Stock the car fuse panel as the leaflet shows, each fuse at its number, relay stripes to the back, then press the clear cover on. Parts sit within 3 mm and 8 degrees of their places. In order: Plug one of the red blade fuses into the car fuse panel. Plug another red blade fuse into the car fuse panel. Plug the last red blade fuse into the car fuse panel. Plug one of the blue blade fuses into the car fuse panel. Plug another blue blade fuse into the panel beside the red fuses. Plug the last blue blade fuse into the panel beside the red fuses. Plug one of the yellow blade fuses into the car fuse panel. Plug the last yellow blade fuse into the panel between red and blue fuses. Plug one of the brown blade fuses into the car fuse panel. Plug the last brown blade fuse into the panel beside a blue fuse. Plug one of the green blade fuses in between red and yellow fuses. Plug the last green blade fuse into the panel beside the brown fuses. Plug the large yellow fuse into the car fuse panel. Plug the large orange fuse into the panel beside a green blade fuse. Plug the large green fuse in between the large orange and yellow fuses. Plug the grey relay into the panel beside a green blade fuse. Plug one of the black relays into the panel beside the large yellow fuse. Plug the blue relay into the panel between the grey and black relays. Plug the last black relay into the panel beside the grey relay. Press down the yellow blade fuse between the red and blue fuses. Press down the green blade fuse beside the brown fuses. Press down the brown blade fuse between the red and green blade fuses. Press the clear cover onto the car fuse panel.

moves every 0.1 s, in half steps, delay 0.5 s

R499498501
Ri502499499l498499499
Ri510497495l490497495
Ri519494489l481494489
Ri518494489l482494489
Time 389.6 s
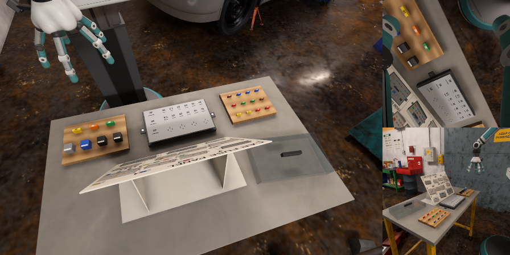C560 R425586360500600500591500541158t500410647i585472647m553573647r447573647l415472647e401461437

Ri516495489l484495489
Ri512496490l488496490
hold
Ri505499496l495499496
Ri502500499l498500499
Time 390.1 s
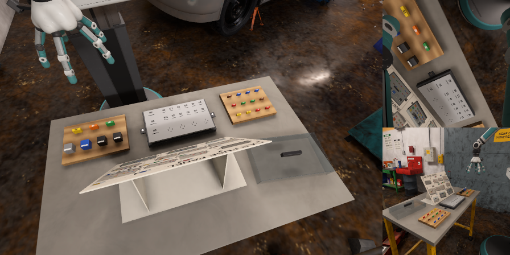C560 R425586360500600500591500541158t500410647i597468641m553573647r447573647l403468641e401461437

B501502500
B505509500
B510518500
B515528500
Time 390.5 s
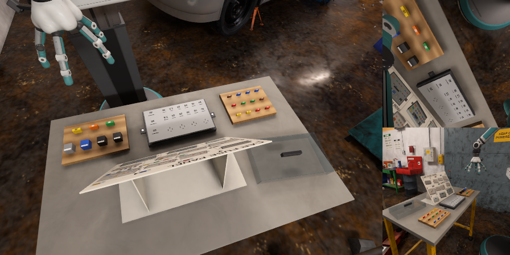C560 R425586360500600500591500541158t500410647i612464629m553573647r447573647l388464629e401461437

Rl500499500 B519536500
R504500502i500499500 B522543501
B525549501
B528554500
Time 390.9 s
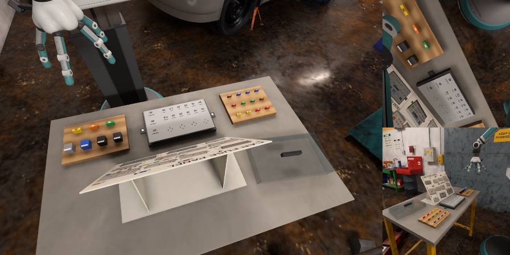C560 R428586360500600500591500541158t500410647i613464629m553573647r447573647l387464629e405461436

B531557500
B532560501
B532561501
B532560500
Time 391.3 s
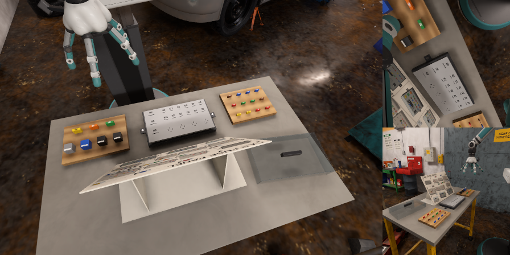C560 R446586359500600500591500542158t500410647i613463629m553573647r447573647l387463629e419461436

B531558500
B529554501
B526549501
B523543500
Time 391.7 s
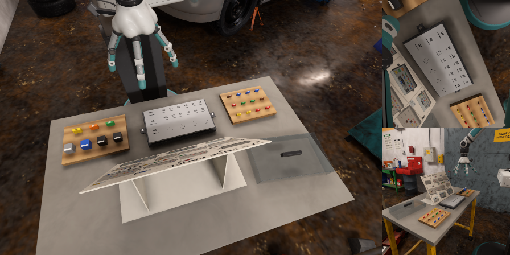C560 R475586357500600500591500542158t500410647i613463629m553573647r447573647l387463629e446461434

B519537500
B515529500
B510520500
B505510500
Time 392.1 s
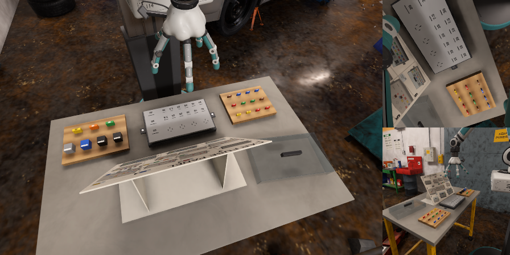C560 R506586356500600500591500542158t500410647i613463629m553573647r447573647l387463629e480461432

hold
hold
hold
hold
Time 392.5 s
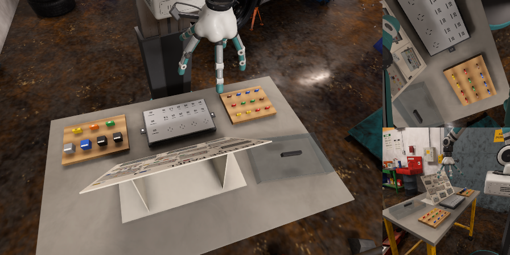C560 R519586355500600500591500542158t500410647i613463629m553573647r447573647l387463629e493461432

hold
hold
hold
hold
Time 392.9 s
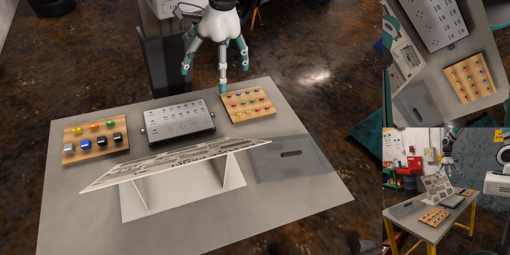C560 R520586355500600500591500542158t500410647i613463629m553573647r447573647l387463629e495461432

R501502504500514500500t500504500m498497500r502497500
R507506507500530500500t500507500m496494500r504494500
R512510510500536500500t500510500m494492500r506492500
R515512513500536500500t500510500m494492500r506492500
R519516518500536500500t500509500m494492500r506492500
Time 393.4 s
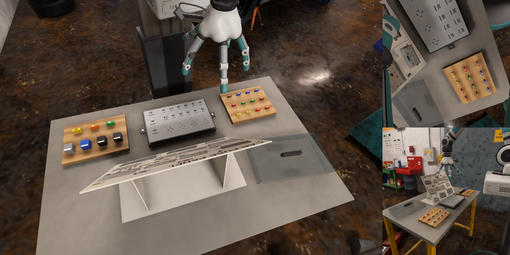C560 R521586355500600500591500542158t500410647i613463629m553573647r447573647l387463629e496461432

R523522519500534500500t500507500m494491500r506491500
R529526523499534499500t500505500m494491500r506491500
R531526525499536499500t500505500m494491500r506491500
R533528527500536500500t500506500m493491500r507491500
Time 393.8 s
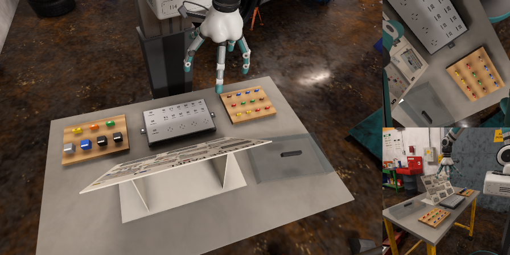C560 R523588356500600500598500522146t500419647i613463629m548566647r452566647l387463629e497461431

R533530527500534500500t500507500m493491500r507491500
R536530527500534497500t500508500m493491500r507491500
R536528527500536497500t500508500m493491500r507491500
R534530528500536500500t500508500m493491500r507491500
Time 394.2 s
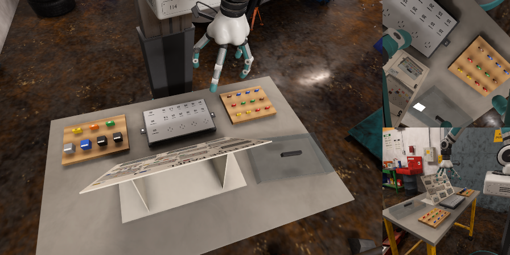C560 R529593360500600500600500496124t500428647i613463629m541556647r459556647l387463629e499462430

R534530528500534500500t500508500m493490500r507490500
R536530527500534497500t500508500m493490500r507490500
R533530527500536497500t500509500m493490500r507490500
R533530527500536500500t500510500m493490500r507490500
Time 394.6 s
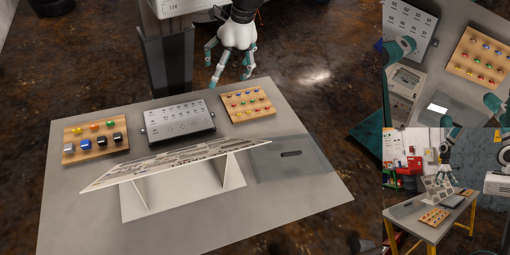C560 R537599366500600500595500470101t500436647i613463629m533545647r467545647l387463629e503463427

R536528527500534500500t500511500m493490500r507490500
R536528527499534499500t500512500m493490500r507490500
R531528525500536497500t500512499m493490499r507490499
R527526524501536499500t500512499m493490499r507490499
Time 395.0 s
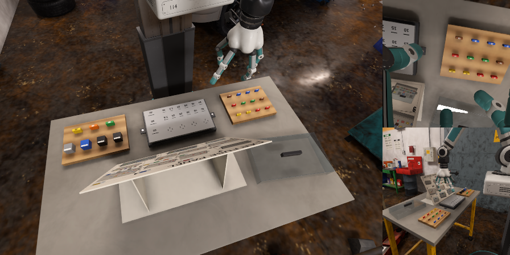C560 R545606372500600500584500446077t500446647i613463629m525534647r475534647l387463629e509465425

R526520520500536500500t500511499m496495499r504495499
R522518518499534499500t500511500m497496500r503496500
R516514515499534499500t500511500m498497500r502497500
R511510512501536499500t500511500m498497500r502497500
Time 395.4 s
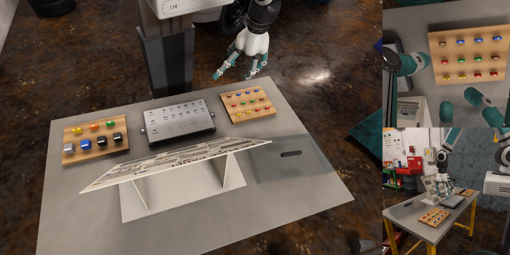C560 R553613377499600500567500426049t500459647i613463629m517523647r483523647l387463629e515468422

R507506507501532499500t500503498m497496498r503496498
R503502503499520499500t500513492i498501502m491488492r509488492l502501502
Rt500501500i500501500m500500501r500500501l500501500
Rt500500503m502502502r498502502
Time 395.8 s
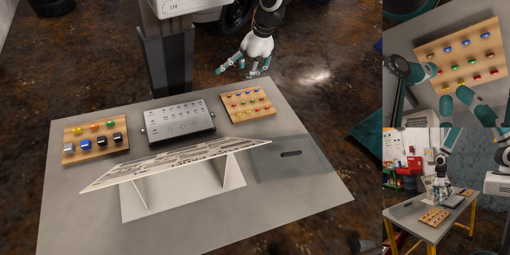C560 R559618381499600500545500411029t500473646i613463629m512516647r488516647l387463629e520470421

Rt500496505i501500499l499500499
Rt500502499m498498498r502498498
Rt500501500m500501500r500501500
R494498503
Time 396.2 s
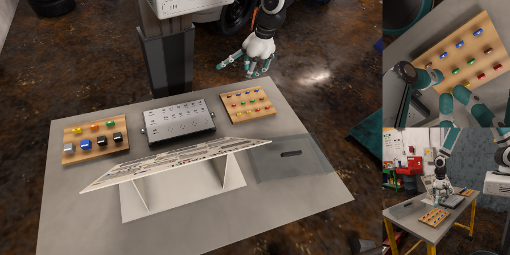C560 R561619382500600499527500404009t500485642i612463630m507509643r493509643l388463630e521470421

R494496503
Rm501502501r499502501
hold
hold
R509508492
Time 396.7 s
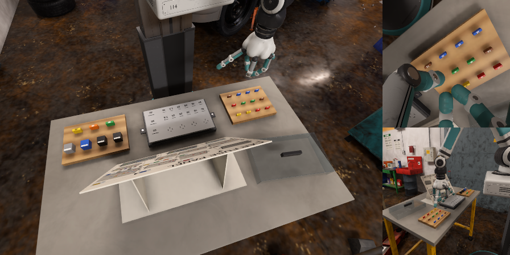C560 R561619383500600499527499404013t500484645i613464629m508511645r492511645l387464629e521470421

R523518481
R544530468
R560540456
R570548449
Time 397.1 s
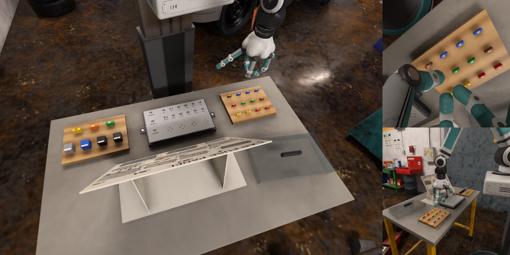C560 R560619383500600499527499404018t500483646i613464629m510514646r490514646l387464629e521470421

R573552447
R567556449
R556558457
R535550473
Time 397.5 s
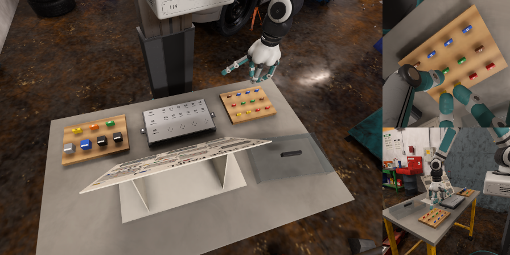C560 R569625376499600500527500404018t500483646i613464629m510514646r490514646l387464629e529477414

R516538488
R503520497
hold
hold
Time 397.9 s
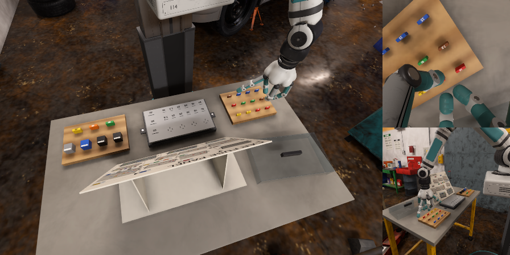C560 R584638365499600500527500404018t500483646i613464629m510514646r490514646l387464629e540492405

R499512501
R500526503
R498530504
R497522503
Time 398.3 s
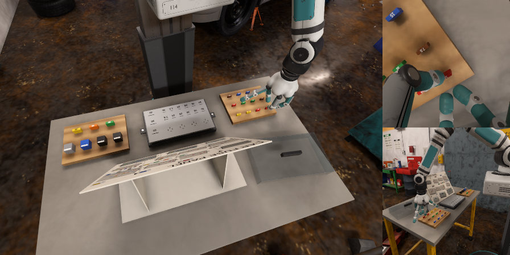C560 R586643364500600500527500404018t500483646i613464629m510514646r490514646l387464629e543497403

hold
R497502500
hold
Rt500501500m499499500r501499500
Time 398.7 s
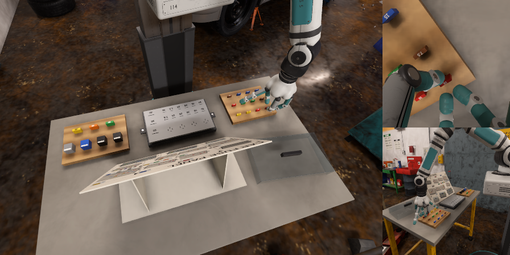C560 R587648364500600500527500404018t500483646i613464629m510514646r490514646l387464629e545500402

R499496501t500505500m497496500r502496500
hold
Rt500505500m497496500r503496500
Rt500505500m497496500r503496500
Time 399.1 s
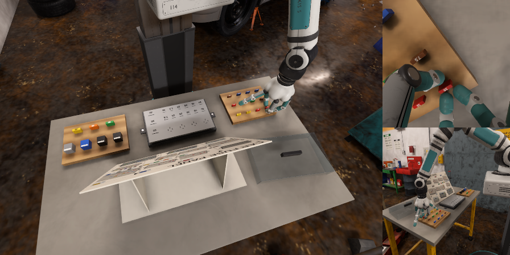C560 R586650364500600499527500404018t500483646i613464629m510514646r490514646l387464629e545501401

Rt500505500m497496500r503496500
Rt500505500m497495500r504496500
Rt500501500m497496501r503497500
Rt500507495i498500502m495494495r505494495l502500502
Rt500513491i494502505m492489491r508490491l506502505
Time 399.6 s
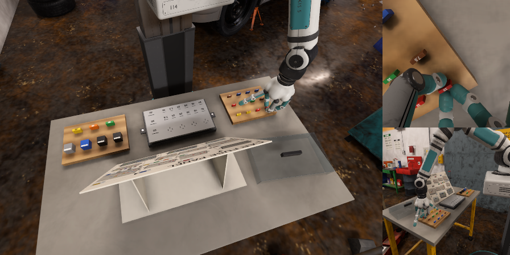C560 R587650364500600499527500404009t500488647i613464629m507510647r492510647l387464629e545501401

R496498501t500518487m490487487r511487488
R496482501t500517489i494502505m490488489r510488490l506502505
R493466501i494502505m490487489r510487490l506502505
R472452499i494502505m490487490l506502505
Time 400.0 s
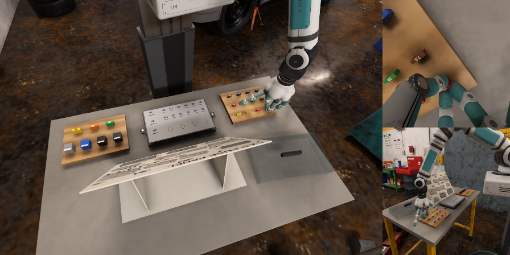C560 R587649364500600499527499404005t500490648i613464629m506508649r493508649l387464629e545501401

R449448495i494502504l506502504
R421460491i494502504l506502504
R401478490i494502504l506502504
R393492489i494502504l507502504
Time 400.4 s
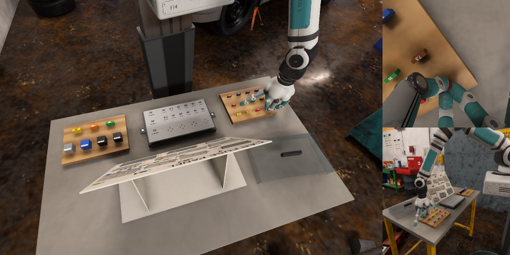C560 R586647364500600499527499404002t500492646i606466635m506507647r494507647l394466635e544498402

R393496489
R393498489
R393498489l503501501
R393500489
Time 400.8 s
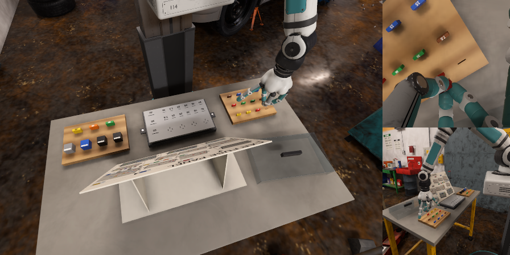C560 R574639362500600499527499404002t500492646i599468640m506507647r494507647l401468640e534489402

R393500489r509487491l503501501
R392498488
R393498489
R400502491
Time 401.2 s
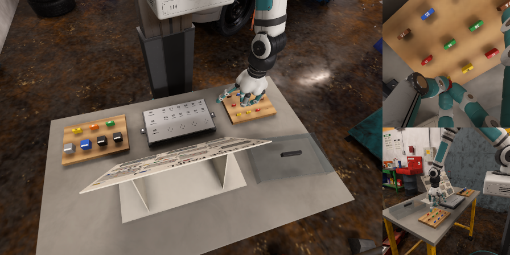C560 R554638360500600500527499404002t500492646i594469643m506507647r494507647l407470643e526485400

R414506492
R438512494
R462516497
R482512498
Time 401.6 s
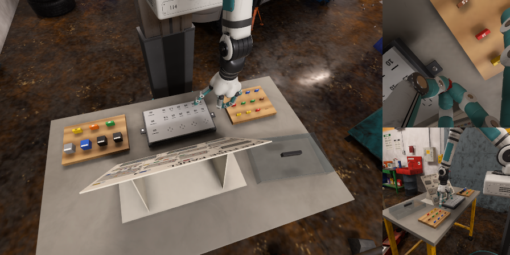C560 R531638358501600500527499404002t500492646i594469643m506507647r494507647l410471644e514482396

hold
R499498501
hold
hold
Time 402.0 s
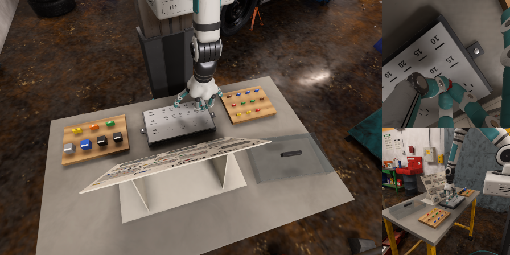C560 R512640356501600500527499404002t500492646i594470643m506507647r494507647l410471645e503483392

hold
R499506501
R499514501
R500518503
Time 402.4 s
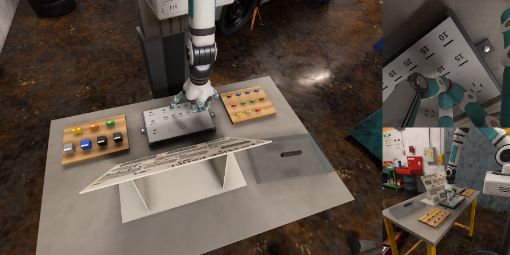C560 R511641356500600500527500404002t500492646i594470643m506507647r494507647l410471645e503483392

R498518504
R498516504
R497514506
R495516507
R497518508
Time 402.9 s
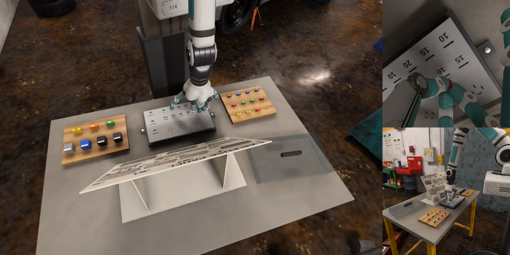C560 R511643356500600499527499404002t500492646i594470643m506507647r494507647l410471645e503485390

R497516508
R495508507r510487490l501500501
R497502506
R499494501
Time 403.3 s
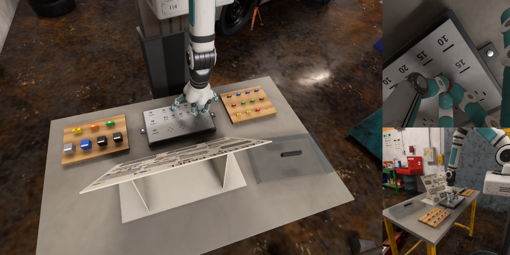C560 R511646356500600499527499404002t500492646i594470643m506508647r494507647l410471645e504487388

hold
R499494501
hold
hold
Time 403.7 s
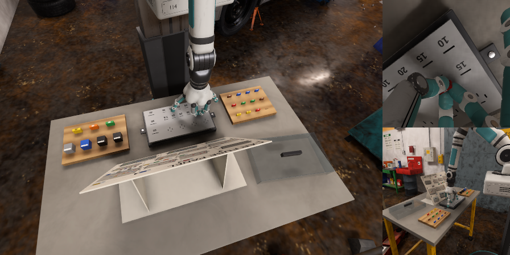C560 R511647356500600499527499404002t500492646i594470643m506507647r494507647l410471645e504488388

Rt500512492m492489492r508490492
Rt500504498m497496498r503496498
Rt500499500m500501500r500501500
hold
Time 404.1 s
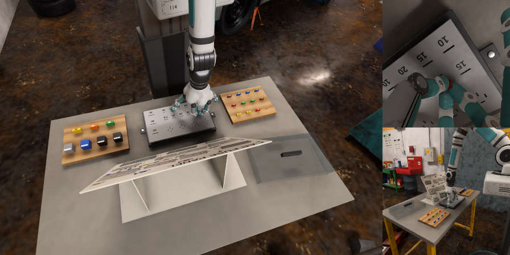C560 R511647356500600499527499404002t500492646i594470643m506508647r494508647l411471645e504487388

Rt500499499m500501499r500500499
Rm500500499r500500499
Rt500497499m501502499r499502499
Rt500494500i506498496m503504499r497504499l492498496
Rt500494501i510497493l487496492
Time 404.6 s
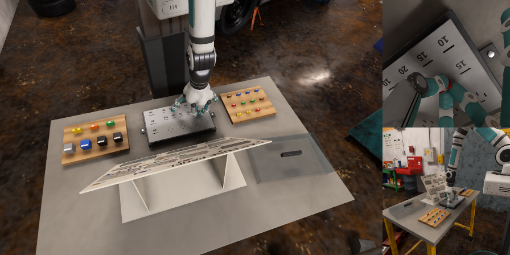C560 R511646356500600499527499404006t500490647i594470643m507509648r493509648l411471645e504487388

Ri511496492m502503500r498503500l485495491
R499496501i511496492l487496491
R499484501i510497492l488496491
R506472503l491497493
R534470504i504499496
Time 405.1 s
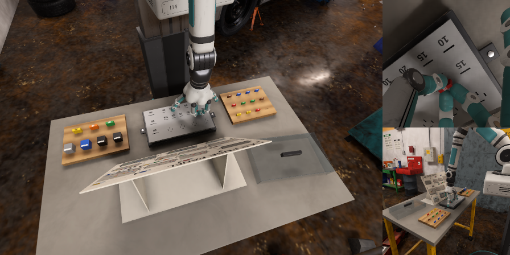C560 R511646356500600499527500404010t500487645i595469643m508511647r492511646l410470645e504487388

R565476506i503499497
R589486508l498500498
R599494510i503499497
R601498510i504499496
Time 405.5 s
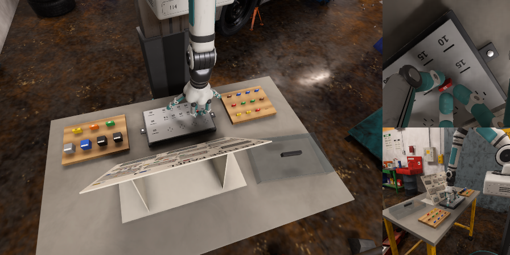C560 R511645356500600499527500404017t500483647i609465633m510513646r490513646l393465635e503486389

R601498510l497499497
R603498509
R603498509
R603498509
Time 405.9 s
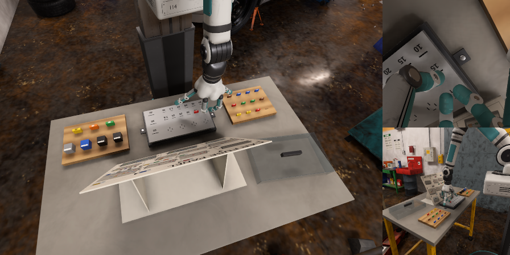C560 R526640357499600499527500404017t500483647i610464632m510513646r490513646l389464631e513484395

R599500510
R592506508
R578514508
R554520505
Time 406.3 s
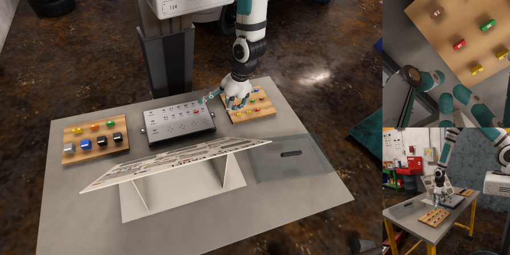C560 R549640359499600499527500404017t500483647i611464631m510513646r490513646l389464631e526487398

R527522503
R507514502
R499504501
hold
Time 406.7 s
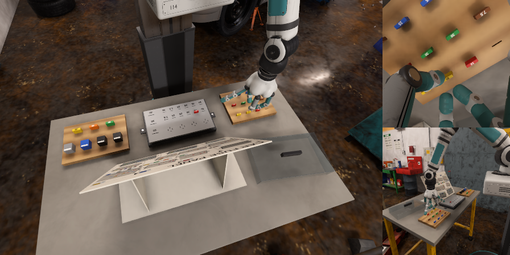C560 R570641361499600499527500404017t500483647i611464631m510513646r490513646l388464630e536492400

hold
R499508501
R499518501
R497520500
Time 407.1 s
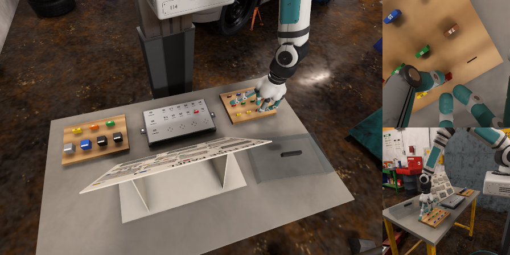C560 R576645361500600500527500404017t500483647i611464631m510513646r490513646l388464630e539495400

R497514500
R497506500
hold
hold
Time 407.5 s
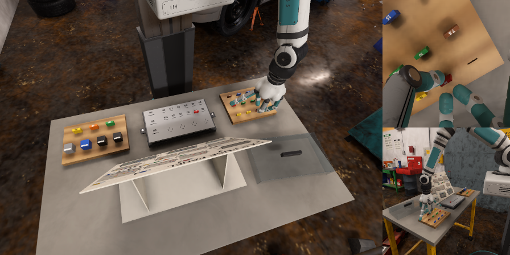C560 R576647361500600500527500404017t500483647i611464631m510513646r490513646l388464630e540497399

Rt500504500i502499498m498498500r502498500l499499499
Rt500505500m497496500r503496500
Rt500505500
Rt500505500m497496500r503496500
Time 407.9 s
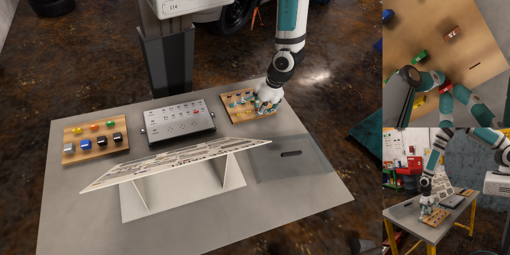C560 R576649361500600499527500404017t500483647i611464631m510513646r490513646l388464630e540498398

Rt500505500m497496500r503496500
Rt500505500m497496500r503496500
Rt500501500
Rt500507496i501500499m496495496r504495496l501500501
Rt500513491i498501502m492490492r508490492l504501503
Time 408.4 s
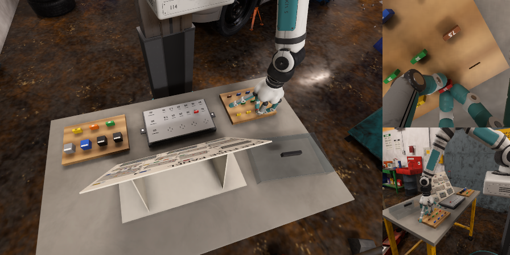C560 R576649361500600499527500404009t500488647i611464631m508510647r492510647l388463630e540498398

Rt500518487i495502505m490487489r510487489l507502506
R499490501t500517488i493502506m490488490l506502505
R496472501t500517489i493502506m490487490l506502505
R480456502i494502505l506502505
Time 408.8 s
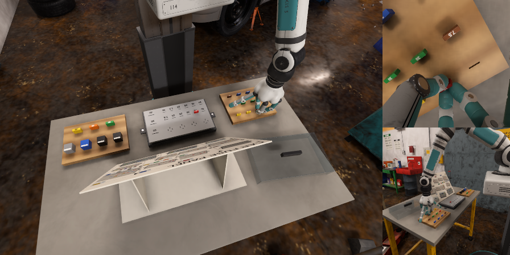C560 R576649361500600499527499404005t500490648i611464631m507508648r493508648l388463630e540498398

R452446501l506502505
R424452499i497501502l506502504
R401472498l503501502
R388490499
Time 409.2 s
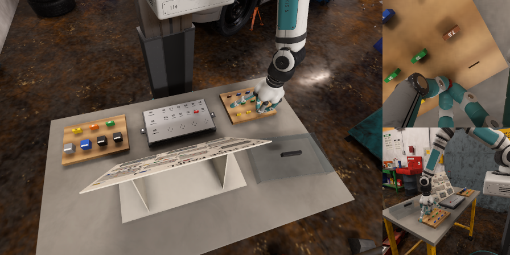C560 R576648361500600499527499404002t500492646i606466636m506507647r494507647l394465635e540498398

R385496499m490488491l502501502
R387498501
R387498501
R385498499l500500499
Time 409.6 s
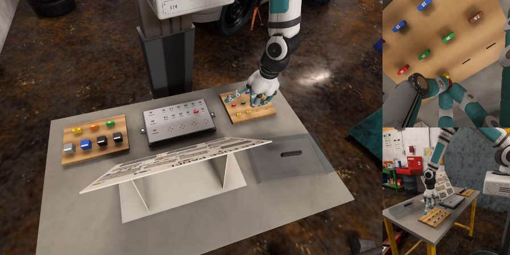C560 R564638361500600499527499404002t500492646i600468640m506507647r494507647l401467640e533489401

R384498500
R384500500l499500499
R385500499l504502502
R390500498l506502503
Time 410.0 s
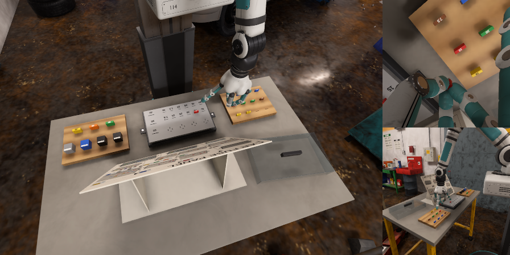C560 R537638361500600500527499404002t500492646i597469642m506508647r494507647l403468642e517482398

R397504500
R416510500l505501502
R443516500
R470514500
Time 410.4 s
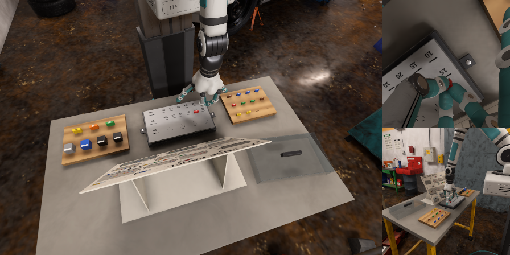C560 R516638361501600500527499404002t500492646i597469642m506508647r494507647l403468641e507480396

R487506501
hold
hold
hold
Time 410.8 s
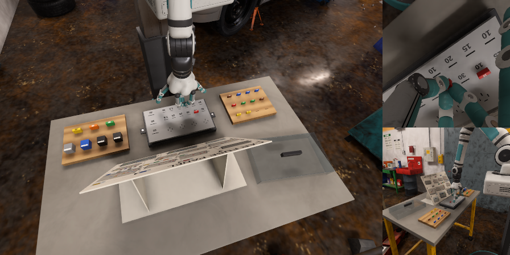C560 R495640360501600499527499404002t500492646i597469642m506508647r494507647l410470644e493481393

hold
hold
R501500501
hold
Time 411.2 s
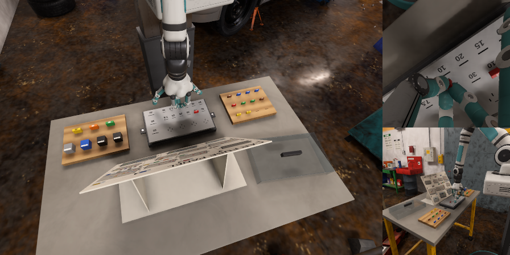C560 R494641360500600499527499404002t500492646i597469642m506508647r494507647l410471645e492482392

hold
hold
R499508501
R499516501
R499518501
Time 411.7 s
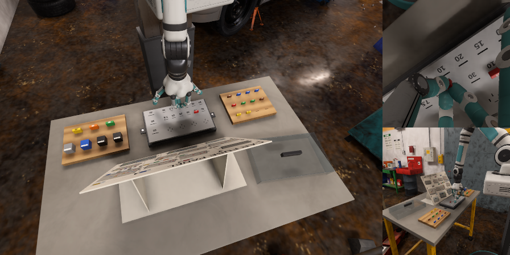C560 R494641360500600499527500404002t500492646i597469642m506508647r494507647l410471645e492482392

R499516501
R498514504
R498514507
R498518507
R498520507
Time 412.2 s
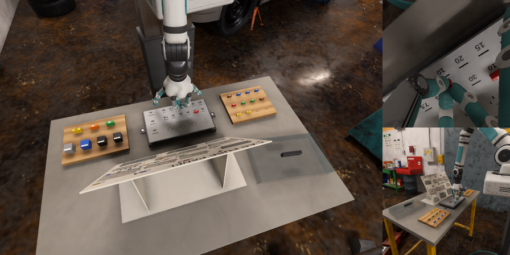C560 R494644360500600500527500404002t500492646i597469642m506508647r494507647l410471645e492484390

hold
R498508507
R498502504
R500494500
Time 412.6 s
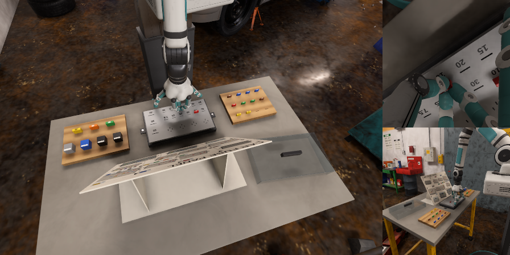C560 R494646361500600499527499404002t500492646i597469642m506508647r494508646l410471645e492486388

R500494500m490487490
hold
hold
Rt500509495i501499499m495493495r505493495
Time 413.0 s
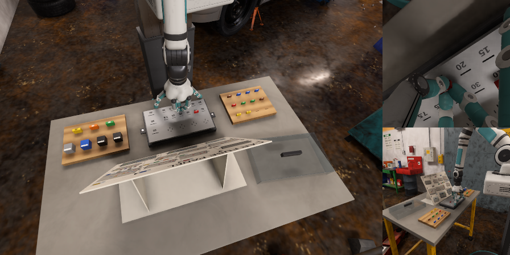C560 R494647361500600499527499404002t500492646i597469642m506508647r494508646l410471645e492486388

Rt500501500i501500500m500499500r500499500
Rt500499500m500501500r500501500
Ri501500499m500501500r500501500
Rt500500499m500501499r500501499
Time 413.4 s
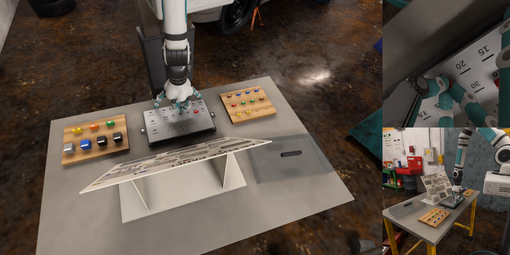C560 R494647360500600500527500404002t500492646i597469642m506508647r494508646l410471645e492486388

Rt500499499m501501499r500501499l498500499
Rt500495499m503503499r498503499l497499499
Rt500492499i508497494m503504500r497504500l489496494
Rt500494500i512496491l487496492
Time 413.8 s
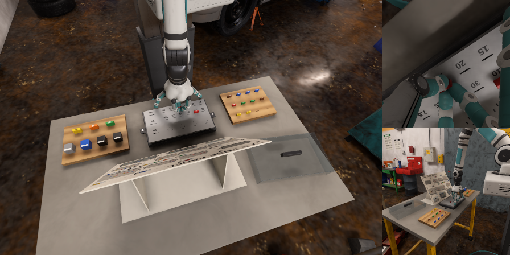C560 R494646360500600499527499404006t500490647i597469642m507509648r493509647l410471645e492486388

Ri512496491l487496492
R500490503t500500501i509497492r500501500l488496491
R501474501i505498495l491497493
R522468504i503499497l493498494
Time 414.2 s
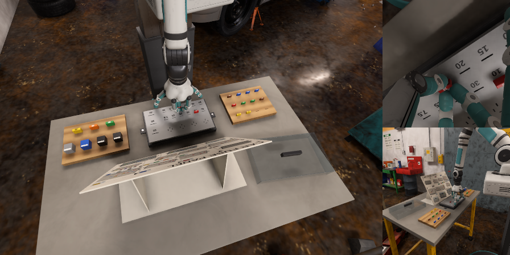C560 R494646360500600499527500404010t500487646i597469642m508511646r492511646l408470644e492485388

R556472508i502499498
R584482512
R603492515i504499496
R608498515
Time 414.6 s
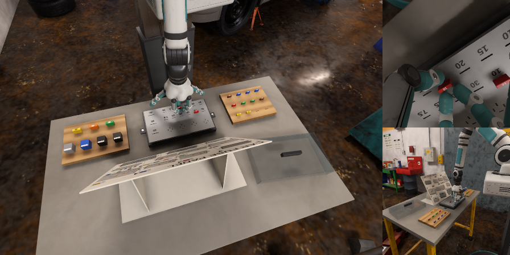C560 R494645360500600499527499404018t500483647i610464632m510513647r490514647l393465634e492484390

R608500515
R608498515
R607498516
R603502515
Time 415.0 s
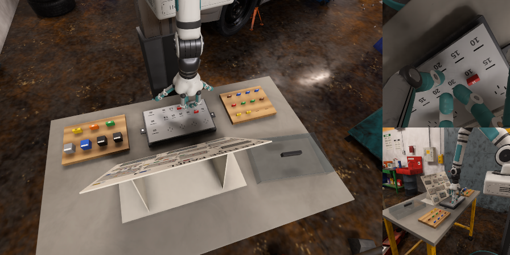C560 R508640362500600499527499404018t500483647i609464633m510514647r490514646l388464630e503481395

R596510513
R575518510
R545524505
R518522502
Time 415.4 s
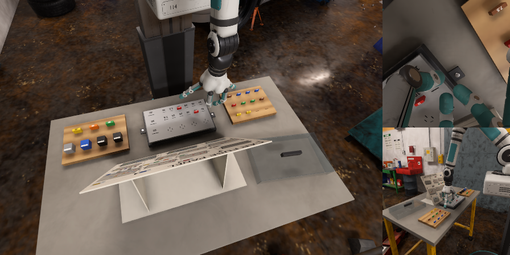C560 R531640365499600499527500404018t500483647i610465632m510514647r490514646l388464630e517482398

hold
R499500501
hold
hold
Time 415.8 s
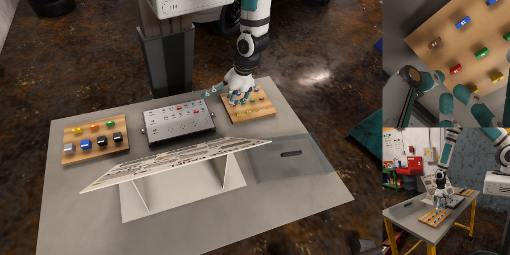C560 R549642367499600499527500404018t500483647i610465632m510514647r490514646l388464630e526486400

R497508500
R496518498
R496520501
R497514500
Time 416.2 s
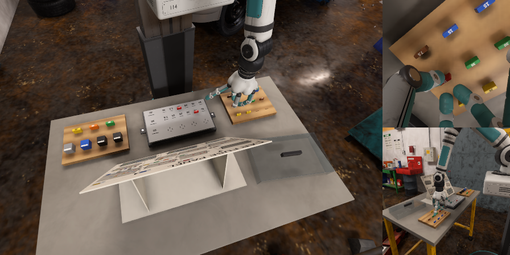C560 R552645367500600499527500404018t500483647i610465632m510514647r490514646l388464630e528488399

hold
R497500500
Rt500502500m498498500r501499500
Rt500505500m496496500r503496500
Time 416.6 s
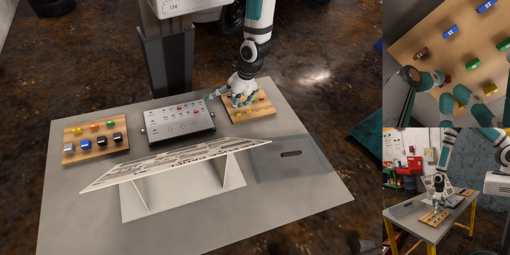C560 R551648367500600500527500404018t500483647i610465632m510514647r490514646l388464630e530490397

Rt500505500m496495500
Rt500506500m496495500r503496500
Rt500506500m496495499r503496500
Rt500505500m495494501r503496500
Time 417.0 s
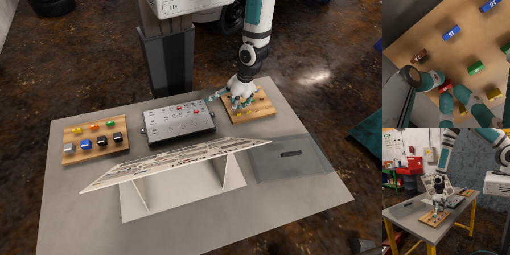C560 R551649367500600499527500404017t500483647i610465632m510513647r490514646l388464630e530491396

Rt500501499m496494501r504495499
Rt500507495i502499498m495494495r504495496l501500501
Rt500514491i499500500m492490490r508491492l505502505
R497502503t500520487i496501503m490487486r511488489l506502505
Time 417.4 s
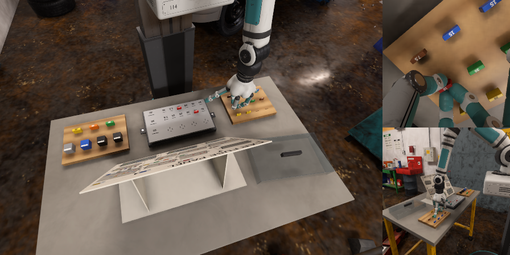C560 R551649367500600499527500404006t500490647i610465632m507509648r493510647l388464630e530491396

R497496503i494502504r510488490l506502505
R497484503t500517489i496501503r510487490l506502505
R494470500i498501501r509487490l506502505
R482458501l506502505
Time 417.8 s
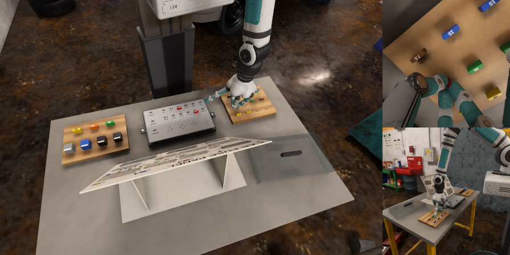C560 R551649367500600499527499404003t500491647i609465633m505507649r493508647l389464630e530491396

R460450501i501500499
R435458500
R415474499
R404488498
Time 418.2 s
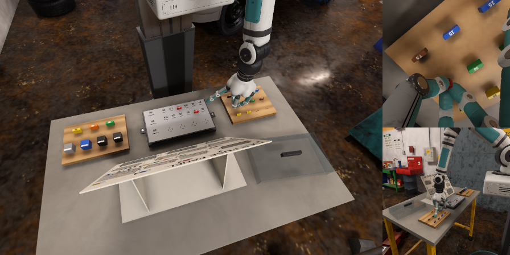C560 R551646367500600499527499404002t500492646i599468640m506508647r494508646l396466637e529489398

R404496498
R411504500
R425508501
R446512500
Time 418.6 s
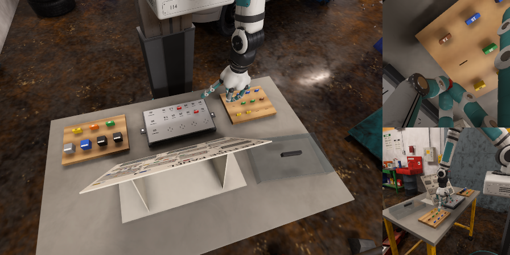C560 R541639367500600499527499404002t500492646i596469643m506508647r494508646l400468640e522483401

R467514500
R484510501
hold
Ri504498497m490487490r509486490
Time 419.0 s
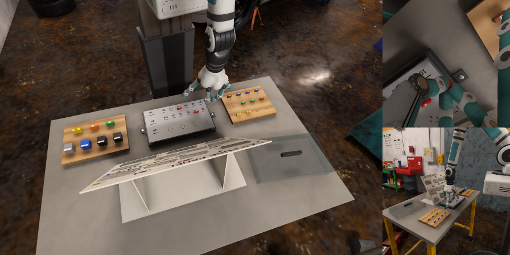C560 R520639367500600500527499404002t500492646i596469643m506508647r494508646l400468640e509480398

hold
R499500501
R499508501
R499514501
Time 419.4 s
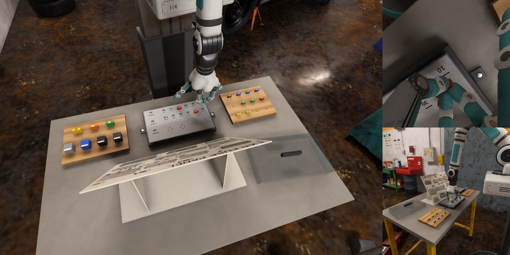C560 R516641366500600500527500404002t500492646i596469643m506508647r494508646l400468640e507481395

R499518501
R497518503
R497516503
R497512506
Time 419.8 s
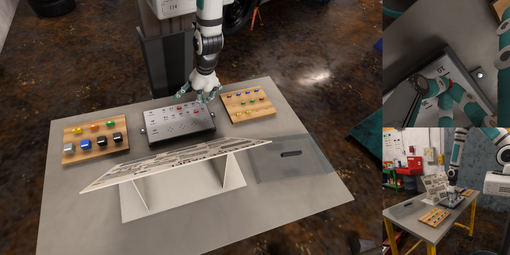C560 R516641367500600499527499404002t500492646i596469643m506508647r494508646l400468640e507481395

R497516508
R497518508
R495516507
R495510507m490486489r510488490
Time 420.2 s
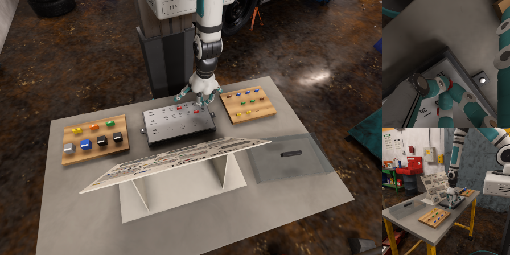C560 R516646367500600499527499404002t500492646i596469643m505508647r494508646l400468640e508484392

R497502503
R497494500
hold
R499494501
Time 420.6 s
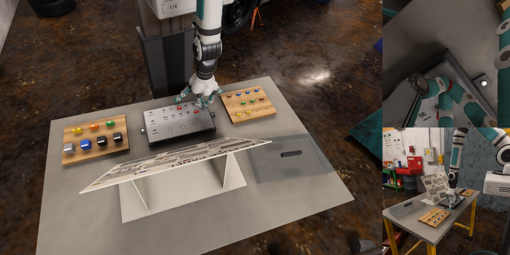C560 R516647367500600499527499404002t500492646i596469643m505507647r494507646l400468640e508485391

hold
hold
Rt500513492i503499498m492489492r507490493
Rt500504498i501500499m497496498r503497498
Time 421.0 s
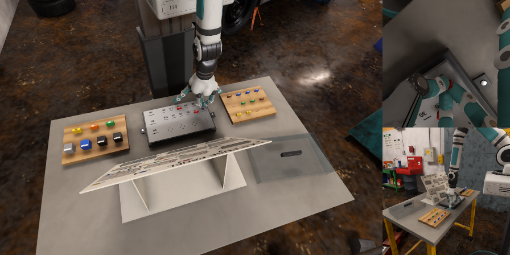C560 R516647367500600499527499404002t500492646i596469643m506508647r494508646l400468640e508485391

Rt500499500i501500500m500501500r500501500
hold
Rt500499499i502499499m500500499r500500499
Rm500500499r500500499
Rt500497499i503499498m502503499r499502499l498499498
Rt500493500i507498495m504505499r497505500l494498496
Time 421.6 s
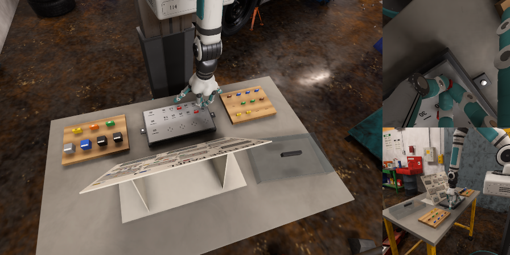C560 R516646367500600499527499404004t500492647i595469643m506509648r493509647l400468640e508485391

Ri510497493m503504499r497504500l495498496
Ri513496490r498503501l488496491
R499496501
R499484501i505498496
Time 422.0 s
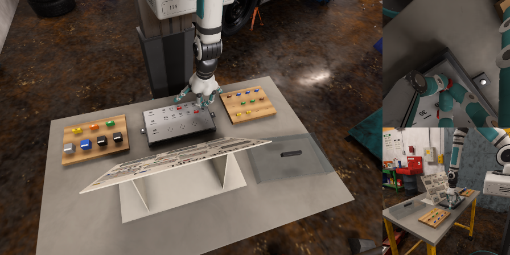C560 R516646367500600499527499404008t500489646i596469643m507510647r492510646l400468640e508485392

R506472503i504499496l496499497
R533470513i504499496l496499496
R565476524
R588486534
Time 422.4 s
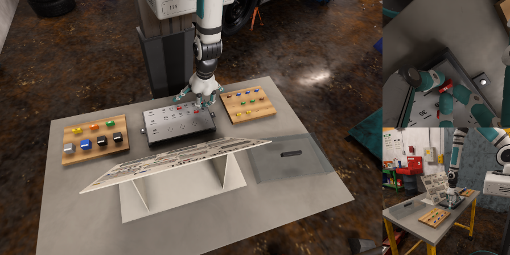C560 R516646367500600499527499404018t500483646i607465634m510514646r490514647l393465635e508485392

R597494536
R600498536
R600498539
R600498539
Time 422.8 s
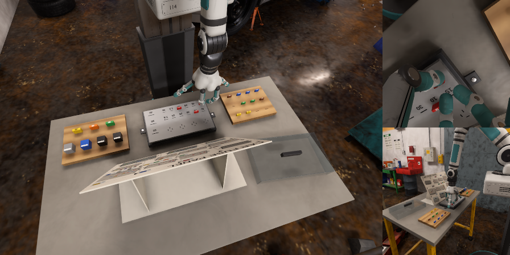C560 R523640369500600499527499404018t500483646i611464630m510514646r490514647l389464631e512481398

R597500536
R590508534
R579514530
R553520519
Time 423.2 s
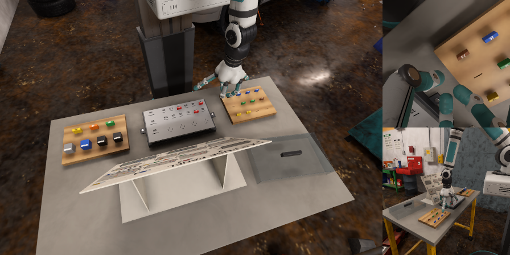C560 R545640377499600499527499404018t500483646i612464629m510514646r490514647l387464629e525481405

R528524510
R510516505
hold
hold
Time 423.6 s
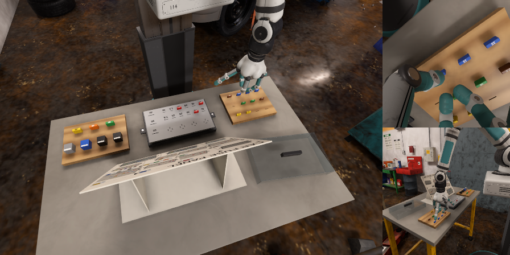C560 R565642384499600499527499404018t500483646i612464629m510514646r490514647l387464629e536485410

R497498500
hold
hold
hold
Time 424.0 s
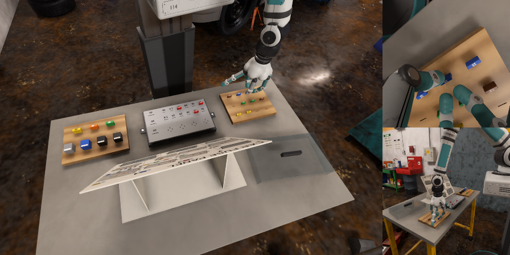C560 R569645385500600499527500404019t500483646i612464629m510514646r490514647l387464629e540488410

R497498500
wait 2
R496498501
hold
R497504500
R497512500
R497518500
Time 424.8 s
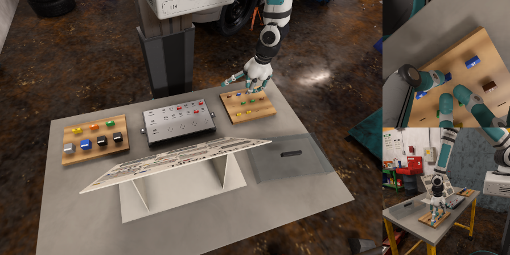C560 R569645385500600499527500404019t500483646i612464629m510514646r490514647l387464629e540488410

R499518501
R499512501
hold
hold
Rt500501500m499499500r502498499
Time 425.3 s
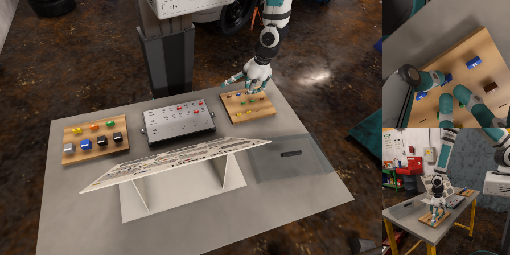C560 R569647385500600499527500404019t500483646i612464629m510514646r490514647l387464629e540489409

Rt500504500m497496500r503495499
Rr503496500
Rt500504500m497496500r503496500
Rt500504500m497496500r503496500
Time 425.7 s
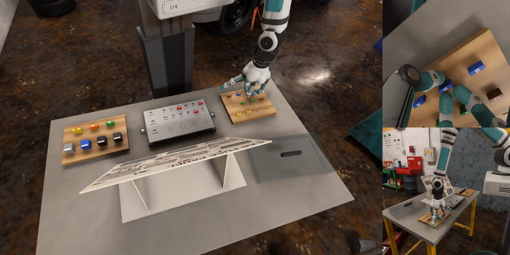C560 R569649385500600499527499404018t500483646i612464629m510514646r490514647l387464629e542491408

Rt500504500m497496500r503496500
Rt500504501m496495500r504496500
Rt500501500m495494501r505494501
Rt500503498m496496497r504496497l501500501
Rt500510493i496501504m493491492r507492492l504501504
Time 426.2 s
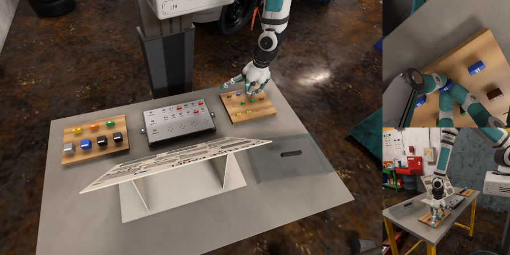C560 R569649385500600499527499404008t500488646i612464629m507510647r493509647l387464629e542491408

Rt500517489i494502505m490488487r510488487l506502505
Rt500517489m490487488r511487488l506502505
R496494501i494502505m489487489l506502505
R496482501i494502505l506502505
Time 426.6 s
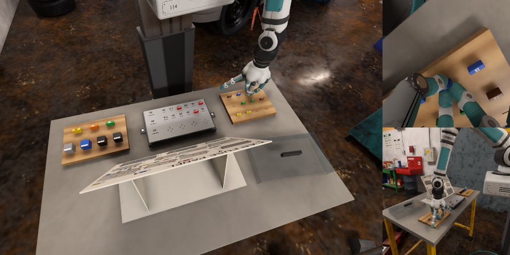C560 R569649385500600499527499404004t500489647i612464629m506507650r494507650l387464629e542491408

R493466498i494502504l506502505
R475452490i494502504l506502504
R453446481i494502504l506502504
R426460470i493502504
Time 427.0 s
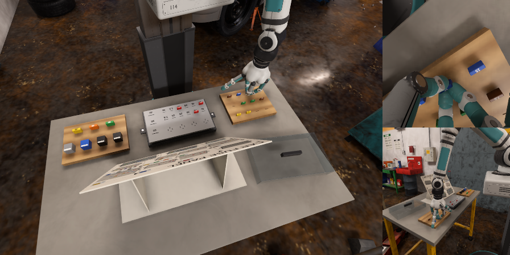C560 R569649385500600499527499404002t500491646i606465635m506507647r494507647l394465635e542491408

R410480461i493502504l505502503
R401494457
R401496457i495502503r510487490l504501502
R401498457
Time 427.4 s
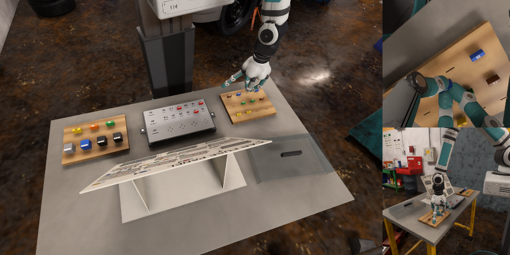C560 R564640383500600499527499404002t500491646i599468640m506507647r494507647l401468640e535484410

R400498456i496501502l503501501
R399498457
R399498457l503501501
R400500456
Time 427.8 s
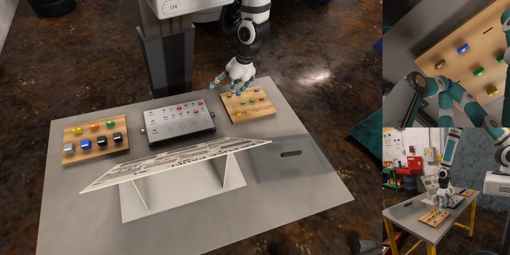C560 R544638374500600500527500404002t500491645i593470643m506507647r494507647l405469643e522480404

R400500456r511488490l502501501
R401498457
R401498457
R408504459
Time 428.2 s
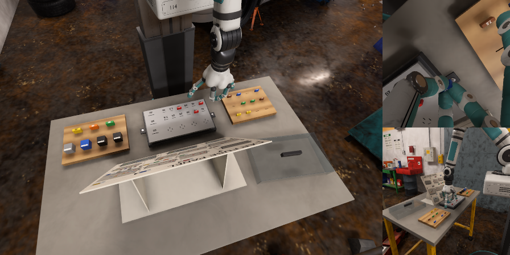C560 R523638365501600500527500404002t500491645i589471645m506507647r494507647l409470644e510480398

R419508465
R443512476
R465516486
R483512494
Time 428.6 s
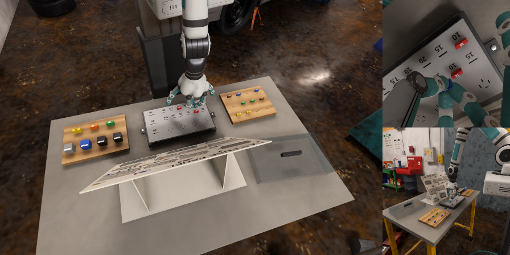C560 R502638356501600500527499404002t500491645i589471645m506507647r494507647l410471645e496481394

hold
hold
hold
hold
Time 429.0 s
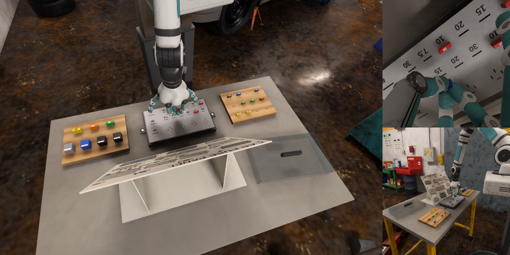C560 R489641350500600500527500404002t500491645i589471645m506507647r494507647l411471645e489484390

hold
R501498501
hold
hold
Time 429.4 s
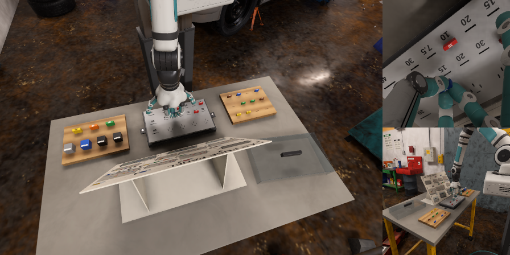C560 R488641349500600499527500404002t500491645i589471645m506507647r494507647l411471645e488484389

Rt500516489m488487489r510488491
hold
R500500503
R500508503
R500516503
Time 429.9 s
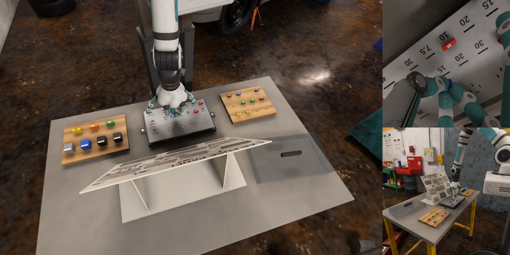C560 R489641349500600499527500404002t500491645i589471645m506507647r494507647l411471645e489484389

R499518501
R499516501
R498514504
R498514504
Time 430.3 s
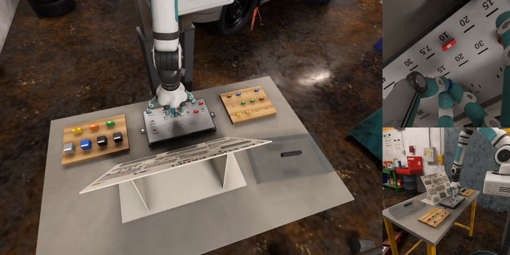C560 R489642350500600499527499404002t500492645i589471645m505507647r494507647l411471645e489485389

R498516507
R497520508t500514492r511488490
hold
R498512510t500510494m490484488r511484488
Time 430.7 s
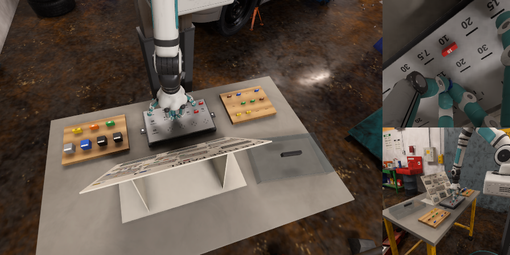C560 R489646350500600499527499404002t500492645i589471645m505508647r494507647l411471645e489488386

R500504506
R500498503
R500496503
R500498503
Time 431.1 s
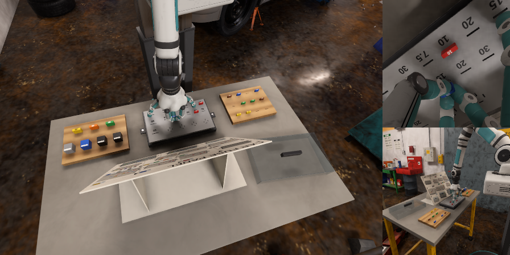C560 R489647350500600499527499404002t500497642i589471645m505511648r494510648l411471645e489488385

hold
hold
R499488501
R499478501
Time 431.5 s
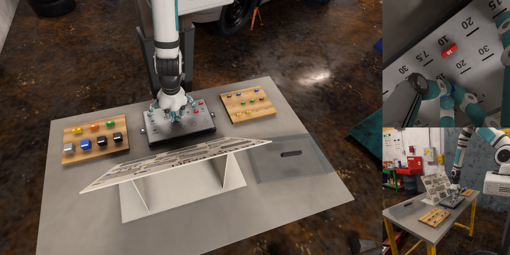C560 R489646350500600499527499404002t500496643i589471645m505510648r494510648l411471645e489488386

R499474501
R499478501
R499486501
hold
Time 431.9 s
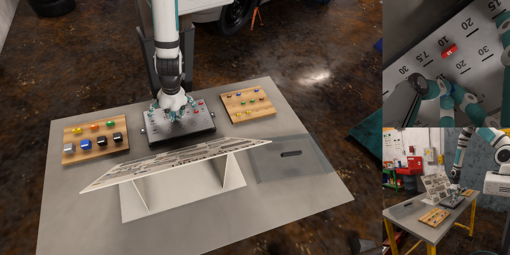C560 R489646350500600500527500404002t500496643i589471645m506510648r494510648l411471645e489487386

hold
R506488503
R517478506
R543480515
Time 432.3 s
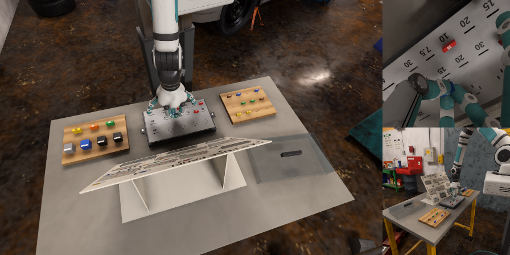C560 R489641350500600499527499404002t500496643i589471645m506510648r494510648l411471645e489485389

R568490521
R588496525t500511493m490484489r510484489
R598498527
R599498529
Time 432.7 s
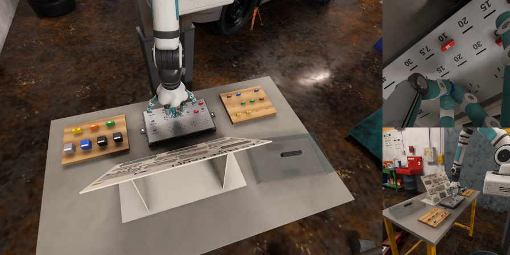C560 R490639350500600499527499404002t500496643i589471645m506510648r494510648l411471645e490483391

R598498530
R599498529
R601498530
R601500530
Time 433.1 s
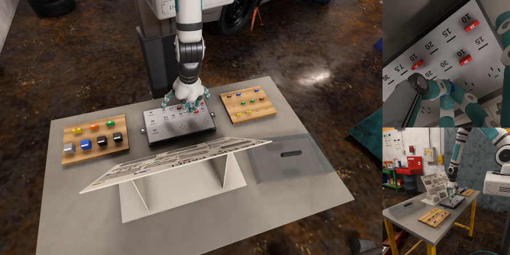C560 R508638355499600499527500404002t500496643i589471645m505510648r494510648l411471645e501481394

R596504528
R585516525
R570526520
R543532515
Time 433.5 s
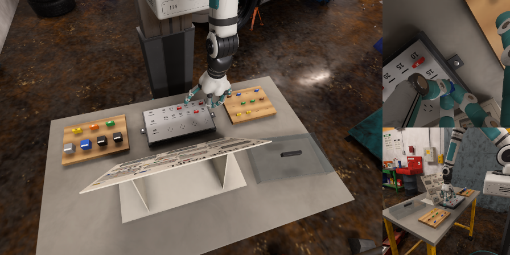C560 R527638360499600499527499404002t500496643i589471645m505510648r494510648l411471645e510481397

R520530507
R504518502
hold
hold
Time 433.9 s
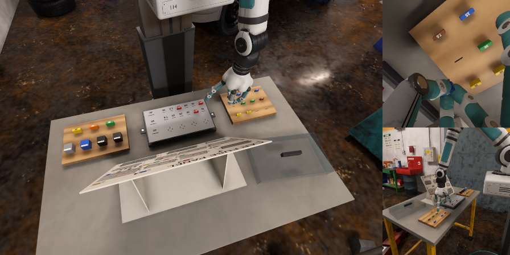C560 R549641366499600499527499404002t500496643i589471645m505510648r494510648l411471645e525485400

Rt500512492
hold
hold
R496500501
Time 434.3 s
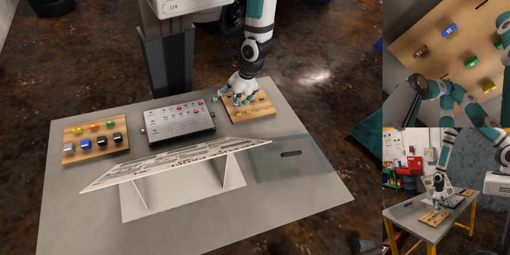C560 R552646367500600499527500404002t500496643i589471645m505510648r494510648l411471645e529488398

R494498500
hold
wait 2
R499504501
R499510501
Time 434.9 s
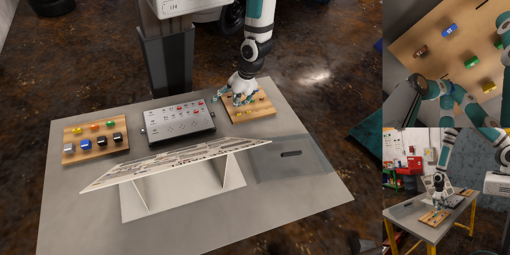C560 R552646367500600499527500404002t500496643i589471645m505510648r494510648l411471645e528488398

R497514500
R497512500
R497510500
R499508501
R499506501
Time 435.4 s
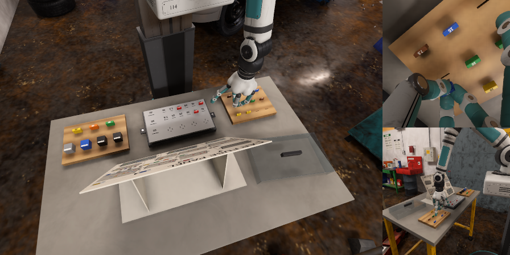C560 R551646367500600499527500404002t500496643i589471645m505510648r494510648l411471645e529489398

R499504501
hold
Rt500513491m491485490r510485490
hold
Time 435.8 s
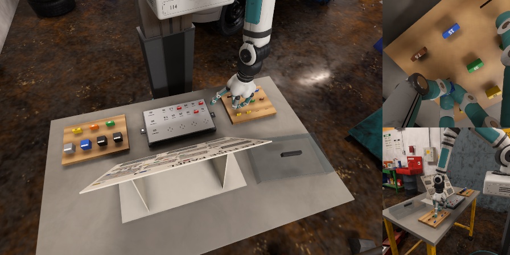C560 R551649367500600500527500404002t500496643i589471645m505510648r494510648l411471645e530491396

hold
R496502501t500510493m493487492r508488492
R497500503t500508495m494489494r506490494
R497500503t500506497m495491495r505491495
Rt500505497m496492495r505492495
Rt500504498m496493496r504493496
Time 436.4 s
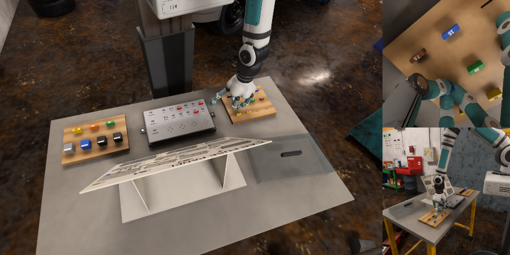C560 R551650367500600499527499404002t500496643i589471645m505510648r494510648l411471645e530492396

R497500503t500503498m497493496
Ri501500499m497494497r503494497l499499500
Rt500503499i502499499l498499499
Rt500503499i504499498m497495497r503495497l497499498
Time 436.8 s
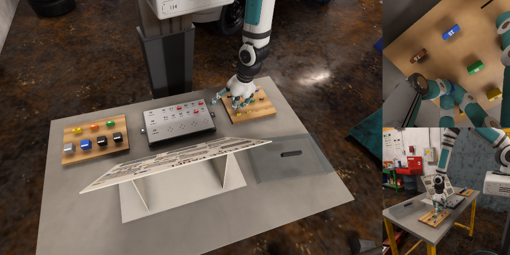C560 R551649367500600499527499404003t500495643i589471645m506510648r494510648l411471645e530491396

R496500504t500502500i504499498m496492496r504493496l497499498
R496498504t500502498i504499498l496499498
R496498504i504499498l496499498
R496498504t500503498m497494497r504494497
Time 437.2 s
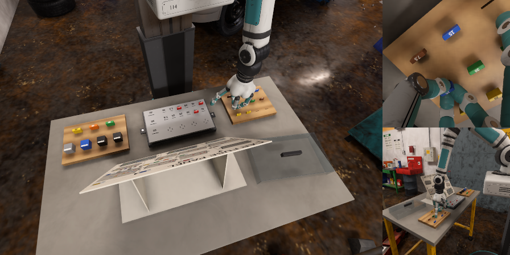C560 R551649367500600499527499404004t500494644i589471645m506510648r494510648l410471645e530491396

Rl498499499
Ri502499499r503495497
Rl499499499
hold
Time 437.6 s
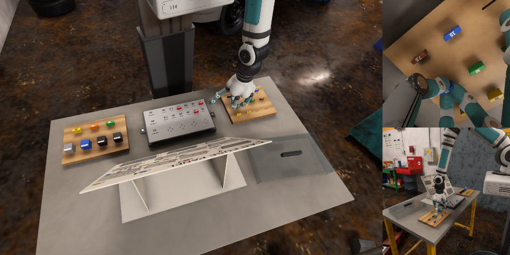C560 R551649367500600499527499404004t500493645i593470643m506510648r493510648l406470643e530491396

Rt500503499m498496498r502497498
Rt500501499m499499499r501499499
Rt500499500i499500500m500501500r500501500
Rm501500500
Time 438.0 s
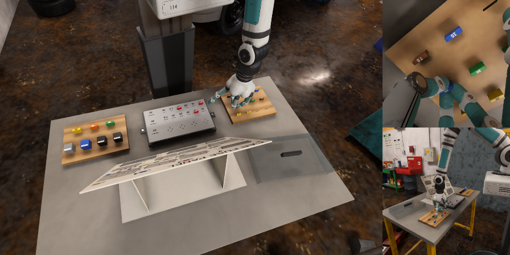C560 R551649367500600499527499404004t500492645i596469642m506509648r494509648l404469641e530491396

Rt500499500m501500500r499500500
Rt500499500m501501500r499501500
Rt500497500m502503500r498502500l500500501
Rt500492500i506499497m504505499r496505499l495499497
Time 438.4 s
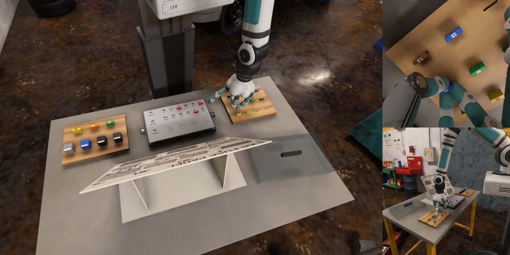C560 R551649368500600499527499404006t500492646i597468641m506510649r493510649l404468641e530491396

Rt500493500i510497494m504504498r497504498l490497493
R499498501t500496501i511497492m502502499r499502499l488496491
Ri510497492m501500499r500500499
Ri507498494l493498495
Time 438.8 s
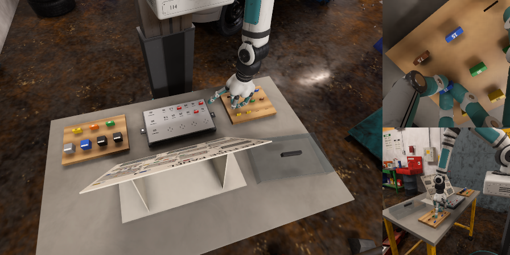C560 R551649368500600499527500404009t500490646i596468641m507511649r492511649l404468641e530491396

Ri506498495l495499496
R499498499
R499498496
Rl498499498
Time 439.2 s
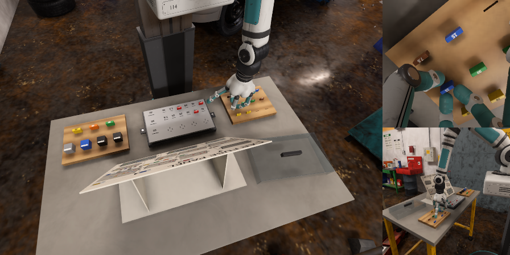C560 R551649368500600499527500404019t500483646i605466636m511514647r489514647l394465634e530491396

hold
hold
Rl499500499
Rt500502500m499499500r501499500
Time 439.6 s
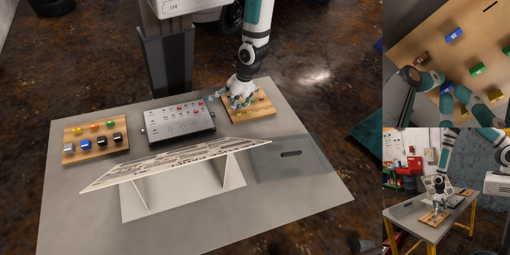C560 R551649367500600499527500404018t500483647i613463629m510514647r490514647l389464631e530491396

Rt500505500m497496500r503496500
Rt500505500
Rt500505500m497496500r503496500
Rt500505500m496496500r503495500
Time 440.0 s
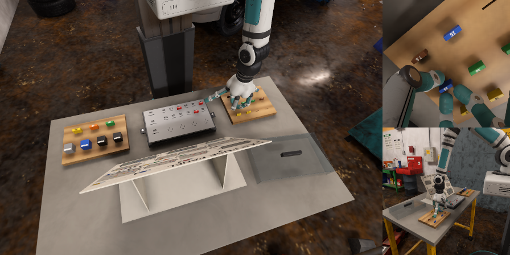C560 R551649367500600499527500404018t500483647i613463629m510514647r490514647l387463629e530491396

Rt500505500m497496500r503495500
Rt500506500m496495500r504495500
Rt500504497m497497497r503497497l501500500
Rt500510493i498501502m494492494r507492493l504501503
Rt500516488i495502505m490488489r510487489l506502505
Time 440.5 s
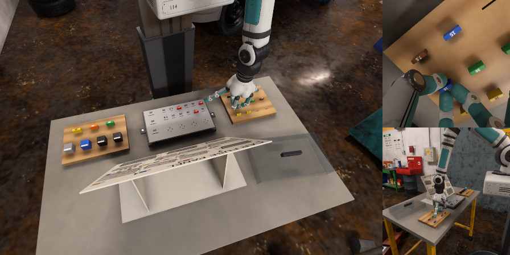C560 R551649367500600499527500404008t500489647i613463629m508510647r493510647l387464629e530491396

R497496500t500518488i493502506m490487490r511486489l506502505
R497482500i493502506l506502505
R492466500i494502505l506502505
R473452495i494502505l506502504
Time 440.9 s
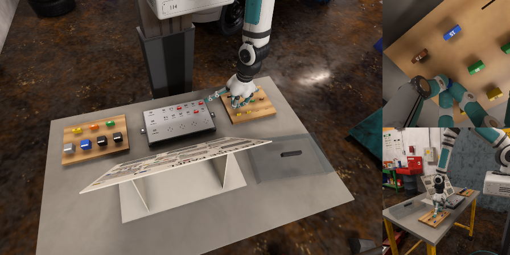C560 R551649367500600499527499404004t500491648i613463629m507508648r493508648l388464630e530491396

R451448488l506502504
R424460480i496501503l506502504
R403478474l507502504
R395492471
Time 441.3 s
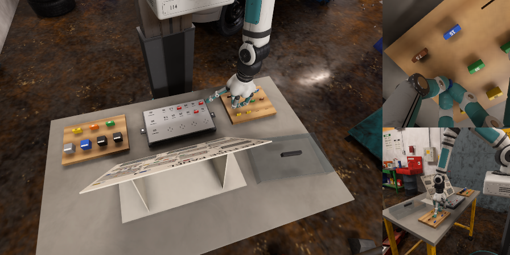C560 R551647367500600499527499404002t500492646i606466635m506508647r494508647l394466635e528489398

R395498471l507502504
R395500471
R395498471l505502503
R395498471
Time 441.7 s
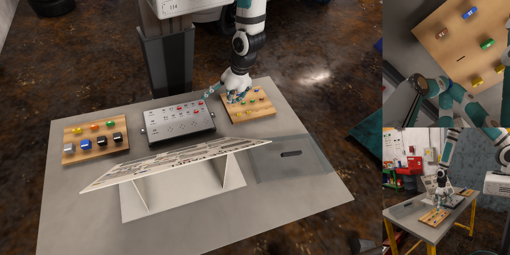C560 R539638364500600499527499404002t500492646i601467639m506508647r494508647l401468640e517482399

R396500473
R403504474
R415506478
R438512483
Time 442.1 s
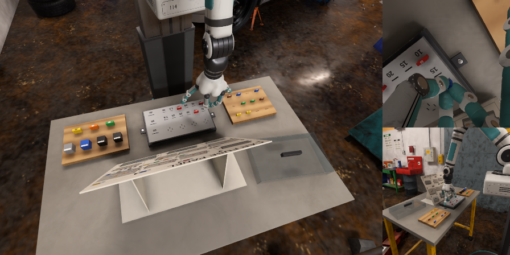C560 R519638358501600500527500404002t500492646i600467640m506508647r494508647l408470643e507481395

R464516490
R483512496
hold
hold
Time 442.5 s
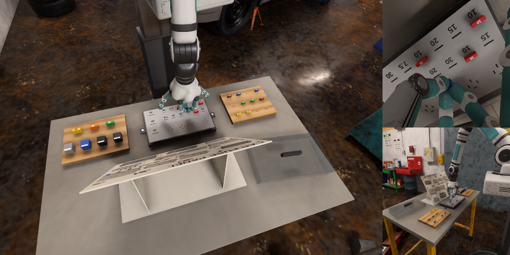C560 R498638352501600500527499404002t500492646i600467640m506508647r494508647l410471645e494482392

hold
hold
hold
R501498501
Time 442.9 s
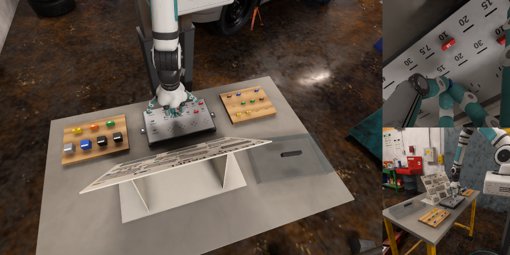C560 R488641349500600500527500404002t500492646i600467640m506508647r495508647l411471645e488484389

hold
hold
R500500503
hold
hold
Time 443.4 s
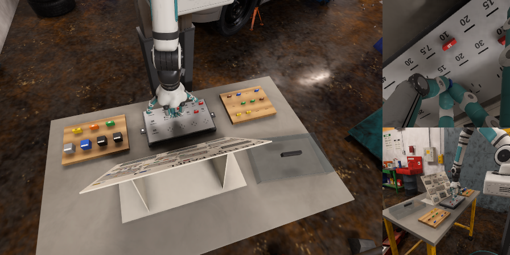C560 R488641349500600499527500404002t500492646i600467640m506508647r495508647l411471645e489484389

R499506501
R499516501
R499520501
R499518501
R498514504t500516489r509485489
R497512506
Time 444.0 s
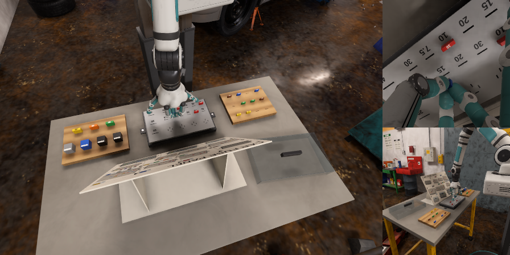C560 R489641350500600499527500404002t500492646i600467640m506508647r495508647l411471645e489484389

R498516507
R498520507
hold
R498508507
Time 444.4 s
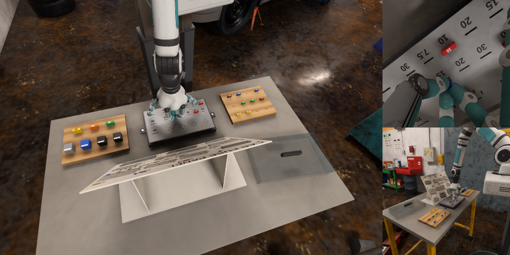C560 R489645350500600500527500404002t500492646i600467640m506508647r495508647l411471645e489487386

R498502504r509487490
R499494501
R499494501
hold
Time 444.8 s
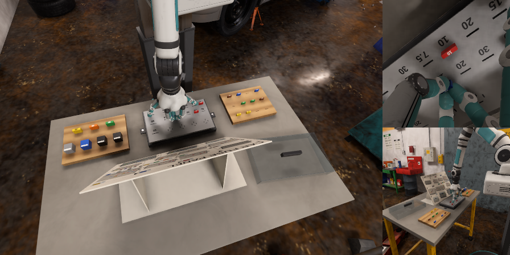C560 R489647350500600499527499404001t500492646i600467640m506507646r495507646l411471645e489489385

R500494503
hold
Rt500513493m493490493r507490493
Rt500504498m497496498r503496498
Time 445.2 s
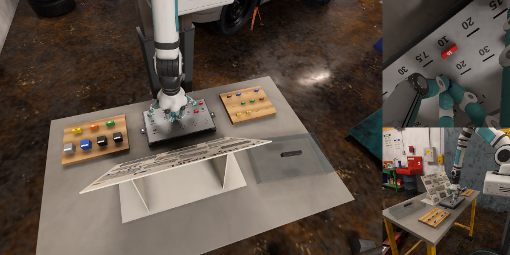C560 R489647350500600499527499404002t500492646i600467640m506508647r494507646l411471645e489488385

Rt500500499m501500500r500501500
Rt500500499
Rt500500499m500501499r500500499
Rt500499499m500500499r500500499
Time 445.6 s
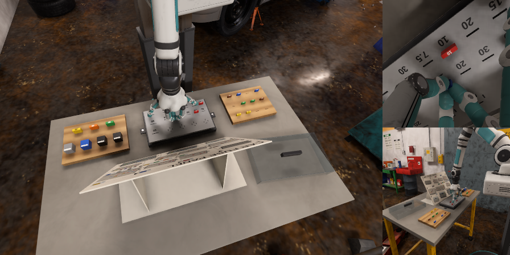C560 R489647350500600499527499404002t500492646i600467640m506508647r494508647l411471645e489488385

Rt500497499m501502499r499502499
Rt500493500i504499497m503504500r497504500l492497496
Ri508497493r497504500l485495491
Rm502503500l485495491
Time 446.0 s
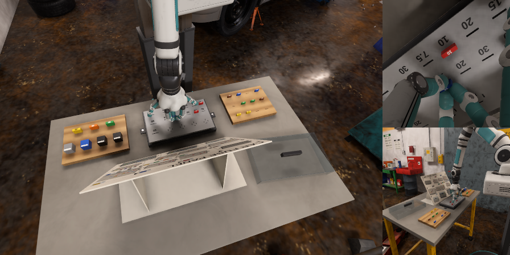C560 R489646350500600499527499404006t500490646i600467640m507509647r493509647l411471645e489488386

R499496501i506498495l487496491
R500484500i506498495l490496492
R507472505l492497493
R532470517i510497491
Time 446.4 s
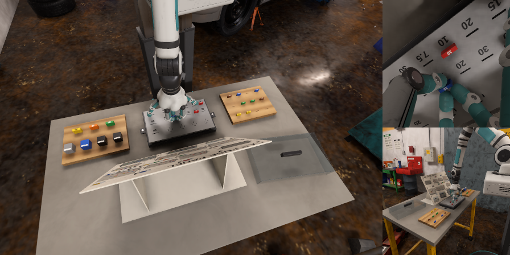C560 R489646350500600499527500404015t500484646i601467639m509512647r491512647l404469642e489488386

R558476531
R582486539
R591494544i504499496
R594498547i503499497
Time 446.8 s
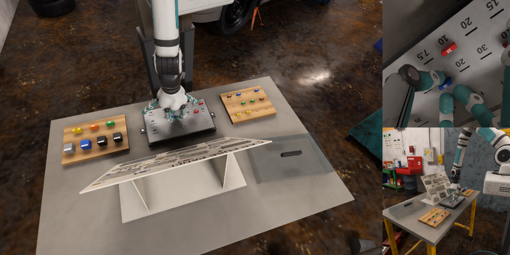C560 R489643350500600499527499404018t500483646i605466636m510513647r490514647l390464632e489486388

R594498547i503499497
R594498547
R594498547
R594498547
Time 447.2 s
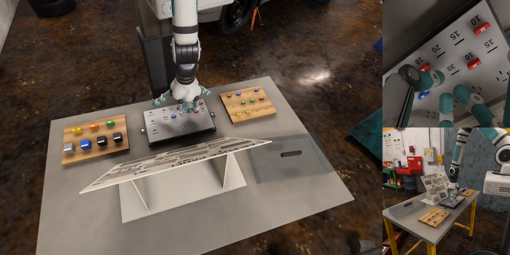C560 R505640357499600499527499404018t500483646i611464631m510514647r490514647l388463629e499482393

R594498547
R594500547
R593502545
R586508541
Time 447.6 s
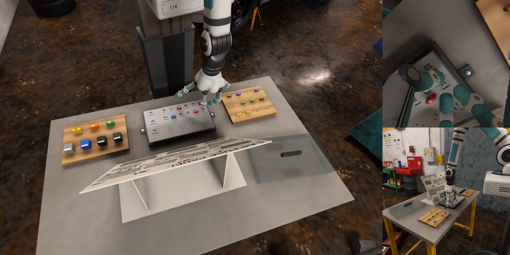C560 R526640367499600499527499404018t500483646i611464631m510514647r490514647l388463629e513481398

R573514536
R548520523
R525524512
R508516506
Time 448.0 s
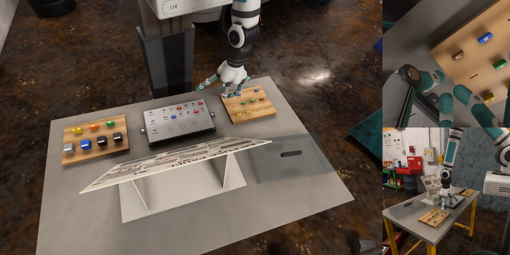C560 R547640377499600499527499404018t500483646i611464631m510514647r490514647l388463629e526482405

R500504503
hold
hold
hold
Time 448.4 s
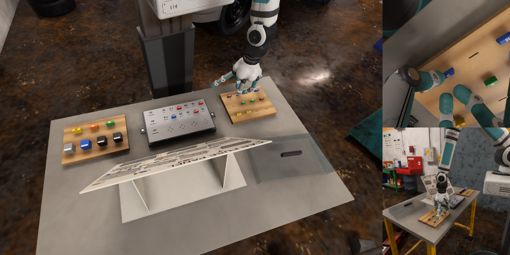C560 R558645382499600499527499404018t500483646i611464631m510514647r490514647l388463629e534486406

hold
R497498500
R496498498
hold
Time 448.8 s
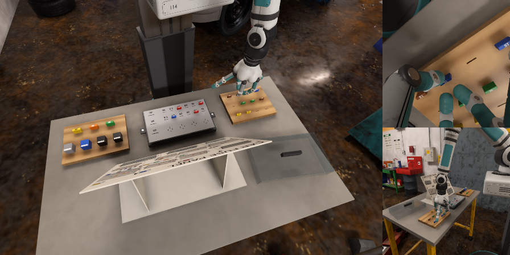C560 R559645382500600499527500404018t500483646i611464631m510514647r490514647l388463629e535486406

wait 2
R497508503
R497518503
R497518500
R497514500
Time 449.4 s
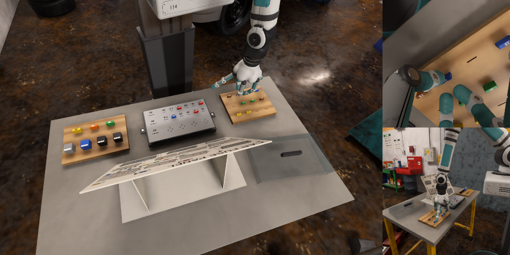C560 R559645382500600499527500404018t500483646i611464631m510514647r490514647l388463629e535486406

hold
hold
R499498501
Rt500503500i501500499m498497500r502497500
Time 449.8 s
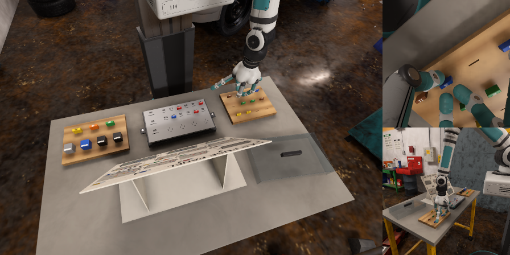C560 R558648382500600499527500404018t500483646i611464631m510514647r490514647l388463629e536489405

Rt500504500m497496500r503495500
Rm497496500r503495500
Rt500504501i502499498m497496500r504495500
Rt500504500m497496499r504495499
Rt500505500m496496500r505494501
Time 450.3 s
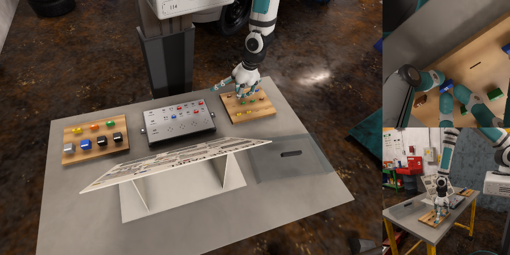C560 R558649382500600499527500404018t500483646i611464631m510514647r490514647l388463629e537489404

Rt500506500m496495501r505494501
Rt500502499m497498500r503497498
Rt500508495i500501500m495495495r506494493l502501502
Rt500514490i497501503m491490490r509488488l505502504
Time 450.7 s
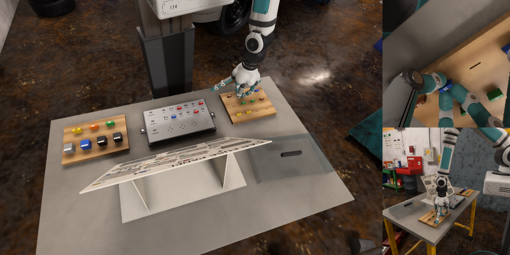C560 R558649382500600499527500404008t500488647i610464631m507509647r493509648l388463629e537489404

Rt500518488i494502505m489487488r511485487l506502505
Rt500516489i493502505l506502505
R497490500t500516490i493502505r512485488l506502505
R497474500i494502505l506502505
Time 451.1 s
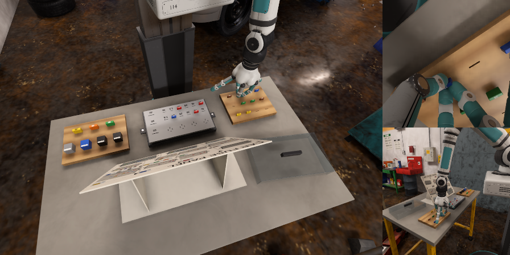C560 R558649382500600499527499404004t500489648i611464630m507507649r494507650l388463629e537489404

R483458496i494502504l506502504
R464448490i494502504l506502504
R439452480i496501502l506502504
R416470471i496501502l507502504
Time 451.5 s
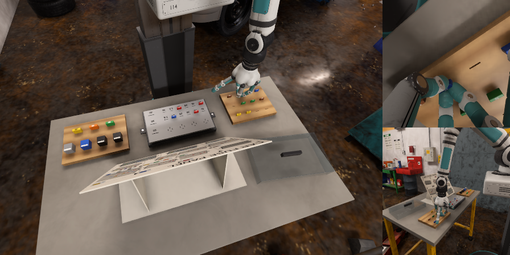C560 R558649382500600499527499404002t500491646i604466636m506507647r495507648l394465635e536489404

R401486466i496501502
R397496464i495502502
R398498466i496502502l504501502
R398500466i496501502l504501502
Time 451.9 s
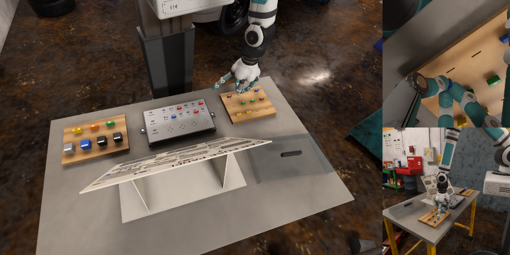C560 R554640380500600499527499404002t500491646i597468641m506507647r495507648l401468640e528481407

R401502469
R408504470
R427510477
R453516484
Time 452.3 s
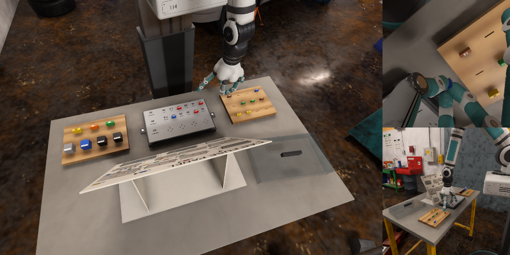C560 R533638373500600500527500404002t500491646i592470644m506507647r495507648l407470643e515479402

R473514492
R489506497
hold
hold
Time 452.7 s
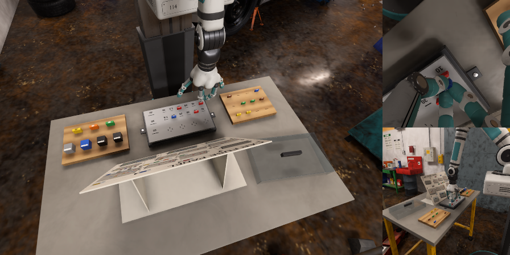C560 R513639366501600500527499404002t500491646i590471645m506507647r495507648l410470645e503479396

Rm490488490r512484487l501501500
hold
R499504501
R499512501
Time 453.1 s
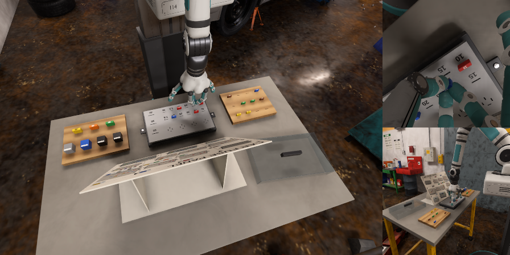C560 R508641365500600500527500404002t500491646i590471645m506507647r495507648l410470645e502481394

R500518500
R500518500
R497516503
R497514506
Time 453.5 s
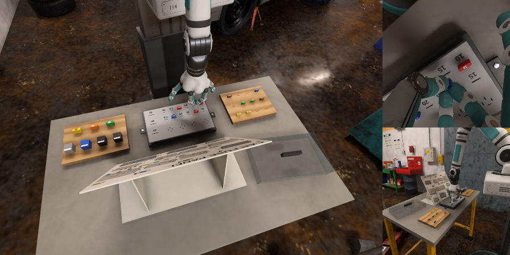C560 R508641365500600499527499404002t500491646i590471645m506507647r495507648l411471645e502481394

R495514507
R497518508
R497518508
hold
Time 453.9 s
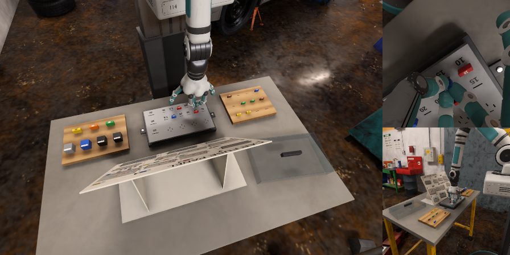C560 R509645364500600499527500404002t500491646i590471645m506507647r495507648l411471645e503484391

R497506506t500517489m489487490r511486489
R499498501
R499494501
hold
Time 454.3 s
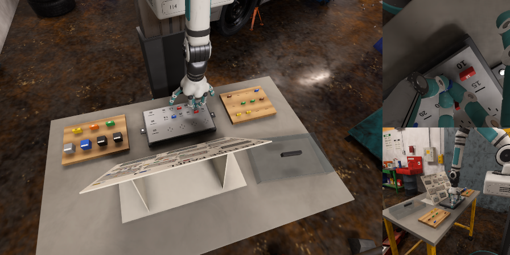C560 R508647365500600499527499404001t500491646i590471645m507507646r495506647l411471645e503485389

R499496501
hold
hold
Rt500508495m494493495r506492494
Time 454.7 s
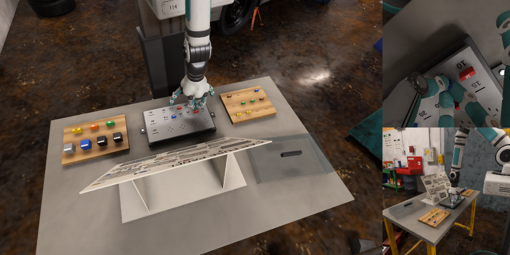C560 R509647364500600499527499404002t500492646i590471645m506507647r495507648l411471645e503485390

Rt500501500m500499500r500499500
Rt500499500m500501500r500501500
Rm500501500r500501500
Rt500499499m500500499r500500499
R499498501m501500499r500500499
Rt500495499i502500499m502503499r498503499l498499499
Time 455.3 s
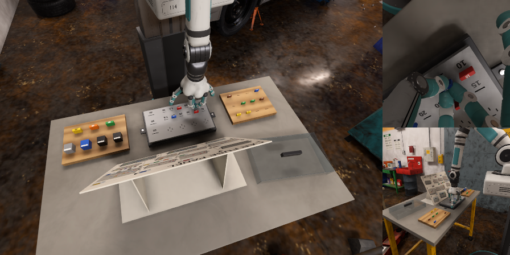C560 R509647364500600499527499404003t500491646i590471645m507508647r494508648l411471645e503485390

Rt500493500i512496493m503505499r496506499l489496494
Rt500494500i513496492r497505499l487496492
Rt500498501i513496492m501503500l484495490
Ri512496491l486495490
Ri510497492l489496492
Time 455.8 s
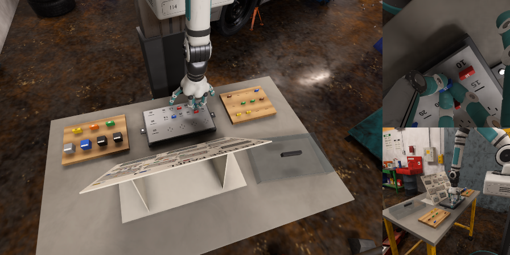C560 R509646364500600499527499404007t500489646i590471645m508509647r493509648l411471645e503485390

R499490501i508497493
R500476503l496499497
R515470508
R545472516
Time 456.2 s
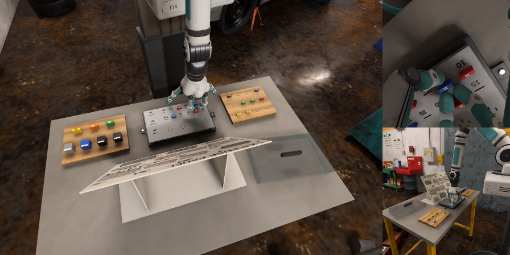C560 R509646364500600499527500404018t500483646i603467637m510513646r490514647l397467637e503485390

R572480526i501500499
R591490531
R596498534
R596498534
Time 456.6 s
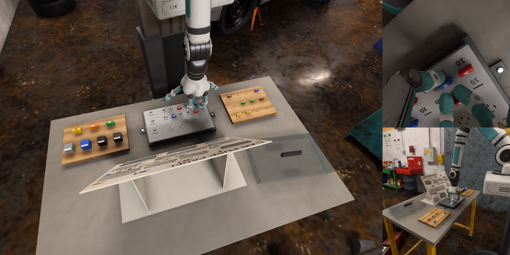C560 R509643365500600499527500404018t500483647i612463630m510514646r490514647l388463630e503482393

R596498534
R596498534
R596500534
R596500534
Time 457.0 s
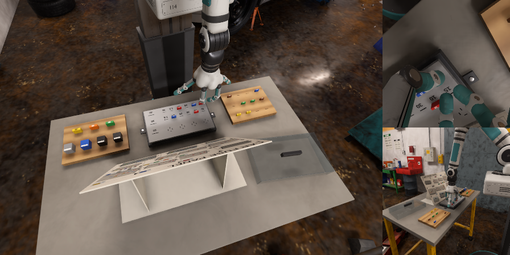C560 R525640370499600499527499404018t500483647i612463629m510514646r490514647l388464630e515480399

R596498534
R595498533
R589504532
R581510529
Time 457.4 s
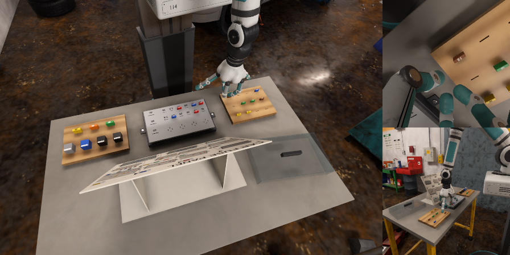C560 R547640377499600499527499404018t500483647i613463629m510514646r490514647l388464630e527482406

R561518523
R536524513
R514520506
hold
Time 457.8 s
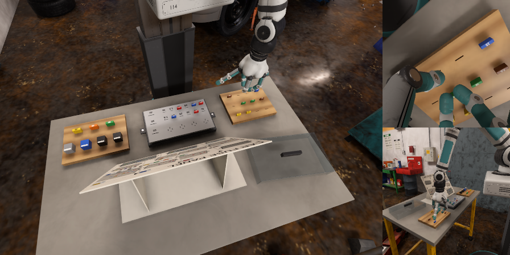C560 R568640384499600499527499404018t500483647i613463629m510514646r490514647l388464630e538485412

R499500501
hold
hold
R497508500
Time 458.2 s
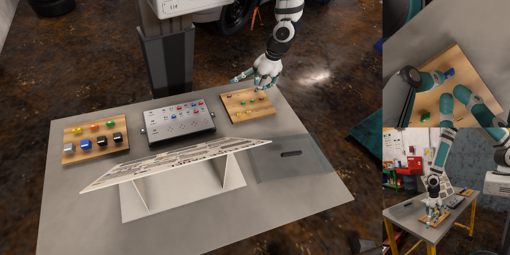C560 R580645388499600499527500404018t500483647i613463629m510514646r490514647l388464630e544490413

R496516501
R496518501
R499514501
hold
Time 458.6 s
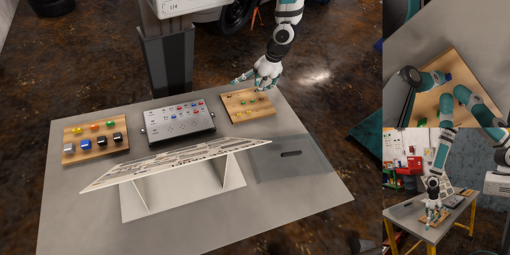C560 R580645388500600499527500404018t500483647i613463629m510514646r490514647l388464630e545490413

R497502500
R497498500
Rt500504500m498498500r502497500
Rt500505500m497496500r503496500
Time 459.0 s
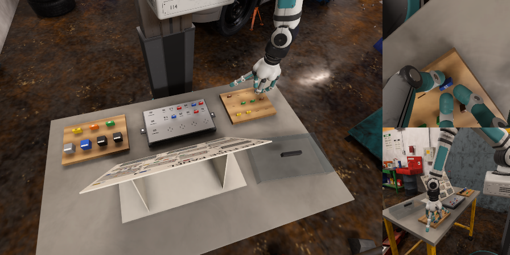C560 R580649388500600499527500404018t500483647i613463629m510514646r490514647l388464630e546493412

Rt500505500r503495500
Rt500506500m497496500r503495500
Rt500505500m497496500r503495500
Rt500506500m497496500r504495500
Rt500502499m499499499r503497500
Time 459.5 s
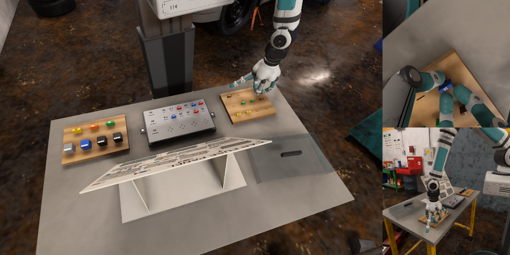C560 R580649388500600499527499404015t500485647i613463629m510513647r491513647l388464630e547493411

Rt500508495i499501502m496495496r505494495l501500501
Rt500514490i496501503m492490492r509489490l504501503
Rt500518487i494502505m490487489r510486487l507502506
R497490500i494502505m490487490
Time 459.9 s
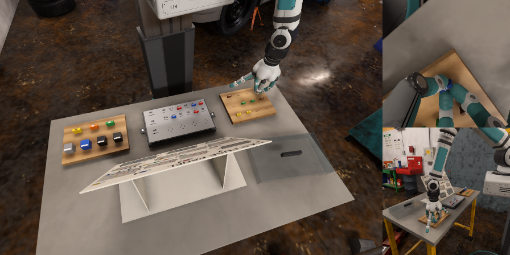C560 R580649388500600499527499404006t500491648i613463629m507509647r493509648l388464630e546493411

R496474501t500517489i494502505r510486489l506502505
R483456494i494502505l506502505
R460446483i494502504l506502505
R435452470i494502504m491488491l506502504
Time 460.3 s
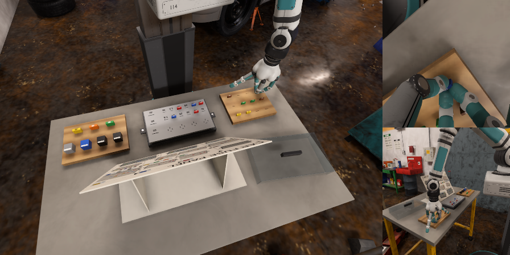C560 R580649388500600499527500404003t500492647i612464630m507509647r494508648l389464631e547493411

R414470459500498500500i494502504l503501502
R403488453501496501500i493502504
R399496452i493502504l502501501
R399498452500498500500i493502504
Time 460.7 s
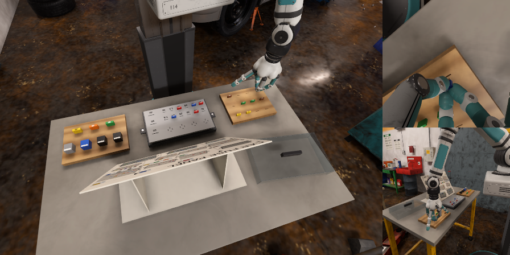C560 R578643387500600499527499404002t500493646i604466637m506508646r494508647l397466637e541487413

R399498452499496501500
R397500453499496501500i496502502l503501502
R399500452499496501500
R403500453
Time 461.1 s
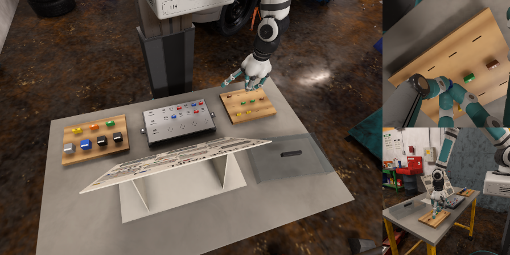C560 R559638378500600500529500404002t500493646i596469641m506508646r494508647l401468640e529482407

R410504458499498501500
R426510467500498500500
R450516478
R472514487
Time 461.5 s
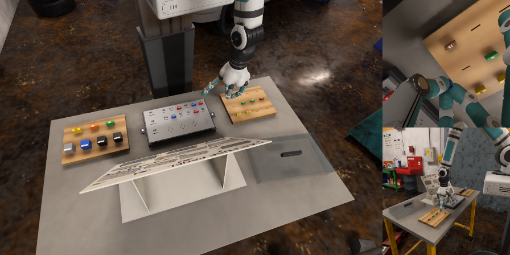C560 R538638367500600500531500405002t500493646i590471644m506508646r494508647l404469642e517481400

hold
hold
R499498501499500501500
hold
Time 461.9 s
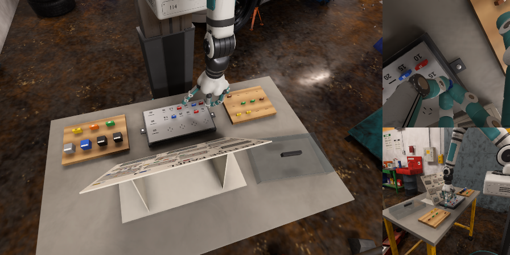C560 R521640359501600500533500405002t500493646i589471645m506508646r494508647l406470643e508483394

hold
hold
R500508500
R500516500
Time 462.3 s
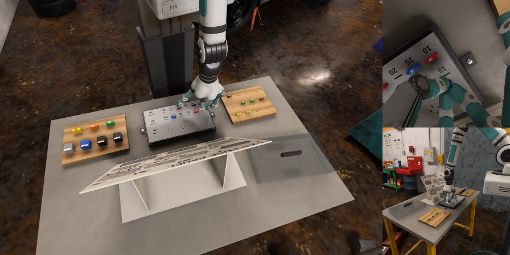C560 R519641358500600500533500405002t500493646i589471645m506508646r494508647l406470643e507483393

R499518501
R497518503
R497514506
R497514506
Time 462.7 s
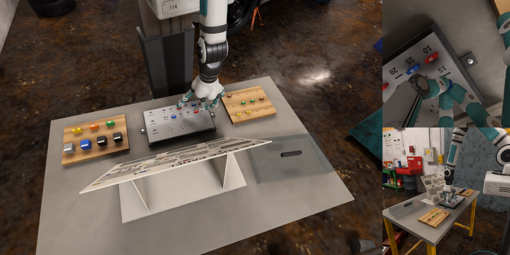C560 R518641358500600500533500405002t500493646i589471645m506508646r494508647l406470643e507483393

R497516506
R495518507
R495516507
R497508506
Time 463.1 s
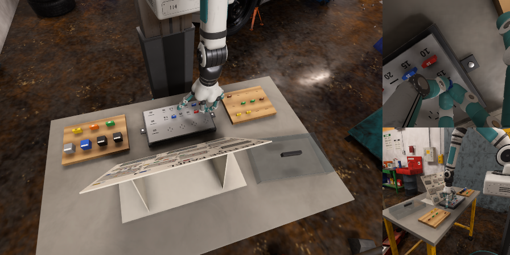C560 R519645358500600500533500405002t500493646i589471645m506508646r494508647l406470643e508486390

R498500504
R499494501
R500494500
R499494501
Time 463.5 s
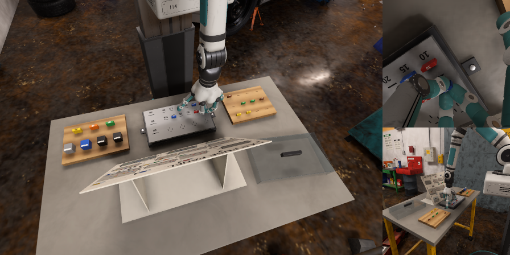C560 R518647358500600499533499405002t500493646i589471645m506508646r494507646l406470643e509488389

hold
hold
Rt500513492m493490493r508489492
Rt500504498m498497498r503496498
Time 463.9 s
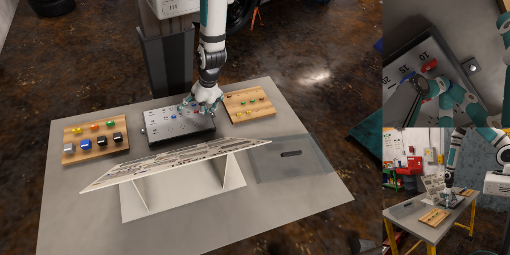C560 R518647358500600500533500405002t500493646i589471645m506508646r494508647l406470643e509487389

Rt500499500m500501500r500501500
hold
Rt500500499m500500499r500500499
Rt500500499m501500499r500500499
Rt500497499m502502499r499502499
Rt500492500i508497496m503504500r497504500l494498496
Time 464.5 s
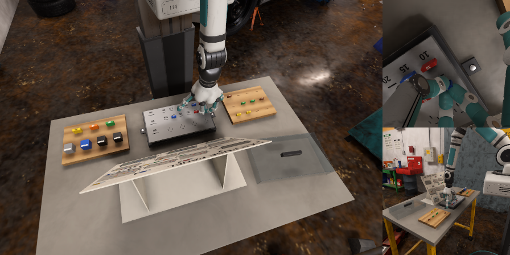C560 R518647358500600500533500405004t500492647i589471645m506509647r493508647l406470643e509487389

Ri513495493m504505500r497504500l490497493
Ri513495492m502503501r498503500l486495490
R497496500t500499500i513496491m501501500l487496490
R497486500i512496491l491497492
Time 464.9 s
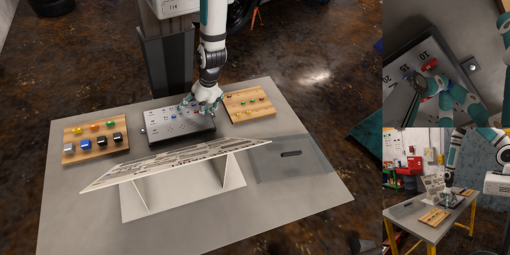C560 R519646358500600500533500405008t500490646i589471645m508511646r492510647l406470643e509487390

R503474500l495498495
R527472500i506498495m500499500l497499497
R552474498l498499498
R574484495500502500500
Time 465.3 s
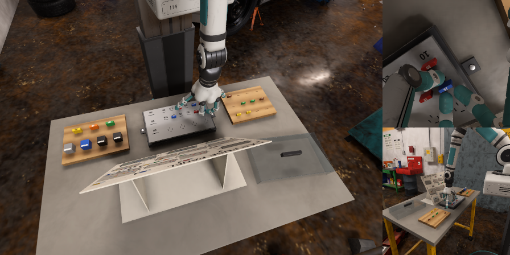C560 R518646358500600500533500405019t500483647i603467637m511515646r490513647l393465634e509487390

R588492493500504500500l496499496
R594498493500504500500
R591502493501504499500
R579508495500506497500l498499498
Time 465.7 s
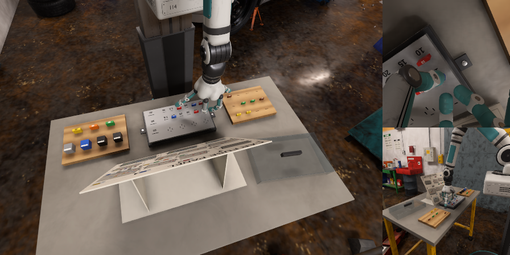C560 R524641358500600500533500405018t500483646i612463630m510514646r490514647l391464633e511484394

R565514497499506499500
R543520496
R520522498l496499496
R506514500
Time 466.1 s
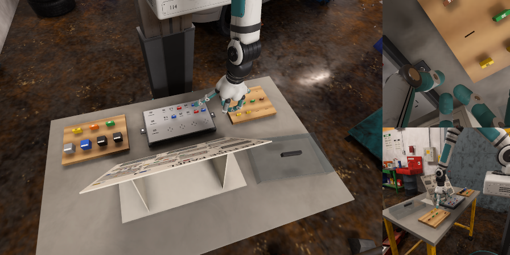C560 R544640356499600500530500405018t500483646i613463629m510514646r490514647l391465632e521487396

hold
hold
hold
R497508500
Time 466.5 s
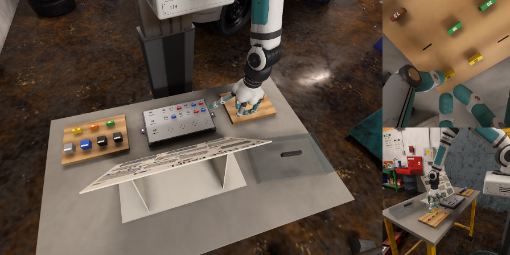C560 R554645355499600500527500404018t500483646i613463629m510514646r490514647l391464633e528492395

R497516500
R497518500
R499514501
R497508503
hold
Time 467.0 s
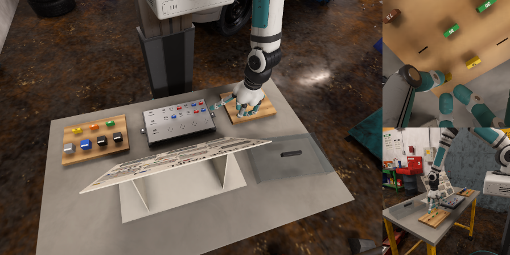C560 R555645355500600499527499404018t500483646i613463629m510514646r490514647l391465632e528493394

hold
Rt500501500m499499500r501499500
Rt500505500m497497500r503496500
hold
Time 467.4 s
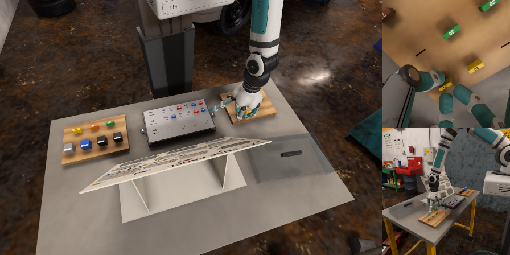C560 R555649355500600499527500404018t500483646i613463629m510514646r490514647l391465632e529495392

Rt500505500m497496500r503496500
Rt500505500m497496500r504495500
Rt500505500m497496500
Rt500505500m497496500r504495500
Rt500501499m499499499r502497498
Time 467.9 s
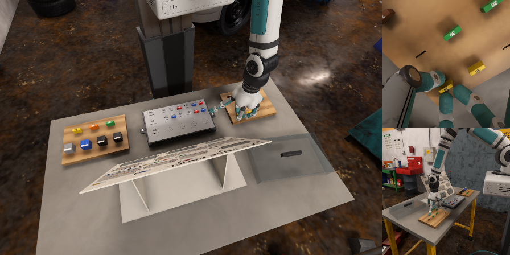C560 R555649355500600499527499404016t500484646i613463629m510513646r490513647l391465632e529495392

Rt500507495i499500501m495494495r506493494l498499498
Rt500514490i496501504m492490491r509488490l501500501
R497496500t500518488i493502506m490487490r511486489l504501503
R497484500t500516489i493503506r510487490l506502505
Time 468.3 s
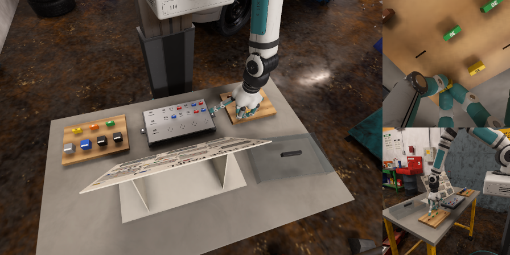C560 R555649355500600499527499404006t500490647i613463629m507509647r493509648l391465632e529495392

R494470500i494502505l506502505
R479454500i494502505l506502505
R458446498i494502505
R431458498501502499500
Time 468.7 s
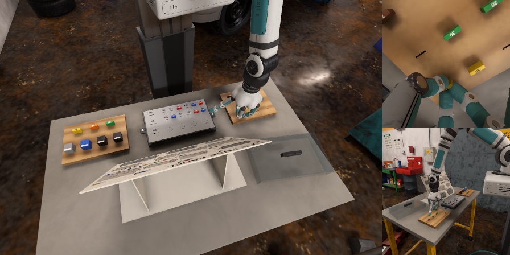C560 R555649355500600499527499404003t500492646i611464631m507508646r494507647l392465633e529495392

R410476496
R400490494500504500500
R398496493
R400498494501504501500
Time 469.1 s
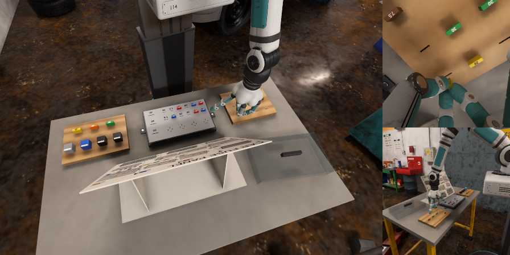C560 R552642355500600499527499404002t500492646i603466637m506508646r494507647l398467639e524488396

R400498494
R398500495499504501500
R400500497
R408502497499502501500
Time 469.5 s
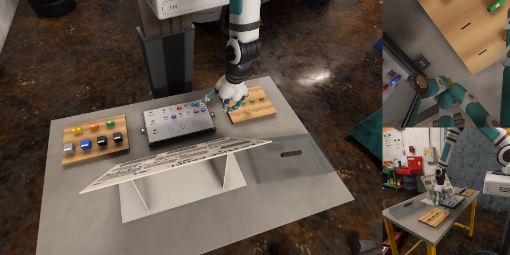C560 R533638354501600500525500403002t500492646i600468640m506508646r494507647l400467640e513483395

R421506496501504501500
R445514499
R466516498
R486510499
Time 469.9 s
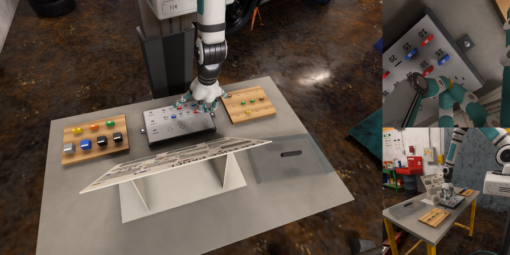C560 R512638352501600500523499403002t500492646i600468640m506508646r494507647l400467640e501482393

hold
R500498503499500501500
hold
hold
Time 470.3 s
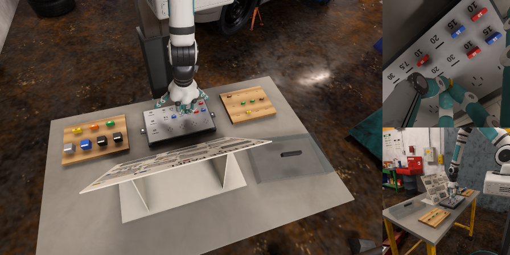C560 R497640352500600500521500402002t500492646i600468640m506508646r494507647l400467640e493484390

R497508500
R497516500
R499520501
R500516503
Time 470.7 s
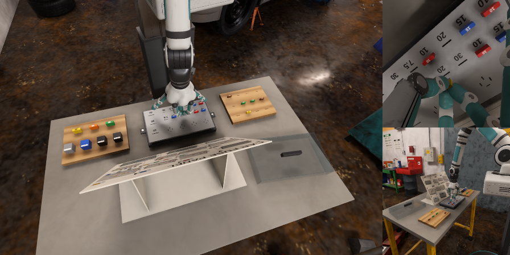C560 R496641352500600500521500402002t500492646i600468640m506508646r494507647l400467640e493484390

R498514504
R498514507
R498516507
R497518508t500514491r509486489
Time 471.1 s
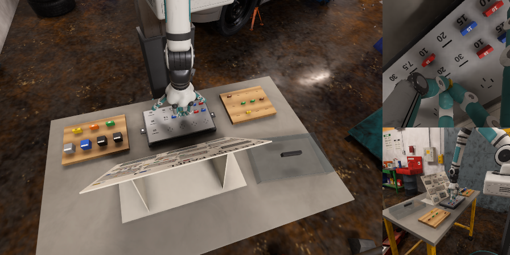C560 R496643351500600500521500402002t500492646i600468640m506508646r494507647l400467640e493486388

R497516508
R498510507
R498500504t500515490r509487490
R499494501
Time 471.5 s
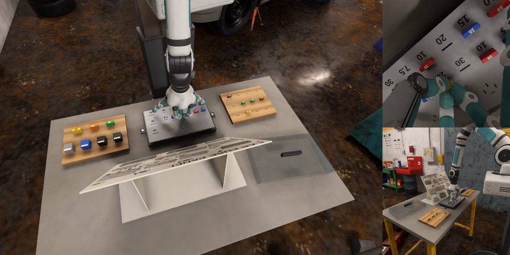C560 R496646352500600499521499402002t500492645i600468640m507507646r495508647l400467640e494488386

R500492500
hold
hold
Rt500512493m493491493r507489493
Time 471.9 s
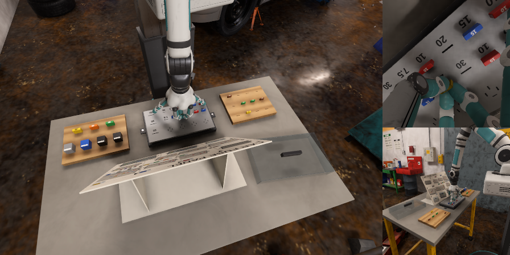C560 R496647352500600499521499402002t500492645i600468640m507507646r495508646l400467640e494488386

Rt500504498m497497498r503496498
Rt500499500m500501500r500501500
hold
Rt500500499m500501499r500501499
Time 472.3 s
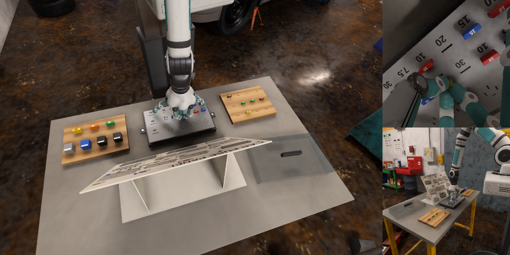C560 R496647352500600500521500402002t500492646i600468640m507508646r495508647l400467640e494488386

Rt500500499m500501499r500501499
Rt500498499m502502499r499502499
Rt500494500i504499497m502504500r497504500l496499497
Rt500494500i507498495l493498495
hold
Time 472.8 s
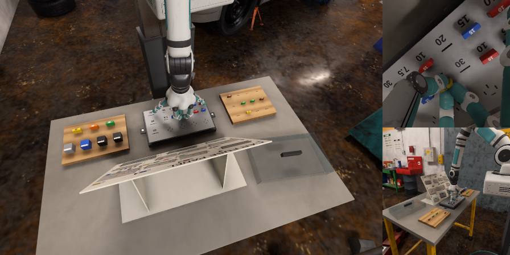C560 R496646352500600500521500402006t500490646i600468640m508509647r494509647l400467640e494488386

R500496503t500498501i507498494l494498495
R500482503i506498495
R508470503i506498494r499500500l496499497
R538470506i505498495l496499497
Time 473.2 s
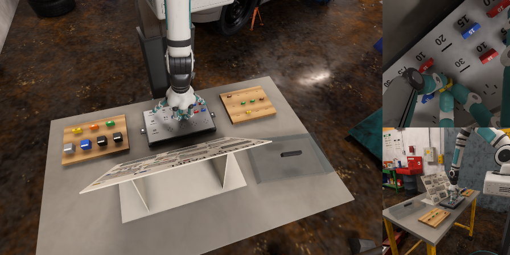C560 R496646352500600500521500402014t500485646i602467638m510512646r492512647l397467638e494488386

R572476507l496499497
R596486510500498500500i502499498l496498496
R607494511
R608498512500496497500l497499497
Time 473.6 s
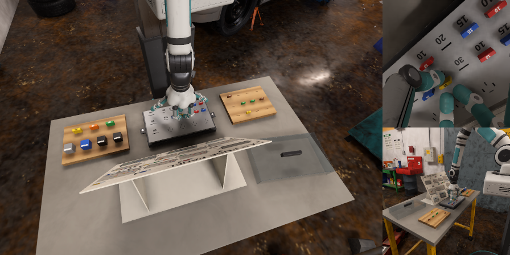C560 R497643352500600500521500402017t500483647i610464632m510513646r491514647l393465635e494485389

R607498513i504499496
R607498513501496499500
R608500512
R607500511499496499500i502499498
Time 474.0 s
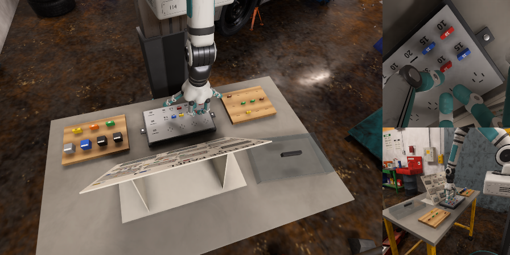C560 R516640353499600500522500402018t500483647i609465633m510513646r490514647l389464631e505483392

R606500509
R597506511501496499500
R586514511i504499496
R558522507
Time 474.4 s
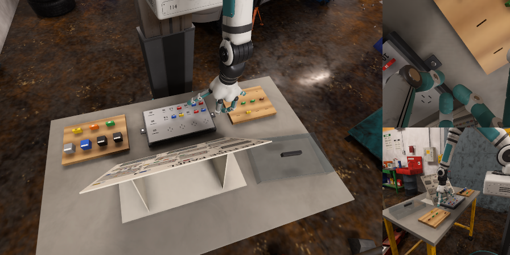C560 R539640356499600500524500403018t500483647i610465632m510513646r490514647l387463629e519486395

R530524503
R510514502
R501504501i502499497
hold
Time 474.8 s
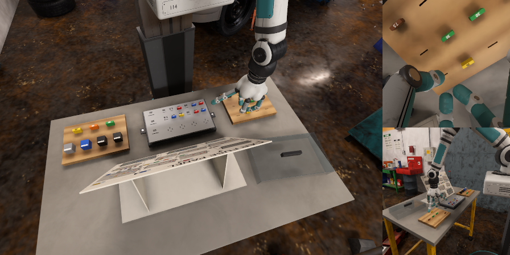C560 R561642358499600500527500404018t500483647i610464632m510513646r490514647l387463629e530490398

hold
R497508500i502499498
R497516500i502499498
R497518500
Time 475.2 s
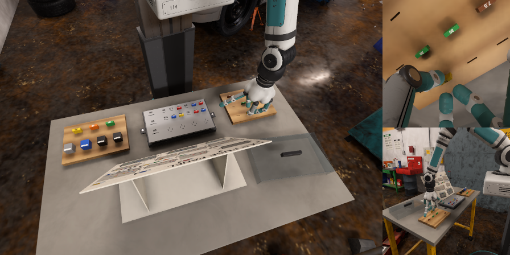C560 R565645358499600500527500404018t500483647i610465632m510513646r490514647l387463629e534494397

R497514503
R497508503i504499496
hold
hold
Rt500502500i505499496m499499501r502498500
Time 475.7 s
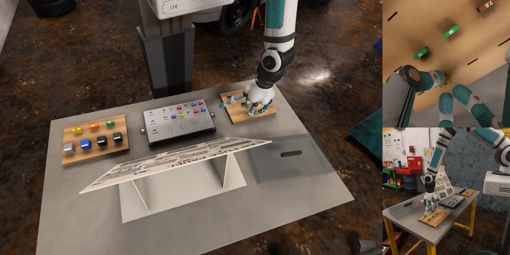C560 R565647358500600500527500404018t500483647i608465633m510513646r490514647l387463629e534495396

Rt500505500m497497501r503496500
Rt500505500m497496500r504495500
Rt500505500i503499497m496495500r504495500
Rt500505499m496495499r504495499
Rt500505500m496495500r504494501
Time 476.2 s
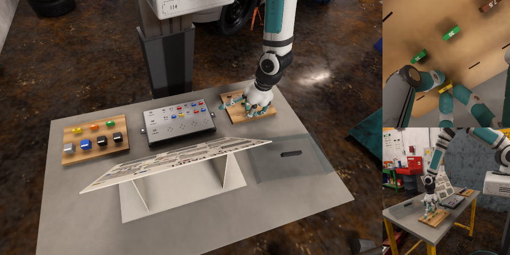C560 R565649358500600500527500404017t500483647i608465633m510513646r490513647l387463629e535497395

Rt500501499m495494501r505494501
Rt500504497m496496496r504496496l501500501
Rt500511493i499500500m493491492r507492491l505501504
Rt500518489i496501503m489488487r510487487l506502505
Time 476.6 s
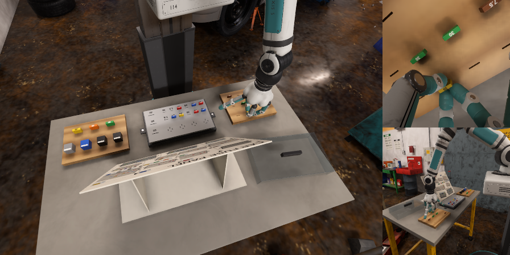C560 R565649358500600500527500404007t500489647i611464631m507510647r493509648l387463629e535497395

R499496501t500517489i494502505m489487488r510487488l506502505
R496482501i495501504m489486489r511486489l506502505
R493466501i497501502l506502505
R473452503i498500501m489486489l506502505
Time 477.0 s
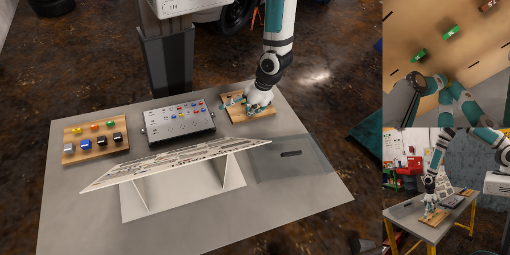C560 R565649358500600500527500404004t500489647i611464631m507507649r494507649l387463629e535496395

R449446503l506502504
R421460505i501500500r510486489l506502504
R402478505
R393492508500500500500l506502503
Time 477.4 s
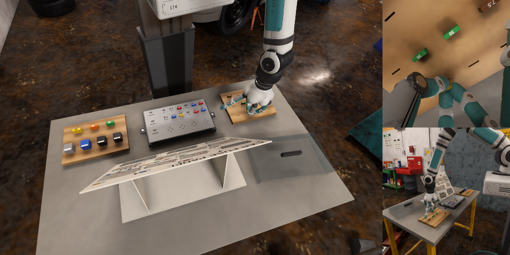C560 R565646358500600500527500404002t500492645i602467639m506507647r494507647l396466636e534494396

R392496506
R391498508i499500501r510487490l504502502
R392498509i498501501m488485488l505502502
R392500509
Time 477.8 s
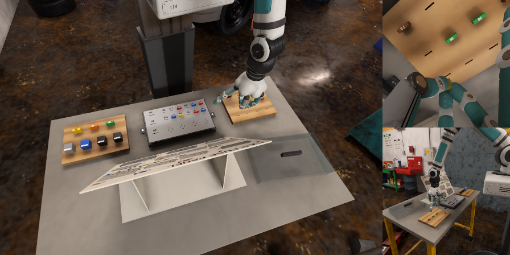C560 R550638359500600500527500404002t500492645i598468641m506507647r494507647l402468641e524485399

R393500508
R401502507i497500501
R413506506i496501502
R437512506
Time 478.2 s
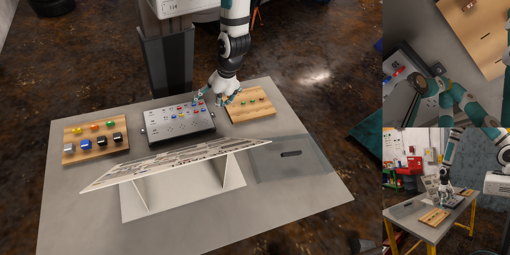C560 R527638361500600500527500404002t500492645i599468641m506507647r494507647l408470643e511481397

R462516505i496501502
R483512502
R493504501
Ri497501501r510488491
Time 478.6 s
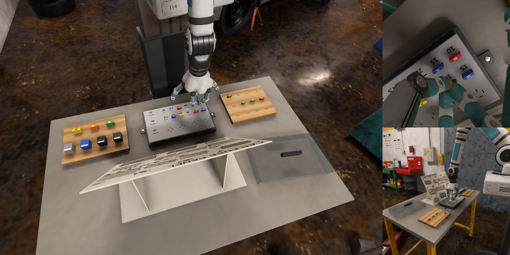C560 R506638362501600500527500404002t500492645i595469642m506507647r494507647l411471645e500480395

hold
hold
R500508500
R500516500
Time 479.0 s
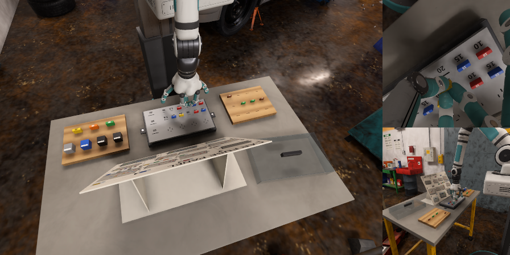C560 R501641362500600500527500404002t500492645i592470644m506507647r494507647l411471645e497481393

R499518501m487485487r510488491
R498518504
R498516504
R498514507
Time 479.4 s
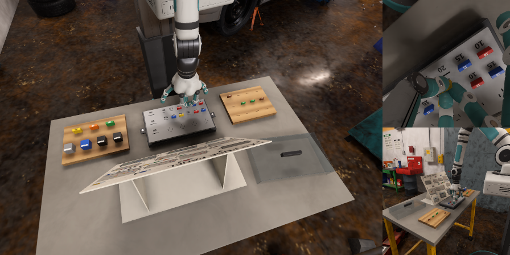C560 R501642362500600500527500404002t500492645i589471645m506507647r494507648l411471645e497482392

R497514508
R497516508
R497514508r509490492
R498510507
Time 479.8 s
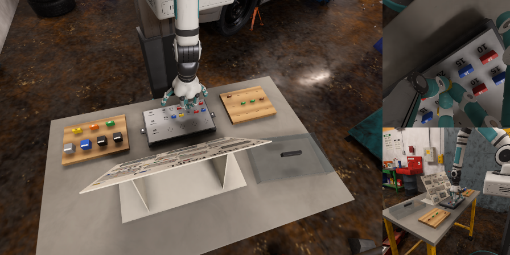C560 R501646362500600500527500404002t500492645i589471645m506508647r494508648l411471645e497485389

R498502504t500515491m490486490r510485489
R499494501
R499494501
hold
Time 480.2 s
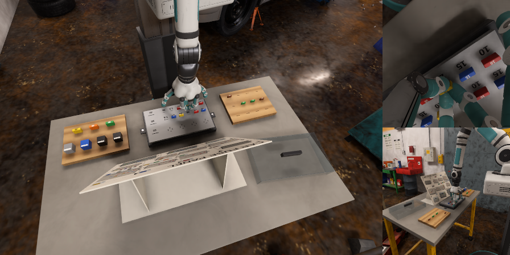C560 R501647362500600499527499404002t500493645i589471645m506508647r495508647l411471645e498486388

hold
Rt500508495m494492495r506492495
Rt500499500m500499500r500499500
R499496501m500501500r499500500
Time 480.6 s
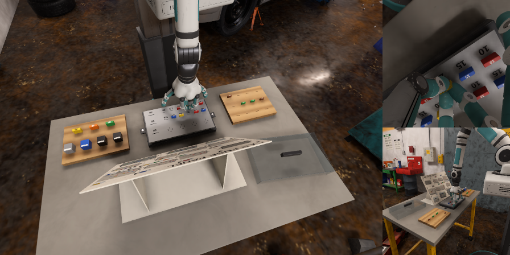C560 R501646362500600500527500404002t500492646i589471645m506508647r494508648l411471645e498485389

Rm500500499r500500499
Rt500500499m500500499r500501499
Rt500499499i502500499m501501499r500501499l498499499
Rt500495499i503499499m503504499r497504499l497499499
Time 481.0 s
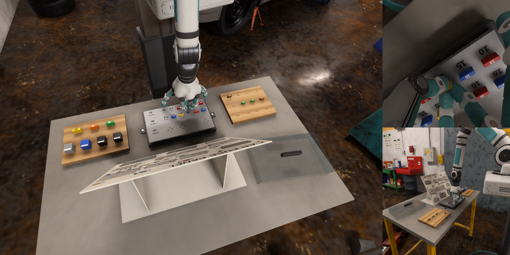C560 R501646363500600500527500404004t500492646i589471645m506509648r494509648l411471645e497485389

Rt500492500i512496494m503504499r497505499l487496493
Rt500494501i513496492r497504499l484495490
Ri513496492l485495490
R499492501i511496492l489496492
R499478501i510497492l492497494
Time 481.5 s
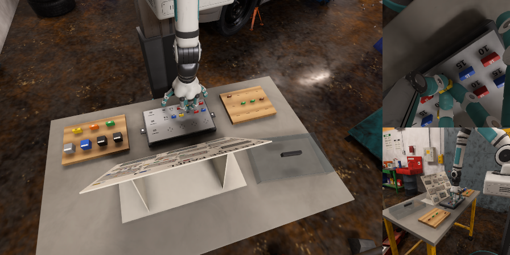C560 R501646363500600500527500404008t500490646i590471645m508510648r493510648l410471644e497485389

R515470508i506498494l495498496
R540472517
R567480526i504499496r500499500l499500499
R584488529i504499496l499500499
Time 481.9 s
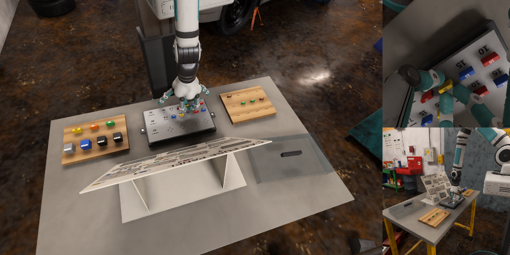C560 R501646363500600500527500404018t500483646i602467638m510513647r490514647l396467636e497485389

R592496535i504499496
R593498537
R592500535
R590500534
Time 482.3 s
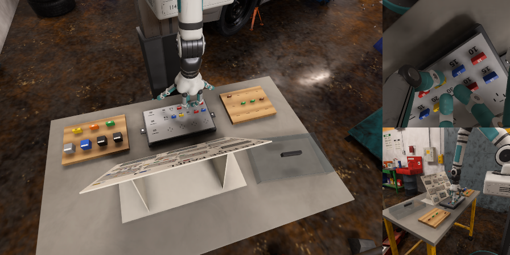C560 R507641365500600500527500404019t500483646i609465633m510514647r490514647l388464630e502480395

R585504534
R576512530
R556518522
R533522513
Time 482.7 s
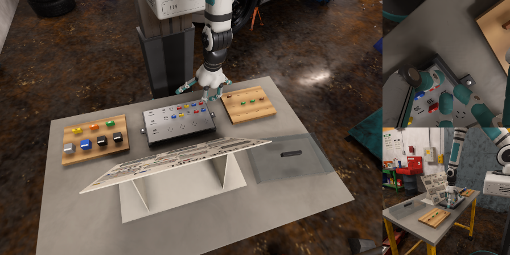C560 R524640371499600500527500404018t500483646i609465633m510514647r490514647l387464629e512480399

R514520506
hold
hold
hold
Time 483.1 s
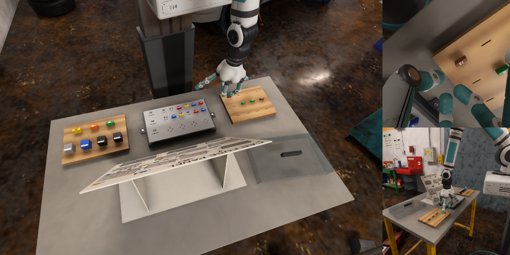C560 R545642378499600500527500404018t500483646i608465633m510514647r490513647l387464629e527483404

hold
R497508500
R497518500
R499520501
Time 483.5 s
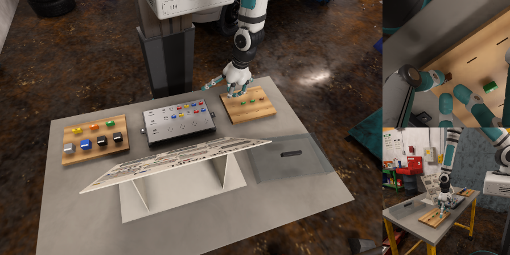C560 R548645379500600500527500404018t500483646i608465633m510514647r490513647l387464629e529485403

R499514501
R497506503
R496502501
hold
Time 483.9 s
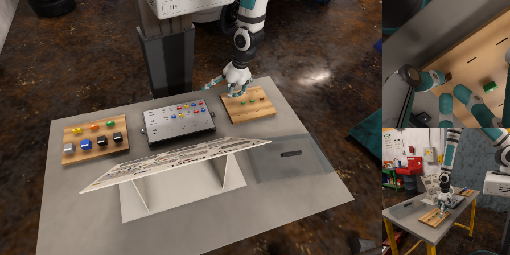C560 R548646379500600500527500404018t500483646i608465633m510514647r490513647l387464629e529486402

Rt500501500m498498500r501499500
Rt500505500m497496500r503496500
R499498501
Rt500505500m496495500r503496500
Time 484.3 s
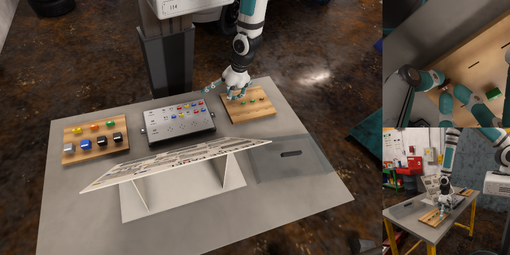C560 R548649379500600500527500404018t500483646i608465633m510514647r490513647l387464629e531488400

Rt500505500m496495500r504496500
Rt500505500m496495500r504496500
Rt500505500m495494501r504496499
Rt500503498m496495498
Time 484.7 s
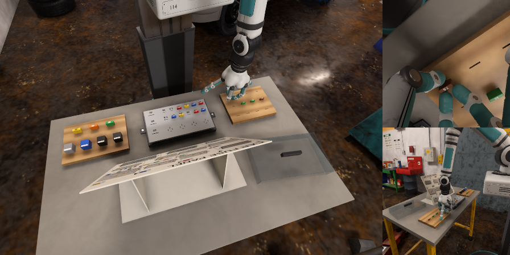C560 R548649379500600500527500404012t500486647i608465633m508511647r491511647l387464629e531488400

Rt500509494i502499498m493491493r506492494l504501503
Rt500516489i499500501m490487487r510488490l506502505
R496496501t500517488i496501503m489486487r511487489l506502505
R496482501t500517489i495502504m489486488r511487490l506502505
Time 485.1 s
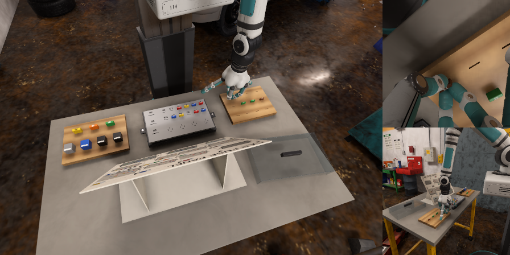C560 R548649379500600500527500404005t500490648i608465633m506508649r493508648l387464629e531488400

R492466500i495502504l506502505
R475452493i494502504r510487490l506502505
R451448485i494502504l506502504
R423460475i496501503m489486489l506502504
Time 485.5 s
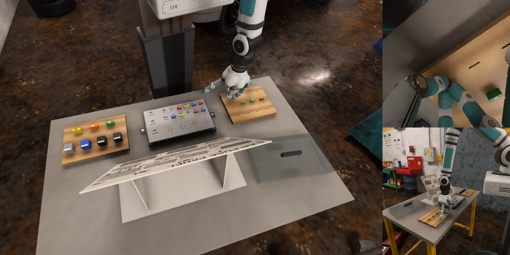C560 R548649379500600500527500404002t500491646i607465635m506507648r494507647l392465633e531488400

R405478467i496501503l506502504
R398492466i497501502l507502504
R397498467i501500499
R395500466
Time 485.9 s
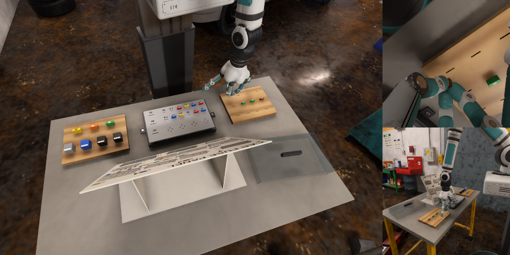C560 R543640377500600500527500404002t500492646i600468640m506507648r494507647l399467639e524481404

R395500466l503501501
R395500466
R398500466r510486489l503501501
R405502467
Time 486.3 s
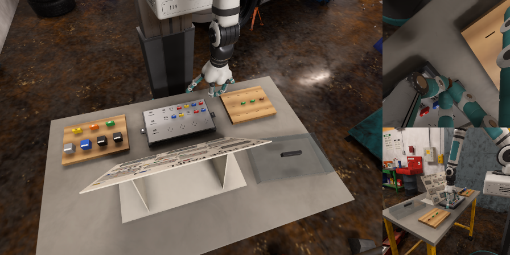C560 R522638370500600500527500404002t500492646i595469643m506507648r494507647l406470643e510478400

R415508472
R439514480
R462516488
R483510496
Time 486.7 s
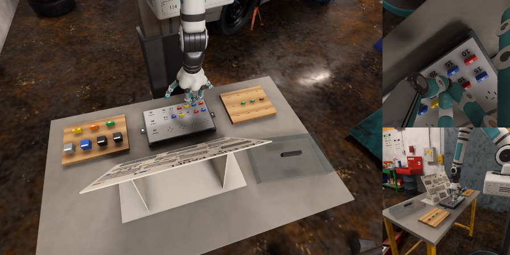C560 R500638363501600500527500404002t500492646i595470643m506507648r494507647l409471644e496479396

R494504500
hold
hold
Rm489487490
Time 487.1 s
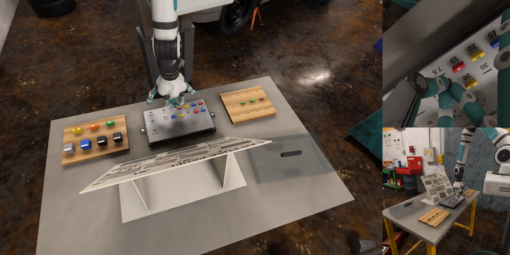C560 R487640358501600500527500404002t500492646i595470643m506507648r494507647l410471645e487482392

hold
R500498503
hold
hold
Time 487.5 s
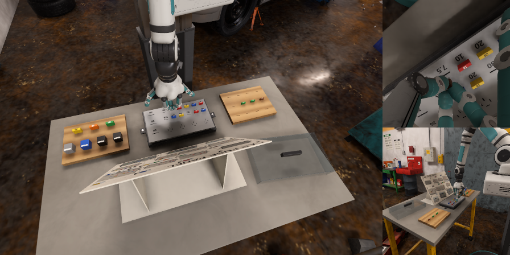C560 R486641358500600500527500404002t500492646i595470643m506507648r494507647l410471645e487482391

hold
R500508500
R500516500
R500520500
R499516501
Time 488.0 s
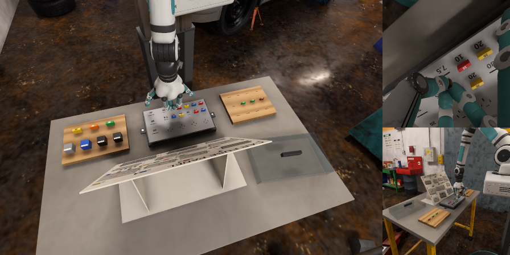C560 R486641358500600500527500404002t500492646i595470643m506507648r494507647l410471645e487482392

R498514504
R498514507
R497516508
R497518508
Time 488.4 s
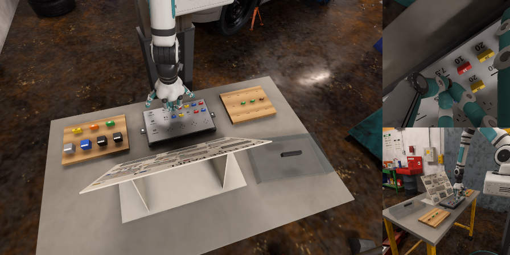C560 R486644358500600500527500404002t500492646i595470643m506507648r494507647l410471645e487484390

R497516508
R498510507m489486489r510487490
R498502504
R499496501
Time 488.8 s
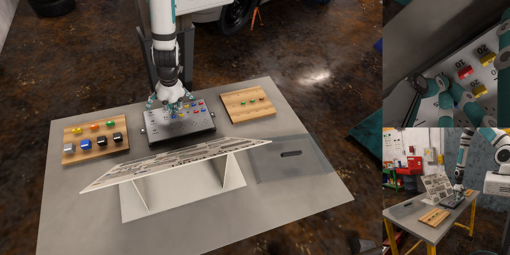C560 R486646358500600499527499404001t500492646i595470643m506507648r494507646l410471645e487486388

R500494500
hold
hold
Rt500509495i502499499m494492494r505493495
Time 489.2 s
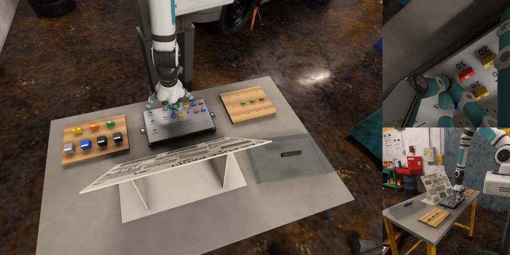C560 R486647358500600499527499404002t500492646i595470643m505507648r494507647l410471645e487486387

Rt500500499i501500500m500499500r500499500
Rt500499500m500501500r500501500
Rm500501500r500501500
R500498503t500500499m500501499r500501499
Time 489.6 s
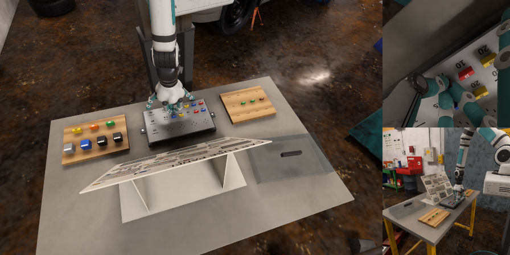C560 R486646358500600500527500404002t500492646i595470643m506507648r494507647l410471645e487486387

Rt500499499i502499499m500501499r500501499l498500499
Rt500495499i505498497m503504499r498503499l495498497
Rt500492500i510496493m504505499r497504500l488496493
Rt500494501i512496491m503504499l487496492
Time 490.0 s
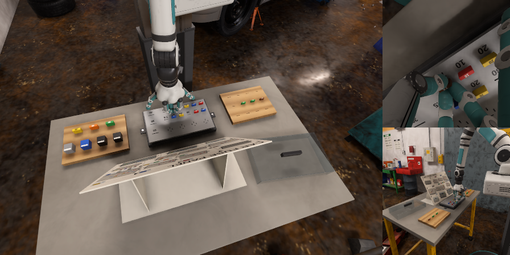C560 R486646358500600500527500404006t500489647i594470644m507509648r493509647l410471645e487486388

Rt500498501i509497493l484495490
R499490501i505498496l488496491
R500476503i508497493r500501500
R518470505i508497493l496499496
R549472512i507498494
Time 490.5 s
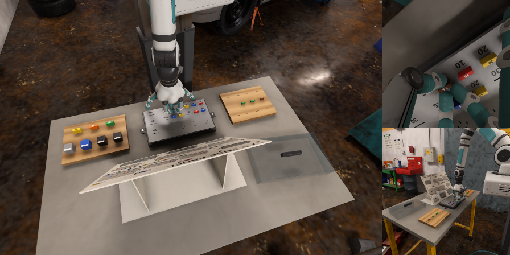C560 R486646358500600500527500404015t500484646i600468640m509512647r491512646l403469641e487486388

R577480516l496499496
R593490518
R600496520l496498496
R601498522l496498496
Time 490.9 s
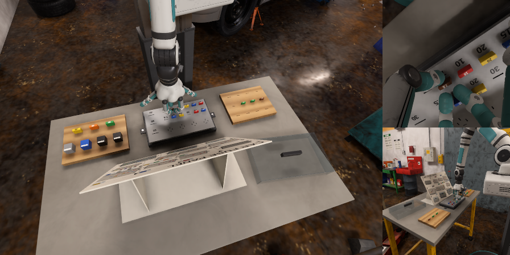C560 R486644358500600500527500404018t500483647i606466635m510514647r490513647l391465633e487484389

R602500523
R601500522l496499496
R602500520
R602498520l497499497
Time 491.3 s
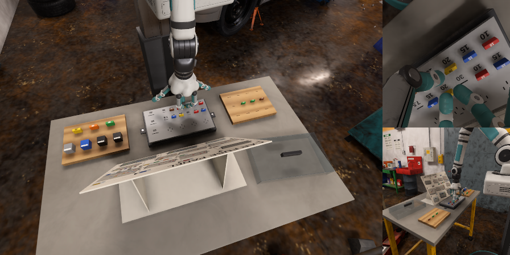C560 R504640361499600500527500404018t500483647i612464630m510514647r490514647l392465634e501481394

R601498522
R601498519
R600500520
R600498520
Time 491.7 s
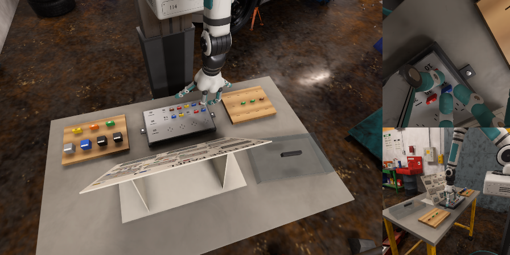C560 R526640365499600500527500404018t500483647i613464630m510514647r490514647l391464632e514482398

R600498520
R600500520
R595504518
R584510518
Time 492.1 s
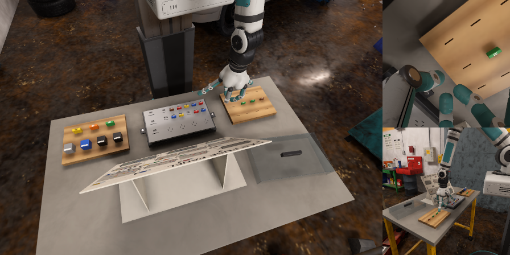C560 R549640370499600500527500404018t500483647i613464630m510514647r490514647l391464632e527484403

R564516514
R538522509
R517520504
hold
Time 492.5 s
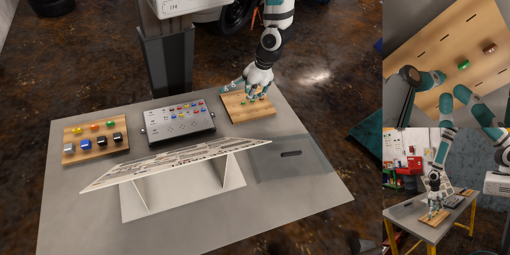C560 R568640373499600500527500404018t500483647i613464630m510514647r490514647l391464632e535487406

hold
hold
hold
hold
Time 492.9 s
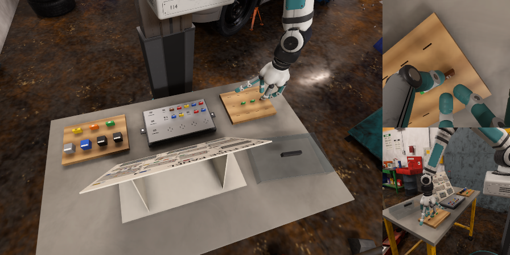C560 R583644376499600500527500404018t500483647i613464630m510514647r490514647l391464632e544493408

R496498501
hold
hold
R497498500
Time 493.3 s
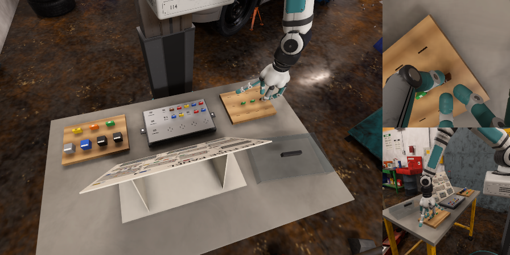C560 R583645376500600500527500404018t500483647i613464630m510514647r490514647l391464632e544494407

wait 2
R497508500
R497516500
R497518500
R499514501
R497508503
hold
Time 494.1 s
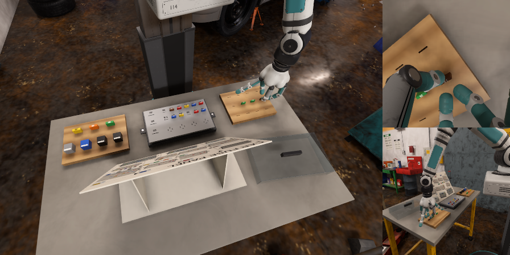C560 R583645376500600500527500404018t500483647i613464630m510514647r490514647l391464632e544494407

hold
Rt500502500m499499500r501498500
Rt500505500m497496500r503496500
Rt500505500
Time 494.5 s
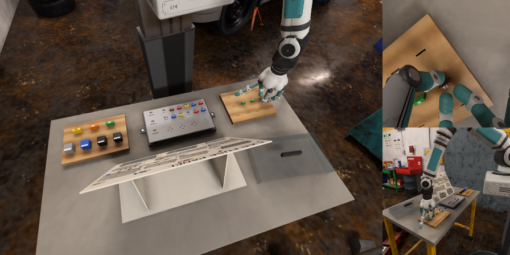C560 R583649376500600500527500404018t500483647i613464630m510514647r490514647l391464632e546496406

Rt500505500m497496500r504495500
Rt500505500m496496500r504495500
Rt500505500m496496500r504495500
Rm496495500r505494502
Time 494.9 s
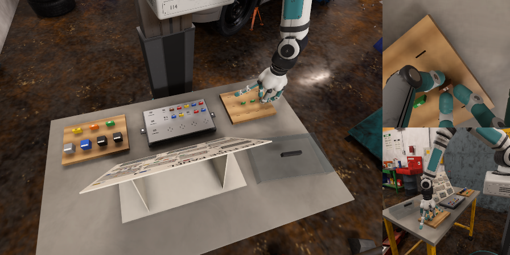C560 R583649376500600500527500404017t500484647i613464630m510513647r490513647l391464632e546496406

Rt500504497m497496497r504496496
Rt500510493i498501502m493492493r507491491l499500499
Rt500517488i495502505m490488489r510487486l502501502
R499496501t500518488i492502507m489487489r511486487l505502504
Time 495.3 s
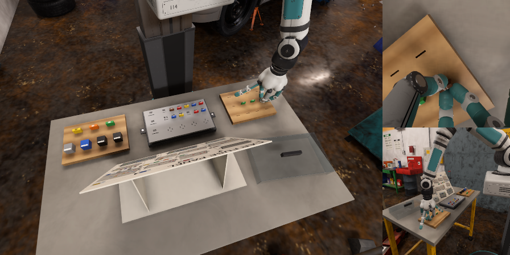C560 R583649376500600500527500404005t500490647i613464630m507509648r493509648l391464632e546496406

R497480500i493502506m490487490l506502505
R490464498t500516490i493502505l506502504
R469450493i494502504l506502504
R441446486
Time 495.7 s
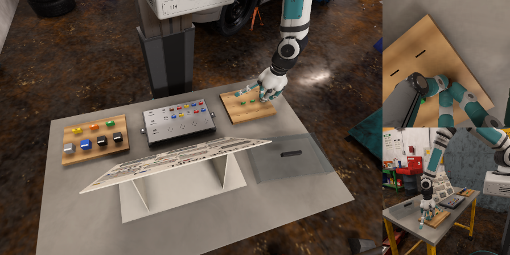C560 R583649376500600500527500404002t500491646i611464631m506507647r494507648l392465633e546497406

R415460478i494502504m491487490l506502504
R398482471500502500500i493502504l506502504
R391494470
R391498470
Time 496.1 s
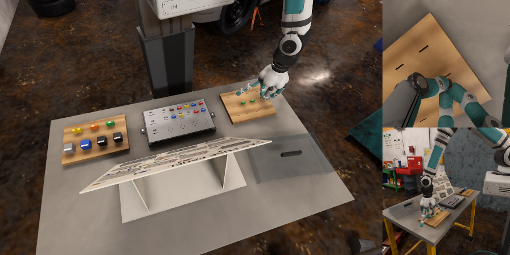C560 R581643375500600500527500404002t500492646i602467638m506507647r494507647l399467639e542491407

R389498471499502501500i496501502l501500500
R389498471
R389498471i496501502
R389500471501502501500i497501501l502501501
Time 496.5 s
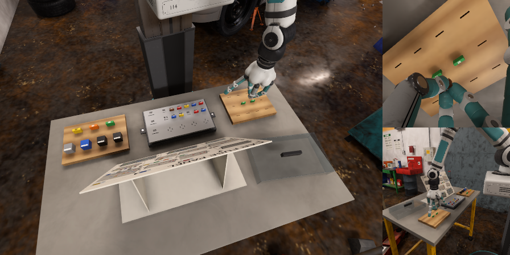C560 R561638369501600500526500403002t500492646i595469642m506507647r494507647l405469643e530484404

R391498470
R391498470499504501500
R391498470l502501501
R389498471
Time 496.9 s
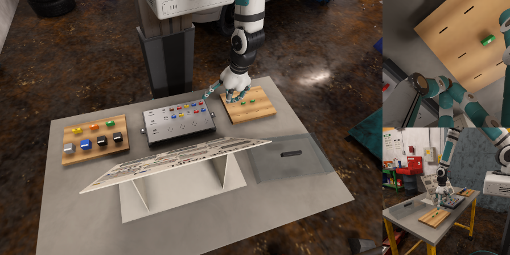C560 R537638363501600500525499403002t500492646i591470644m506507647r494507647l407469643e517482399

R391500470500502503500
R391500470
R397502470500502500500l502500500
R409506475500502500500
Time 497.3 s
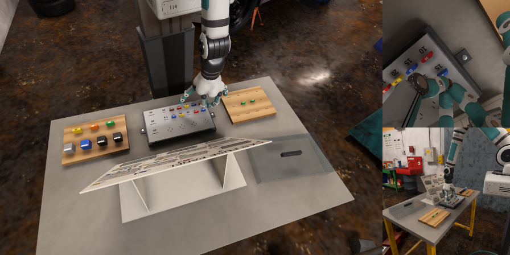C560 R514638357501600500523500403002t500492646i589471645m506507647r494507647l408470644e504481395

R434512481
R459516491
R482512495
R494504500
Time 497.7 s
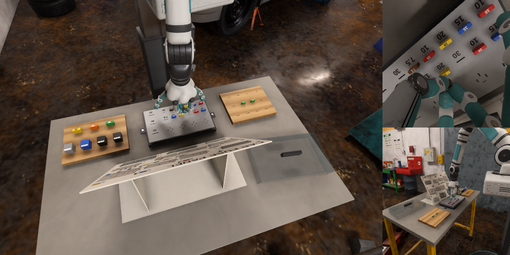C560 R491638350501600500522500402002t500492646i589471645m506507647r494507647l410471645e490482391

hold
R500498503499500501500
hold
hold
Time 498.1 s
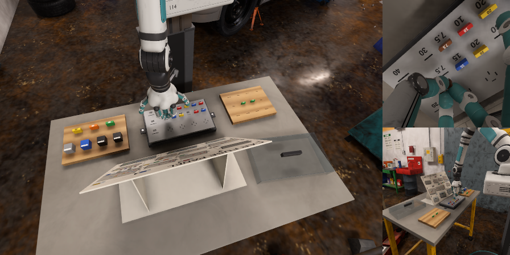C560 R481641347501600500521500402002t500492646i589471645m506507647r494507647l411471645e484485389

hold
hold
R501498501
hold
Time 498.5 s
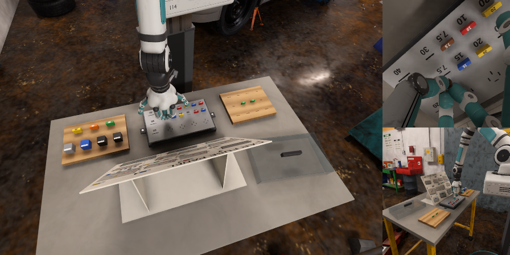C560 R481641347500600500521500402002t500492646i589471645m506507647r494507647l411471645e484485389

hold
R500498503
Rm492486490r511485488
hold
R499504501
R499512501
R500518503
R501518501
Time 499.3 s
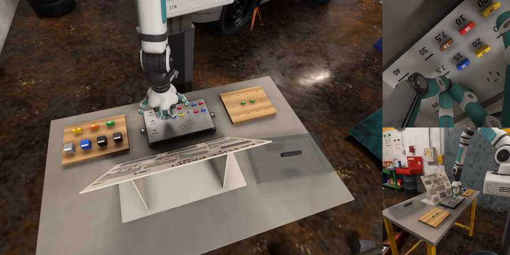C560 R481641347500600500521500402002t500492646i589471645m506507647r494507647l411471645e484485389

R500516503
R498514504
R498514507
R497518508
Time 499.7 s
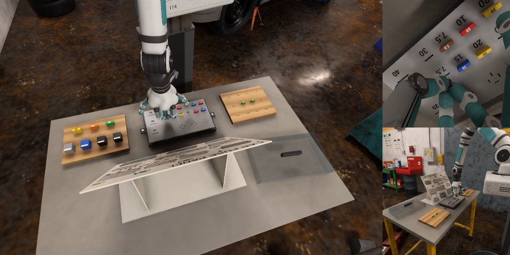C560 R481643347500600500521500402002t500492646i589471645m506507647r494507647l411471645e484487387

R497518508
hold
R500506506m489488491r509486490
R500498503
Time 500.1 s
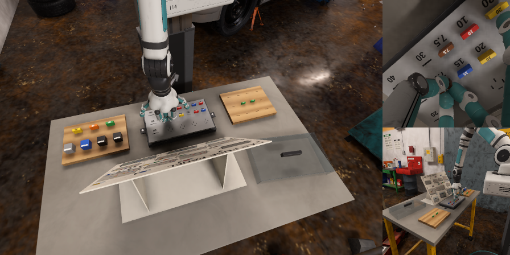C560 R481646348500600499521499402002t500492646i589471645m507507646r495507647l411471645e484489385

R500494500
hold
R500494503r511485488
hold
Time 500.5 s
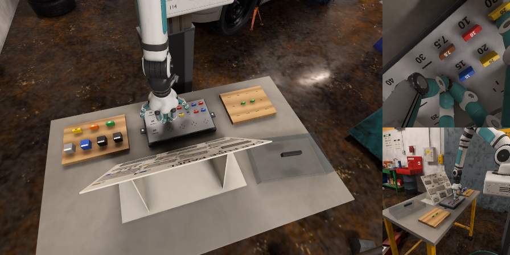C560 R481647348500600499521499402001t500492646i589471645m507506646r495507647l411471645e484489385

hold
Rt500508495m495493495r506492494
Rt500499500m500499500r499500500
Rm500501500
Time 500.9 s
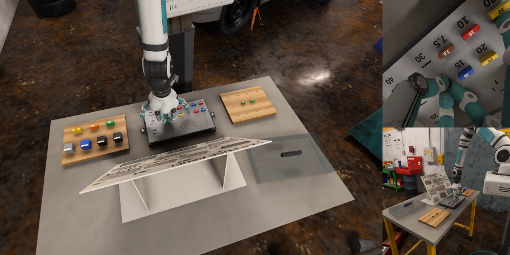C560 R481647348500600500521500402002t500492646i589471645m506507647r495508647l411471645e484489385

Rm500501500r500501500
Rt500500499m500501499r500500499
Rt500499499i502500499m501501499r500501499l498500499
Rt500495499i504499498m502503499r497503499l496499498
Rt500493500i513496492m503504500r496505499l486496493
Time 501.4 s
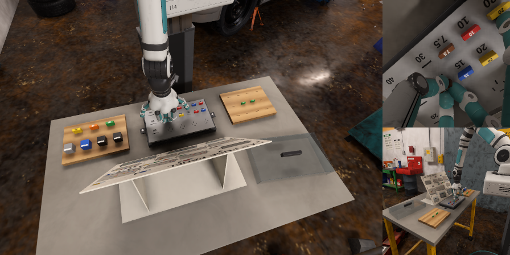C560 R481646348500600500521500402005t500490647i589471645m507508647r494509648l411471645e484489385

Rt500495501i516495490m502504500r497504499l486495492
Rt500497501l484495489
R501490501i509497494r500501500l488496491
R503476503i507498495l491497493
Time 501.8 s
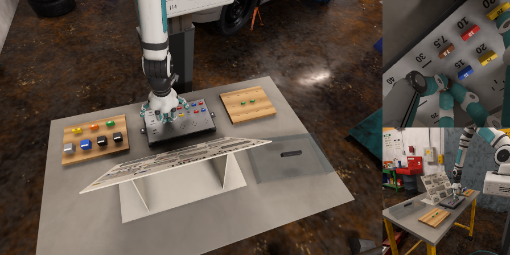C560 R481646348500600500521500402008t500489646i590471644m508509647r493510648l410471644e484489385

R522468509i506498495
R556472517i505498496
R585482525l499500499
R602490529
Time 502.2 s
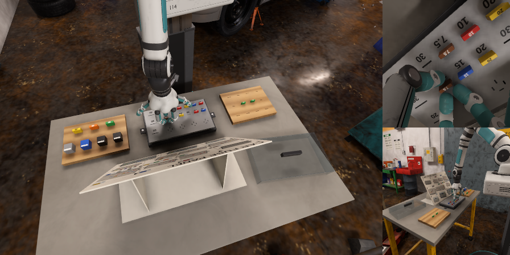C560 R481646348500600500521500402018t500483647i605466635m510513647r490514646l395466635e484488386

R606496533500498500500
R606498533501496499500
R607500535l498499498
R608500532500498497500
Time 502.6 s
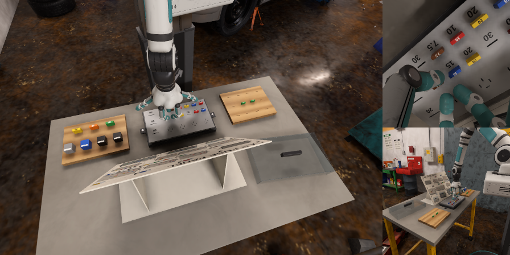C560 R490640350500600499521500402018t500483647i612464630m510514647r490514647l388463630e491483390

R606500533499496499500
R606498533l499500499
R608498532501498499500
R606498530501498499500
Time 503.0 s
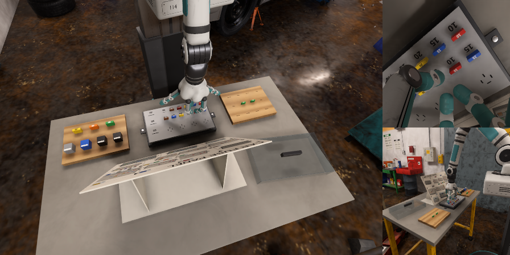C560 R513640356499600500523500403018t500483647i613463629m510514647r490514647l389464631e506482393

R602502529500496497500
R594510528l498499498
R573518523
R545524513
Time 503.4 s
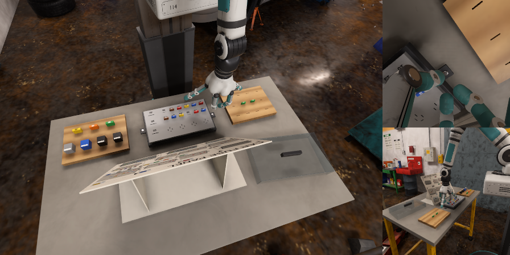C560 R536640363499600499525500403018t500483647i613463629m510514647r490514647l387463629e520483398

R520522507l500500499
hold
hold
R497498500
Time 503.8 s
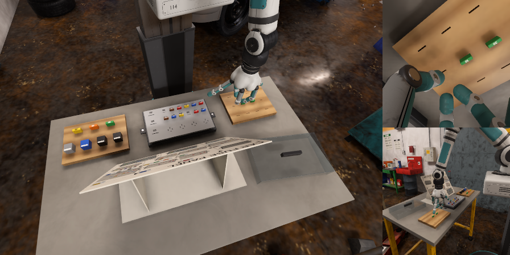C560 R558641369499600499527500404018t500483647i613463629m510514647r490514647l388464630e531487402

Rl499500500
R497504500l500500501
R497512500l500500501
R497518500
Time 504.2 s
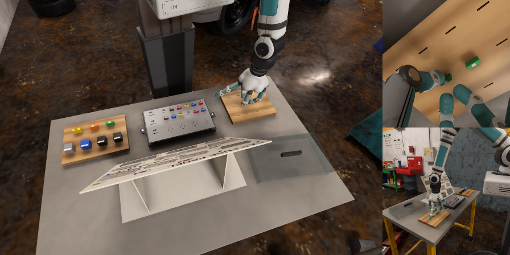C560 R562645370500600500527500404018t500483647i613463629m510514647r490514647l388464630e534489402

R497516500
R497510500
hold
R497500503
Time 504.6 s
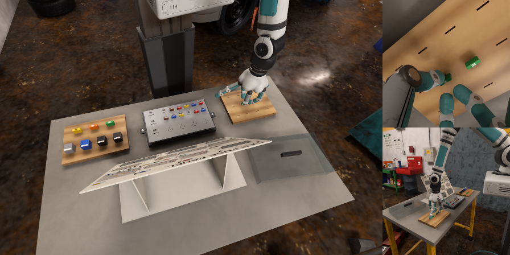C560 R562646370500600500527500404018t500483647i613463629m510514647r490514647l387463629e535491401

Rt500502500m499499500r501498500
Rt500505500m497496500r503496500
Rt500505500r503496500
Rt500505500m497496500r503495500
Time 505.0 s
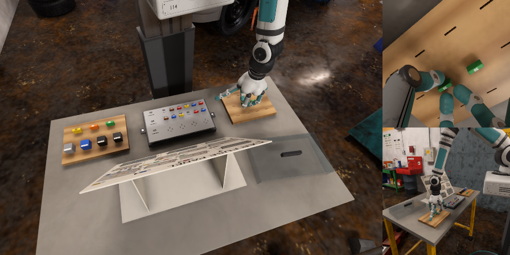C560 R562649370500600500527500404018t500483647i613463629m510514647r490514647l388464630e536492400

Rt500505500m496495500r503495500
Rt500505500r503495500
Rt500505500m496495501r505494501
Rt500504497m497496497r503496497
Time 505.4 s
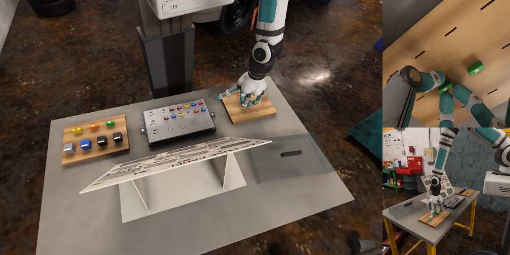C560 R562649370500600500527500404013t500486647i613463629m509512647r491512647l388464630e536493400

Rt500510493i497501502m493492493r507491493l502500501
Rt500516488i494502505m490487488r510487487l505501504
R497496500t500518488i494502505m490487489r510487488l507502506
R497484500i494502505m490487490r511486489l506502505
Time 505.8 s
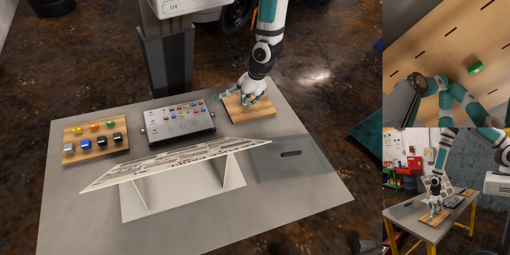C560 R562649370500600500527500404005t500490648i613463629m507509648r493509648l388464630e536492400

R493468501i494502505l504502503
R478454496i494502505l503501502
R457448488i494502504
R430458480i494502504l503501502
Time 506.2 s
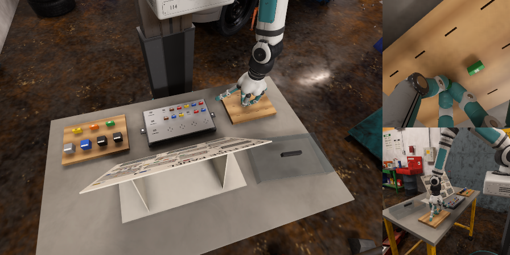C560 R562649370500600500527500404002t500492646i609464632m506507647r494507647l394465635e536492400

R410476476i494502504l504501502
R401490474i493502504
R401496474m490488491l503501502
R401498474l504502502
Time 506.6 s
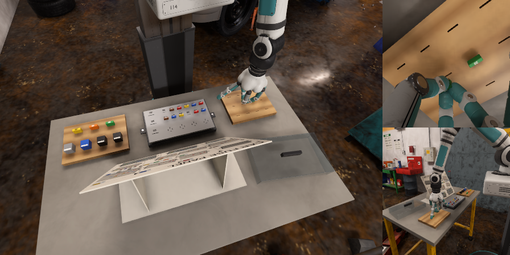C560 R560644370500600499527500404002t500492646i603466637m506507647r494507647l399467639e532488402

R399498473i496501502l505502502
R399500473i496502502r511486489l503501502
R402500473l504501502
R410502476
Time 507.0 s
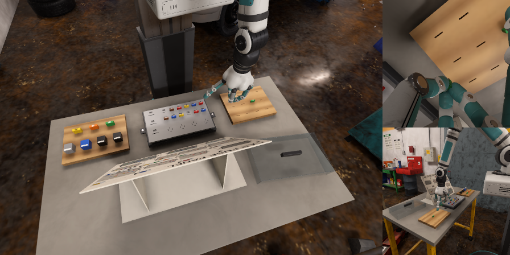C560 R543638365500600500527500404002t500492646i596468642m506507647r494507647l403468641e521482400

R422506479m491488491r511485488l502501501
R444514486
R465516491l501500500
R483510496
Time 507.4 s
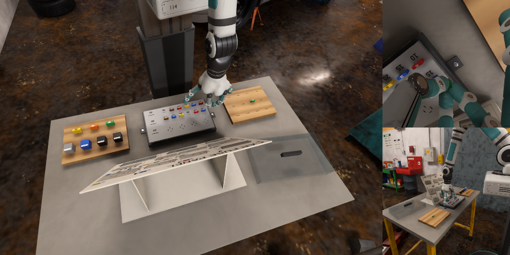C560 R519638358501600500527500404002t500492646i591470645m506508647r494508647l407470644e505481395

hold
hold
hold
R501508501
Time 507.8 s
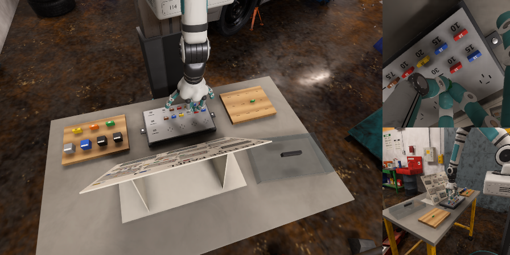C560 R505640354501600500527500404002t500492646i590471645m506508647r494508647l409471645e498483391

R501516501
R500520500
R499518501
R498514504
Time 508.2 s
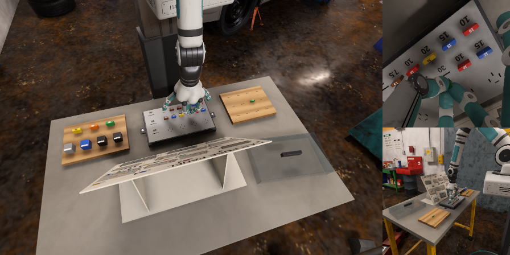C560 R503641354500600500527500404002t500492646i590471645m506508647r494508647l411471645e498483391

R498512507
R497516508
R497518508
hold
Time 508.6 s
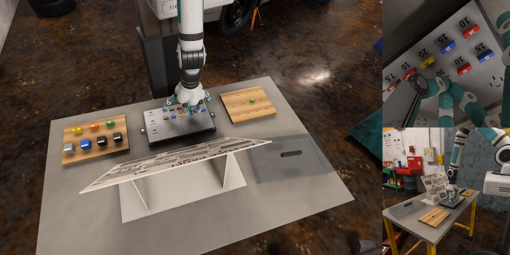C560 R504645354500600500527500404002t500492646i590471645m506508647r494508647l411471645e499486388

Rm489486490r510486490
R498502504
R499494501
R499494501
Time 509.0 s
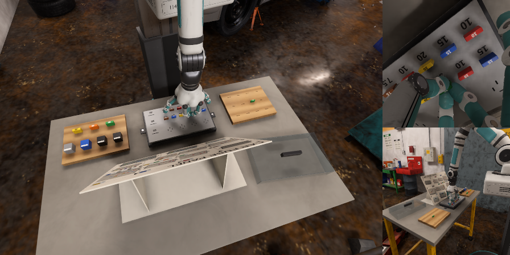C560 R504647354500600499527499404002t500492646i590471645m506508647r495508647l411471645e499488387

hold
hold
Rt500508495m495492495r506492495
Rt500499500m500499500r500499500
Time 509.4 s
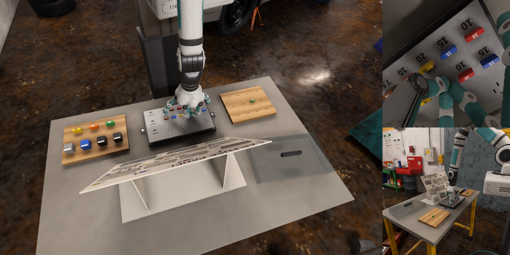C560 R504647354500600499527499404002t500492646i590471645m506508647r494508647l411471645e499487387

R499496501m500501500r500501500
R499496501m500501500r500501500
Rt500500499m500501499r500501499
Rt500499499m500500499r500500499
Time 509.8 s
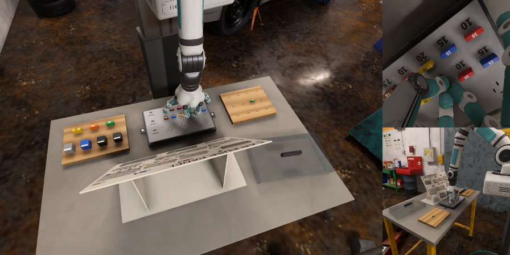C560 R504647354500600500527500404002t500492646i590471645m506508648r494508647l411471645e499487387

Rt500495499i502499499m502503499r497503499l498500499
Rt500492500i512496493m503505499r497504499l488496493
Rt500494501i515495491m503504499l484495491
Rt500497501i518494488l484495490
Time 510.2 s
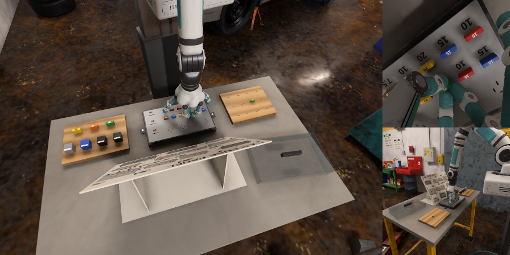C560 R504646354500600500527500404006t500490647i590471645m507509648r493509648l411471645e499487387

Ri512496491m501501500l488496491
Ri509497493l492498493
R499490501l494498495
R501474501i503499497
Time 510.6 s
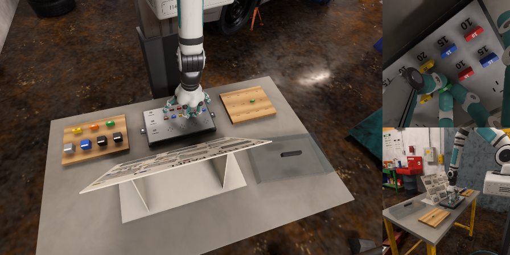C560 R504646354500600500527500404015t500484646i595469642m509512647r491512647l405469642e499487387

R524468508l498499498
R556472520
R584482526
R601492530
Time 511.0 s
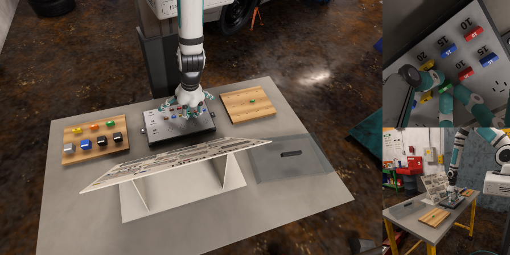C560 R504646354500600500527500404018t500483647i609465632m510514647r490514647l391465633e499487387

R606498533
R608498532
R606498530
R606500533
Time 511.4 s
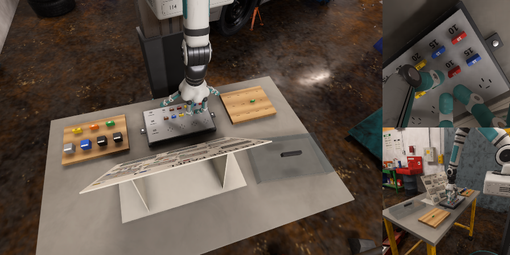C560 R512640356500600499527500404018t500483647i612464630m510514647r490514647l388463630e505482393

R606500533
R605498532
R602502529
R594510528
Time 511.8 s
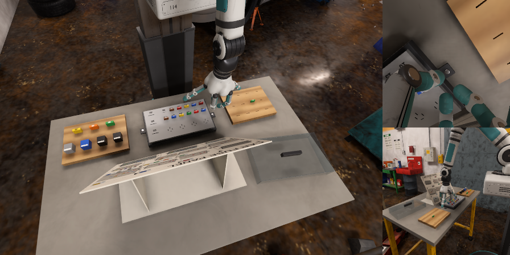C560 R535640362499600499527500404018t500483647i612464629m510514647r490514647l387463629e519483398

R573518523
R543524515
R518520505
R504510502
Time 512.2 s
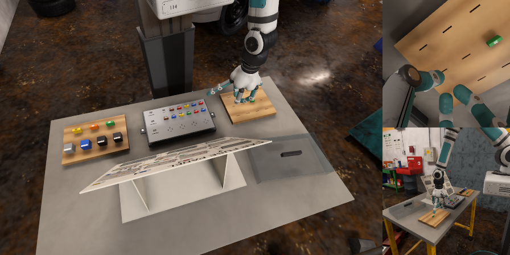C560 R558640369499600499527499404018t500483647i612464629m510514647r490514647l387463629e532486404

hold
hold
hold
hold
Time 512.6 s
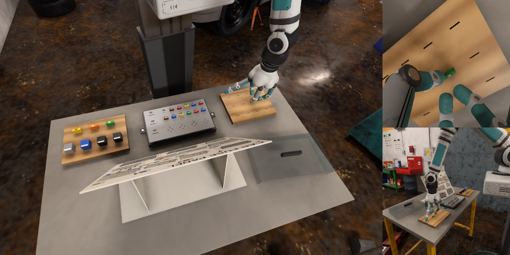C560 R572644373499600499527500404018t500483647i612464629m510514647r490514647l387463629e538490405

hold
R496496498
hold
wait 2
R499508501
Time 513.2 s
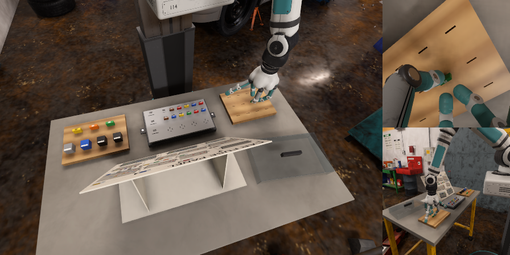C560 R573645373500600500527500404018t500483647i612464629m510514647r490514647l387463629e539491405

R497518503
R496520501
R497514500
R497508500
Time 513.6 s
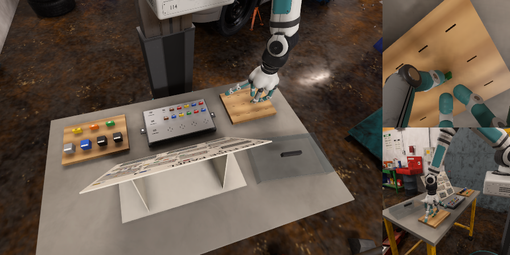C560 R572645373500600500527500404018t500483647i612464629m510514647r490514647l387463629e539491404

hold
hold
Rt500502500m499499500r502498500
Rt500505500m497496500r504496500
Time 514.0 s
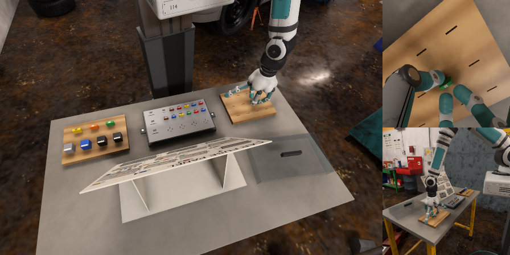C560 R572649373500600500527500404018t500483647i612464629m510514647r490514647l387463629e540493403

Rr504496500
Rt500505500m497496500r504495500
Rt500505500m497495500r503495500
Rt500505500m496495500r504494500
Rt500505500m496495500r505493501
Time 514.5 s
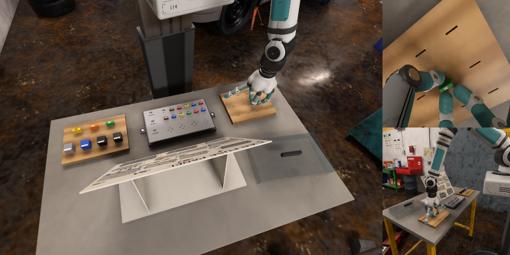C560 R572649373500600500527500404017t500484647i612464629m510514647r490513647l387463629e541494403

Rt500504498m497497497r505494498
Rt500510493i496501503m493492493r507491492l504501504
Rt500517487i494502505m490488488r510487486l506502505
R497498503t500518487i494502505m489487489r510486486l506502505
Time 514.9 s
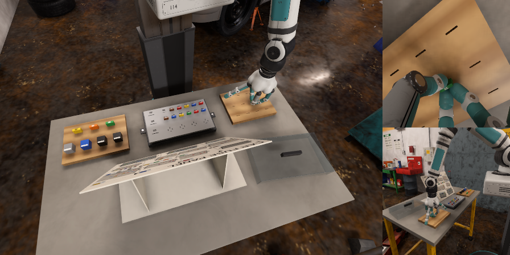C560 R572649373500600500527500404005t500490647i612464629m507509648r494508648l387463629e541494403

R497482503t500517489i494502505r511486488l506502505
R493466501i494502505l506502505
R476452498i494502504l506502505
R454448491i494502504l506502504
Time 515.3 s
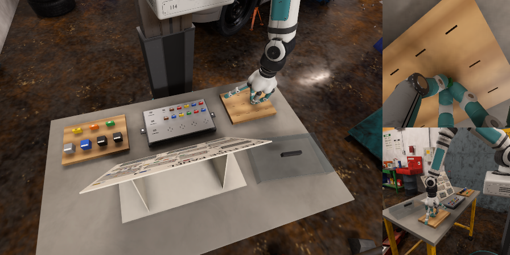C560 R572649373500600500527500404002t500491646i609465632m507507647r495507648l390464632e541494403

R426460487i494502504l506502504
R406478483i493502504l505502503
R397490483i493502504l505502503
R397496483i493502504l505502503
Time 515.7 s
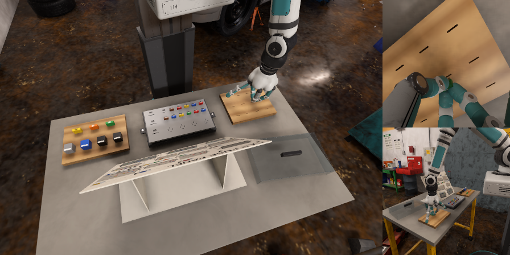C560 R571645373500600500527500404002t500492646i604466637m506507646r494507648l396466637e539492404

R397498483
R397500483i496501502m491486490l504501502
R395498482
R395498482
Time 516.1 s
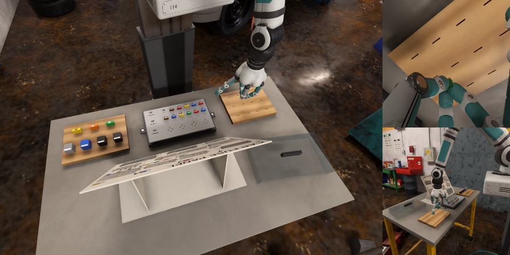C560 R552638369500600500527500404002t500492646i595469642m506507646r494507648l403469642e526483403

R397498483
R397500483l502501501
R396498481
R396498481
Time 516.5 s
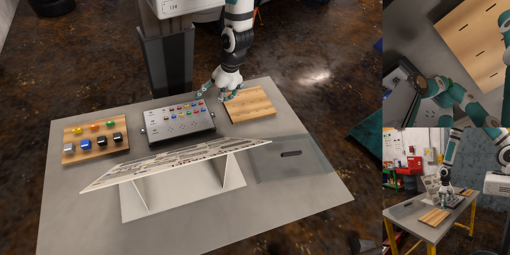C560 R531638365501600500527500404002t500492646i590471645m506507646r495507648l408470644e514480399

R397498483
R399500484
R406504483
R419508485
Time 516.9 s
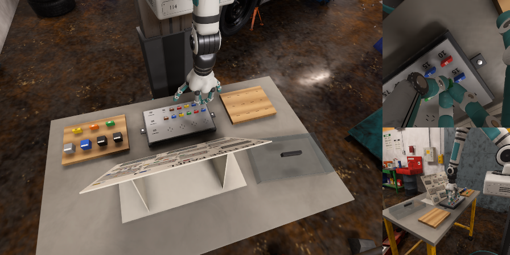C560 R509638361501600500527500404002t500492646i590471645m506507646r495507648l409471645e501479396

R441512489
R463516496
R485510498
R496502501
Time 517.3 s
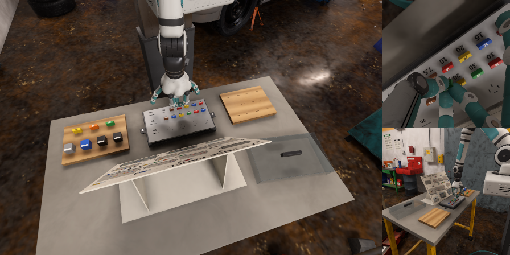C560 R487638358501600500527500404002t500492646i590471645m506507646r495507648l410471645e488480394

hold
hold
hold
hold
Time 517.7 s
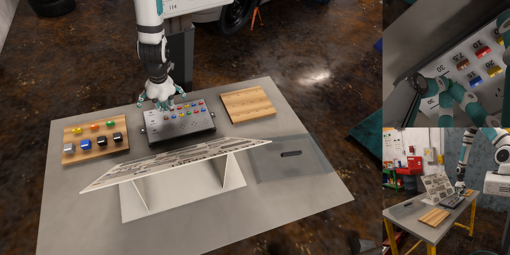C560 R478641356500600500527500404002t500492646i590471645m506507646r495507648l410471645e482483391

R501500504
hold
hold
Rr510486490l501500500
hold
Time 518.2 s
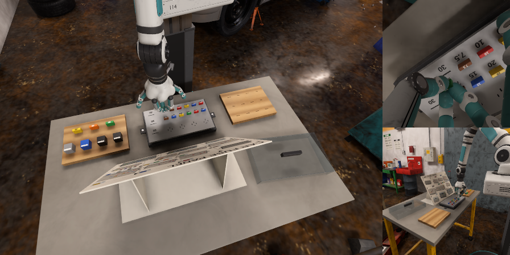C560 R478641356500600500527500404002t500492646i590471645m506507646r495507648l410471645e482483391

hold
R499506501
R500516500
R500518500
R499516501
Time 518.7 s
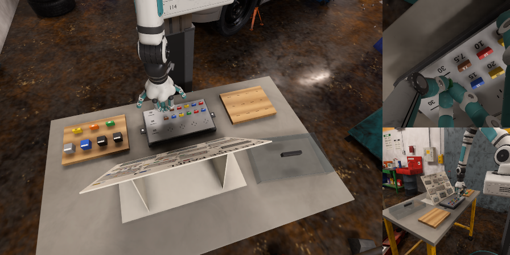C560 R479641356500600500527500404002t500492646i590471645m506507646r495507648l411471645e482483391

R498514504
R498514507
R497516508
R497518508
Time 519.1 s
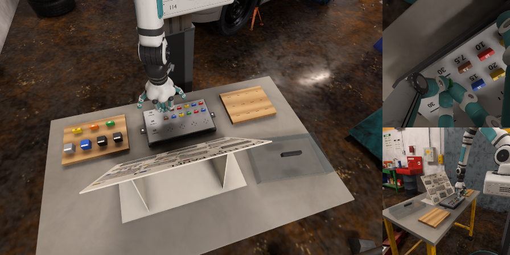C560 R479643356500600500527500404002t500492646i590471645m506507646r495507648l411471645e482484390

hold
R500510508m489487491r510485489
R501502504
R501496501
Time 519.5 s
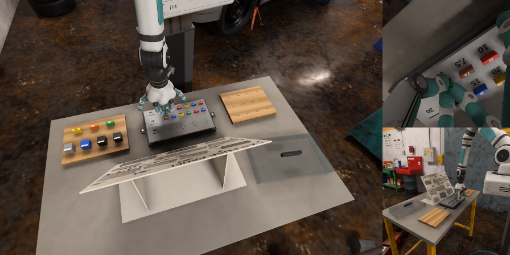C560 R479646356500600499527499404002t500492646i590471645m506507646r495507648l411471645e482487387

R501494501
Rm490487490r512485488
hold
hold
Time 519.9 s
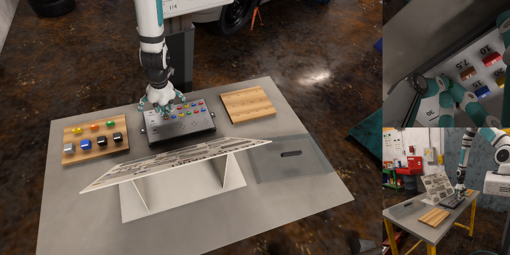C560 R478647356500600499527499404002t500492646i590471645m506507647r495507648l411471645e482487387

Rt500509495m495493495r506492494
Rt500499500m499500500r500499500
Rm500501500r499500500
Rr500501500
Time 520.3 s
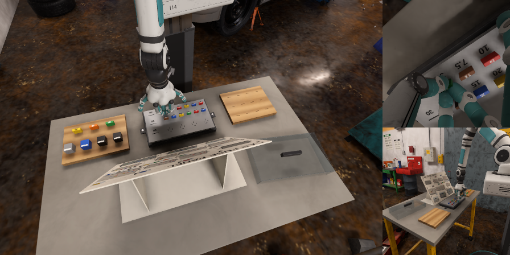C560 R479646356500600500527500404002t500491646i590471645m506507647r494507648l411471645e482487387

R499498501t500500499m500500499r500501499
Rt500499499m501500499r500501499
Rt500495499i502500499m503503499r498503499l498500499
Rt500492500i511496494m503505500r496506499l488496493
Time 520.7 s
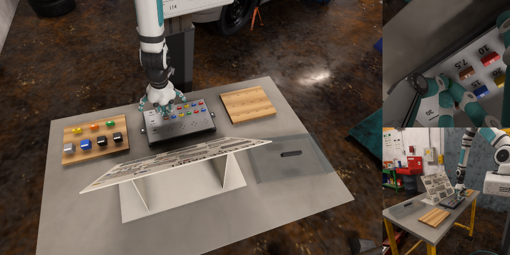C560 R479646356500600500527500404004t500490647i590471645m507508648r494508649l411471645e482486387

Rt500494501i513496492m502505500r497505499l487496492
Rt500498501i513496492m501503500r498503499l487496492
Ri512496491l489496492
Ri509497493l491497494
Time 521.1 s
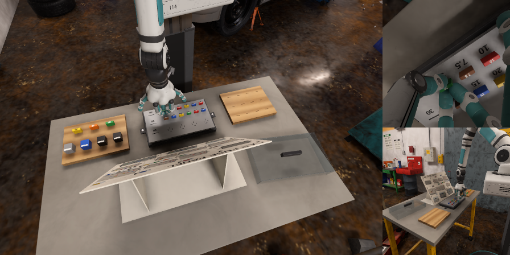C560 R479646356500600500527500404007t500489646i590471645m508509647r493509648l411471645e482486387

R500490503i508498494l493498494
R497474503i505498496l494498495
R479462498i503499497
R448458488
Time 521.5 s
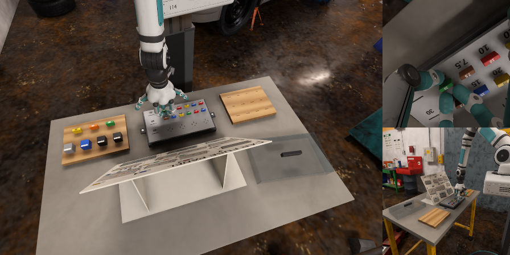C560 R479646356500600500527500404018t500483647i602467637m510513647r490514647l398467637e482486387

R419468479t500498500i501500499m501502500r499502500
R399484473
R391494470
R389498471m501501500
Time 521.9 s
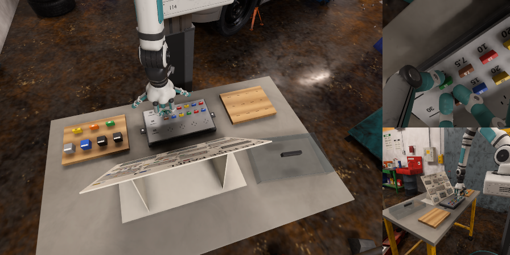C560 R479644356500600500527500404018t500483647i612464630m510514647r490514646l390464632e482485389

R391498472
R391498472
R391498472
R391500472
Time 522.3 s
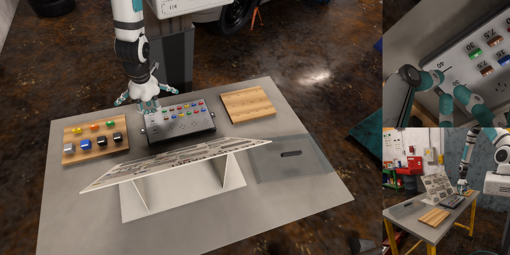C560 R460637351500600499527499404021t500482647i613463629m511515647r489515646l387463629e470483393

R392498471
R392498471
R396502473
R403508474
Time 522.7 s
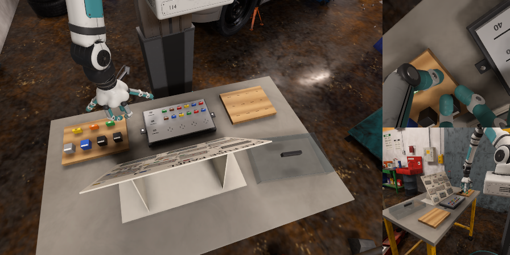C560 R436637345501600500527500404022t500481647i613463629m511516647r489516647l387463629e458489393

R423516481
R452524489
R480522496
hold
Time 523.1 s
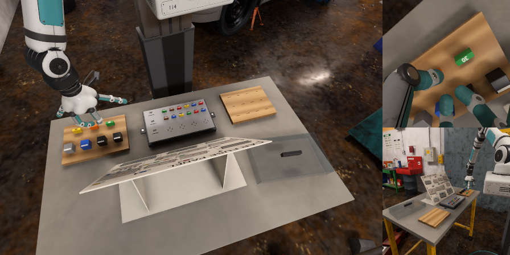C560 R413637338501600500527500404022t500481647i613463629m511516647r489516647l387463629e447497392

R501500501
hold
hold
hold
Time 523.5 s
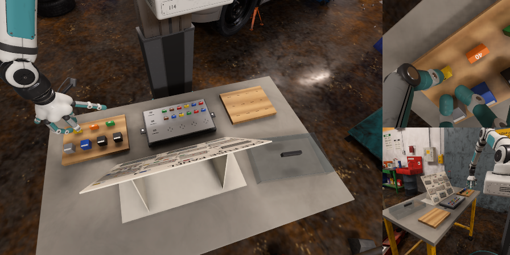C560 R399642334501600500527500404022t500481647i613463629m511516647r489516647l387463629e441506390

hold
hold
hold
R503510503
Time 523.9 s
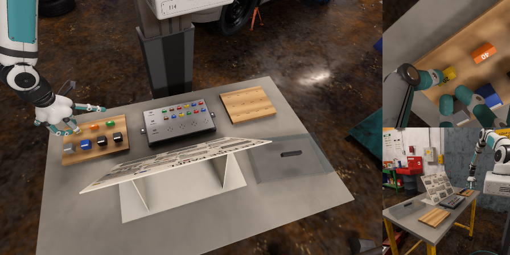C560 R398643334500600500527500404022t500481647i613463629m511516647r489516647l387463629e441506390

R503522503
R503524503
R501518501
R501508501
R500502503
hold
Rt500502500m499499500r501499500
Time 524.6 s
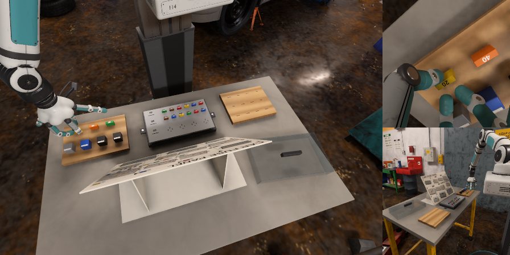C560 R399646334500600500527500404022t500481647i613463629m511516647r489516647l387463629e440508389

R501498501t500505500m497496500r503496500
Rt500505500
Rt500505500m497496500r503496500
Rt500505500m497496500r503496500
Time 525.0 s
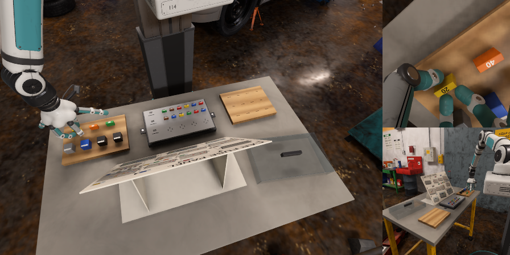C560 R399648334500600500527500404022t500481647i613463629m511516647r489516647l387463629e440509388

Rt500505500m497496500r503496500
Rm497495500r503495500
Rt500505497i499500501m497496497r503496497l501500501
Rt500513491i495501504m493490492r507491492l505502504
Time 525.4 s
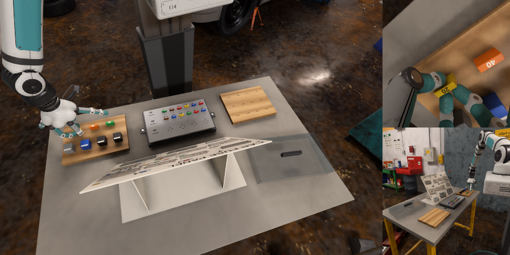C560 R399648334500600500527500404013t500486647i613463629m509512647r491512647l387463629e440509388

Rt500520485i494502505m489485487r511486487l506502505
R501496501t500521485i494502505m489485487r511485487l506502505
R501482501i494502505l506502505
R504464502i494502505r510485489l506502505
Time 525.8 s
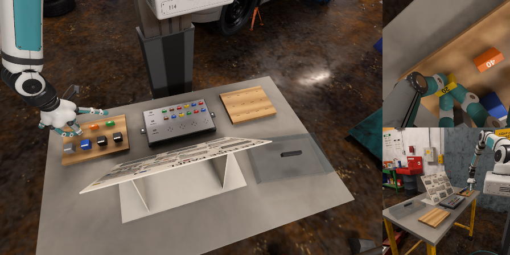C560 R399648334500600500527500404008t500488648i613463629m507510648r493510648l387463629e440509388

R518444502i494502504m490485489l506502504
R540434502i494502504l506502504
R569446499i494502504l506502504
R593468499i493502504l507502504
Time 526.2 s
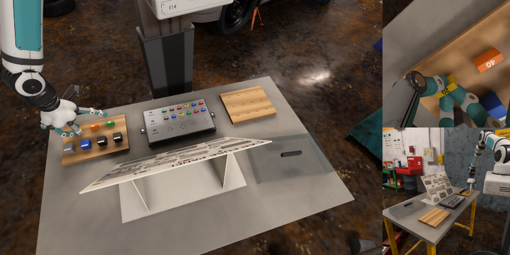C560 R399647334500600500527500404005t500490646i606465634m506509646r494509646l394466635e440508389

R605486499t500519487i493502504l507502504
R608494499i493502504l507502504
R608498499i494502503l506502503
R608498499
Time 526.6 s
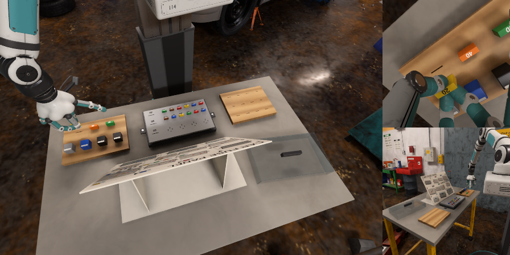C560 R407635334500600499527499404006t500490646i599468639m506509646r494509646l401468640e447498391

R608498499
R608498499
R608498499
R606500501
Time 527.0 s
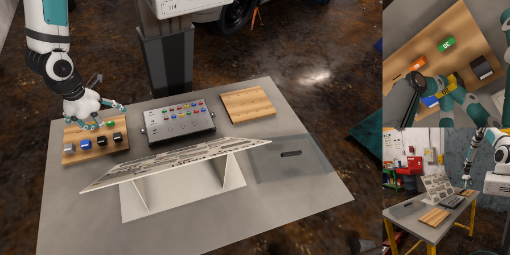C560 R430634333500600500527500404006t500490646i592470644m506509646r494509646l409470644e458491390

R598506500
R584512500
R555520501
R531522501
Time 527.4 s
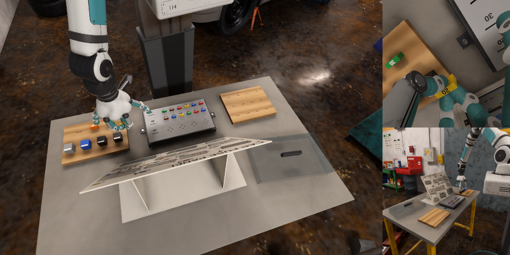C560 R450634332499600500527500404006t500490646i589471645m506509646r494509646l411471645e467488389

R513514502
hold
hold
R499498501m491484488r509484489
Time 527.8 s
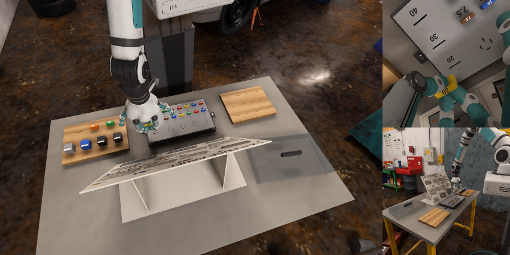C560 R471637332499600500527500404006t500490646i589471645m506509646r494509646l411471645e479488386

hold
hold
hold
R499500501
hold
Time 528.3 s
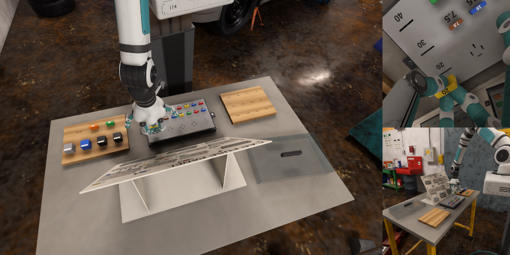C560 R472639332500600500527500404006t500490646i589471645m506509646r494509646l411471645e480489385

R499498501
hold
hold
R499508501
R499518501
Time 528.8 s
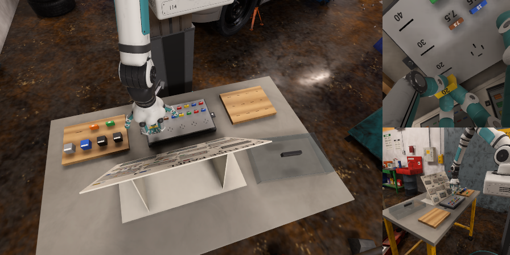C560 R472639332500600500527500404005t500490646i589471645m506509646r494509646l411471645e479489385

R500522503
R500520503
R500518503
R498516504
R500518506
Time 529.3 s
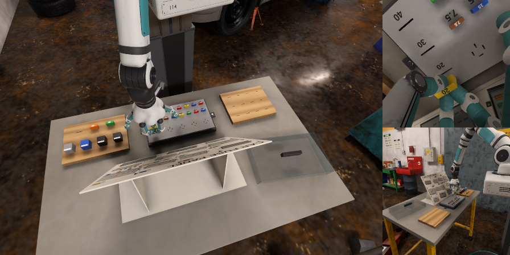C560 R472641332500600500527500404005t500490646i589471645m506509646r494509646l411471645e479491384

R498520507
R500518506
R498510504
R500500503
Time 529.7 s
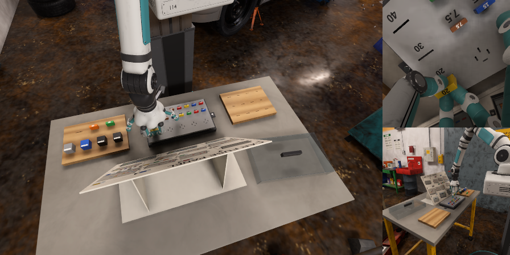C560 R472644332500600500527500404005t500490646i589471645m506509646r494509646l411471645e479493382

R501492501
R500492500
hold
hold
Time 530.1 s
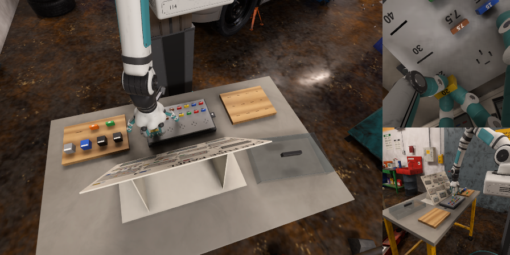C560 R472646332500600499527499404005t500490646i589471645m506509645r494509646l411471645e479494381

Rt500510494m495492495r504492495
Rt500501500m500499500r500499500
Rt500499500m500501500r500501500
Rm500501499
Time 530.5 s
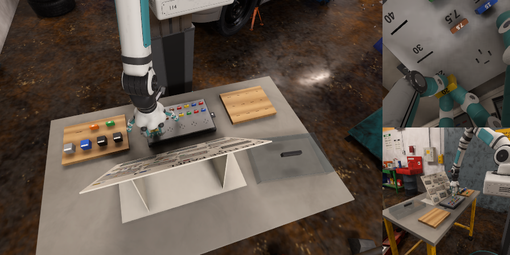C560 R472645332500600500527500404006t500490646i589471645m506509646r494509646l411471645e479494382

R500496503t500500499m500501499r500501499
Rt500500499m501501499r499501499
Rt500496499i502500499m503503500r497503500l498500499
Rt500493499i511496494m503504500r497504500l488496493
Rt500494500i516495491m503503501l487496492
Rm502502501l487496492
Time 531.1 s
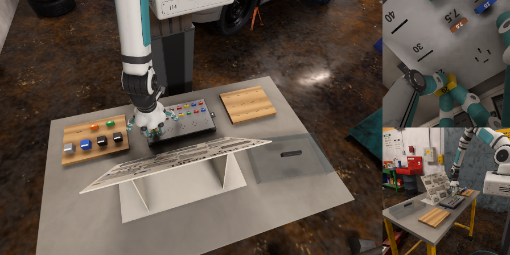C560 R472645332500600500527500404010t500487647i589471645m507511646r493511647l411471645e479493382

R499490501i512496491r499501501l489496492
R497474503i509497492l491497494
R477464505m500501500l493497494
R443466509l494498495
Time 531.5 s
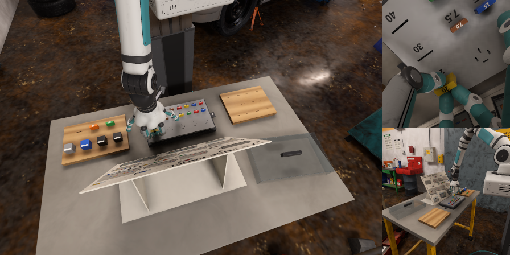C560 R472645332500600500527500404016t500484646i592470644m509513646r491513646l408470644e479493382

R412476513i502499498
R395488512
R388496513
R388498513l497499497
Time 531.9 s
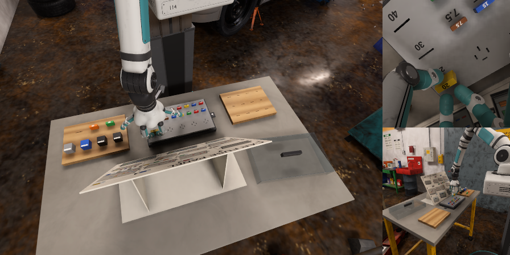C560 R472642332500600500527500404022t500481646i608465633m511515646r489515647l393465634e479492383

R388498513
R388498513
R392502515
R400508512
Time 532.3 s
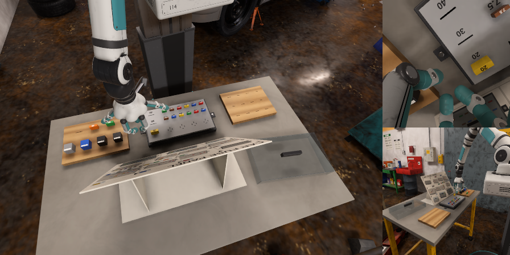C560 R452637334500600500527499404022t500481646i612463629m511515646r489515647l389464631e467490388

R423518511
R453524508i501500500
R478522506
R494510503
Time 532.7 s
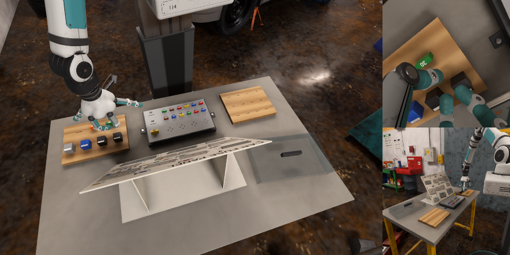C560 R431637336501600500527499404022t500481646i612463629m511515646r489515647l388464630e457492390

hold
hold
hold
hold
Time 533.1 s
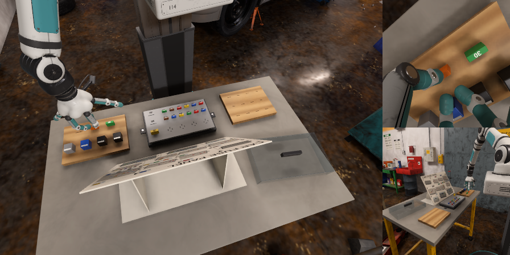C560 R414641338501600500527499404022t500481646i612463629m511515646r489515647l388464630e448498391

hold
hold
R503496503
hold
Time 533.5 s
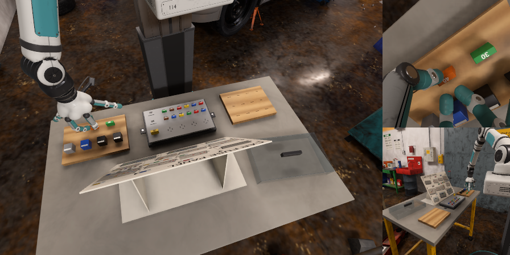C560 R413643338500600500527500404022t500481646i613463629m511515646r489515647l388464630e447499390

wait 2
R501512501
R503524503
R501526504
R500518503
R501510501
R501502501
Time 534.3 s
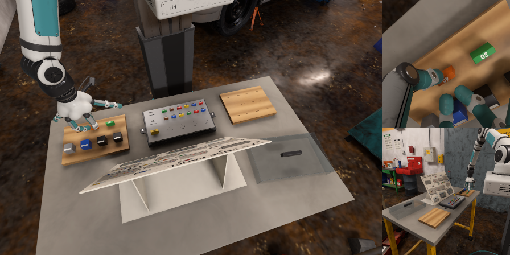C560 R413642338500600500527500404022t500481646i613463629m511515646r489515647l388464630e448499390

hold
Rt500501500m499499500r501498499l499500499
Rt500504500m497496500r503495499
Rr503495500
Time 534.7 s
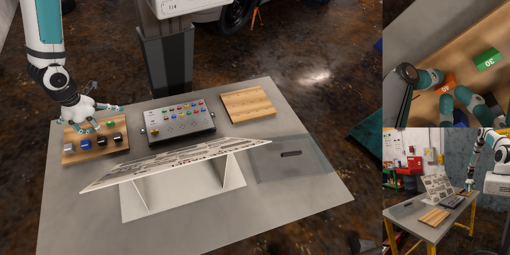C560 R413648338500600500527500404022t500481646i613463629m511515646r489515647l388464630e446503388

Rt500504500m497496500r503496500
Rt500504500m497496500r503496500
Rt500504500m497496500r503496500
Rt500504500m497496500r503496500
Rt500499500m497495499r501500499
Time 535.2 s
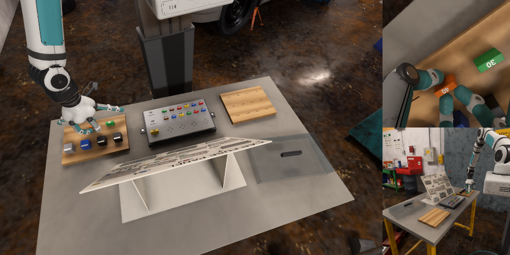C560 R413648338500600500527500404020t500482646i613463629m510515647r490514646l389464631e446503388

Rt500504498m497496497r503496497
Rt500512493i497501503m493491493r507490493l501500500
Rt500520488i494502505m490487489r512485489l503501503
Rt500521486i494502505m488485488r513484487l506502505
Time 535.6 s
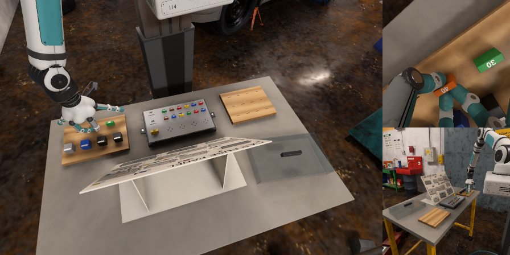C560 R413648338500600500527500404009t500487647i613463629m507510647r493509648l389464631e446503388

R501494501i494502505r512484487l505502504
R503480503i494502505l505502504
R507462505i494502505m489485488l505502504
R524444508i494502504l505502504
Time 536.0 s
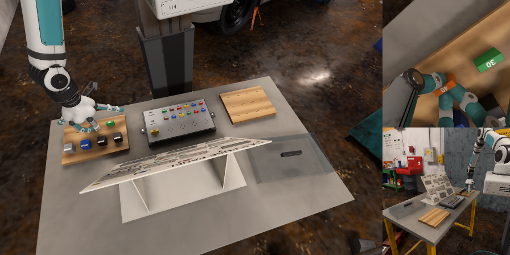C560 R413648338500600500527500404006t500488646i612463630m506508647r493508647l391465633e446503388

R545434513i494502504r512483487l503501502
R574448522
R596470528i494502504
R608488532
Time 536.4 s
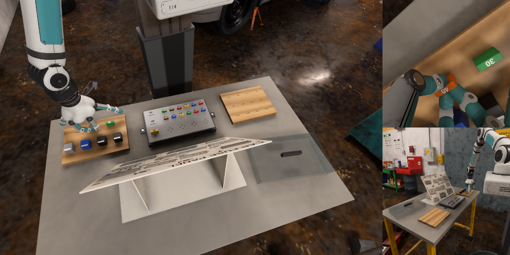C560 R413646338500600500527500404005t500489646i604466636m506508646r494508647l397467638e447500390

R610496532
R610498532
R608500532
R601506530
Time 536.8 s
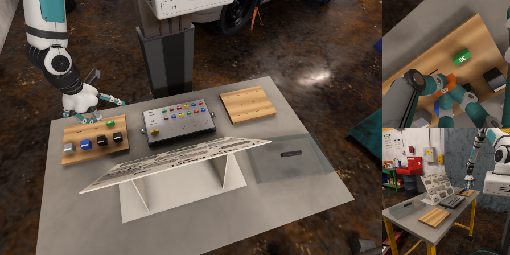C560 R425635342500600499527499404005t500489646i598468641m506508646r494508647l403469642e457488394

R589512527
R563518518
R535524511i501500499m489486489
R514518506
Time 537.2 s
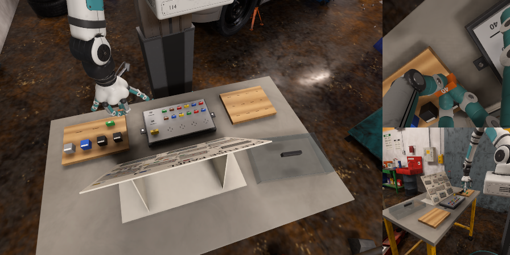C560 R449634348499600499527500404005t500489646i594469644m506508646r494508647l404469642e469482395

hold
R499498501i498501501r512482486
hold
hold
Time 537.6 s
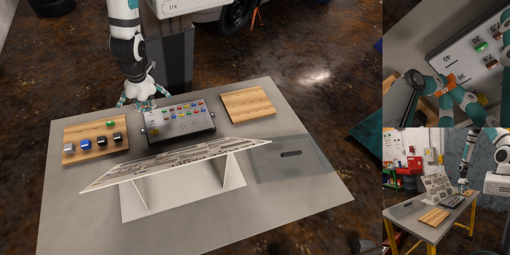C560 R465637352499600500527500404005t500489646i594469644m506508646r494508647l404469642e475482393

hold
Ri498501501m489487489
R499500501
hold
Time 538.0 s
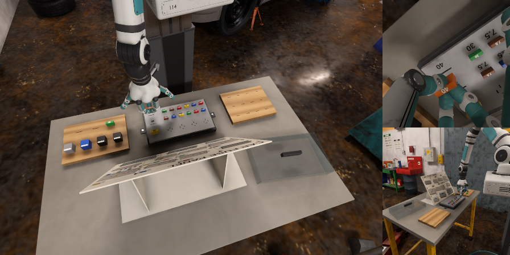C560 R466639353500600500527500404005t500489646i594470643m506508646r494508647l404469642e475483393

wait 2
R499508501
R500518500
R500520500
R499518501
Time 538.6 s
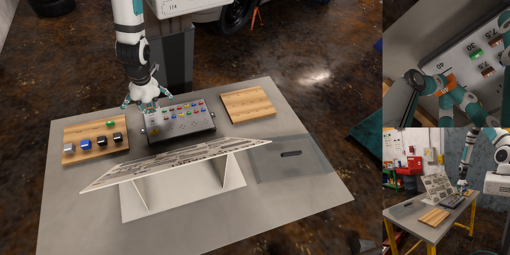C560 R466639352500600500527500404005t500489646i591471645m506508646r494508647l404469642e475483392

R498518504
R498516504
R500518506i499500500m490487490r512481485
R500520506
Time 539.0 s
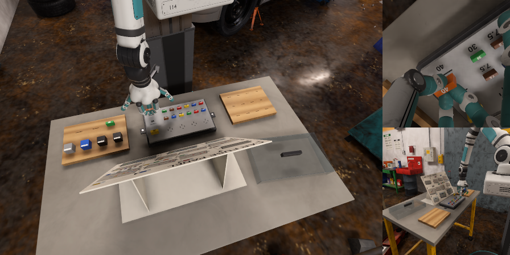C560 R466642352500600500527500404005t500489646i591471645m506508646r494508647l404469642e475485390

R500518506
R500510506
R500500503i499500500m489485487r512484487
R501494501
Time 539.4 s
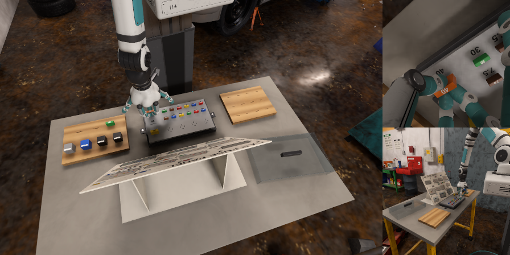C560 R466645352500600499527499404004t500489646i590471645m506508646r494508646l404469642e474487388

R501492501
hold
hold
Rt500510494m494492494r506491494l498499499
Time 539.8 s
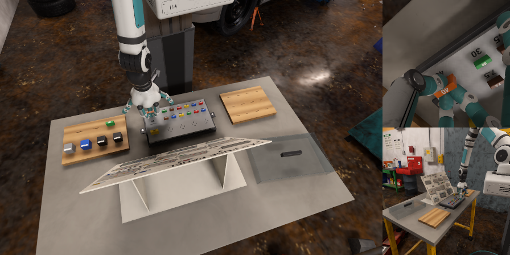C560 R466646352500600499527499404004t500489646i590471645m506508646r494508646l404469642e474488388

Rt500500499m500499500r500499500l499500500
Rt500499500m500501500r500501500
Rm500501500l501500501
Rt500500499m500501499r500500499
Rt500499499i502500499m501501499r499501499l498499499
Rt500495499i504499498m503504499r497504499l496499498
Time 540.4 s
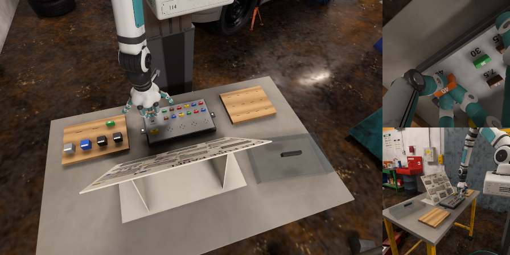C560 R466645352500600500527500404006t500488646i589471645m506508646r494508647l403469642e474487388

Rt500493500i512496494m503505500r495506499l492497494
Rt500495501i517494490r496505500l488496491
Rt500498501i515495490
R499492501t500501501i512496491l492497493
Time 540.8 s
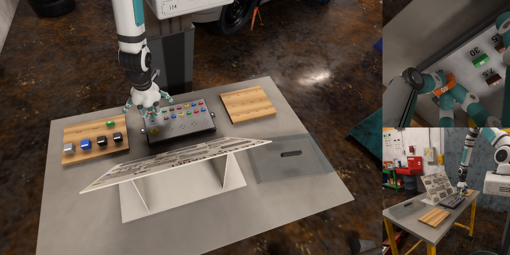C560 R466645352500600500527500404010t500486646i589471645m508510647r493510647l404469643e474487388

R499478501i508497493m501501500l494498495
R483468499i506498495
R455466492
R429474484
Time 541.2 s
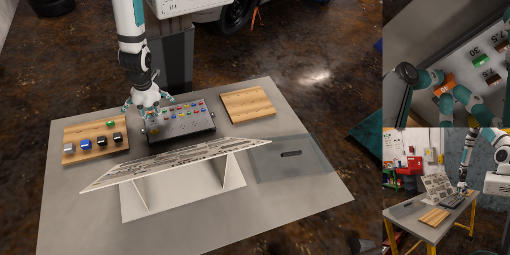C560 R466645352500600500527500404021t500480646i602467638m510515646r489515646l395466636e474487388

R412486478l499500499
R403494477
R401498477
R406504477
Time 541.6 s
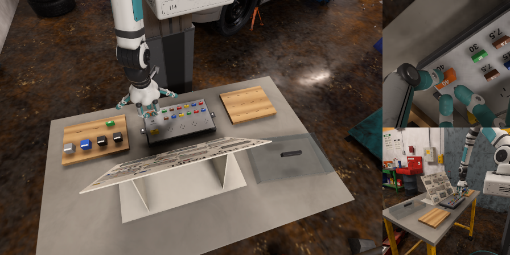C560 R464640352500600499527499404022t500481647i612464630m511516646r489515646l388464630e473484392

R417512481
R438518486
R462522491
R483518496
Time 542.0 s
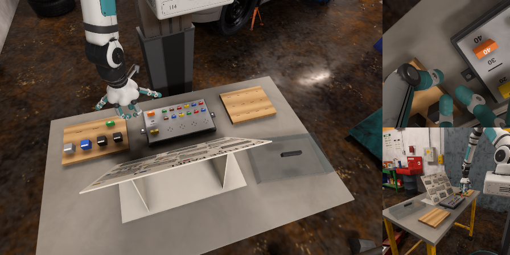C560 R445637347501600500527499404022t500481647i613463629m511516646r489515646l387464629e462486393

R496508501
hold
hold
R501498501
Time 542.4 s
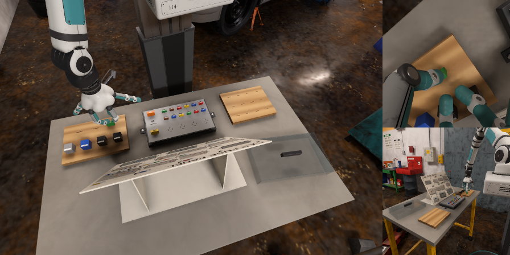C560 R429641343501600500527500404022t500481647i613463629m511516646r489515646l387464629e455493391

R501504501
R501516501
R501524501
R501524501
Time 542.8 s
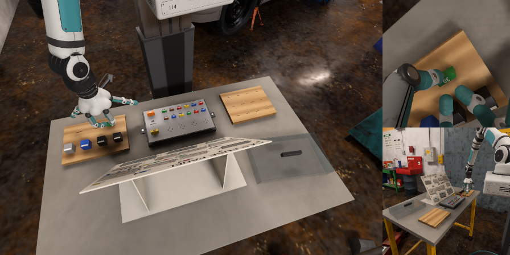C560 R427643343500600500527500404022t500481647i613463629m511516646r489515646l387464629e454494390

R501514501
hold
R501500504
Rt500502500m499499500r501499500
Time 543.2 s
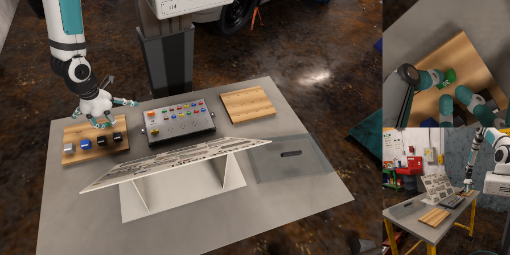C560 R427646343500600500527500404022t500481647i613463629m511516646r489515646l387464629e453496389

Rt500505500m497496500r503496500
Rt500505500
Rt500505500m497496500r503496500
Rt500505500m497496500r503496500
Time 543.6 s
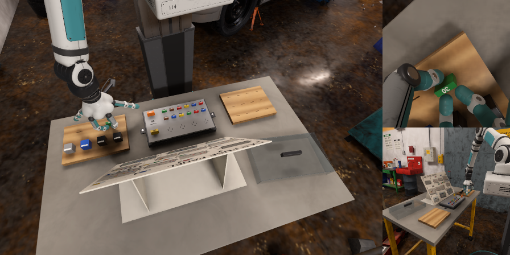C560 R427648342500600500527500404022t500481647i613463629m511516646r489515646l387464629e453497388

Rt500505500m497496500r503496500
Rt500502500m497495500r503496500
Rt500505497m497496497r503496497l501500501
Rt500513491i497501503m493491492r507490492l505501504
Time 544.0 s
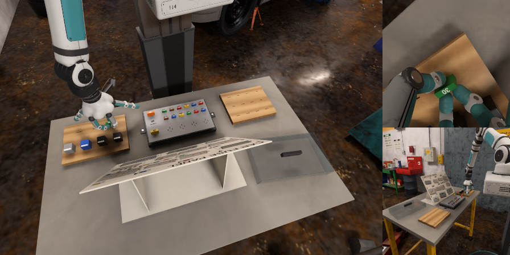C560 R427648343500600500527500404014t500486647i613463629m509513647r491512647l387464629e453498388

Rt500520486i494502505m490486488r510486488l506502505
R501496501t500521485i494502505m489485488r511485488l506502505
R501480501t500520486i494502505l506502505
R504462502i494502505m490485489l506502505
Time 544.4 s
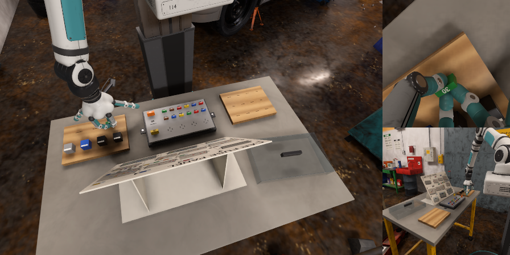C560 R427648343500600500527500404008t500488648i613463629m507510648r493510648l387464629e453497388

R521444502i494502505l506502505
R545434502t500519487i494502504l506502504
R575448502i495502504l506502504
R599470502l506502504
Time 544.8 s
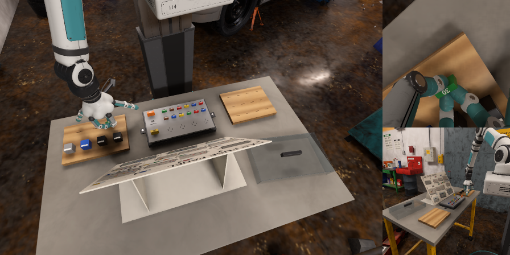C560 R427647342500600500527500404006t500490646i607465634m506510646r494510646l394465635e453497388

R610488502i496502503r510484489l506502503
R610496502i499500500
R602506502
R591512501i501499499r510484488l504501502
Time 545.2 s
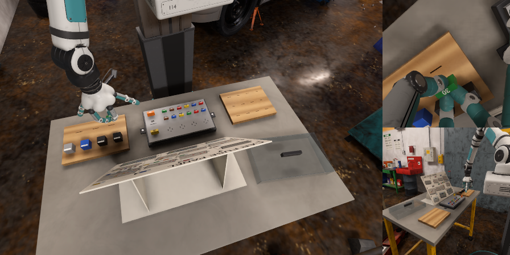C560 R434636342500600499527499404006t500490646i600467639m506510646r494510646l400467640e458489392

R562520503i497501502m491484489l504501502
R535524503
R513516502
hold
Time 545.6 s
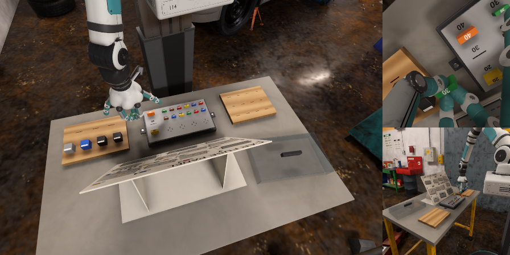C560 R460634342499600500527500404006t500490646i597468641m506510646r494509646l407470643e473484392

R499498501
hold
R500500503
R499510501
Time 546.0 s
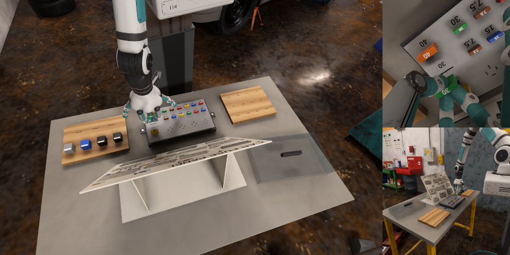C560 R469639342500600500527500404006t500490646i595469643m506509646r494509646l411471645e478486389

R499518501
R499522501
R500520503
R498518504
R498516504
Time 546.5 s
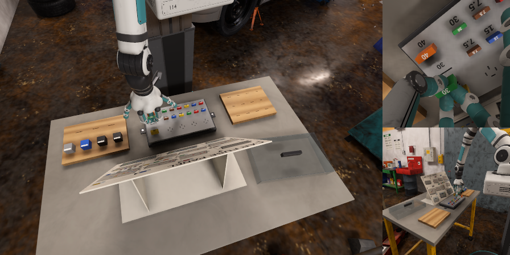C560 R469639342500600500527500404006t500490646i594469643m506509646r494509646l411471645e477486388

R498518507
R498520507
R498518507i501500499r508484489
R500510506
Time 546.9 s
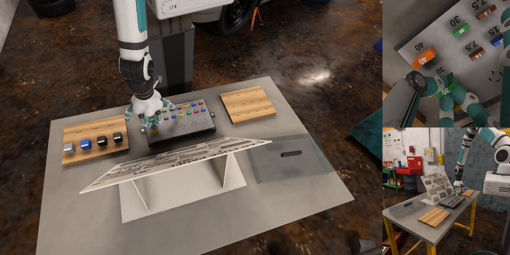C560 R469644342500600500527500404005t500490646i594469643m506509646r494509646l411471645e477489386

R500500503m490485489r510485489
R501494501i498501501
R501492501
hold
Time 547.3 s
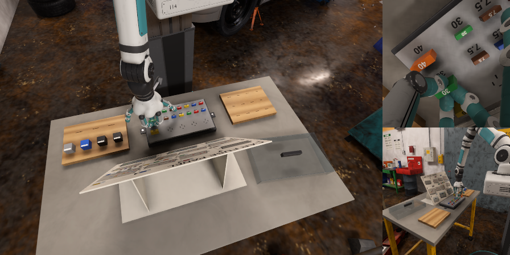C560 R469646342500600499527499404005t500490646i594469643m506509646r494509646l411471645e476490385

hold
Rt500510494m495492495r506492495
Rt500500499i501500500m500499500r500499500
Rt500499500m500501500r500501500
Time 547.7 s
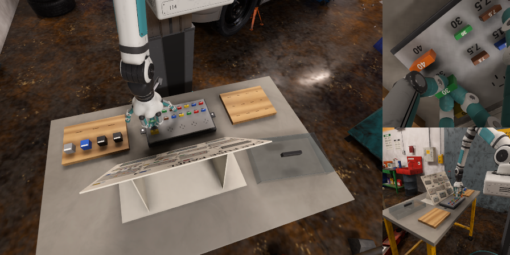C560 R469645342500600500527500404006t500490646i594470643m506509646r494509646l411471645e477490385

Rm500501499r500500499
Rt500500499m500500499r500500499
Rm501500499r499500499
Rt500495499i501499499m503503499r497504499l498500499
Rt500493500i507497495m504505500r496505499l488496493
Ri509497494r496505500l487496492
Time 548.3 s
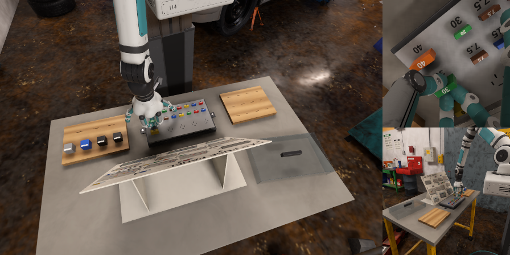C560 R469645342500600500527500404009t500488647i594470644m507511647r493511647l411471645e477490385

Ri511496492m502502501r498502501l487496492
R499490501t500499501i511497492l488496492
R499476501i510497492l491497493
R483464496i508498493l492497493
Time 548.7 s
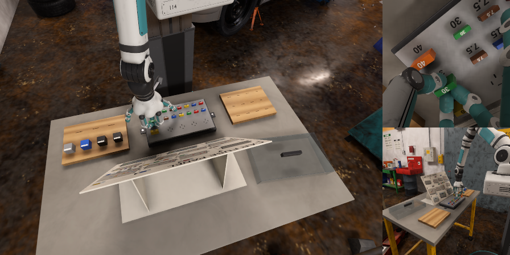C560 R469645342500600500527500404016t500484646i595469643m509513646r491513646l408470644e477490385

R458458487
R432466476t500497500i502499497m502503500r498503500l498499498
R412482469t500493500i504498496m504506500r496506500
R403494464t500491500i504498496m505507500r495507500
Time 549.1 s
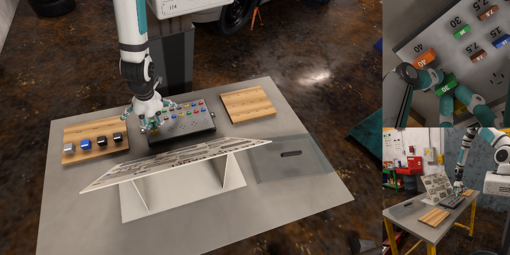C560 R469643342500600500527500404023t500481647i608465633m511515647r489516647l391465633e477488387

R400496464m504506500l496499496
R400498464i501500499
R400498464
R403498464l498499498
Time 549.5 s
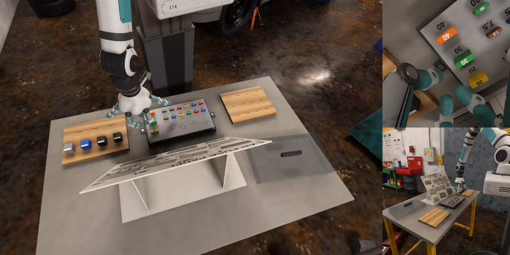C560 R456636337500600500527499404027t500478647i610464632m512517646r487518646l392465633e471487389

R403498464
R401498466
R401498466
R407502466l496499496
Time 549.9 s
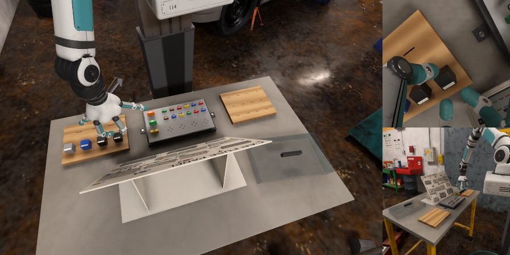C560 R434636329501600500527500404040t500472647i613463629m516523646r484523647l392465633e460494387

R415510469
R436518477
R461522487
R483518496
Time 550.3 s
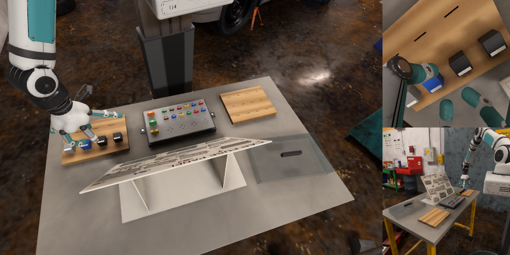C560 R413636321501600500527500404041t500471647i613464629m516523646r484523647l392465634e450503385

R496508501
hold
hold
hold
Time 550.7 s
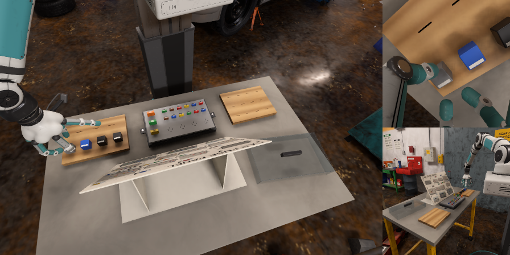C560 R398640316501600500527500404041t500471647i613464629m516523646r484523647l392465634e443515383

hold
hold
hold
hold
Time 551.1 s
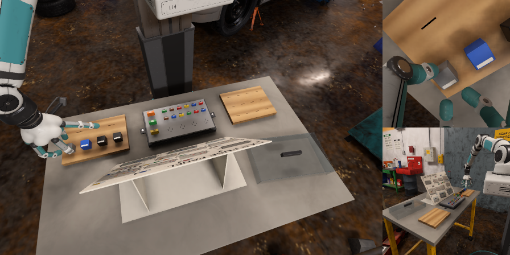C560 R398641316500600500527500404041t500471647i613464629m516523646r484523647l392465634e443516383

R501512501
R501524501
R503528503
R500522503
R500512503
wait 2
Rt500502500m499499500r501498500l495499495
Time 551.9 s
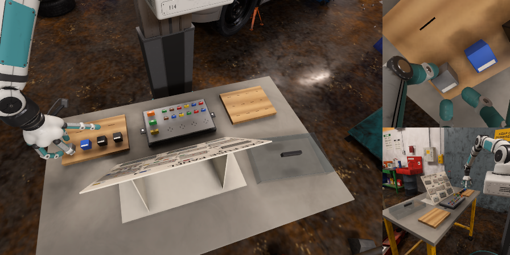C560 R398644316500600500527500404041t500471647i613464629m516523646r484523647l392465634e442518382

Rt500506500m498496500r503496500
hold
Rt500506500m497496500r503496500
Rt500506500m497496500r503496500
Rt500501500m497496500r503495500
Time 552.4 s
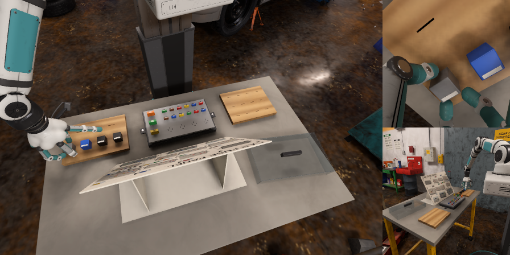C560 R398647316500600500527500404040t500472647i613464629m516523646r484523647l392465634e442520382

Rt500506497m498497498r503496498l496498496
Rt500515491i496501503m493490493r508489492l498499498
Rt500524485i494502505m488484488r512483487l501500501
Rt500525484i494502505m488482488r512481487l504501504
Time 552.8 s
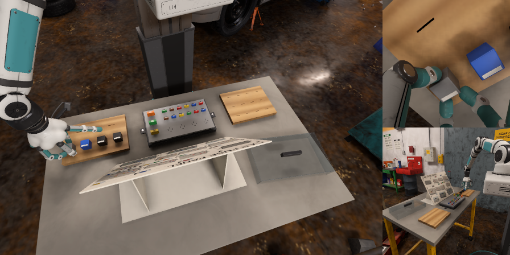C560 R398647316500600500527500404031t500477647i613464629m514520647r486519647l392465633e442520382

R503494503i494502505l505502504
R503480503i494502505l505502504
R506462503i494502505l506502504
R521440508i494502504m490483489
R541428512i494502504r510481488
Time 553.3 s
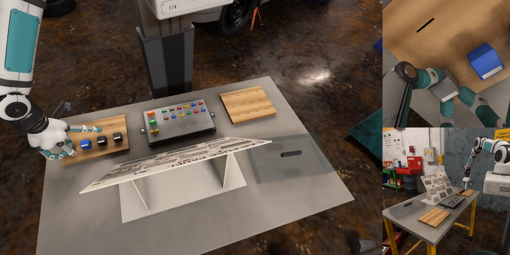C560 R398647316500600500527500404026t500480646i609465633m512518645r489518646l393465634e442520382

R571442519i494502504l504501503
R595466524i494502504m490482489l505501503
R608486529
R611494529i497501501l499500499
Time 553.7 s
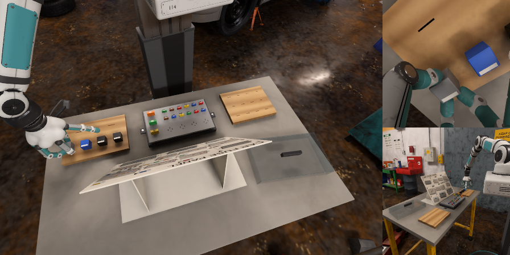C560 R398642316500600500527500404026t500480646i602467638m512518645r489518646l399467639e444514383

R611498529m491482489l500500499
R609498528i499500500l501501500
R609498530i497501501r509481488l503501502
R609498530i496501502l505502502
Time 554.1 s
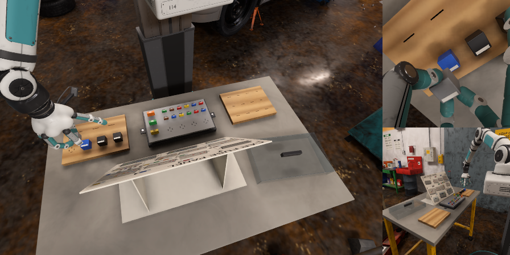C560 R415632320500600499527499404026t500480646i595469643m512518645r489518646l404469643e453499386

R609498530
R608498529r509480488l502501501
R609496528l501500501
R609496528
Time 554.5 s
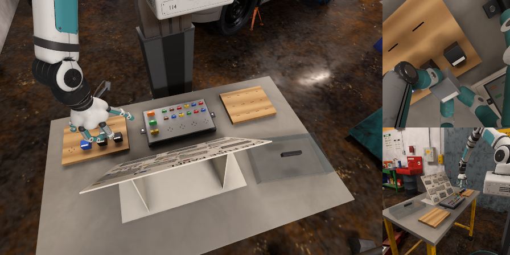C560 R438632325499600499527500404026t500480646i593470643m512517645r489518646l406469643e465491387

R609498530
R608500529
R608500529
R606498527
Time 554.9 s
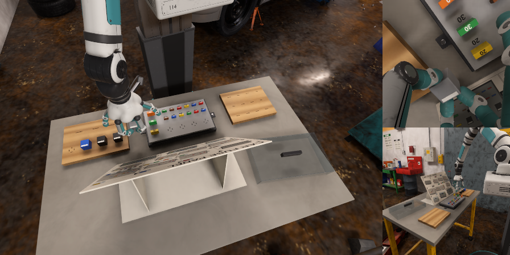C560 R462632331499600500527500404026t500480646i589471645m512517645r488517646l409471644e477486389

R601502527m492482489r508480488l500500499
R590510524
R562518517
R534522510
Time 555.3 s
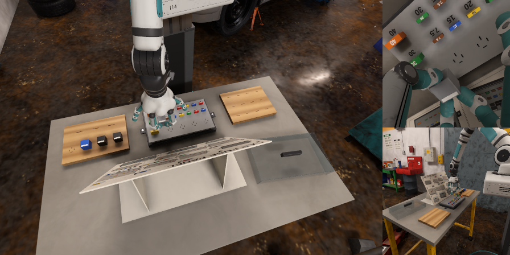C560 R486632337499600500527500404026t500480646i589471645m512517645r488517646l410471645e489483391

R513516505
hold
hold
Rm493481490l500500501
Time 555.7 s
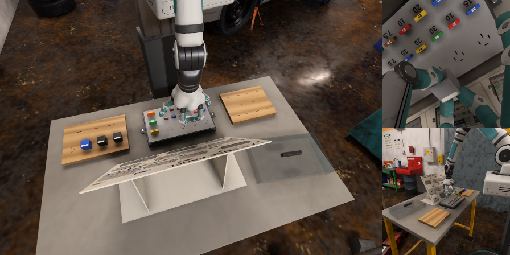C560 R506634342499600499527500404026t500480646i589471645m512517645r488517646l411471645e499483391

hold
hold
R497498500
hold
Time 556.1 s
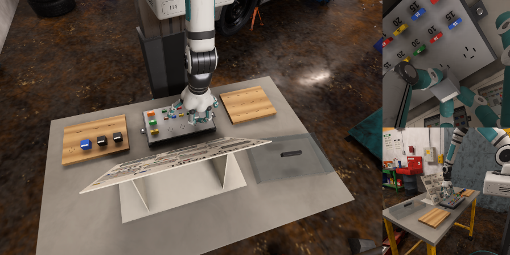C560 R509637342500600500527500404026t500480646i589471645m512517645r488517646l411471645e500484390

hold
Rm493481489r507479488l500500499
R499500501
hold
R497506503
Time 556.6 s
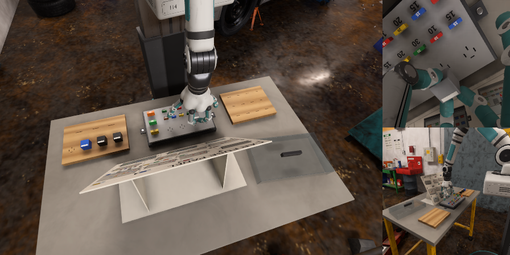C560 R509637342500600500527500404026t500480646i589471645m512517645r488517646l410471645e500484390

R496518501
R497524500
R499522501
R498522504
R497520503
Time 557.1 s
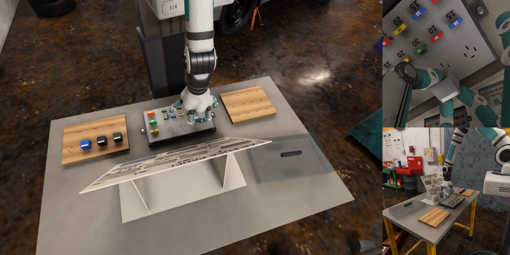C560 R509637342500600500527500404026t500479646i589471645m512517645r488517646l411471645e500485390

R497520503
R498524504
R498526504m495481491r506479489l501500501
Rm489484490r512483489
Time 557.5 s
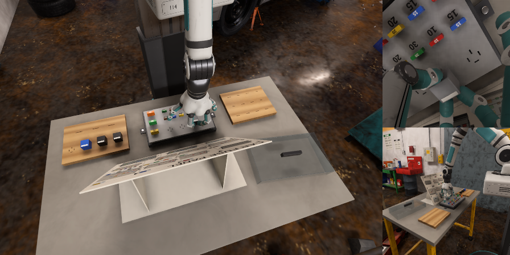C560 R509643342500600500527500404025t500479646i589471645m512517645r488517646l411471644e501488386

R498508504
R497496503
R499492501
R499492501
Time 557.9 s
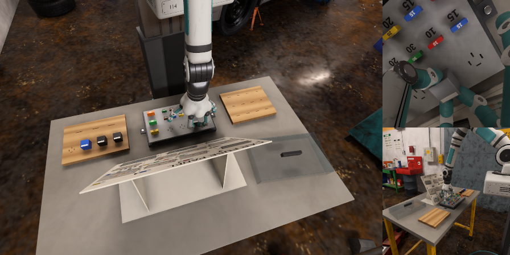C560 R509645342500600499527499404025t500479646i589471645m512517645r488517645l411471645e501490385

hold
hold
Rt500513494m494491495r506490495
Rt500499500m500499500r500499500
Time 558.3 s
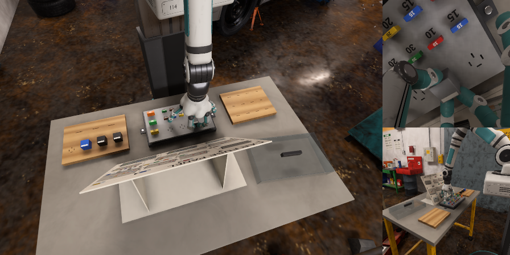C560 R509645342500600500527500404025t500480646i589471645m511518645r489517646l411471645e501490385

Rm500501500r500501500
Rr500500499
Rt500500499m500500499r500500499
Rm501500499r499501499
Rt500496499m503503499r497503499
Rm504503500r497504500
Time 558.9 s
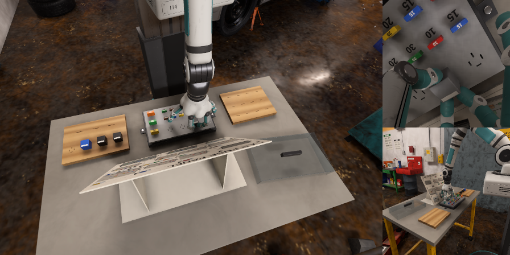C560 R509644342500600500527500404028t500478647i589471645m512518646r488518647l411471645e501489386

Rm503503500r498502500
Rt500498501i511497494m502501501r498502501l489497494
R499490501i515495491m501501501r498501501l487496492
R499476501t500499501i519494488l484495490
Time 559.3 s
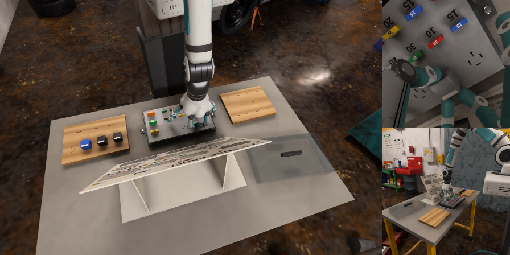C560 R509644342500600500527500404031t500476646i589471645m513520645r488520646l411471645e501489386

R482466498l487496491
R454464491i510497492m501500500r499500500l490497493
R426470484l492497494
R408484479i503499497l495498495
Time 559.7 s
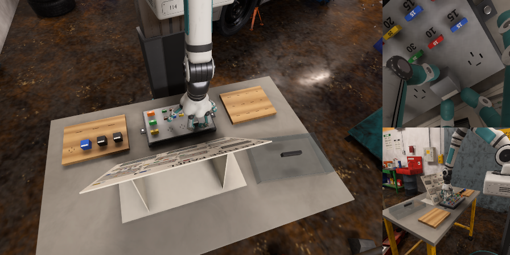C560 R509643342500600500527500404039t500472646i596469641m516523646r485523646l404469642e501489386

R399494478i503499497
R396498478l498500498
R396498478i503499497l498500498
R396498478
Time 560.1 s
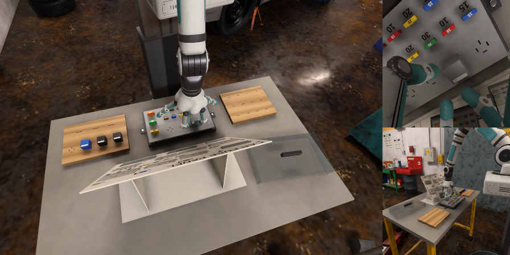C560 R500636340500600499527499404040t500472646i610464632m517523646r484523646l390464632e495484389

R396498478
R399500478l498499498
R399498478
R399498478
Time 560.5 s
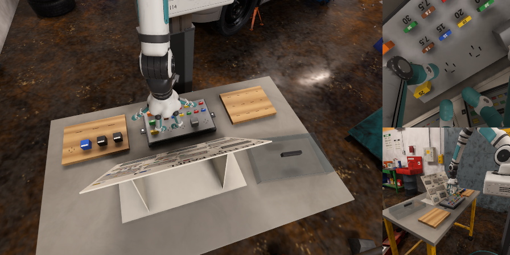C560 R478636335501600500527500404040t500472646i611464631m517523646r483523646l390465632e483486388

R398498480l496499496
R398500480
R402504479
R413510482
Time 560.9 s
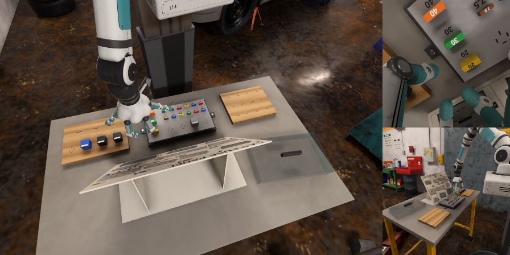C560 R459636331501600500527500404040t500472646i611464631m517523646r483523646l392465633e474488387

R434516487l494498494
R461522493
R483520496l496498496
Rl496498496
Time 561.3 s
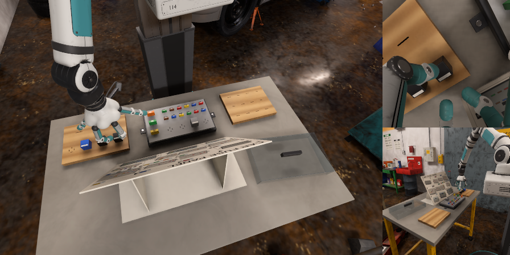C560 R434636325501600500527500404040t500472646i611464631m517523646r483523646l392465633e460496386

R500500503
hold
hold
hold
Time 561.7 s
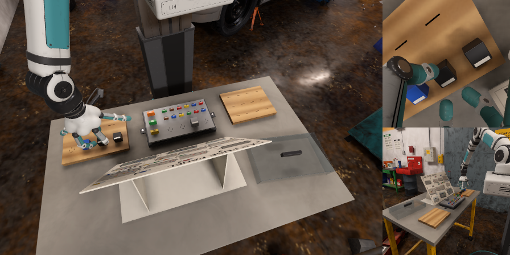C560 R424641323500600500527500404040t500472646i611464631m517523646r483523646l390464632e455502384

hold
R504496504
hold
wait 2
R501512501
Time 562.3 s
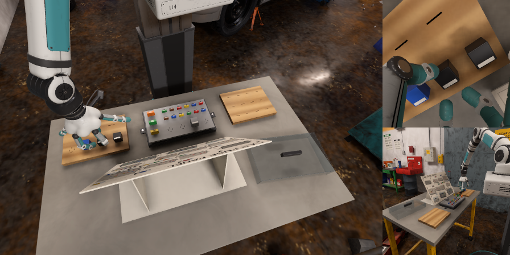C560 R424641323500600500527500404040t500472646i611464631m517523646r483523646l388463630e455502384

R503526503
R503528503
R500520503
R500510503
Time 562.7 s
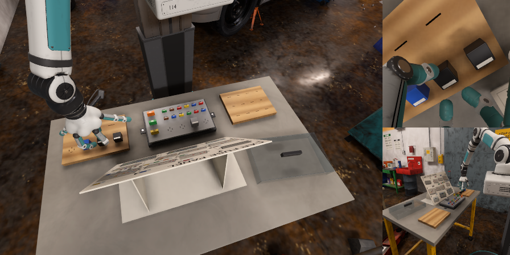C560 R425641323500600500527500404040t500472646i611464631m517523646r483523646l388463630e455502384

R500502503
hold
Rt500503500i502499498m498498500r502498500l499500499
Rt500505500m497497500r503496500
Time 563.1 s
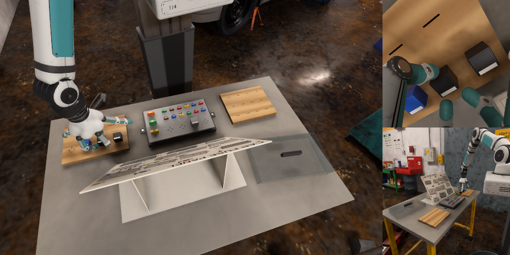C560 R425646323500600500527500404040t500472646i611464631m517523646r483523646l388463630e454506382

hold
Rt500505500m497496500r503496500
Rt500505500m498496500r503496500
Rt500501500m498496500r503496500
Rt500504498m498497498r502496498
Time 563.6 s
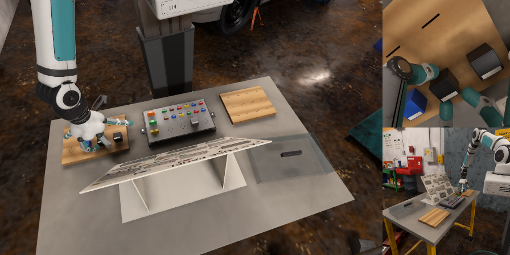C560 R425647323500600500527500404038t500473646i611464631m516522646r484522646l388464630e454506382

Rt500514492i498501502m493490494r507490493l501500500
Rt500523486i495502505m488484489r511484488l504501503
Rt500525484i492503507m488483488r512482487l506502505
R501488504i492502506l505502504
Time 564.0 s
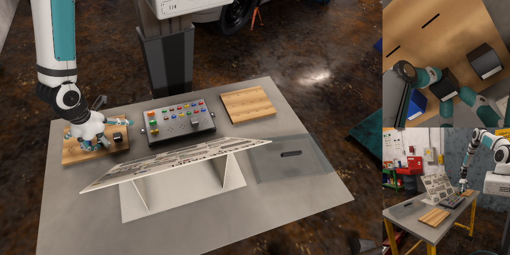C560 R425647323500600500527500404030t500478647i613463629m514519647r487519647l389464631e454506382

R503472503i493502505r510482489l503501502
R511454503i494502505m490483489l502501501
R525436507i494502504
R549434512i494502504
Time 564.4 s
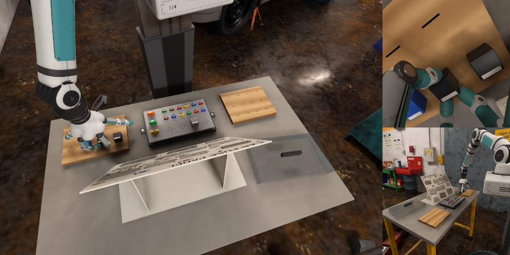C560 R425647323500600500527500404026t500479646i611464631m512518646r488517646l392465634e454506382

R580452519
R599476523i496501502l496499498
R605490523i496501502
R606496525
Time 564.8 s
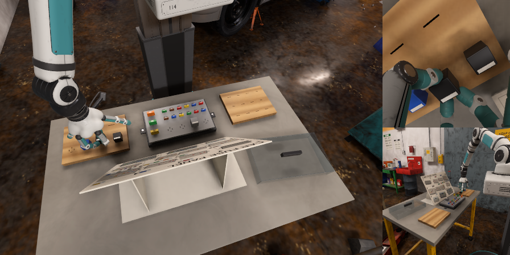C560 R426641324500600499527500404025t500479646i602467638m511517645r489517645l403468642e456499385

R606498525i496501502m491482490
R606498525i496501502r509482489l501500500
R606498525
R601502524i498501501m491482489l502501501
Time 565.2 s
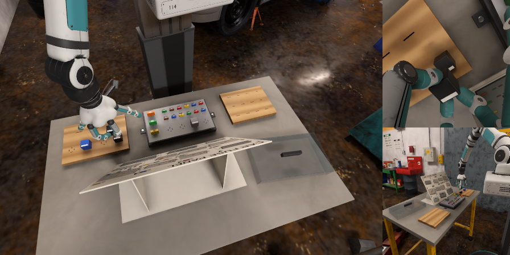C560 R444632327500600499527500404025t500480646i596469642m511517645r489517645l403469642e467490388

R592506521i498501501l504501502
R571514516r509481489l505501503
R543522512
R521518508l504501502
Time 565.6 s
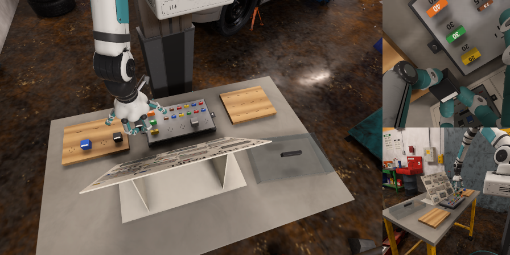C560 R467632332499600499527500404025t500479646i591470644m511517646r489517645l402468641e479485389

R507508505
hold
hold
Rm492481489r508481489l501501500
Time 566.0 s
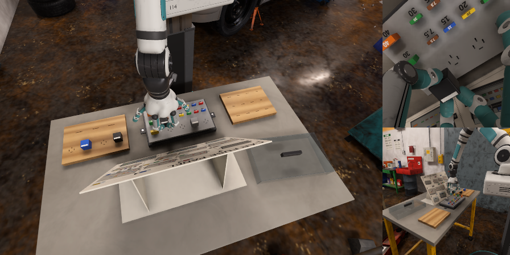C560 R484635335499600500527500404025t500479646i589471645m511517646r488517645l406469643e487485388

hold
Rl502501501
R497498500
hold
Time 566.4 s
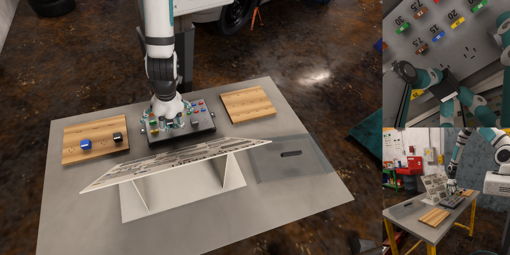C560 R486637336500600500527500404025t500479646i589471645m511517646r488517646l409470645e487486388

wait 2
R499512501
R500524503
R500526503
R500522500
R499520501
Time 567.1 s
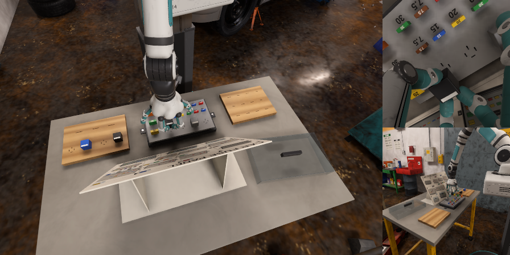C560 R486637336500600500527500404025t500479646i589471645m512517646r488517646l411471645e487486388

R500520503
R498522504m493481489r507480489
R498526504
Rm489484489r512483489
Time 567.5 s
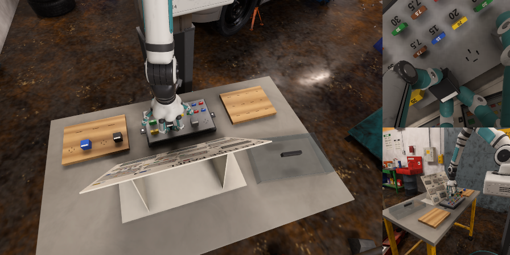C560 R486641336500600500527500404025t500479646i589471645m512517646r488517646l411471645e487490384

R498514504
R498502504
R500492503
R500490503
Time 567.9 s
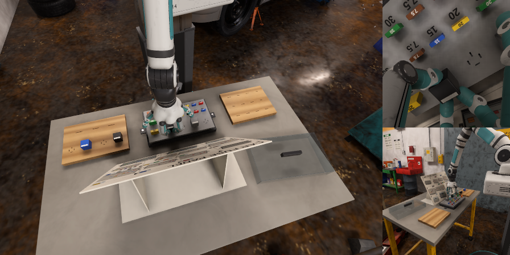C560 R486644336500600499527499404025t500480645i589471645m511517645r488517645l411471645e487491383

hold
hold
Rt500512494m495491495r506490495
Rt500499500m500499500r500499500
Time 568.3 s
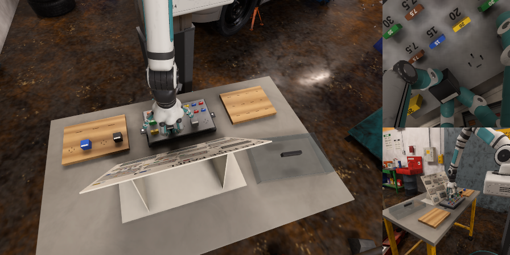C560 R486645336500600499527500404025t500480645i589471645m511518645r489517645l411471645e487491383

Rm500501500r500501500
Rr500500499
Rt500500499m501500499r500500499
Rm501500499r499500499
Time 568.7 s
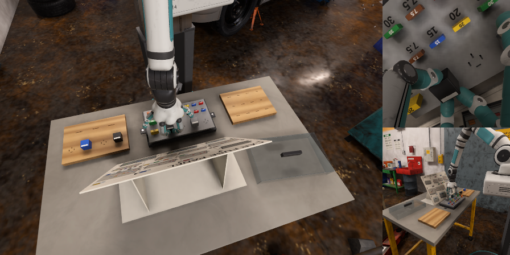C560 R486645336500600500527500404026t500479645i589471645m511518645r489518646l411471645e487491383

Rt500497499m503502499r497502499
Rt500496500r497503500
Rt500497500r498502500
Ri507498496m501501501r498502501l493498496
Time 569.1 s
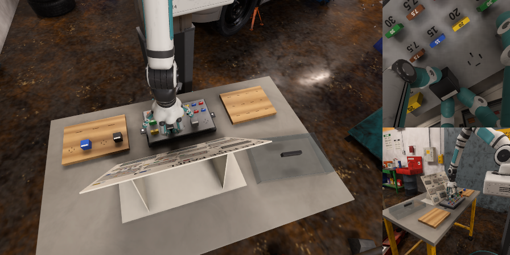C560 R486644336500600500527500404030t500477646i589471645m512520646r488520646l411471645e487491383

R499490501t500499501i513496492m502501501l487496492
R497476500t500498501i515495491l487496492
R482466498i515495490m502501501r498501500l487496492
R454462491i512496491l490496493
R426470484i508497493l491497493
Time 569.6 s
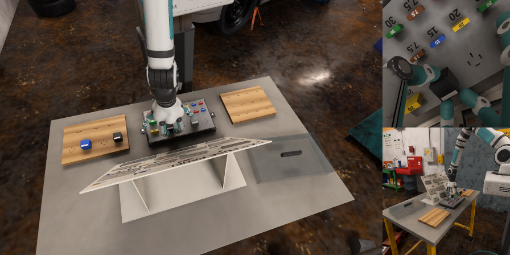C560 R486644336500600500527500404036t500474645i589471645m514522645r486522646l411471645e487491383

R405484479l493498494
R398496480i503499497
R396498478l497499497
R396498478
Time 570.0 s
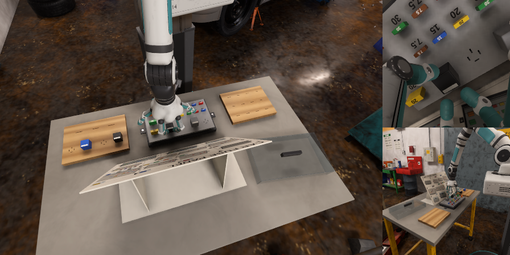C560 R483639335500600500527500404039t500472646i606465635m516522646r484523646l396466636e485487387

R396498478
R396498478
R396498478
R398498480
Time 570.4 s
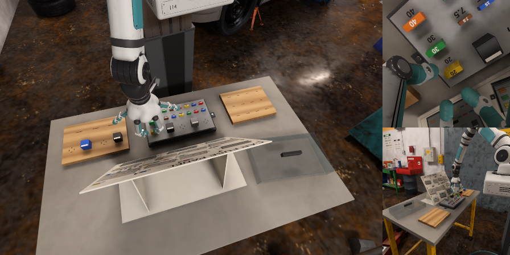C560 R463636331501600500527500404041t500472646i612463630m516523647r483523646l388464630e473489387

R398498480
R402502481
R410510482
R431518487
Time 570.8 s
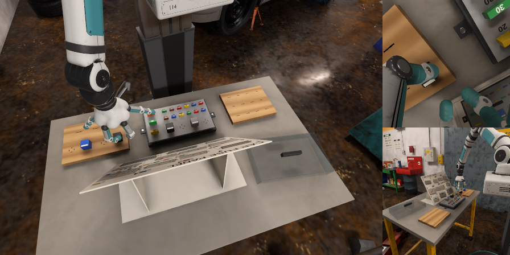C560 R444636326501600500527500404041t500472646i613463629m516523647r483523646l387464629e465493386

R459524494
R483520499
R496508501
hold
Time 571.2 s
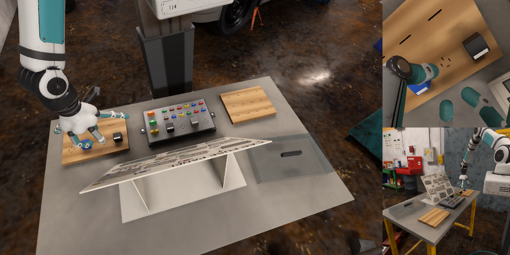C560 R419637321501600500527500404041t500472646i613463629m516523647r483523646l387464629e452503385

hold
hold
hold
hold
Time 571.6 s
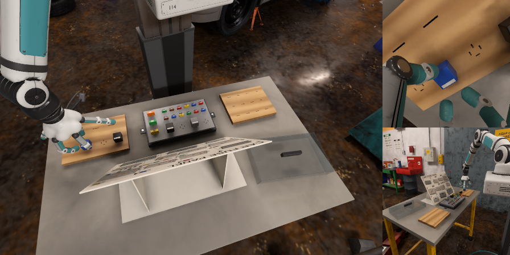C560 R411641319501600500527500404041t500472646i613463629m516523647r483523646l387464629e448508383

R503496503
hold
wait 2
R501512501
R501526501
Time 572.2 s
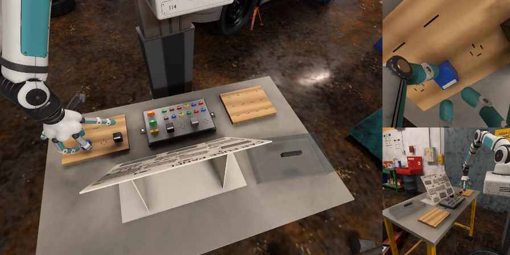C560 R411641319500600500527500404041t500472646i613463629m516523647r483523646l387464629e449508383

R500528503
R500522503
R500510503
R503502503
hold
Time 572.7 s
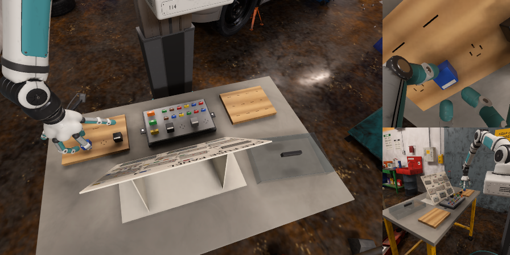C560 R411643319500600500527500404041t500472646i613463629m516523647r483523646l387464629e448510382

Rt500503500m498497500r501498500
Rt500504500m497496500r502497500
Rt500504500
Rt500504500m497496500r502497500
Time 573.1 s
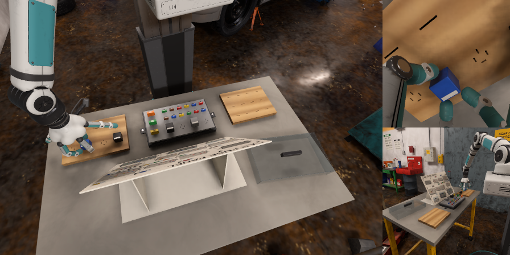C560 R411647319500600500527500404041t500472646i613463629m516523647r483523646l387464629e448512382

Rt500504500m497496500r502497500
Rt500504500m497496500r502497500
Rt500499500m500500499r503496500
Rt500501500m499498499r500499500
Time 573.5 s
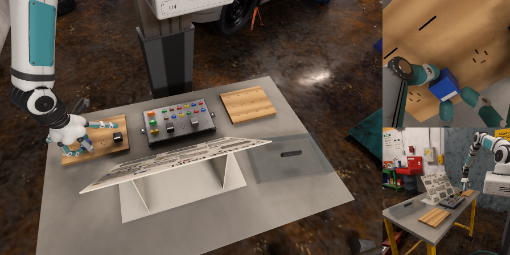C560 R411647319500600500527500404035t500475646i613463629m515520647r484522646l387464629e448512382

Rt500510495i498501502m494491495r505494496l502501502
Rt500520489i494502505m489484491r509488492l505501504
Rt500526484m486480487r513483488l506502505
Ri494502505r511483489l506502505
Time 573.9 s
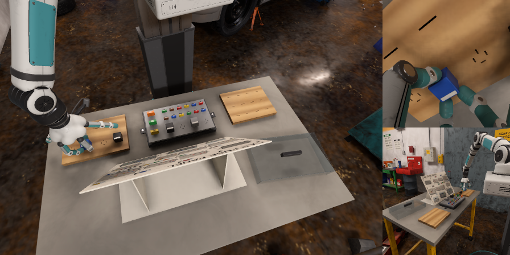C560 R411647319500600500527500404030t500477647i613463629m513518648r486519647l387464629e448512382

R500488503i494502505m489481487l506502505
R500472503i494502505m489480487l506502505
R510452505i494502504l506502504
R529434508i494502504m490480487l506502504
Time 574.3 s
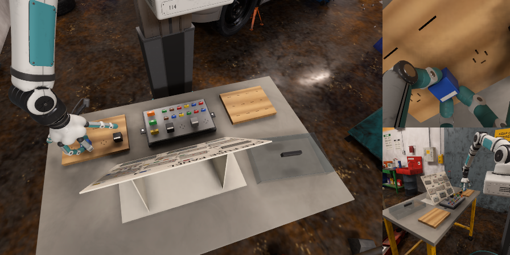C560 R411647319500600500527500404025t500479646i608465633m511517646r488517645l391465632e448512382

R556436514i494502504l506502504
R584454521i493502504l507502504
R602476526i493502504r509483489l507502504
R606490527l507502504
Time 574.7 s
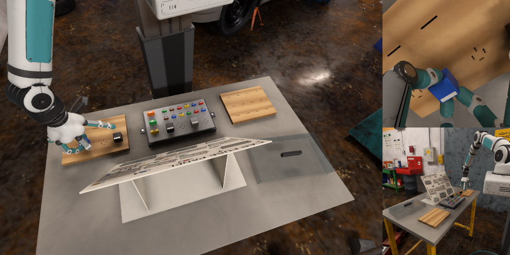C560 R412642320500600500527500404025t500479646i602467638m510517646r488517645l398467638e449508383

R606496527i495502502l506502503
R609498528
R609498528
R608498526m491479487
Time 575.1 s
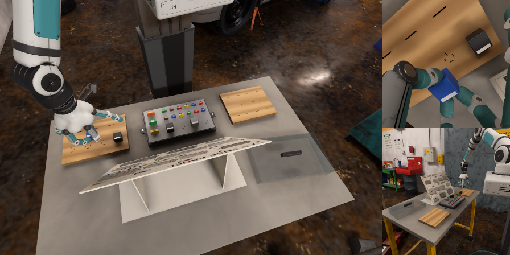C560 R425633323500600499527499404025t500479646i595469642m511517646r489517645l404469642e455498386

R606496527
R608498529
R606498527
R608498526
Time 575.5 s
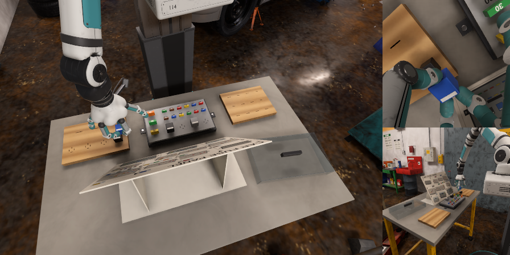C560 R451632328499600499527500404025t500479646i589471645m511517646r488517645l411471645e470489388

R602502526
R595506524r508483490
R574514519
R546520512
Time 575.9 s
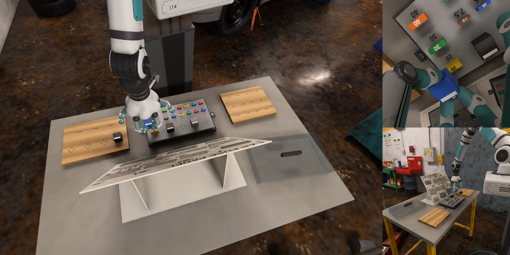C560 R474632334499600499527500404025t500479646i589471645m511517646r489517645l411471645e481484390

R521520508
hold
R500500503m492479488r507482490
hold
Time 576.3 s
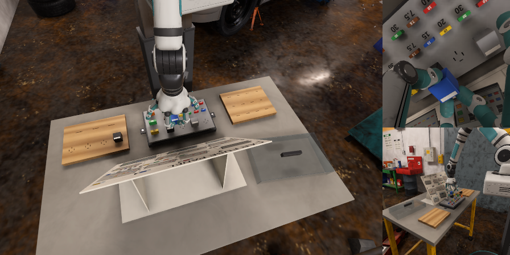C560 R495634338499600499527500404025t500479646i589471645m511517646r489517645l411471645e492483390

hold
hold
hold
R497500500
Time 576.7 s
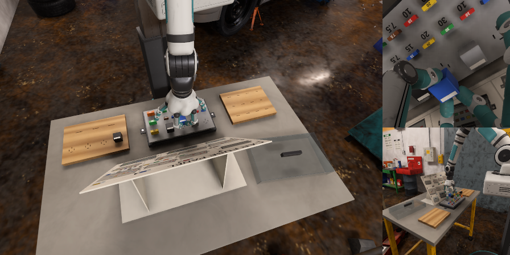C560 R498637339500600500527500404025t500479646i589471645m511517646r489517645l411471645e494485389

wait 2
Rm493478488
hold
R499500501
R499512501
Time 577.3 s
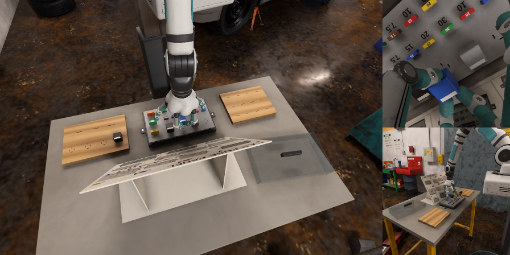C560 R497637339500600500527500404025t500479646i589471645m511517646r488517645l411471645e494485389

R500522503
R500524503
R500522500m493478487r506482490
R499520501
R498520504
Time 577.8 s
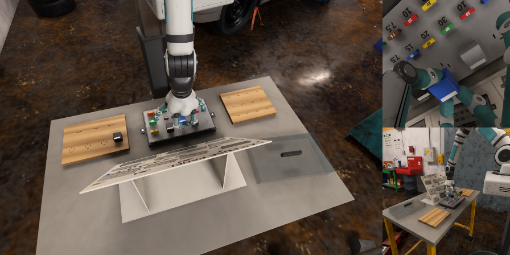C560 R497637339500600500527500404025t500479646i589471645m511516646r488517645l411471645e494486388

R498522504
R498526504
R497524503t500524485m487482487r511484489
R497516503
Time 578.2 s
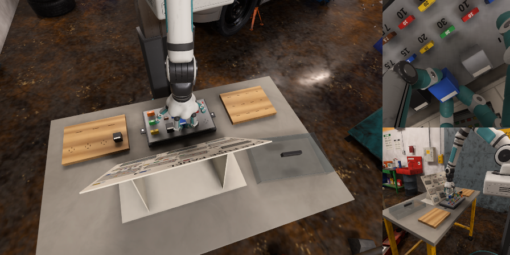C560 R498642339500600500527500404025t500479646i589471645m511516646r488517645l411471645e494489385

R498502504
R499492501
R499492501
hold
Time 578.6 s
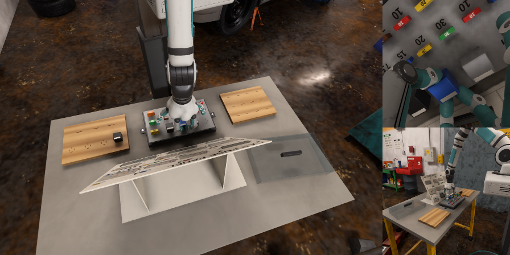C560 R498645339500600499527499404024t500479646i589471645m511516646r489516645l411471645e494491384

hold
Rt500513493m494490494r505491495
Rt500499500m500499500r500499500
Rm500501500r500501500
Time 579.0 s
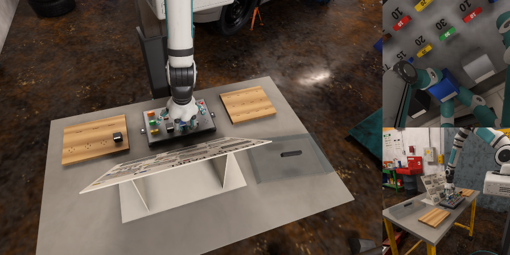C560 R498645339500600500527500404025t500479646i589471645m510517646r489517645l411471645e494490384

hold
Rt500500499m500500499r499500499
Ri502499499m501501499r499500499l498500499
Rt500496499m503503499r497503499
Rm504503500r497503500
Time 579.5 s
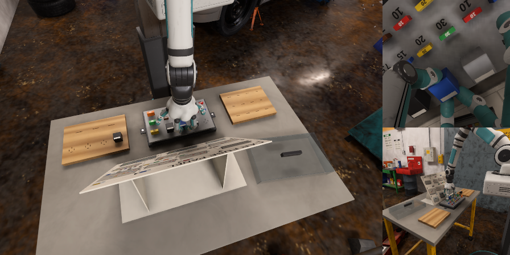C560 R498644339500600500527500404026t500478646i589471645m511517646r489518645l411471645e494490384

Rt500497500m502502500
Rt500499501i510497495m503502501r498501501l490496494
R499490501t500499501i515495491r498501501l484494490
R499476501r498501501l486495491
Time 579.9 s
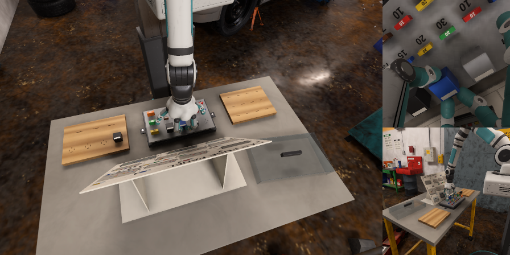C560 R498644339500600500527500404031t500476646i590471644m512519646r488520645l410471644e494490384

R483466499i512496491l489497493
R459464494i509497493m501501500r499501501l492498494
R431470487i507498494l494498495
R412484483l497499497
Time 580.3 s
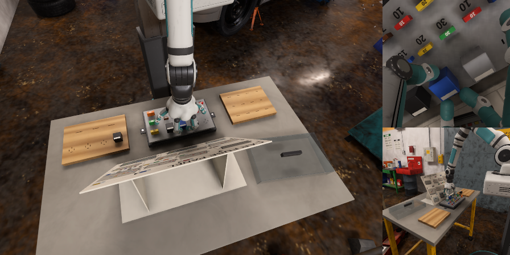C560 R498643339500600500527500404038t500473646i598468640m515522646r485522645l402468640e494489385

R402494481i501500499l497499497
R400498480i503499497
R402498481
R400498483l496499496
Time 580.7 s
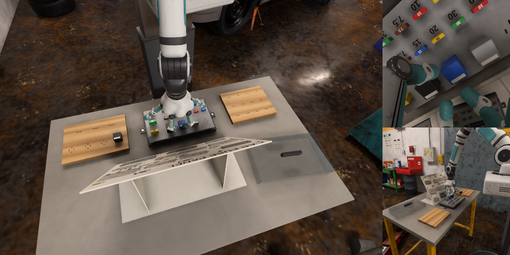C560 R490637337500600499527499404040t500472646i612464630m516523646r484523646l390465632e489485388

R400498483l497499497
R400500480
R406504483
R416510485
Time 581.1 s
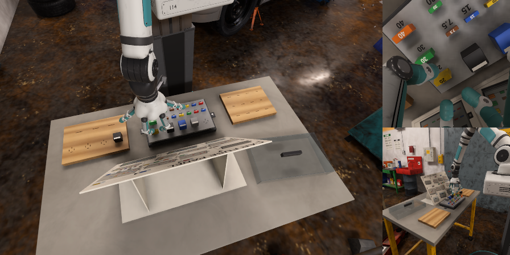C560 R471636333501600500527500404041t500472646i610464631m517523646r484523647l390464632e480486388

R437518490
R463524496
R486518499
R497508500
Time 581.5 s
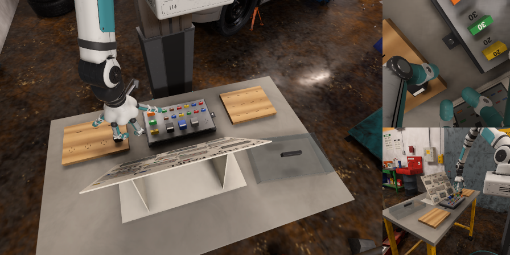C560 R447636329501600500527500404041t500472646i611464630m517523646r484523647l389464631e467492386

R500500503
hold
hold
R501498501
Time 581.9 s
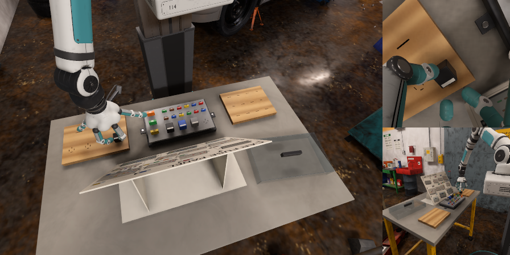C560 R438641327500600500527500404041t500472646i612464630m517523646r483523647l389464631e461497384

hold
R503498503
hold
R503496503
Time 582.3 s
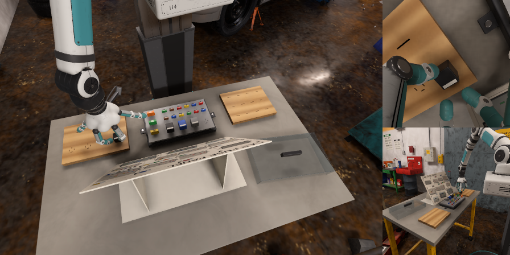C560 R438641327500600500527500404041t500472646i612464630m517523646r484523647l389464631e461497384

hold
R501498501
R501502501
R501512501
R500524503
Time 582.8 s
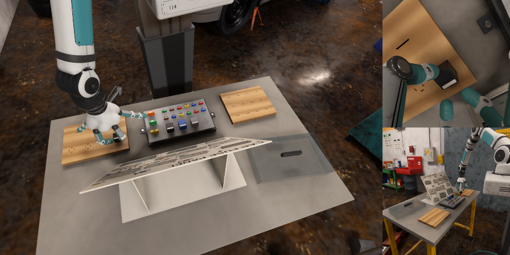C560 R438641327500600500527500404041t500472646i612464630m517523646r484523647l389464631e461497384

R500528503
R500522503
R500510503
hold
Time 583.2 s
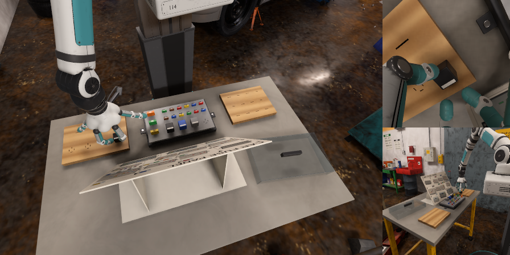C560 R438642327500600500527500404041t500472646i612464630m517523646r484523647l389464631e461498384

hold
Rt500503500i501500499m498498500r502497500l498499498
Rt500504500m498496500r503496500
Rt500504500m498496500r503496500
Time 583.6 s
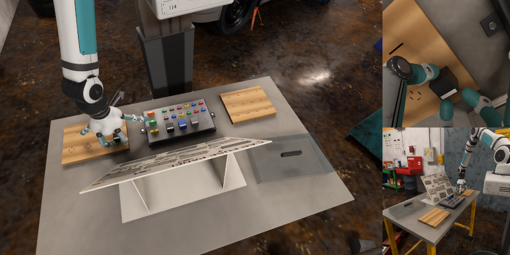C560 R438647327500600500527500404041t500472646i612464630m517523646r484523647l389464631e460501382

Rt500504500m497496500r503495500
Rt500504500m497496500r503495500
Rt500504500m497496500r503495500
Rt500504498m498497498r503496498
Rt500513493i500499500m493490494r507489493l502501502
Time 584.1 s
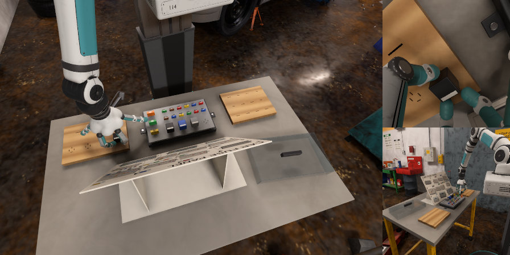C560 R438647327500600500527500404035t500475646i611464631m515521646r485521647l388464630e460501382

Rt500522486i497501503m488484488r512483487l505502505
Rt500524484i494502505m487482487r513481486l508502507
R501490501t500524485i493503506m488483488l508502506
R501474501i493502505m489483489r511481488l507502506
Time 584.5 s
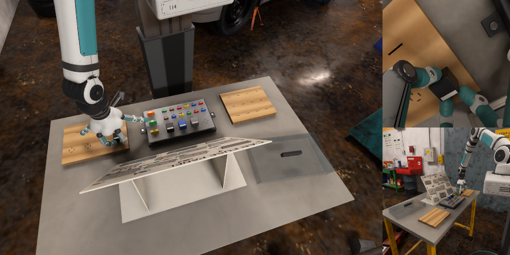C560 R438647327500600500527500404029t500477647i610464632m513518647r487518648l387463629e460501382

R510454505i495502504l505502504
R524436508i496501503l506502504
R550436514i496501503m490482489l504502503
R577454519i498500501l502501501
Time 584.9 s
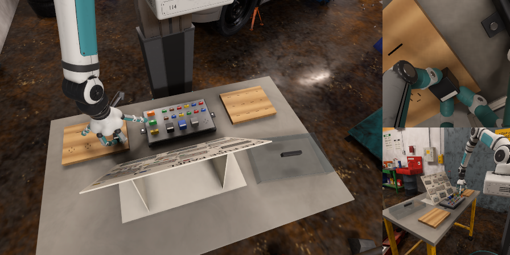C560 R438647327500600500527500404025t500479645i607465635m511517645r489517646l393465634e460501382

R595474524l502501501
R602488526
R605496526r510480488l504501502
R605500526l504501502
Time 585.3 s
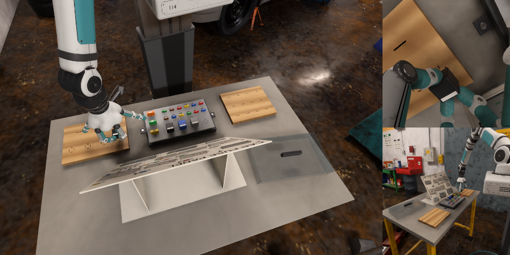C560 R442637328500600499527499404025t500479645i601467639m511517645r489517646l400468640e465492387

R604498527
R604498527r510480487l504501502
R602498526
R604498525m491482489l504501502
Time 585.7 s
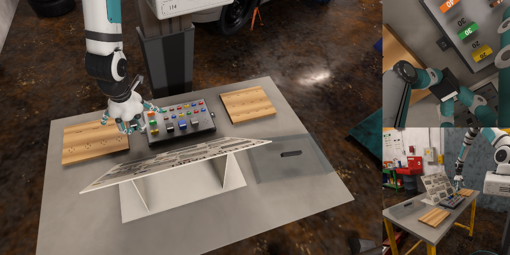C560 R462632332500600499527500404025t500479645i596468643m512517645r489517646l403469641e477485389

R602498526
R602498526
R598502524
R591508523
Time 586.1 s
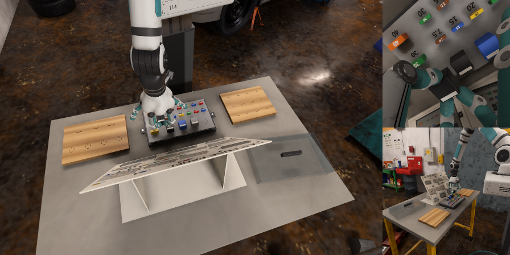C560 R485632337499600500527500404025t500479645i595468643m512517645r489517646l407470644e488482391

R570514517
R542520510
R520518507
R506510503m491481489r509479487
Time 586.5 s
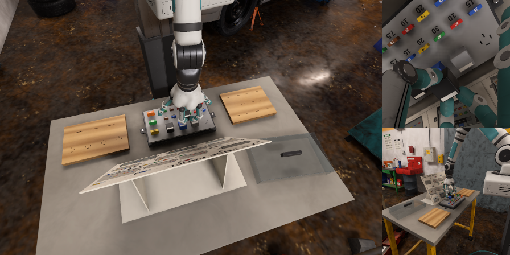C560 R507632342499600500527500404025t500479645i595468643m512517645r489517646l410471645e500481393

hold
R496498501
hold
hold
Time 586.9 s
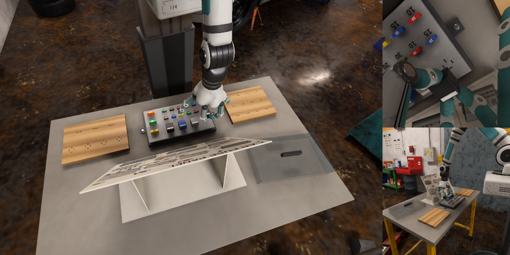C560 R520636345499600500527500404025t500479645i595468643m512517645r489517646l410471645e507484392

hold
R496498501
hold
Rm492481489r508479487
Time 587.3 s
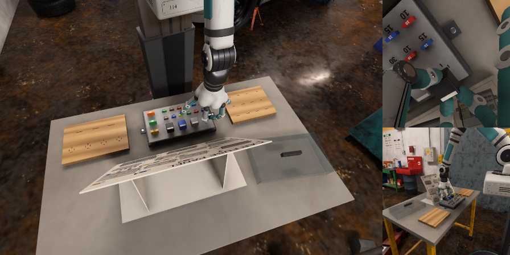C560 R521637345500600500527500404025t500479645i595468643m512517646r489517646l410471645e507484392

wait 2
R499512501
R499524501
R497526500
R497520500
R499520501
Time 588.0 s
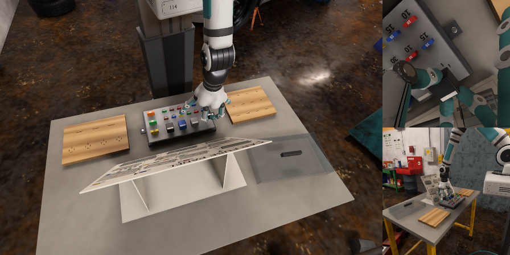C560 R520637345500600500527500404025t500479646i595468643m512517646r489516646l410471645e507484392

R499520501m493481489
R498522504
R496526504
R497524503m488484489r512483488
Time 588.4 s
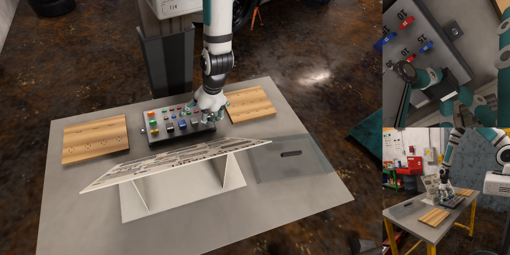C560 R520642345500600500527500404025t500479646i595468643m512517646r489516646l410471645e508488389

R497514503
R497502503
R497492503
R497492503
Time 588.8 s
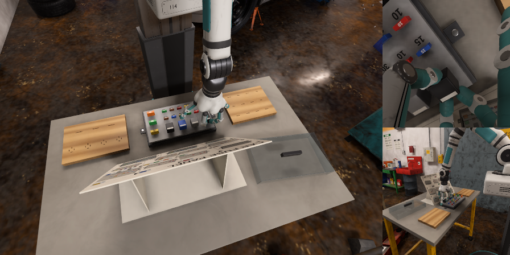C560 R521644345500600499527499404024t500478646i595468643m512516645r489516645l410471645e508490387

hold
hold
Rt500512494i502500499m494491495r506490495
Rt500499500i501500500m500499500r500499500
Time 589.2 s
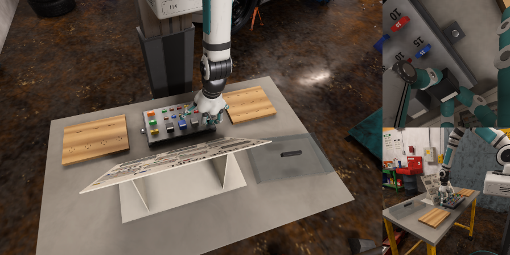C560 R521645345500600500527500404024t500479645i595468643m511517645r490517645l410471645e508490387

Rm501500500r500500499
Rm500500499r500500499
Rt500500499m500500499r500500499
Rt500499499m501501499r499500499l499500499
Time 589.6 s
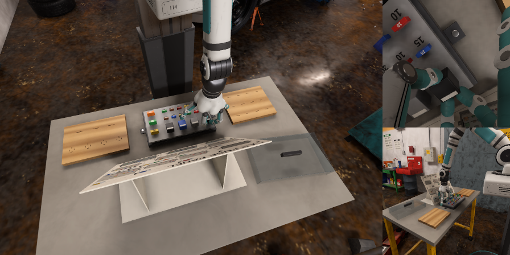C560 R521644345500600500527500404025t500479645i595468643m511517645r490517646l410471645e508489387

Rt500496500i501499499m503503500r496503500l497499499
Rm503503499
R499498501t500498500m502502500l498499499
Rt500499500i507498496m501501500r498502500l492498495
R499490501t500499501i511497492m501501501l487496491
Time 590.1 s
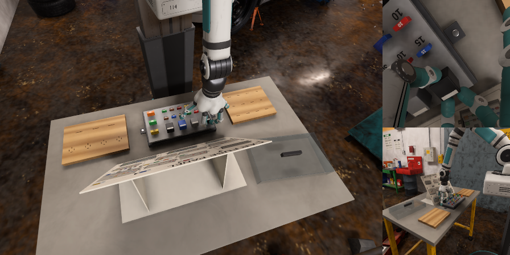C560 R520644345500600500527500404030t500477645i596469642m513520646r489519646l410471645e508489388

R499478501i511497492m501501501r498501500l484495489
R488466511t500499501i510497492m501501501l488496491
R471460524t500499500i507498494l492497493
R451468542t500503500i505499495m499497500r501498500l495498495
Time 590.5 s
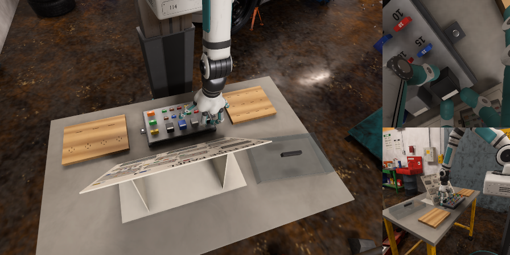C560 R520644346500600500527500404037t500474645i598468641m515522645r485522646l406469643e508489388

R435482557t500507500m497494500r504495500
R431500561t500510500m495492500r506492500
R435516554t500502499m499498499r501498499
R454526539t500510495i501499499m494492496r505492496l503501503
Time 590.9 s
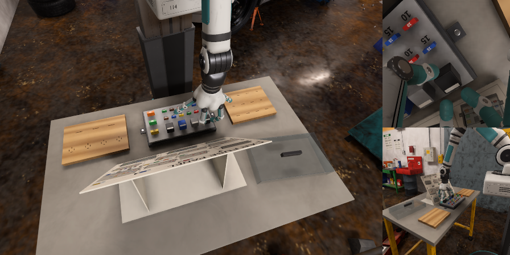C560 R518638348500600499527500404040t500472646i610464632m516523646r483523646l391465632e505484392

R475530523t500502500i504498496m499498500r501499500l499500500
R488522511m498498501r501498501
R496510504t500499503i504499496m500500502r500500502
Rt500501500m499499500
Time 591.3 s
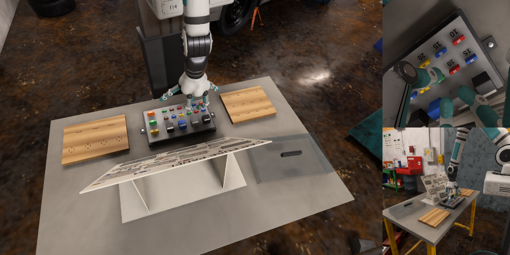C560 R506636358500600499527499404027t500480647i609465633m513518647r487518646l388463629e500479396

Rt500511494i501500500m494491495r506492495l503501503
Rt500501500i503499497m499499500r501500500l501500500
R499504501t500501499i503499497m499499499r501499499
R499514501t500505498i499500501m497496498r503496498l502501502
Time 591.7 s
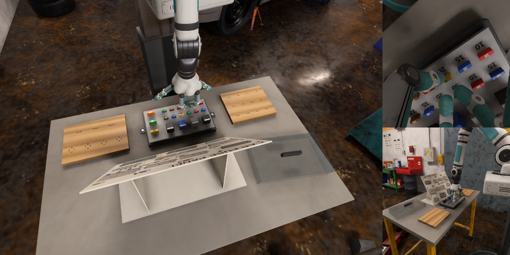C560 R501642362500600500527500404021t500482646i610464632m511515646r489516646l387463629e497482392

R499518501t500497502i501500499m502502502r499501502l496499496
R499516501m502503502l496499496
R499510501
Rt500497501i503499497l496499497
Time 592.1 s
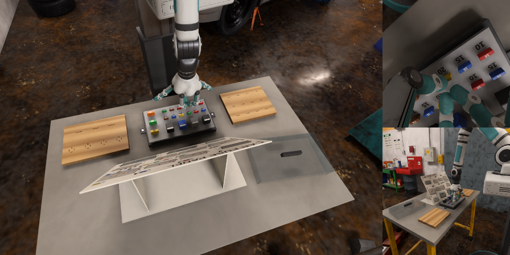C560 R501642363500600500527500404013t500486645i612464630m508511645r491513645l390464631e497482392

R499500501
Rt500502500i503499497m499499500r501499500l498499498
Rt500505500m497496500r503496500
hold
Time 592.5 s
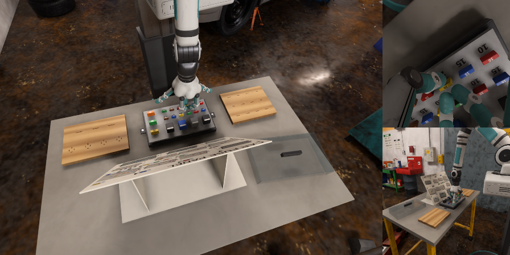C560 R501646362500600500527500404016t500484646i610464632m509513646r490513646l390464632e497485389

Rt500505500m497496500r503496500
Rt500505500m497496500r503495500
Rt500505500m497496500r503495500
Rm496495500r504494501
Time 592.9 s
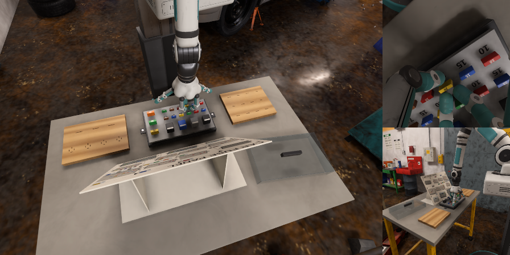C560 R501646362500600500527500404015t500485647i611464631m509513647r491513647l387463629e497485389

Rt500503498m497496498r503496497
Rt500510494i500500499m494492494r507492493l502501502
Rt500516489i497501502m491488489r510487488l505502504
Rt500518488i494502505m490487489r511486488l506502505
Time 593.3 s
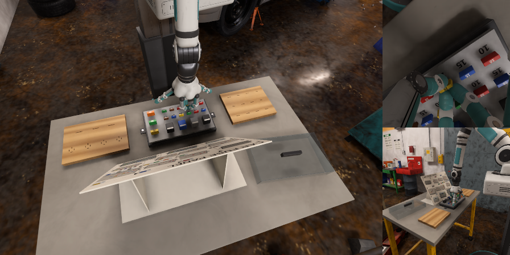C560 R501646362500600500527500404006t500490647i610464632m507509648r493509648l387463629e497485389

R498502504i495502504l506502505
R498506504i496501503r511486489l506502505
R498512507l506502505
R497516508i499500500l506502504
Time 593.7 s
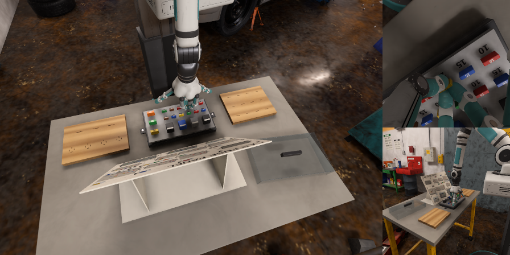C560 R501646362500600500527500404003t500491647i608465634m506507647r494507648l389464631e497485389

Rm490487490l506502504
R498510507l506502504
R498502504l506502504
R499494501
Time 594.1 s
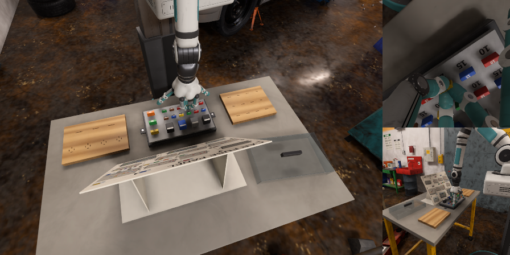C560 R501647362500600499527499404002t500492646i600468640m506507647r494507647l396466637e498486388

R499494501
R499494501
hold
hold
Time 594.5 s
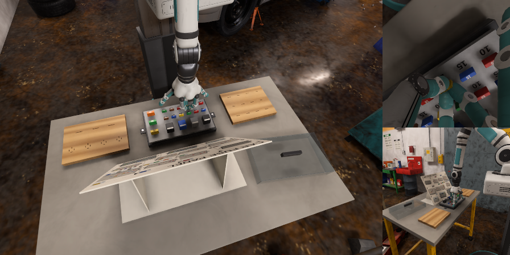C560 R501647363500600499527499404002t500492646i595469643m506507647r494507647l403469642e497486388

hold
hold
R499492501
hold
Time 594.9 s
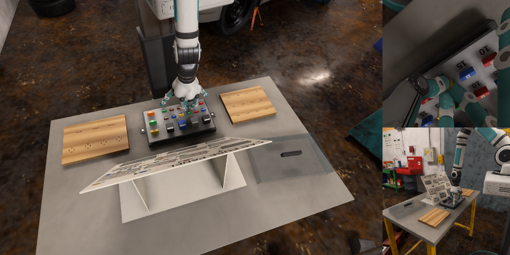C560 R501647362500600500527500404002t500492646i595469643m506508647r494508647l406470643e497485389

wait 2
Rt500509495i502499499m495493495r506492495
Rt500501500i501500500m500499500r500499500
Rt500499500m500501500r500501500
Rr500501499
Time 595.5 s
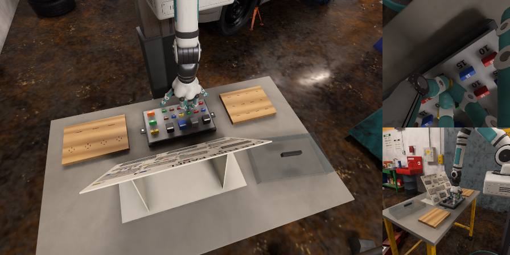C560 R501646362500600500527500404002t500492646i595469643m506508647r494508647l406470643e497485389

R500496503t500500499m500500499r500501499
Rt500499499i502499499m500501499r499501499l499500499
Rt500495499i505498497m502503499r497504499l496499497
Rt500493499i510497493m503504499r497504499l489496493
Rt500494501i513496490l487496491
Rt500497501r499502500l488496491
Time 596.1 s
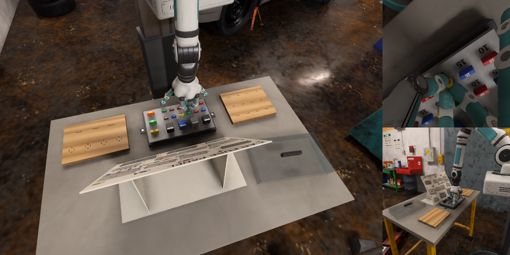C560 R501646362500600500527500404007t500490647i594470644m507509648r493510648l406470643e497485389

R497490500i507497494l492497493
R494476500i505498496l492497493
R476472495
R445478488i509497492
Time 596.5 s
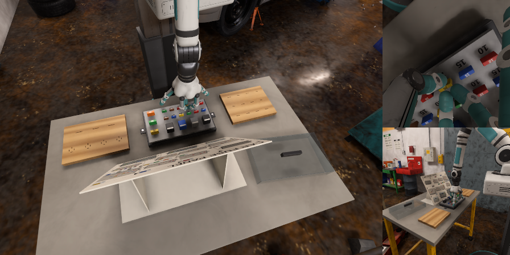C560 R501646363500600500527500404014t500485646i599468641m509512646r491513647l399467639e497485389

R422488479i507498494
R413494476i504499496
R424500480i502500498
R445504485i501500499
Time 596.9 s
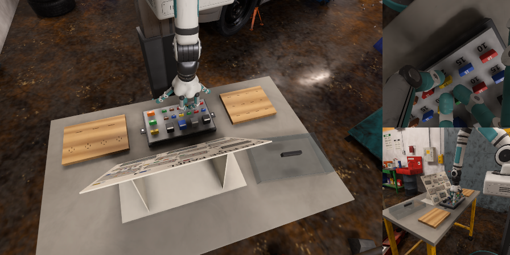C560 R500643362500600499527500404018t500483647i605466636m510514646r490514647l390464632e496482392

R469506493
hold
R497500503
R500498503
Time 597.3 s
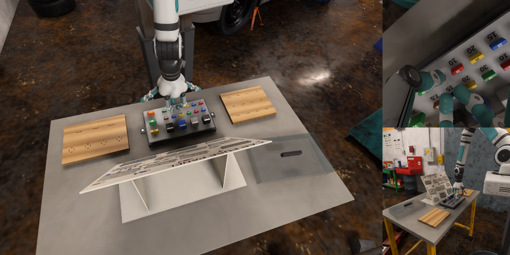C560 R484641358500600500527500404018t500483647i612464630m510514646r490514647l387463629e485482392

hold
hold
hold
R500502503
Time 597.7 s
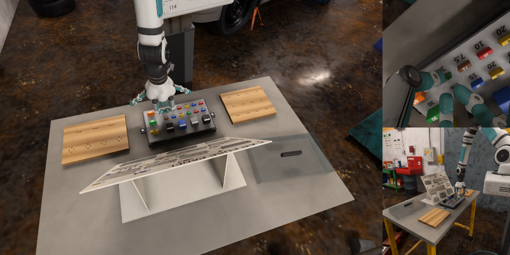C560 R479642356500600500527500404018t500483647i613464629m510514646r490514647l387463629e482483391

hold
hold
hold
R499508501
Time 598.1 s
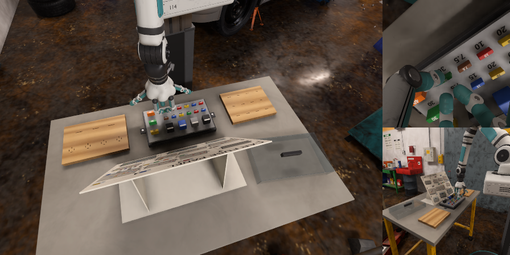C560 R479642356500600500527500404018t500483647i613464629m510514646r490514647l387463629e482483391

R500518503
R500522503
R499516501
R499508501
hold
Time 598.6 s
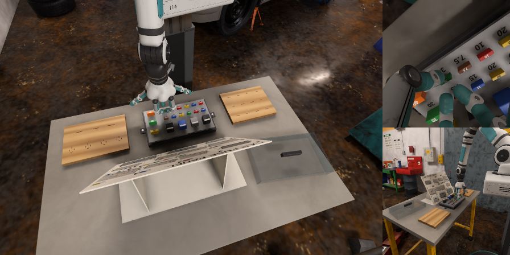C560 R479642356500600500527500404018t500483647i613464629m510514646r490514647l387463629e482484390

hold
Rt500502500m499499500r501499500
Rt500505500m497497500r503496500
Rt500505500
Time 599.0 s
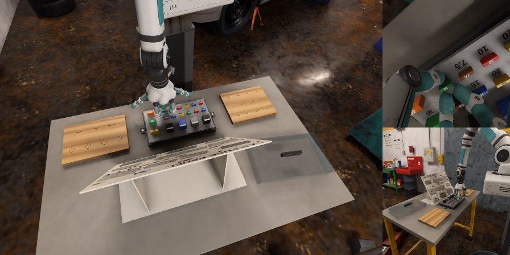C560 R479646356500600500527500404018t500483647i613464629m510514646r490514647l387463629e482487387

Rt500506500m497496500r503496500
Rt500506500m497496500r503495500
Rt500506500m497496500r503495500
Rt500506500m497496500r501498500
Rt500504497m498497498r503496497
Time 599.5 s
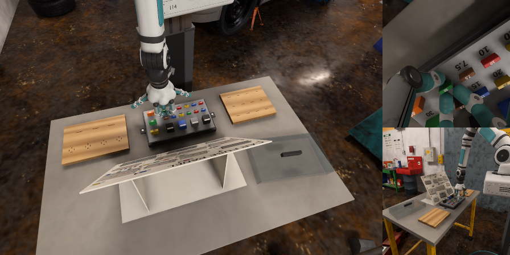C560 R479647356500600500527500404014t500486647i613464629m509512647r491512647l387463629e482487387

Rt500510493i496501503m494493494r507491493l502501502
Rt500516488i494502505m491488490r510486489l505502505
Rt500518488i494502505m490487490r511486489l507503506
R500502503i494502505l507502506
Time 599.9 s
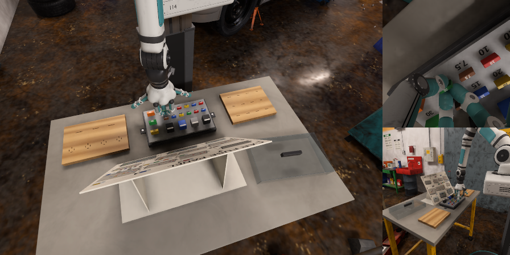C560 R479647356500600500527500404006t500491648i613464629m507510647r493509648l387463629e482487387

R498506504i494502505m491488491l506502505
R498510507i494502505l506502505
R498514507i494502504l506502504
Ri494502504l504501503
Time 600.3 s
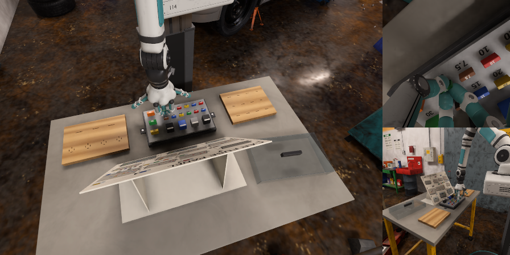C560 R479647356500600500527500404003t500492647i609465632m506508646r494508647l390464632e482487387

R498512507i493502504
R500504506i493502504l503501502
R501494501i493502504l501500501
hold
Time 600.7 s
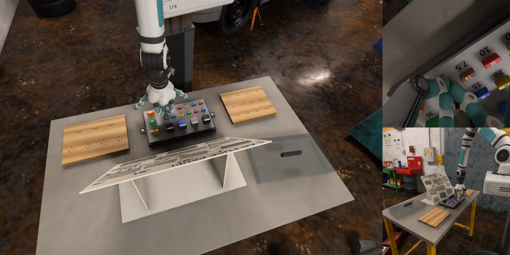C560 R479647356500600499527499404002t500493646i602467638m506508646r494508647l397467638e482487387

Ri496501502l500500499
R499494501
Rl501501501
Ri498501500l505502503
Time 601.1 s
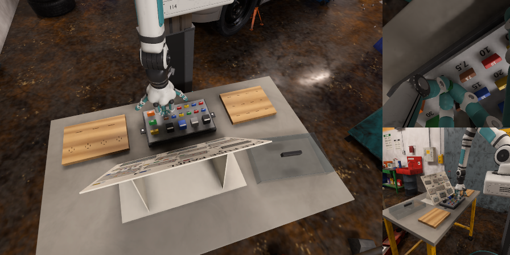C560 R479647356500600499527499404002t500493646i596469642m506508646r494508647l400467640e482487387

hold
R500494500l501500501
R500492500l501500500
hold
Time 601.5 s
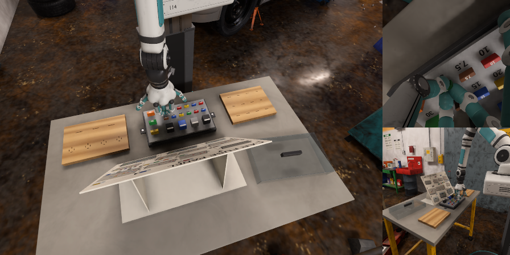C560 R479647356500600500527500404003t500493646i591471645m506508646r494508647l402468641e482487387

Rl497499498
hold
hold
R499492501
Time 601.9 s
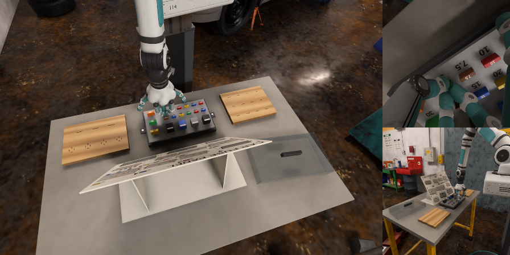C560 R479647356500600500527500404003t500493646i588471645m506508646r494508647l405469643e482487387

hold
hold
hold
R500500503
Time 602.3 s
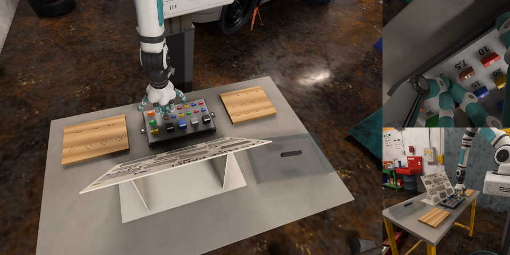C560 R479646356500600500527500404003t500493646i588471645m506508646r494508647l404469642e482487387

R498506504
R498510507
R498512507
hold
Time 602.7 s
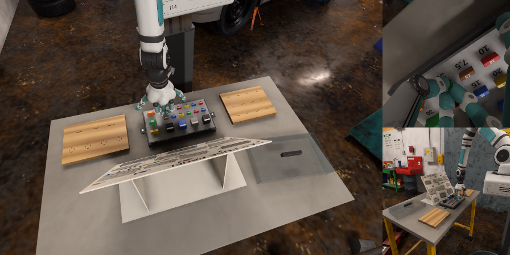C560 R479646356500600500527500404003t500493646i588471645m506508646r494508647l401468641e482486387

hold
R500502503
R501498501
R500498500
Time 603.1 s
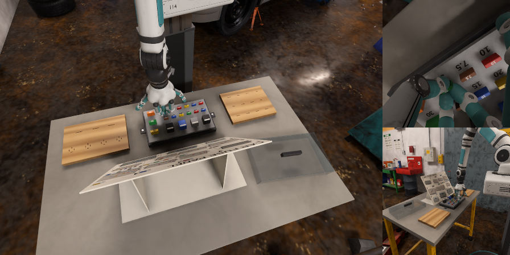C560 R479647356500600499527499404002t500493646i588471645m506508646r494508647l401468641e482487387

hold
hold
Rt500509495m496494496r506493495
Rt500501500m500499500r500499500
Rt500499500m500501500r500501500
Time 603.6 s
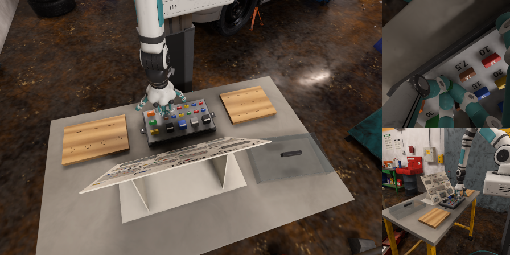C560 R479647356500600500527500404002t500493646i588471645m506508646r494508647l401468641e482487387

R500498503m500501500r500501500
Rt500500499m500501499r500501499
Rt500499499i502499499m501501499r499501499
Rt500495499i504499498m502502499r498502499l497499498
Rt500494499
Rt500496500i507498497m501501500l496499497
Ri510497494l494498496
R499496501i515495491
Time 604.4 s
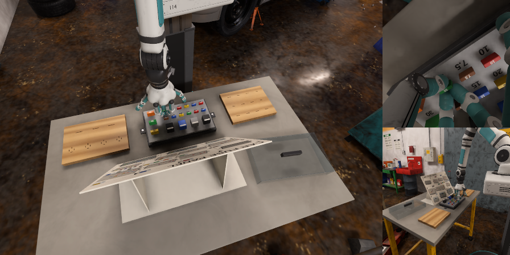C560 R479647356500600500527500404007t500490647i588471645m507510647r493510647l401468641e482487387

R499494501l491497492
R499494501t500503500i513495490m498498500r502498500l491497492
Rt500504500m497497500r503496500
Rt500505500
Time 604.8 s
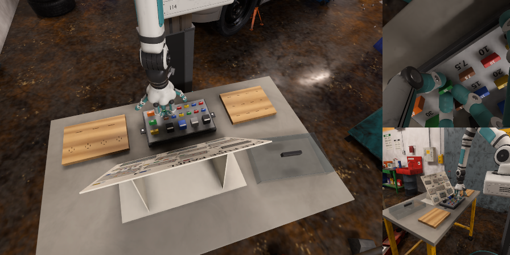C560 R479647356500600500527500404013t500485646i594470642m509512646r491512646l399467639e482487387

R500498503t500505500m497496500r503496500
Rt500505500m497496500r504496500
Rt500499500m497496500r501499499
Rt500506496i499501501m496496496r504495495l501500501
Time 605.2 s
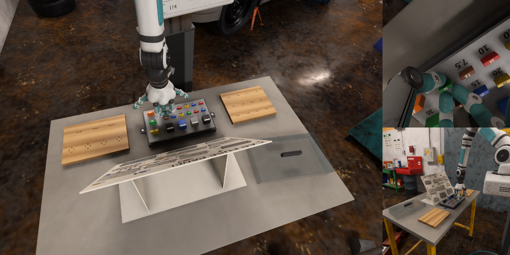C560 R479646356500600500527500404012t500486646i609465632m508511646r492511647l390464631e482486388

Rt500512492i495502505m493491492r508490492l506502505
Rt500518488i494502505m491488489r511487489
Ri494502505l506502505
R500500503i494502505m491489491l506502505
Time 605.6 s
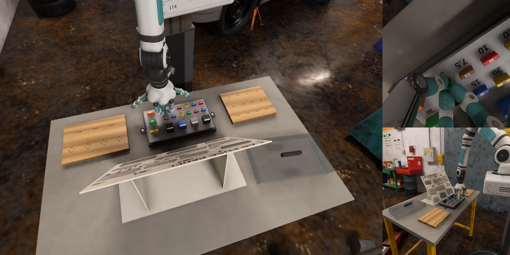C560 R479646356500600500527500404005t500491647i613463629m507509648r493509648l388463629e482486388

R500504503t500515490i494502505l506502505
R498510504i494502504l506502504
R498514507i494502504r509487491l506502504
R498514507i494502504l506502504
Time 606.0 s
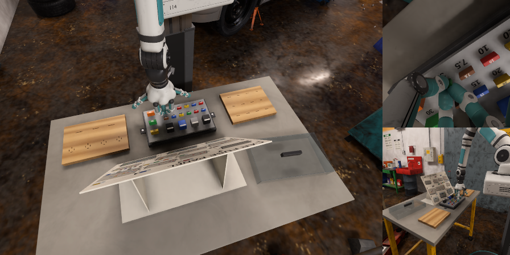C560 R479646356500600500527500404002t500492646i608465633m506508646r494508646l392465634e482486388

R498512507i493502504l507502504
R500506506
R500498503
R500496500i495502502m491488491l504502502
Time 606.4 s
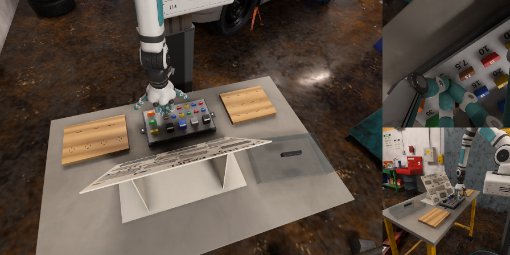C560 R479647356500600499527499404002t500492645i602467638m506507646r494507646l398467638e482487387

R500496500r510487490l504502502
hold
hold
hold
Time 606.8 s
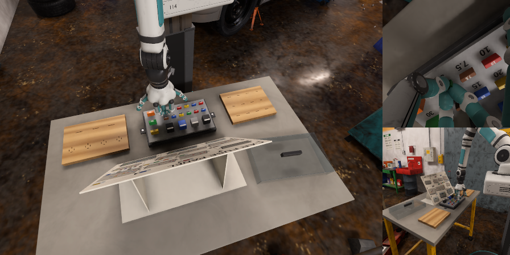C560 R479647356500600499527499404002t500492645i594469643m506508646r494508646l406469643e482487387

hold
R500500503
hold
hold
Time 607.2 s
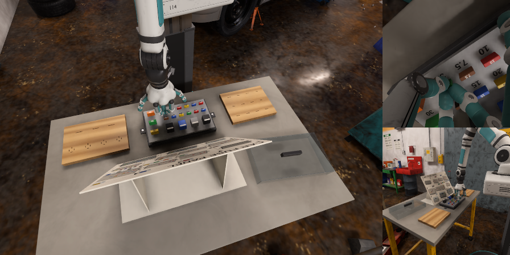C560 R479646356500600500527500404002t500492645i590471644m506508646r494508646l410471645e482487387

Rt500511493m493491494r507490493l501500500
Rt500504498m498497498r503497498
Rt500499500m500501500r500501500l499500500
Rl499500500
Rm500501500r500501500
Rt500499499m500500499r500500499
Rt500497499i501500499m502502499r498502499l499500499
Rt500493500i509497496m502503499r497504499l492497495
Rt500494501i512496493m502503500r497504500l487495492
Ri516494490m502503501l487495492
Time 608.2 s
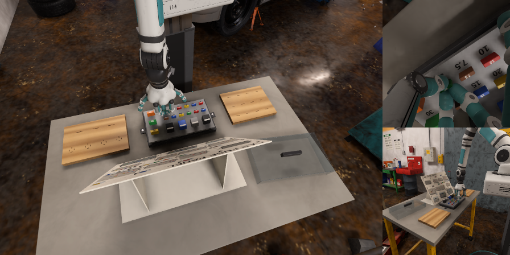C560 R479647356500600500527500404006t500490646i590471644m507510647r493510647l410471645e482487387

R501498501i512496491l488496492
R508494503i510497492l490497493
R517492506i507498494l492497493
R528494510l494498495
R532496511
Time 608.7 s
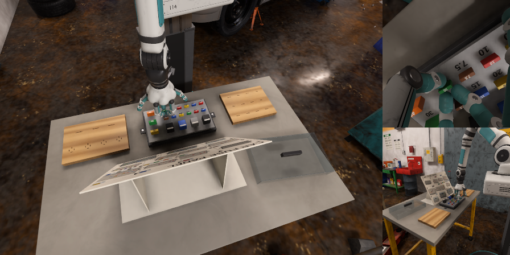C560 R479647356500600500527500404015t500484646i599468640m509512646r490513646l401468640e482487387

R525500510i502499499
R514502506
R506502503
hold
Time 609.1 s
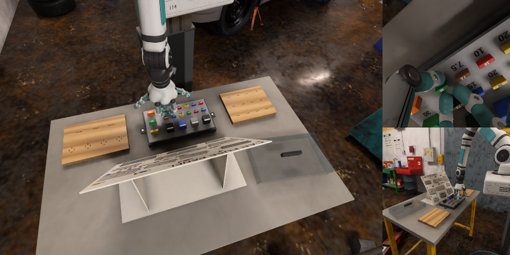C560 R481646357500600500527500404017t500483646i610464631m510513646r490514646l390464632e485486388

hold
Rt500501500m499499500r501499500
Rt500504500m497496500r503496500
hold
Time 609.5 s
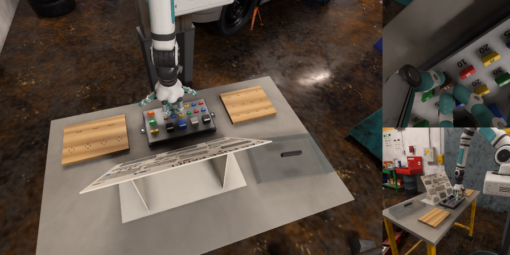C560 R486646358500600500527500404018t500483646i613463629m510513646r490514646l387463629e487486388

Rt500504500m497496500r503496500
Rt500504500m497496500r503496500
Rt500504500m497496500r503496500
Rt500504501m496495500r504496500
Rt500500499m498498499r503497500
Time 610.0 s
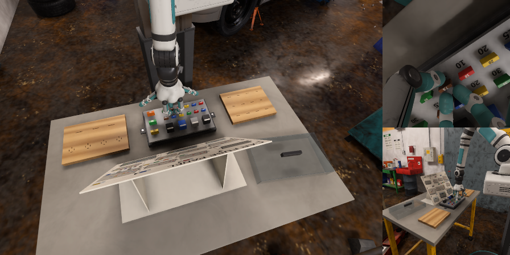C560 R486646358500600500527500404014t500486646i613463629m509512647r491512647l387463629e487486388

Rt500506496i498501502m495494495r505494495l501501501
Rt500512491i495502505m492490491r508490491l504502504
Rt500517489i494502505m489487488r510487488l507502506
R498502504i494502505m490488490r510488490
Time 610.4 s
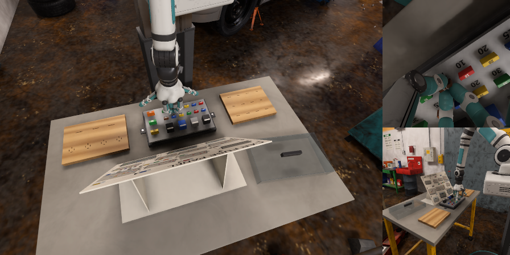C560 R486646358500600500527500404006t500490647i613463629m507509648r493509648l387463629e487486388

R498508507i494502505m490488490l506502505
R498512507i494502505l506502505
R497514508t500514491i494502505l506502505
Ri494502504l506502504
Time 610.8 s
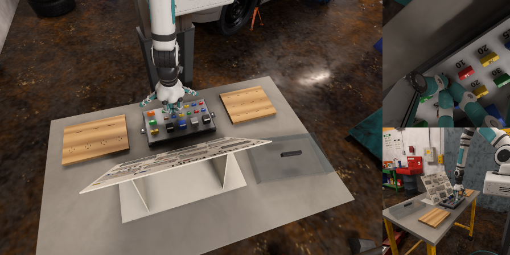C560 R486646358500600500527500404003t500491646i610464631m506507647r494507647l389464631e487486388

R498510507t500514491i497501502l503501502
R498504504
R499496501i497501501l503501502
R500496500
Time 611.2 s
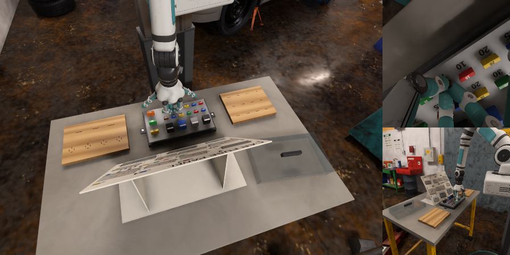C560 R486647358500600499527499404002t500492645i604466637m506507646r494507646l396466637e487486387

hold
Ri495502503
Ri494502503
Rt500511493i496501502m492490493r507491493
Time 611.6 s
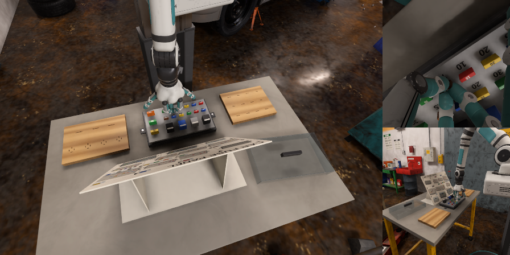C560 R486647358500600499527499404002t500492645i599468640m506507646r494507646l401468640e487486387

Rt500504498i501500499m497497498r503497498
Rt500499500i504498498m500501500r500501500
hold
Rt500499499m500500499r500500499
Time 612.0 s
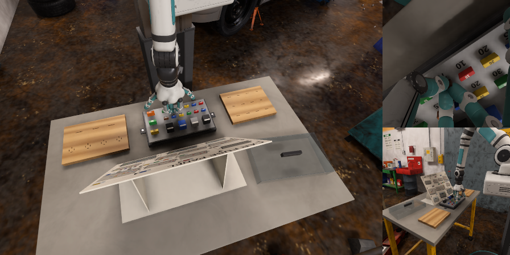C560 R486647358500600500527500404002t500492645i594470643m506507646r494507646l403469642e487486387

Ri501500499m501500499r500500499
Rt500497499m502502499r498502499
Rt500494501i506498496m503504500r497504500l494498496
Rt500494501i511497493m502504500r497504500l491497494
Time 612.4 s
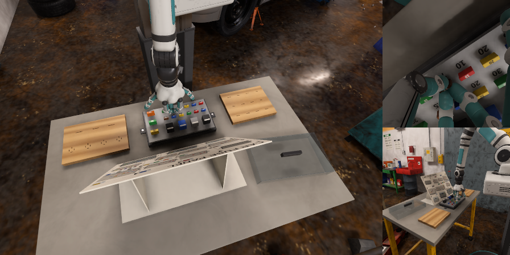C560 R486647358500600500527500404006t500490646i595469642m507509647r493509647l404469642e487486387

Ri514496491l491497494
R500496503i511496492l494498495
R500482503i507497494l496499496
R501464501i504499496m500501500r500501500l494498494
R510440499l493498494
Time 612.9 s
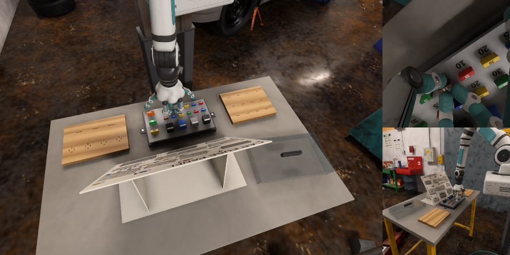C560 R486647358500600500527500404012t500486645i598468640m509511646r491511646l401468641e487486387

R525428501i504499497l494498495
R560442497i504499496
R592466494t500497500m502502500r499502500
R608486494t500496500i501499499m503503500r498503500
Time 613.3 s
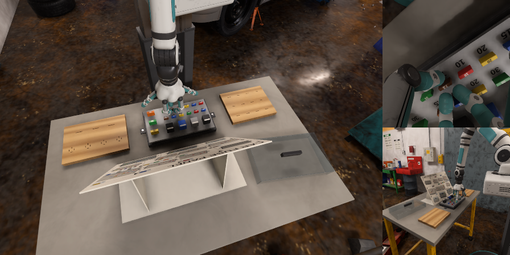C560 R487643358500600499527500404017t500483646i610464632m510513646r490513646l393465634e487483390

R611496494501502499500
R611500494501504499500t500498501
R609498492499504499500
R608498491499504499500
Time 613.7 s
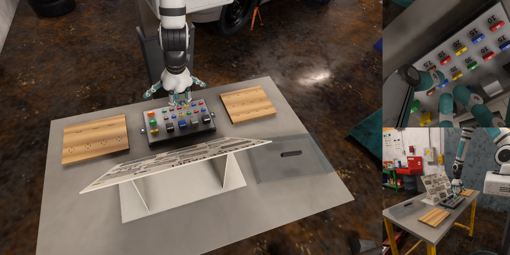C560 R499631357500600499527500404019t500482646i612464629m510514646r490514646l387463629e494476399

R608500485500504497500
R607500475500504497500
R605500469501504499500
R599500461501504499500
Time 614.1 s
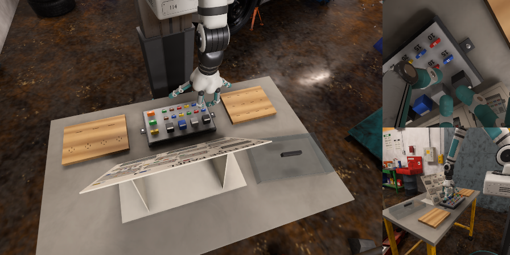C560 R523631355499600500524500403026t500479647i613463629m512516646r488517646l387463629e507477400

R596500451499504499500
R589500440499504499500
R585500433500504497500
R578500426500504497500
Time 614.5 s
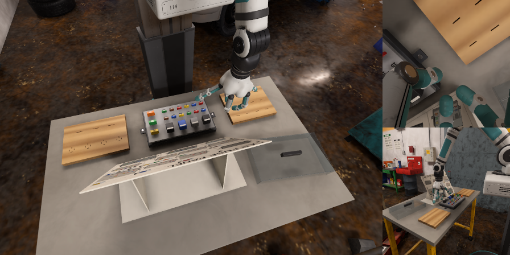C560 R546631350499600500521500402026t500479647i613463629m513517646r488517646l387463629e519483399

R576500423499504499500
R573500420499504499500
R572500421499504499500
R567504425499504499500
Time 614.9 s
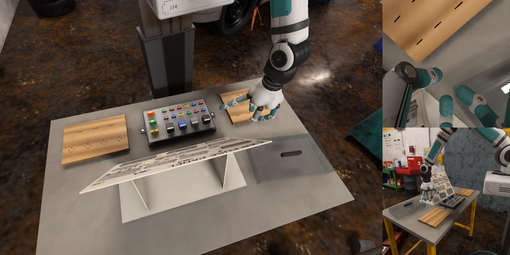C560 R566631338499600500518500402026t500479647i613463629m513517646r488517646l387463629e528492394

R560508435499504499500
R542516454
R524518473
R508512488
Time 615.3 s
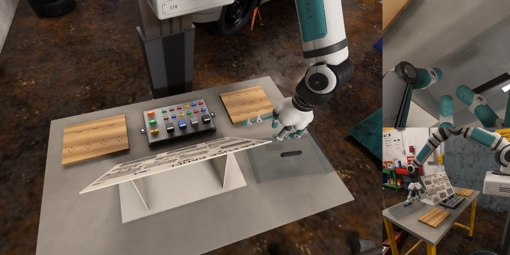C560 R583632321499600500515501401026t500479647i613463629m513517646r488517646l387463629e535508387

hold
hold
hold
hold
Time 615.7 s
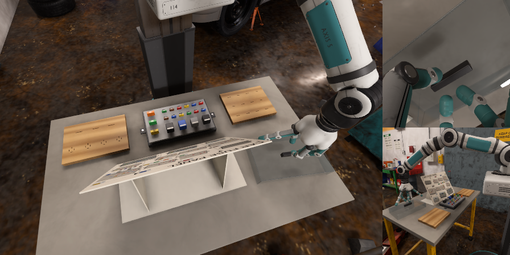C560 R593635310499600501513501401026t500479647i613463629m513517646r488517646l387463629e540524383

hold
hold
R496498501
hold
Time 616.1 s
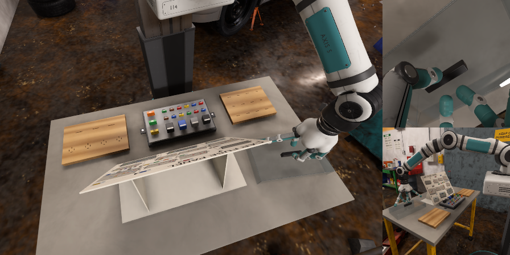C560 R593636309500600500513500401026t500479647i613463629m513517646r488517646l387463629e540525382

hold
hold
R496514501
R494528500
R494532500
R497522500
R497512503
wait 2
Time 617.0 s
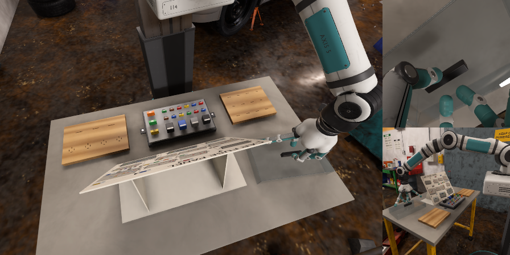C560 R593638309500600500513500401026t500479647i613463629m513517646r488517646l387463629e540527382

Rt500503499m499499500r501499500
Rt500506499m497497500r503496500
Rt500505500
Rt500504500m497497500r503496500
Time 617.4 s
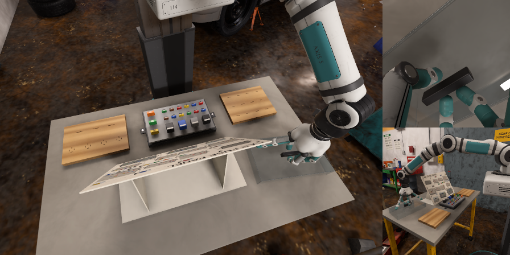C560 R592643309500600500513500401026t500479647i613463629m513517646r488517646l387463629e540530381

Rt500504500m497496500r503496500
Rt500505500r503496500
Rm497496500r500500499
Rt500500499m499499499r501498499
Rt500513491i499501501m492489492r508488492l503501503
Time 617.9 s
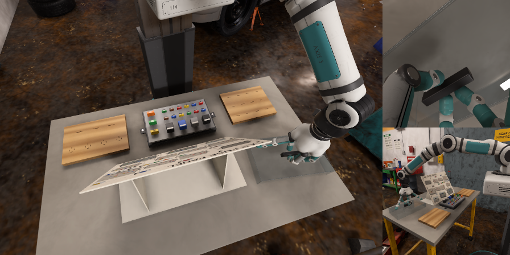C560 R592643309500600500513500401018t500484646i613463629m510514646r490514647l387463629e540530381

Rt500525481i496502504m486480483r516478483l506502505
R497494500t500533472i493503506m482474476r519473475l506502505
R497482500t500532473i494502505r518475476l506502505
R497466500t500531474i494502505m484476478r517475477l506502505
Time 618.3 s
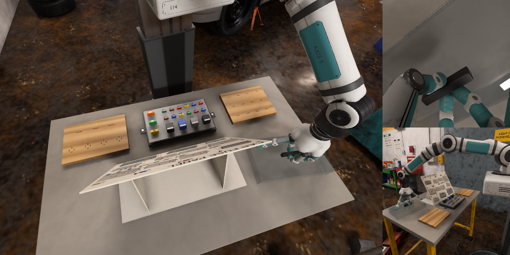C560 R592643309500600500513500401013t500487647i613463629m509512648r491513647l387463629e540530381

R497444503i494502505r516475477l506502505
R495428510i494502505l506502504
R489424535i494502504l506502504
R479436566i497501502l505502503
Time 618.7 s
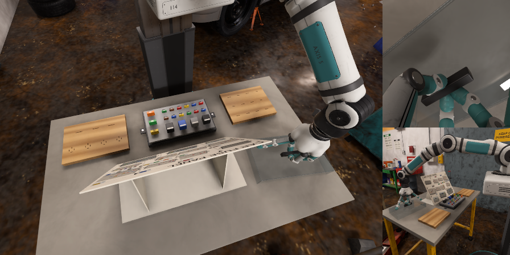C560 R592643309500600500513500401008t500489645i608465634m506510645r494510646l393465634e540529381

R472458591l506502504
R468482605501498501500i498500501r516474477
R467496609501496501500
R465498607501496501500
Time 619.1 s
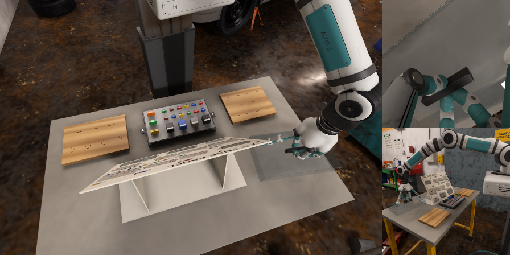C560 R592633310500600500513500401007t500489645i602467638m506510645r494510646l398467639e539522383

R461496606501496501500i497501501m485475478
R452496601503496500500
R438496592503496500500i497501502r515474477
R424496580501496501500i495502502
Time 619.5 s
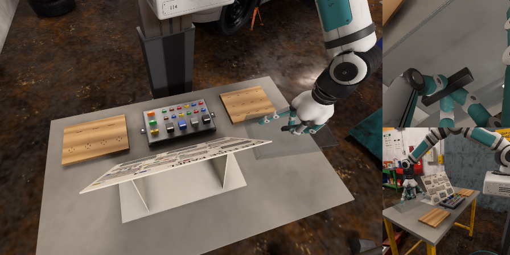C560 R587624330500600500514500401007t500489645i598468641m506510645r494510646l405469643e535497395

R408496560501496501500
R396496538i498501501
R390496513503496503500i498501501
R388498496503496503500
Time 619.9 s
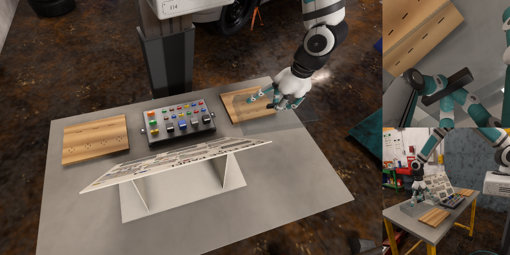C560 R578624352500600500517500402007t500489645i595469642m507510645r494510646l406470644e531485405

R389498479501496501500
R389496471501496501500
R391496467501496501500
R392498468501496501500
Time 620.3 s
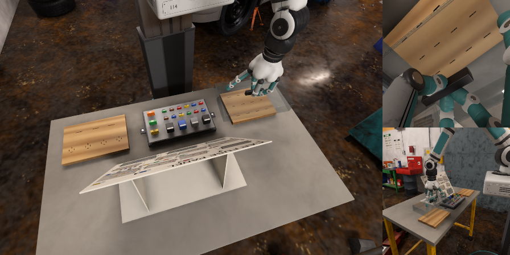C560 R558624364499600500520501402007t500489645i591470644m506510645r494510646l406470644e521477409

R391496467
R391496467500496503500
R391496467500496503500
R397500467500496503500
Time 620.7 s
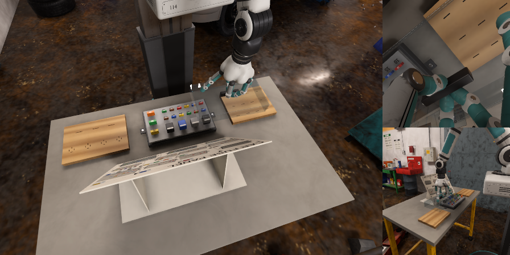C560 R535624359498600502523502403007t500489645i589471645m506510645r494510646l406470644e510474406

R415512472m486475478r514473477
R436524480
R464530490
R487528495
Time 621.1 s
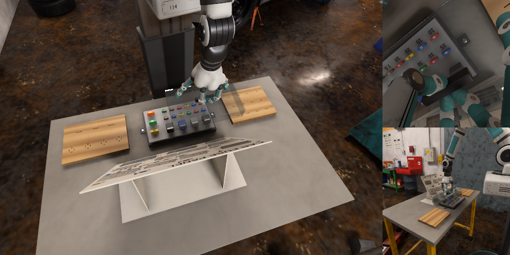C560 R512624352498600502526503403007t500489645i589471645m506510645r494510646l406470644e499474402

R497516500
R499504501
hold
hold
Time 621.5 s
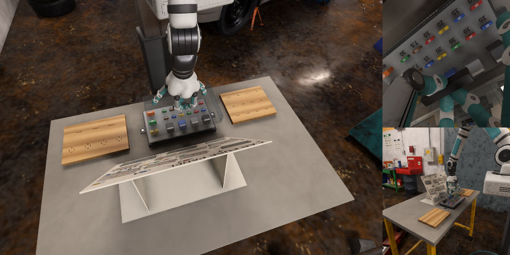C560 R495628347497600503527503404007t500489645i589471645m506510645r493510646l406470644e493478397

hold
hold
R501498501
Rm487474478r513473477
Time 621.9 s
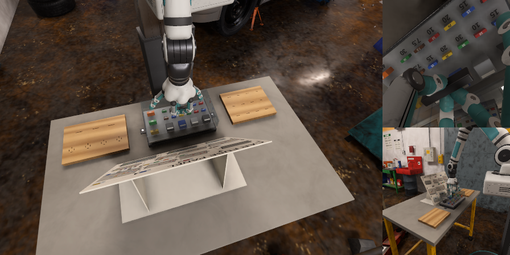C560 R494631347497600502527503404007t500489645i589471645m506510645r493510646l406470644e493479395

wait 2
R499506501
R499516501499498501500
R499518501
R499512501
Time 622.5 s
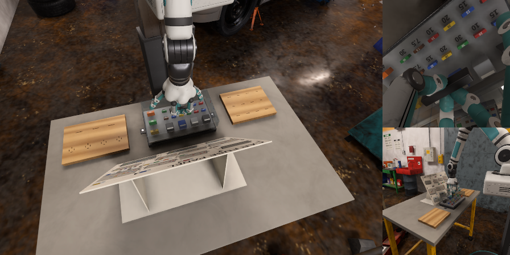C560 R495632347497600502527503404007t500489645i589471645m507510645r493510646l406470644e493480395

R496504504499500499500
R493500507
R488498508499500499500
R488500508497500497500
R493504507496500496500
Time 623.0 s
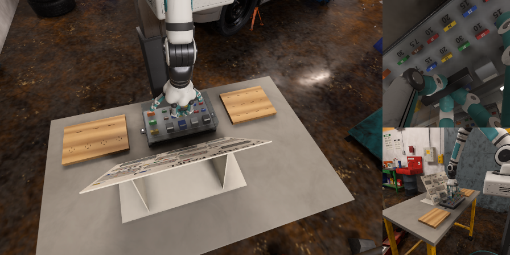C560 R495635347496600502528503404007t500489645i589471645m507510645r493510646l406470644e493482392

R496506504496500496500
R500510503497500497500m488474479
R503514500
R501516501
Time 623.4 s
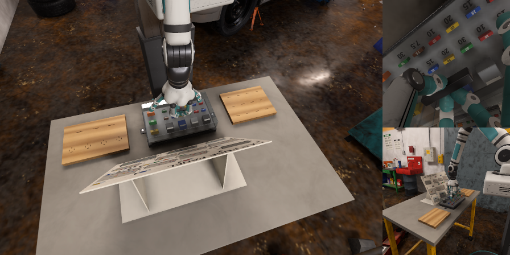C560 R493636348497600501528502404007t500489645i589471645m507510645r493510645l406470644e492481392

R501520501
Rm483476478r517475477
R500514503
R500502503
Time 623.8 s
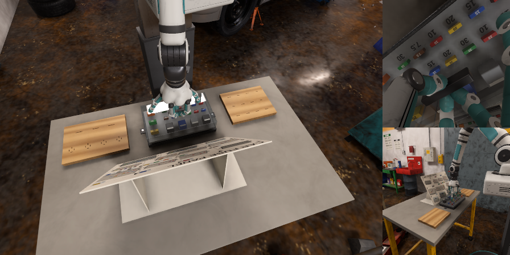C560 R493638348500600498528498404007t500489645i589471645m507510645r493510645l406470644e491482391

R500492503
R500490503
hold
hold
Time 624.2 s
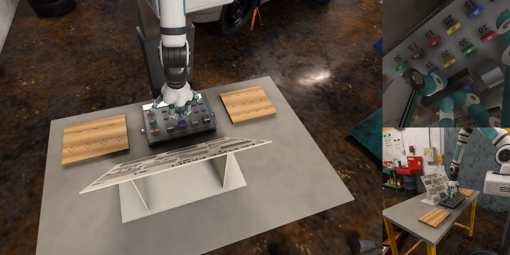C560 R493638348500600498528498404007t500489645i589471645m506510645r494510645l406470644e491483391

R499494501t500517489m491487490r509486490
Rt500499500m500499500r500499500
Rm500501500r500501500
R500494503r500500499
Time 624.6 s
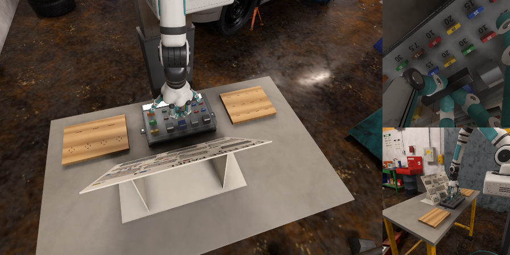C560 R493638348500600499528499404007t500489645i589471645m506510645r494510646l406470644e491482392

R500496503t500500499m500500499r500500499
Rm500500499r500500499
Rt500496499i502499499m503503499r497503499l499500499
Rt500493500i512496493m505505500r495505500l490497493
Rt500493501i516495491r495505500l489496492
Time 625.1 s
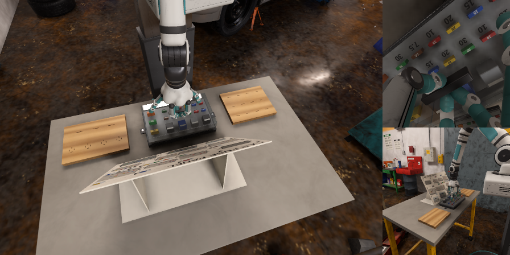C560 R493637348500600498528498404012t500486646i589471645m507512646r493512647l406470644e491482392

Rt500496502i516495490m503503501r497503501l487496491
R499490501t500496501i512496491m503503501r497503501l489496491
R499476501t500494501i508497493m504505501r496505501l491497493
R498454504t500491500i506498494m506508500r494508500
R497432511t500489500m507509500r493509500l497499497
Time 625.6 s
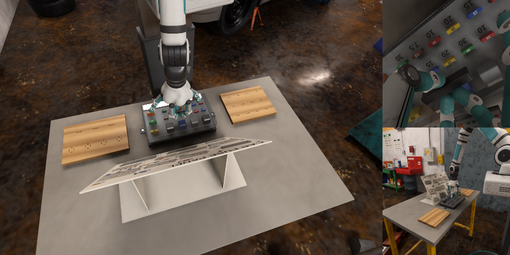C560 R493637348500600498528499404021t500482645i595469642m510515645r489515646l402469641e491482392

R492420524t500490500m507509500r494509500
R487422539t500493500i502499499
R487438542
R491456535
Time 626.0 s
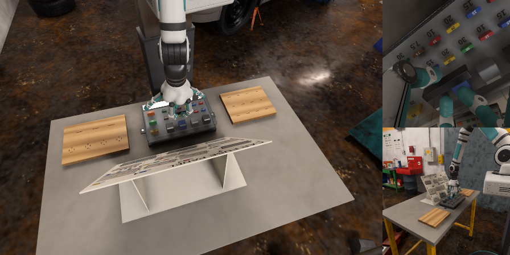C560 R493634348500600498528498404033t500475646i609464632m514520646r486520647l389464631e491478396

R493476522
R495490510
hold
hold
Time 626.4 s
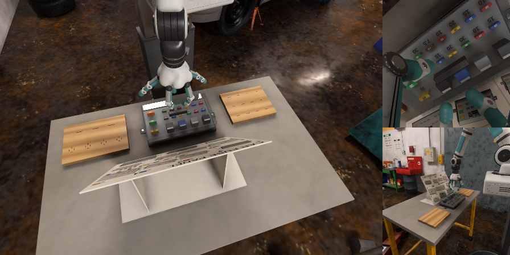C560 R491618354500600498528498404055t500464646i613463629m521529646r479529647l388464629e490468411

hold
hold
hold
hold
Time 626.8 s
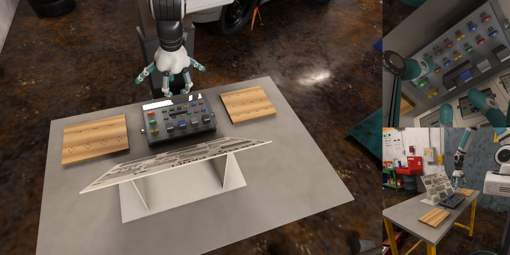C560 R490613358500600498528498404057t500464646i613463629m522530646r479530647l388464629e490466416

hold
hold
hold
hold
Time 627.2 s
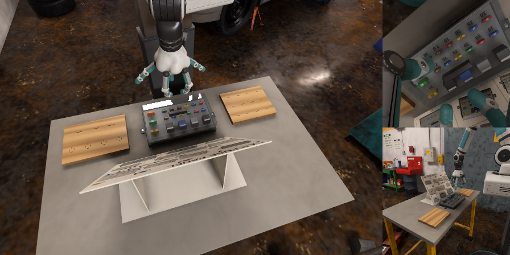C560 R490613358500600498528499404057t500464646i613463629m522530646r479530647l388464629e490466416

hold
hold
hold
hold
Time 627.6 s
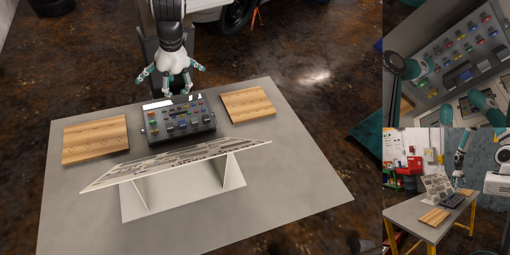C560 R491613358500600498528499404057t500464646i613463629m522530646r479530647l388464629e490466416

done
